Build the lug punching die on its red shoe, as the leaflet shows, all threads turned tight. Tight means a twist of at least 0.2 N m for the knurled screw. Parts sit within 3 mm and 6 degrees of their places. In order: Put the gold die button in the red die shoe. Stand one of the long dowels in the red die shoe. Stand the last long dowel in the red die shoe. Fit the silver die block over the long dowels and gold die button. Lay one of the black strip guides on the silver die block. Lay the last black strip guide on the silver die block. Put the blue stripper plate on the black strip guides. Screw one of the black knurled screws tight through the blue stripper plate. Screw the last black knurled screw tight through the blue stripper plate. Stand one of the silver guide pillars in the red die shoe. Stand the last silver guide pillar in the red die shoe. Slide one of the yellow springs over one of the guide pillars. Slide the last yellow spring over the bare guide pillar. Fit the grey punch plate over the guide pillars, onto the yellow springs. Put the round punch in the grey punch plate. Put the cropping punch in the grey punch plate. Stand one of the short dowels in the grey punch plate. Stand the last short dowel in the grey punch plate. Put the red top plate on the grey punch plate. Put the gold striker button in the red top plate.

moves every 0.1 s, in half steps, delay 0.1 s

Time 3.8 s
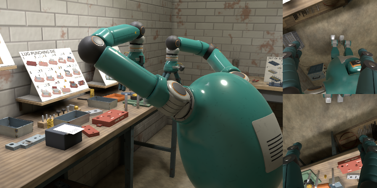C514 R537579599500600499425500434126t500425646i512574647m488574647e595535643 L491566545500600500574500567126t500575645i512426647m488426647e456522482

hold
R500492500e494506502 L502492499e492506507
R501474497503500501500e488508502 L503476497501500502500e483510517
R501456497e487498498 L503458497503500501500e482504521
R501446497501500502500e491488493 L503446497e487496524
R501446497501500502500e496482489 L503448497e493492522
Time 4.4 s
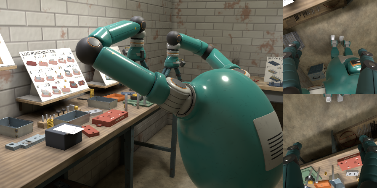C514 R537572599499600501425500434126t500425646i512574647m488574647e593535643 L492558545499600501574500567126t500575645i512426647m488426647e453523485

R502456499e500480487 L500456500500500500500e497490520
R498466501e501486485 L499468503e501496519
R497486503497500497500e506494483 L496486506497500499500e503502514
R495502504e503510490 L494502507497500497500e499516515
R497512503 L495510504497500497500e496518512
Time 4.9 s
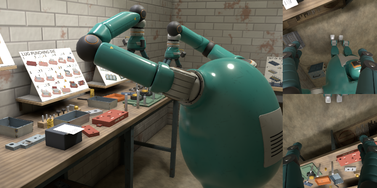C514 R537562599499600500425499434126t500425646i512574647m488574647e594531639 L492549545499600501574500567126t500575645i512426647m488426647e453522490

R499510503499500498500
hold
hold
B501500499
B508500495
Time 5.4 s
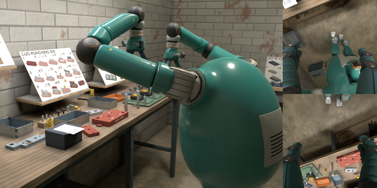C514 R537564599500600499425500434126t500425646i512574647m488574647e593533639 L491550545500600500574500567126t500575645i512426647m488426647e452524492

B521499487
B534498479
B545497473
B554496468
B560495463
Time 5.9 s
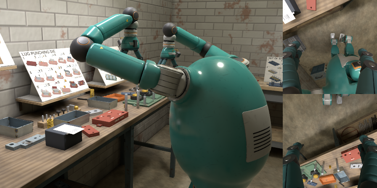C514 R533564614500600499421500439126t500425646i512574647m488574647e592533649 L484550564500600500578500562126t500575645i512426647m488426647e443524509

L501498502 B562495461
B563495461
B561495462
B555495465
B547496470
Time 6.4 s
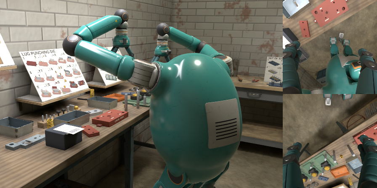C514 R528564648500600499413500451126t500425646i512574647m488574647e592533673 L472550605500600500586500550126t500575645i512426647m488426647e424524556

B537498477
B526499484
B513499492
hold
hold
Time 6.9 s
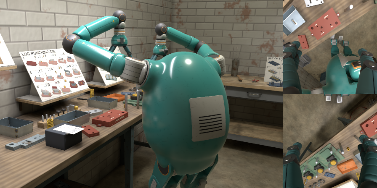C514 R527564664500600499410499457126t500425646i512574647m488574647e593533686 L469550624500600499590500545126t500575645i512426647m488426647e417524583

hold
hold
hold
hold
hold
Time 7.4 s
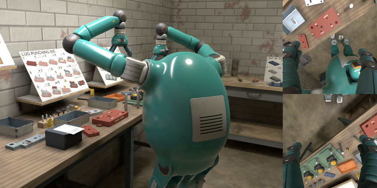C514 R527564663500600499410500457126t500425646i512574647m488574647e593533686 L469550623500600500589500545126t500575645i512426647m488426647e417524582

hold
hold
R501502502 L499502503t500499500i500501500m500501500
R512510504e521494499 L497514510t500491500i500509500m500509500e499498496
R526522507e544488497 L495528521t500488500i500512500m500512500e499494492
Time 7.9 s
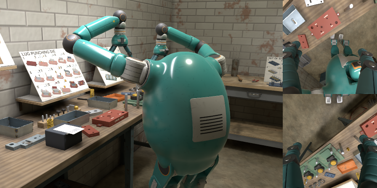C514 R528564663500600499410499457126t500425646i512574647m488574647e593533686 L469551624500600500590500545126t500574646i512427647m488427647e417524582

R543540514e568486494 L492548537t500489500i500511500m500511500e499492492
R556552520e581502494 L488566549500498500500t500492500i500511500m500511500e501494497
R569558526e586520492 L485576557501486502500t500494500i500511500m500511500e500510511
R575554530 L484578561503474501500t500494500i500511500m500511500e500524523
R580544532 L485582563502462499500t500494500i500511500m500511500
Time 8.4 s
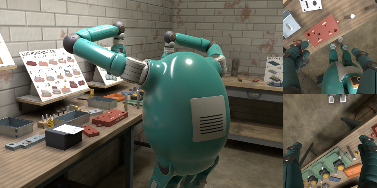C514 R542576668500600500410499457126t500425646i512574647m488574647e611533684 L466566635500600499586501550095t500559646i512446647m488446647e417524582

R583528536 L485580563500452500500t500493500i500511500m500511500
R588508536 L485576565501444502500t500492500i500511500m500511500
R591496535 L484576568501440502500t500492500i500511500m500511500
R592488530 L485572569503440501500t500491500i500512500m500512500
R592488526 L486570573503438501500t500491500i500512500m500512500
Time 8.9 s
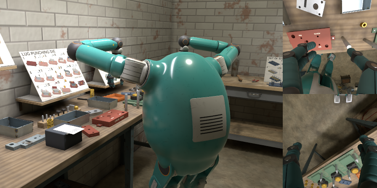C514 R566580676499600500410499457126t500425646i512574647m488574647e637535674 L463588653500600499553501585068t500548646i512462647m488462647e419533593

R595490521 L489560581502438499500t500491500i500512500m500512500
R597494514 L493550586500438500500t500489500i500506500m500506500
R593498509 L499536592501438502500t500488500i500506500m500506500
R585502505 L509526595503438501500t500487500
R565506504 L529522590503440501500t500497499i500505499m500505499
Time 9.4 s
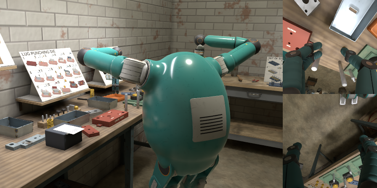C514 R591579680499600500410499457126t500425646i512574647m488574647e658527651 L461601676500600499497501600039t500532646i512475647m488475647e428542608

R543506501 L546528579503444501500t500490496i500509497m500509497
R522504501 L555542559503448501500t500497500i500499500m500499500
L554554538500456500500i500497501m500497501
R500500500 L538550518500468500500
L522536509503478501500
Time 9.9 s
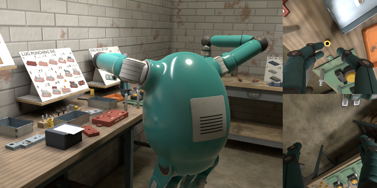C514 R599580680499600500410499457126t500425646i512574647m488574647e663522640 L473612692500600499452501588030t500525646i512478647m488478647e445548623

L510518503
R500500500 L504508499
hold
hold
L498516494500498500500
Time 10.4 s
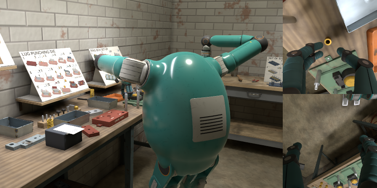C514 R599580680499600500410499457126t500425646i512574647m488574647e663522640 L475616693500600500446500584031t500525646i512477647m488477647e447551625

L497532491500494500500
L495540493
L497534499
L499532498
L500526500
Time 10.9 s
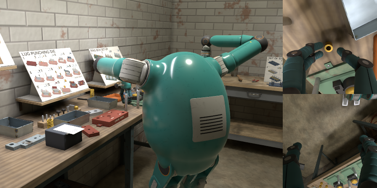C514 R599580680499600500410499457126t500425646i512574647m488574647e662522640 L475624691500600500444500583031t500525646i512477647m488477647e446554624

L500518500
L500510500
hold
hold
Lt500495500i500505500m500505500
Lt500494500
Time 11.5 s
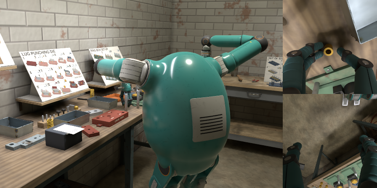C514 R599580680499600500410499457126t500425646i512574647m488574647e663522640 L475628691500600500444500583031t500525646i512477647m488477647e446557624

Lt500494500i500506500m500506500
L500500500t500494500i500506500m500506500
Lt500494500i500506500m500506500
Lt500494500i500506500m500506500
Lt500498499i500502499m500502499
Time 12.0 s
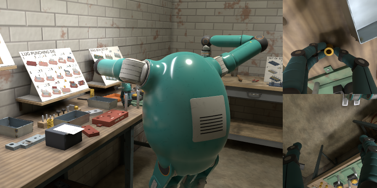C514 R599580680499600500410499457126t500425646i512574647m488574647e663522640 L475628691500600500444500583015t500516646i512485647m488485647e446557624

Lt500495497i500504498m500504498
Lt500492496i500506497m500506497
Lt500490496i500507497m500507497
Li500506498
hold
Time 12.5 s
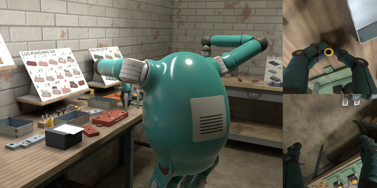C514 R599580680499600500410499457126t500425646i512574647m488574647e662522640 L475628691500600500444500583011t500515645i512487646m488486647e446557624

hold
L500496500t500492497
L500490500
L500480500
L500470500
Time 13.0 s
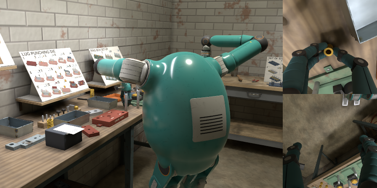C514 R599580680499600500410499457126t500425646i512574647m488574647e662522640 L475627691500600500444500583011t500514645i512487646m488486646e446556624

L496456495
L489442487
L474434471
L462434454e451454460
L452440443
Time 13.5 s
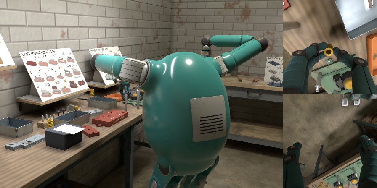C514 R599580681499600500410499457126t500425646i512574647m488574647e663522640 L472614688500600501444499583011t500514645i512487646m488486646e441549621

L447448436497500499500
R500502500499500498500 L447458430
R500500500 L451462424
L457472418
L465480411
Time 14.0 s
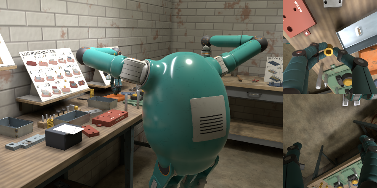C514 R599580681500600500410500457126t500425646i512574647m488574647e662522641 L458601670500600500444500583011t500514645i512487646m488486646e425540604

L476492406
L487506405
L495516406
L500522406
L503530409
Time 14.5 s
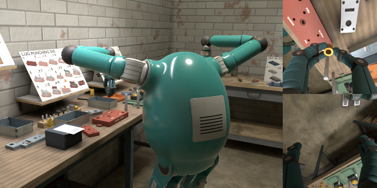C514 R599580680500600500410500457126t500425646i512574647m488574647e662522641 L452600645500600500444500583011t500514645i512487646m488486646e413537583

L504540413e483498430
L505552426e488502445
L504558441
L504552464
L501540485500500500500
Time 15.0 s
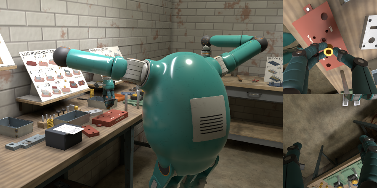C514 R599580680500600500410500457126t500425646i512574647m488574647e662523641 L453612624500600500444500583011t500514645i512487646m488486646e409538566

L501522496
hold
hold
hold
L501510496508500482500
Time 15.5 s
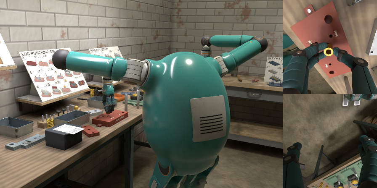C514 R599580680500600500410500457126t500425646i512574647m488574647e662523641 L454617622500600500444500583011t500514645i512487646m488486646e409541566

L499518492515500467500
L497516492514500474500
L497508497510500486500
hold
L497502499
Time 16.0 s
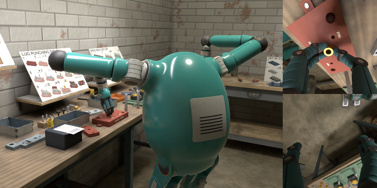C514 R599580680500600500410500457126t500425646i512574647m488574647e662523641 L454620621518598509444503583011t500514645i512487646m488486646e408541555

L497500497
L496500495
L497500499496500506500
L501502502490500512500
L503502503487500517500t500495499i500504499m500505499
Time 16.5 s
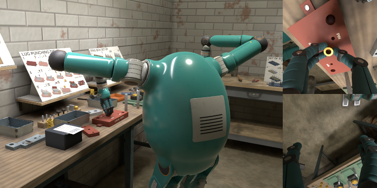C514 R599580680500600500410500457126t500425646i512574647m488574647e662523641 L453620620516599507444503583010t500514645i512487646m488486646e408541554

L506502504488500519500
L506504504489500517500t500495498m500505498
L505504502491500512500
L503502501494500507500m500505498
hold
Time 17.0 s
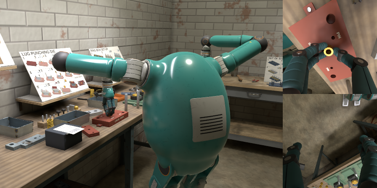C514 R599580680500600500410500457126t500425646i512574647m488574647e662523641 L454621621502600498444503583011t500514645i512487647m488486646e408543566

hold
Lt500496499i500503499m500504499
Lt500499500i500501500m500501500
Lt500501500i500499500m500499500
Lt500502500i500498500m500498500
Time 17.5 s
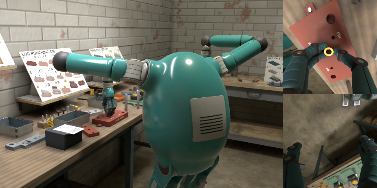C514 R599580680500600500410500457126t500425646i512574647m488574647e662523641 L454621621501600497444503583012t500515646i512486647m488486647e409543567

Lt500503500i500496500m500497500
Lt500504500i500495500m500496500
L500494500t500506500i500493500m500494500
L500488500i500495500m500496500
L501476502
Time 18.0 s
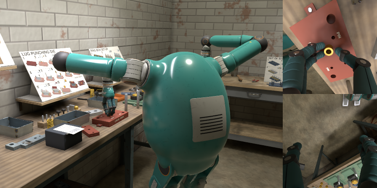C514 R599580680500600500410500457126t500425646i512574647m488574647e662523641 L454620621501600497444503583024t500521646i512480647m488480647e409543567

L501468502m500499500
L502462499
L502464499
L500472500
L500480500e504482499
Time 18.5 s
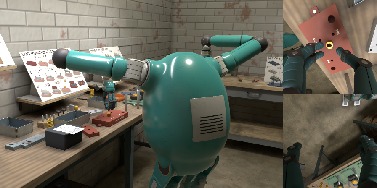C514 R599580680500600500410500457126t500425646i512574647m488574647e662523641 L454611621501600497444503583027t500523646i512478647m488478647e409540566

Le501488497
hold
L500502500500500500500
hold
hold
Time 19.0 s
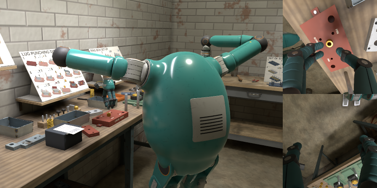C514 R599580680500600500410500457126t500425646i512574647m488574647e662522641 L454610621501600497444503583027t500523646i512478647m488478647e409537565

hold
L483496495t500498499i500502499m500501499
L465490492500498500500t500494498i500504499m500504499
L441484485500488500500t500498500i500501500m500501500
L420482480500476500500t500497499i500502499m500502499
L408482476501462502500t500499501i500502501m500502501
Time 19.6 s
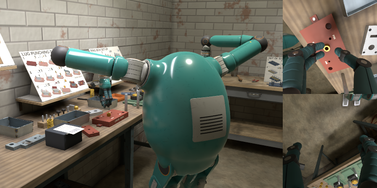C514 R599580680500600500410500457126t500425646i512574647m488574647e662522641 L447608619501600497441503580021t500519645i512480646m488481646e409536559

L405484473503452501500t500499500i500501500m500501500
L405486467503446501500t500496499i500503500m500503500
L403490463501442502500t500499500i500501500m500501500
L405498462499442503500t500497499i500503499m500503499
L407504462501442502500t500502501i500500501m500500501
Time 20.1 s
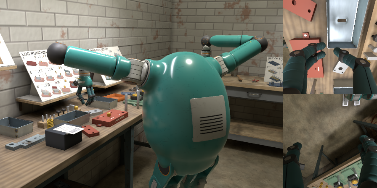C514 R599580680500600500410500457126t500425646i512574647m488574647e662522641 L422604612501600499412502547017t500517645i512483646m488483646e411531540

L405506467501444502500
L402506472501448502500
L402504476501458502500
L403504478499470503500i500500499
L407504483499484503500
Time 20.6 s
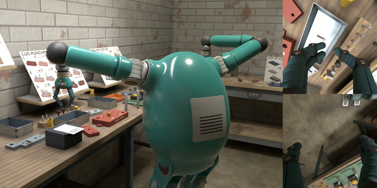C514 R599580680500600500410500457126t500425646i512574647m488574647e662522641 L396605604501600500400501500018t500518645i512483647m488483647e413531534

L414506485
L435504490
L457504492
L480502497
L493502498
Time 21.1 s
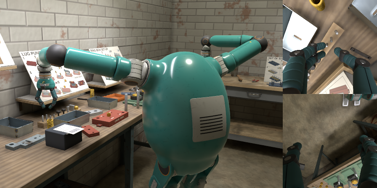C514 R599580680500600500410500457126t500425646i512574647m488574647e662522641 L376606601500600499400500492018t500518645i512483646m488483647e411533538

hold
L500500500
L503502501
L504514499
L505526496498500501500e501498504
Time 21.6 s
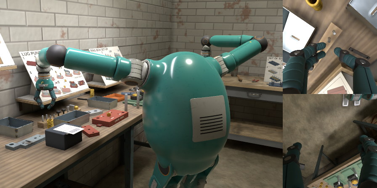C514 R599580680500600500410500457126t500425646i512574647m488574647e662522641 L375607601500600500400500493018t500518645i512483646m488483647e411534538

L504534499
L503534501
L500532500
L499528498
L500518500
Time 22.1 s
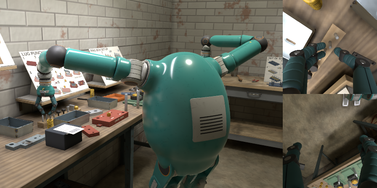C514 R599580680500600500410500457126t500425646i512574647m488574647e662523641 L376615600500600499400500492018t500518645i512483646m488483647e411535539

L500510500
hold
hold
Lt500496500i500503500m500505499
Lt500495500i500504500m500506499
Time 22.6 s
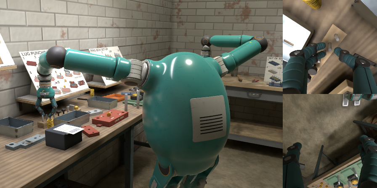C514 R599580680500600500410500457126t500425646i512574647m488574647e662523641 L376617600500600499400500493018t500518645i512483646m488483647e410535540

Lt500495500m500506500
Lt500495500i500504500m500501500
Lt500495500i500504500m500500499
Lt500495500i500504500m500499499
Lt500495500i500504500
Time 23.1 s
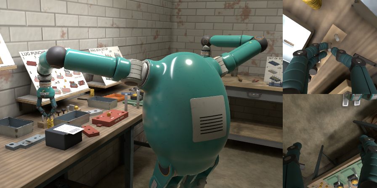C514 R599580680500600500410500457126t500425646i512574647m488574647e662523641 L376617600500600499400500493006t500510646i512489646m488485647e410535540

Lt500499500i500499500m500501500
Lt500498498i500502499m500503499
hold
Lt500497499i500504499m500504499
hold
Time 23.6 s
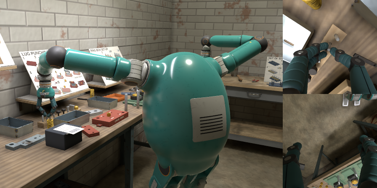C514 R599580680500600500410500457126t500425646i512574647m488574647e662523641 L376617600500600499400500493004t500508645i512489647m488486646e410535540

hold
hold
hold
L498496501
L498490501
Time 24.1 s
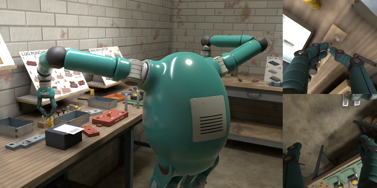C514 R599580680500600500410500457126t500425646i512574647m488574647e662523641 L376617600500600499400500493003t500508645i512489647m488486647e410535540

L500482500
L500474500
L500468500
L500462500
L502460499
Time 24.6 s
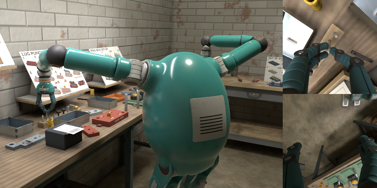C514 R599580680500600500410500457126t500425646i512574647m488574647e662523641 L376611600499600499400499493002t500508645i512489647m488489646e411534539

L504458501
L524458502
L547458506
L572456510
L589452516
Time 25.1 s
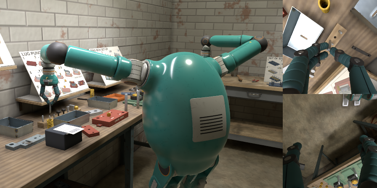C514 R599580680500600500410500457126t500425646i512574647m488574647e662523641 L383600601499600499400499493002t500508645i512489647m488489646e413531535

L596458523i500504498
L598466530
L599474538501500497500
L599482545
L598490547
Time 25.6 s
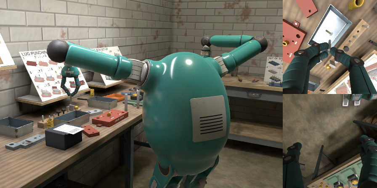C514 R599580680500600500410500457126t500425646i512574647m488574647e662523641 L409590608499600499400499492001t500508645i512489646m488489646e414528534

L597498550e488500554
L596506552
L596512552
L594522549
L594526547
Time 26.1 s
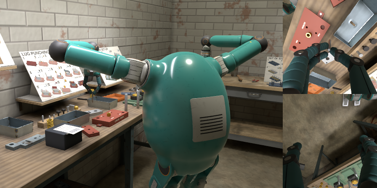C514 R599580680500600500410500457126t500425646i512574647m488574647e662523641 L435591621499600499400499493001t500508645i512489646m488489646e410530550

L595534544
L594538540
L589544534e510518586
L581544528
L560536519
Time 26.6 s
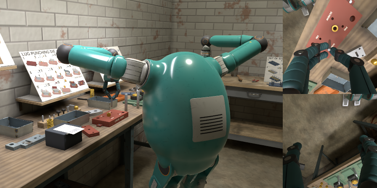C514 R599580680500600500410500457126t500425646i512574647m488574647e662523641 L460601631499600499400499493001t500508645i512489646m488489646e411535574

L538528512
L517514505
L504504501
L500500500
hold
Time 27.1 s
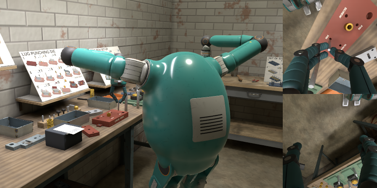C514 R599580680500600500410500457126t500425646i512574647m488574647e662522641 L467606633500600500400500492001t500508645i512489646m488489646e414538584

hold
L494504500502500495500
L489508500505500490500
L491514499
L496518499
L501516502
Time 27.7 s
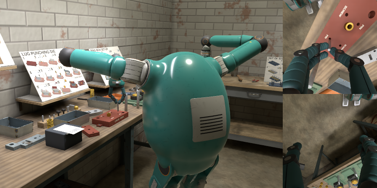C514 R599580680500600500410500457126t500425646i512574647m488574647e662522641 L466608633504600502400504493001t500508645i512489646m488489646e412540580

L501512502
L500508500
L499508498
L500508500
L500508500
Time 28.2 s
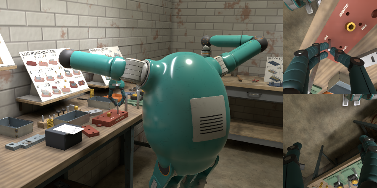C514 R599580680500600500410500457126t500425646i512574647m488574647e662522641 L466611634504600502400504493001t500508645i512489646m488489646e412541580

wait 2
L500500500
hold
L500502500
L500508500
L500514500
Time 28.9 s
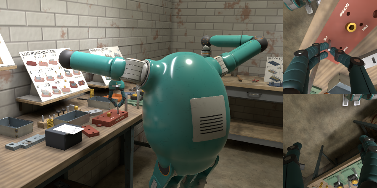C514 R599580680500600500410500457126t500425646i512574647m488574647e662522641 L466612634504600502400504493001t500508645i512490646m488489646e412542580

L500516500
L500516500
L500512500
L500508500
L500504500
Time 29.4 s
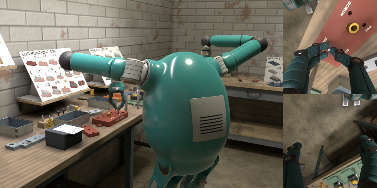C514 R599580680500600500410500457126t500425646i512574647m488574647e662523641 L466616634504600501400504493001t500508645i512489646m488489646e412544581

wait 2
Lt500499500i500502500
Lt500501500i500501500
Lt500502500i500499500m500498500
Lt500503500i500497500m500497500
Lt500504500i500496500m500495500
Lt500507500i500495500m500495501
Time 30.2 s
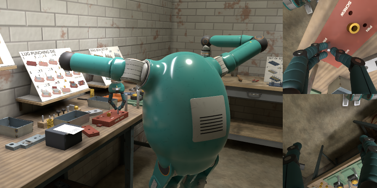C514 R599580680500600500410500457126t500425646i512574647m488574647e662523641 L466616634504600502400504493006t500510646i512487647m488487646e412544581

L500494500t500506500i500497500m500498501
L500486500i500499500
L500476500t500502500
L500468500
L500464500
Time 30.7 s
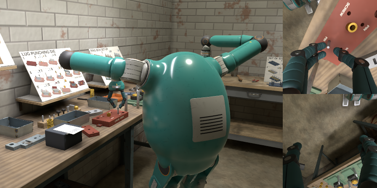C514 R599580680500600500410500457126t500425646i512574647m488574647e662523641 L466613634504600502400504493016t500517646i512484647m488484647e412543581

L500464500
L500472500
L500480500
hold
hold
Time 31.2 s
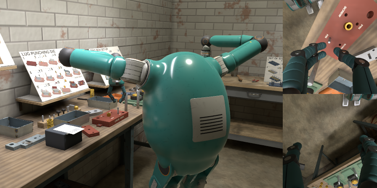C514 R599580680500600500410500457126t500425646i512574647m488574647e662522641 L466605634504600502400504493016t500517646i512484647m488484647e412539580

L500500500
hold
L497500499t500501500i500499500m500499500
L483498494
L463496486t500501500e493488462
L438496476m500499500e488484438
L418498468e488486421
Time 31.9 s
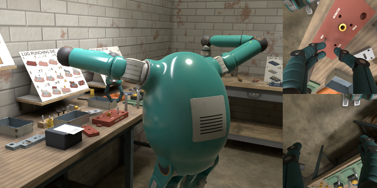C514 R599580680500600500410500457126t500425646i512574647m488574647e662522641 L460604632504600502400504493018t500518646i512483647m488483647e411538576

L403500463498500501500
L399496462499500503500
L398500461
L396500461499500503500
L396500461
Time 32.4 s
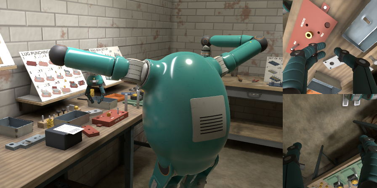C514 R599580680500600500410500457126t500425646i512574647m488574647e662522641 L434604622503600501400504493018t500518646i512483647m488483647e409535554

L398502461499500503500
L399502458
L399502456499500504500
L401502455
L402504453499500503500
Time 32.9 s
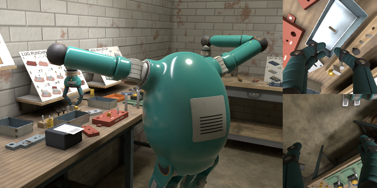C514 R599580680500600500410500457126t500425646i512574647m488574647e662522641 L406605611501600500400501493018t500518646i512483647m488483647e411532540

L403504450497500503500
L404502448
L409502450
L417504454
L436504464499500503500
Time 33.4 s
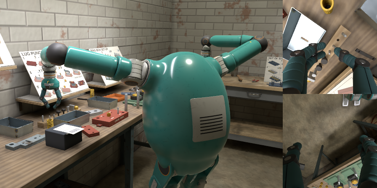C514 R599580680500600500410500457126t500425646i512574647m488574647e662522641 L381605598501600499400501493018t500518646i512483647m488483647e413532534

L459504476
L481504490
L494502496
hold
L500500500
L500502500
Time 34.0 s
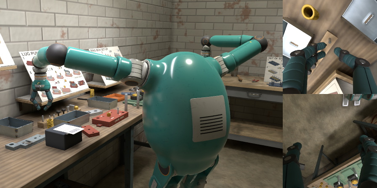C514 R599580680500600500410500457126t500425646i512574647m488574647e662522641 L373606594500600499400500493018t500518646i512483647m488483647e412532534

L501514502
L501528502
L501536502
L500536500
L500532500
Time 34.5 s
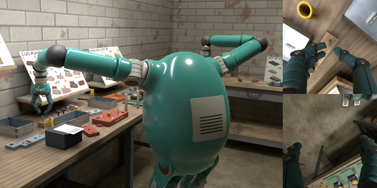C514 R599580680500600500410500457126t500425646i512574647m488574647e662522641 L373612594500600499400500493018t500518646i512483647m488483647e412534535

L500526500e498502507
L500518500e498498507
L501510502
hold
hold
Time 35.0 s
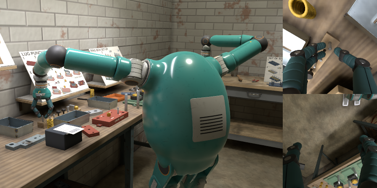C514 R599580680500600500410500457126t500425646i512574647m488574647e663522641 L373617594500600499400500493018t500518646i512483647m488483647e411534536

hold
Lt500495500i500505500m500505500
hold
Lt500495500i500505500m500505500
Lt500495500i500506500m500505500
Lt500495500i500505500m500505500
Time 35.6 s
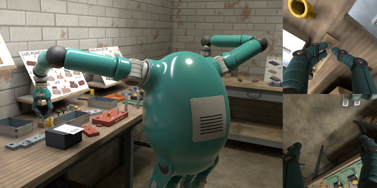C514 R599580680500600500410500457126t500425646i512574647m488574647e662522641 L373617594500600499400500493009t500513646i512487647m488487647e411534537

Lt500495500i500506500m500505500
Lt500499500i500501500m500506500
Lt500498499i500503499m500502499
Lt500496498i500504498
Lt500495498i500505498m500501499
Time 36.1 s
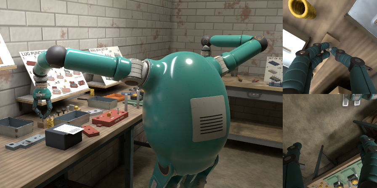C514 R599580680500600500410500457126t500425646i512574647m488574647e662522641 L373617594500600499400500493001t500510646i512491648m488494647e411534537

hold
hold
L500496500
L500490500
L500480500
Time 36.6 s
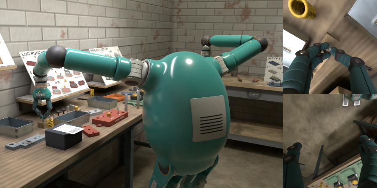C514 R599580680500600500410500457126t500425646i512574647m488574647e662522641 L373617594500600499400500493000t500509645i512491647m488495646e411534536

L500474500
L500466500
L500462500
L500460500
L503460501
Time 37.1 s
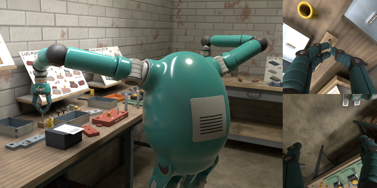C514 R599580680500600500410500457126t500425646i512574647m488574647e662522641 L373610594500600499400499493000t500509645i512491647m488495646e412532535

L521462510499500498500
L542464521
L562464530
L576464534
L586468537
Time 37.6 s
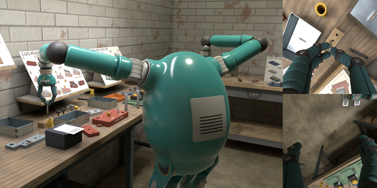C514 R599580680500600500410500457126t500425646i512574647m488574647e662522641 L381599598500600499400500493000t500509645i512491647m488495646e413530533

L590474535502500499500
L590480535
L591484535
L593490534
L593496534
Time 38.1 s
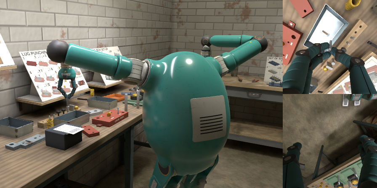C514 R599580680500600500410500457126t500425646i512574647m488574647e662522641 L405593607499600499400499493000t500509645i512491647m488495646e413529534

L593506532
L593516532e491506539
L590528531e490504548
L587536528e490514553
L581538524
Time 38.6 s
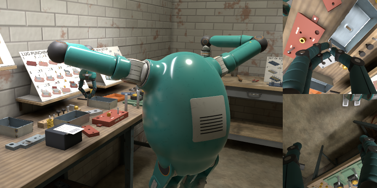C514 R599580680500600499410500457126t500425646i512574647m488574647e662523641 L430596615500600499400499493000t500509645i512491647m488495646e411530545

L573544520
L553536517
L534526511
L516514503
L506506498
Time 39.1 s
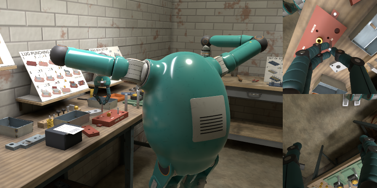C514 R599580681500600500410500457126t500425646i512574647m488574647e662522641 L447605620500600499400500492000t500509645i512491647m488495646e409536558

hold
hold
L497504503497500491500
L495508504495500485500
L496518501496500489500
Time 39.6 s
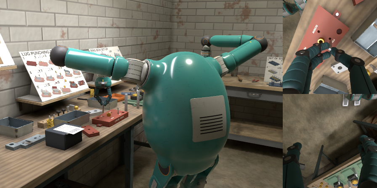C514 R599580680500600500410500457126t500425646i512574647m488574647e662522641 L447606620502600498400502492000t500509645i512491647m488495646e409536558

L500524500
L500520500
L500512500
L500508500
L500508500
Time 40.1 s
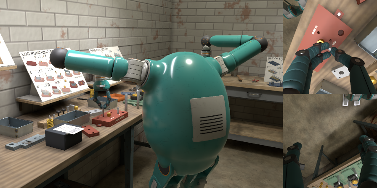C514 R599580680500600500410500457126t500425646i512574647m488574647e662522641 L447611620507600496401507492000t500509645i512491647m488495646e408538558

L498508501
L500508500
L500504500t500497499i500506498
hold
hold
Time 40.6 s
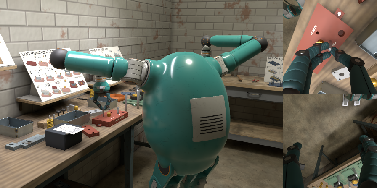C514 R599580680500600500410500457126t500425646i512574647m488574647e662522641 L447613620507600496401507492000t500509645i512491647m488495646e408539558

L500508500
L500514500
L500518500
L500516500
L500512500
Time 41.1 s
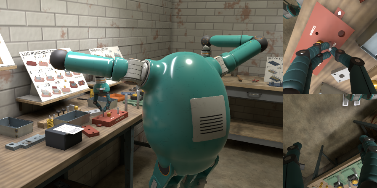C514 R599580680500600500410500457126t500425646i512574647m488574647e662522641 L447615620507600497401507492000t500509646i512491647m488495646e408540559

L500508500
hold
hold
hold
Lt500499500i500503499
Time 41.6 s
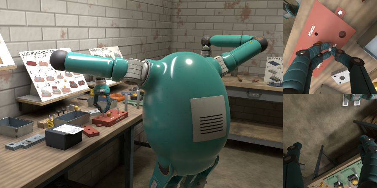C514 R599580680500600500410500457126t500425646i512574647m488574647e662522641 L447617620507600497401507492000t500508646i512491647m488495646e408541559

Lt500501500i500501500
Lt500502500i500499500m500498500
Lt500503500i500497500m500497500
Lt500504500i500496499m500495500
Lt500507500i500493499m500492500
L500494500i500495500m500492501
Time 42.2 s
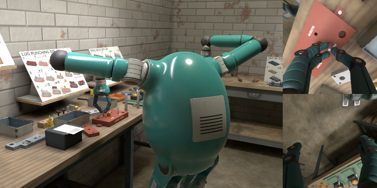C514 R599580680500600500410500457126t500425646i512574647m488574647e662522641 L447617620507600496401507492004t500512646i512488647m488492646e408541559

L500488500i500497500
L500476500
L500468500
L500464500m500499500
L500464500i500501500
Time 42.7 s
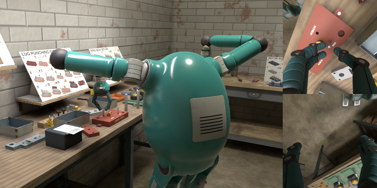C514 R599580680500600500410500457126t500425646i512574647m488574647e662522641 L447613620507600497401507492016t500517646i512483647m488485646e408539558

L500470500
L500480500e503488501
Le503490501
hold
L500498500
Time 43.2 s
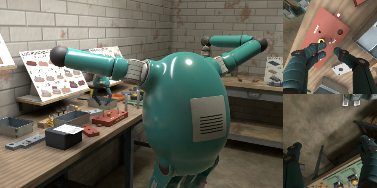C514 R599580680500600499410500457126t500425646i512574647m488574647e662523641 L447606620507600496401507492016t500517646i512484647m488484647e409536557

hold
L499498503500502500500t500504500i500496500m500496500
L492494514500506500500t500512500i500488500m500488500
L482490528500514500500t500520500i500480500m500480500
L470488547501532502500t500523500i500476500m500476500
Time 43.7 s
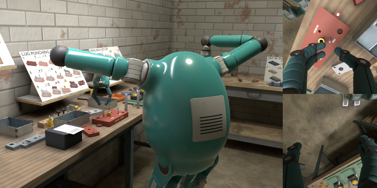C514 R599580680500600500410500457126t500425646i512574647m488574647e662522641 L446605621507600496400507494024t500522646i512480647m488480647e409536558

L463486561503548503500
L459490568503556503500
L457498569506560504500
L459514564506562504500
L459532557505560502500
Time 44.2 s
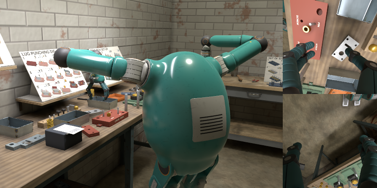C514 R599580680500600500410500457126t500425646i512574647m488574647e662522641 L437603637504600496407505537070t500544646i512457647m488457647e410539570

L463548550505556502500
L467556544505550502500e505524530
L479550529505534502500
L490538514503516501500
L495520504
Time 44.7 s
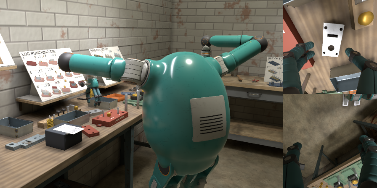C514 R599580681500600500410500457126t500425646i512574647m488574647e662523641 L428615650502600499434502575071t500544646i512457647m488457647e411546579

hold
hold
hold
L502514499501500502500
L500528500501500504500
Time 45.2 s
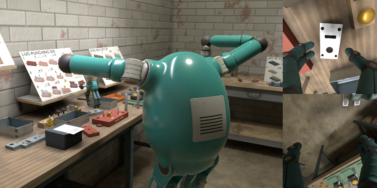C514 R599580680500600500410500457126t500425646i512574647m488574647e662522641 L427617651501600499435501576071t500544646i512457647m488457647e411547580

L500536500
L500534500
L500530500
L500526500
L499518498
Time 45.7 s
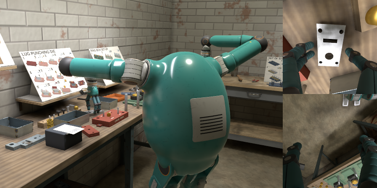C514 R599580680500600500410500457126t500425646i512574647m488574647e662522641 L427626651500600500435500576071t500544646i512457647m488457647e411551580

L500510500
L500504500
hold
L500500500
Lt500496500i500504500m500504500
Lt500495500i500505500m500505500
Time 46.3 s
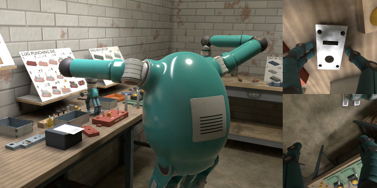C514 R599580680500600500410500457126t500425646i512574647m488574647e662522641 L427628650500600500435500576071t500544646i512457647m488457647e411552580

Lm500505500
Lt500495500i500505500m500505500
Lt500495500i500505500m500505500
Lt500495500i500505500m500505500
Lt500495500i500505500m500505500
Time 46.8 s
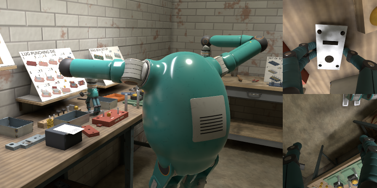C514 R599580680500600500410500457126t500425646i512574647m488574647e662522641 L427628650500600500435500576056t500537646i512464647m488464647e412552580

Lt500495499i500504499m500503500
Lt500485496i500511497m500511498
Lt500475493i500519496m500518496
Lt500473492i500521495m500521495
Lt500473492i500522495m500522495
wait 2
L500496500
L500494500
L500488500
L500484500
L501478502
L501474502
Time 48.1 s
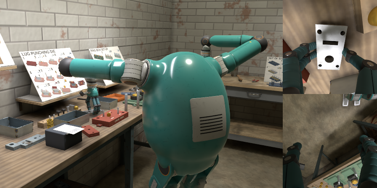C514 R599580680500600500410500457126t500425646i512574647m488574647e662522641 L427627650500600500435500576052t500535645i512466647m488466646e411552580

L500464500
L502462499
L502462499500508500500
L504464499500520500500
L505456496500538500500
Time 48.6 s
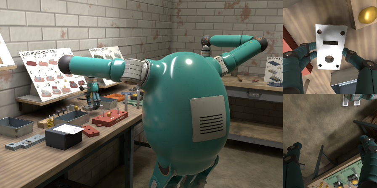C514 R599580680500600500410500457126t500425646i512574647m488574647e662522641 L427619650500600500438500579052t500535645i512466647m488466646e411548579

L508448493500554500500
L513444489500564500500
L520448484500568500500
L524452483500570500500
L525456480500570500500e500476487
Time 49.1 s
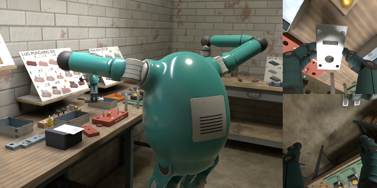C514 R599580680500600500410500457126t500425646i512574647m488574647e662522641 L431606648500600500488500599052t500535645i512466647m488466646e411543577

L528462479500570500500e500478489
L530466476500568500500e500484487
L534470477499568498500e500486489
L534474477499570498500
L535480474500570500500
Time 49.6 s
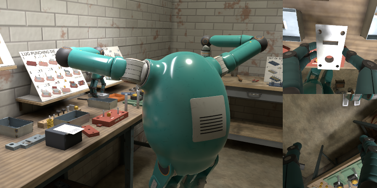C514 R599580680500600500410500457126t500425646i512574647m488574647e662522641 L439598642500600500551500586052t500535645i512466647m488466646e411539573

L537484474500568500500
L539488473500568500500
L539494473499570498500
L538502471499570498500
L536506470500568500500
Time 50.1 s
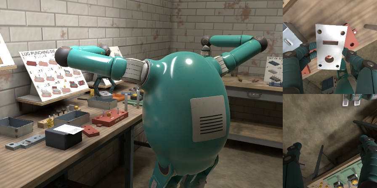C514 R599580680500600500410500457126t500425646i512574647m488574647e662522641 L449596634501600500593499537052t500535645i512466647m488466646e410538571

L533514469500568500500e497502491
L531520467501568497500e498502490
L524532472499566498500e497510491
L516536479500560500500e496518495
L510532488500546500500e497516499
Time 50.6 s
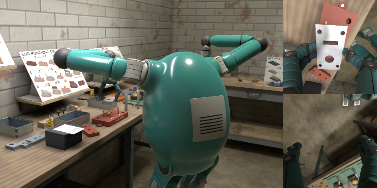C514 R599580680500600500410500457126t500425646i512574647m488574647e662522641 L456603626501600499597499475052t500535645i512466647m488466646e409540569

L505524496500532500500e498512501
L502508499502516499500e503502501
hold
L500496500500500500500
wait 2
L501500502
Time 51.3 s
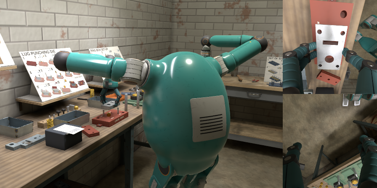C514 R599580680500600500410500457126t500425646i512574647m488574647e662522641 L457608625501600499590499456052t500535645i512466647m488466646e409543569

L501506502501500502500
L501510502
L502506499
L500504500
L500504500
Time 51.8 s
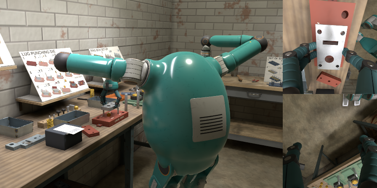C514 R599580681500600500410500457126t500425646i512574647m488574647e662522641 L457610625500600500590500456052t500535645i512466647m488466646e409544570

L500506500
L502508499
hold
hold
L499498498
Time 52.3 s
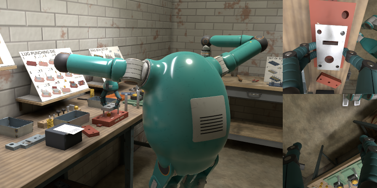C514 R599580680500600500410500457126t500425646i512574647m488574647e662522641 L457611626500600500590500456052t500534645i512466646m488466646e409545570

L500476500
L500468500
L502474499
L500484500
hold
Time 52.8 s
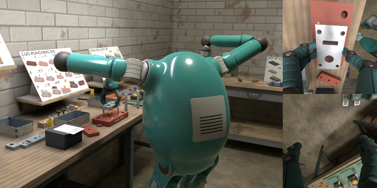C514 R599580680500600500410500457126t500425646i512574647m488574647e662522641 L457609625500600500590500456052t500534645i512466647m488465646e409543569

L500494500
hold
hold
L502500499499500503500
L502506499496500506500
L502508499
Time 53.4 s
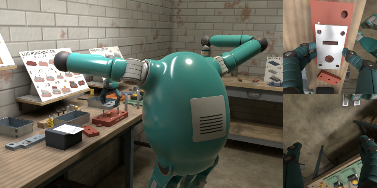C514 R599580680500600500410500457126t500425646i512574647m488574647e662522641 L457609625499600499590500456052t500534645i512466647m488465646e409543570

L503506501
L502504499
hold
L500498500
hold
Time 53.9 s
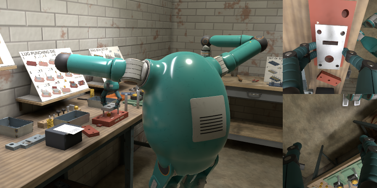C514 R599580680500600500410500457126t500425646i512574647m488574647e662522641 L457611625498600498590501456052t500534645i512466647m488465646e409545572

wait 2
L499496498
hold
L501496497
hold
L503496501
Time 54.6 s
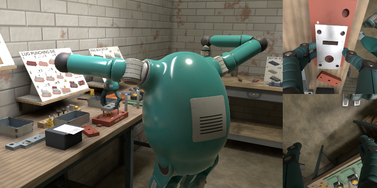C514 R599580680500600500410500457126t500425646i512574647m488574647e662522641 L457611625498600498590501456052t500534645i512466647m488465646e409545572

hold
hold
L501494502
hold
L500496500
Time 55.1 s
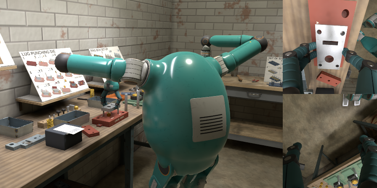C514 R599580680500600500410500457126t500425646i512574647m488574647e662522641 L458611625498600498590501456052t500534645i512466647m488465646e409545572

L499502498
L499504498
L500502500
hold
hold
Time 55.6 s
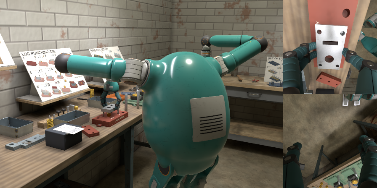C514 R599580680500600500410500457126t500425646i512574647m488574647e662522641 L457613625498600498590501456052t500534645i512466647m488465646e409546572

hold
L501502497
L501510497
L499512498
L500508500
L500504500
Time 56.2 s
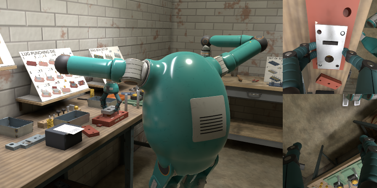C514 R599580680500600500410500457126t500425646i512574647m488574647e662522641 L457615625498600498590501456052t500534645i512466647m488465646e409547572

L500500500
L500500500
hold
L502500499
hold
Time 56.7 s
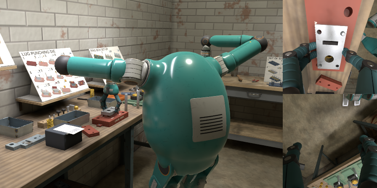C514 R599580680500600500410500457126t500425646i512574647m488574647e662522641 L457617625498600498590501456052t500534645i512466647m488465646e409548572

L500498500
hold
hold
hold
L503502501
L503510501
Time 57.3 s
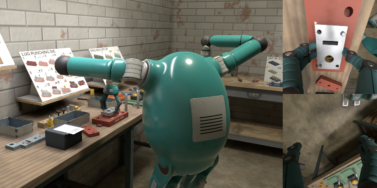C514 R599580680500600500410500457126t500425646i512574647m488574647e662522641 L457617625498600498590501456052t500534645i512466647m488465646e409548572

L500514500
L500510500
L500504500
hold
hold
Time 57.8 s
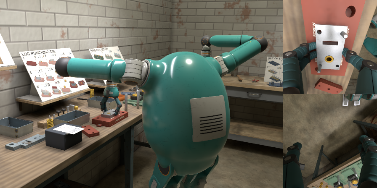C514 R599580680500600500410500457126t500425646i512574647m488574647e662522641 L457621625498600498590501456052t500534645i512466647m488465646e409550573

L500502500t500486497i500511498m500511498
Lt500501500i500501500m500501500
Lt500501500i500499500m500499500
Lt500502500i500497500m500497500
Lt500503500i500496500m500496500
Lt500507500i500493500m500493500
L500494500i500495500m500495500
L500486500t500504500
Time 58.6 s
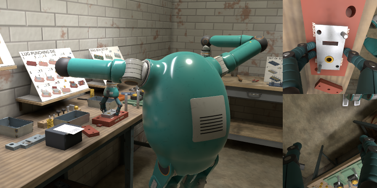C514 R599580680500600500410500457126t500425646i512574647m488574647e662522641 L457621625498600498590501456065t500541645i512459647m488459647e409550573

L500474500e500480500
L500466500e499474498
L500452500
L500444500
L500458500
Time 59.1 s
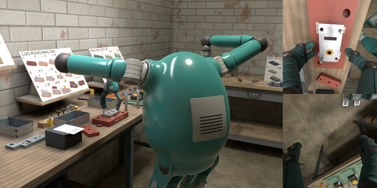C514 R599580680500600500410500457126t500425646i512574647m488574647e662523641 L457612625498600498590501456069t500544645i512458647m488458646e409545572

L500478500
L500490500
hold
hold
hold
L499486498498490501500t500495500i500505500m500505500
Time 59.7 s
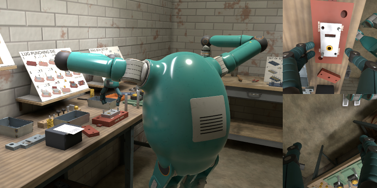C514 R599580680500600500410500457126t500425646i512574647m488574647e662523641 L457607625498600498590501456069t500544645i512458647m488458646e410543571

L494468496496476499500
L480458486493462498500t500495500i500505500m500505500
L464460471493450498500t500495500i500505500m500505500
L451474458490440497500t500495500i500505500m500505500
L443490455490438497500t500495500i500505500m500505500
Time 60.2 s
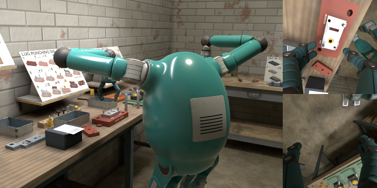C514 R599580681500600500410500457126t500425646i512574647m488574647e662523641 L453599622499600493598499481057t500538645i512463647m488463647e409538566

L441502456490438495500t500495500i500505500m500505500
L444506457492436495500t500495500i500505500m500505500
L444506457491436493500t500495500i500505500m500505500
L443506459493438492500t500495500i500505500m500505500
L443506459493438492500t500495500i500505500m500505500
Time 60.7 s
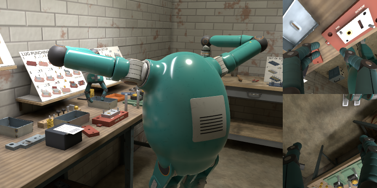C514 R599580680500600500410500457126t500425646i512574647m488574647e662523641 L438599610510599487591495540043t500530645i512471647m488470647e410534547

L445506460495436491500t500495500i500505500m500505500
L446504462497436491500t500495500i500505500m500505500
L444502463497438491500t500495500i500505500m500505500
L444502463497438491500t500495500i500505500m500505500
L444502463499438492500t500495500i500505500m500505500
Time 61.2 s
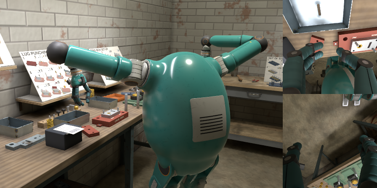C514 R599580680500600500410500457126t500425646i512574647m488574647e662523641 L424600600525597493553492585028t500523645i512478647m488478647e414529531

L445500465501438491500t500495500i500505500m500505500
L443500466503436490500t500495500i500505500m500505500
L442502468503436490500t500495500i500505500m500505500
L440502469504438492500t500495500i500505500m500505500e521488469
L440504471506438493500t500495500i500505500m500505500e518494472
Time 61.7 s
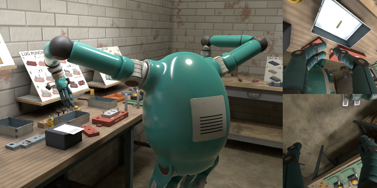C514 R599580680500600500410500457126t500425646i512574647m488574647e662523641 L409600591533594512495489599013t500515645i512485647m488485647e420524521

L440504475508438493500t500495500i500506500m500505500
L437506478506436493500t500495500i500506500m500505500
L434506482507436495500t500495500i500506500m500505500
L432510489509438497500t500496500i500505500m500505500
L432514495509438497500t500497499i500503499m500503499
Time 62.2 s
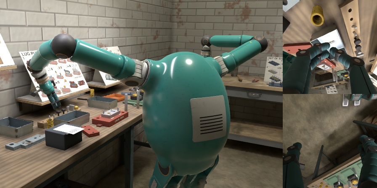C514 R599580680500600500410500457126t500425646i512574647m488574647e662523641 L391602586525590535439486578000t500507645i512493647m488492647e424522515

L432518506509436497500t500494498i500505498m500505498
L430522517510438498500t500492496i500507497m500506497
L428528531509446501500t500494498i500505498m500504499
L428532541507458502500t500499499i500502499m500501499
L427536552503476501500m500501500
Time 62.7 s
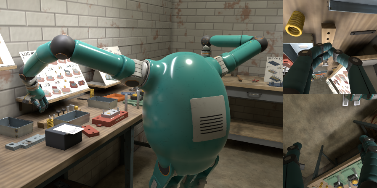C514 R599580680500600500410500457126t500425646i512574647m488574647e662522641 L372607590502586551407483532000t500504645i512496646m488496646e422524518

L430540560501492502500
L439540561t500497499
L450536556m500502499
L465530543
L477522530t500498499
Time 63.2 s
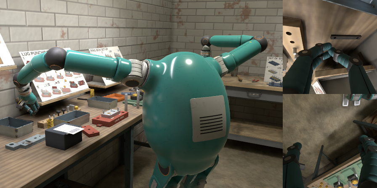C514 R599580680500600500410500457126t500425646i512574647m488574647e662523641 L354617605497585552404483522000t500505645i512496646m488495646e411537534

L488512515
hold
hold
hold
hold
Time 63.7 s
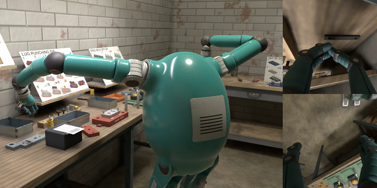C514 R599580680500600500410500457126t500425646i512574647m488574647e662522641 L351620609496585552404482522000t500505645i512496646m488496646e409541539

L496514508499500498500
L493526515e491518529
L494528517499500498500
L495518515
L498516507
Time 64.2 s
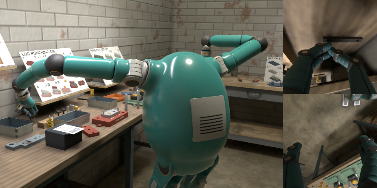C514 R599580680500600500410500457126t500425646i512574647m488574647e662522641 L350624611497585552404483522000t500505645i512496646m488496646e408544543

L499510503
L500508500
L502506499
L506504498497502499500
L511504494494502496500t500497499
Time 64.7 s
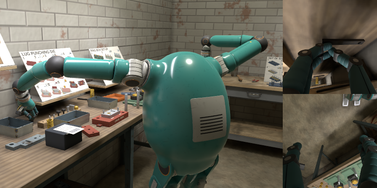C514 R599580680500600500410500457126t500425646i512574647m488574647e662522641 L350626612497585552404483522000t500505645i512497646m488496646e408546545

L516502492493502494500i500501500
L519502489491502493500
L521504488488502491500
L521504488488502491500
L520504484488502491500
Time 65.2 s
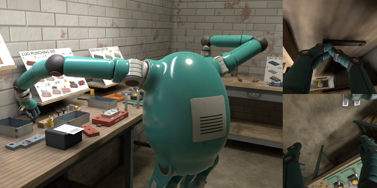C514 R599580680500600500410500457126t500425646i512574647m488574647e662522641 L354627610502589546404489525000t500505645i512498646m488496646e408544544

L517504481488502491500
L514504480489502493500t500497499
L511504479489502493500t500498499
L508504476489502493500
L506504475492502495500i500499500
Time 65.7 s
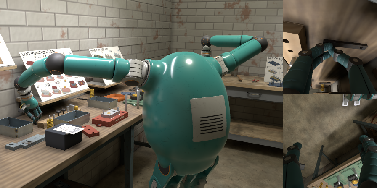C514 R599580680500600500410500457126t500425646i512574647m488574647e662522641 L358627605508593537404498527000t500505645i512498645m488496646e408543544

L500504472t500496498i500501500m500503499
L498504471497500499500t500491496i500506498m500507498
L494504472t500488494i500509496m500509496
L493504475497500499500t500490495i500507497m500507497
L489504476t500495498i500503499m500503499
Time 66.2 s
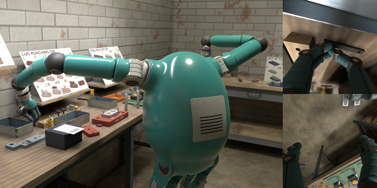C514 R599580680500600500410500457126t500425646i512574647m488574647e662522641 L358627599511594533404501528000t500504645i512498645m488497646e409542542

L490504478498500501500t500496498i500502499m500502499
L489504481m500502499
L490504484498500501500t500496498
L495502491
L499498496
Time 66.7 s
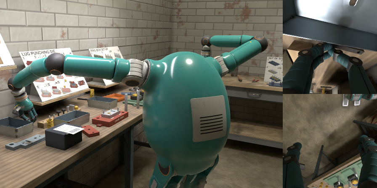C514 R599580680500600500410500457126t500425646i512574647m488574647e662522641 L356627594511594532404502528000t500504645i512497645m488496646e409543542

L500490500
L501480502t500497499m500502499
L501468508t500502500i500497500m500497500
L500464513t500511501i500488501m500489501
L500476511t500517501i500486501m500483501
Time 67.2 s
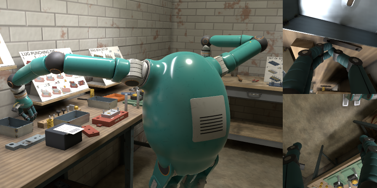C514 R599580680500600500410500457126t500425646i512574647m488574647e662522641 L356623594510594532404501528000t500505645i512496646m488496646e409541541

Lt500516501i500485501
Li500490500m500491500
hold
hold
L488504507502498512500
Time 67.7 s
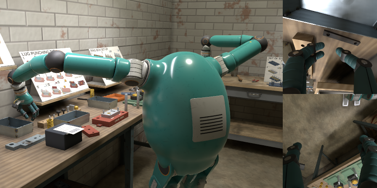C514 R599580680500600500410500457126t500425646i512574647m488574647e662522641 L356620595511594532404501528026t500523646i512479646m488479647e409540541

L469508514506496523500
L450508516508496529500
L440508518508494529500
L436510517507494530500
L437510514506496528500
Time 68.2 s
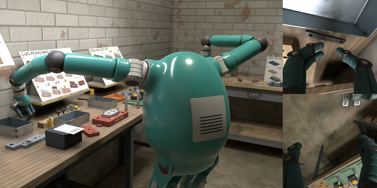C514 R599580680500600500410500457126t500425646i512574647m488574647e662522641 L346621599492593537405482524027t500523646i512478646m488479647e409541541

L451512512505498519500
L469516507503498509500
L484518504
L496516501
L503510503502500499500
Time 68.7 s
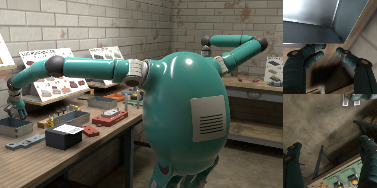C514 R599580680500600500410500457126t500425646i512574647m488574647e662522641 L334625602478589540408468521027t500523646i512478646m488479647e408546546

L507504506503502497500
L510502509502502493500
L514502510504502492500
L517502513504502492500
L517500511502502493500
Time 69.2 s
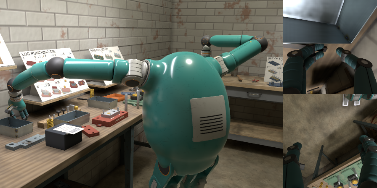C514 R599580680500600500410500457126t500425646i512574647m488574647e662522641 L337627604482589542407471522027t500523646i512479646m488479647e408548546

L518500515e501488504
L520500514502500499500
L518500515
L517500513
L515500512
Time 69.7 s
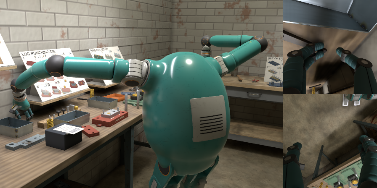C514 R599580680500600500410500457126t500425646i512574647m488574647e662522641 L342627607485589544406473522027t500523646i512479646m488479647e408545546

L512500510
L509500507
L506500504i500499501
L500496500
L496492495
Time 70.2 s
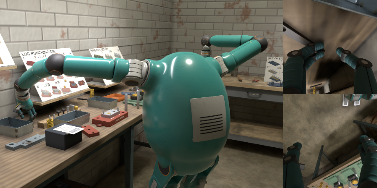C514 R599580680500600500410500457126t500425646i512574647m488574647e662522641 L345627610485589544406473522027t500523646i512479646m488479647e408544545

L493486494
L495482493499498498500
L506484487494494496500
L518492480489488493500
L526496478483480489500
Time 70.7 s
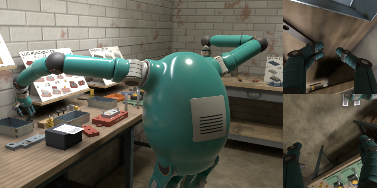C514 R599580680500600500410500457126t500425646i512574647m488574647e662522641 L344623608485590542405475520028t500523646i512478647m488479647e409542544

L527496480478476487500
L523496481476474486500
L522498484475472484500
L517498487477472483500
L512498491477472483500
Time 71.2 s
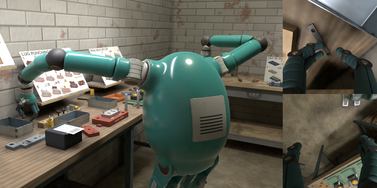C514 R599580680500600500410500457126t500425646i512574647m488574647e662522641 L351622602489597521401489502028t500523646i512478647m488479647e409538544

L508500497477476485500
L504502501481480488500
L501502502486484492500
L500500500492490495500
L500500500495496498500
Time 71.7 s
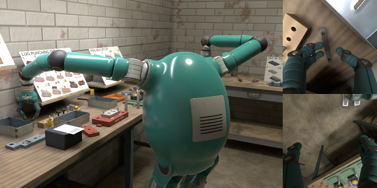C514 R599580681500600500410500457126t500425646i512574647m488574647e662522641 L353622600499600501402499482028t500523646i512478647m488479647e408541555

L500500500497498499500
hold
hold
L506504498500490500500
L511508496500480500500
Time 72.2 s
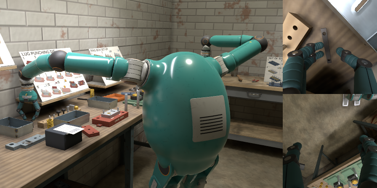C514 R599580680500600500410500457126t500425646i512574647m488574647e662522641 L353622600500600499402500480028t500523646i512478647m488479647e408541557

L511510496501476497500
L510510498501478497500
L508512499500484500500
L504512499500490500500
L502514499
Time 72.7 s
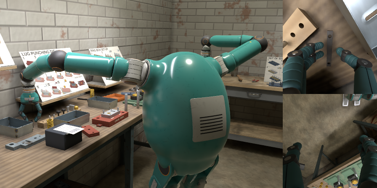C514 R599580680500600500410500457126t500425646i512574647m488574647e662522641 L356625599501600499407501463028t500523646i512478647m488479647e408541555

L501514502
L501512502
L500508500
hold
L500502500
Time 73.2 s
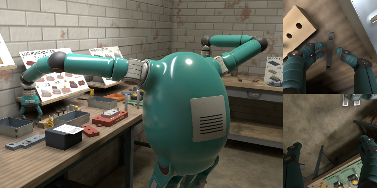C514 R599580680500600500410500457126t500425646i512574647m488574647e662522641 L356628599501600499408501461028t500523646i512478647m488479647e408542555

Lt500495500i500505500m500505500
Lt500494500i500506500m500506500
Lt500494500i500506500m500506500
Lt500494500i500506500m500506500
Lt500494500i500506500m500506500
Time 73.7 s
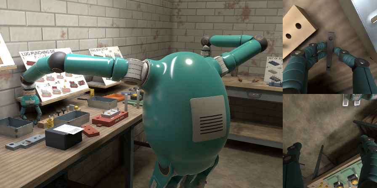C514 R599580680500600500410500457126t500425646i512574647m488574647e662522641 L356628599502600499408501461016t500517646i512484647m488484647e408543555

Lt500494500i500506500m500506500
Lt500494499i500507499m500506499
Lt500495498i500504498m500504498
Lt500494497i500505498m500505498
Lt500493497i500505498m500506498
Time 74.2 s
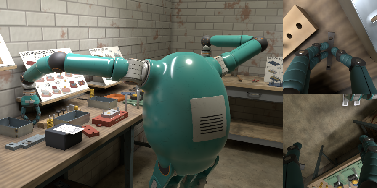C514 R599580680500600500410500457126t500425646i512574647m488574647e662522641 L356628599501600500408501461003t500510645i512490647m488490647e408542555

hold
Lt500496499i500504499
Lt500495498i500504498m500504498
Li500505498m500505498
L499502498t500494497m500506498
L499498498t500493497i500506498
L499496498t500492496i500507497m500507497
L499492498
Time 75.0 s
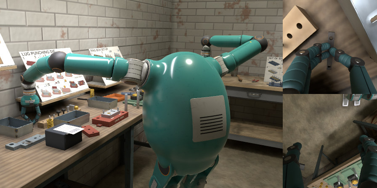C514 R599580680500600500410500457126t500425646i512574647m488574647e662523641 L356628599502600499408501461000t500507644i512493646m488493646e408542555

L501482491500502500500t500490495i500508496m500508496
L504474482500504500500
L514458480500506500500t500488494i500509496m500509496
L525444482500510500500
L542442476500512500500t500487493i500510495m500510495
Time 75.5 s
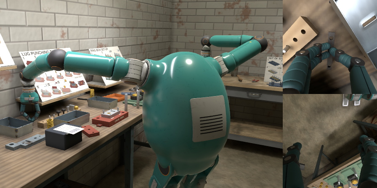C514 R599580680500600500410500457126t500425646i512574647m488574647e662522641 L357622596501600499407501463000t500508644i512493646m488493646e409539550

L554448467500514500500
L562456460500516500500t500485492i500511495m500511495
L568462460501518497500
L578466474501518497500t500484491i500513494m500513494
L583466495499520498500
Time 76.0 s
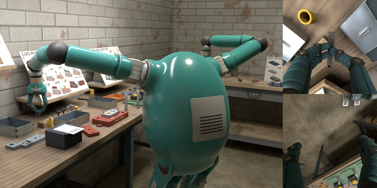C514 R599580680500600500410500457126t500425646i512574647m488574647e662522641 L372609587501600500403501477000t500508644i512493646m488493646e414530531

L585476518499520498500
L587490534499520498500
L587498541500520500500
L588496536500520500500
L590492531501520497500
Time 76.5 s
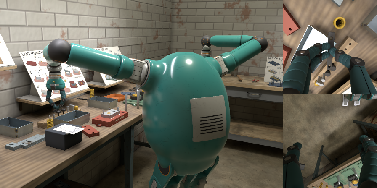C514 R599580680500600500410500457126t500425646i512574647m488574647e662522641 L395604591500600499400500495000t500508644i512493646m488493646e418527524

L593492528501522497500
L592500530500522500500
L590506535500520500500
L586506543499520498500
L584502548501520497500
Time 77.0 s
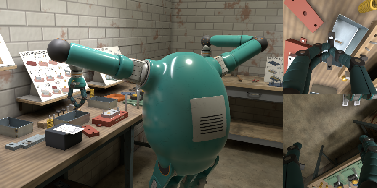C514 R599580680500600500410500457126t500425646i512574647m488574647e662522641 L420603599500600499401500515000t500508644i512493646m488493646e416527528

L581498553502520499500e482498568
L582498555500518500500e482496583
L582500555500518500500e486498590
L584506548499518498500e490500589
L582510538502516499500e497500584
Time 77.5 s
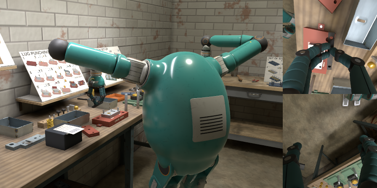C514 R599580680500600500410500457126t500425646i512574647m488574647e662522641 L442603613500600499405500532000t500508644i512493646m488493646e411528548

L578514527502514499500
L559516517502510499500
L539514509499506498500
L520508501499504498500
hold
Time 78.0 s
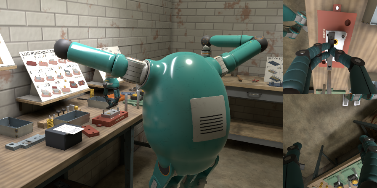C514 R599580680500600500410500457126t500425646i512574647m488574647e662523641 L460607619500600500410500543000t500508644i512493646m488493646e411529567

L500500500
hold
hold
L502506499
L506512498
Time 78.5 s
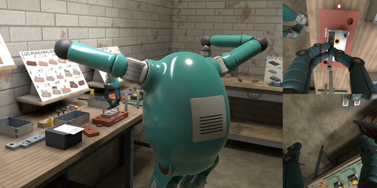C514 R599580680500600500410500457126t500425646i512574647m488574647e662523641 L460608619501600500410501544000t500508644i512493646m488493646e411529567

L504512499
L502510499499500503500
L500510500
L500508500500500500500
L500508500
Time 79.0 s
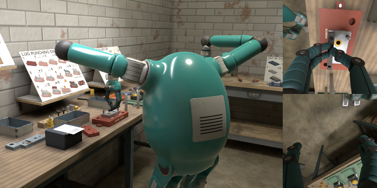C514 R599580680500600500410500457126t500425646i512574647m488574647e662523641 L461611619500600499410500544000t500508644i512493646m488493646e411531569

L500508500
hold
hold
hold
L500506500
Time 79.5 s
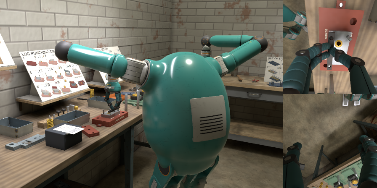C514 R599580680500600500410500457126t500425646i512574647m488574647e662523641 L461612619500600499410500544000t500508644i512493646m488493646e411531569

L500514500
L500516500
L500514500
L500510500
L500506500
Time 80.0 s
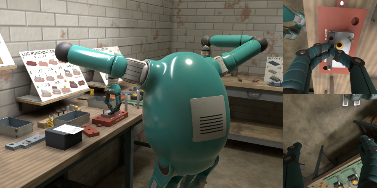C514 R599580680500600500410500457126t500425646i512574647m488574647e662523641 L461615619500600499410500544000t500508644i512493646m488493646e411533570

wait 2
L500502500t500486492i500511495m500511495
Lt500496497i500501498m500501498
Lt500509500i500490500m500490500
Lt500514501i500487501m500487501
Lt500514502i500487502m500487502
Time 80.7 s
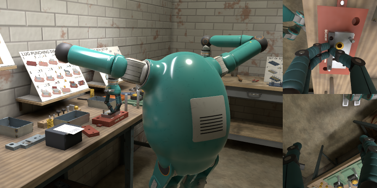C514 R599580680500600500410500457126t500425646i512574647m488574647e662523641 L461616619500600499410500544000t500508643i512492645m488492645e411533570

Li500493501m500493501
L500494500
L500486500t500501500
L500478500
L500470500
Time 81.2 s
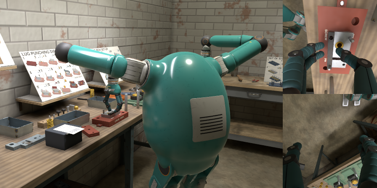C514 R599580680500600500410500457126t500425646i512574647m488574647e662523641 L461615619500600499410500544025t500522645i512480647m488479647e411533570

L500454500
L500440500e507468485
L500454500
L500476500
L500494500
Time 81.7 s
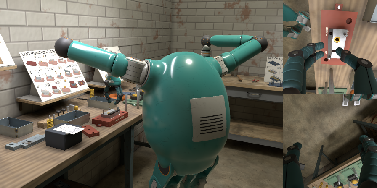C514 R599579680500600500410500457126t500425646i512574647m488574647e662522641 L461603619500600500410500544025t500522645i512479647m488479647e412527567

hold
hold
hold
B500499502
B501497507
B502493515
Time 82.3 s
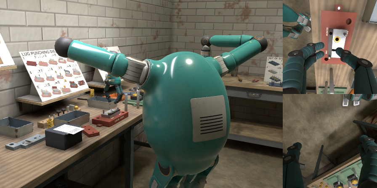C514 R599580681500600500410500457126t500425646i512574647m488574647e662522641 L461602619500600499410500543025t500522645i512479647m488479647e412527566

B504489524
B505485532
B507482539
B508478546
B509475552
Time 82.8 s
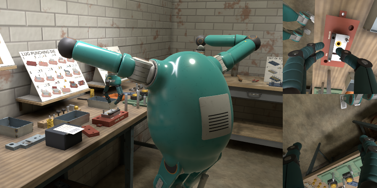C514 R592580692500600500415500447126t500425646i512574647m488574647e660522657 L462602615500600500406500533025t500522645i512479647m488479647e418527558

B510473558
B511471564
B512469569
B513467573
B514465577
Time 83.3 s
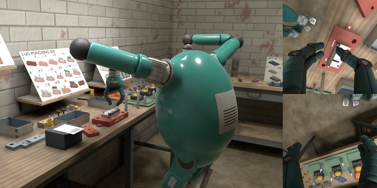C514 R573580712500600500430500429126t500425646i512574647m488574647e648522692 L465602606500600500400500510025t500522645i512479647m488479647e434527542

B515463580
B515462582
B515462582
L500500500 B515463582
B516463582
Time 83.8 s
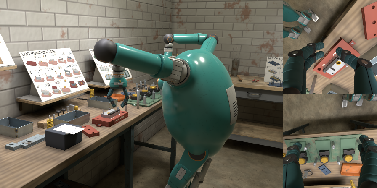C514 R543580731500600500455500411126t500425646i512574647m488574647e620522734 L471602597500600500402500480025t500522645i512479647m488479647e461527527

B515463581
B514464579
B514465576
B513467572
B512469568
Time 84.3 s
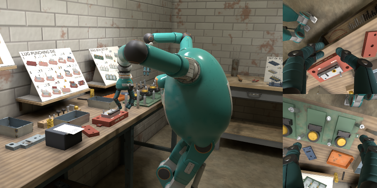C514 R509580739500600500483500401126t500425646i512574647m488574647e581522765 L480602591500600500412500452025t500522645i512479647m488479647e491527520

B511471563
B510474557
B509477550
B507480544
B506483537
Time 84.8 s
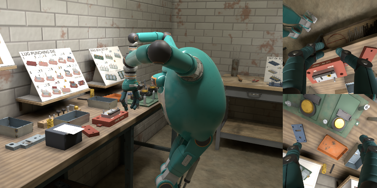C514 R483580739501600500505500400126t500425646i512574647m488574647e547522781 L487602588500600500425500434025t500522645i512479647m488479647e514527521

B505486529
B503490521
B502494513
B501498506
hold
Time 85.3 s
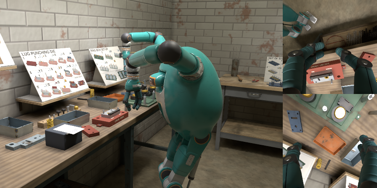C514 R473580737500600500513500401126t500425646i512574647m488574647e531522785 L490602587501600500431500428025t500522645i512479647m488479647e525527524

hold
hold
hold
R498504484t500504500i500496500m500496500 L498488490
R498510460t500512500i500488500m500488500 L499472475
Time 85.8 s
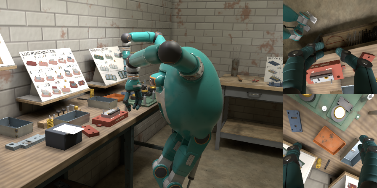C514 R473580737500600500513500401126t500425646i512574647m488574647e530522785 L490602586501600500431500428025t500522645i512479647m488479647e525527524

R494520436 L501456455
R488530419t500510499i500490499m500490499 L505446438
R474548418t500507500i500489500m500489500 L513440429
R461564429t500506500i500489500m500489500 L521442424
R450576446t500506500i500488500m500488500 L530448419
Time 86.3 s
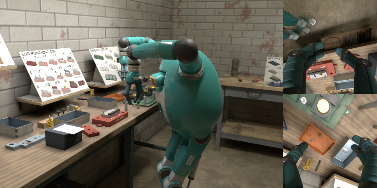C514 R469589718501600500513500401098t500441646i512556647m488556647e511532782 L491589572500600500431500428025t500522645i512479647m488479647e540524519

R440578464t500506500i500489500m500489500 L536458417498500501500
R430570489498498501500t500507500i500488500m500488500 L538470418
R421556516t500508500i500488500m500488500e476528486 L536482425
R418528543t500509500i500488500m500488500 L529492440500500500500
R418498560t500509500i500488500m500488500 L519498459
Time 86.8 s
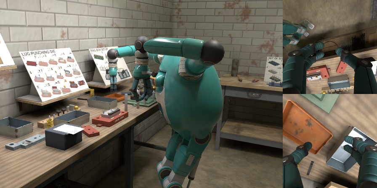C514 R450607715502600500514500401070t500451646i512538647m488538647e494546775 L500580551500600500431500428025t500522645i512479647m488479647e564525516

R422470565501502502500t500509500i500488500m500488500 L510500481
R424454560501506502500t500509500i500489500m500489500 L502502495
R424446553501516502500t500512500i500494500m500494500
R422446550501524502500t500512500i500496500m500496500
R415460548503528501500t500512500
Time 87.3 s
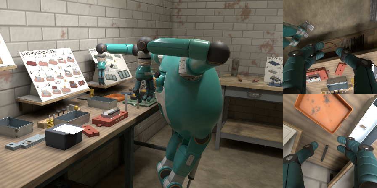C514 R430597731501600499506499400040t500466646i512524647m488524647e492545773 L502580547500600500431500428025t500522645i512479647m488479647e570526517

R410480546503530501500t500503499i500496499m500496499
R412514539503532501500t500510496i500491497m500491497
R419542528501530502500t500504499i500498499m500498499
R438564506501526502500t500509498i500495499m500495499
R459568487501520504500t500499502i500505502m500505502
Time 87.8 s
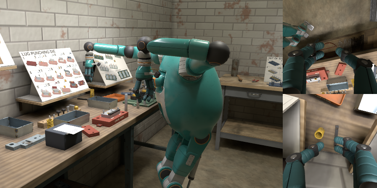C514 R408599741501600499478499402022t500478644i512517645m488517645e480548762 L502580547500600499431499428025t500522645i512479647m488479647e570526517

R479552482503512503500e485518478
R489526487e491504488
R495508493i500502500m500502500
hold
hold
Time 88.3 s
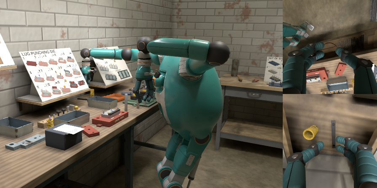C514 R403608738500600500471500404027t500477645i512522647m488522647e476552756 L502580547500600500431500428025t500522645i512479647m488479647e569526517

hold
R487506488500502500500
R475514477502504499500
R480530482
R493546494
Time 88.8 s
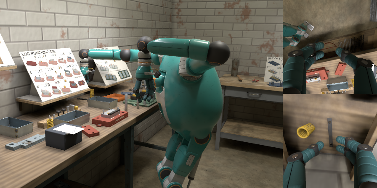C514 R400610735500600501469501405027t500477646i512522647m488522647e473553752 L502580547500600499431499428025t500522645i512479647m488479647e570526517

R500552500
R501548502
R500542500
R499538498
R500532500
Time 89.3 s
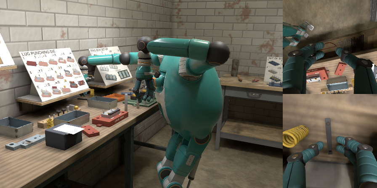C514 R399622735500600501469501405027t500477646i512522647m488522647e472559750 L502580547500600500431499428025t500522645i512479647m488479647e570526517

R500526500
R500516500
R500510500
hold
R500502500
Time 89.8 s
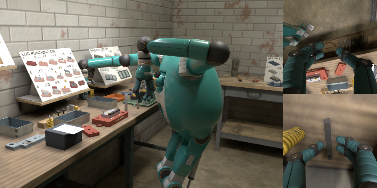C514 R399628735500600501469501405027t500477646i512522647m488522647e472562749 L502580547500600500431499428025t500522645i512479647m488479647e570526517

Rt500504500i500496500m500496500
Rt500505500i500495500m500495500
Rt500505500
Rt500505500i500495500m500495500
Rt500505500i500495500m500495500
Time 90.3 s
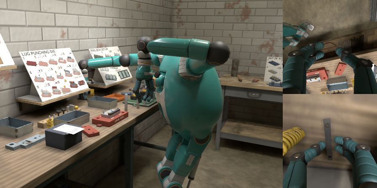C514 R399628735500600501469501405018t500482646i512517647m488517647e472562749 L502580547500600500431499428025t500522645i512479647m488479647e570526517

Rt500505500i500495500m500495500
Rt500505500i500495500m500495500
Rt500501500i500495500m500495500
Rt500499500i500495500m500495500
Ri500495500m500495500
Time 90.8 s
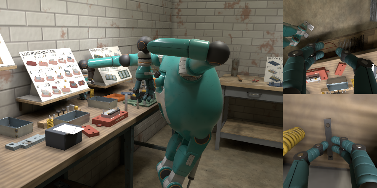C514 R399628735500600501469501405005t500488646i512510647m488510647e472562749 L502580547500600500431499428025t500522645i512479647m488479647e570526517

Ri500495500m500495500
Rt500505498i500497498m500497498
Rt500507498i500497498m500497498
Rt500508497i500497498m500497498
Rt500506498i500497499m500497499
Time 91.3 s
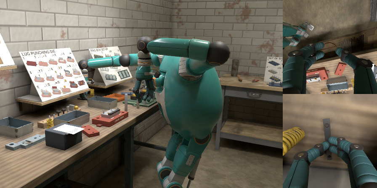C514 R399628735500600501469501405000t500491644i512505645m488506646e472562749 L502580547500600500431499428025t500522645i512479647m488479647e570526517

Rt500506498m500496499
Rt500507497i500495498m500495498
Rt500508497
R500500500t500509496i500494497m500494497
R500496500
R500494500t500510495i500493497m500493497
R500490500
R500484500t500512494i500492496m500492496
R500480500
R500472500t500513493i500490495m500490495
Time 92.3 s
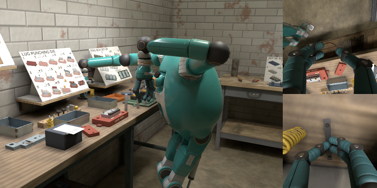C514 R400626735500600501469501405000t500491645i512506646m488506646e472561750 L502580547500600500431499428025t500522645i512479647m488479647e570526517

R500466500
R509466501500504500500t500515493i500489495m500489495
R520468503499510498500t500516492i500488494m500488494
R538462499499516498500e525474540
R555452488500522500500t500517491i500487494m500487494
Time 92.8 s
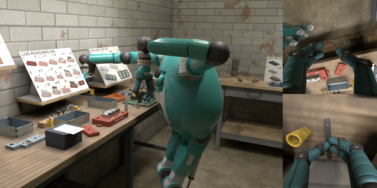C514 R401617736500600501466501406000t500491645i512506646m488506646e474557753 L502580547500600500431499428025t500522645i512479647m488479647e570526517

R566448476500528500500
R571454468500532500500
R574462458498534501500
R573470450497534499500
R567478439499534498500
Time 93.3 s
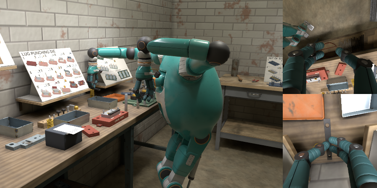C514 R418605728499600501443501418000t500491645i512505646m488505646e483550765 L502580547500600500431500428025t500522645i512479647m488479647e570526517

R558486432499536498500
R546492421499538498500
R537496414499538498500e474500471
R529500411500538500500
R525500410498538501500
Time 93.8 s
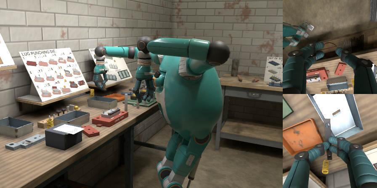C514 R433602709501600501419501441000t500491645i512505646m488505646e482549764 L502580547500600499431499428025t500522645i512479647m488479647e570526517

R527500411498538501500
R530496412500538500500
R530496412500538500500
R532496412498538501500
R534500413498538501500e470502441
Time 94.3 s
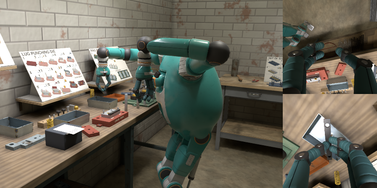C514 R440601685501600501404501473000t500491645i512505646m488505646e472551751 L502580547500600499431499428025t500522645i512479647m488479647e570526517

R535504415500538500500e473500438
R535506415500538500500
R532504414498536501500
R527504411497536499500
R518498410498534501500
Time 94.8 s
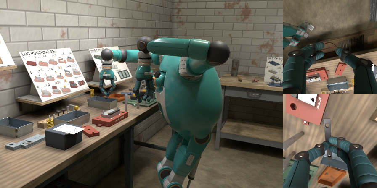C514 R449602661500600501400500507000t500491645i512505646m488505646e465553733 L502580547500600499431499428025t500522645i512479647m488479647e570525517

R509500409500534500500
R505502409500532500500
R504512413500528500500
R504518424498524501500
R500520442499518503500
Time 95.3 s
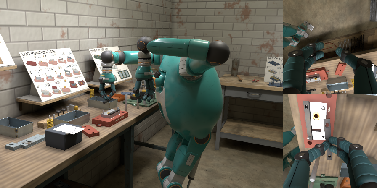C514 R451603637501600501407501537000t500491645i512505646m488505646e462554709 L502580547500600499431499428025t500522645i512479647m488479647e570525517

R497514463499512503500
R498508482500506500500
hold
hold
hold
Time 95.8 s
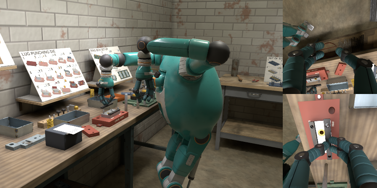C514 R451607628501600501411500546000t500491645i512505646m488505646e462556700 L502580547500600499431499428025t500522645i512479647m488479647e570526517

R505502507499500503500
R506506511498500505500
R505508509e498498513
R501508504
R500506500
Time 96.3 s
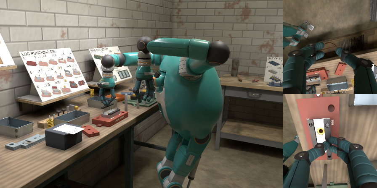C514 R452608629498600500411499546000t500491645i512505646m488505646e462556703 L502580547500600500431499428025t500522645i512479647m488479647e570526517

R500508500
R500508500
R500508500
R500508500
R499508498
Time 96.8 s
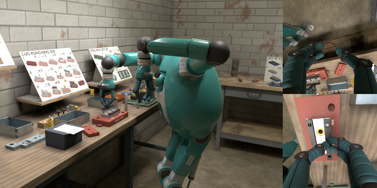C514 R452610629498600500411499546000t500491645i512505646m488505646e462557703 L502580547500600500431499428025t500522645i512479647m488479647e570525517

hold
R500502500
hold
hold
R500506500
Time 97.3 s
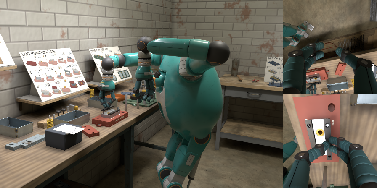C514 R451611629498600500411499546000t500491645i512505646m488505646e462557703 L502580547500600500431499428025t500522645i512479647m488479647e570525517

R502512499
R502514499
R500512500
R500510500
R500508500
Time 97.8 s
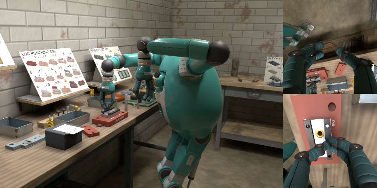C514 R452614629498600500411499546000t500491645i512505646m488505646e462559703 L502580547500600500431499428025t500522645i512479647m488479647e570525517

hold
hold
hold
R500500500t500515492i500489494m500489494
Rt500504497i500499498m500499498
Rt500492500i500511500m500511500
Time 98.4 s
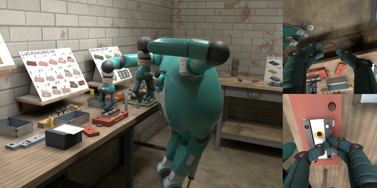C514 R452615629498600500411499546000t500491645i512506646m488506646e462560703 L502580547500600500431499428025t500522645i512479647m488479647e570525517

Rt500487501i500515501m500515501
Rt500486502i500514501m500514501
Rt500493501i500508501
R500494500i500503500m500503500
R500488500
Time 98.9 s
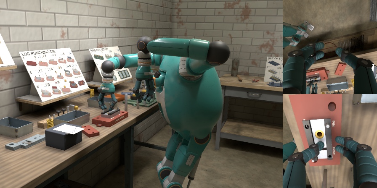C514 R452615629498600500411499546025t500478645i512520646m488520646e462560703 L502580547500600500431499428025t500522645i512479647m488479647e570525517

R500480500
R501470502
R500452500
R500442500
R500454500
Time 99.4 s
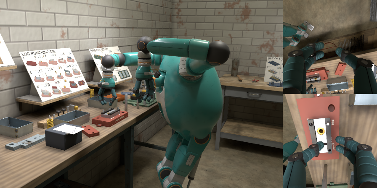C514 R452606629498600500411499546025t500478646i512521646m488521646e462556703 L502580547500600500431499428025t500522645i512479647m488479647e570525517

R500476500
hold
hold
hold
R499480504t500491500i500509500m500509500
R500462511t500483500i500517500m500517500
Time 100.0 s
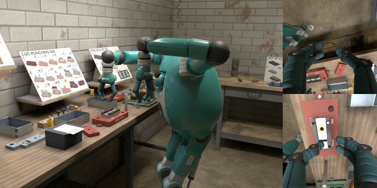C514 R452602629499600500411499546025t500478646i512521646m488521646e462553703 L502580547500600500431499428025t500522645i512479647m488479647e570525517

R502446533t500476500i500524500m500524500
R503442561t500474500i500526500m500526500e497460556
R503448584t500474500i500527500m500527500e502446582
R505464600t500476500i500521500m500521500e508458597
R507476606t500485500i500516500m500516500
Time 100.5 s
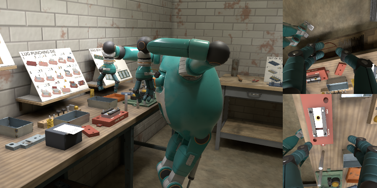C514 R452589641498600500411498546089t500446646i512552647m488552647e462544715 L502580547500600500431500428025t500522645i512479647m488479647e570526517

R510486609t500491499i500510499m500510499
R512486608502500499500t500495499
R514488608
R516488607501498497500t500499500i500501500m500501500
R516488607501496497500
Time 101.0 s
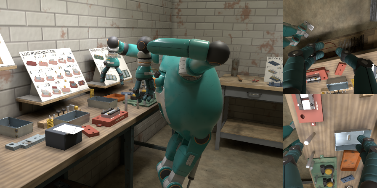C514 R456584670498600500411498546123t500429645i512569646m488569646e469540743 L502580547500600500431499428025t500522645i512479647m488479647e570526517

R520488608502492499500
R522488607502488499500
R522490607501484497500
R524492606501484497500
R526496606501484497500
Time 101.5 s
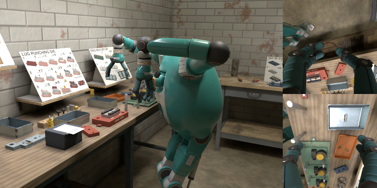C514 R462580700498600500407499538123t500429646i512570647m488570647e488537768 L502580547500600500431500428025t500522645i512479647m488479647e570526517

R526502606502482499500
R524508606502482499500
R525514604501482497500
R523524602501482497500
R522534601502482499500
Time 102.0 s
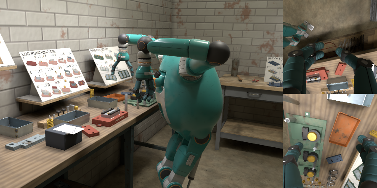C514 R469582728499600500403499522123t500429646i512570647m488570647e519528784 L502580547500600500431500428025t500522645i512479647m488479647e570526517

R519544598500482500500
R517552594500482500500
R513560589500484500500
R512568585502484499500e527492499
R511572581502486499500
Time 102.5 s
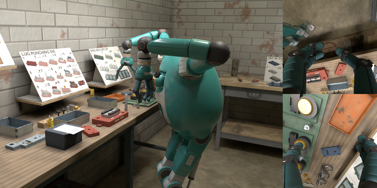C514 R474594754500600500400500507123t500429646i512570647m488570647e540517783 L502580547500600500431499428025t500522645i512479647m488479647e570526517

R507572576500488500500
R506574570
R506572562
R505566556
R505560547
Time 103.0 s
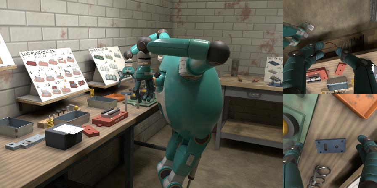C514 R477614774500600500400500498123t500429646i512570647m488570647e540518784 L502580547500600500431500428025t500522645i512479647m488479647e570526517

R502548535
R501534525
R500518511
hold
hold
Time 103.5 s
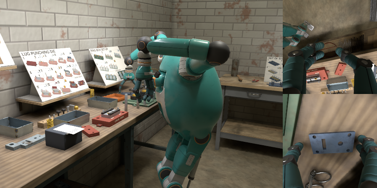C514 R477625783500600500400500498123t500429646i512570647m488570647e536521785 L502580547500600500431499428025t500522645i512479647m488479647e570526517

R500498500
R499500503
R494502507
R489506510
R490514508
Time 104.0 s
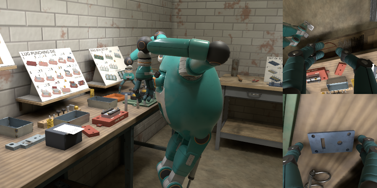C514 R477626784500600501400500499123t500429646i512570647m488570647e536521785 L502580547500600500431499428025t500522645i512479647m488479647e570525517

R497520503500498500500
R500518500
R500512500
hold
R500504500
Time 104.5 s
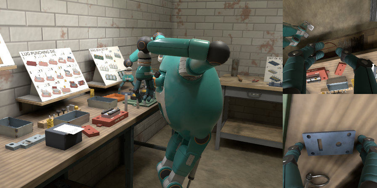C514 R476629784500600500400500498124t500429646i512570647m488570647e534523786 L502580547500600500431499428025t500522645i512479647m488479647e570525517

hold
Rt500506500i500495500m500495500
hold
Ri500494500m500495500
Rt500504500i500494500m500494500
Rt500504500i500493500m500494500
Ri500493501m500493501
Rt500504501i500493501m500493501
Rt500504501i500492501m500493501
Rt500500501
Ri500493501m500493501
Ri500498500
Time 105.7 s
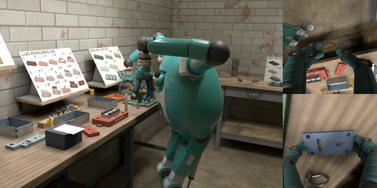C514 R475629784499600501400499498108t500434645i512560646m488560646e534523786 L502580547500600500431499428025t500522645i512479647m488479647e570525517

Ri500499501
R504504501499500498500m500494501
Rt500502500i500498501m500498501
Rt500512501i500491501m500492501
Rt500522502i500483501m500484501
Rt500528502i500477501m500478501
R502506499m500478501
Rt500528501i500477501m500477501
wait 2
R502502499
R502500499
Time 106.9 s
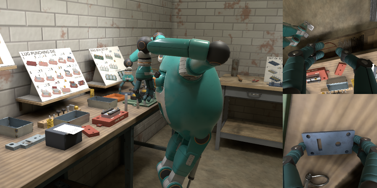C514 R475629784499600500400499498104t500437646i512558646m488558646e534523786 L502580547500600500431499428025t500522645i512479647m488479647e570525517

R502494499
R502490499
R500482500
R498476501
R498472501
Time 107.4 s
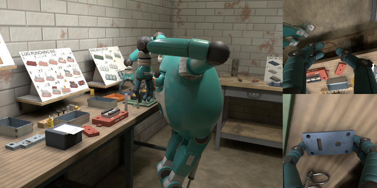C514 R476627784500600500400500498104t500437646i512558646m488558646e535523785 L502580547500600499431499428025t500522645i512479647m488479647e570526517

R499466498
R503468486500494500500
R506470475500488500500
R498458460500478500500
R492444448500470500500
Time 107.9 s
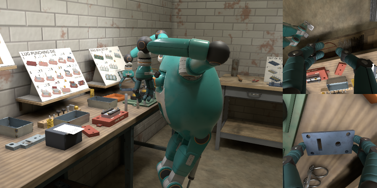C514 R476619781500600500400500491104t500437646i512558646m488558646e538519784 L502580547500600499431499428025t500522645i512479647m488479647e570525517

R489438436500462500500
R493442428499458498500
R492454420499456498500
R490468414500454500500
R482482411500454500500
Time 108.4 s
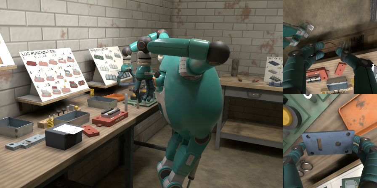C514 R473605762500600500410500455104t500437646i512558646m488558646e539518784 L502580547500600499431499428025t500522645i512479647m488479647e570525517

R476490411500454500500
R471498410499454498500
R471500410497456499500
R473502410498458501500
R477502408500462500500e415546484
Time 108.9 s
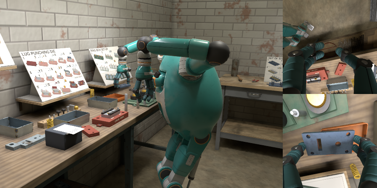C514 R466604738500600500437500422104t500437646i512558646m488558646e523528785 L502580547500600499431499428025t500522645i512479647m488479647e570526517

R479500408500472500500
R481498407500480500500
R487498407498490501500
R494494407
R502492406
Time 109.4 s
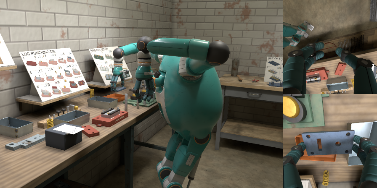C514 R461604712500600500454500411104t500437646i512558646m488558646e500540778 L502580547500600499431499428025t500522645i512479647m488479647e570526517

R508494405
R512498406
R513500408
R505504409e438516423
R494506408e442514417
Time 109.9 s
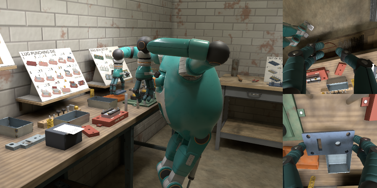C514 R463604687500600500454500411104t500437646i512558646m488558646e480548762 L502580547500600499431499428025t500522645i512479647m488479647e570526517

R483502408e449514412
R473496410e457510411
R471492410e463504411
R476490411e470500411
R486488409e476498411
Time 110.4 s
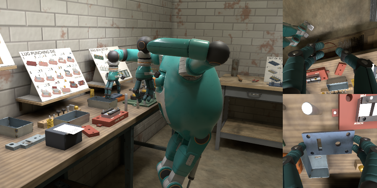C514 R457604662501600500453500411104t500437646i512558646m488558646e467551739 L502580547500600499431499428025t500522645i512479647m488479647e570526517

R496492408e480498409
R506498406e485500407
R511504409e492504409
R511512413e499506415
R506522423e503510427
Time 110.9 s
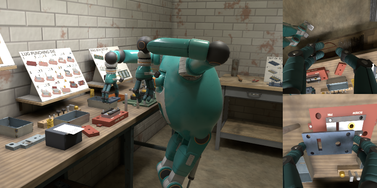C514 R457604637501600500453500411104t500437646i512558646m488558646e462551714 L502580547500600499431499428025t500522645i512479647m488479647e570526517

R501524444
R500516464
R501508485
R501500496
hold
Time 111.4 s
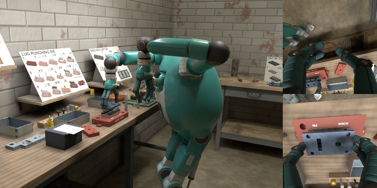C514 R457609626501600500453500411104t500437646i512558646m488558646e462554701 L502580547500600500431499428025t500522645i512479647m488479647e570525517

hold
R498502501
R497506499498498501500
R499506498
R500506500
R500506500
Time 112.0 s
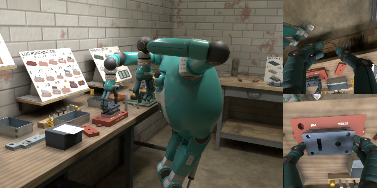C514 R456611626500600499454499411104t500437646i512558646m488558646e462555701 L502580547500600500431499428025t500522645i512479647m488479647e570525517

R500506500
R502506499
R503506501
R501506502
R498508501
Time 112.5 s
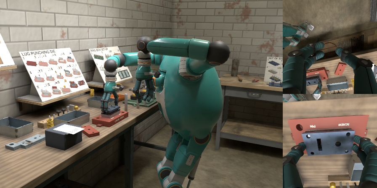C514 R457613626500600499454499411104t500437646i512558646m488558646e462556701 L502580547500600500431499428025t500522645i512479647m488479647e570525517

R500508500
R502504499
R500500500
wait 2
R500502500t500514502i500489501m500489501
Rt500500501i500500501m500500501
Rt500499500i500502500m500502500
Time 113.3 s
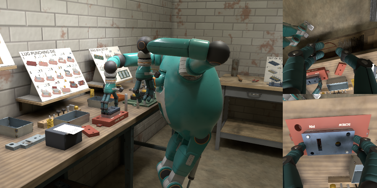C514 R456615626500600499454499411106t500435646i512558647m488559647e462557701 L502580547500600500431499428025t500522645i512479647m488479647e570525517

Rt500498500i500503500m500503500
Rt500497500i500503500m500503500
R500498500t500494500i500508500m500508500
R500494500t500496500
R500486500i500505500
R500476500t500501500
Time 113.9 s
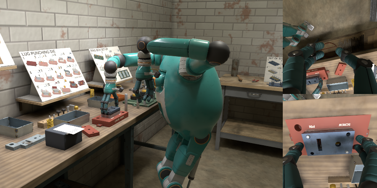C514 R456615626500600499454499411120t500429645i512567647m488567647e462557701 L502580547500600500431500428025t500522645i512479647m488479647e570525517

R500466500
R500454500
R500448500
R500458500
R500476500
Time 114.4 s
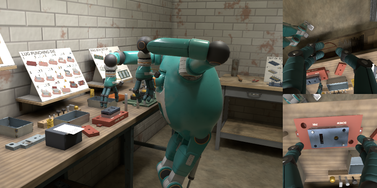C514 R456605626500600499454499411121t500430645i512569647m488568647e462552701 L502580547500600500431499428025t500522645i512479647m488479647e570525517

R500490500
hold
hold
R502492516
R505484537
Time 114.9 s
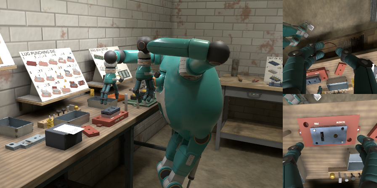C514 R457602626500600499454499411121t500430645i512569647m488568647e462550701 L502580547500600500431499428025t500522645i512479647m488479647e570525517

R506478562
R509476582e497482580
R510474597502500499500
R510474603
R509474605
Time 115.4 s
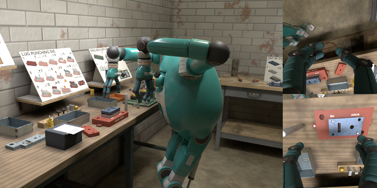C514 R459596644500600499454499411121t500430645i512569647m488568647e462547718 L502580547500600500431500428025t500522645i512479647m488479647e570526517

R509476605
R509478605501500497500
R509480605
R509480607
R511480607
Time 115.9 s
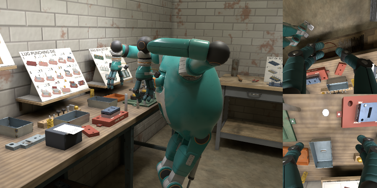C514 R462589672500600499454499411121t500430645i512569647m488568647e470544746 L502580547500600500431500428025t500522645i512479647m488479647e570526517

R511482605
R512482604501500497500
R513482606e587468581
R515482605e598462575
R517484605
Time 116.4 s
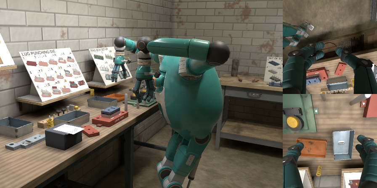C514 R465585698501600499455499411121t500430645i512569647m488568647e491538771 L502580547500600500431500428025t500522645i512479647m488479647e570526517

R519484604
R519486598
R518486589
R515490569
R509494548
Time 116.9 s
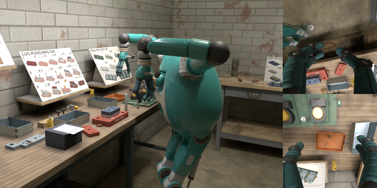C514 R471580728501600499455499411121t500430645i512569647m488568647e520527784 L502580547500600500431500428025t500522645i512479647m488479647e570525517

R503498525
hold
hold
hold
B500501497
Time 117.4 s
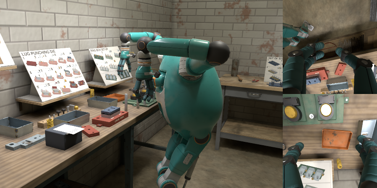C514 R472579735501600499455500411121t500430645i512569647m488568647e527523785 L502580547500600500431499428025t500522645i512479647m488479647e570525517

B499502488
B498504475
B497505462
R502500499 B496507450
B495509440
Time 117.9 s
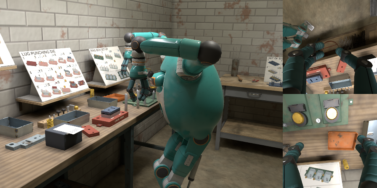C514 R481579740501600499447500415121t500430645i512569647m488568647e537524785 L494580551500600500425499434025t500522645i512479647m488479647e561525515

B494510433
B494510428
B494511425
B494511424
B495511426
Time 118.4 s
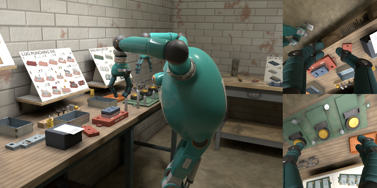C514 R510580753500600499427500432121t500430645i512569647m488568647e575523782 L473580566500600500410500456025t500522645i512479647m488479647e530525514

B495510430
B495509437
B496508446
B497506457
B497504469
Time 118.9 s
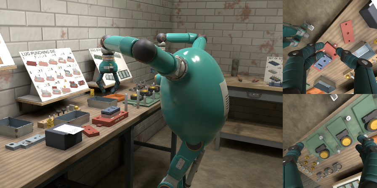C514 R538579757500600499413499451121t500430645i512569647m488568647e610523770 L458580585500600500402500478025t500522645i512479647m488479647e500525522

B498502482
hold
hold
hold
hold
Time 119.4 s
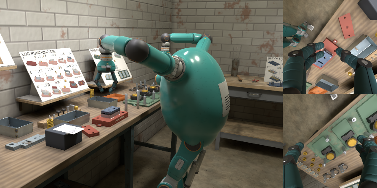C514 R543580758500600499411500455121t500430645i512569647m488568647e618523765 L456580589500600500402499483025t500522645i512479647m488479647e493525525

hold
L486504507500504500500t500503500i500497500m500497500
L467508514500510500500t500504500i500496500m500496500
L445516524500522500500i500496500m500496500
L430522530500536500500
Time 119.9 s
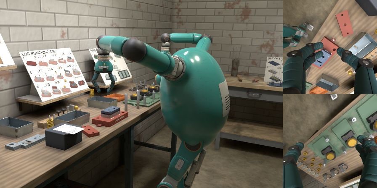C514 R544579758500600499411500455121t500430645i512569647m488568647e618523765 L451581591500600500401500488031t500525645i512477647m488477647e490525526

L421528535500546500500
L416530539498552501500
L416534539498556501500
L417536541500558500500
L420538542500560500500e444512561
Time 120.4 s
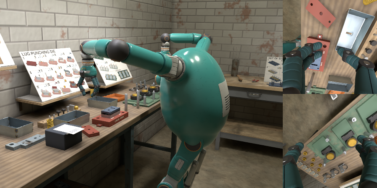C514 R543580758500600499411500455121t500430645i512569647m488568647e618524765 L430589601501600499406501534034t500526645i512475647m488475647e473527539

L420540542501560502500
L420540542501560502500
L421542540501558502500
L418538537501556502500
L415532531501554502500
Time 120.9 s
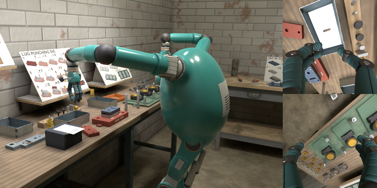C514 R543579758500600499411500455121t500430645i512569647m488568647e618524765 L408601613501600499437502578034t500526645i512475647m488475647e459533557

L416526526501548502500
L421522523501540502500
L440516518501524502500
L459512511
L479504506
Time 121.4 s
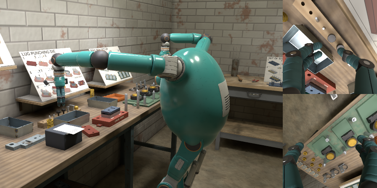C514 R543580758500600499411500455121t500430645i512569647m488568647e618524765 L389607619501600499468501595034t500526645i512475647m488475647e450542578

hold
hold
hold
L494514496
L490526495501500502500
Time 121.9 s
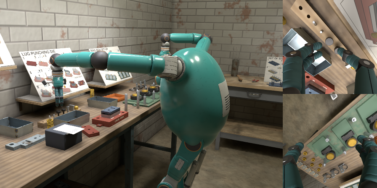C514 R543579758500600499411500455121t500430645i512569647m488568647e618524765 L387607620501600499467501595034t500526645i512475647m488475647e450543581

L492534496
L497534499
L500532500
L500526500
L500518500
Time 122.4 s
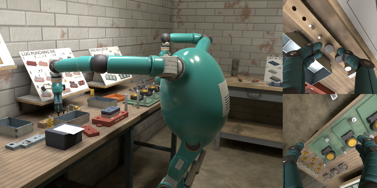C514 R543580758500600499411500455121t500430645i512569647m488568647e618524765 L386616619500600500467500595034t500526645i512475647m488475647e449547582

L500510500
L500504500
hold
Lt500496500i500504500m500504500
Li500505500m500505500
Lt500496500i500505500m500505500
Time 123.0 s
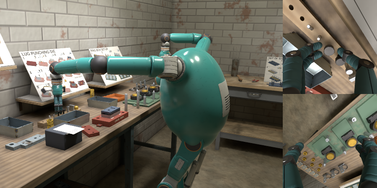C514 R543579758500600499411500455121t500430645i512569647m488568647e618524765 L386618619500600500467500595032t500525645i512476647m488476647e449548582

Lt500496500i500505500m500505500
Lt500496500i500505500m500505500
Lt500496500i500505500m500505500
Lt500496500i500505500m500505500
Lt500501500i500505500m500506500
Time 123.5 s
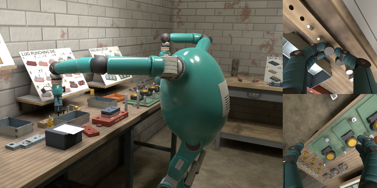C514 R543580758500600499411500455121t500430645i512569647m488568647e618524765 L386618619500600500467500595019t500519645i512483647m488483647e449548582

Lt500499499i500501499m500502499
Lt500495498i500503498m500503498
Lt500490497i500504498m500504498
Lt500490497i500505498m500506498
hold
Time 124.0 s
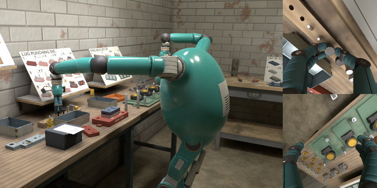C514 R543580758500600499411500455121t500430645i512569647m488568647e618524765 L385618619500600500467500595016t500518645i512485646m488485647e449548582

Li500506498
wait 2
L500496500
L500490500
L500480500
L500474500
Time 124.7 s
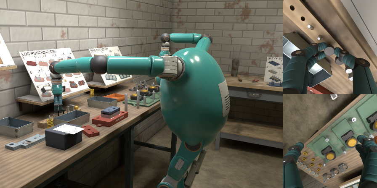C514 R543580758500600499411500455121t500430645i512569647m488568647e618524765 L385617619500600500467500595015t500517645i512485646m488485647e449548582

L500466500
L500462500
L500460500
L504458501500498500500
L515452501500482500500
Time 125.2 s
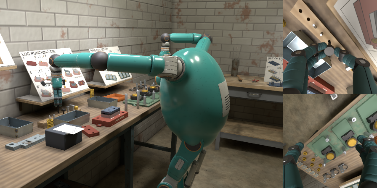C514 R543579758500600499411500455121t500430645i512569647m488568647e618524765 L386607619500600500467500594015t500517645i512485646m488485647e449544582

L530446500500464500500
L551446499500448500500e519454453
L566448499500438500500
L571454497502434499500
L573466497501432497500
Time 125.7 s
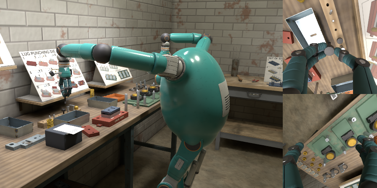C514 R543579758500600499411500455121t500430645i512569647m488568647e618523765 L398593619499600500431499573015t500517645i512485646m488485647e453533572

L573470495501432497500
L573478495499432498500
L574486492499432498500
L575494490499434498500
L572500488502434499500
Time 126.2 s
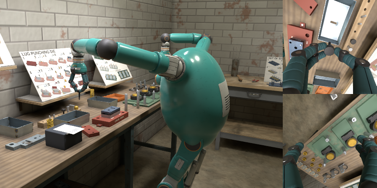C514 R543580758500600499411500455121t500430645i512569647m488568647e618523765 L418587617499600499402499519015t500517645i512485646m488485647e460527558

L572508488502432499500
L574514488499432498500
L575520490499432498500
L576524491500432500500e523492470
L577526495502432499500e525494474
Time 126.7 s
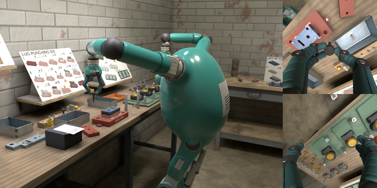C514 R543580758500600499411500455121t500430645i512569647m488568647e618523765 L438591613499600499410499457015t500517645i512485646m488485647e467526547

L579524501502436499500e518498480
L575524502499442498500e510500488
L559522504499454498500
L540516505502470499500
L522508503502484499500
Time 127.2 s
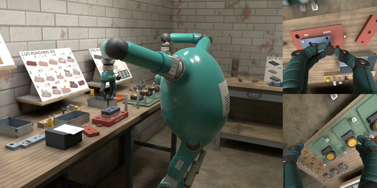C514 R544580758500600499411500455121t500430645i512569647m488568647e618524765 L457597613499600499442499419015t500517645i512485646m488485647e471525542

hold
L500500500499500498500
hold
L498502501
L498514501501500497500
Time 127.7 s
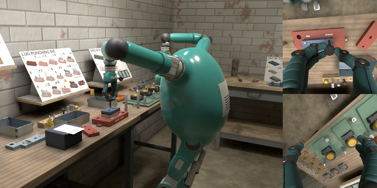C514 R543580758500600499411500455121t500430645i512569647m488568647e618523765 L459598613500600499445499416015t500517645i512485646m488485647e471525542

L499524503
L499522503501500497500
L498514501
L500508500
L502506499m500507497
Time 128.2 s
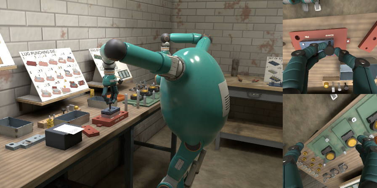C514 R543580758500600499411500455121t500430645i512569647m488568647e618524765 L458602614502600500445501416015t500517645i512485646m488485647e470527543

L500508500
L500508500
hold
hold
hold
L500508500
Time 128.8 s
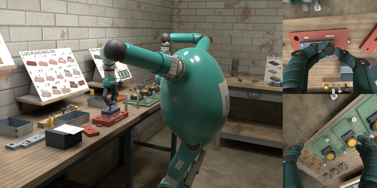C514 R543580758500600499411500455121t500430645i512569647m488568647e618524765 L458604614502600500445501416015t500517645i512485646m488485646e470527543

L500516500498500501500
L500520500
L500520500
L500520500499500503500
L500520500
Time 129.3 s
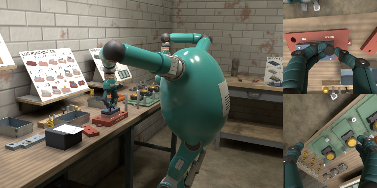C514 R543580758500600499411500455121t500430645i512569647m488568647e618524765 L458608614501600499445500416015t500517645i512485646m488485646e468528544

L500518500
L500514500
L498510501
L498508501
hold
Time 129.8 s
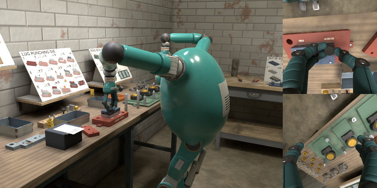C514 R544579758500600499411500455121t500430645i512569647m488568647e618523765 L458612614501600499445499416015t500517645i512485646m488485646e467530545

hold
hold
L498504501500546500500t500487495i500508497m500509497
L498504501501592497500t500484493i500511496m500512496e500496500
L498504501501610497500
L498502501500612500500t500484493
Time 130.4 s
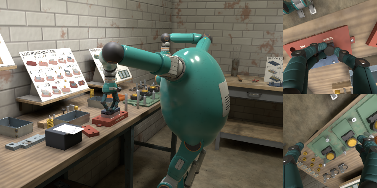C514 R544580758500600499411500455121t500430645i512569647m488568647e618524765 L458612614501600499421500438014t500517645i512486646m488486646e467530545

L498502501500612500500t500484493i500512496m500513495
L498504501499612498500
L498504501499612498500e497500503
L500502500502614499500
L500502500502614499500
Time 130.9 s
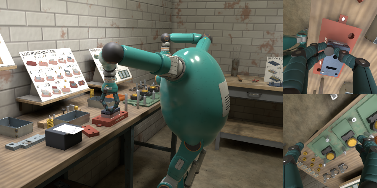C514 R544580758500600499411500455121t500430645i512569647m488568647e618524765 L458612614501600499406502535014t500516644i512485646m488485646e467530545

L500502500500612500500e499498503
L500502500500612500500
L500502500499614498500
L500502500499614498500
L500502500502612499500
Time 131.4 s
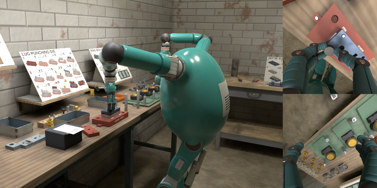C514 R544580758500600499411500455121t500430645i512569647m488568647e618524765 L459612614501600499483501599014t500516644i512486646m488486646e467530545

L500502500502610499500e502496499
L499502498499612498500
L497502499499612498500
L497502499501610497500
L497502499502610499500
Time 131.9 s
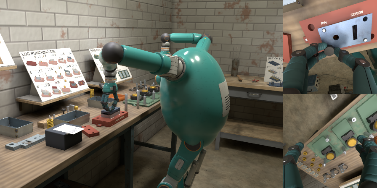C514 R544580758500600499411500455121t500430645i512569647m488568647e618523765 L459612614501600498577500564014t500516645i512486646m488486646e467531545

L497502499502612499500e501498502
L497502499502612499500
L498502501499612498500
L498502501499612498500
L497502499501610497500
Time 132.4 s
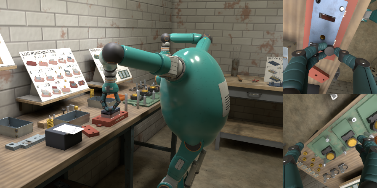C514 R544580758500600499411500455121t500430645i512569647m488568647e618524765 L459612614501600499594499467014t500517645i512486646m488486646e467531545

L497502499502610499500e503496497
L498502501500604500500t500488495i500509497m500509497
L498502501500566500500t500496499i500503499m500503499
Lt500501500i500499500m500499500
Lt500502500i500498500m500498500
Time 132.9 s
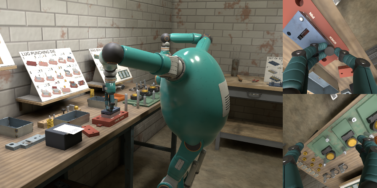C514 R544579758500600499411500455121t500430645i512569647m488568647e618523765 L459612614500600499533499406014t500518645i512486646m488486646e467531545

Lt500503500i500497500m500496500
Lt500503500i500496500m500495500
Lt500507500i500491500m500492500
Lt500504500
Li500495500
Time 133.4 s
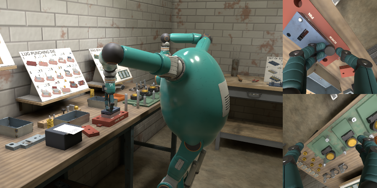C514 R543580758500600499411500455121t500430645i512569647m488568647e618524765 L458613614501600499532499405025t500523645i512481646m488480646e467531545

hold
L502498499
L502496499502494499500
L500498500500456500500
L500500500500414500500
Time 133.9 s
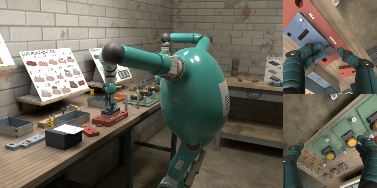C514 R543579758500600499411500455121t500430645i512569647m488568647e618523765 L459612614501600500538499407032t500525645i512476646m488476646e467531544

L501500502500396500500
L500500500500392500500e501494502
L500500500498392501500
L500500500498392501500
L500500500500390500500
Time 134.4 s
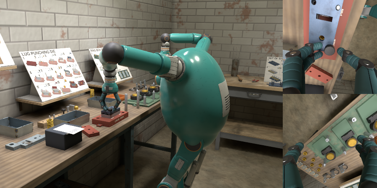C514 R544580758500600499411500455121t500430645i512569647m488568647e618524765 L459612614501600499598499478032t500525645i512476646m488476646e467530544

L500500500500390500500
L500500500498392501500e500494500
L500500500498392501500
L500500500499392503500
L500502500498392501500
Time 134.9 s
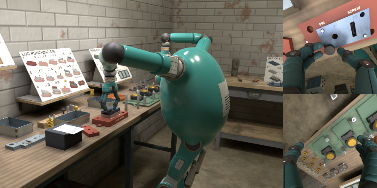C514 R543579758500600499411500455121t500430645i512569647m488568647e618523765 L459612614501600499570500572032t500525645i512476646m488476646e467530544

L500500500500392500500
L500500500500390500500e501494502
L500500500498390501500
L500500500498392501500
L500500500499392503500
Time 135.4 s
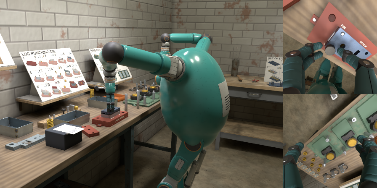C514 R544580758500600499411500455121t500430645i512569647m488568647e618524765 L459612614501600499476501597032t500525645i512476646m488476646e467530545

L500500500499392503500
L500500500500392500500e501496502
L500500500500390500500
L500500500500390500500
L500502500498392501500
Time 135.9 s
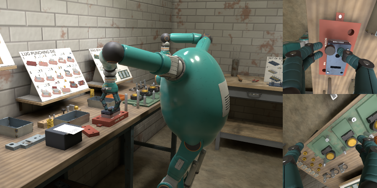C514 R543579758500600499411500455121t500430645i512569647m488568647e618523765 L459612614501600499405501531032t500525645i512476646m488476646e468530545

L500500500498392501500
L500500500500392500500e501494502
L500500500500392500500
L500498500498392501500t500497500i500503500m500503500
L500498500498390501500t500493500i500507500m500507500
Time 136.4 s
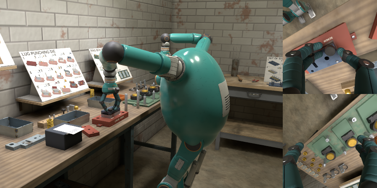C514 R544580758500600499411500455121t500430645i512569647m488568647e618524765 L459612614501600499423501437032t500525645i512476646m488476646e467530545

L500502500500398500500t500494498i500504499m500504499
L500502500501438502500t500498500i500502500m500501500
Lt500501501i500504501m500503501
Lt500502501i500503501
L500500500499508498500i500504500m500504500
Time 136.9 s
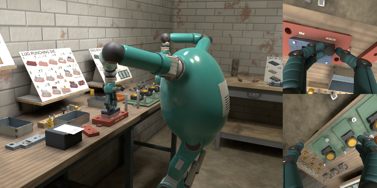C514 R543579758500600499411500455121t500430645i512569647m488568647e618524765 L459612614501600499470500405022t500521645i512482647m488481646e467530544

L500500500499546498500t500495499i500504499m500503499e499494503
L500500500500586500500t500485495i500510496m500510496
L500498500502604499500t500495500i500501500m500499500
L500498500502608499500t500495498i500504499m500504499
L501500502500608500500t500486494i500511496m500511496
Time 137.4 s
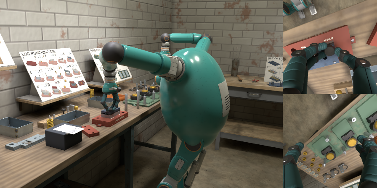C514 R543579758500600499411500455121t500430645i512569647m488568647e618524765 L459612614501600499420501440016t500519645i512486646m488484646e467530545

L501500502500608500500t500478489i500517493m500517493e499496503
L501500502502608499500t500480491i500514494m500515494
L501500502502608499500m500515494
L503500501500608500500m500514495
L503498501500608500500t500482492i500512495
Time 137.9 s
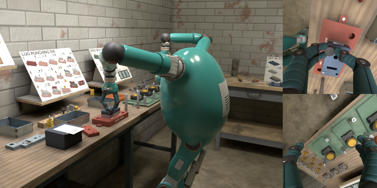C514 R543580758500600499411500455121t500430645i512569647m488568647e618523765 L459612614501600500406501535013t500517645i512488645m488486645e468530544

L503498501499608498500m500513495e499494503
L503500501501608497500i500511496
L503500501502608499500t500483493
L503498501502608499500
L504498499500608500500i500511496m500512495
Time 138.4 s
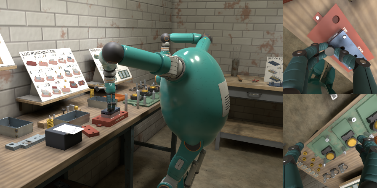C514 R543579758500600499411500455121t500430645i512569647m488568647e618523765 L458612614501600500479501598013t500518645i512488646m488486646e467530545

L504500499500608500500t500484493i500510496
L504500499500608500500e501494502
L504498499499608498500m500511496
L502498499499610498500
L502500499501608497500
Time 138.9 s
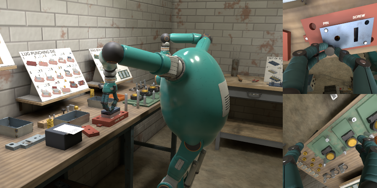C514 R543580758500600499411500455121t500430645i512569647m488568647e618524765 L459612614501600499572500570013t500518645i512488646m488486646e467530545

L503500497501608497500t500485494
L501498497502608499500
L501498497500608500500e502494499
L501498497500608500500
L501500497500608500500
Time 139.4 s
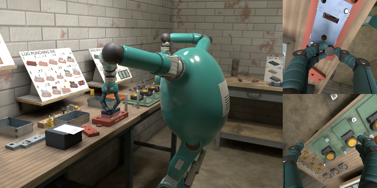C514 R543579758500600499411500455121t500430645i512569647m488568647e618523765 L459612614501600500597499477014t500518645i512488646m488486646e467531544

L499498498499608498500
L499498498499608498500i500509497
L499498498500600500500t500489496i500507498m500508497
L499498498500562500500t500496499i500502499m500503499e501494502
L499498498500522500500t500501500i500499500m500499500
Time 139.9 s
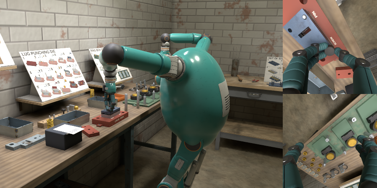C514 R543580758500600499411500455121t500430645i512569647m488568647e618523765 L459612614501600499539499408014t500518645i512487646m488486646e467531544

Lt500502500i500498500m500498500
L500500500500500500500t500503500i500497500m500497500
Lt500504500i500497500m500496500
Lt500506500i500490500m500492500
Lt500504500i500492500
hold
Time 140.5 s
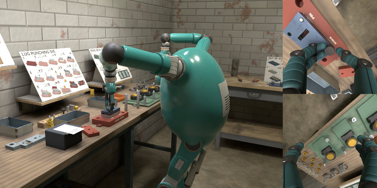C514 R543580758500600499411500455121t500430645i512569647m488568647e618523765 L459612614501600499535499406025t500523645i512482646m488480646e467531544

hold
hold
L500500500500492500500
L500500500500456500500
L500500500500416500500
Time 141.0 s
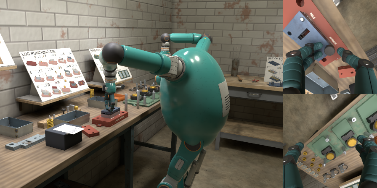C514 R543580758500600499411500455121t500430645i512569647m488568647e618523765 L459612614501600499541499409032t500525645i512476646m488475646e467531544

L500500500500396500500
L500500500500392500500
L498500501498392501500e499492503
L498500501498392501500
L500500500500392500500
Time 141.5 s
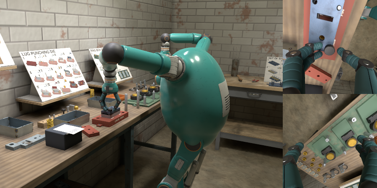C514 R543580758500600499411500455121t500430645i512569647m488568647e618523765 L459612614501600499598499481032t500525645i512476646m488475646e467531544

L502500499500392500500
L500500500498392501500
L500500500498392501500
L500500500498392501500e500494500
L500500500499392503500
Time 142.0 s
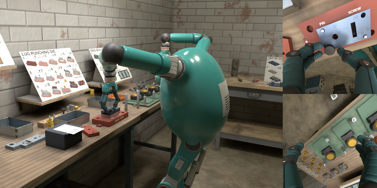C514 R543580758500600499411500455121t500430645i512569647m488568647e618523765 L459612614501600499568500573032t500525645i512476646m488475646e467531544

L500500500501392502500
L500500500500392500500
L500500500500392500500
L500500500498392501500e499496503
L500500500498392501500
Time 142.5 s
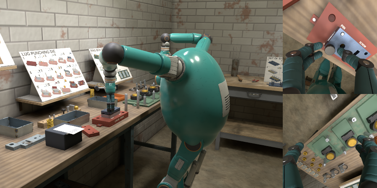C514 R543579758500600499411500455121t500430645i512569647m488568647e618524765 L459612614501600500475501597032t500525645i512476646m488475646e467531544

L500500500500392500500
L500500500500392500500
L500500500498390501500e499494503
L500500500498392501500
L498500501500392500500
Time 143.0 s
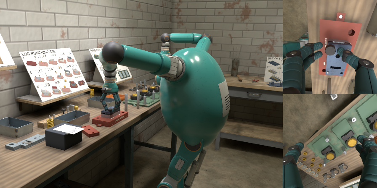C514 R543579758500600499411500455121t500430645i512569647m488568647e618524765 L459612614501600499405501530032t500525645i512476646m488475646e467530545

L500500500500392500500
L500500500498392501500
L500500500498392501500e500492500
L500500500500392500500t500496500i500504500m500504500
L500498500500392500500t500493500i500507500m500507500
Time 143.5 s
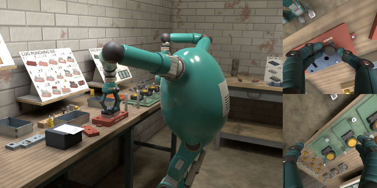C514 R543580758500600499411500455121t500430645i512569647m488568647e618524765 L459612614501600499417501444032t500525645i512476646m488475646e467530545

L500500500498398501500t500494498i500505499m500505499
L500500500498436501500t500498500i500502500m500502500
Lt500501500i500504500m500504500
L500500500t500502501
L500500500500510500500i500504500m500504500
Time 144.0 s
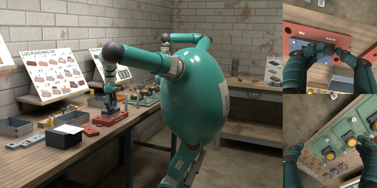C514 R543580758500600499411500455121t500430645i512569647m488568647e618523765 L459612614501600499471499404021t500520645i512483646m488482646e467530545

L500500500502548499500t500493498i500504499m500504499
L500500500502586499500t500483494i500510496m500510496
L500500500500604500500t500476489i500516493m500516493e499498503
L500500500500608500500t500477489i500516493m500516493
L501500502502608499500i500516493m500517493
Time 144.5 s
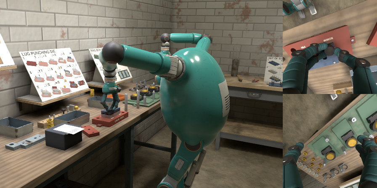C514 R543579758500600499411500455121t500430645i512569647m488568647e618523765 L459612614501600499420500440013t500517644i512487645m488486645e467530545

L501500502502608499500t500479490
L503498501500608500500i500515494m500516494e500494500
L503498501500608500500t500480491i500514494
L503500501500608500500m500515494
L503500501502608499500
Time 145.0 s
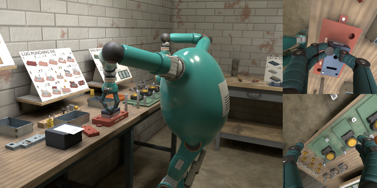C514 R543580758500600499411500455121t500430645i512569647m488568647e618524765 L458612614501600499406501535013t500517644i512488645m488486646e467530545

L503500501501608497500t500481492i500513495
L503500501499608498500m500514494e498498501
L502498499500608500500
L502498499502608499500t500482492i500512495
L504500499502608499500m500513494
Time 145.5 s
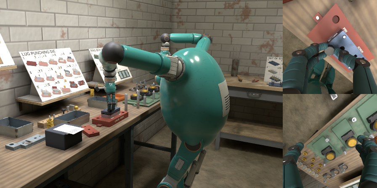C514 R543580758500600499411500455121t500430645i512569647m488568647e618524765 L458612614501600499479501598013t500517645i512488645m488486646e467530545

L502500499500608500500t500483493m500513495e500498500
L502498499500608500500i500511496
L502498499499608498500
L501500497499608498500
L501500497502608499500t500484493m500512495e503496497
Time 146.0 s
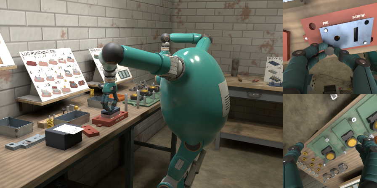C514 R543580758500600499411500455121t500430645i512569647m488568647e618523765 L459612614501600499571500570013t500517645i512487646m488486646e467531545

L501500497502608499500i500510496
L501498497500608500500t500485494
L499498498500608500500
L499500498500608500500
L499500498500608500500e501494502
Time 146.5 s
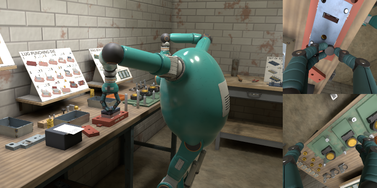C514 R543580758500600499411500455121t500430645i512569647m488568647e618524765 L459612614501600499597499477013t500517645i512487646m488486646e467531544

L499498498499608498500
L499498498501608497500m500511495
L500500500502600499500t500489496i500507498m500508497
L500498500500562500500t500496499i500502499m500503499
L500498500500522500500t500501500i500499500m500499500
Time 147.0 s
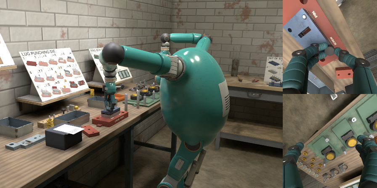C514 R543580758500600499411500455121t500430645i512569647m488568647e618523765 L459612614501600500539499408014t500517645i512487646m488486646e467531544

L498500501500504500500t500502500i500498500m500498500
Lt500503500i500497500m500497500
L500500500t500504500i500496500m500496500
Lt500507500i500491500m500493500
Lt500504500m500494500
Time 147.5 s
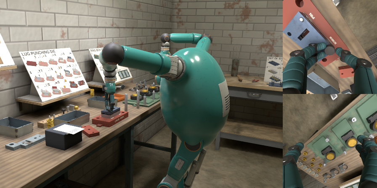C514 R543580758500600499411500455121t500430645i512569647m488568647e618523765 L459612614501600499535499406023t500522645i512483646m488482646e467531544

Lm500495500
hold
hold
L500500500500492500500
L500500500500456500500
L500500500500416500500
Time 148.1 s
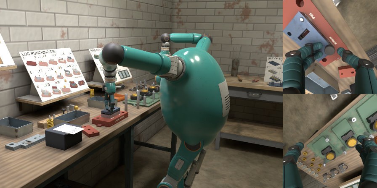C514 R543580758500600499411500455121t500430645i512569647m488568647e618523765 L459612614501600499537499407032t500525645i512476646m488476646e467531544

L500500500498396501500e499494503
L500500500498392501500
L500500500500392500500
L499498498500392500500
L500500500498392501500
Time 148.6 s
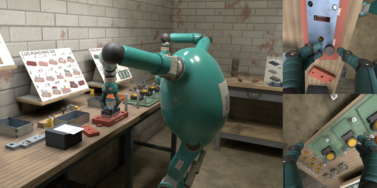C514 R543580758500600499411500455121t500430645i512569647m488568647e618524765 L459612614501600499596499472032t500525645i512476646m488476646e467531544

L500500500498390501500e499498503
L500500500498390501500
L500500500501392502500
L500500500501392502500e501494504
L500500500498392501500
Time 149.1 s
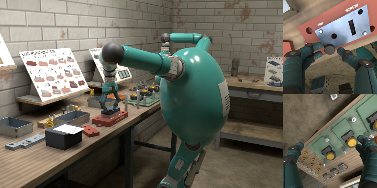C514 R543580758500600499411500455121t500430645i512569647m488568647e618524765 L459612614501600500575500566032t500525645i512476646m488476646e467531544

L500500500498392501500
L500502500500392500500
L500500500500392500500
L500500500500392500500
L500500500498392501500e499494503
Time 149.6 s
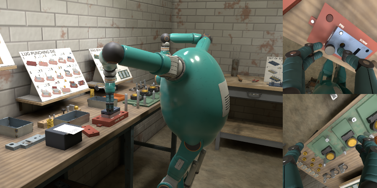C514 R543580758500600499411500455121t500430645i512569647m488568647e618523765 L459612614501600500484501599032t500525645i512476646m488476646e467530544

L500500500498392501500
L501498502500392500500
L500498500500392500500
L499500498498392501500
L499502498498392501500e500496500
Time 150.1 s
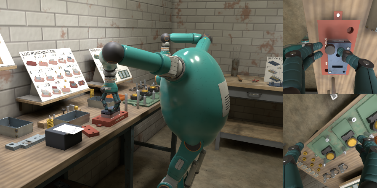C514 R543579758500600499411500455121t500430645i512569647m488568647e618523765 L459612614501600500408501539032t500525645i512476646m488476646e468530544

L500500500498392501500
L501500502500392500500
L500500500500392500500
L500500500498392501500t500496500i500503500m500503500
L500500500498392501500t500495500i500510500m500510500e499496503
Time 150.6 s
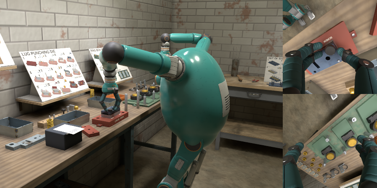C514 R543580758500600499411500455121t500430645i512569647m488568647e618524765 L459612614501600500418501443032t500525645i512476646m488476646e468530544

L500500500498398501500t500495500
L500500500500436500500t500495500i500504500m500504500
Lt500495500i500503500m500503500
Lt500496498i500502499m500503499
L500500500500510500500t500488495i500510497m500510497
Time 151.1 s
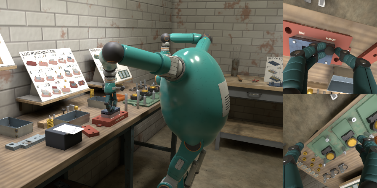C514 R543580758500600499411500455121t500430645i512569647m488568647e618524765 L459612614501600499472500404018t500519646i512484646m488484646e467530545

L501500502500548500500t500480490i500515494m500516493
L501500502500586500500t500480490i500515494m500516493
L500498500502604499500t500479491m500516494e501498502
L501498502502608499500t500480491i500512495m500515494
L501498502502608499500
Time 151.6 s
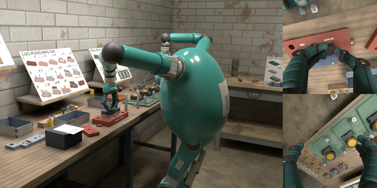C514 R543579758500600499411500455121t500430645i512569647m488568647e618524765 L459612614501600499427500431013t500517644i512488645m488486646e467530545

L501498502500608500500t500481492
L501498502500608500500t500482492m500514494e499496503
L503498501502608499500
L503498501502608499500i500511496
L503498501500608500500
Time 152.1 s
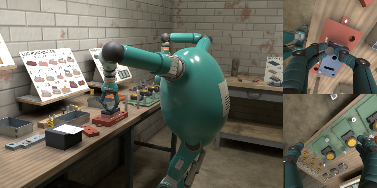C514 R543579758500600499411500455121t500430645i512569647m488568647e618523765 L458612614501600499403501524013t500517645i512488645m488486646e467530545

L503498501500608500500e499498503
L503498501502608499500
L502498499502608499500t500483493m500513495
L504498499500608500500
L504498499500608500500i500510496e501496502
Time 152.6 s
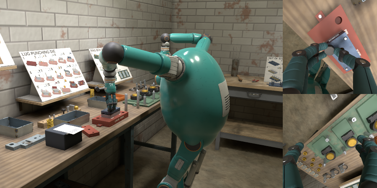C514 R543580758500600499411500455121t500430645i512569647m488568647e618523765 L458612614501600500468500595013t500517645i512488645m488486646e467530544

L502498499499608498500t500483493
L502498499499608498500t500484493
L502498499500608500500
L501498497502610499500
L501498497501608497500e502496499
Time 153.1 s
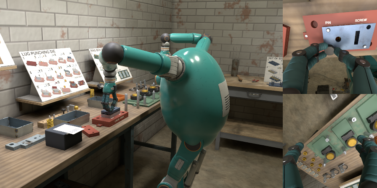C514 R543580758500600499411500455121t500430645i512569647m488568647e618523765 L459612614501600499563500578013t500517645i512488645m488486646e467531545

L501498497499608498500t500485494i500509497m500512496
L501498497500608500500
L501498497500608500500m500512495
L499498498500608500500
L499498498502608499500t500486494i500509496m500511495e503494501
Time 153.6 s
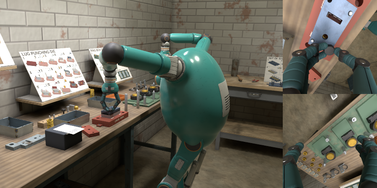C514 R543579758500600499411500455121t500430645i512569647m488568647e618524765 L459612614501600499599499488013t500517645i512487646m488486646e467531544

L499498498502608499500t500487495i500508497
L499498498500608500500
L500498500500600500500t500490497i500506498m500508497
L498498501500562500500t500497499i500502499m500503499
L500498500500522500500t500501500i500499500m500499500
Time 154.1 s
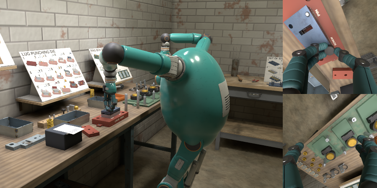C514 R543580758500600499411500455121t500430645i512569647m488568647e618523765 L459612614501600500545499411014t500517645i512487646m488486646e467531544

Lt500502500i500498500m500498500
Lt500503500i500497500m500497500
Lt500504500i500496500m500496500
Lt500506500i500491500m500492500
Lt500504500
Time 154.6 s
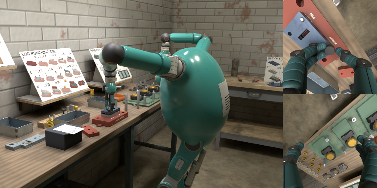C514 R543580758500600499411500455121t500430645i512569647m488568647e618523765 L459612614501600500536499407023t500522646i512483646m488481646e467531544

hold
hold
hold
L498500501500494500500
L498500501500456500500
L500500500500416500500
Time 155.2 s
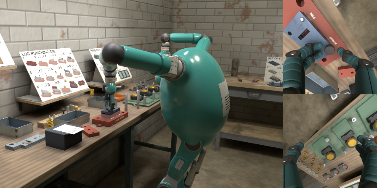C514 R543580758500600499411500455121t500430645i512569647m488568647e618523765 L459612614501600500538499407032t500525646i512476646m488475647e467531544

L500500500500396500500e501494502
L500500500498392501500
L500500500498392501500
L500500500500392500500
L499500498500392500500
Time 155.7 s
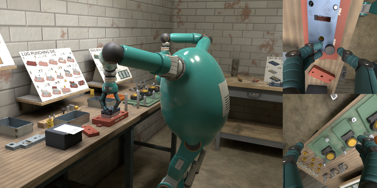C514 R544580758500600499411500455121t500430645i512569647m488568647e618523765 L459612614501600499596499473032t500525646i512476646m488475647e467531545

L501500497500392500500
L500500500500392500500e501494502
L501500502498392501500
L500500500498392501500
L500500500498392501500
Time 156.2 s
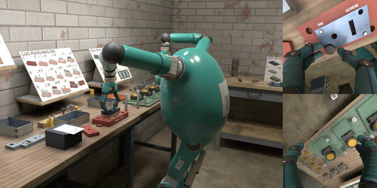C514 R544580758500600499411500455121t500430645i512569647m488568647e618524765 L459612614501600499575499566032t500525646i512476646m488475647e467530545

L499500498500392500500
L500500500501392502500e501494504
L500500500498392501500
L501498502498394501500
L500500500500394500500
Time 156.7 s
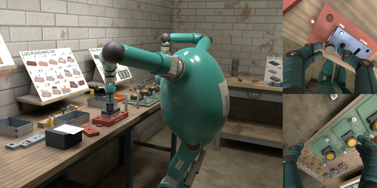C514 R543579758500600499411500455121t500430645i512569647m488568647e618523765 L459612614501600499484501599032t500525646i512476646m488475647e468530545

L500500500500392500500
L500500500498392501500
L500500500498392501500e499496503
L500500500498392501500
L500500500500392500500
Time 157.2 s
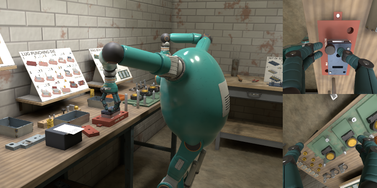C514 R543580758500600499411500455121t500430645i512569647m488568647e618524765 L459612614501600499408501540032t500525646i512476646m488475647e467530545

L500500500500392500500
L500500500498392501500e499496503
L500500500498392501500
L498500501500392500500t500496500i500503500m500504500
L500502500500392500500t500495500i500510500m500510500
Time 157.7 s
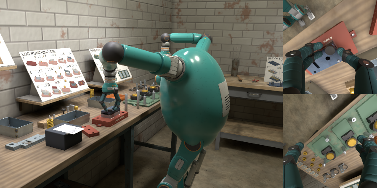C514 R543579758500600499411500455121t500430645i512569647m488568647e618523765 L459612614501600499417501444032t500525646i512476646m488475647e467530545

L500500500498400501500t500495500m500507500e499496503
L500500500498438501500t500495500i500504500m500505500
L500498500500476500500t500495500i500503500m500504500
L500500500t500495498i500503499m500504499
Lt500486494i500510496m500510496
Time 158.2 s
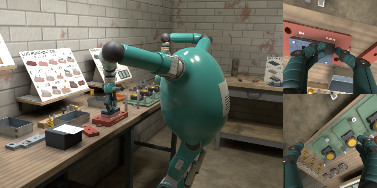C514 R543580758500600499411500455121t500430645i512569647m488568647e618523765 L459612614501600499471500404018t500519646i512484646m488484647e467529545

Lt500478489i500517493m500517493
L501500502500508500500t500477488i500517492m500517492
L501498502500544500500t500477489i500517493m500517493
L501498502502582499500
L501498502502602499500
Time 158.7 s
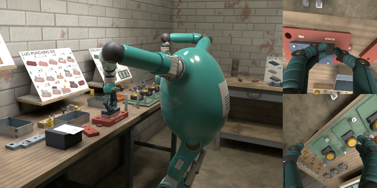C514 R543580758500600499411500455121t500430645i512569647m488568647e618523765 L459612614501600499452500412013t500516644i512487645m488487646e467530545

L503498501500604500500e499496503
L503498501500604500500
L503498501502606499500
L502498499502606499500
L502498499500604500500
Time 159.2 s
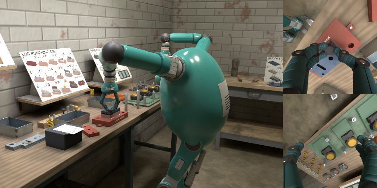C514 R543579758500600499411500455121t500430645i512569647m488568647e618524765 L458612614501600500400501490012t500517645i512487645m488487646e467530545

L502498499500604500500e499496504
L502498499502606499500
L502498499502606499500
L502498499500604500500
L502498499500604500500
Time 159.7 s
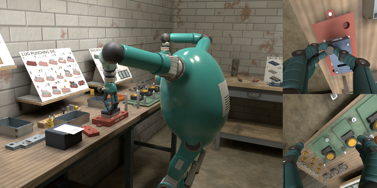C514 R543580758500600499411500455121t500430645i512569647m488568647e618523765 L458612614501600500436501577012t500517645i512487645m488487646e467530544

L502498499500604500500
L501498497500604500500e502494499
L501498497500604500500
L501498497499604498500
L501498497501604497500
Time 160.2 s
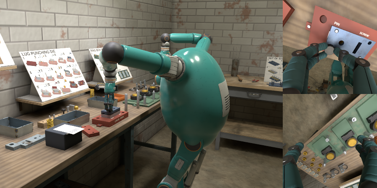C514 R543580758500600499411500455121t500430645i512569647m488568647e618523765 L459612614501600499527501596012t500517645i512487645m488487646e467530545

L499498498502604499500
L499498498502604499500e502496499
L499498498500604500500
L499498498500604500500
L499498498500604500500
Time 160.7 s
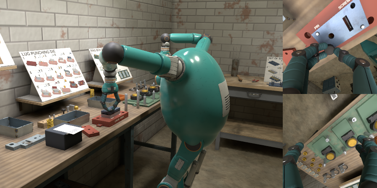C514 R543580758500600499411500455121t500430645i512569647m488568647e618524765 L459612614501600499595499533012t500517645i512487645m488487646e467530545

L500498500502604499500
L500498500502604499500e502498499
L500498500500604500500
L500498500500606500500
L500498500499598498500t500483493i500513495m500512495
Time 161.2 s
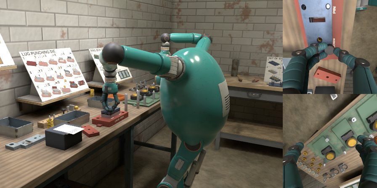C514 R543579758500600499411500455121t500430645i512569647m488568647e618523765 L459612614500600500581499441012t500516645i512487646m488487646e468531544

L500498500499562498500t500494498i500505499m500504499
L501500504500524500500t500501500i500501500m500499500
Lt500503500i500500499m500497500
Lt500503500i500498499m500495500
Lt500504500i500496499m500495500
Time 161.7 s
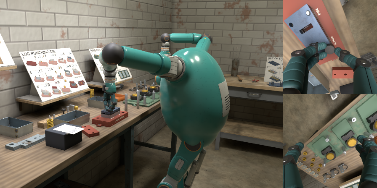C514 R544580758500600499411500455121t500430645i512569647m488568647e618524765 L459612614501600499553499415017t500519645i512485646m488486646e467531544

Lt500507500i500492500m500490500
Li500493501m500492501
Lt500503501
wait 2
Li500499500
hold
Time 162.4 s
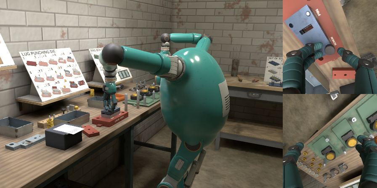C514 R543580758500600499411500455121t500430645i512569647m488568647e618524765 L459612614501600499554499416033t500526646i512476647m488476647e467531544

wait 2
L500500500502496499500t500495500i500504500m500504500
L500500500502478499500t500494500i500505500m500505500e503490501
L499500498500460500500t500494500i500505500m500505500
L500498500498470501500t500494500i500505500m500505500
Lt500495500i500505500m500505500
L500500500500498500500t500498499i500501500m500501500
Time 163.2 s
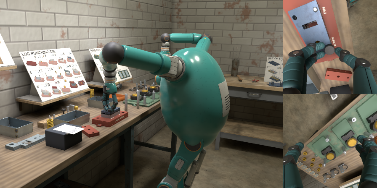C514 R544580758500600499411500455121t500430645i512569647m488568647e618524765 L459612614501600499569499428021t500519646i512481647m488481647e467530544

Lt500494497i500503498m500503498
Lt500485493i500509496m500510496
Lt500477488i500516493m500516493
Lt500476488i500516493m500516493
L499498503500504500500m500516493
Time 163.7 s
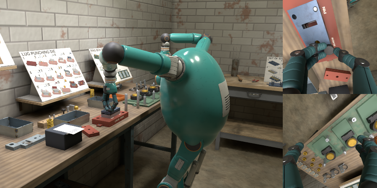C514 R543580758500600499411500455121t500430645i512569647m488568647e618524765 L459612614501600499570499428013t500516645i512486645m488485645e467530544

L499498503500524500500i500515494
L499498503500544500500
L499498503502556499500
L499498503502554499500t500482492i500512496m500512496
L499498503500536500500t500494498i500504499m500504499
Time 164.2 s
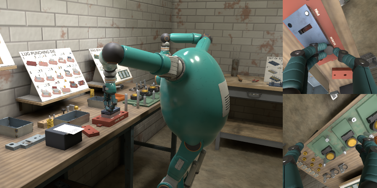C514 R543579758500600499411500455121t500430645i512569647m488568647e618523765 L459612613501600499549499413012t500515644i512486645m488486645e467531544

Lt500501500i500500499m500499500
Lt500502500i500499499m500497500
Lt500503500i500497500m500495500
Lt500503500i500496500m500495500
Lt500506500i500494501m500493501
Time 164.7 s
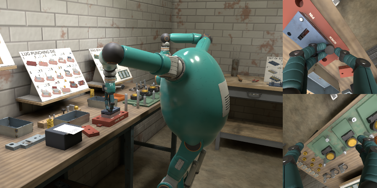C514 R544580758500600499411500455121t500430645i512569647m488568647e618524765 L459612614501600499535499406018t500519645i512484645m488484645e467531544

Lt500506500i500494501m500494501
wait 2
Lm500498500
hold
Li500499500
hold
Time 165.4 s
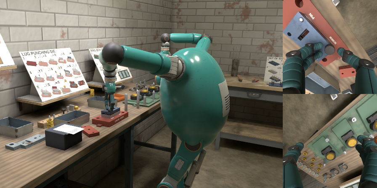C514 R543580758500600499411500455121t500430645i512569647m488568647e618524765 L459612614501600499534499406033t500526645i512476646m488475646e467531544

hold
L500494500
L500486500
L500476500
L500468500
L501462502
L501464502
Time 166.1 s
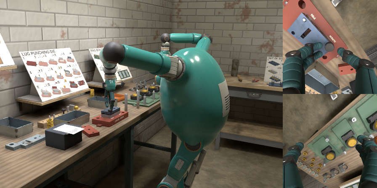C514 R543580758500600499411500455121t500430645i512569647m488568647e618524765 L459607614501600499534499406033t500526645i512476646m488475646e468529543

L500472500
L500480500
hold
hold
L500500500
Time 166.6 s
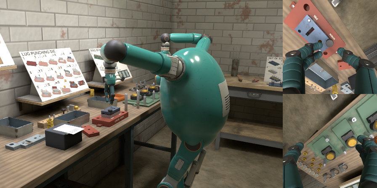C514 R543580758500600499411500455121t500430645i512569647m488568647e618524765 L459601614501600499534499406033t500526645i512476646m488475646e470528543

hold
L498500501502498499500i500499500
L488502502500488500500
L475504503500476500500
L462508506500460500500
L450512508501444502500
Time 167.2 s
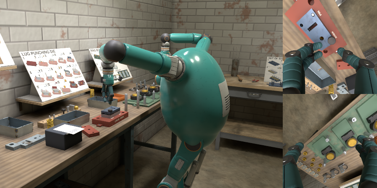C514 R544580758500600499411500455121t500430645i512569647m488568647e618524765 L455601614501600500546499411033t500526645i512475646m488475646e469528543

L445514507499436503500e482504521
L445514507498432501500e482502521
L445512507500432500500e484502521
L447512507501432502500e484506521
L449508506501430502500e486504520
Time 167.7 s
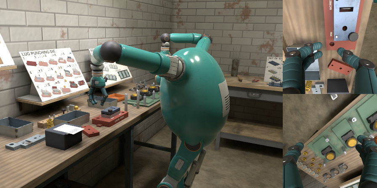C514 R543579758500600499411500455121t500430645i512569647m488568647e618524765 L440605617501600500589499454033t500526645i512475646m488475646e465529549

L451508505500430500500
L449500506501432502500
L450498508499432503500
L450496510499432503500
L450496510501432502500
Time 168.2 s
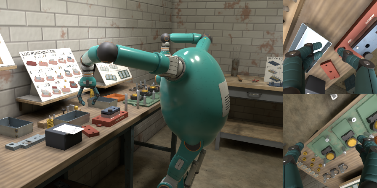C514 R543580758500600499411500455121t500430645i512569647m488568647e618523766 L427606619501600499599500517033t500526645i512475646m488475646e461531555

L453498511500432500500e485498529
L453498511500430500500
L452498513501430502500
L450496514501432502500
L450500514500432500500
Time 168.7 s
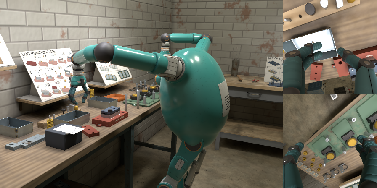C514 R543579758500600499411500455121t500430645i512569647m488568647e618524765 L413605622500600500568500573033t500526645i512475646m488475646e457532563

L447502513500432500500
L445502514501432502500
L446502515501432502500
L446504515501434502500e486508554
L448504515498440501500
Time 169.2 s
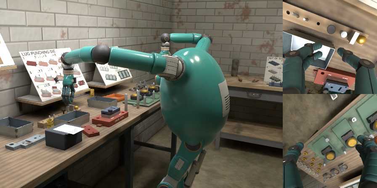C514 R543579758500600499411500455121t500430645i512569647m488568647e618524765 L399606626501600500511500599033t500526645i512475646m488475646e452535574

L458502513498454501500
L471508508500470500500
L484502504501486502500
L496500499501496502500
hold
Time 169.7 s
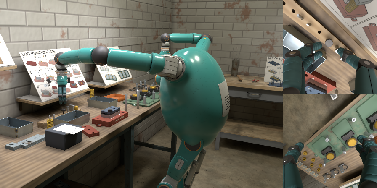C514 R543580758500600499411500455121t500430645i512569647m488568647e618523765 L390606629500600500480500598033t500526645i512475646m488475646e450538586

hold
L500516500
L499532498
L499538498
L500534500501500502500
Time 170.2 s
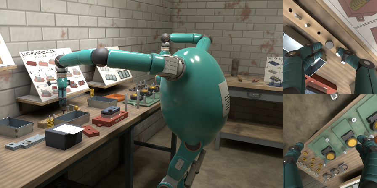C514 R543580758500600499411500455121t500430645i512569647m488568647e618523765 L391611628500600500480500598033t500526645i512475646m488475646e450539585

L500532500
L500526500
L500518500
L500510500
L500504500
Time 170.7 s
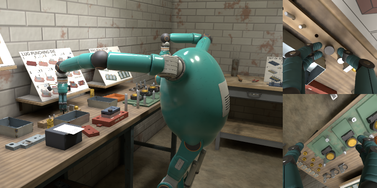C514 R543580758500600499411500455121t500430645i512569647m488568647e618523765 L391618628500600500480500598033t500526645i512475646m488475646e449543585

hold
Lt500497500i500503500m500504500
Lt500496500i500504500
Li500504500m500504500
Lt500496500i500504500m500504500
Lt500496500i500504500m500504500
Li500504500m500504500
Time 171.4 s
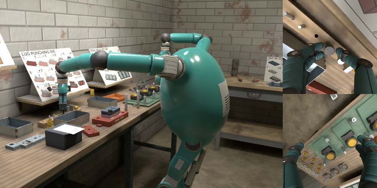C514 R543580758500600499411500455121t500430645i512569647m488568647e618523765 L391618628499600500480499598025t500521645i512479646m488480646e449543585

Lt500496500i500504500m500504500
Lt500496500i500504500m500504500
Lt500501500i500504500m500504500
Lt500499500i500501500m500501500
Lt500495498i500502499m500503499
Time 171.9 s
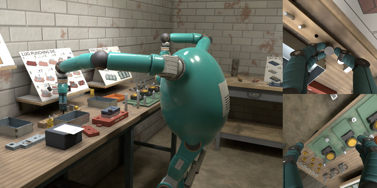C514 R543580758500600499411500455121t500430645i512569647m488568647e618523765 L391618628499600500480499598017t500518645i512483647m488484647e449543585

Lt500490497i500504498m500504498
Li500505498m500505498
Li500506498m500506498
Li500507498m500507498
hold
hold
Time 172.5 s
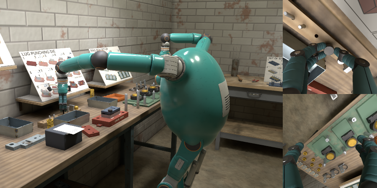C514 R543580758500600499411500455121t500430645i512569647m488568647e618523765 L391618628499600500480499598015t500517645i512484646m488485646e449543585

L500496500
L500490500
L500480500
L500472500
L500466500
L500464500
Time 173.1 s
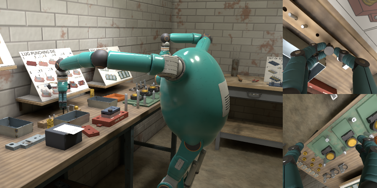C514 R543579758500600499411500455121t500430645i512569647m488568647e618523765 L391614628499600500480499598015t500517645i512484646m488485647e450541585

L500460500
L503458501500496500500
L509448501500482500500
L518442502499464498500
L538440505499448498500
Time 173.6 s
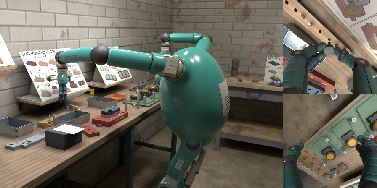C514 R543580758500600499411500455121t500430645i512569647m488568647e618523765 L391603628499600500474499597015t500517645i512484646m488485647e451536584

L557444509499438498500e520450463
L568454511502434499500e520452461
L572466512501434497500
L574474511499434498500
L572480512499432498500
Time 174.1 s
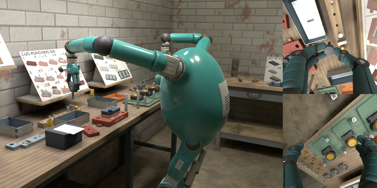C514 R544579758500600499411500455121t500430645i512569647m488568647e618523765 L406589631500600501427499569015t500517645i512484646m488485647e455524575

L572484512499432498500
L572486510499432498500
L574490509501432497500
L574492509501432497500e517478481
L575496507499432498500e517474487
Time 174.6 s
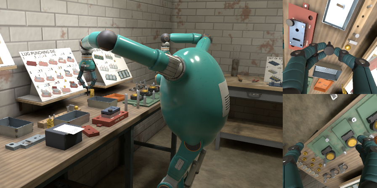C514 R543580758500600499411500455121t500430645i512569647m488568647e618523765 L426585633500600500401500513015t500517645i512484646m488485647e459518567

L575502507499432498500
L573516507499432498500
L572532510499434498500
L569542513500436500500
L562544513500442500500
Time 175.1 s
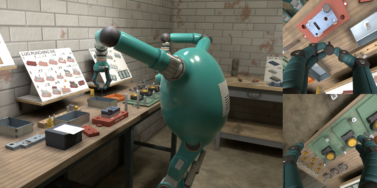C514 R544579758500600499411500455121t500430645i512569647m488568647e618523765 L447589635501600499412500453015t500517645i512484646m488485647e462514565

L549538512499454498500
L535528508501468497500
L517516505
L504506501500496500500
hold
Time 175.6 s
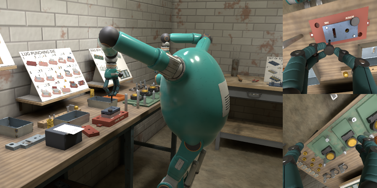C514 R543580758500600499411500455121t500430645i512569647m488568647e618523765 L458597637501600500435500424015t500517645i512484646m488485647e461514567

L500498500
hold
hold
L496514501499500498500
L494528502
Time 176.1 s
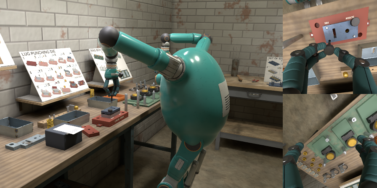C514 R543579758500600499411500455121t500430645i512569647m488568647e618523765 L458597637501600499435500424015t500517645i512484646m488485647e461514568

L496526501499500498500e494504513
L498514501
L500508500
L500508500
L500508500
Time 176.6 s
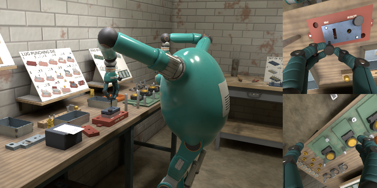C514 R544579758500600499411500455121t500430645i512569647m488568647e618524765 L458603637502600499435501424015t500517645i512484646m488485647e460516570

L500506500
L500504500
hold
hold
hold
L500508500
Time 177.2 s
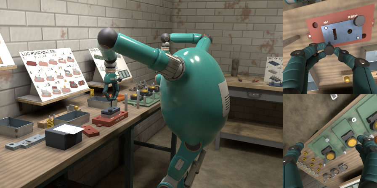C514 R543579758500600499411500455121t500430645i512569647m488568647e618524765 L457604637502600499435501424015t500517645i512484646m488485647e459516570

L500516500
L500520500498500501500
L501520502
L500520500
L500520500
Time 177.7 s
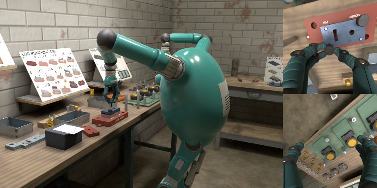C514 R543580758500600499411500455121t500430645i512569647m488568647e618524765 L458608638502600498435500424015t500517645i512484646m488485647e458518572

L500516500
L500514500
L500510500501500502500
L500508500
hold
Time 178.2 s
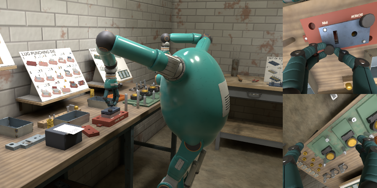C514 R543579758500600499411500455121t500430645i512569647m488568647e618524765 L458612637501600498435500424015t500517645i512484646m488486646e457520573

hold
hold
L499502503499546498500t500488495i500509497m500507497
L499502503501592497500t500487495i500510497m500508497e498506501
L499502503501610497500
L499502503502612499500t500486494i500511496m500508497
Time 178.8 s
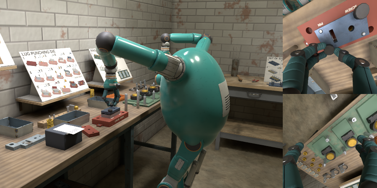C514 R544580758500600499411500455121t500430645i512569647m488568647e618524765 L458612638502600498414501449014t500516645i512484646m488486646e457520573

L501502502502612499500
L501502502501612497500t500487495e498506501
L501502502501612497500
L501502502502612499500
L501502502502612499500e497506499
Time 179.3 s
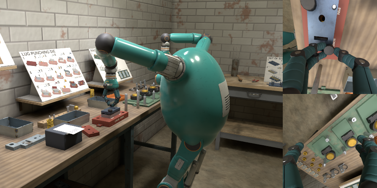C514 R544579758500600499411500455121t500430645i512569647m488568647e618523765 L458612638502600498412503548014t500516645i512484646m488486646e456522572

L501502502501612497500
L500502500501612497500
L500502500502610499500e499504498
L500502500502612499500
L500502500502612499500
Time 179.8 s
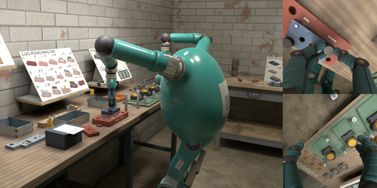C514 R544580758500600499411500455121t500430645i512569647m488568647e618524765 L458612638502600498496502600014t500515645i512484646m488486646e456524571

L499502498501612497500e500506494
L497502499501612497500
L497502499502610499500
L497502499502610499500e500504500
L497502499501612497500
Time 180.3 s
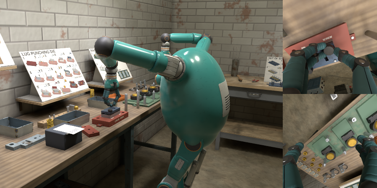C514 R544579758500600499411500455121t500430645i512569647m488568647e618523765 L459612637502600498584500554014t500516645i512484646m488486646e456526570

L496502501501612497500
L496502501501612497500
L496502501502612499500e500502500
L496502501502610499500
L497502503501610497500
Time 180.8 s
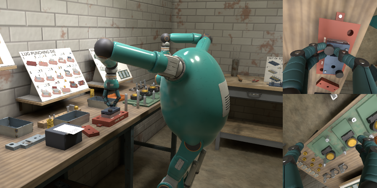C514 R544579758500600499411500455121t500430645i512569647m488568647e618523765 L458612637502600498589498455014t500516645i512484646m488486646e456527569

L497502503501612497500
L499502503501604497500t500490496i500508498m500506498e498502501
L499502503502566499500t500496498i500503499m500502499
Lt500501500i500499500m500499500
L501502502500504500500t500502500i500498500m500497500
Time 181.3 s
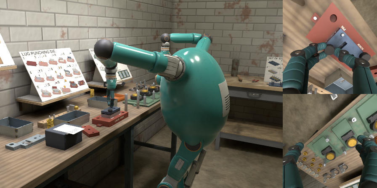C514 R544580758500600499411500455121t500430645i512569647m488568647e618524765 L458612637502600498521498402015t500517645i512484646m488487646e455528569

Lt500502500i500496500m500496500
Lt500503500i500495500m500495500
Lt500506500i500494501m500492501
Lt500506500
Lt500503500i500497500
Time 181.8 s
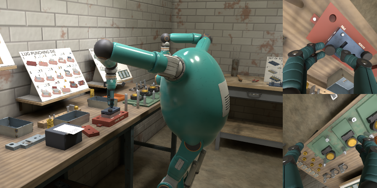C514 R543579758500600499411500455121t500430645i512569647m488568647e618523765 L458613637502600498519498402025t500522646i512479646m488481646e455529569

Li500498500m500497500
L502498499
L502498499500492500500
L502498499500454500500
L500500500498416501500
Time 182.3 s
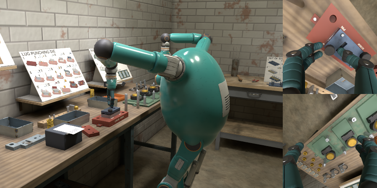C514 R543579758500600499411500455121t500430645i512569647m488568647e618523765 L458612637502600498525498403033t500526646i512476647m488476646e455528569

L500500500499396503500e501492504
L500500500499392503500
L500500500499392503500
L500502500498392501500e501494502
L500500500501392502500
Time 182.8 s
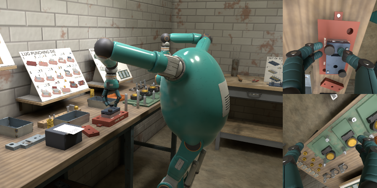C514 R544580758500600499411500455121t500430645i512569647m488568647e618523765 L458612637501600498594498466033t500526646i512476647m488475646e455528569

L500498500501392502500
L500502500498390501500e500492500
L498500501498390501500
L500500500499392503500
L500500500499392503500
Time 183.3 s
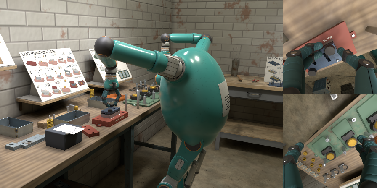C514 R543580758500600499411500455121t500430645i512569647m488568647e618524765 L458612637502600498579500562033t500526646i512476647m488475646e456526570

L500500500499392503500e501490504
L500500500498392501500
L500500500498392501500
L500500500499392503500e501494504
L500500500499392503500
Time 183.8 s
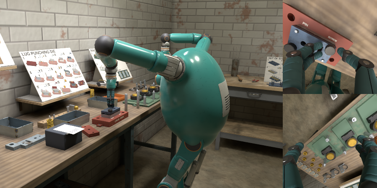C514 R544580758500600499411500455121t500430645i512569647m488568647e618524765 L458612637502600498500502600033t500526646i512476647m488475646e456525570

L500500500501392502500e503490503
L500502500500390500500
L500498500498392501500
L500500500499392503500
L500500500499392503500e502490506
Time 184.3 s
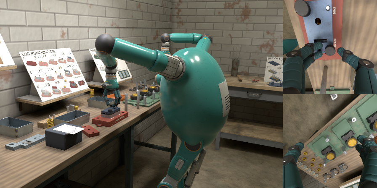C514 R543580758500600499411500455121t500430645i512569647m488568647e618523765 L458612637502600498411502545033t500526646i512476647m488475646e456523571

L500500500498392501500
L500500500498392501500
L500500500499392503500e503490501
L500500500499392503500t500496500i500504500m500504500
L500500500499390503500t500490500i500505500m500510500
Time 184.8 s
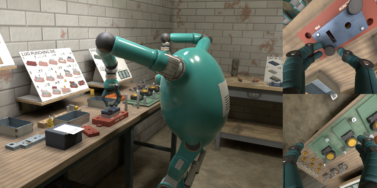C514 R543579758500600499411500455121t500430645i512569647m488568647e618523765 L458612637501600498414500448033t500526646i512476647m488475646e457521572

L500502500501398502500t500495500i500505500e502492506
L500500500500438500500t500495500i500505500m500505500
Lt500499500i500505500m500503500
L500498500500498500500t500495498i500503499m500503499
L500500500500510500500t500487495i500507497m500509497
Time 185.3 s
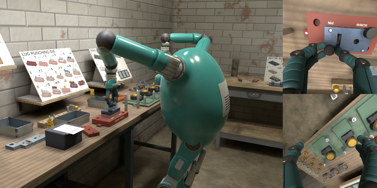C514 R543579758500600499411500455121t500430645i512569647m488568647e618524765 L458612637502600498457499410018t500519646i512483647m488484647e457519573

L500500500500546500500t500486494i500508496m500510496
L500500500502584499500t500486494i500508497m500511496
L501498502501604497500
L501498502499608498500t500486494i500508497m500511495e498504501
L503498501502608499500t500485494i500509497m500512495
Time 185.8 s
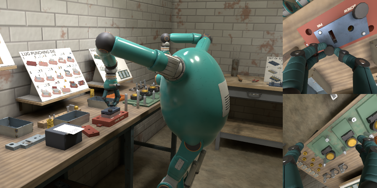C514 R543579758500600499411500455121t500430645i512569647m488568647e618524765 L458612637502600498412501452014t500517645i512485645m488485646e457521572

L502498499502608499500t500483493i500511497m500514495
L502498499501608497500t500481491i500512495m500515494e499504498
L502498499499608498500
L502498499499608498500t500482492i500510496m500514494
L502498499501608497500e499504498
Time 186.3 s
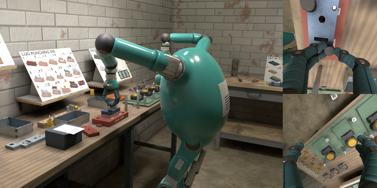C514 R543580758500600499411500455121t500430645i512569647m488568647e618524765 L458612637501600498412502548014t500517645i512486645m488486646e456522571

L501498497501608497500
L501498497502608499500t500483493m500513495
L501498497502608499500i500509497
L501498497499608498500e499504498
L501498497499608498500
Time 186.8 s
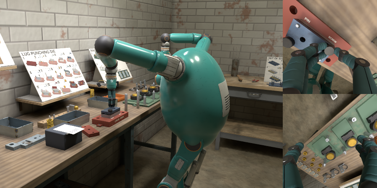C514 R543579758500600499411500455121t500430645i512569647m488568647e618524765 L458612638501600499494501600014t500517645i512486646m488486646e456525570

L501500497501608497500e501500497
L499500496501608497500t500484493m500512495
L499498496502608499500t500485494i500508497
L499498498502608499500m500511496
L499498498500608500500e499502498
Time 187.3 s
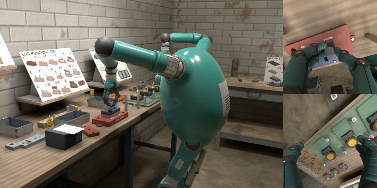C514 R543580758500600499411500455121t500430645i512569647m488568647e618523765 L458612637502600499581499558014t500517645i512486646m488486646e456526570

L499498498499608498500
L499498498501606497500
L497498499501606497500e501502496
L497498499502608499500t500486494i500507497
L498498501502608499500m500510496
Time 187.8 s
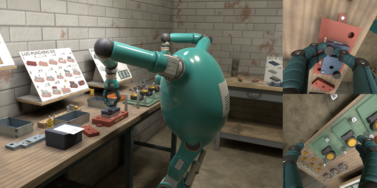C514 R543579758500600499411500455121t500430645i512569647m488568647e618523765 L458612637502600498593498464014t500517645i512486646m488486646e455527569

L500498500501608497500e500502500
L500498500501608497500
L500498500502602499500t500490496i500505498m500508497
L500498500500564500500t500496499i500502500m500503499
Lt500501500i500499500m500499500
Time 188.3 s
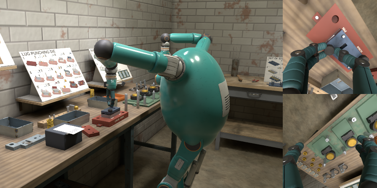C514 R543580758500600499411500455121t500430645i512569647m488568647e618523765 L458612637501600499525499403014t500517645i512485646m488486646e455529568

L501500502t500502500i500498500m500498500
L501500502t500503500i500497500m500497500
Lt500504500i500496500m500496500
Lt500507500i500494500m500492500
Lt500505500i500494500
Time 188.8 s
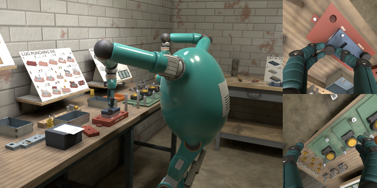C514 R543580758500600499411500455121t500430645i512569647m488568647e618523765 L458612637501600498521498402023t500522646i512481646m488481647e455529569

hold
hold
hold
L500500500500494500500
L500500500500456500500e501492502
L500500500500416500500
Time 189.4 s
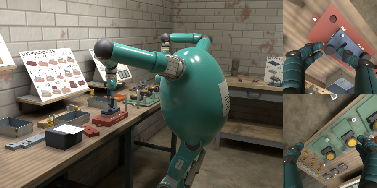C514 R543580758500600499411500455121t500430645i512569647m488568647e618523765 L458612637501600498523498403033t500526646i512476646m488476647e455529569

L500500500499396503500
L500498500499392503500e503492501
L500500500498392501500
L500500500498392501500
L502502499498392501500e501494502
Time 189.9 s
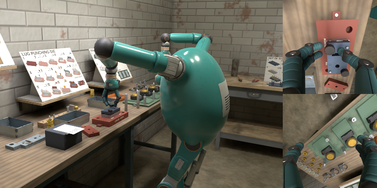C514 R543579758500600499411500455121t500430645i512569647m488568647e618523765 L458612637501600498591498458033t500526646i512476646m488476647e456527569

L500500500499392503500
L500498500499392503500
L500500500499392503500
L500500500499392503500e501490504
L500500500499392503500
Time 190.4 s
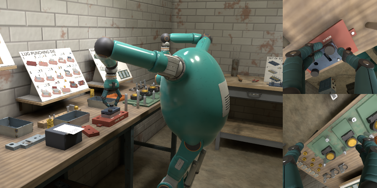C514 R543580758500600499411500455121t500430645i512569647m488568647e618523765 L458612637502600498584500554033t500526646i512476646m488476647e456526569

L500498500499392503500
L500498500501392502500e503492501
L498500501501394502500
L500500500498392501500
L499500498498392501500
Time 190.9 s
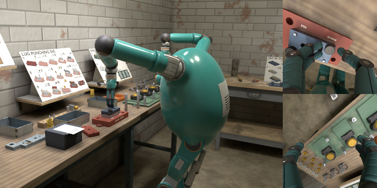C514 R544580758500600499411500455121t500430645i512569647m488568647e618524765 L458612637501600499500501600033t500526646i512476646m488476647e456524570

L500500500499392503500e503490501
L500500500499392503500
L500500500499392503500
L500502500500392500500e501492504
L500500500500392500500
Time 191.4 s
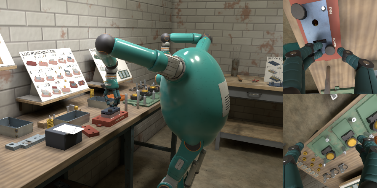C514 R544580758500600499411500455121t500430645i512569647m488568647e618523765 L458612637501600498415502553033t500526646i512476646m488476647e456523571

L500500500498392501500
L500500500499392503500
L500500500499392503500e502492506
L500500500498394501500t500496500i500503501m500504500
L498498501498394501500t500492500i500507501m500507500e502490506
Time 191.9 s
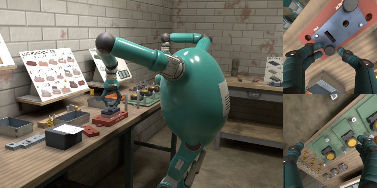C514 R543579758500600499411500455121t500430645i512569647m488568647e618524765 L458612637501600498410501457033t500526646i512476646m488476647e457521572

L500500500501400502500t500493498i500504499m500505499
L500500500501436502500t500497500i500503500m500503500
Li500505500m500505500
Lt500501500
L500500500500510500500t500496499i500503499m500503499
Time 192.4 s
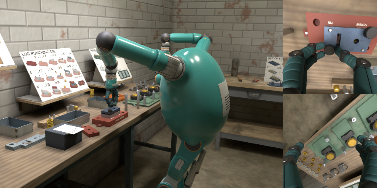C514 R543580758500600499411500455121t500430645i512569647m488568647e618524765 L458612637501600499456499410020t500519645i512482647m488482647e457520572

L500500500500548500500t500486495i500509496m500509496
L500500500499586498500t500478491i500515494m500515494e499502503
L500500500501604497500t500477489i500516493m500516493
L503500501501608497500t500479490
L503500501502608499500t500480491i500515494m500515494e499506498
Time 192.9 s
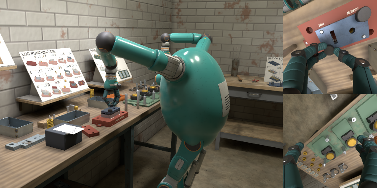C514 R543579758500600499411500455121t500430645i512569647m488568647e618523765 L458612637502600498417500445013t500516645i512486646m488486646e457521572

L503500501502608499500t500481491i500513494
L503498501501608497500i500513495m500514495
L502498499499608498500t500482492
L504500499499608498500e499502496
L504500499501608497500
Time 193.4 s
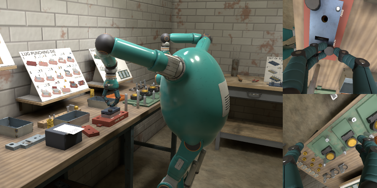C514 R543580758500600499411500455121t500430645i512569647m488568647e618523765 L458612637501600499409502540013t500516645i512486645m488486646e456523571

L504500499501608497500i500512496m500513495
L503500497501608497500t500483493i500511496e500502500
L503500497499608498500m500512495
L503500497500608500500i500510496
L501500497501608497500t500484493
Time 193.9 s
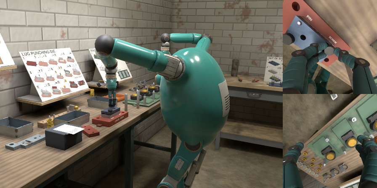C514 R543580758500600499411500455121t500430645i512569647m488568647e618524765 L458612638502600499485502599013t500516645i512486646m488486646e456524571

L501500497501608497500m500511495e501504496
L501500497499608498500i500509497m500511496
L501500496500608500500t500485494
L501500496501608497500e500504494
L499500496501608497500
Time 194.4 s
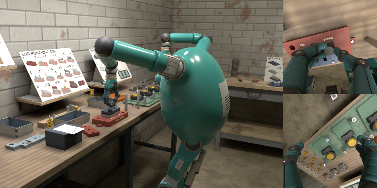C514 R543580758500600499411500455121t500430645i512569647m488568647e618523765 L458612638501600499576500566013t500516645i512486646m488486646e456526570

L499500498499608498500
L499498498500608500500m500510496e499502498
L499500498502608499500t500486494i500508497
L499500498501608497500
L497498499501606497500e501500497
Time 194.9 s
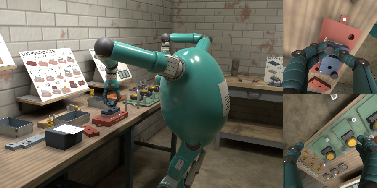C514 R544580758500600499411500455121t500430645i512569647m488568647e618524765 L458612637501600499596498471013t500516645i512486646m488486646e455527569

L498500501501608497500
L498500501502608499500
L500498500502600499500t500489496i500506498m500507497
L500498500500562500500t500496498i500502499m500502499
L501500502500524500500t500501500i500499500m500499500
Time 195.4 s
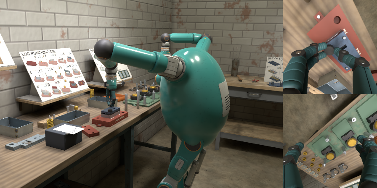C514 R543580758500600499411500455121t500430645i512569647m488568647e618523765 L458612637502600499530499405014t500517645i512486646m488485646e455529568

L501500502500504500500t500502500i500498500m500498500
Lt500503500i500497500m500497500
Lt500504500i500496500m500496500
Lt500507500i500493500m500493500
Lt500505500i500493500
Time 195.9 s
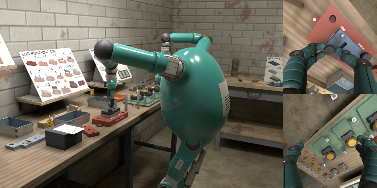C514 R543580758500600499411500455121t500430645i512569647m488568647e618523765 L458612637501600499520498402023t500521645i512482646m488481646e455529568

hold
hold
hold
L498500501500492500500
L498500501498456501500e499494504
L500500500498416501500
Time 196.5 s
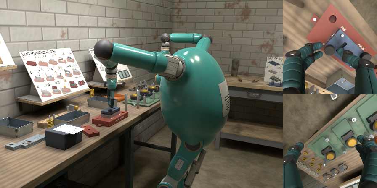C514 R543580758500600499411500455121t500430645i512569647m488568647e618523765 L458612637501600499522498403032t500525645i512476646m488476646e455529568

L502498499498396501500e502490499
L499498498499392503500
L500500500499392503500
L500502500498392501500e501494502
L500500500499392503500
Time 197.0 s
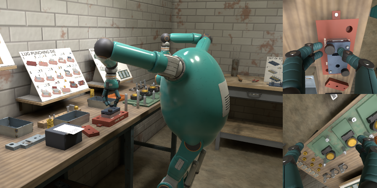C514 R544579758500600499411500455121t500430645i512569647m488568647e618523765 L458612637501600498590498457032t500525645i512476646m488476646e455528569

L500498500499392503500
L500500500501392502500e501496504
L500500500501392502500
L500500500499392503500
L500500500498392501500e501492504
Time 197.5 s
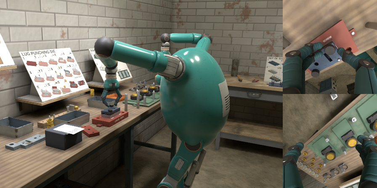C514 R543580758500600499411500455121t500430645i512569647m488568647e618524765 L458612637502600499585499553032t500525645i512476646m488476646e456526569

L500500500498392501500
L500500500499392503500
L500500500499392503500e501492504
L500500500499392503500
L500500500499392503500
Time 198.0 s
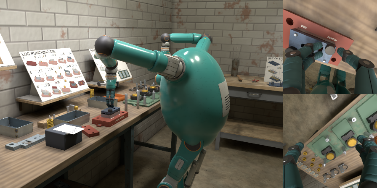C514 R543580758500600499411500455121t500430645i512569647m488568647e618523765 L458612637501600498501502600032t500525645i512476646m488476646e456524570

L500500500498392501500e501492504
L500500500500392500500
L500500500499392503500
L499502498499392503500e501492504
L500500500499392503500
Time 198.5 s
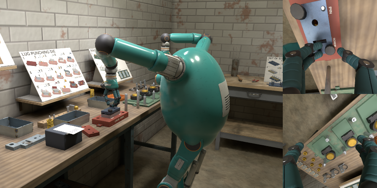C514 R543580758500600499411500455121t500430645i512569647m488568647e618523765 L458612637502600498416502554032t500525645i512476646m488476646e456523571

L500498500498392501500
L500498500498392501500e501492504
L500500500499392503500
L500500500499392503500t500496500i500503500m500503500
L498500501501392502500t500490500i500510500m500510500e503490503
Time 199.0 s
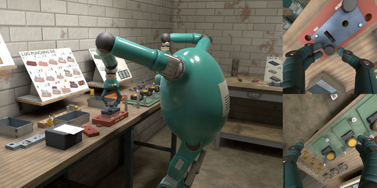C514 R543580758500600499411500455121t500430645i512569647m488568647e618524765 L458612637502600498409501458032t500525645i512476646m488476646e457521572

L498500501501398502500t500494498i500504499m500504499
L500500500498438501500t500498500i500501500m500502500
Li500504501m500504501
L500500500500498500500t500502501i500503501m500503501
L500500500500508500500i500504500m500504500
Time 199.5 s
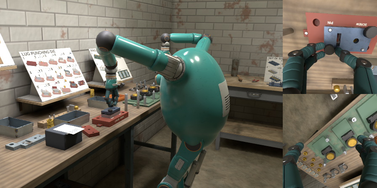C514 R543580758500600499411500455121t500430645i512569647m488568647e618524765 L458612637502600498456499410021t500519645i512481646m488482646e457519573

L502500499502546499500t500492498i500505498m500506498
L502500499502586499500t500482493i500512495m500512495
L500500500501604497500t500476489i500517493m500517492e499504498
L500500500499608498500t500479490i500514494
L502500499502608499500t500481491m500516493
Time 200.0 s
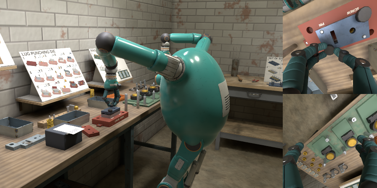C514 R543579758500600499411500455121t500430645i512569647m488568647e618524765 L458612637502600498417501444013t500516644i512486645m488486646e457521572

L502500499501608497500t500482492i500513495
L502500499499608498500m500515494e498504501
L502500499499608498500i500512495
L502500499501608497500
L502500499501608497500e499504498
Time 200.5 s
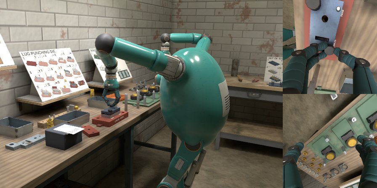C514 R543580758500600499411500455121t500430645i512569647m488568647e618523765 L458612637502600498409502540013t500516644i512486645m488486646e456523571

L501500497502608499500t500483493i500512496m500514495
L501498497502608499500m500514494
L501500497501608497500e501504496
L501500497499608498500t500484493i500511496
L501500497499608498500i500510496m500512495
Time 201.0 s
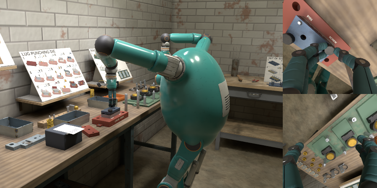C514 R543580758500600499411500455121t500430645i512569647m488568647e618523765 L458612638502600499485501599013t500517645i512487646m488486646e456524570

L501500497501608497500t500485494i500509496
L501500497501608497500e500502494
L499500498502608499500t500486494m500511495
L499500498500608500500
L499498498499608498500e499504498
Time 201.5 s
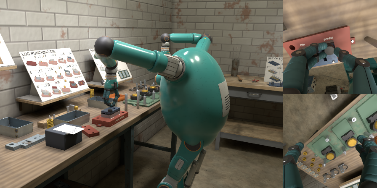C514 R543580758500600499411500455121t500430645i512569647m488568647e618524765 L458612637502600499575500566013t500517645i512486646m488486646e456526570

L499498498501608497500
L499500498501608497500
L499500498502608499500t500485493m500512495e500502500
L499498498501608497500
L500498500501608497500
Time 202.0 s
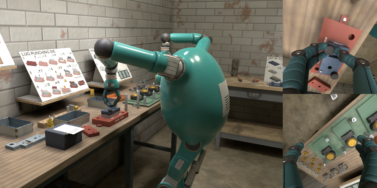C514 R543580758500600499411500455121t500430645i512569647m488568647e618523765 L458612637501600499596498472013t500517645i512486645m488486646e456527569

L500498500502608499500e500502500
L500498500502608499500t500484493i500511496m500513495
L500498500499600498500t500488495i500508497m500510496
L500498500499562498500t500496499i500503499m500503499
L500498500500522500500t500501500i500499500m500499500
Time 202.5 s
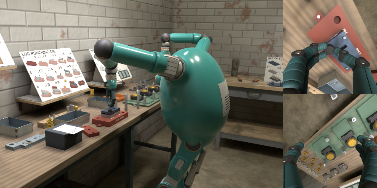C514 R543580758500600499411500455121t500430645i512569647m488568647e618524765 L458612637502600498530498405013t500517645i512486646m488486646e455529568

Lt500502500i500498500m500498500
L500500500500500500500t500503500i500497500m500497500
Lt500504500i500496500m500496500
Lt500506500i500493500m500492500
Li500493500
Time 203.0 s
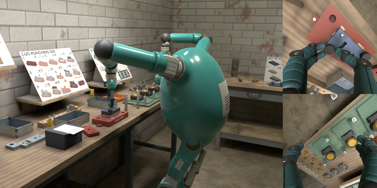C514 R543580758500600499411500455121t500430645i512569647m488568647e618524765 L458612637502600498520498402023t500521645i512482646m488482646e455529568

hold
hold
hold
L501500502500492500500
L501500502500456500500
L500500500499416503500e501492504
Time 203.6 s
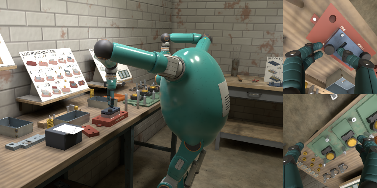C514 R543580758500600499411500455121t500430645i512569647m488568647e618524765 L458612637502600498522498403032t500525645i512476646m488476646e455529568

L500500500499396503500i500500501
L500500500499392503500
L500500500498392501500e501494502
L500498500501392502500
L500500500501392502500
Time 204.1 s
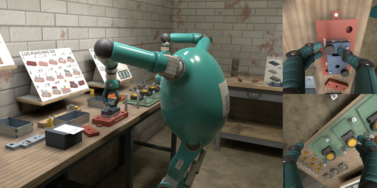C514 R543580758500600499411500455121t500430645i512569647m488568647e618523765 L458612637501600498586498448033t500525645i512476647m488476646e455528569

L499502498498392501500e501492502
L500500500498392501500
L501498502499392503500
L500498500499392503500e502492499
L499500498499392503500
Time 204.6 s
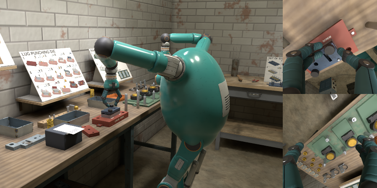C514 R543580758500600499411500455121t500430645i512569647m488568647e618523765 L458612637502600498585499553032t500525645i512476647m488476646e456526570

L500500500499392503500
L500500500499392503500e501492504
L500500500498392501500
L500500500500392500500
L500502500499392503500e501492504
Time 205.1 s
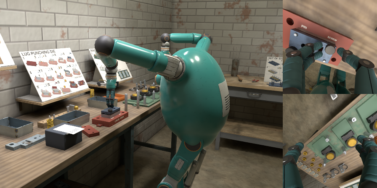C514 R543579758500600499411500455121t500430645i512569647m488568647e618523765 L458612637501600498500502600032t500525645i512476647m488476646e456524570

L500500500499392503500
L500498500499392503500
L500500500498392501500e501492502
L500500500499392503500
L500500500499392503500
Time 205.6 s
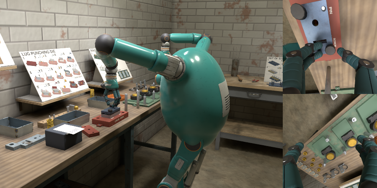C514 R543580758500600499411500455121t500430645i512569647m488568647e618523765 L458612637502600498416502554032t500525645i512476647m488476646e456523571

L500498500501392502500e503490503
L500500500501392502500
L500500500498392501500
L498500501498392501500t500497500i500505499m500504500
L498500501499392503500t500490500i500506499m500510500e502490506
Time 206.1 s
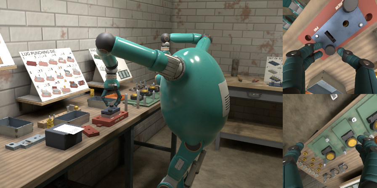C514 R544580758500600499411500455121t500430645i512569647m488568647e618524765 L458612637501600498409501458032t500525645i512476647m488476646e457521572

L500500500501398502500i500505500m500504500
L502500499500436500500t500496500i500504500m500505500
Lt500501500i500504500m500504500
L501500502500496500500t500499500i500499500m500501500
Lt500492497i500504498m500504498
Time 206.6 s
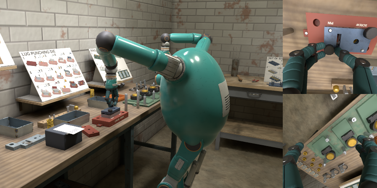C514 R543580758500600499411500455121t500430645i512569647m488568647e618524765 L458612637502600498457499410019t500519646i512483646m488483647e457520572

Lt500484494i500509497m500510496
L500500500500508500500i500509497m500509497
L501500502500546500500t500484493i500509497m500510496
L501500502502586499500t500482492i500510496m500512495e500502500
L501500502501604497500t500480490i500512495m500514494
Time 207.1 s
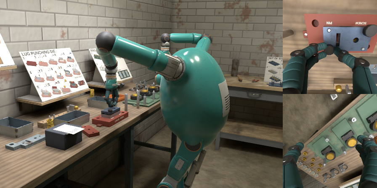C514 R543579758500600499411500455121t500430645i512569647m488568647e618524765 L458612637501600498446499416014t500516645i512486645m488485646e457520572

L503498501501608497500t500478489i500514495m500515494
L503498501501610497500t500477488i500514494m500516493
L503498501502610499500e499506498
L503498501502610499500
L504498501499610498500
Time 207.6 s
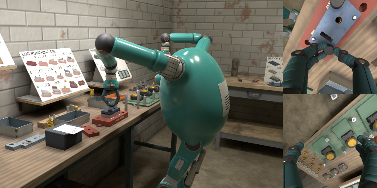C514 R543579758500600499411500455121t500430645i512569647m488568647e618524765 L458612637502600499400502499012t500516645i512486645m488486645e457522571

L504498501499608498500e498504501
L504498499501608497500
L504498499501610497500
L504498499501610497500e501502496
L503498497501610497500
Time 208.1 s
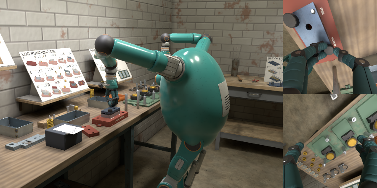C514 R543580758500600499411500455121t500430645i512569647m488568647e618524765 L458612638501600498445502583012t500516644i512487645m488486645e456524571

L503498497499610498500
L503498497499608498500e499504498
L503498497501608497500
L501498496501610497500
L501498496502610499500e501504496
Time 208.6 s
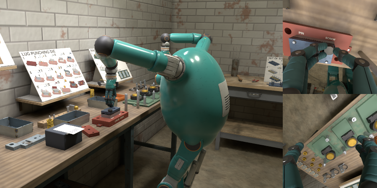C514 R543579758500600499411500455121t500430645i512569647m488568647e618523765 L458613638502600498540501591012t500516644i512486645m488486645e456525570

L501498496502608499500
L499498496499608498500
L499498496499610498500e499502498
L499498498501610497500
L497498499501608497500
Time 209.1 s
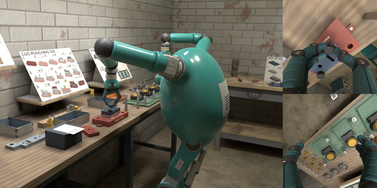C514 R543580758500600499411500455121t500430645i512569647m488568647e618523765 L458613637501600498599499515012t500516644i512486645m488486645e455527570

L497498499502608499500e501502497
L497498499502608499500
L498498501501602497500t500483492i500511495m500512495
L499498503499564498500t500495498i500505498m500503498
L502500506500524500500t500502500i500502499m500498500
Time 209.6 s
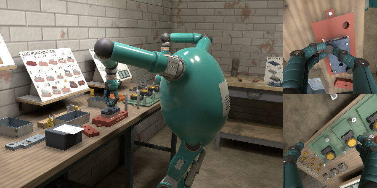C514 R543579757500600499411500455121t500430645i512569647m488568647e618523765 L458612637502600498568498426012t500515644i512484645m488487645e455528568

L502500506t500503501i500501500m500496501
Lt500503501i500499500m500495501
Lt500504500i500497500m500495500
Lt500507500i500494501m500493501
Li500494501m500494501
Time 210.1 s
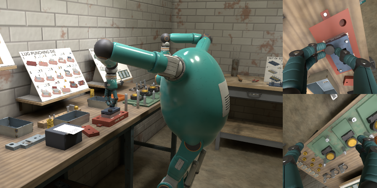C514 R543580758500600499411500455121t500430645i512569647m488568647e618524765 L458612637501600498559498419020t500520645i512483645m488483646e455528569

Li500495501m500495501
hold
hold
Li500499500
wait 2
L500500500502502499500t500493500i500508500m500505500
Lt500496500i500504500
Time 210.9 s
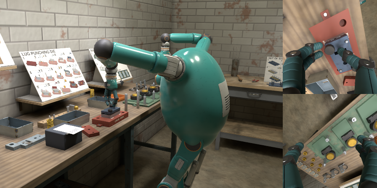C514 R543580758500600499411500455121t500430645i512569647m488568647e618523765 L458612637501600498559498420032t500526645i512476646m488476647e455528569

Lt500496500i500504500m500505500
Lt500496500i500504500m500505500
Lm500505500
Lt500496500i500504500m500505500
Lt500501500i500504500m500505500
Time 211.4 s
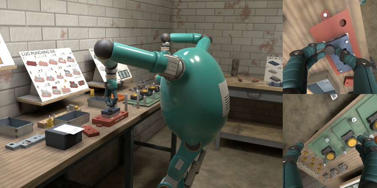C514 R543580758500600499411500455121t500430645i512569647m488568647e618523765 L458612637502600499559498419019t500519645i512483646m488483647e455529568

Li500504500m500501500
Li500505500m500500499
Lt500494498i500503499m500505498
Lt500485495i500509496m500512496
L499500498500502500500t500481493i500513494m500515495
L500500500500522500500t500483493
L500500500500544500500i500513494m500515494
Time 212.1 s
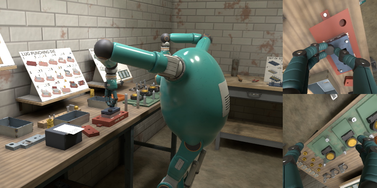C514 R543580758500600499411500455121t500430645i512569647m488568647e618523765 L458612637502600499557498418013t500517645i512487646m488487646e455529568

L500500500502554499500e501500502
L500500500502552499500t500486495i500510496m500511496
L500500500500534500500t500495499i500504499m500503499
L503500501500514500500t500501500i500501500m500498500
Lt500502500i500500499m500496501
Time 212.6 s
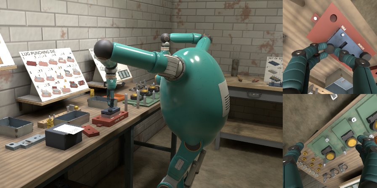C514 R543580758500600499411500455121t500430645i512569647m488568647e618523765 L458612637501600499522499402014t500518645i512486647m488488646e455529568

Lt500503499i500498499m500495500
Lt500504500i500496500m500495500
Lt500508500i500490500m500489499
Lt500505501m500492500
Lt500502500i500494500
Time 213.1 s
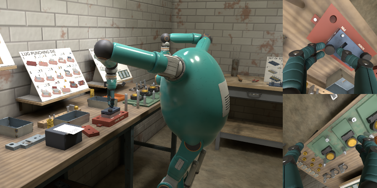C514 R543580758500600499411500455121t500430645i512569647m488568647e618524765 L458612637502600499521499402029t500525645i512480646m488478646e455529568

hold
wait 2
L500494500
L500488500
L500476500
L500468500
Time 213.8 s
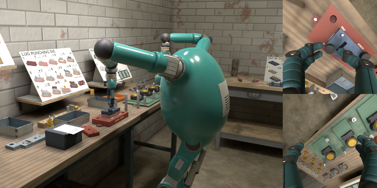C514 R543580758500600499411500455121t500430645i512569647m488568647e618523765 L458611637501600499521499402033t500525645i512476646m488476647e456528568

L500462500
L500464500
L500472500
L500480500
hold
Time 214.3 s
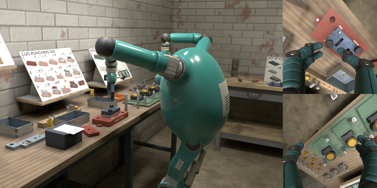C514 R544579758500600499411500455121t500430645i512569647m488568647e618523765 L458602637501600499521499402033t500525645i512476646m488475647e457525566

L500498500
hold
hold
L505486502500498500500t500498500i500501500m500502500e504486505
L514472510500496500500t500490497i500507498m500508498
L528462530500494500500t500498500i500501500m500502500
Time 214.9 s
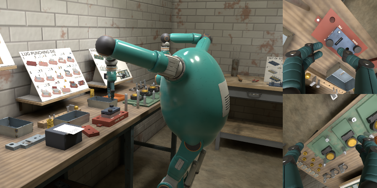C514 R543580758500600499411500455121t500430645i512569647m488568647e618524765 L459600637502600499522499402032t500525645i512476646m488476647e458524566

L540464551500492500500t500490497i500508498m500508498
L548472568500490500500t500503502i500499502m500499501
L555482574497488499500t500496499i500502500m500504499e488480583
L555496569497490499500t500505502i500497501m500497501e493480586
L551506562500492500500
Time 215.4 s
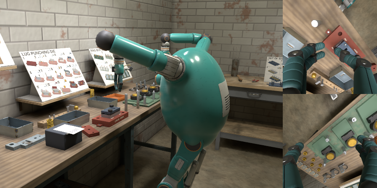C514 R543580758500600499411500455121t500430645i512569647m488568647e618524765 L469592651501600498530498405021t500519644i512480646m488481646e456518581

L539510548
L526512531
L512508515
hold
hold
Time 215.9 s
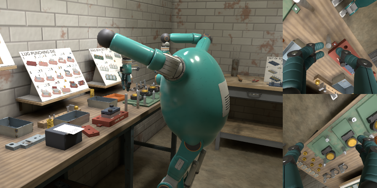C514 R543580758500600499411500455121t500430645i512569647m488568647e618524765 L479594662501600498533498406026t500522645i512479646m488479646e455517595

hold
L497524499
L495546498503500501500
L497552497
L499546498
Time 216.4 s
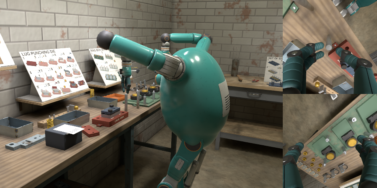C514 R544579758500600499411500455121t500430645i512569647m488568647e618523765 L478598662501600499533498406026t500522645i512479646m488479646e454520595

L500542500
L500538500e495514508
L500532500
L500526500
L500516500
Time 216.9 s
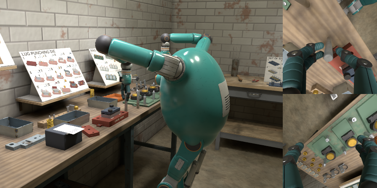C514 R543580758500600499411500455121t500430645i512569647m488568647e618524765 L478610661501600499533499406026t500522645i512479646m488479646e452525597

L500510500
hold
hold
Lt500496500i500503500m500503500
Lt500495500i500504500m500504500
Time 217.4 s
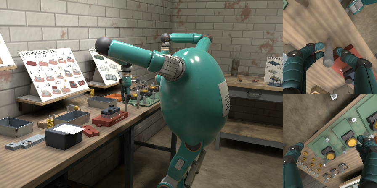C514 R543579758500600499411500455121t500430645i512569647m488568647e618524765 L478612662501600500533499406026t500522646i512479646m488479646e452527598

Lt500495500m500504500
Lt500495500i500504500m500504500
Lt500495500i500504500m500504500
Lt500495500m500504500
Lt500495500i500504500m500504500
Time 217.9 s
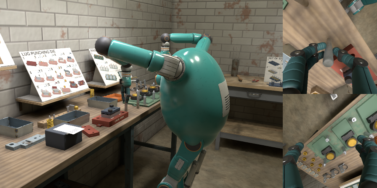C514 R543580758500600499411500455121t500430645i512569647m488568647e618524765 L478612662501600500533499406012t500514646i512485646m488485646e452527598

Lt500500499i500504500m500500501
Lt500497498i500501499m500502499
Lt500491496i500505498m500506497
Lt500486494i500508497m500510496
hold
L500500500i500509497
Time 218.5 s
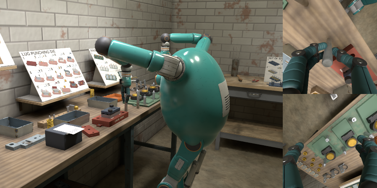C514 R543580758500600499411500455121t500430645i512569647m488568647e618524765 L478612662501600500533499406008t500512645i512486646m488487646e452527598

Lt500488495
Li500510496m500510496
hold
Lt500487494
hold
L500496500i500510496
L500488500
L500478500
L497470499
L492454495
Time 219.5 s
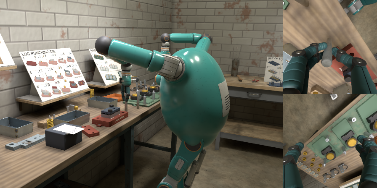C514 R543580758500600499411500455121t500430645i512569647m488568647e618524765 L478610661501600500533499406007t500511645i512486646m488487646e452526597

L482440485
L461434469500492500500e514468446
L446436456500484500500e517470430
L437438444500472500500e519478423
L437444438497464499500e521482422
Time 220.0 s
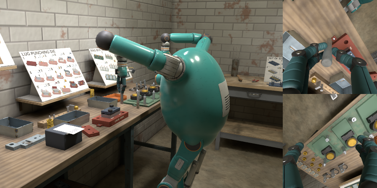C514 R543579758500600499411500455121t500430645i512569647m488568647e618523765 L470595656501600500538500408007t500511645i512486646m488487646e455519585

L443446431497460499500
L449446425498456501500
L455456418498454501500
L456462414498456501500
L454476410498458501500
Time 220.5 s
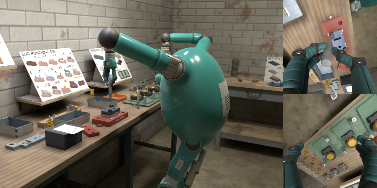C514 R543580758500600499411500455121t500430645i512569647m488568647e618523765 L455582637501600499570499429007t500511645i512486646m488487646e462516564

L456494410498460501500e537512431
L462528418498468501500e530518442
L467558433498476501500e522520456
L478576457500486500500
L487578477
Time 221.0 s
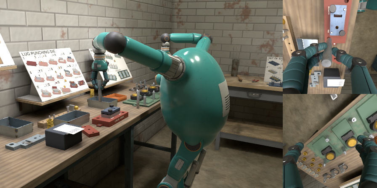C514 R544580758500600499411500455121t500430645i512569647m488568647e618523765 L444585615502600499589498455007t500511645i512486646m488487646e470520547

L494566489
L499542496
L500520500
hold
hold
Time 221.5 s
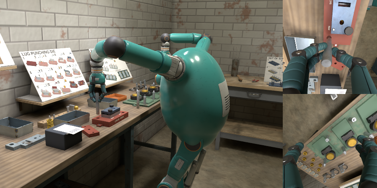C514 R543580758500600499411500455121t500430645i512569647m488568647e618523765 L442600612502600499590498457007t500511645i512486646m488487646e469524545

Lt500488495i500511496m500511496
L500500500
L503514501499500504500
L504526501500500506500
L504524501501500504500
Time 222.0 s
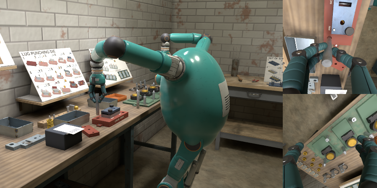C514 R543579758500600499411500455121t500430645i512569647m488568647e618523765 L442601612500600499590500457007t500511645i512487646m488488646e469525545

L502512499
L500506500
L500506500
L500508500
L500508500
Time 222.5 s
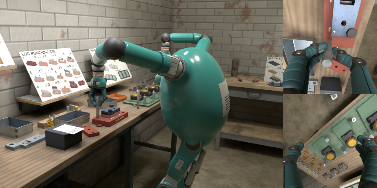C514 R543580758500600499411500455121t500430645i512569647m488568647e618523765 L443605612498600500590501457007t500511645i512487646m488488646e468526545

hold
hold
hold
L500506500
L500516500
L500520500
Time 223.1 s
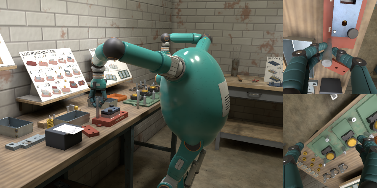C514 R543579758500600499411500455121t500430645i512569647m488568647e618523765 L443607612499600500590501457007t500511645i512487646m488488646e468526545

L500518500
L500510500
hold
L500502500
hold
L500504500t500490496i500508496m500507497
Lt500497499i500503499m500503499
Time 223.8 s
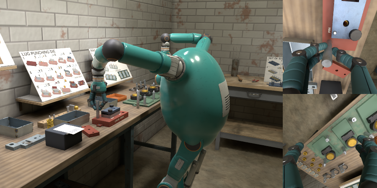C514 R544580758500600499411500455121t500430645i512569647m488568647e618523765 L443611612498600500590501457008t500512645i512486646m488488646e467527546

Lt500501500i500499500m500499500
Lt500502500i500498500m500498500
L500502500t500503500i500496500m500497500
Lt500504500i500496500m500496500
Lt500507500i500494500m500493500
L500494500i500497500m500495500
L500484500m500498500
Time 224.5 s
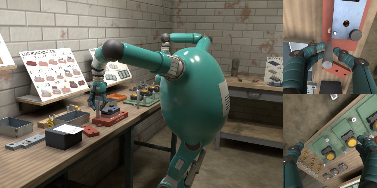C514 R543580758500600499411500455121t500430645i512569647m488568647e618523765 L443611612499600500590501457018t500517646i512482646m488483646e467527546

L500466500i500500501e508482497
L501450502
L501438502
L502436499
L501448497
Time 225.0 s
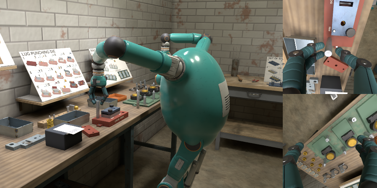C514 R544580758500600499411500455121t500430645i512569647m488568647e618523765 L443601612498600500590502457024t500521645i512480647m488480646e469524545

L500466500
L500484500
hold
hold
hold
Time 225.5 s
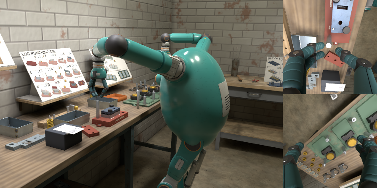C514 R543580758500600499411500455121t500430645i512569647m488568647e618523765 L443593612498600500590501457024t500521645i512480647m488480646e471522544

R489500487500502500500t500509500i500492500m500491500 L501488496500498500500
R474500471500506500500t500513500i500488500m500488500 L505474490500492500500
R454502451500514500500i500488500m500488500 L513466472500478500500
R440504435500520500500t500507500i500489500m500488500 L523466453499466498500
R434506424502524499500t500504500i500488500m500488500 L531468440499456496500
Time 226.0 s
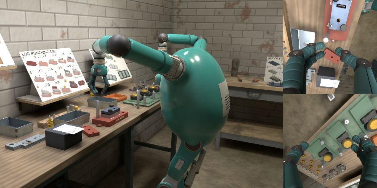C514 R536580750500600499408500462096t500443646i512556647m488556647e610527770 L445587607498600500595501467024t500521645i512480647m488480646e474522541

R434508418502528499500t500504500i500488500m500488500 L536472436499452496500
R436510413501530502500t500506500i500488500m500488500e376530511 L539478439501454496500
R438508412501530502500t500508500i500488500m500488500e379522500 L537482444501460497500
R444508410500530500500t500509500i500488500m500488500e378514487 L528488456499474498500
R449510406500532500500t500509500i500488500m500488500 L519494472499486498500
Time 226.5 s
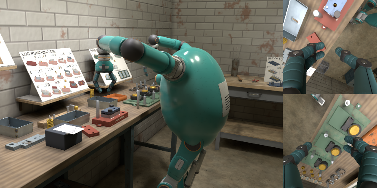C514 R519582728501600500401501487070t500451646i512539647m488538647e577537776 L454581591501600500600499507024t500521645i512480647m488480646e488525528

R452514405498532501500t500509500i500488500m500488500 L510498486499494498500
R455518406498530501500t500510500i500488500m500489500
R455524406500528500500t500512500i500494500m500495500
R454528408500524500500t500512500i500495500m500496500
R454530415499518503500t500513500
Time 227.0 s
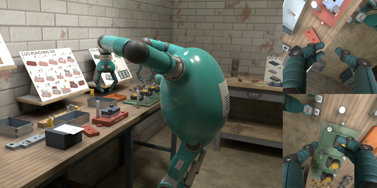C514 R505587702502600500401502514039t500467646i512524647m488524647e546540766 L456580589502600499599498511024t500521645i512480647m488480646e492527525

R456530427499510503500t500503499i500495499m500496499
R467528444t500509497i500491498m500491498
R478520463498502501500t500504499i500498499m500498499
R489510483t500510498i500496499m500496499
Rt500498501i500503501m500503501
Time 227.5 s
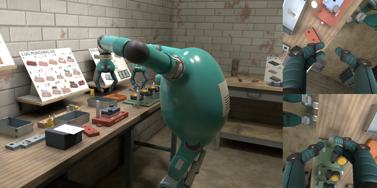C514 R496594687501600500402501522021t500479644i512517646m488517645e529544754 L456580589502600499599498511024t500521645i512480647m488480646e492527525

Rt500498501i500504501m500504501
hold
R500504500t500499501
R499520504
R502538510501500502500
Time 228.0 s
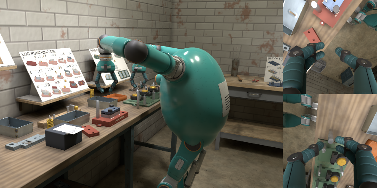C514 R496595687501600499402501521025t500478645i512520646m488521646e528545753 L456580589502600499599498511024t500521645i512480647m488480646e492527525

R503546508
R501546504
R500542500
R499538498
R500532500
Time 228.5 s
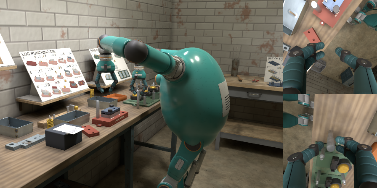C514 R496606688500600500402500522026t500478646i512521646m488521646e529551755 L456580589502600499599498511024t500521645i512480647m488480646e492527525

R500524500
R500516500
R500510500
R500506500
hold
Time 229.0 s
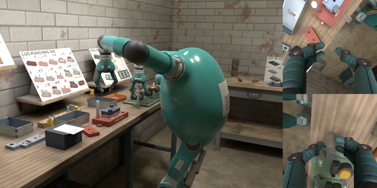C514 R496612688500600500402500522026t500478646i512521646m488521646e530555755 L456580589502600499599498511024t500521645i512480647m488480646e492527525

hold
Rt500504500i500496500m500497500
Rt500505500m500496500
Rt500505500i500495500m500496500
Rt500505500i500495500m500496500
Rt500505500i500495500m500496500
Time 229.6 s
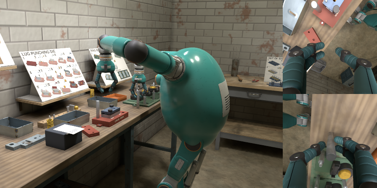C514 R496612688500600500402500522018t500482646i512517646m488518646e530555755 L456580589502600499599498511024t500521645i512480647m488480646e492527525

Rt500505500i500495500m500496500
Rt500505500i500495500m500496500
Rt500501500i500499500m500501500
Rt500506497i500496498m500496498
R500500500t500512494i500492496m500492496
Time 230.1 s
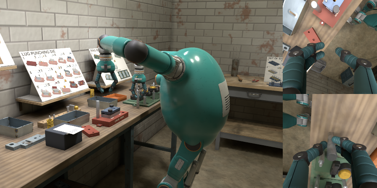C514 R496612688500600500402500522010t500486646i512512647m488515647e530555755 L456580589502600499599498511024t500521645i512480647m488480646e492527525

Rt500515492i500489495m500488495
hold
Rt500513494
Rm500488496
hold
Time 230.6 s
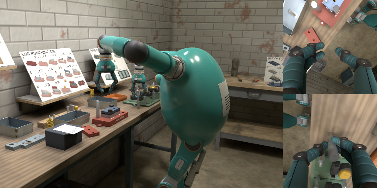C514 R496612688500600500402500522006t500489645i512511646m488514646e530555755 L456580589502600499599498511024t500521645i512480647m488480646e492527525

R500498500
R500494500
R500488500
R500478500
R499470496
R490462484e486472486
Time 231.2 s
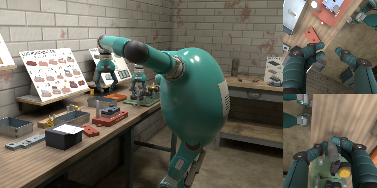C514 R496609688500600500402500522006t500489645i512511646m488514646e530554755 L456580589502600499599498511024t500521645i512480647m488480646e492527525

R480456469e473468472
R469448452e460466455
R463442439
R460440432
R461448427
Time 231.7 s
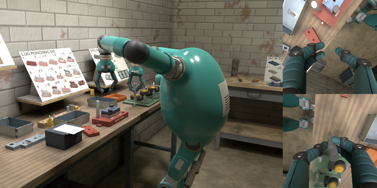C514 R490597678500600500402500522006t500489645i512511646m488514646e521546746 L456580589502600499599498511024t500521645i512480647m488480646e492527525

R462466420
R462486414
R465508411
R470524411
R474534418
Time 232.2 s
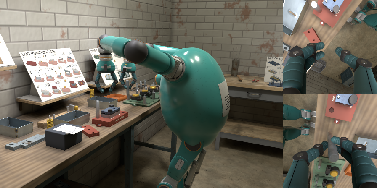C514 R479590656501600500402501521006t500489645i512511646m488514646e510541724 L456580589502600499599498511024t500521645i512480647m488480646e492527525

R476536428
R481532449
R491524469
R495514487
R499504496
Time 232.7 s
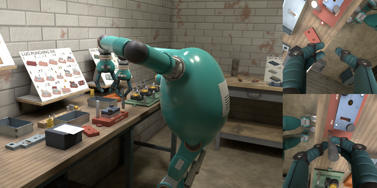C514 R474599640501600500402501522006t500489645i512511646m488514646e505545707 L456580589502600499599498511024t500521645i512480647m488480646e492527525

Rt500512495m500487495
hold
hold
R506502504502500506500e501490504
R508508505505500513500
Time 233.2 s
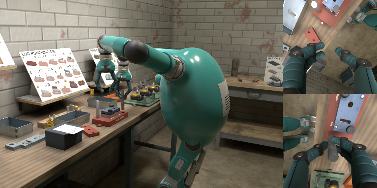C514 R473600639500600500402500522006t500488645i512510646m488514646e505546707 L456580589502600499599498511024t500521645i512480647m488480646e492527525

R506514504
R503518503 L500500500
R501514502
R500510500
R499506498
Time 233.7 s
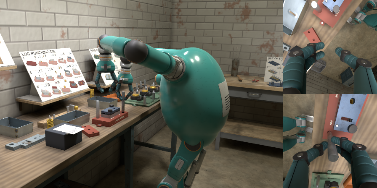C514 R474603640494600502403494522006t500488645i512510646m488514646e506546709 L456580589502600499599498511024t500521645i512480647m488480646e492526525

R500506500
R500506500
R500506500
R500504500
hold
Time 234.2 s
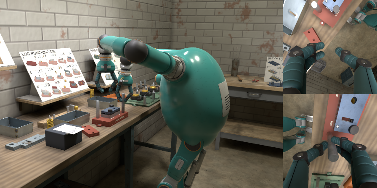C514 R474606640494600502403494522006t500488645i512510646m488514646e505547708 L456580589502600499599498511024t500521645i512480647m488480646e492526525

hold
hold
R500508500
R502516499
R502520499
R500518500
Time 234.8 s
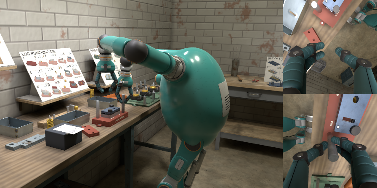C514 R474608640495600502403494522006t500488645i512510646m488514646e505548708 L456580589502600499599498511024t500521645i512480647m488480646e492526525

R500510500
hold
Ri500492497m500487494
R500502500
R500504500t500510496i500494498m500490496
Rt500503499i500498499m500497499
Rt500499500i500501500m500501500
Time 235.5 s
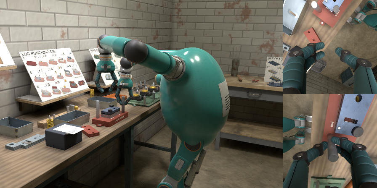C514 R474610640494600502403494522006t500488645i512510646m488513646e505550708 L456580589502600499599498511024t500521645i512480647m488480646e492526525

Rt500498500i500502500m500502500
Rt500497500i500503500m500503500
Rt500496500i500504500m500504500
R500498500t500493500i500507500m500506500
R500492500t500495500i500507500m500503500
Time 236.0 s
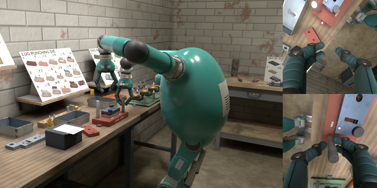C514 R474611640494600502403494522015t500484645i512515646m488518646e505550708 L456580589502600499599498511024t500521645i512480647m488480646e492526525

R500484500i500504500
R500468500t500499500
R500450500
R500438500
R500436500i500500501
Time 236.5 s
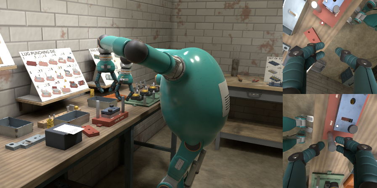C514 R475602640494600502403494521023t500479645i512520646m488520646e506546708 L456580589502600499599498511024t500521645i512480647m488480646e492526525

R498450501
R498466501
R500484500e501482497
Re501488497
R500500500
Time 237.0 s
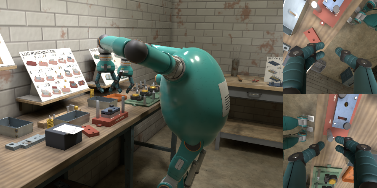C514 R474592640494600502403494521023t500479645i512520647m488520646e506540708 L456580589502600499599498511024t500521645i512480647m488480646e492526525

hold
B500500501
B500500507
B500500518
B500500531
B500499544
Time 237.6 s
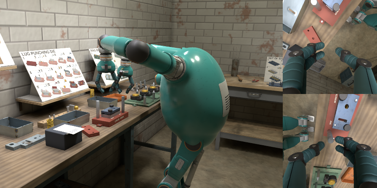C514 R474592638494600502402494519023t500479645i512520647m488520646e504539706 L457580586502600499599498513024t500521645i512480647m488480646e494526523

B501499555
B501499563
B500500570
B500500574
B501500576
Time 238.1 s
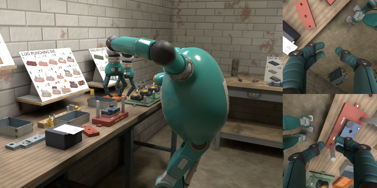C514 R477592619494600501400494498023t500479645i512520647m488520646e492539692 L471580565502600500594498534024t500521645i512480647m488480646e520526511

B501499576
B500499573
B500499568
B500500560
B500500551
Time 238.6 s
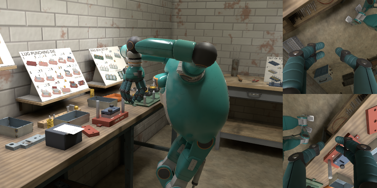C514 R486592596494600499405494471023t500479645i512520647m488520646e480539670 L495580542502600500581498558024t500521645i512480647m488480646e557526503

B500500540
B501499529
B500500515
hold
hold
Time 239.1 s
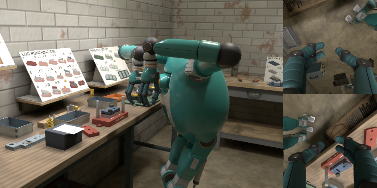C514 R492592585494600498409494458023t500479645i512520647m488520646e477539658 L509580533502600501573498569024t500521645i512480647m488480646e576526504

hold
hold
R491496516t500495500i500505500m500504500
R483492536t500492500i500508500m500508500
R471490560
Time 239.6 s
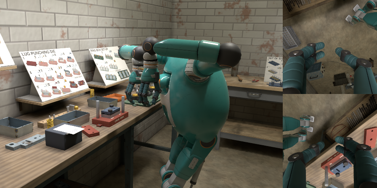C514 R492592586494600498409494458025t500478645i512521647m488521646e476539659 L509580533502600501573498568024t500521645i512480647m488480646e576526503

R460490578500502500500
R455490591502504499500t500498500
R451492594502508499500
R450494597501510497500
R450496597501510497500
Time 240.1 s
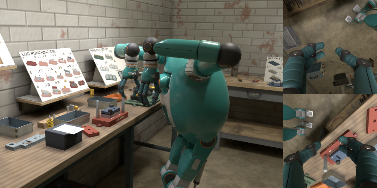C514 R482589607494600498408494461039t500471645i512528647m488528646e469540681 L509580533502600501573498569024t500521645i512480647m488480646e576526503

R450496597502512499500e494498600
R452500596502512499500e500496598
R452502596501512497500
R452504596501512497500
R450502597502512499500
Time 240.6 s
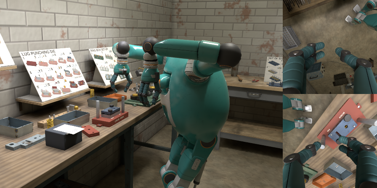C514 R469589634496600499404496471040t500471645i512528647m488528646e468540708 L509581533502600501573498569024t500521645i512480647m488480646e576527503

R450506597502514499500
R450508597501514497500
R451508594501512497500
R451508594502512499500
R450510595502514499500
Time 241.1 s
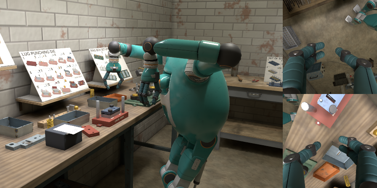C514 R456590660497600500402497483040t500471645i512528647m488528646e475542733 L509580533502600501573498569024t500521645i512480647m488480646e576527503

R450510597502514499500e539494560
R450508597502514499500
R450508595500514500500
R450510595499514498500
R448508596502512499500
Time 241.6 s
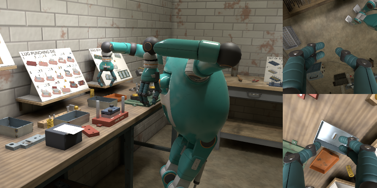C514 R443593687498600500400498496040t500471645i512528647m488528646e485542748 L509580533502600501573498568024t500521645i512480647m488480646e576526503

R450506595502512499500
R450506595500514500500
R450504595500514500500
R448504596502512499500
R448504596502512499500e503498501
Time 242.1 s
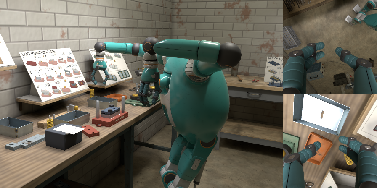C514 R430595713500600500400500508040t500471645i512528647m488528646e491542755 L509580533502600501573498569024t500521645i512480647m488480646e576526503

R448506596500512500500e497498497
R449504593501510502500
R451506588502508499500
R454502583502508499500
R466504564503508501500
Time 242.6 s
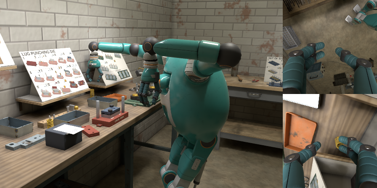C514 R417596739501600500402501518040t500471645i512528647m488528646e489543753 L509580533502600501573498569024t500521645i512480647m488480646e576526503

R477504542
R489502521
hold
hold
hold
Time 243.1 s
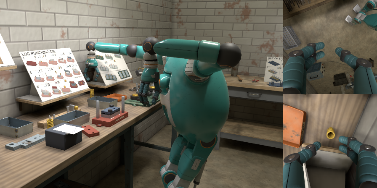C514 R411597749500600501402500521040t500471645i512528647m488528646e486545749 L509580533502600501573498569024t500521645i512480647m488480646e576526503

R499534503
R498564505
R497568503
R498550501
R500542500
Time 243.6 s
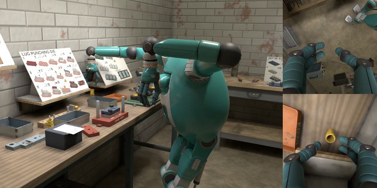C514 R411607750501600501402500521040t500471645i512528647m488528646e486549749 L509580533502600501573498569024t500521645i512480647m488480646e576526503

R500538500
R500532500
R500526500
R500518500
R500510500
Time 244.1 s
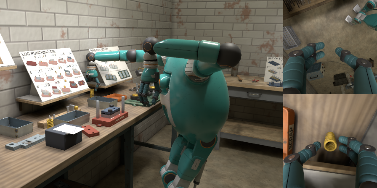C514 R411616750500600501402500522040t500471645i512528647m488528646e485554749 L509580533502600501573498569024t500521645i512480647m488480646e576526503

hold
hold
Rt500504500i500495500m500496500
Rt500505500
Ri500494500m500496500
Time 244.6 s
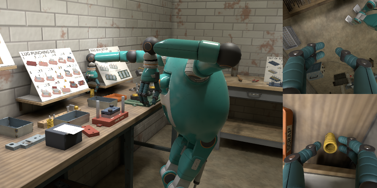C514 R411618750500600501402500522036t500473645i512526647m488527646e485554749 L509580533502600501573498569024t500521645i512480647m488480646e576526503

Rt500505500i500494500m500496500
Rt500505500i500494500m500496500
Rt500505500i500494499m500496500
Rt500505500i500494499m500496500
Rt500499500i500499500m500496500
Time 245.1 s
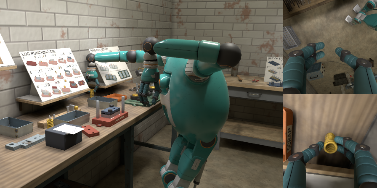C514 R411618750500600501402500522023t500479646i512518647m488521646e485554749 L509580533502600501573498569024t500521645i512480647m488480646e576526503

Rt500503499i500498500m500499500
Rt500506498i500496499m500497499
Rt500509497i500495498m500496498
Rt500506498m500497499
Rt500507498m500495499
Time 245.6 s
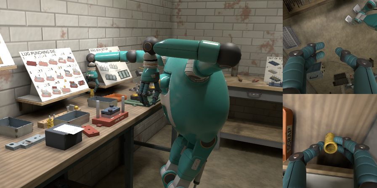C514 R411618750500600501402500522021t500480645i512517647m488521646e485554749 L509580533502600501573498569024t500521645i512480647m488480646e576526503

hold
Ri500495499
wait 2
R500496500i500494498m500494498
R500490500t500507498
R500480500e500484500
R501470497t500508497
R510462481
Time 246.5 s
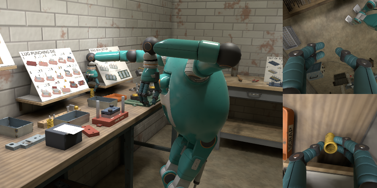C514 R411616750500600501402500521021t500480645i512516647m488520646e485553749 L509580533502600501573498569024t500521645i512480647m488480646e576526503

R522458460t500509497i500494498m500493498
R530450442
R538444429497502499500
R544444422
R544448422
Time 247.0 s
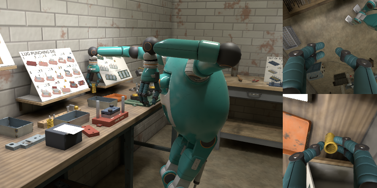C514 R417603738500600501402500522020t500481645i512516647m488520646e490546754 L509580533502600501573498569024t500521645i512480647m488480646e576526503

R545452420e508474505
R547456419e504474501
R549462418
R548462416
R550470416497500499500
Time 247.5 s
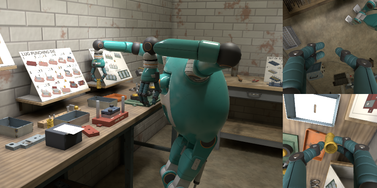C514 R429591716500600501402500522020t500481645i512516647m488520646e492540755 L509580533502600501573498569024t500521645i512480647m488480646e576526503

R551472413
R551474413
R553478412
R553482412e476490470
R553486412e474488465
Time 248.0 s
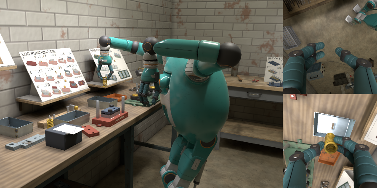C514 R443584693501600500402501522020t500481645i512516647m488520646e488538750 L509580533502600501573498569024t500521645i512480647m488480646e576526503

R555490412
R556494414497500499500
R556496414
R556498414
R555500412
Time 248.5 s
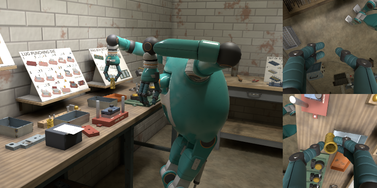C514 R457581669501600499403501522020t500481645i512516647m488520646e479537739 L509580533502600501573498569024t500521645i512480647m488480646e576526503

R556504414
R553506417498500501500
R549508425
R537506444e485494448
R525506463e491494465
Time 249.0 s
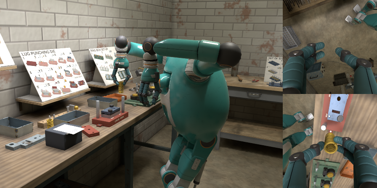C514 R471582646500600499403501522020t500481645i512516647m488520646e471537720 L509580533502600500573498569024t500521645i512480647m488480646e576526503

R512504481
hold
hold
hold
R498506501
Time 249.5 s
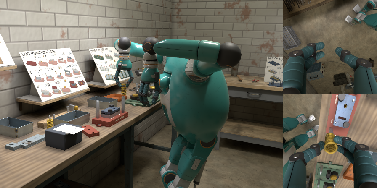C514 R474583640500600499403501522020t500481645i512516647m488520646e470536715 L509580533502600501573498568024t500521645i512480647m488480646e576526503

R494510500501500502500
R496512499
R498510501
R500510500
R500512500
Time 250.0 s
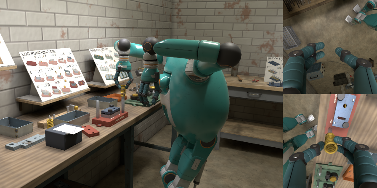C514 R474586640500600499403500522020t500481645i512516647m488520646e469537715 L509580533502600501573498569024t500521645i512480647m488480646e576526503

R500522500
R500526500
R502536499
R502546499
R500552500
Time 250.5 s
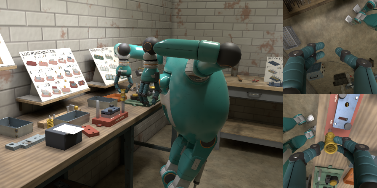C514 R474594640500600499403500522020t500481645i512516646m488521646e469541715 L509580533502600501573498569024t500521645i512480647m488480646e576526503

R500554500
R500554500
R500550500
R501538502
R501528502
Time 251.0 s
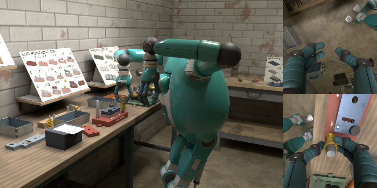C514 R474608640500600499403500522020t500481645i512516646m488521646e469549715 L509580533502600501573498569024t500521645i512480647m488480646e576526503

R500518500
R500512500
R501506502
hold
hold
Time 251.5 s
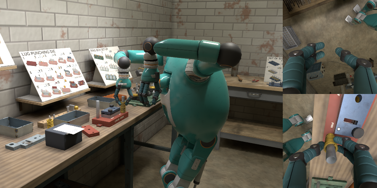C514 R474611640499600499403500522020t500481645i512516646m488520646e469552715 L509580533502600501573498569024t500521645i512480647m488480646e576526503

Rt500506498i500496499m500494498
Rt500502500i500499500m500498500
Rt500499500i500501500m500501500
Rt500498500i500502500m500502500
Rt500497500i500503500m500503500
Rt500496500i500504500m500504500
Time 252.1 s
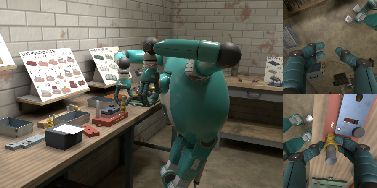C514 R474611640500600499403500522024t500479646i512518647m488522646e469552715 L509580533502600501573498569024t500521645i512480647m488480646e576526503

R500494500t500494500i500509500m500505500
R500486500m500503500
R500476500i500505500
R500468500
R500464500
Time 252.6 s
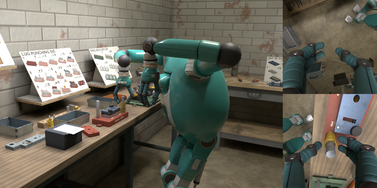C514 R474607640499600499403500522037t500472646i512527647m488526646e469550715 L509580533502600501573498569024t500521645i512480647m488480646e576526503

R500464500
R500472500
R500482500
R498490501
hold
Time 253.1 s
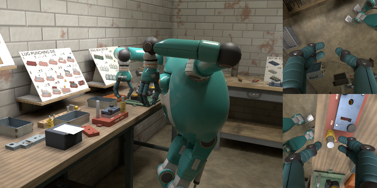C514 R474600640500600499403500522037t500472646i512527647m488526646e469546715 L509580533502600501573498569024t500521645i512480647m488480646e576526503

R500500500
hold
B500500499
B501502493
B502506482
B503511468
R499500496 B505515455
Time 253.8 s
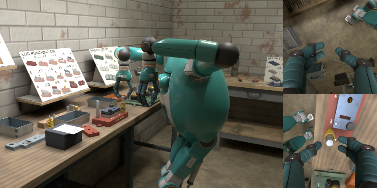C514 R474600642500600499403500525037t500472646i512527647m488526646e470546717 L506580534502600500574498567024t500521645i512480647m488480646e572526502

B506518445
B507521436
B508523430
B509524426
B509525425
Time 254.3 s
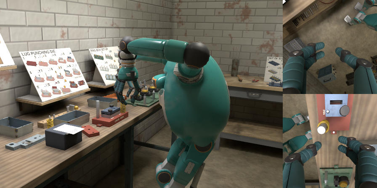C514 R474600651499600499411500545037t500472646i512527647m488526646e486546725 L483580538502600500587498549024t500521645i512480647m488480646e540526494

B508524426
B508523429
B507521435
B506518444
B505514455
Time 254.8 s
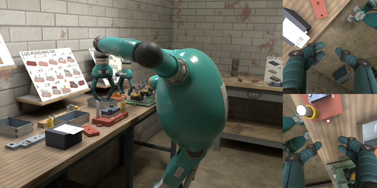C514 R476600662499600499426500567037t500472646i512527647m488526646e509546730 L455580551502600500597498524024t500521645i512480647m488480646e499526493

B504511467
B502507479
hold
hold
hold
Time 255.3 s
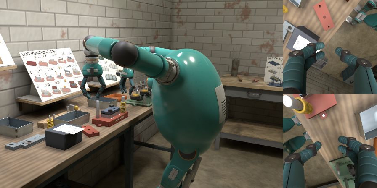C514 R478600667499600500434500575037t500472646i512527647m488526646e518546731 L445580559502600499599498513024t500521645i512480647m488480646e482526496

hold
hold
hold
hold
L498500501t500501500i500499500m500499501
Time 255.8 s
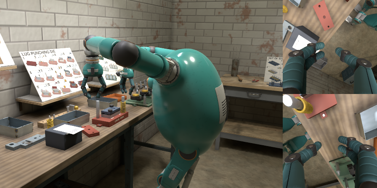C514 R479600667499600500433500575037t500472646i512527647m488526646e518546731 L445580559502600499599498514024t500521645i512480647m488480646e483526496

L482504504t500508500i500492500m500491501
L463510509m500492500
L438518516
L418526521
L405532524
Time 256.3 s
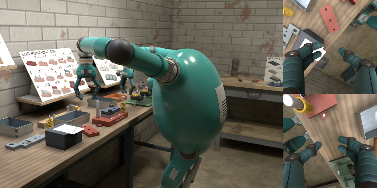C514 R479600667499600500433500575037t500472646i512527647m488526646e518546731 L435583561502600499599498514039t500529646i512473647m488473647e477525500

L401534526501502502500
L401540528501504502500
L403544527499504503500e437502561
L407550530499504503500e439508567
L410552533501506504500e442516568
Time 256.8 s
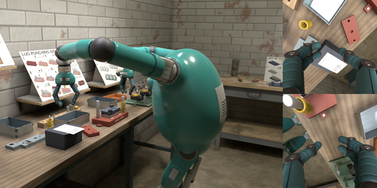C514 R479600667499600500433500575037t500472646i512527647m488526646e518546731 L409594569502600499599498511040t500529645i512472647m488472646e460524515

L417556530
L425550527501504502500
L444540521
L462528514
L481514507
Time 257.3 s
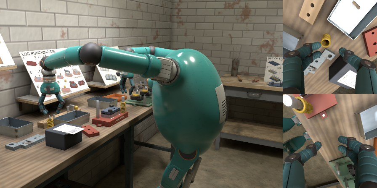C514 R478600667499600500433500575037t500472646i512527647m488526646e518546731 L390607576502600499600498508040t500529645i512472647m488472646e447531532

hold
hold
hold
L499516498
L499532496501502502500
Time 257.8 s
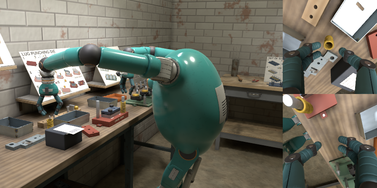C514 R479600667499600500433500575037t500472646i512527647m488526646e518546731 L388608577501600500600499508040t500529645i512472647m488472646e446532534

L501538496
L499536498
L500532500
L500526500
L500516500
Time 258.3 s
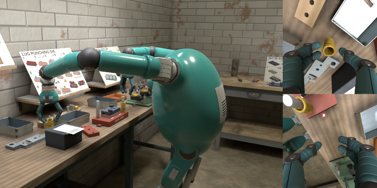C514 R479600667499600499434500575037t500472646i512527647m488526646e518546731 L388617576501600500600499507040t500529645i512472647m488472646e445536534

L500510500
L500504500
L500502500
Lt500496500i500505500m500504500
Lt500495500i500506500m500505500
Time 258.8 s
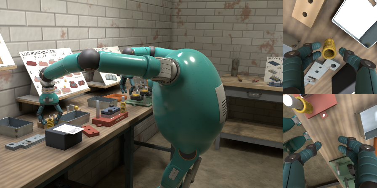C514 R479600667499600500434500575037t500472646i512527647m488526646e518546731 L388619576501600500600499507040t500529645i512472647m488472646e444537535

Lt500495500i500506500
Lt500495500i500506500m500505500
Lt500495500i500506500m500505500
Lt500495500i500506500m500505500
Lt500495500i500506499m500505500
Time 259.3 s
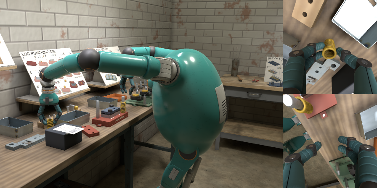C514 R479600667499600500434500575037t500472646i512527647m488526646e518546731 L388619576501600500600499507024t500521646i512481647m488480647e444537535

Lt500497499i500503499m500502499
Lt500494498i500505498m500504499
Lt500491496i500507497m500506497
Lm500506498
Lt500491497i500508498m500507498
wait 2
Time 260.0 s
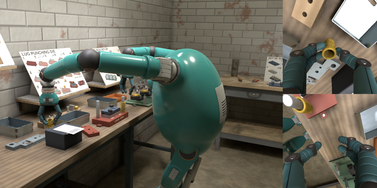C514 R479600667499600499433500575037t500472646i512527647m488526646e518546731 L388619576501600500600499507021t500520645i512482647m488481646e444537535

L500494500
L500488500
L500480500
L502470499
L506454504e506474498
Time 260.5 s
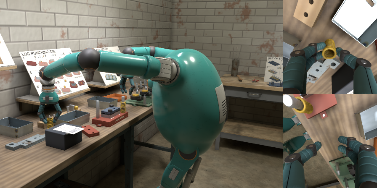C514 R479600667499600500433500575037t500472646i512527647m488526646e518546731 L388617576501600500600499507021t500520645i512483647m488481646e445536534

L512438510
L529428526
L545426541499502498500
L558432553499506498500
L566440559499510498500
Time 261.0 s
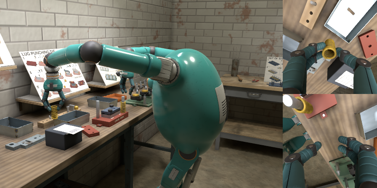C514 R479600667499600500433500575037t500472646i512527647m488526646e518546731 L394601581501600500600499506021t500520645i512483647m488481646e448528532

L571448561500512500500
L572452563500512500500e506470511
L576456562499514498500e505468515
L581460558499514498500
L586472554499514498500
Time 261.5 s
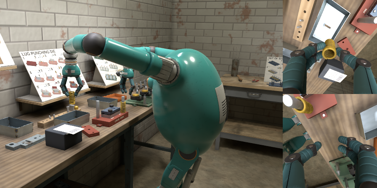C514 R479600667499600500434500575037t500472646i512527647m488526646e518546731 L414587597500600499600500495021t500520645i512483647m488481646e450520534

L589484551499514498500
L589496546501512497500
L583502542501510497500
L564506530e498488518
L544506520500504500500
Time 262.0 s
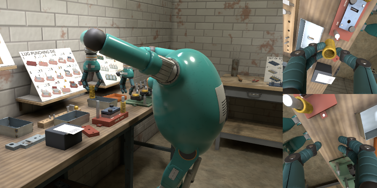C514 R479600667499600499434500575037t500472646i512527647m488526646e518546731 L437583610501600499599499484021t500520645i512483647m488481646e450516538

L521504510
hold
hold
hold
L496506499502500499500
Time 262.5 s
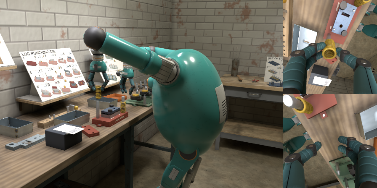C514 R479600667499600500433500575037t500472646i512527647m488526646e518546731 L443584612501600499598499482021t500520645i512483647m488481646e449515540

L494512500503500501500
L494512500
L498510501
L500510500
L500514500
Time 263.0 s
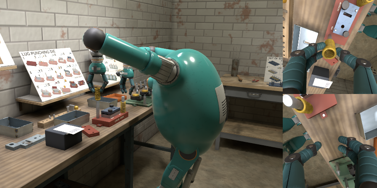C514 R479600667499600500434500575037t500472646i512527647m488526646e518546731 L442586612501600500598499482021t500520645i512483647m488481646e449516540

L500520500
L500526500
L500536500
L500546500
L500554500
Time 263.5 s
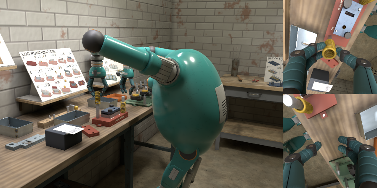C514 R479600667499600500433500575037t500472646i512527647m488526646e518546731 L442593612500600500598499482021t500520645i512483647m488481646e448519540

L500556500e491516505
L500554500e492514507
L500548500
L500540500
L500528500
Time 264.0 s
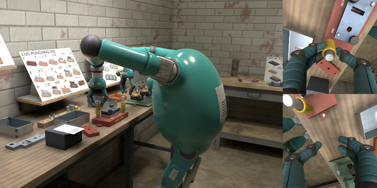C514 R479600667499600500434500575037t500472646i512527647m488526646e518546731 L442607612501600500598499482021t500520645i512483647m488481646e445524543

L500518500
L500510500
L500504500
hold
hold
Lt500495499i500504499m500503500
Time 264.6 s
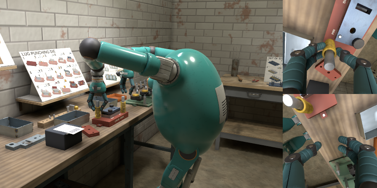C514 R479600667499600500433500575037t500472646i512527647m488526646e518546731 L442612612501600500598499482021t500520645i512483647m488481646e444526543

Lt500501500i500500501m500501500
Lt500502500i500498500m500499500
Lt500503500i500497500m500497500
Lt500503500i500496500m500496500
Lt500506500i500491500m500493500
L500494500t500504500i500493499m500495500
L500486500t500503500
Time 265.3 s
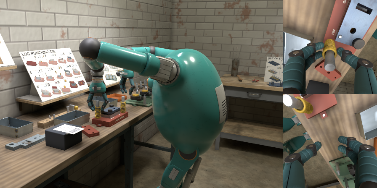C514 R479600667499600499433500575037t500472646i512527647m488526646e518546731 L442612612501600500598499482031t500525646i512478648m488476647e444526543

L500476500
L500468500
L500462500
L500462500
L500472500
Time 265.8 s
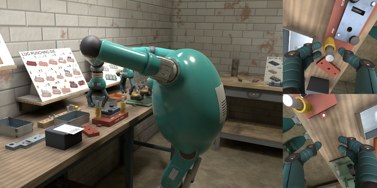C514 R479600667499600500433500575037t500472646i512527647m488526646e518546731 L442605612501600500598499482038t500528646i512473647m488473647e445524542

L500482500
hold
hold
L500500500
hold
R501498502 L500496500t500504500i500496500m500496500
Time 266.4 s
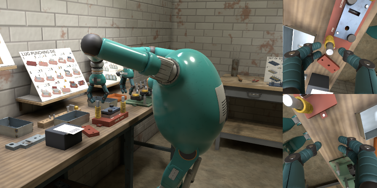C514 R479600667499600500434500575037t500472646i512527647m488526646e518546731 L442601612501600500598499482038t500528646i512473647m488473647e446522541

R507490512 L497482497500490500500t500512500i500488500m500488500
R517482528 L492464490500478500500t500515500i500485500m500485500e512480487
R529472549 L480448473500464500500e521474471
R537466567 L465442455500450500500
R541464579 L448448440500440500500
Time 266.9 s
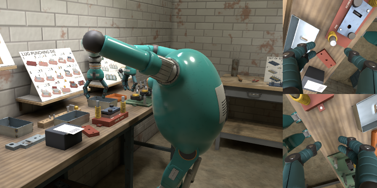C514 R483595675499600499434500575037t500472646i512527647m488526646e524544735 L438592608500600500600500502066t500542646i512459647m488459647e449519538

R544468584501500497500 L437462433498436501500
R543472589 L430476436497434499500
R544474590 L427486439499432498500
R547476589 L427496441500432500500e509500484
R552478585501500497500 L429502445498434501500
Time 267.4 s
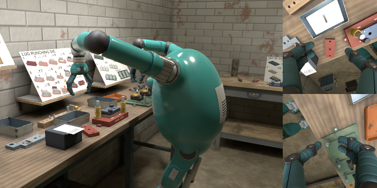C514 R495587698499600500433500575037t500472646i512527647m488526646e548538747 L421584592501600500580499560069t500543646i512458647m488458647e454519527

R558480583 L430506447498434501500
R563482579 L430510447498434501500
R569482573 L431512446498434501500
R574482569 L435514445498434501500
R574484562 L438518442499432503500
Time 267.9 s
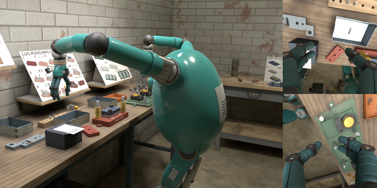C514 R513582719500600500433500575037t500472646i512527647m488526646e578532749 L401587578502600500530500595069t500543646i512458647m488458647e453520526

R569488556 L441520438499432503500
R553492540 L444522433498434501500e491508510
R537496527 L447524430498434501500
R517500513 L451530431499434503500
R506502504 L456542427499434503500
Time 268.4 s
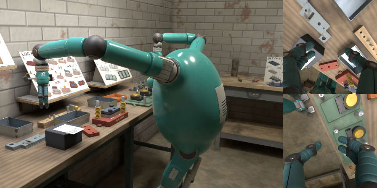C514 R527579730500600500433500575037t500472646i512527647m488526646e601523740 L387592562502600500473501596069t500543646i512458647m488458647e451524528

L461554429501434502500
L468566437501434502500
L478578453498438501500
L486582467498446501500
L492568484500460500500
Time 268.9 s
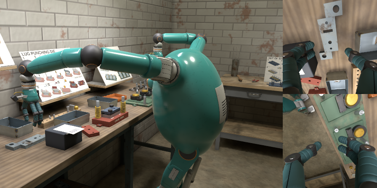C514 R528579730500600500433500575037t500472646i512527647m488526646e602523740 L377610544502600500419501559069t500543646i512458647m488458647e448533530

L497546492501474502500
L500522500499488503500
L502506499498496501500
L500500500
hold
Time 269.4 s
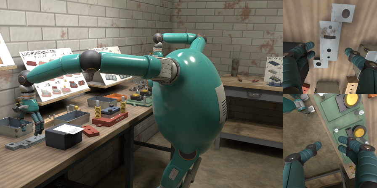C514 R528579730500600500433500575037t500472646i512527647m488526646e602523740 L377618543501600499410501544069t500543646i512458647m488458647e446538531

L500504500
L502516499
L502528499
L502536499
L500536500501500502500
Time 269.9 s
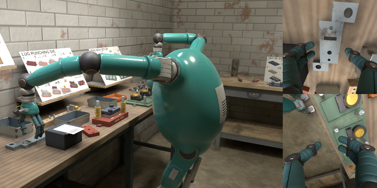C514 R528579730500600500433500575037t500472646i512527647m488526646e602523740 L377623543501600499410501544069t500543646i512458647m488458647e446540531

L500532500e496510506
L498524501
L500516500
R500500500 L500512500
hold
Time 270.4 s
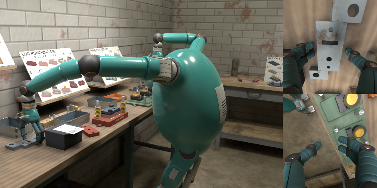C514 R528579730500600500433500575037t500472646i512527647m488526646e602523740 L377629543501600500410501544069t500543646i512458647m488458647e445543532

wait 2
Lt500496500i500504500m500504500
Lt500495500i500505500m500505500
Lt500495500i500505500
Lt500495500i500505500m500505500
Lt500495500i500505500m500505500
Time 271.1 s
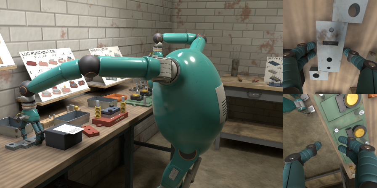C514 R528579730500600500433500575037t500472646i512527647m488526646e602523740 L377630542501600500410501544062t500539646i512461647m488460647e445543532

Lt500495500i500505500m500505500
Lt500499500i500505500m500505500
Li500505500m500505500
Li500501500m500505500
Lm500505500
Lm500501500
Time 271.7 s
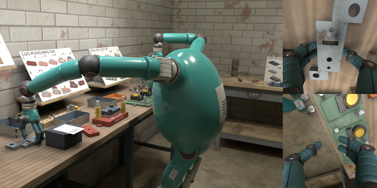C514 R528579730500600500433500575037t500472646i512527647m488526646e602523740 L377630543501600500410501544052t500535646i512466647m488465646e445543532

Lt500489498i500508499m500507499
Lt500479494i500516497m500515497
Lt500472491i500522495m500521495
Lt500474492
Lt500474492i500522495m500522495
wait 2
L500498500
L500496500
L500490500
L500486500
L500478500
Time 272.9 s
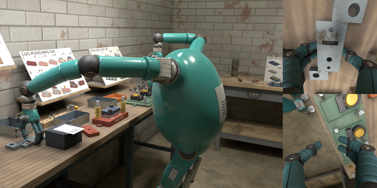C514 R528579730500600500433500575037t500472646i512527647m488526646e602523740 L377629543501600499410501545050t500534645i512467647m488466646e445543532

L500470500
L500464500
L501456502
L500452506
L498452513
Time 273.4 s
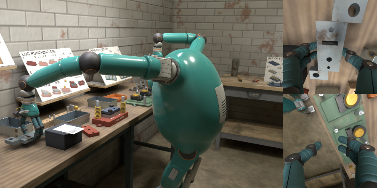C514 R528579730500600500433500575037t500472646i512527647m488526646e602523740 L377622543500600500410501545050t500534645i512467647m488466647e446539531

L496446531
L495438551500502500500
L498438571502520499500
L501444578500540500500
L506450585500552500500
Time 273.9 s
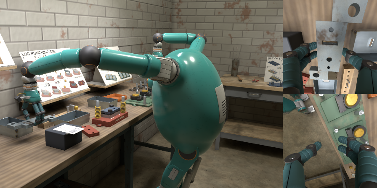C514 R528579730500600500433500575037t500472646i512527647m488526646e602523740 L376609555500600500415500553050t500534645i512467647m488466647e446534534

L511454588500558500500
L519462587499562498500e495478532
L527466586500562500500e496478525
L537470584500564500500e500480517
L546474579502566499500e502480510
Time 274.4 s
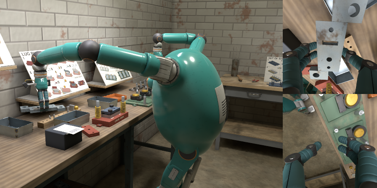C514 R528579730500600500433500575037t500472646i512527647m488526646e602523740 L381600578501600500456501590050t500534645i512467647m488466647e444529541

L554482572502566499500e501480508
L559486568500566500500
L563484562500566500500
L567486556502566499500
L570488551501566497500
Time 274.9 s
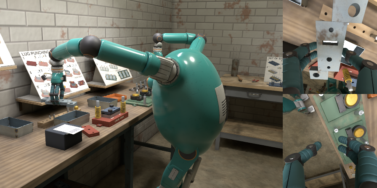C514 R528579730500600500433500575037t500472646i512527647m488526646e602523740 L396597596501600500518500598050t500534645i512467647m488466647e445524543

L570486551502568499500
L573486548500568500500e503488503
L574482545500566500500e504484505
L577480542501566497500e505482507
L579478541501566497500
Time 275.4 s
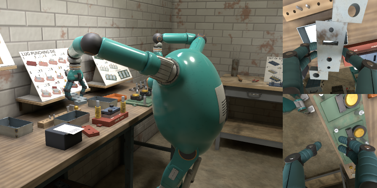C514 R528579730500600500433500575037t500472646i512527647m488526646e602523740 L416595609501600500573500569050t500534645i512467647m488466647e446521543

L580474539502566499500
L582470538500566500500
L581468536500566500500
L583468536500564500500e502482518
L584472533499562498500e503480525
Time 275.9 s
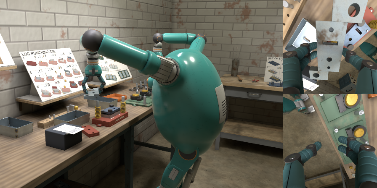C514 R528579730500600500433500575037t500472646i512527647m488526646e602523740 L437589618500600500599500513050t500533645i512467647m488466647e446518546

L584476533501560497500e501484532
L577498529501554497500e496494531
L565522521500546500500e491506529
L538530512500534500500e491512522
L515526505502522499500e494512513
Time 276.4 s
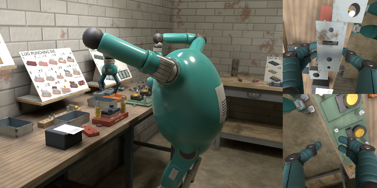C514 R528579730500600500433500575037t500472646i512527647m488526646e602523740 L457591625501600500593499463050t500534645i512467647m488467647e446516553

L503514501502510499500e498506505
Le499502503
L500492500500500500500
hold
hold
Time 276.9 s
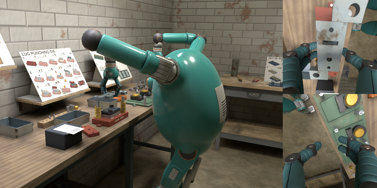C514 R528579730500600500433500575037t500472646i512527647m488526646e602523740 L458594626501600500590499457050t500534645i512467647m488467647e445518555

L499498498501500502500
L499502498499502504500
L501504497
L502504499
L502502499
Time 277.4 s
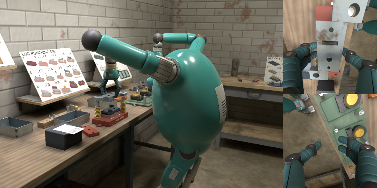C514 R528579730500600500433500575037t500472646i512527647m488526646e602523740 L458596625499600500590501456050t500534645i512467647m488467647e444518555

L500500500
L500502500
L500502500
L502500499
hold
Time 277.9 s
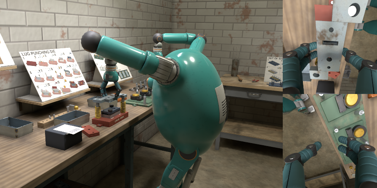C514 R528579730500600500433500575037t500472646i512527647m488526646e602523740 L458599625499600500590500456050t500534645i512467647m488467647e444520556

hold
hold
L500500500
L500508500
L500514500
L502516499
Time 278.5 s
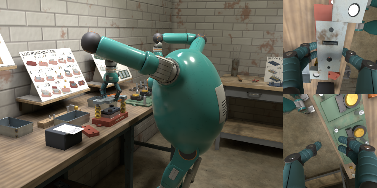C514 R528579730500600500433500575037t500472646i512527647m488526646e602523740 L458601625499600500590501456050t500534645i512467647m488467647e443521556

L502514499
L500510500
hold
hold
hold
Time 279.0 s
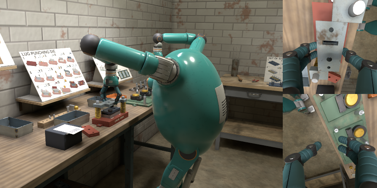C514 R528579730500600500433500575037t500472646i512527647m488526646e602523740 L458605625499600500590500456050t500534645i512467647m488467647e442523557

L500500500t500487497i500512498m500511498
Lt500501500i500501500m500501500
Lt500501500i500498500m500498500
Lt500502500i500497500m500497500
L502500499t500503500i500496500m500496500
L502498499t500506500i500494500m500494500
L502494499t500506500
L500488500t500504500
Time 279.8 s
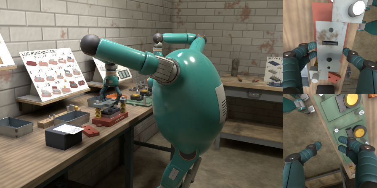C514 R528579730500600500433500575037t500472646i512527647m488526646e602523740 L458605625499600500590501456060t500539645i512462647m488462647e442523557

L500476500e508482497
L500464500
L500452500
L502448499
L500458500
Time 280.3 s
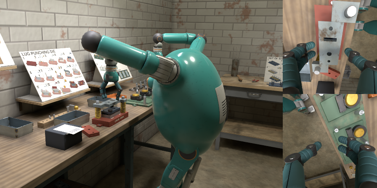C514 R528579730500600500433500575037t500472646i512527647m488526646e602523740 L458598625499600500590501456067t500543645i512459647m488459647e444519556

L500476500
L500490500
hold
L500498500
hold
hold
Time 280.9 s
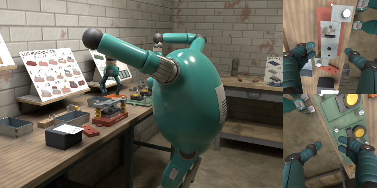C514 R528579730500600500433500575037t500472646i512527647m488526646e602523740 L458591625499600500590501456067t500543645i512459647m488459647e445517554

hold
L481502501500494500500t500491500i500508500m500508500
L460506502500488500500t500488500i500512500m500512500
L434512505500478500500t500488500i500512500m500512500
L414516508500468500500t500488500i500512500m500512500e493512505
L401518509500460500500t500488500i500513500m500512500e493514509
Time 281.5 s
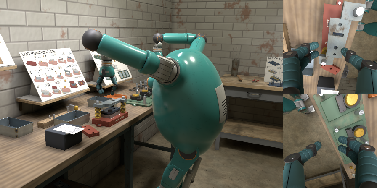C514 R528579730500600500433500575037t500472646i512527647m488526646e602523740 L450593626499600500593500464047t500532645i512469647m488468647e445518554

L397520510500456500500t500497499i500503499m500503499e490520519
L395520515500454500500t500489496i500510497m500510497e489520529
L397522521500454500500t500498500i500502500m500502500
L397520527501454502500t500490497i500509498m500508498
L400522528501456502500t500502502i500500501m500500501
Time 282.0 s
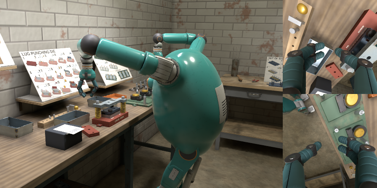C514 R528579730500600500433500575037t500472646i512527647m488526646e602523740 L423598630501600499600499504021t500519643i512481645m488481645e442524561

L405522524500464500500t500496499i500504499m500504499
L413522517500474500500t500489496i500509497m500509497
L432520512501486502500t500502501i500498501m500499501
L456516508t500506503m500496502
L478508504
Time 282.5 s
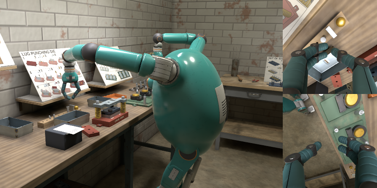C514 R528579730500600500433500575037t500472646i512527647m488526646e602523740 L398604636502600499594498533007t500511642i512488644m488487644e440534577

L494502502501500502500
hold
hold
L497516499
L495530498
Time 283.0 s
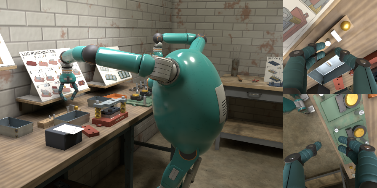C514 R528579730500600500433500575037t500472646i512527647m488526646e602523740 L396605637501600500594499533020t500519646i512482646m488482646e440536579

L495538498500498500500
L497536499
L500532500
L502526499
L500516500
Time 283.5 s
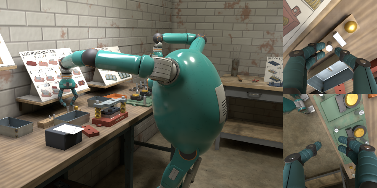C514 R528579730500600500433500575037t500472646i512527647m488526646e602523740 L395614636501600500594499534021t500519646i512482646m488482646e439541579

L500510500
L500506500
L500502500
hold
Lt500495500i500504500m500504500
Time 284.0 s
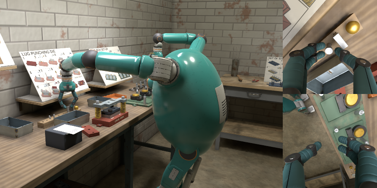C514 R528579730500600500433500575037t500472646i512527647m488526646e602523740 L395616636501600500594499534021t500519646i512482646m488482646e439542579

Li500505500
Lt500495500i500505500m500505500
Lt500495500i500505500m500505500
Lt500497500i500505500m500505500
Lt500498499i500501499m500501499
Lt500495497i500503498m500503498
Lt500491496i500505498m500505498
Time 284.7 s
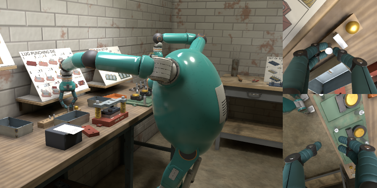C514 R528579730500600500433500575037t500472646i512527647m488526646e602523740 L395616636501600500594499534010t500514646i512487647m488487647e439542579

Lt500491496i500506498m500506498
hold
Li500507498m500506498
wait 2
L500496500
L500490500
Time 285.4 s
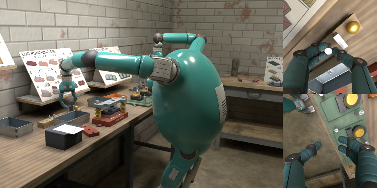C514 R528579730500600500433500575037t500472646i512527647m488526646e602523740 L395616636501600500594499534008t500512645i512488647m488487646e439542579

L500480500
L501474502e504480501
L501466502
L500460500
L502460499
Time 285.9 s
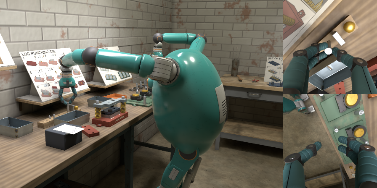C514 R528579730500600500433500575037t500472646i512527647m488526646e602523740 L395610636501600500594499534008t500512645i512488647m488487646e440538579

L504458499500498500500
L514452491500486500500
L525442482500470500500
L538432475499452498500
L545428471499440498500
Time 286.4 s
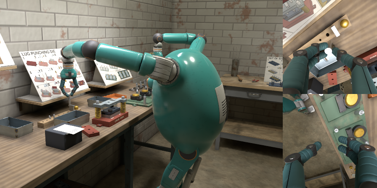C514 R528579730500600500433500575037t500472646i512527647m488526646e602523740 L399596634501600500588499548008t500512645i512488647m488487646e441530575

L549430471500434500500
L552438473500432500500e520444455
L557446475499432498500e523448458
L563454479499432498500e524452461
L568468483499432498500
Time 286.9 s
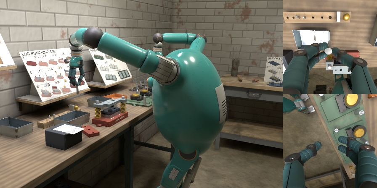C514 R528579730500600500433500575037t500472646i512527647m488526646e602523740 L413580626500600500544499590008t500512645i512488647m488487646e445516561

L574482488499432498500
L578496491499432498500
L580506492499432498500
L581514494499432498500
L583518495499434498500t500493498i500507497e519472493
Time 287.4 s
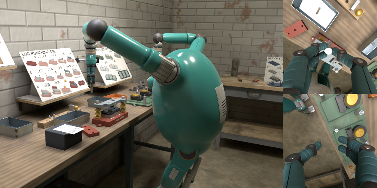C514 R528579730500600500433500575037t500472646i512527647m488526646e602523740 L432577623501600500488500599008t500512645i512488647m488487646e450507552

L583522495499436498500e518474496
L580522496500440500500
L561522497500454500500
L542518498499470498500
L521510499499484498500
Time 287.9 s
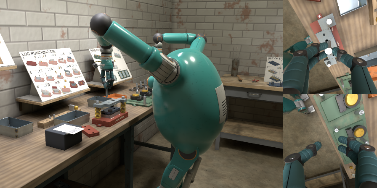C514 R528579730500600500433500575037t500472646i512527647m488526646e602523740 L454583621500600500437500577008t500513646i512488646m488487646e454501551

hold
L500500500
hold
L500502500
L497516499501500497500
L495528498501500496500
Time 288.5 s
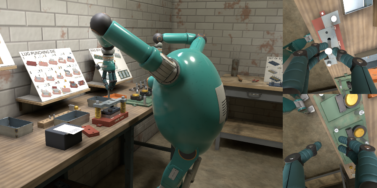C514 R528579730500600500433500575037t500472646i512527647m488526646e602523740 L455585621501600500433501574008t500513646i512488646m488487646e454501551

L495526498501500496500
L498514501
L500508500
L500506500
L500508500
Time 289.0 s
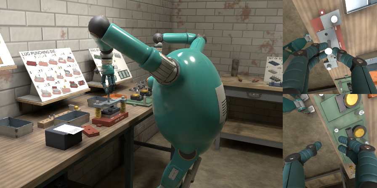C514 R528579730500600500433500575037t500472646i512527647m488526646e602523740 L455590621504600500433502574008t500513646i512488646m488487646e452504552

L500508500
hold
hold
hold
L500510500
L500522500
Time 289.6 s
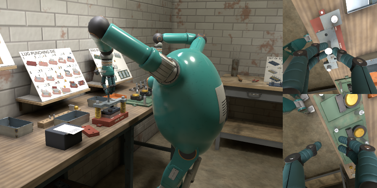C514 R528579730500600500433500575037t500472646i512527647m488526646e602523740 L455591621504600500433502574008t500513646i512488646m488487646e452504552

L500530500
L500530500
L500528500e495504510
L500526500
L500520500
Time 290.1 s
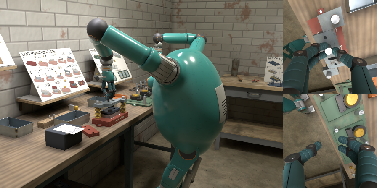C514 R528579730500600500433500575037t500472646i512527647m488526646e602523740 L455599621504600500433502574008t500513646i512488646m488487646e450507554

L500512500
L498510501
L498508501t500495498i500504498m500505498
Lt500498499i500502499m500502499
Lt500501500i500499500m500499500
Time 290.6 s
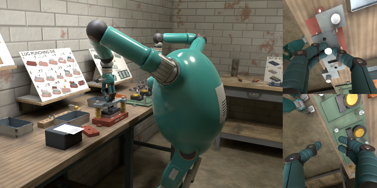C514 R528579730500600500433500575037t500472646i512527647m488526646e602523740 L455601621504600501433502574008t500512645i512488646m488487646e449508556

L499504498t500503500i500498500m500498500
Lt500504501i500497500m500498500
Lt500504501i500498500
Li500498500m500499500
Lt500504501
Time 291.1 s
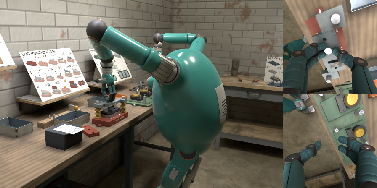C514 R528579730500600500433500575037t500472646i512527647m488526646e602523740 L455601621504600501433502574012t500513645i512485646m488484647e449508556

Lt500505501
Li500499501
Lt500505502i500498501m500499500
Lt500510502i500494501m500495500
Lt500511502i500493501m500496500
Lt500511501i500493501
Li500494500
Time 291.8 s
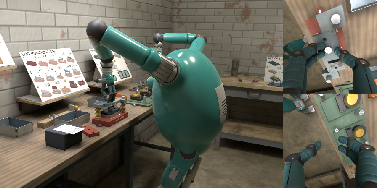C514 R528579730500600500433500575037t500472646i512527647m488526646e602523740 L455601621503600501433502574021t500519645i512482647m488481646e450508556

Lt500506501
L500498500t500503500i500498500
L500490500t500496499i500504499m500503499
L500476500t500491498i500508499m500506499
L500466500t500489497i500508498m500506498
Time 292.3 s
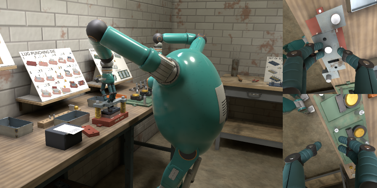C514 R528579730500600500433500575037t500472646i512527647m488526646e602523740 L455601621504600500433502574029t500525645i512478646m488480646e450508555

L500464500t500500501i500499501m500498501
L500464500
L500472500
L502482499
L500490500m500499500
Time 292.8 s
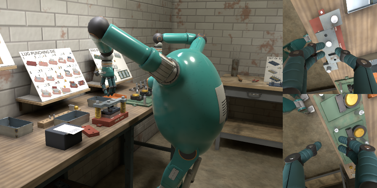C514 R528579730500600500433500575037t500472646i512527647m488526646e602523740 L455592621504600501433502574022t500520645i512481647m488481647e452505552

hold
hold
hold
L487490500500488500500t500502500i500498500m500498500
L471478502500474500500
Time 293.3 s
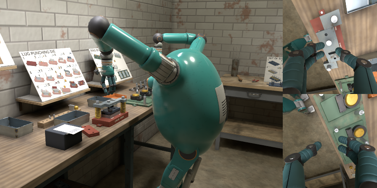C514 R528579730500600500433500575037t500472646i512527647m488526646e602523740 L454590621504600500433502574024t500521646i512480647m488480647e452504552

L450470508500458500500e508486504
L434470511498444501500
L427478520498436501500
L427492527500432500500
L432510529501432502500
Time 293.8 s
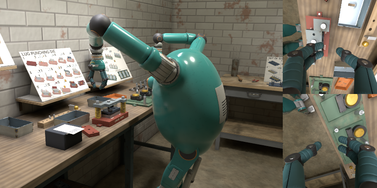C514 R528579730500600500433500575037t500472646i512527647m488526646e602523740 L439584625503600501406503534027t500523646i512478647m488478647e453502555

L438522533499432503500
L443530536498430501500
L445536535498430501500
L444538533499432503500e491520557
L441540530501432502500e492524558
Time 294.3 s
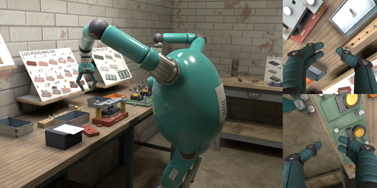C514 R528579730500600500433500575037t500472646i512527647m488526646e602523740 L422591634502600500405502470027t500523646i512478647m488478647e450506568

L438538529501430502500
L436538528500432500500
L434540524500436500500
L435536521498440501500
L449528517499454503500
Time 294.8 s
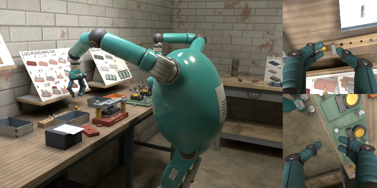C514 R528579730500600500433500575037t500472646i512527647m488526646e602523740 L405601641502600500440501420027t500523646i512478647m488478647e447517584

L464520511501470502500
L481510505501484502500
hold
hold
hold
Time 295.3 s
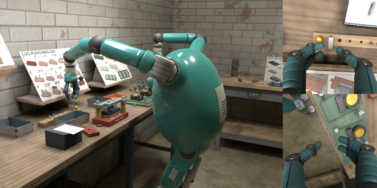C514 R528579730500600500433500575037t500472646i512527647m488526646e602523740 L399605644501600500458500409027t500523646i512478647m488478647e446525591

L499514498
L499530496
L499540496
L499538498
L500532500
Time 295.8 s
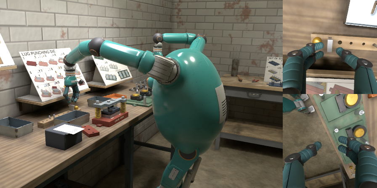C514 R528579730500600500433500575037t500472646i512527647m488526646e602523740 L398611643501600500458500409027t500523646i512478647m488478647e446528591

L500524500
L500518500
L500510500
L500504500
hold
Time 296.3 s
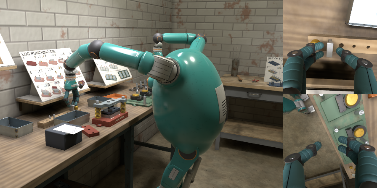C514 R528579730500600500433500575037t500472646i512527647m488526646e602523740 L398616643501600500458500409027t500523646i512478647m488478647e445531592

Lt500496500i500504500m500505500
Lt500495500i500505500
Lt500495500i500505500m500506500
Lt500495500i500505500m500506500
Lt500495500i500505500m500506500
Lt500495500i500505500m500506500
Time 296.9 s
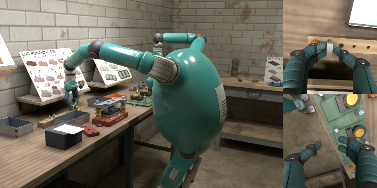C514 R528579730500600500433500575037t500472646i512527647m488526646e602523740 L398617643501600500458500409016t500517646i512484647m488485647e445531592

Lt500499500i500505500m500501500
Lt500499499i500501499m500502499
Lt500494498i500503499m500505498
Lt500490496i500506497m500508497
Lt500487495i500508497m500510496
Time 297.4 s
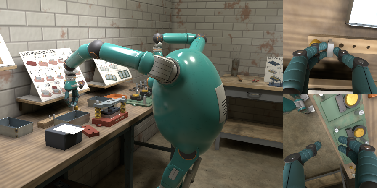C514 R528579730500600500433500575037t500472646i512527647m488526646e602523740 L398617643501600500458500409011t500515646i512487647m488487647e445531592

hold
Li500508497
Lt500489496
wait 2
L500496500
L500490500
L501480502
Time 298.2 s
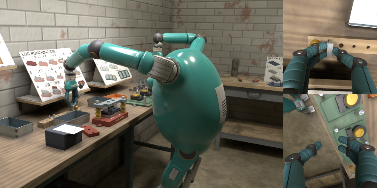C514 R528579730500600500433500575037t500472646i512527647m488526646e602523740 L398616643501600500458500409009t500514646i512487647m488487647e445531592

L501472502
L500464500
L502462499
L502458499
L500458500498504501500
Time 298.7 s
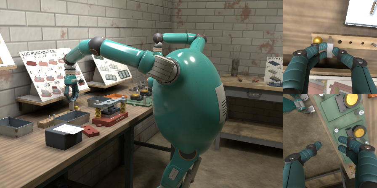C514 R528579730500600500433500575037t500472646i512527647m488526646e602523740 L399608643501600500458500409009t500514646i512487647m488487647e446527591

L504458499498518501500
L511456500500536500500
L520452497499550498500
L528450494500560500500
L536456493500564500500
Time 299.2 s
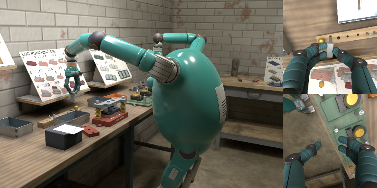C514 R528579730500600500433500575037t500472646i512527647m488526646e602523740 L402596643501600499433500426009t500514646i512487647m488487647e447520588

L540460492500564500500
L540464494499564498500
L541466496499564498500e510470475
L542470493499566498500
L542472493500566500500
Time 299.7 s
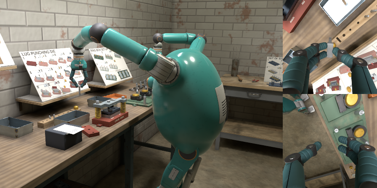C514 R528579730500600500433500575037t500472646i512527647m488526646e602523740 L412586641501600500403500478009t500514646i512487647m488487647e449511580

L543474495500564500500
L543476495499564498500
L543478495499564498500
L543480495500564500500
L545484494500564500500
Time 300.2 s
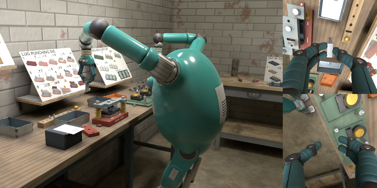C514 R528579730500600500433500575037t500472646i512527647m488526646e602523740 L424579639501600500407501538009t500514646i512487647m488487647e450506572

L547488494499564498500e504492482
L549492493499564498500e506490481
L549494493500564500500
L548502491500566500500
L549504488501566497500
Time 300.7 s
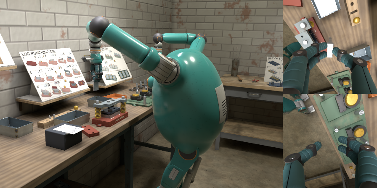C514 R528579730500600500433500575037t500472646i512527647m488526646e602523740 L437577637500600500446501584009t500514646i512487647m488487647e451504567

L548508487501564497500
L548510487500564500500
L553514487500564500500e500502487
L553518487500564500500e500502487
L550518486499560498500e498504488
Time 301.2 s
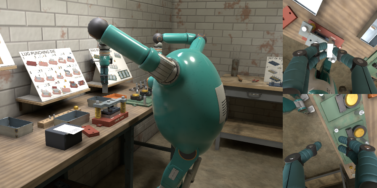C514 R528579730500600500433500575037t500472646i512527647m488526646e602523740 L450580633501600500504500600009t500514646i512487647m488487647e450506561

L548520485499556498500
L538518488502544499500
L524510491502528499500
L511506496499514498500
L504502499
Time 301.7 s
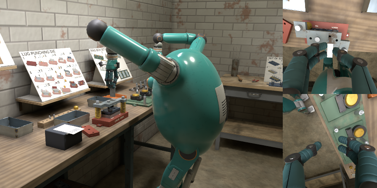C514 R528579730500600500433500575037t500472646i512527647m488526646e602523740 L460584630501600500543499590009t500514646i512487647m488487647e449507559

L500500500500500500500
hold
L500502500
L498514501500502500500
L496526499498506501500
L497522499
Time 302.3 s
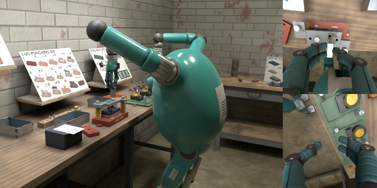C514 R528579730500600500433500575037t500472646i512527647m488526646e602523740 L460586630501600500544499590009t500514646i512487647m488487647e449508559

L500512500
L500508500
L500508500
L500508500
L500506500
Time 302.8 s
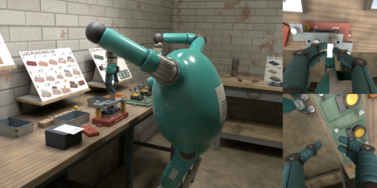C514 R528579730500600500433500575037t500472646i512527647m488526646e602523740 L460590630501600499546500589009t500514646i512487647m488487647e448510560

hold
L500500500
hold
hold
L500510500
L500522500
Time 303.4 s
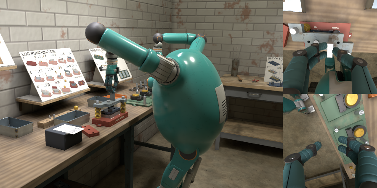C514 R528579730500600500433500575037t500472646i512527647m488526646e602523740 L460591630501600499546500589009t500514646i512487647m488487647e448510560

L500528500
L500530500e496508506
L500530500e496506508
L500526500
L500520500
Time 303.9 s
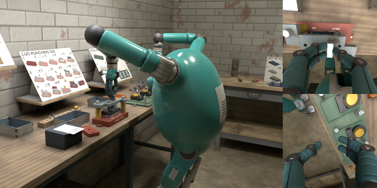C514 R528579730500600500433500575037t500472646i512527647m488526646e602523740 L460598630501600499546500589009t500514646i512487647m488488647e446513562

L498510501
L500508500
L500508500t500492497i500507498m500507498
Lt500497499i500502499m500502499
Lt500501500i500499500m500499500
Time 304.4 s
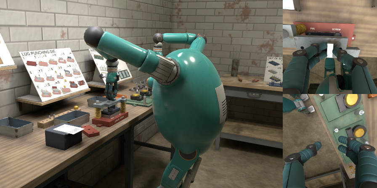C514 R528579730500600500433500575037t500472646i512527647m488526646e602523740 L460601630501600499546500589009t500514646i512487647m488487647e445515563

Lt500502500i500498500m500498500
Lt500504500i500497500m500497500
Lt500503500m500497500
Li500497500
Lt500502500m500497500
hold
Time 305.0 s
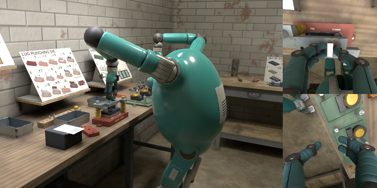C514 R528579730500600500433500575037t500472646i512527647m488526646e602523740 L460601630501600500546500589015t500517645i512484646m488485647e445515563

Lt500502500i500498500
Lt500502501m500498501
Lt500506501i500494501m500494501
Lt500507501i500494501m500493501
Li500496500
Lt500505500m500495500
Lt500503500
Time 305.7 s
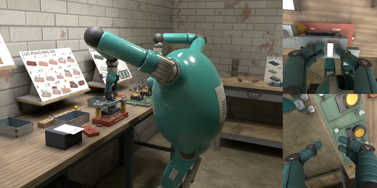C514 R528579730500600500433500575037t500472646i512527647m488526646e602523740 L460601630501600499546500589027t500523646i512479647m488479647e445515563

L500496500t500502500i500501500
L500490500t500497499i500502499m500502499
L500476500t500491498i500505499m500507499
L500466500t500488497i500508498m500510498
L500462500t500500501i500500501m500500501
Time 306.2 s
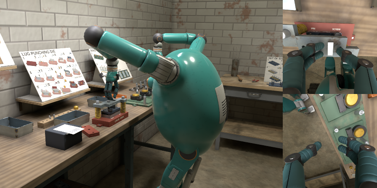C514 R528579730500600500433500575037t500472646i512527647m488526646e602523740 L460599630501600499546500589025t500521645i512480646m488479646e446514563

L500464500i500497501m500497501
L500472500m500496501
L500482500
L500490500
hold
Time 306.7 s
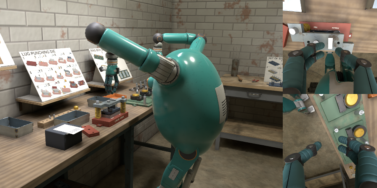C514 R528579730500600500433500575037t500472646i512527647m488526646e602523740 L460591630501600499546500589024t500521646i512480646m488480647e447511560

hold
hold
L483500494t500498500i500501500m500501500
L463496486500502500500t500494498i500503499m500504499
L435496475500508500500t500499500i500501500m500501500e500508464
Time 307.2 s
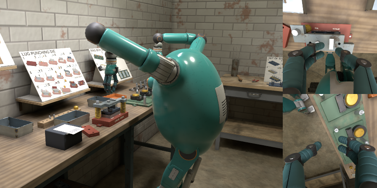C514 R528579730500600500433500575037t500472646i512527647m488526646e602523740 L457590629501600499546500589023t500520646i512480646m488480646e447511560

L416498467500516500500t500496498i500503499m500504499e498514460
L405500462500522500500t500501501i500501501m500501501e497520463
L400502460500528500500t500498500i500501500m500502500e496524465
L398502459501530502500t500494499i500504499m500504499e497522469
L400510454501530502500t500501500i500501500m500500501e494526477
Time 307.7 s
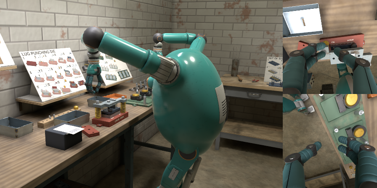C514 R528579730500600500433500575037t500472646i512527647m488526646e602523740 L433590620501600500562499579017t500517645i512482646m488483646e447515550

L402514453501532502500t500503501i500500501m500499501e493526481
L404520452500534500500e491530488
L406528453500532500500m500499500e490532495
L409538455501532502500e488532502
L408548463499532503500
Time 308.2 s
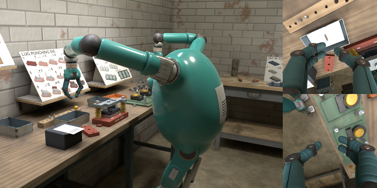C514 R528579730500600500433500575037t500472646i512527647m488526646e602523740 L407595608502600500582498557018t500518645i512483647m488483647e445523546

L408546474499530503500
L411546484501526502500
L416542492501524502500
L435534498501516502500
L458524502501510502500
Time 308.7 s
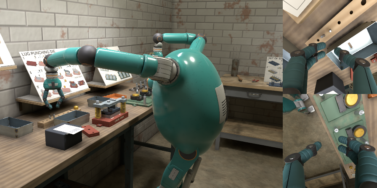C514 R528579730500600500433500575037t500472646i512527647m488526646e602523740 L383607603502600500593499536018t500518646i512483647m488483647e440535555

L480512503
hold
hold
hold
L496514499498498501500
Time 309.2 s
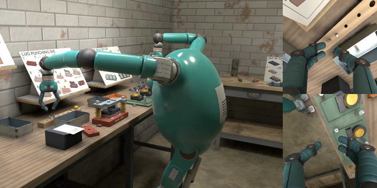C514 R528579730500600500433500575037t500472646i512527647m488526646e602523740 L379610603501600500594499533018t500518646i512483647m488483647e438539560

L491528499497496499500
L494536500
L498534501
L500532500
L500526500
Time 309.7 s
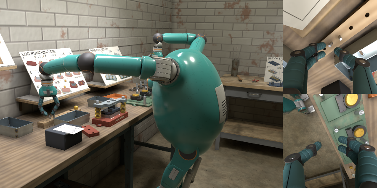C514 R528579730500600500433500575037t500472646i512527647m488526646e602523740 L378617603502600499594499535018t500518646i512483647m488483647e438543563

L500518500
L500510500
hold
hold
Lt500496500i500505500m500505500
Lt500495500i500506500m500506500
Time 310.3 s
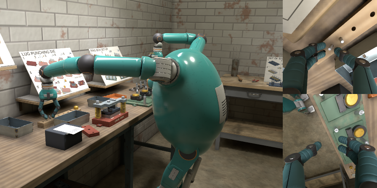C514 R528579730500600500433500575037t500472646i512527647m488526646e602523740 L378621603501600499594499535018t500518646i512483647m488483647e438546563

Lt500495500i500506500m500506500
Lt500495500i500506500m500506500
Lt500495500i500506500m500506500
Lt500495500i500506500m500506500
Lt500499499i500502499m500502499
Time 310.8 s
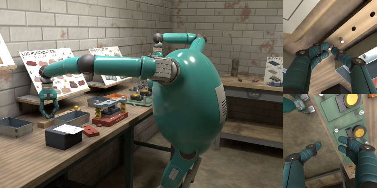C514 R528579730500600500433500575037t500472646i512527647m488526646e602523740 L378621603501600499594499535002t500511646i512491647m488492647e438546563

Lt500497498i500503498m500502498
hold
Lt500495499i500505499m500502500
Lt500496499
hold
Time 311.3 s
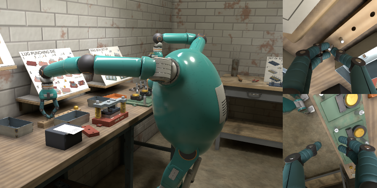C514 R528579730500600500433500575037t500472646i512527647m488526646e602523740 L378621603501600499594499535000t500510645i512491647m488495646e438546563

L500496500
L500490500
L500480500
L500472500
L500464500
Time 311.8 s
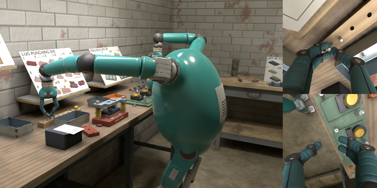C514 R528579730500600500433500575037t500472646i512527647m488526646e602523740 L378618603501600499594499535000t500510645i512492648m488496646e438544563

L504460499
L520460497
L542462491
L562458490e518448438
L576454493e522446437
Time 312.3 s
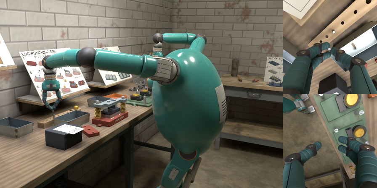C514 R528579730500600500433500575037t500472646i512527647m488526646e602523740 L384607602501600499594499535000t500510645i512492648m488496646e439537557

L584452501e525454440
L587460504e524462449
L587458511502502499500
L590462512
L589464516t500497499i500506497
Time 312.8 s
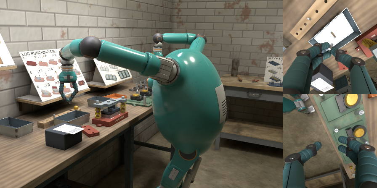C514 R528579730500600500433500575037t500472646i512527647m488526646e602523740 L408596602500600500594500534000t500510645i512492648m488496646e445525541

L590468518
L590472520
L591478522e511478496
L592488526e508478504
L591496526e505482507
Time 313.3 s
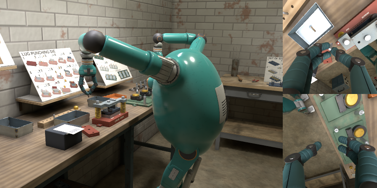C514 R528579730500600500433500575037t500472646i512527647m488526646e602523740 L432588607500600500594500534000t500510646i512492647m488496646e449519536

L586510526499502498500e498488513
L575520526
L556526520
L533520514502500499500
L515514505
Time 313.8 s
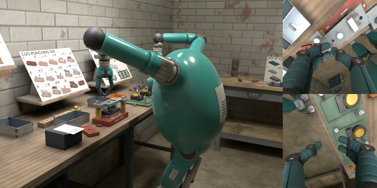C514 R528579730500600500433500575037t500472646i512527647m488526646e602523740 L452592613500600500594500533000t500510646i512492647m488496646e449516541

L504506501
hold
hold
L501502504488500515500
L504508505476500528500
L504514505480500522500
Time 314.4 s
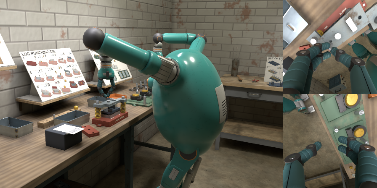C514 R528579730500600500433500575037t500472646i512527647m488526646e602523740 L453593613497600497594504533000t500510646i512492647m488496646e448515544

L501520502
L499518498
L499512498
L501508502
L501508502
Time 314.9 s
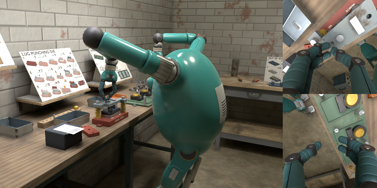C514 R528579730500600500433500575037t500472646i512527647m488526646e602523740 L453597613487598489593516532000t500510646i512492647m488496646e446515552

L500508500
L500508500
L500508500
L500508500
L500508500
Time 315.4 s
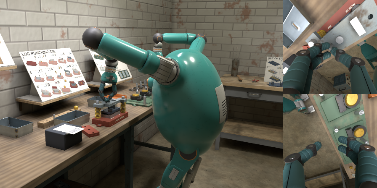C514 R528579730500600500433500575037t500472646i512527647m488526646e602523740 L453599614487599489593516532000t500510646i512492647m488496646e446516552

L500508500
hold
hold
Lt500497499i500503499
Lt500499500i500501500
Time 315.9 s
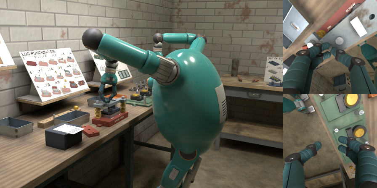C514 R528579730500600500433500575037t500472646i512527647m488526646e602523740 L453600614487599489593516532000t500510646i512492647m488496646e445517553

Lt500501500i500499500m500499500
Lt500503500i500498500m500497500
Lt500504500i500497500m500496500
Lt500505500i500496500m500495500
L500494500t500508500i500494499m500491500
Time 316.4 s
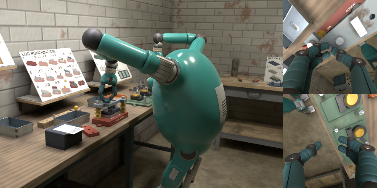C514 R528579730500600500433500575037t500472646i512527647m488526646e602523740 L453601614487599489593516532003t500512646i512490647m488494646e445517553

L500488500t500508500
L500476500t500503500e509482497
L500466500t500499500
L500462500
L500466500
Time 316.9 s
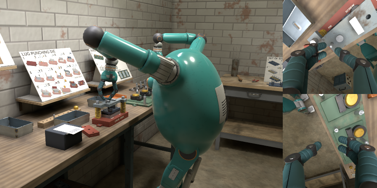C514 R528579730500600500433500575037t500472646i512527647m488526646e602523740 L453596614487599489593516532017t500519646i512484646m488485646e447514552

L500472500t500499500
L500480500
hold
hold
L500500500
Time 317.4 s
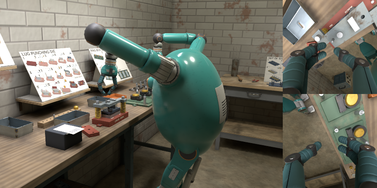C514 R528579730500600500433500575037t500472646i512527647m488526646e602523740 L453589614487599489593516532016t500517645i512484646m488485646e448511550

hold
L496500499t500501500i500499500m500498500
L481498501500492500500
L462498501502482499500
L433498503503466497500
L410500503505450496500e494512502
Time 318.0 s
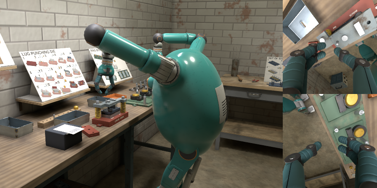C514 R528579730500600500433500575037t500472646i512527647m488526646e602523740 L447589614489599488590515541018t500518646i512483647m488483646e448512550

L397504504505440496500e491514510
L393506505506434498500e489516517
L396512506506432498500e485524523
L399510509508432499500e487522528
L405528507506432500500e483530536
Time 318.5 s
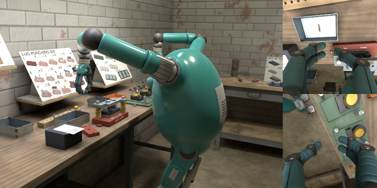C514 R528579730500600500433500575037t500472646i512527647m488526646e602523740 L420591616500599490552509585018t500518646i512483647m488483646e445517553

L405538507507432502500e483534536
L408550498508432504500
L412554485506432504500
L415550476506438504500
L424546472506446504500
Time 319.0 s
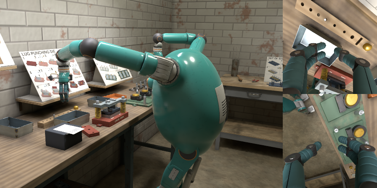C514 R528579730500600500433500575037t500472646i512527647m488526646e602523740 L397601616503600496497504600018t500518646i512483647m488483646e441527562

L440536477504462505500
L460526485501476504500
L482512492501488502500
L495502498
L500500500
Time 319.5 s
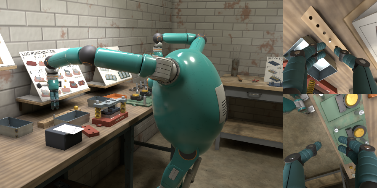C514 R528579730500600500433500575037t500472646i512527647m488526646e602523740 L383609611502600500465501594018t500518646i512483647m488483646e439536566

hold
L500504500
L500516500
L500528500
L497536499
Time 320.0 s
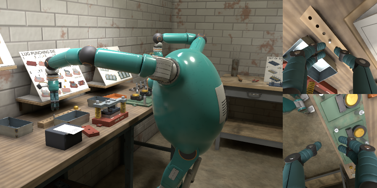C514 R528579730500600500433500575037t500472646i512527647m488526646e602523740 L383612611502600500465501594018t500518646i512483647m488483646e439536566

L498536501
L500532500
L500524500
L500516500
L500512500
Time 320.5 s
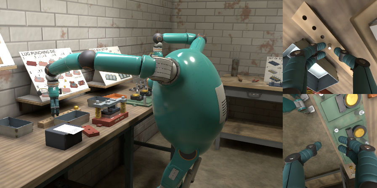C514 R528579730500600500433500575037t500472646i512527647m488526646e602523740 L383620611502600500465501594018t500518646i512483647m488483646e438541567

hold
hold
Lt500496500i500504500m500503500
Lt500495500i500505500m500504500
Lt500495500i500505500
Lt500495500i500505500m500504500
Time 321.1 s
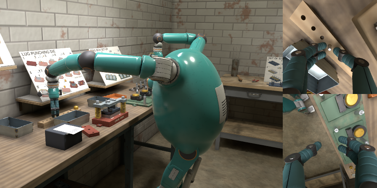C514 R528579730500600500433500575037t500472646i512527647m488526646e602523740 L383621611502600500465501594013t500515646i512486647m488485646e438542567

Lt500495500i500505500m500504500
Lt500495500i500505500m500504500
Lt500495500i500505500m500504500
Lt500501500i500500499m500504501
Lt500501499i500500499m500504500
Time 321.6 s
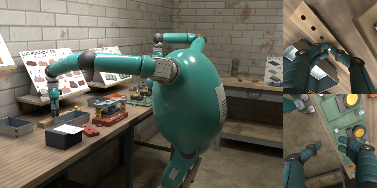C514 R528579730500600500433500575037t500472646i512527647m488526646e602523740 L383621611502600500465501594002t500509646i512490648m488490646e438542567

Lm500505500
Lt500494498i500505499m500501499
hold
hold
Li500505498
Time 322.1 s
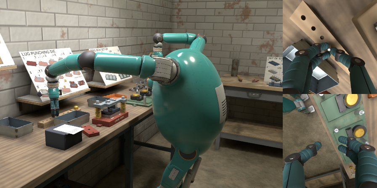C514 R528579730500600500433500575037t500472646i512527647m488526646e602523740 L383621611502600500465501594000t500508645i512490647m488494646e438542567

Lt500497499
hold
hold
L500496500
L500490500
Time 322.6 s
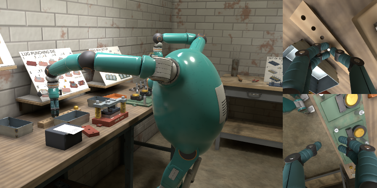C514 R528579730500600500433500575037t500472646i512527647m488526646e602523740 L383621611502600500465501594000t500508645i512490647m488494646e438542567

L500480500
L500472500
L500464500
L504458501
L523456504
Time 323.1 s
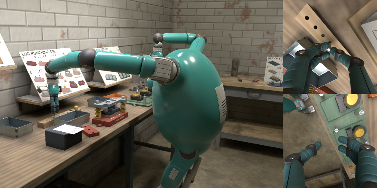C514 R528579730500600500433500575037t500472646i512527647m488526646e602523740 L383615611502600500465501594000t500508645i512490647m488494646e438539566

L545458511e509452473
L566456518500494500500e514444467
L582454525500486500500e518444468
L589454529500472500500
L592458530499458498500
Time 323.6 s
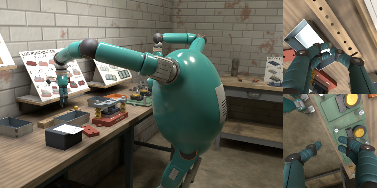C514 R528579730500600500433500575037t500472646i512527647m488526646e602523740 L397603615501600500461500592000t500508645i512490647m488494646e441526559

L593466534499450498500
L592466537500444500500
L594468536499442498500
L594470536501440497500
L595476538501440497500e520456520
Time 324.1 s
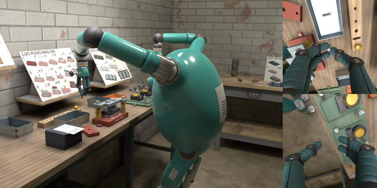C514 R528579730500600500433500575037t500472646i512527647m488526646e602523740 L422593624501600500424501565000t500508645i512490647m488494646e446514557

L597480537499440498500
L598486536499442498500
L598494536500444500500
L593504534500450500500
L583512529499456498500
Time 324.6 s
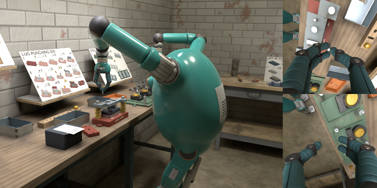C514 R528579730500600500433500575037t500472646i512527647m488526646e602523740 L449589633501600500401501517000t500508645i512490647m488494646e452503564

L561520520501470497500
L536522512502484499500
L515516505
L504506501500498500500
hold
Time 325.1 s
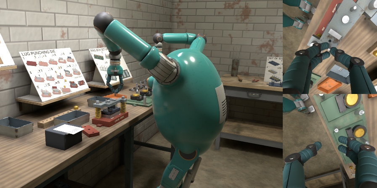C514 R528579730500600500433500575037t500472646i512527647m488526646e602523740 L463593637501600500400501493000t500508645i512490647m488494646e455499572

hold
L495504498502500489500
L492508495505500479500
L492516496505500485500
L497518499502500495500
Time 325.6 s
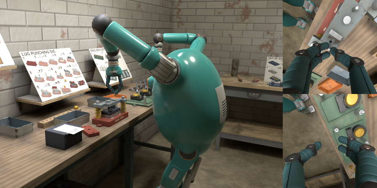C514 R528579730500600500433500575037t500472646i512527647m488526646e602523740 L462594637508600502401508492000t500508645i512490647m488494646e452502570

L502516499
L503512501
L500510500
L498508501
L500506500
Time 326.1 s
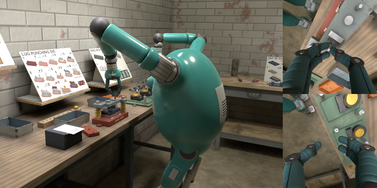C514 R528579730500600500433500575037t500472646i512527647m488526646e602523740 L462598637511599503401511492000t500508645i512490647m488494646e451505570

L500508500
L500508500e501498504
L500508500e503496508
L500508500e501498504
L500510500
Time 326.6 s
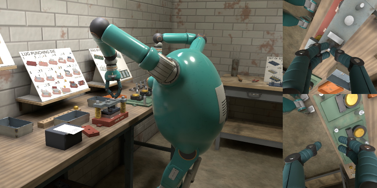C514 R528579730500600500433500575037t500472646i512527647m488526646e602523740 L462599637511599503401511493000t500508645i512490647m488494646e451505571

hold
hold
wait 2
Lt500499500i500503499
Lt500501500i500501500
Lt500502500i500498500m500498500
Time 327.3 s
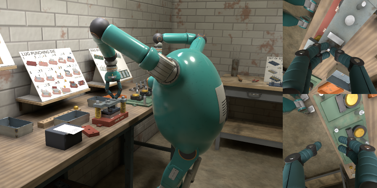C514 R528579730500600500433500575037t500472646i512527647m488526646e602523740 L462601637511599503401511492000t500508645i512490647m488494646e451505571

Lt500503500i500497500m500497500
Lt500504500i500496500m500495500
Lt500507500i500494500m500493501
L500494500i500496500
L500486500m500495501
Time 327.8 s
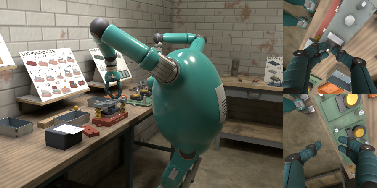C514 R528579730500600500433500575037t500472646i512527647m488526646e602523740 L462601637511599503401511492009t500513646i512486647m488489646e451505571

L500476500i500500499m500497500
L500468500
L500464500
L500464500
L500470500
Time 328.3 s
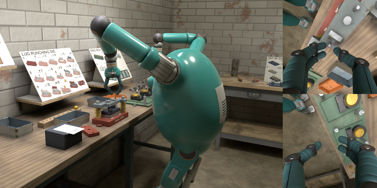C514 R528579730500600500433500575037t500472646i512527647m488526646e602523740 L462594637511599503401511492015t500517646i512484646m488484647e452503569

L502480499
hold
L500498500
hold
hold
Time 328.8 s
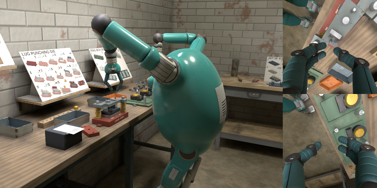C514 R528579730500600500433500575037t500472646i512527647m488526646e602523740 L462589637511599503401511493016t500517646i512484646m488484647e453501568

L493494486t500504500i500496500m500496500
L484490468t500513500i500487500m500488500
L474486446t500520500i500480500m500480500
L464486426500498500500t500522500i500477500m500477500
L460490413499492503500
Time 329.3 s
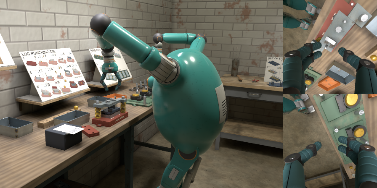C514 R528579730500600500433500575037t500472646i512527647m488526646e602523740 L458587628511599503401511492045t500532646i512470647m488470647e453501560

L462496407499484503500
L466506406497478503500e523510411
L468514405497476503500e527512416
L468522407498476505500t500501500e524524421
L469530409498476505500e523534423
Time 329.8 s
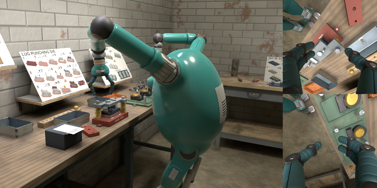C514 R528579730500600500433500575037t500472646i512527647m488526646e602523740 L448588604507600504403508475069t500543646i512458646m488457647e457505536

L468544414495474504500e515548431
L467554421495474504500
L466560429495476504500
L467570438497476503500e505538468
L471576451497478503500e497538480
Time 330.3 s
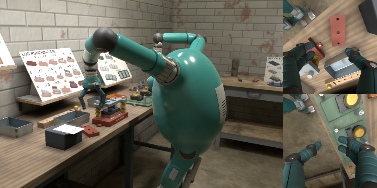C514 R528579730500600500433500575037t500472646i512527647m488526646e602523740 L439602583503600502411504454069t500544646i512458646m488457647e462516518

L478576463497482503500e489534493
L488562479497486503500e487524500
L495542493499490503500e489516504
L499520498
L500506500
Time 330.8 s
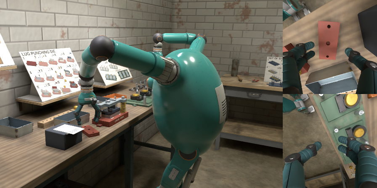C514 R528579730500600500433500575037t500472646i512527647m488526646e602523740 L435618576501600500419501442069t500544646i512458646m488457647e460523516

hold
hold
L505516502
L510530505
L508538504
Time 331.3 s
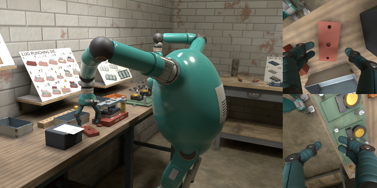C514 R528579730500600500433500575037t500472646i512527647m488526646e602523740 L436620576501600500419501442069t500544646i512458646m488457647e459524516

L503536501
L500532500
L500526500
L500518500
L500510500
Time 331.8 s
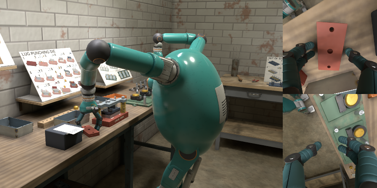C514 R528579730500600500433500575037t500472646i512527647m488526646e602523740 L436629576501600500419501442069t500544646i512458646m488457647e456527519

L500504500
hold
Lt500496500i500504500m500504500
Lt500495500i500505500m500505500
Li500505500
Lt500495500i500505500m500505500
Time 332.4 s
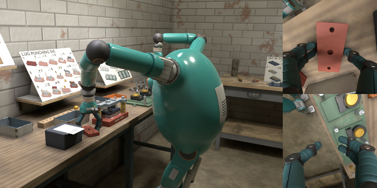C514 R528579730500600500433500575037t500472646i512527647m488526646e602523740 L436629577501600500419501442063t500540646i512461646m488460646e455527520

Lt500495500i500505500m500505500
Lt500495500i500505500m500505500
Lt500495500i500505500m500505500
Lt500500499i500505500m500505500
Li500499500m500505500
Lt500489498i500507499m500506499
Lt500478495i500513497m500513497
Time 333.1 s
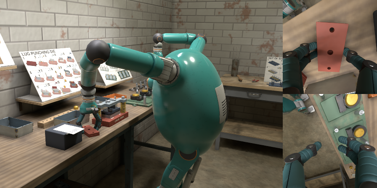C514 R528579730500600500433500575037t500472646i512527647m488526646e602523740 L436629577501600500419501442054t500537645i512466647m488466647e455527520

Lt500471491i500520495m500519495
Li500520495
Lt500473492i500521495m500520495
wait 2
L500498500
L500494500
L500490500
L500484500501500502500
L499478503
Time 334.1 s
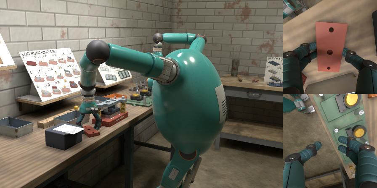C514 R528579730500600500433500575037t500472646i512527647m488526646e602523740 L436629576502600500419501442050t500534645i512467646m488467646e455527519

L501474502
L501466502
L500462500
L500460500
L501456502
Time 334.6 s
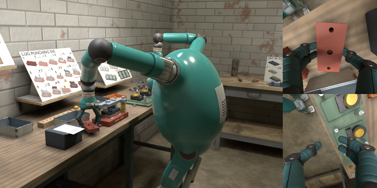C514 R528579730500600500433500575037t500472646i512527647m488526646e602523740 L436622576501600501419501442050t500534645i512467646m488467646e458525517

L503440508500506500500e517480494
L505422515500514500500
L510412526500530500500
L514416538499544498500
L517424553500552500500
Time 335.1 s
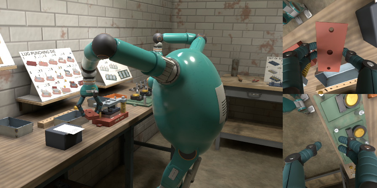C514 R528579730500600500433500575037t500472646i512527647m488526646e602523740 L437606579500600501412501452050t500534645i512467646m488467646e462521514

L521434565500554500500
L526442571500556500500e480466550
L531448574500558500500e478466557
L536466576500556500500e475472565
L540486579499554498500e470478570
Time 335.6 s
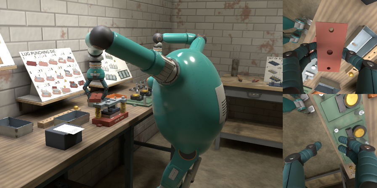C514 R528579730500600500433500575037t500472646i512527647m488526646e602523740 L444589596500600500400500501050t500534645i512467646m488467646e458513525

L540502581500552500500e470486581
L538510582502546499500e473490582
L535512579502528499500e476494581
L532514569500512500500e481496577
L524512553e488498560
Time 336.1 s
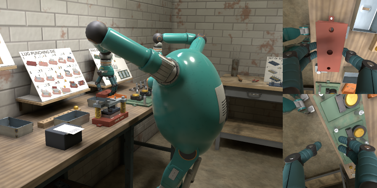C514 R528579730500600500433500575037t500472646i512527647m488526646e602523740 L454591617501600499409501542050t500534645i512467646m488467646e450509547

L515508535e494500541
L506502517e497500516
L504496505e501496504
Le501498497
hold
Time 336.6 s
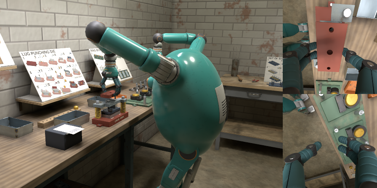C514 R528579730500600500433500575037t500472646i512527647m488526646e602523740 L458593625501600499410501543050t500534645i512467646m488467646e448509557

hold
L499504498499500498500
L499512498
L500512500
L500506500
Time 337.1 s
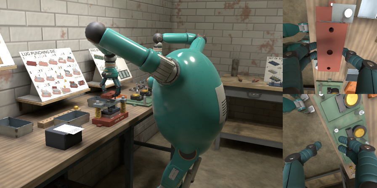C514 R528579730500600500433500575037t500472646i512527647m488526646e602523740 L458595625502600499410502543050t500534645i512467646m488467646e448510557

L500502500
L502504499
L502504499
L500504500
L500506500
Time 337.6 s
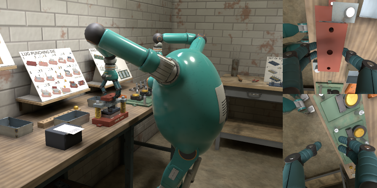C514 R528579730500600500433500575037t500472646i512527647m488526646e602523740 L458598625502600499410502544050t500534645i512467646m488467646e447511557

L500508500
L500508500
L501506502
L501504502
L500502500
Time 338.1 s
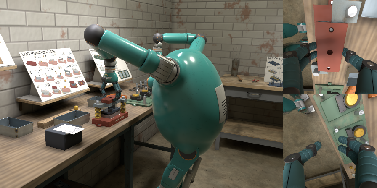C514 R528579730500600500433500575037t500472646i512527647m488526646e602523740 L458601625502600499410502543050t500534645i512467646m488467646e446513558

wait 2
L500502500t500480495i500517496m500516496
Lt500493499i500506499m500505499
Lt500501500i500499500m500499500
Lt500502500i500498500m500498500
Lt500503500i500497500m500497500
Lt500504500i500496500m500496500
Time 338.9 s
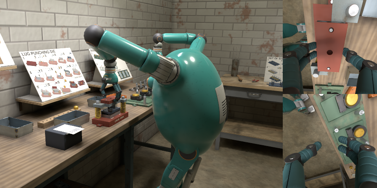C514 R528579730500600500433500575037t500472646i512527647m488526646e602523740 L458602625502600499410502543055t500536645i512464646m488464646e446513559

L500494500t500506500i500494500m500494500
L500486500m500496500
L500476500
L502466499e511480496
L502452499e516472490
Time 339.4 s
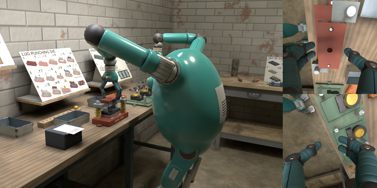C514 R528579730500600500433500575037t500472646i512527647m488526646e602523740 L458598625502600499410502544066t500542645i512459646m488459646e447512558

L502446499
L500458500
L500476500
hold
hold
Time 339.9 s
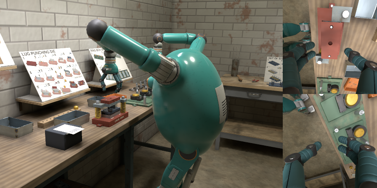C514 R528579730500600500433500575037t500472646i512527647m488526646e602523740 L458588625502600499410502543066t500542645i512458646m488459646e450507555

L500500500
hold
L498500501t500496500i500504500m500504500
L484500504500494500500t500488500i500512500m500512500
L467500510500486500500t500488500i500512500m500512500
L447502517500474500500t500497500i500503500m500502500
L428506524500462500500t500493499i500505499m500505499
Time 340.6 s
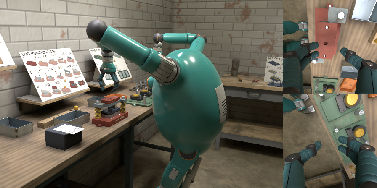C514 R528579730500600500433500575037t500472646i512527647m488526646e602523740 L453588627502600499407502537046t500532645i512468646m488469646e449508556

L416512526500452500500t500497500i500503500m500503500
L413516530501446502500t500494499i500505500m500505500
L416522533499442503500t500485496i500512498m500512498e491514546
L419526536499442503500t500498500i500501500m500501500e491518552
L425536538501440502500t500504502i500499501e489528557
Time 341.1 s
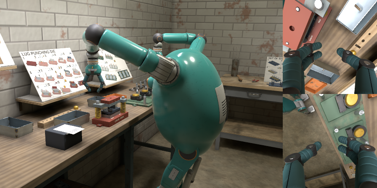C514 R528579730500600500433500575037t500472646i512527647m488526646e602523740 L431592635502600499401502490027t500521643i512476645m488477645e447512565

L430544541501440502500
L432548542501442502500t500504501m500498501
L432548542501444502500
L433546539501450502500
L438540535501458502500
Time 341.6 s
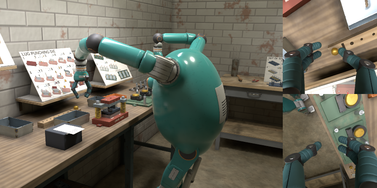C514 R528579730500600500433500575037t500472646i512527647m488526646e602523740 L412604647502600499420501440038t500528645i512473647m488473647e444523582

L454530525501468502500
L470520517501480502500
L484510508501490502500
hold
hold
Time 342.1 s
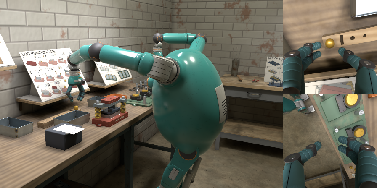C514 R528579730500600500433500575037t500472646i512527647m488526646e602523740 L403611652501600500435501424038t500528645i512473647m488473647e445534594

L500500500
L500504500
L498516501
L497532499
L497538499
L498536501
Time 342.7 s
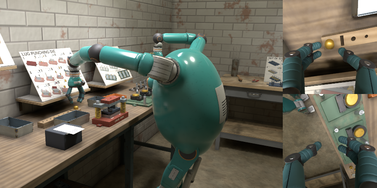C514 R528579730500600500433500575037t500472646i512527647m488526646e602523740 L402614652501600500435501424038t500528645i512473647m488473647e445536594

L500532500
L500526500
L500518500
L500510500
hold
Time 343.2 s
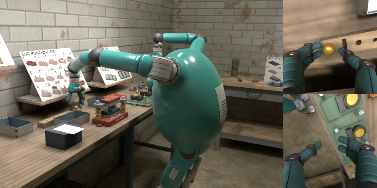C514 R528579730500600500433500575037t500472646i512527647m488526646e602523740 L402622652501600500435501424038t500528645i512473647m488473647e444541595

hold
L500502500t500496500i500504500m500504500
Lt500495500i500505500m500505500
Lt500495500m500505500
Lt500495500i500505500m500505500
Lt500495500i500505500m500505500
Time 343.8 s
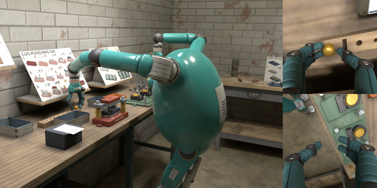C514 R528579730500600500433500575037t500472646i512527647m488526646e602523740 L402622652501600500435501424030t500524645i512477647m488477647e444541595

Lt500495500i500505500m500501500
Lt500495500i500505500
Lt500499500i500501500m500502500
Lt500496499i500503499m500505499
Lt500494497i500506498m500507498
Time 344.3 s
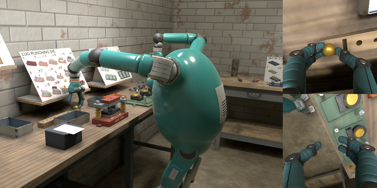C514 R528579730500600500433500575037t500472646i512527647m488526646e602523740 L402622652501600500435501424023t500520646i512481647m488478647e444541595

Lt500492497i500508498m500507498
Li500508497m500505498
Lt500492497m500506498
hold
Li500508498m500505499
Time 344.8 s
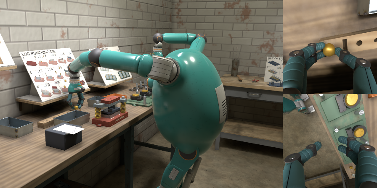C514 R528579730500600500433500575037t500472646i512527647m488526646e602523740 L402622652501600500435501424020t500518645i512482646m488482646e444541595

L500500500
L500496500
L500490500
L500480500
L500470500
L500462500
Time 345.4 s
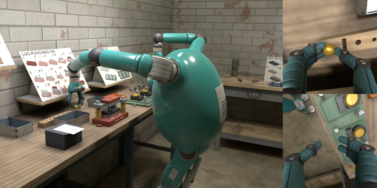C514 R528579730500600500433500575037t500472646i512527647m488526646e602523740 L402620652501600500435501424020t500518645i512482647m488482646e444540595

L502458499
L517456487
L537454474500502500500
L556446462500510500500
L572440459500518500500e508420433
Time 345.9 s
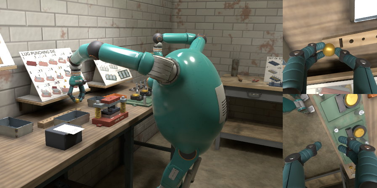C514 R528579730500600500433500575037t500472646i512527647m488526646e602523740 L406609649501600500435500424020t500518645i512482647m488482646e444530589

L579438459499524498500
L582440462499528498500
L584444463499530498500
L589450463499530498500
L593460462499530498500
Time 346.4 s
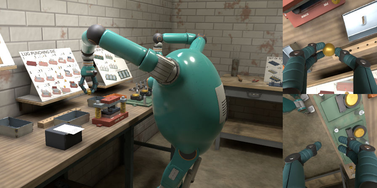C514 R528579730500600500433500575037t500472646i512527647m488526646e602523740 L427593638500600500420500441020t500518645i512482647m488482646e447511571

L596474461497528499500
L593492464497526499500
L586508468499524498500e514482474
L563516475499518498500
L541516483499510498500
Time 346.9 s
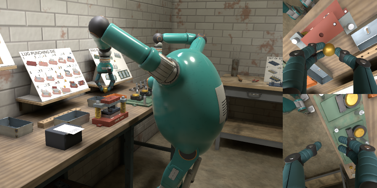C514 R528579730500600500433500575037t500472646i512527647m488526646e602523740 L452588627500600500407500463020t500518645i512482647m488482646e452503559

L521512492499504498500
hold
hold
hold
L500510500499500496500
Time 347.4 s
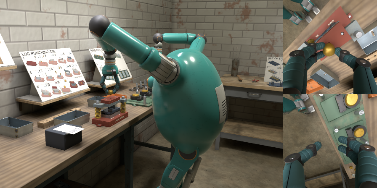C514 R528579730500600500433500575037t500472646i512527647m488526646e602523740 L457591625501600499406501467020t500518645i512482647m488482646e452503557

L498520501
L498518501
L498510501499500498500
L500508500
L500508500500500500500
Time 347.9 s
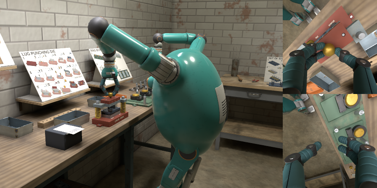C514 R528579730500600500433500575037t500472646i512527647m488526646e602523740 L457594625503600498406503467020t500518645i512482647m488482646e451505559

L500508500
L500508500
L500508500
L500508500
L500506500
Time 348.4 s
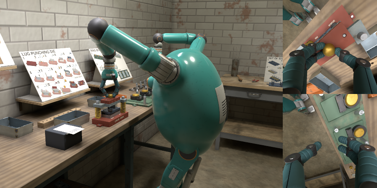C514 R528579730500600500433500575037t500472646i512527647m488526646e602523740 L457596625503600499406503467020t500518645i512482647m488482646e450506559

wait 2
Lt500495499i500507498m500504499
Lt500498499i500502499m500501499
Lt500501500i500499500m500499500
Lt500502500i500498500m500498500
Lt500503500i500497500m500497500
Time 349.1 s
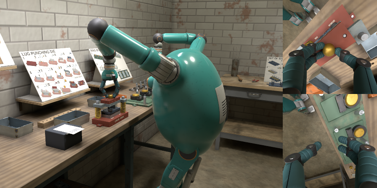C514 R528579730500600500433500575037t500472646i512527647m488526646e602523740 L457597625503600499406502467022t500519645i512480647m488480646e450506560

Lt500505500i500496500m500496500
L500494500t500507500i500495500m500495500
L500488500t500507500
L500476500t500504501
L500466500t500501501
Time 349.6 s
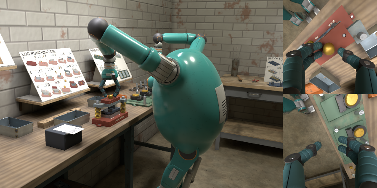C514 R528579730500600500433500575037t500472646i512527647m488526646e602523740 L457595625503600498406502467035t500527645i512475647m488475647e450506559

L500462500t500499500
L500464500
L502472499
L500482500
L500490500
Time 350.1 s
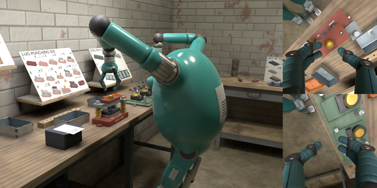C514 R528579730500600500433500575037t500472646i512527647m488526646e602523740 L457586625503600499406502467035t500527645i512474647m488474647e452503557

hold
L500500500
hold
L499500498t500504500i500496500m500496500
L496496484t500513500i500488500m500487500
L493490469t500517500i500483500m500483500
L488486445t500513500
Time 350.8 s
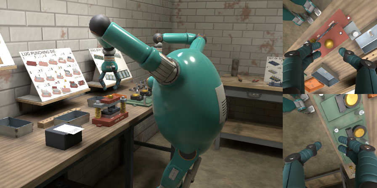C514 R528579730500600500433500575037t500472646i512527647m488526646e602523740 L457585624503600498406502467044t500531645i512470647m488470647e453502555

L483486423e520506420
L480486411e528506409
L481486407m500499500e531516405
L480486405498500501500
L482488404499500503500
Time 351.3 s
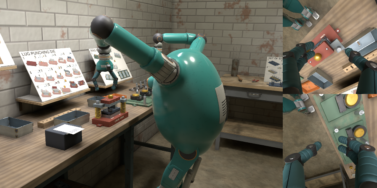C514 R528579730500600500433500575037t500472646i512527647m488526646e602523740 L452582604503600499406503467070t500544645i512457647m488457647e458505533

L484492404
L484494404
L486498403
L487500405
L488500409
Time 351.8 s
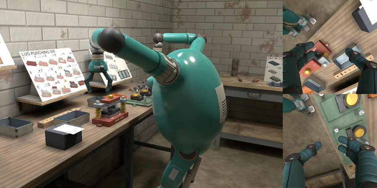C514 R528579730500600500433500575037t500472646i512527647m488526646e602523740 L447580578502600500405502467070t500544645i512457647m488457647e470517509

L487500417
L490504438
L493504458
L497502480
hold
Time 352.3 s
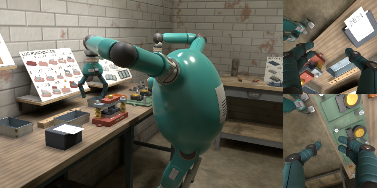C514 R528579730500600500433500575037t500472646i512527647m488526646e602523740 L444580559502600500406502467070t500544645i512457647m488457647e481527496

hold
L500502500
hold
L500500500
hold
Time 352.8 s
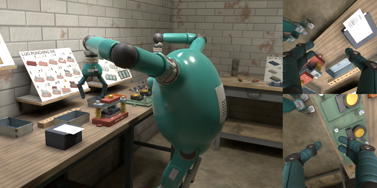C514 R528579730500600500433500575037t500472646i512527647m488526646e602523740 L444580559502600499405501467070t500544645i512457647m488457647e482528496

hold
hold
hold
hold
hold
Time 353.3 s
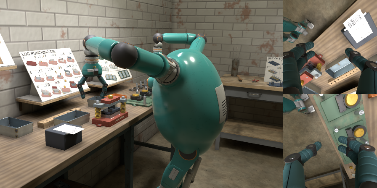C514 R528579730500600500433500575037t500472646i512527647m488526646e602523740 L444580559502600499406501467070t500544645i512457647m488457647e482528496

hold
hold
hold
hold
hold
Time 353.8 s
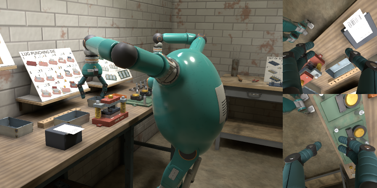C514 R528579730500600500433500575037t500472646i512527647m488526646e602523740 L444580559502600499406501467070t500544645i512457647m488457647e482528496

done
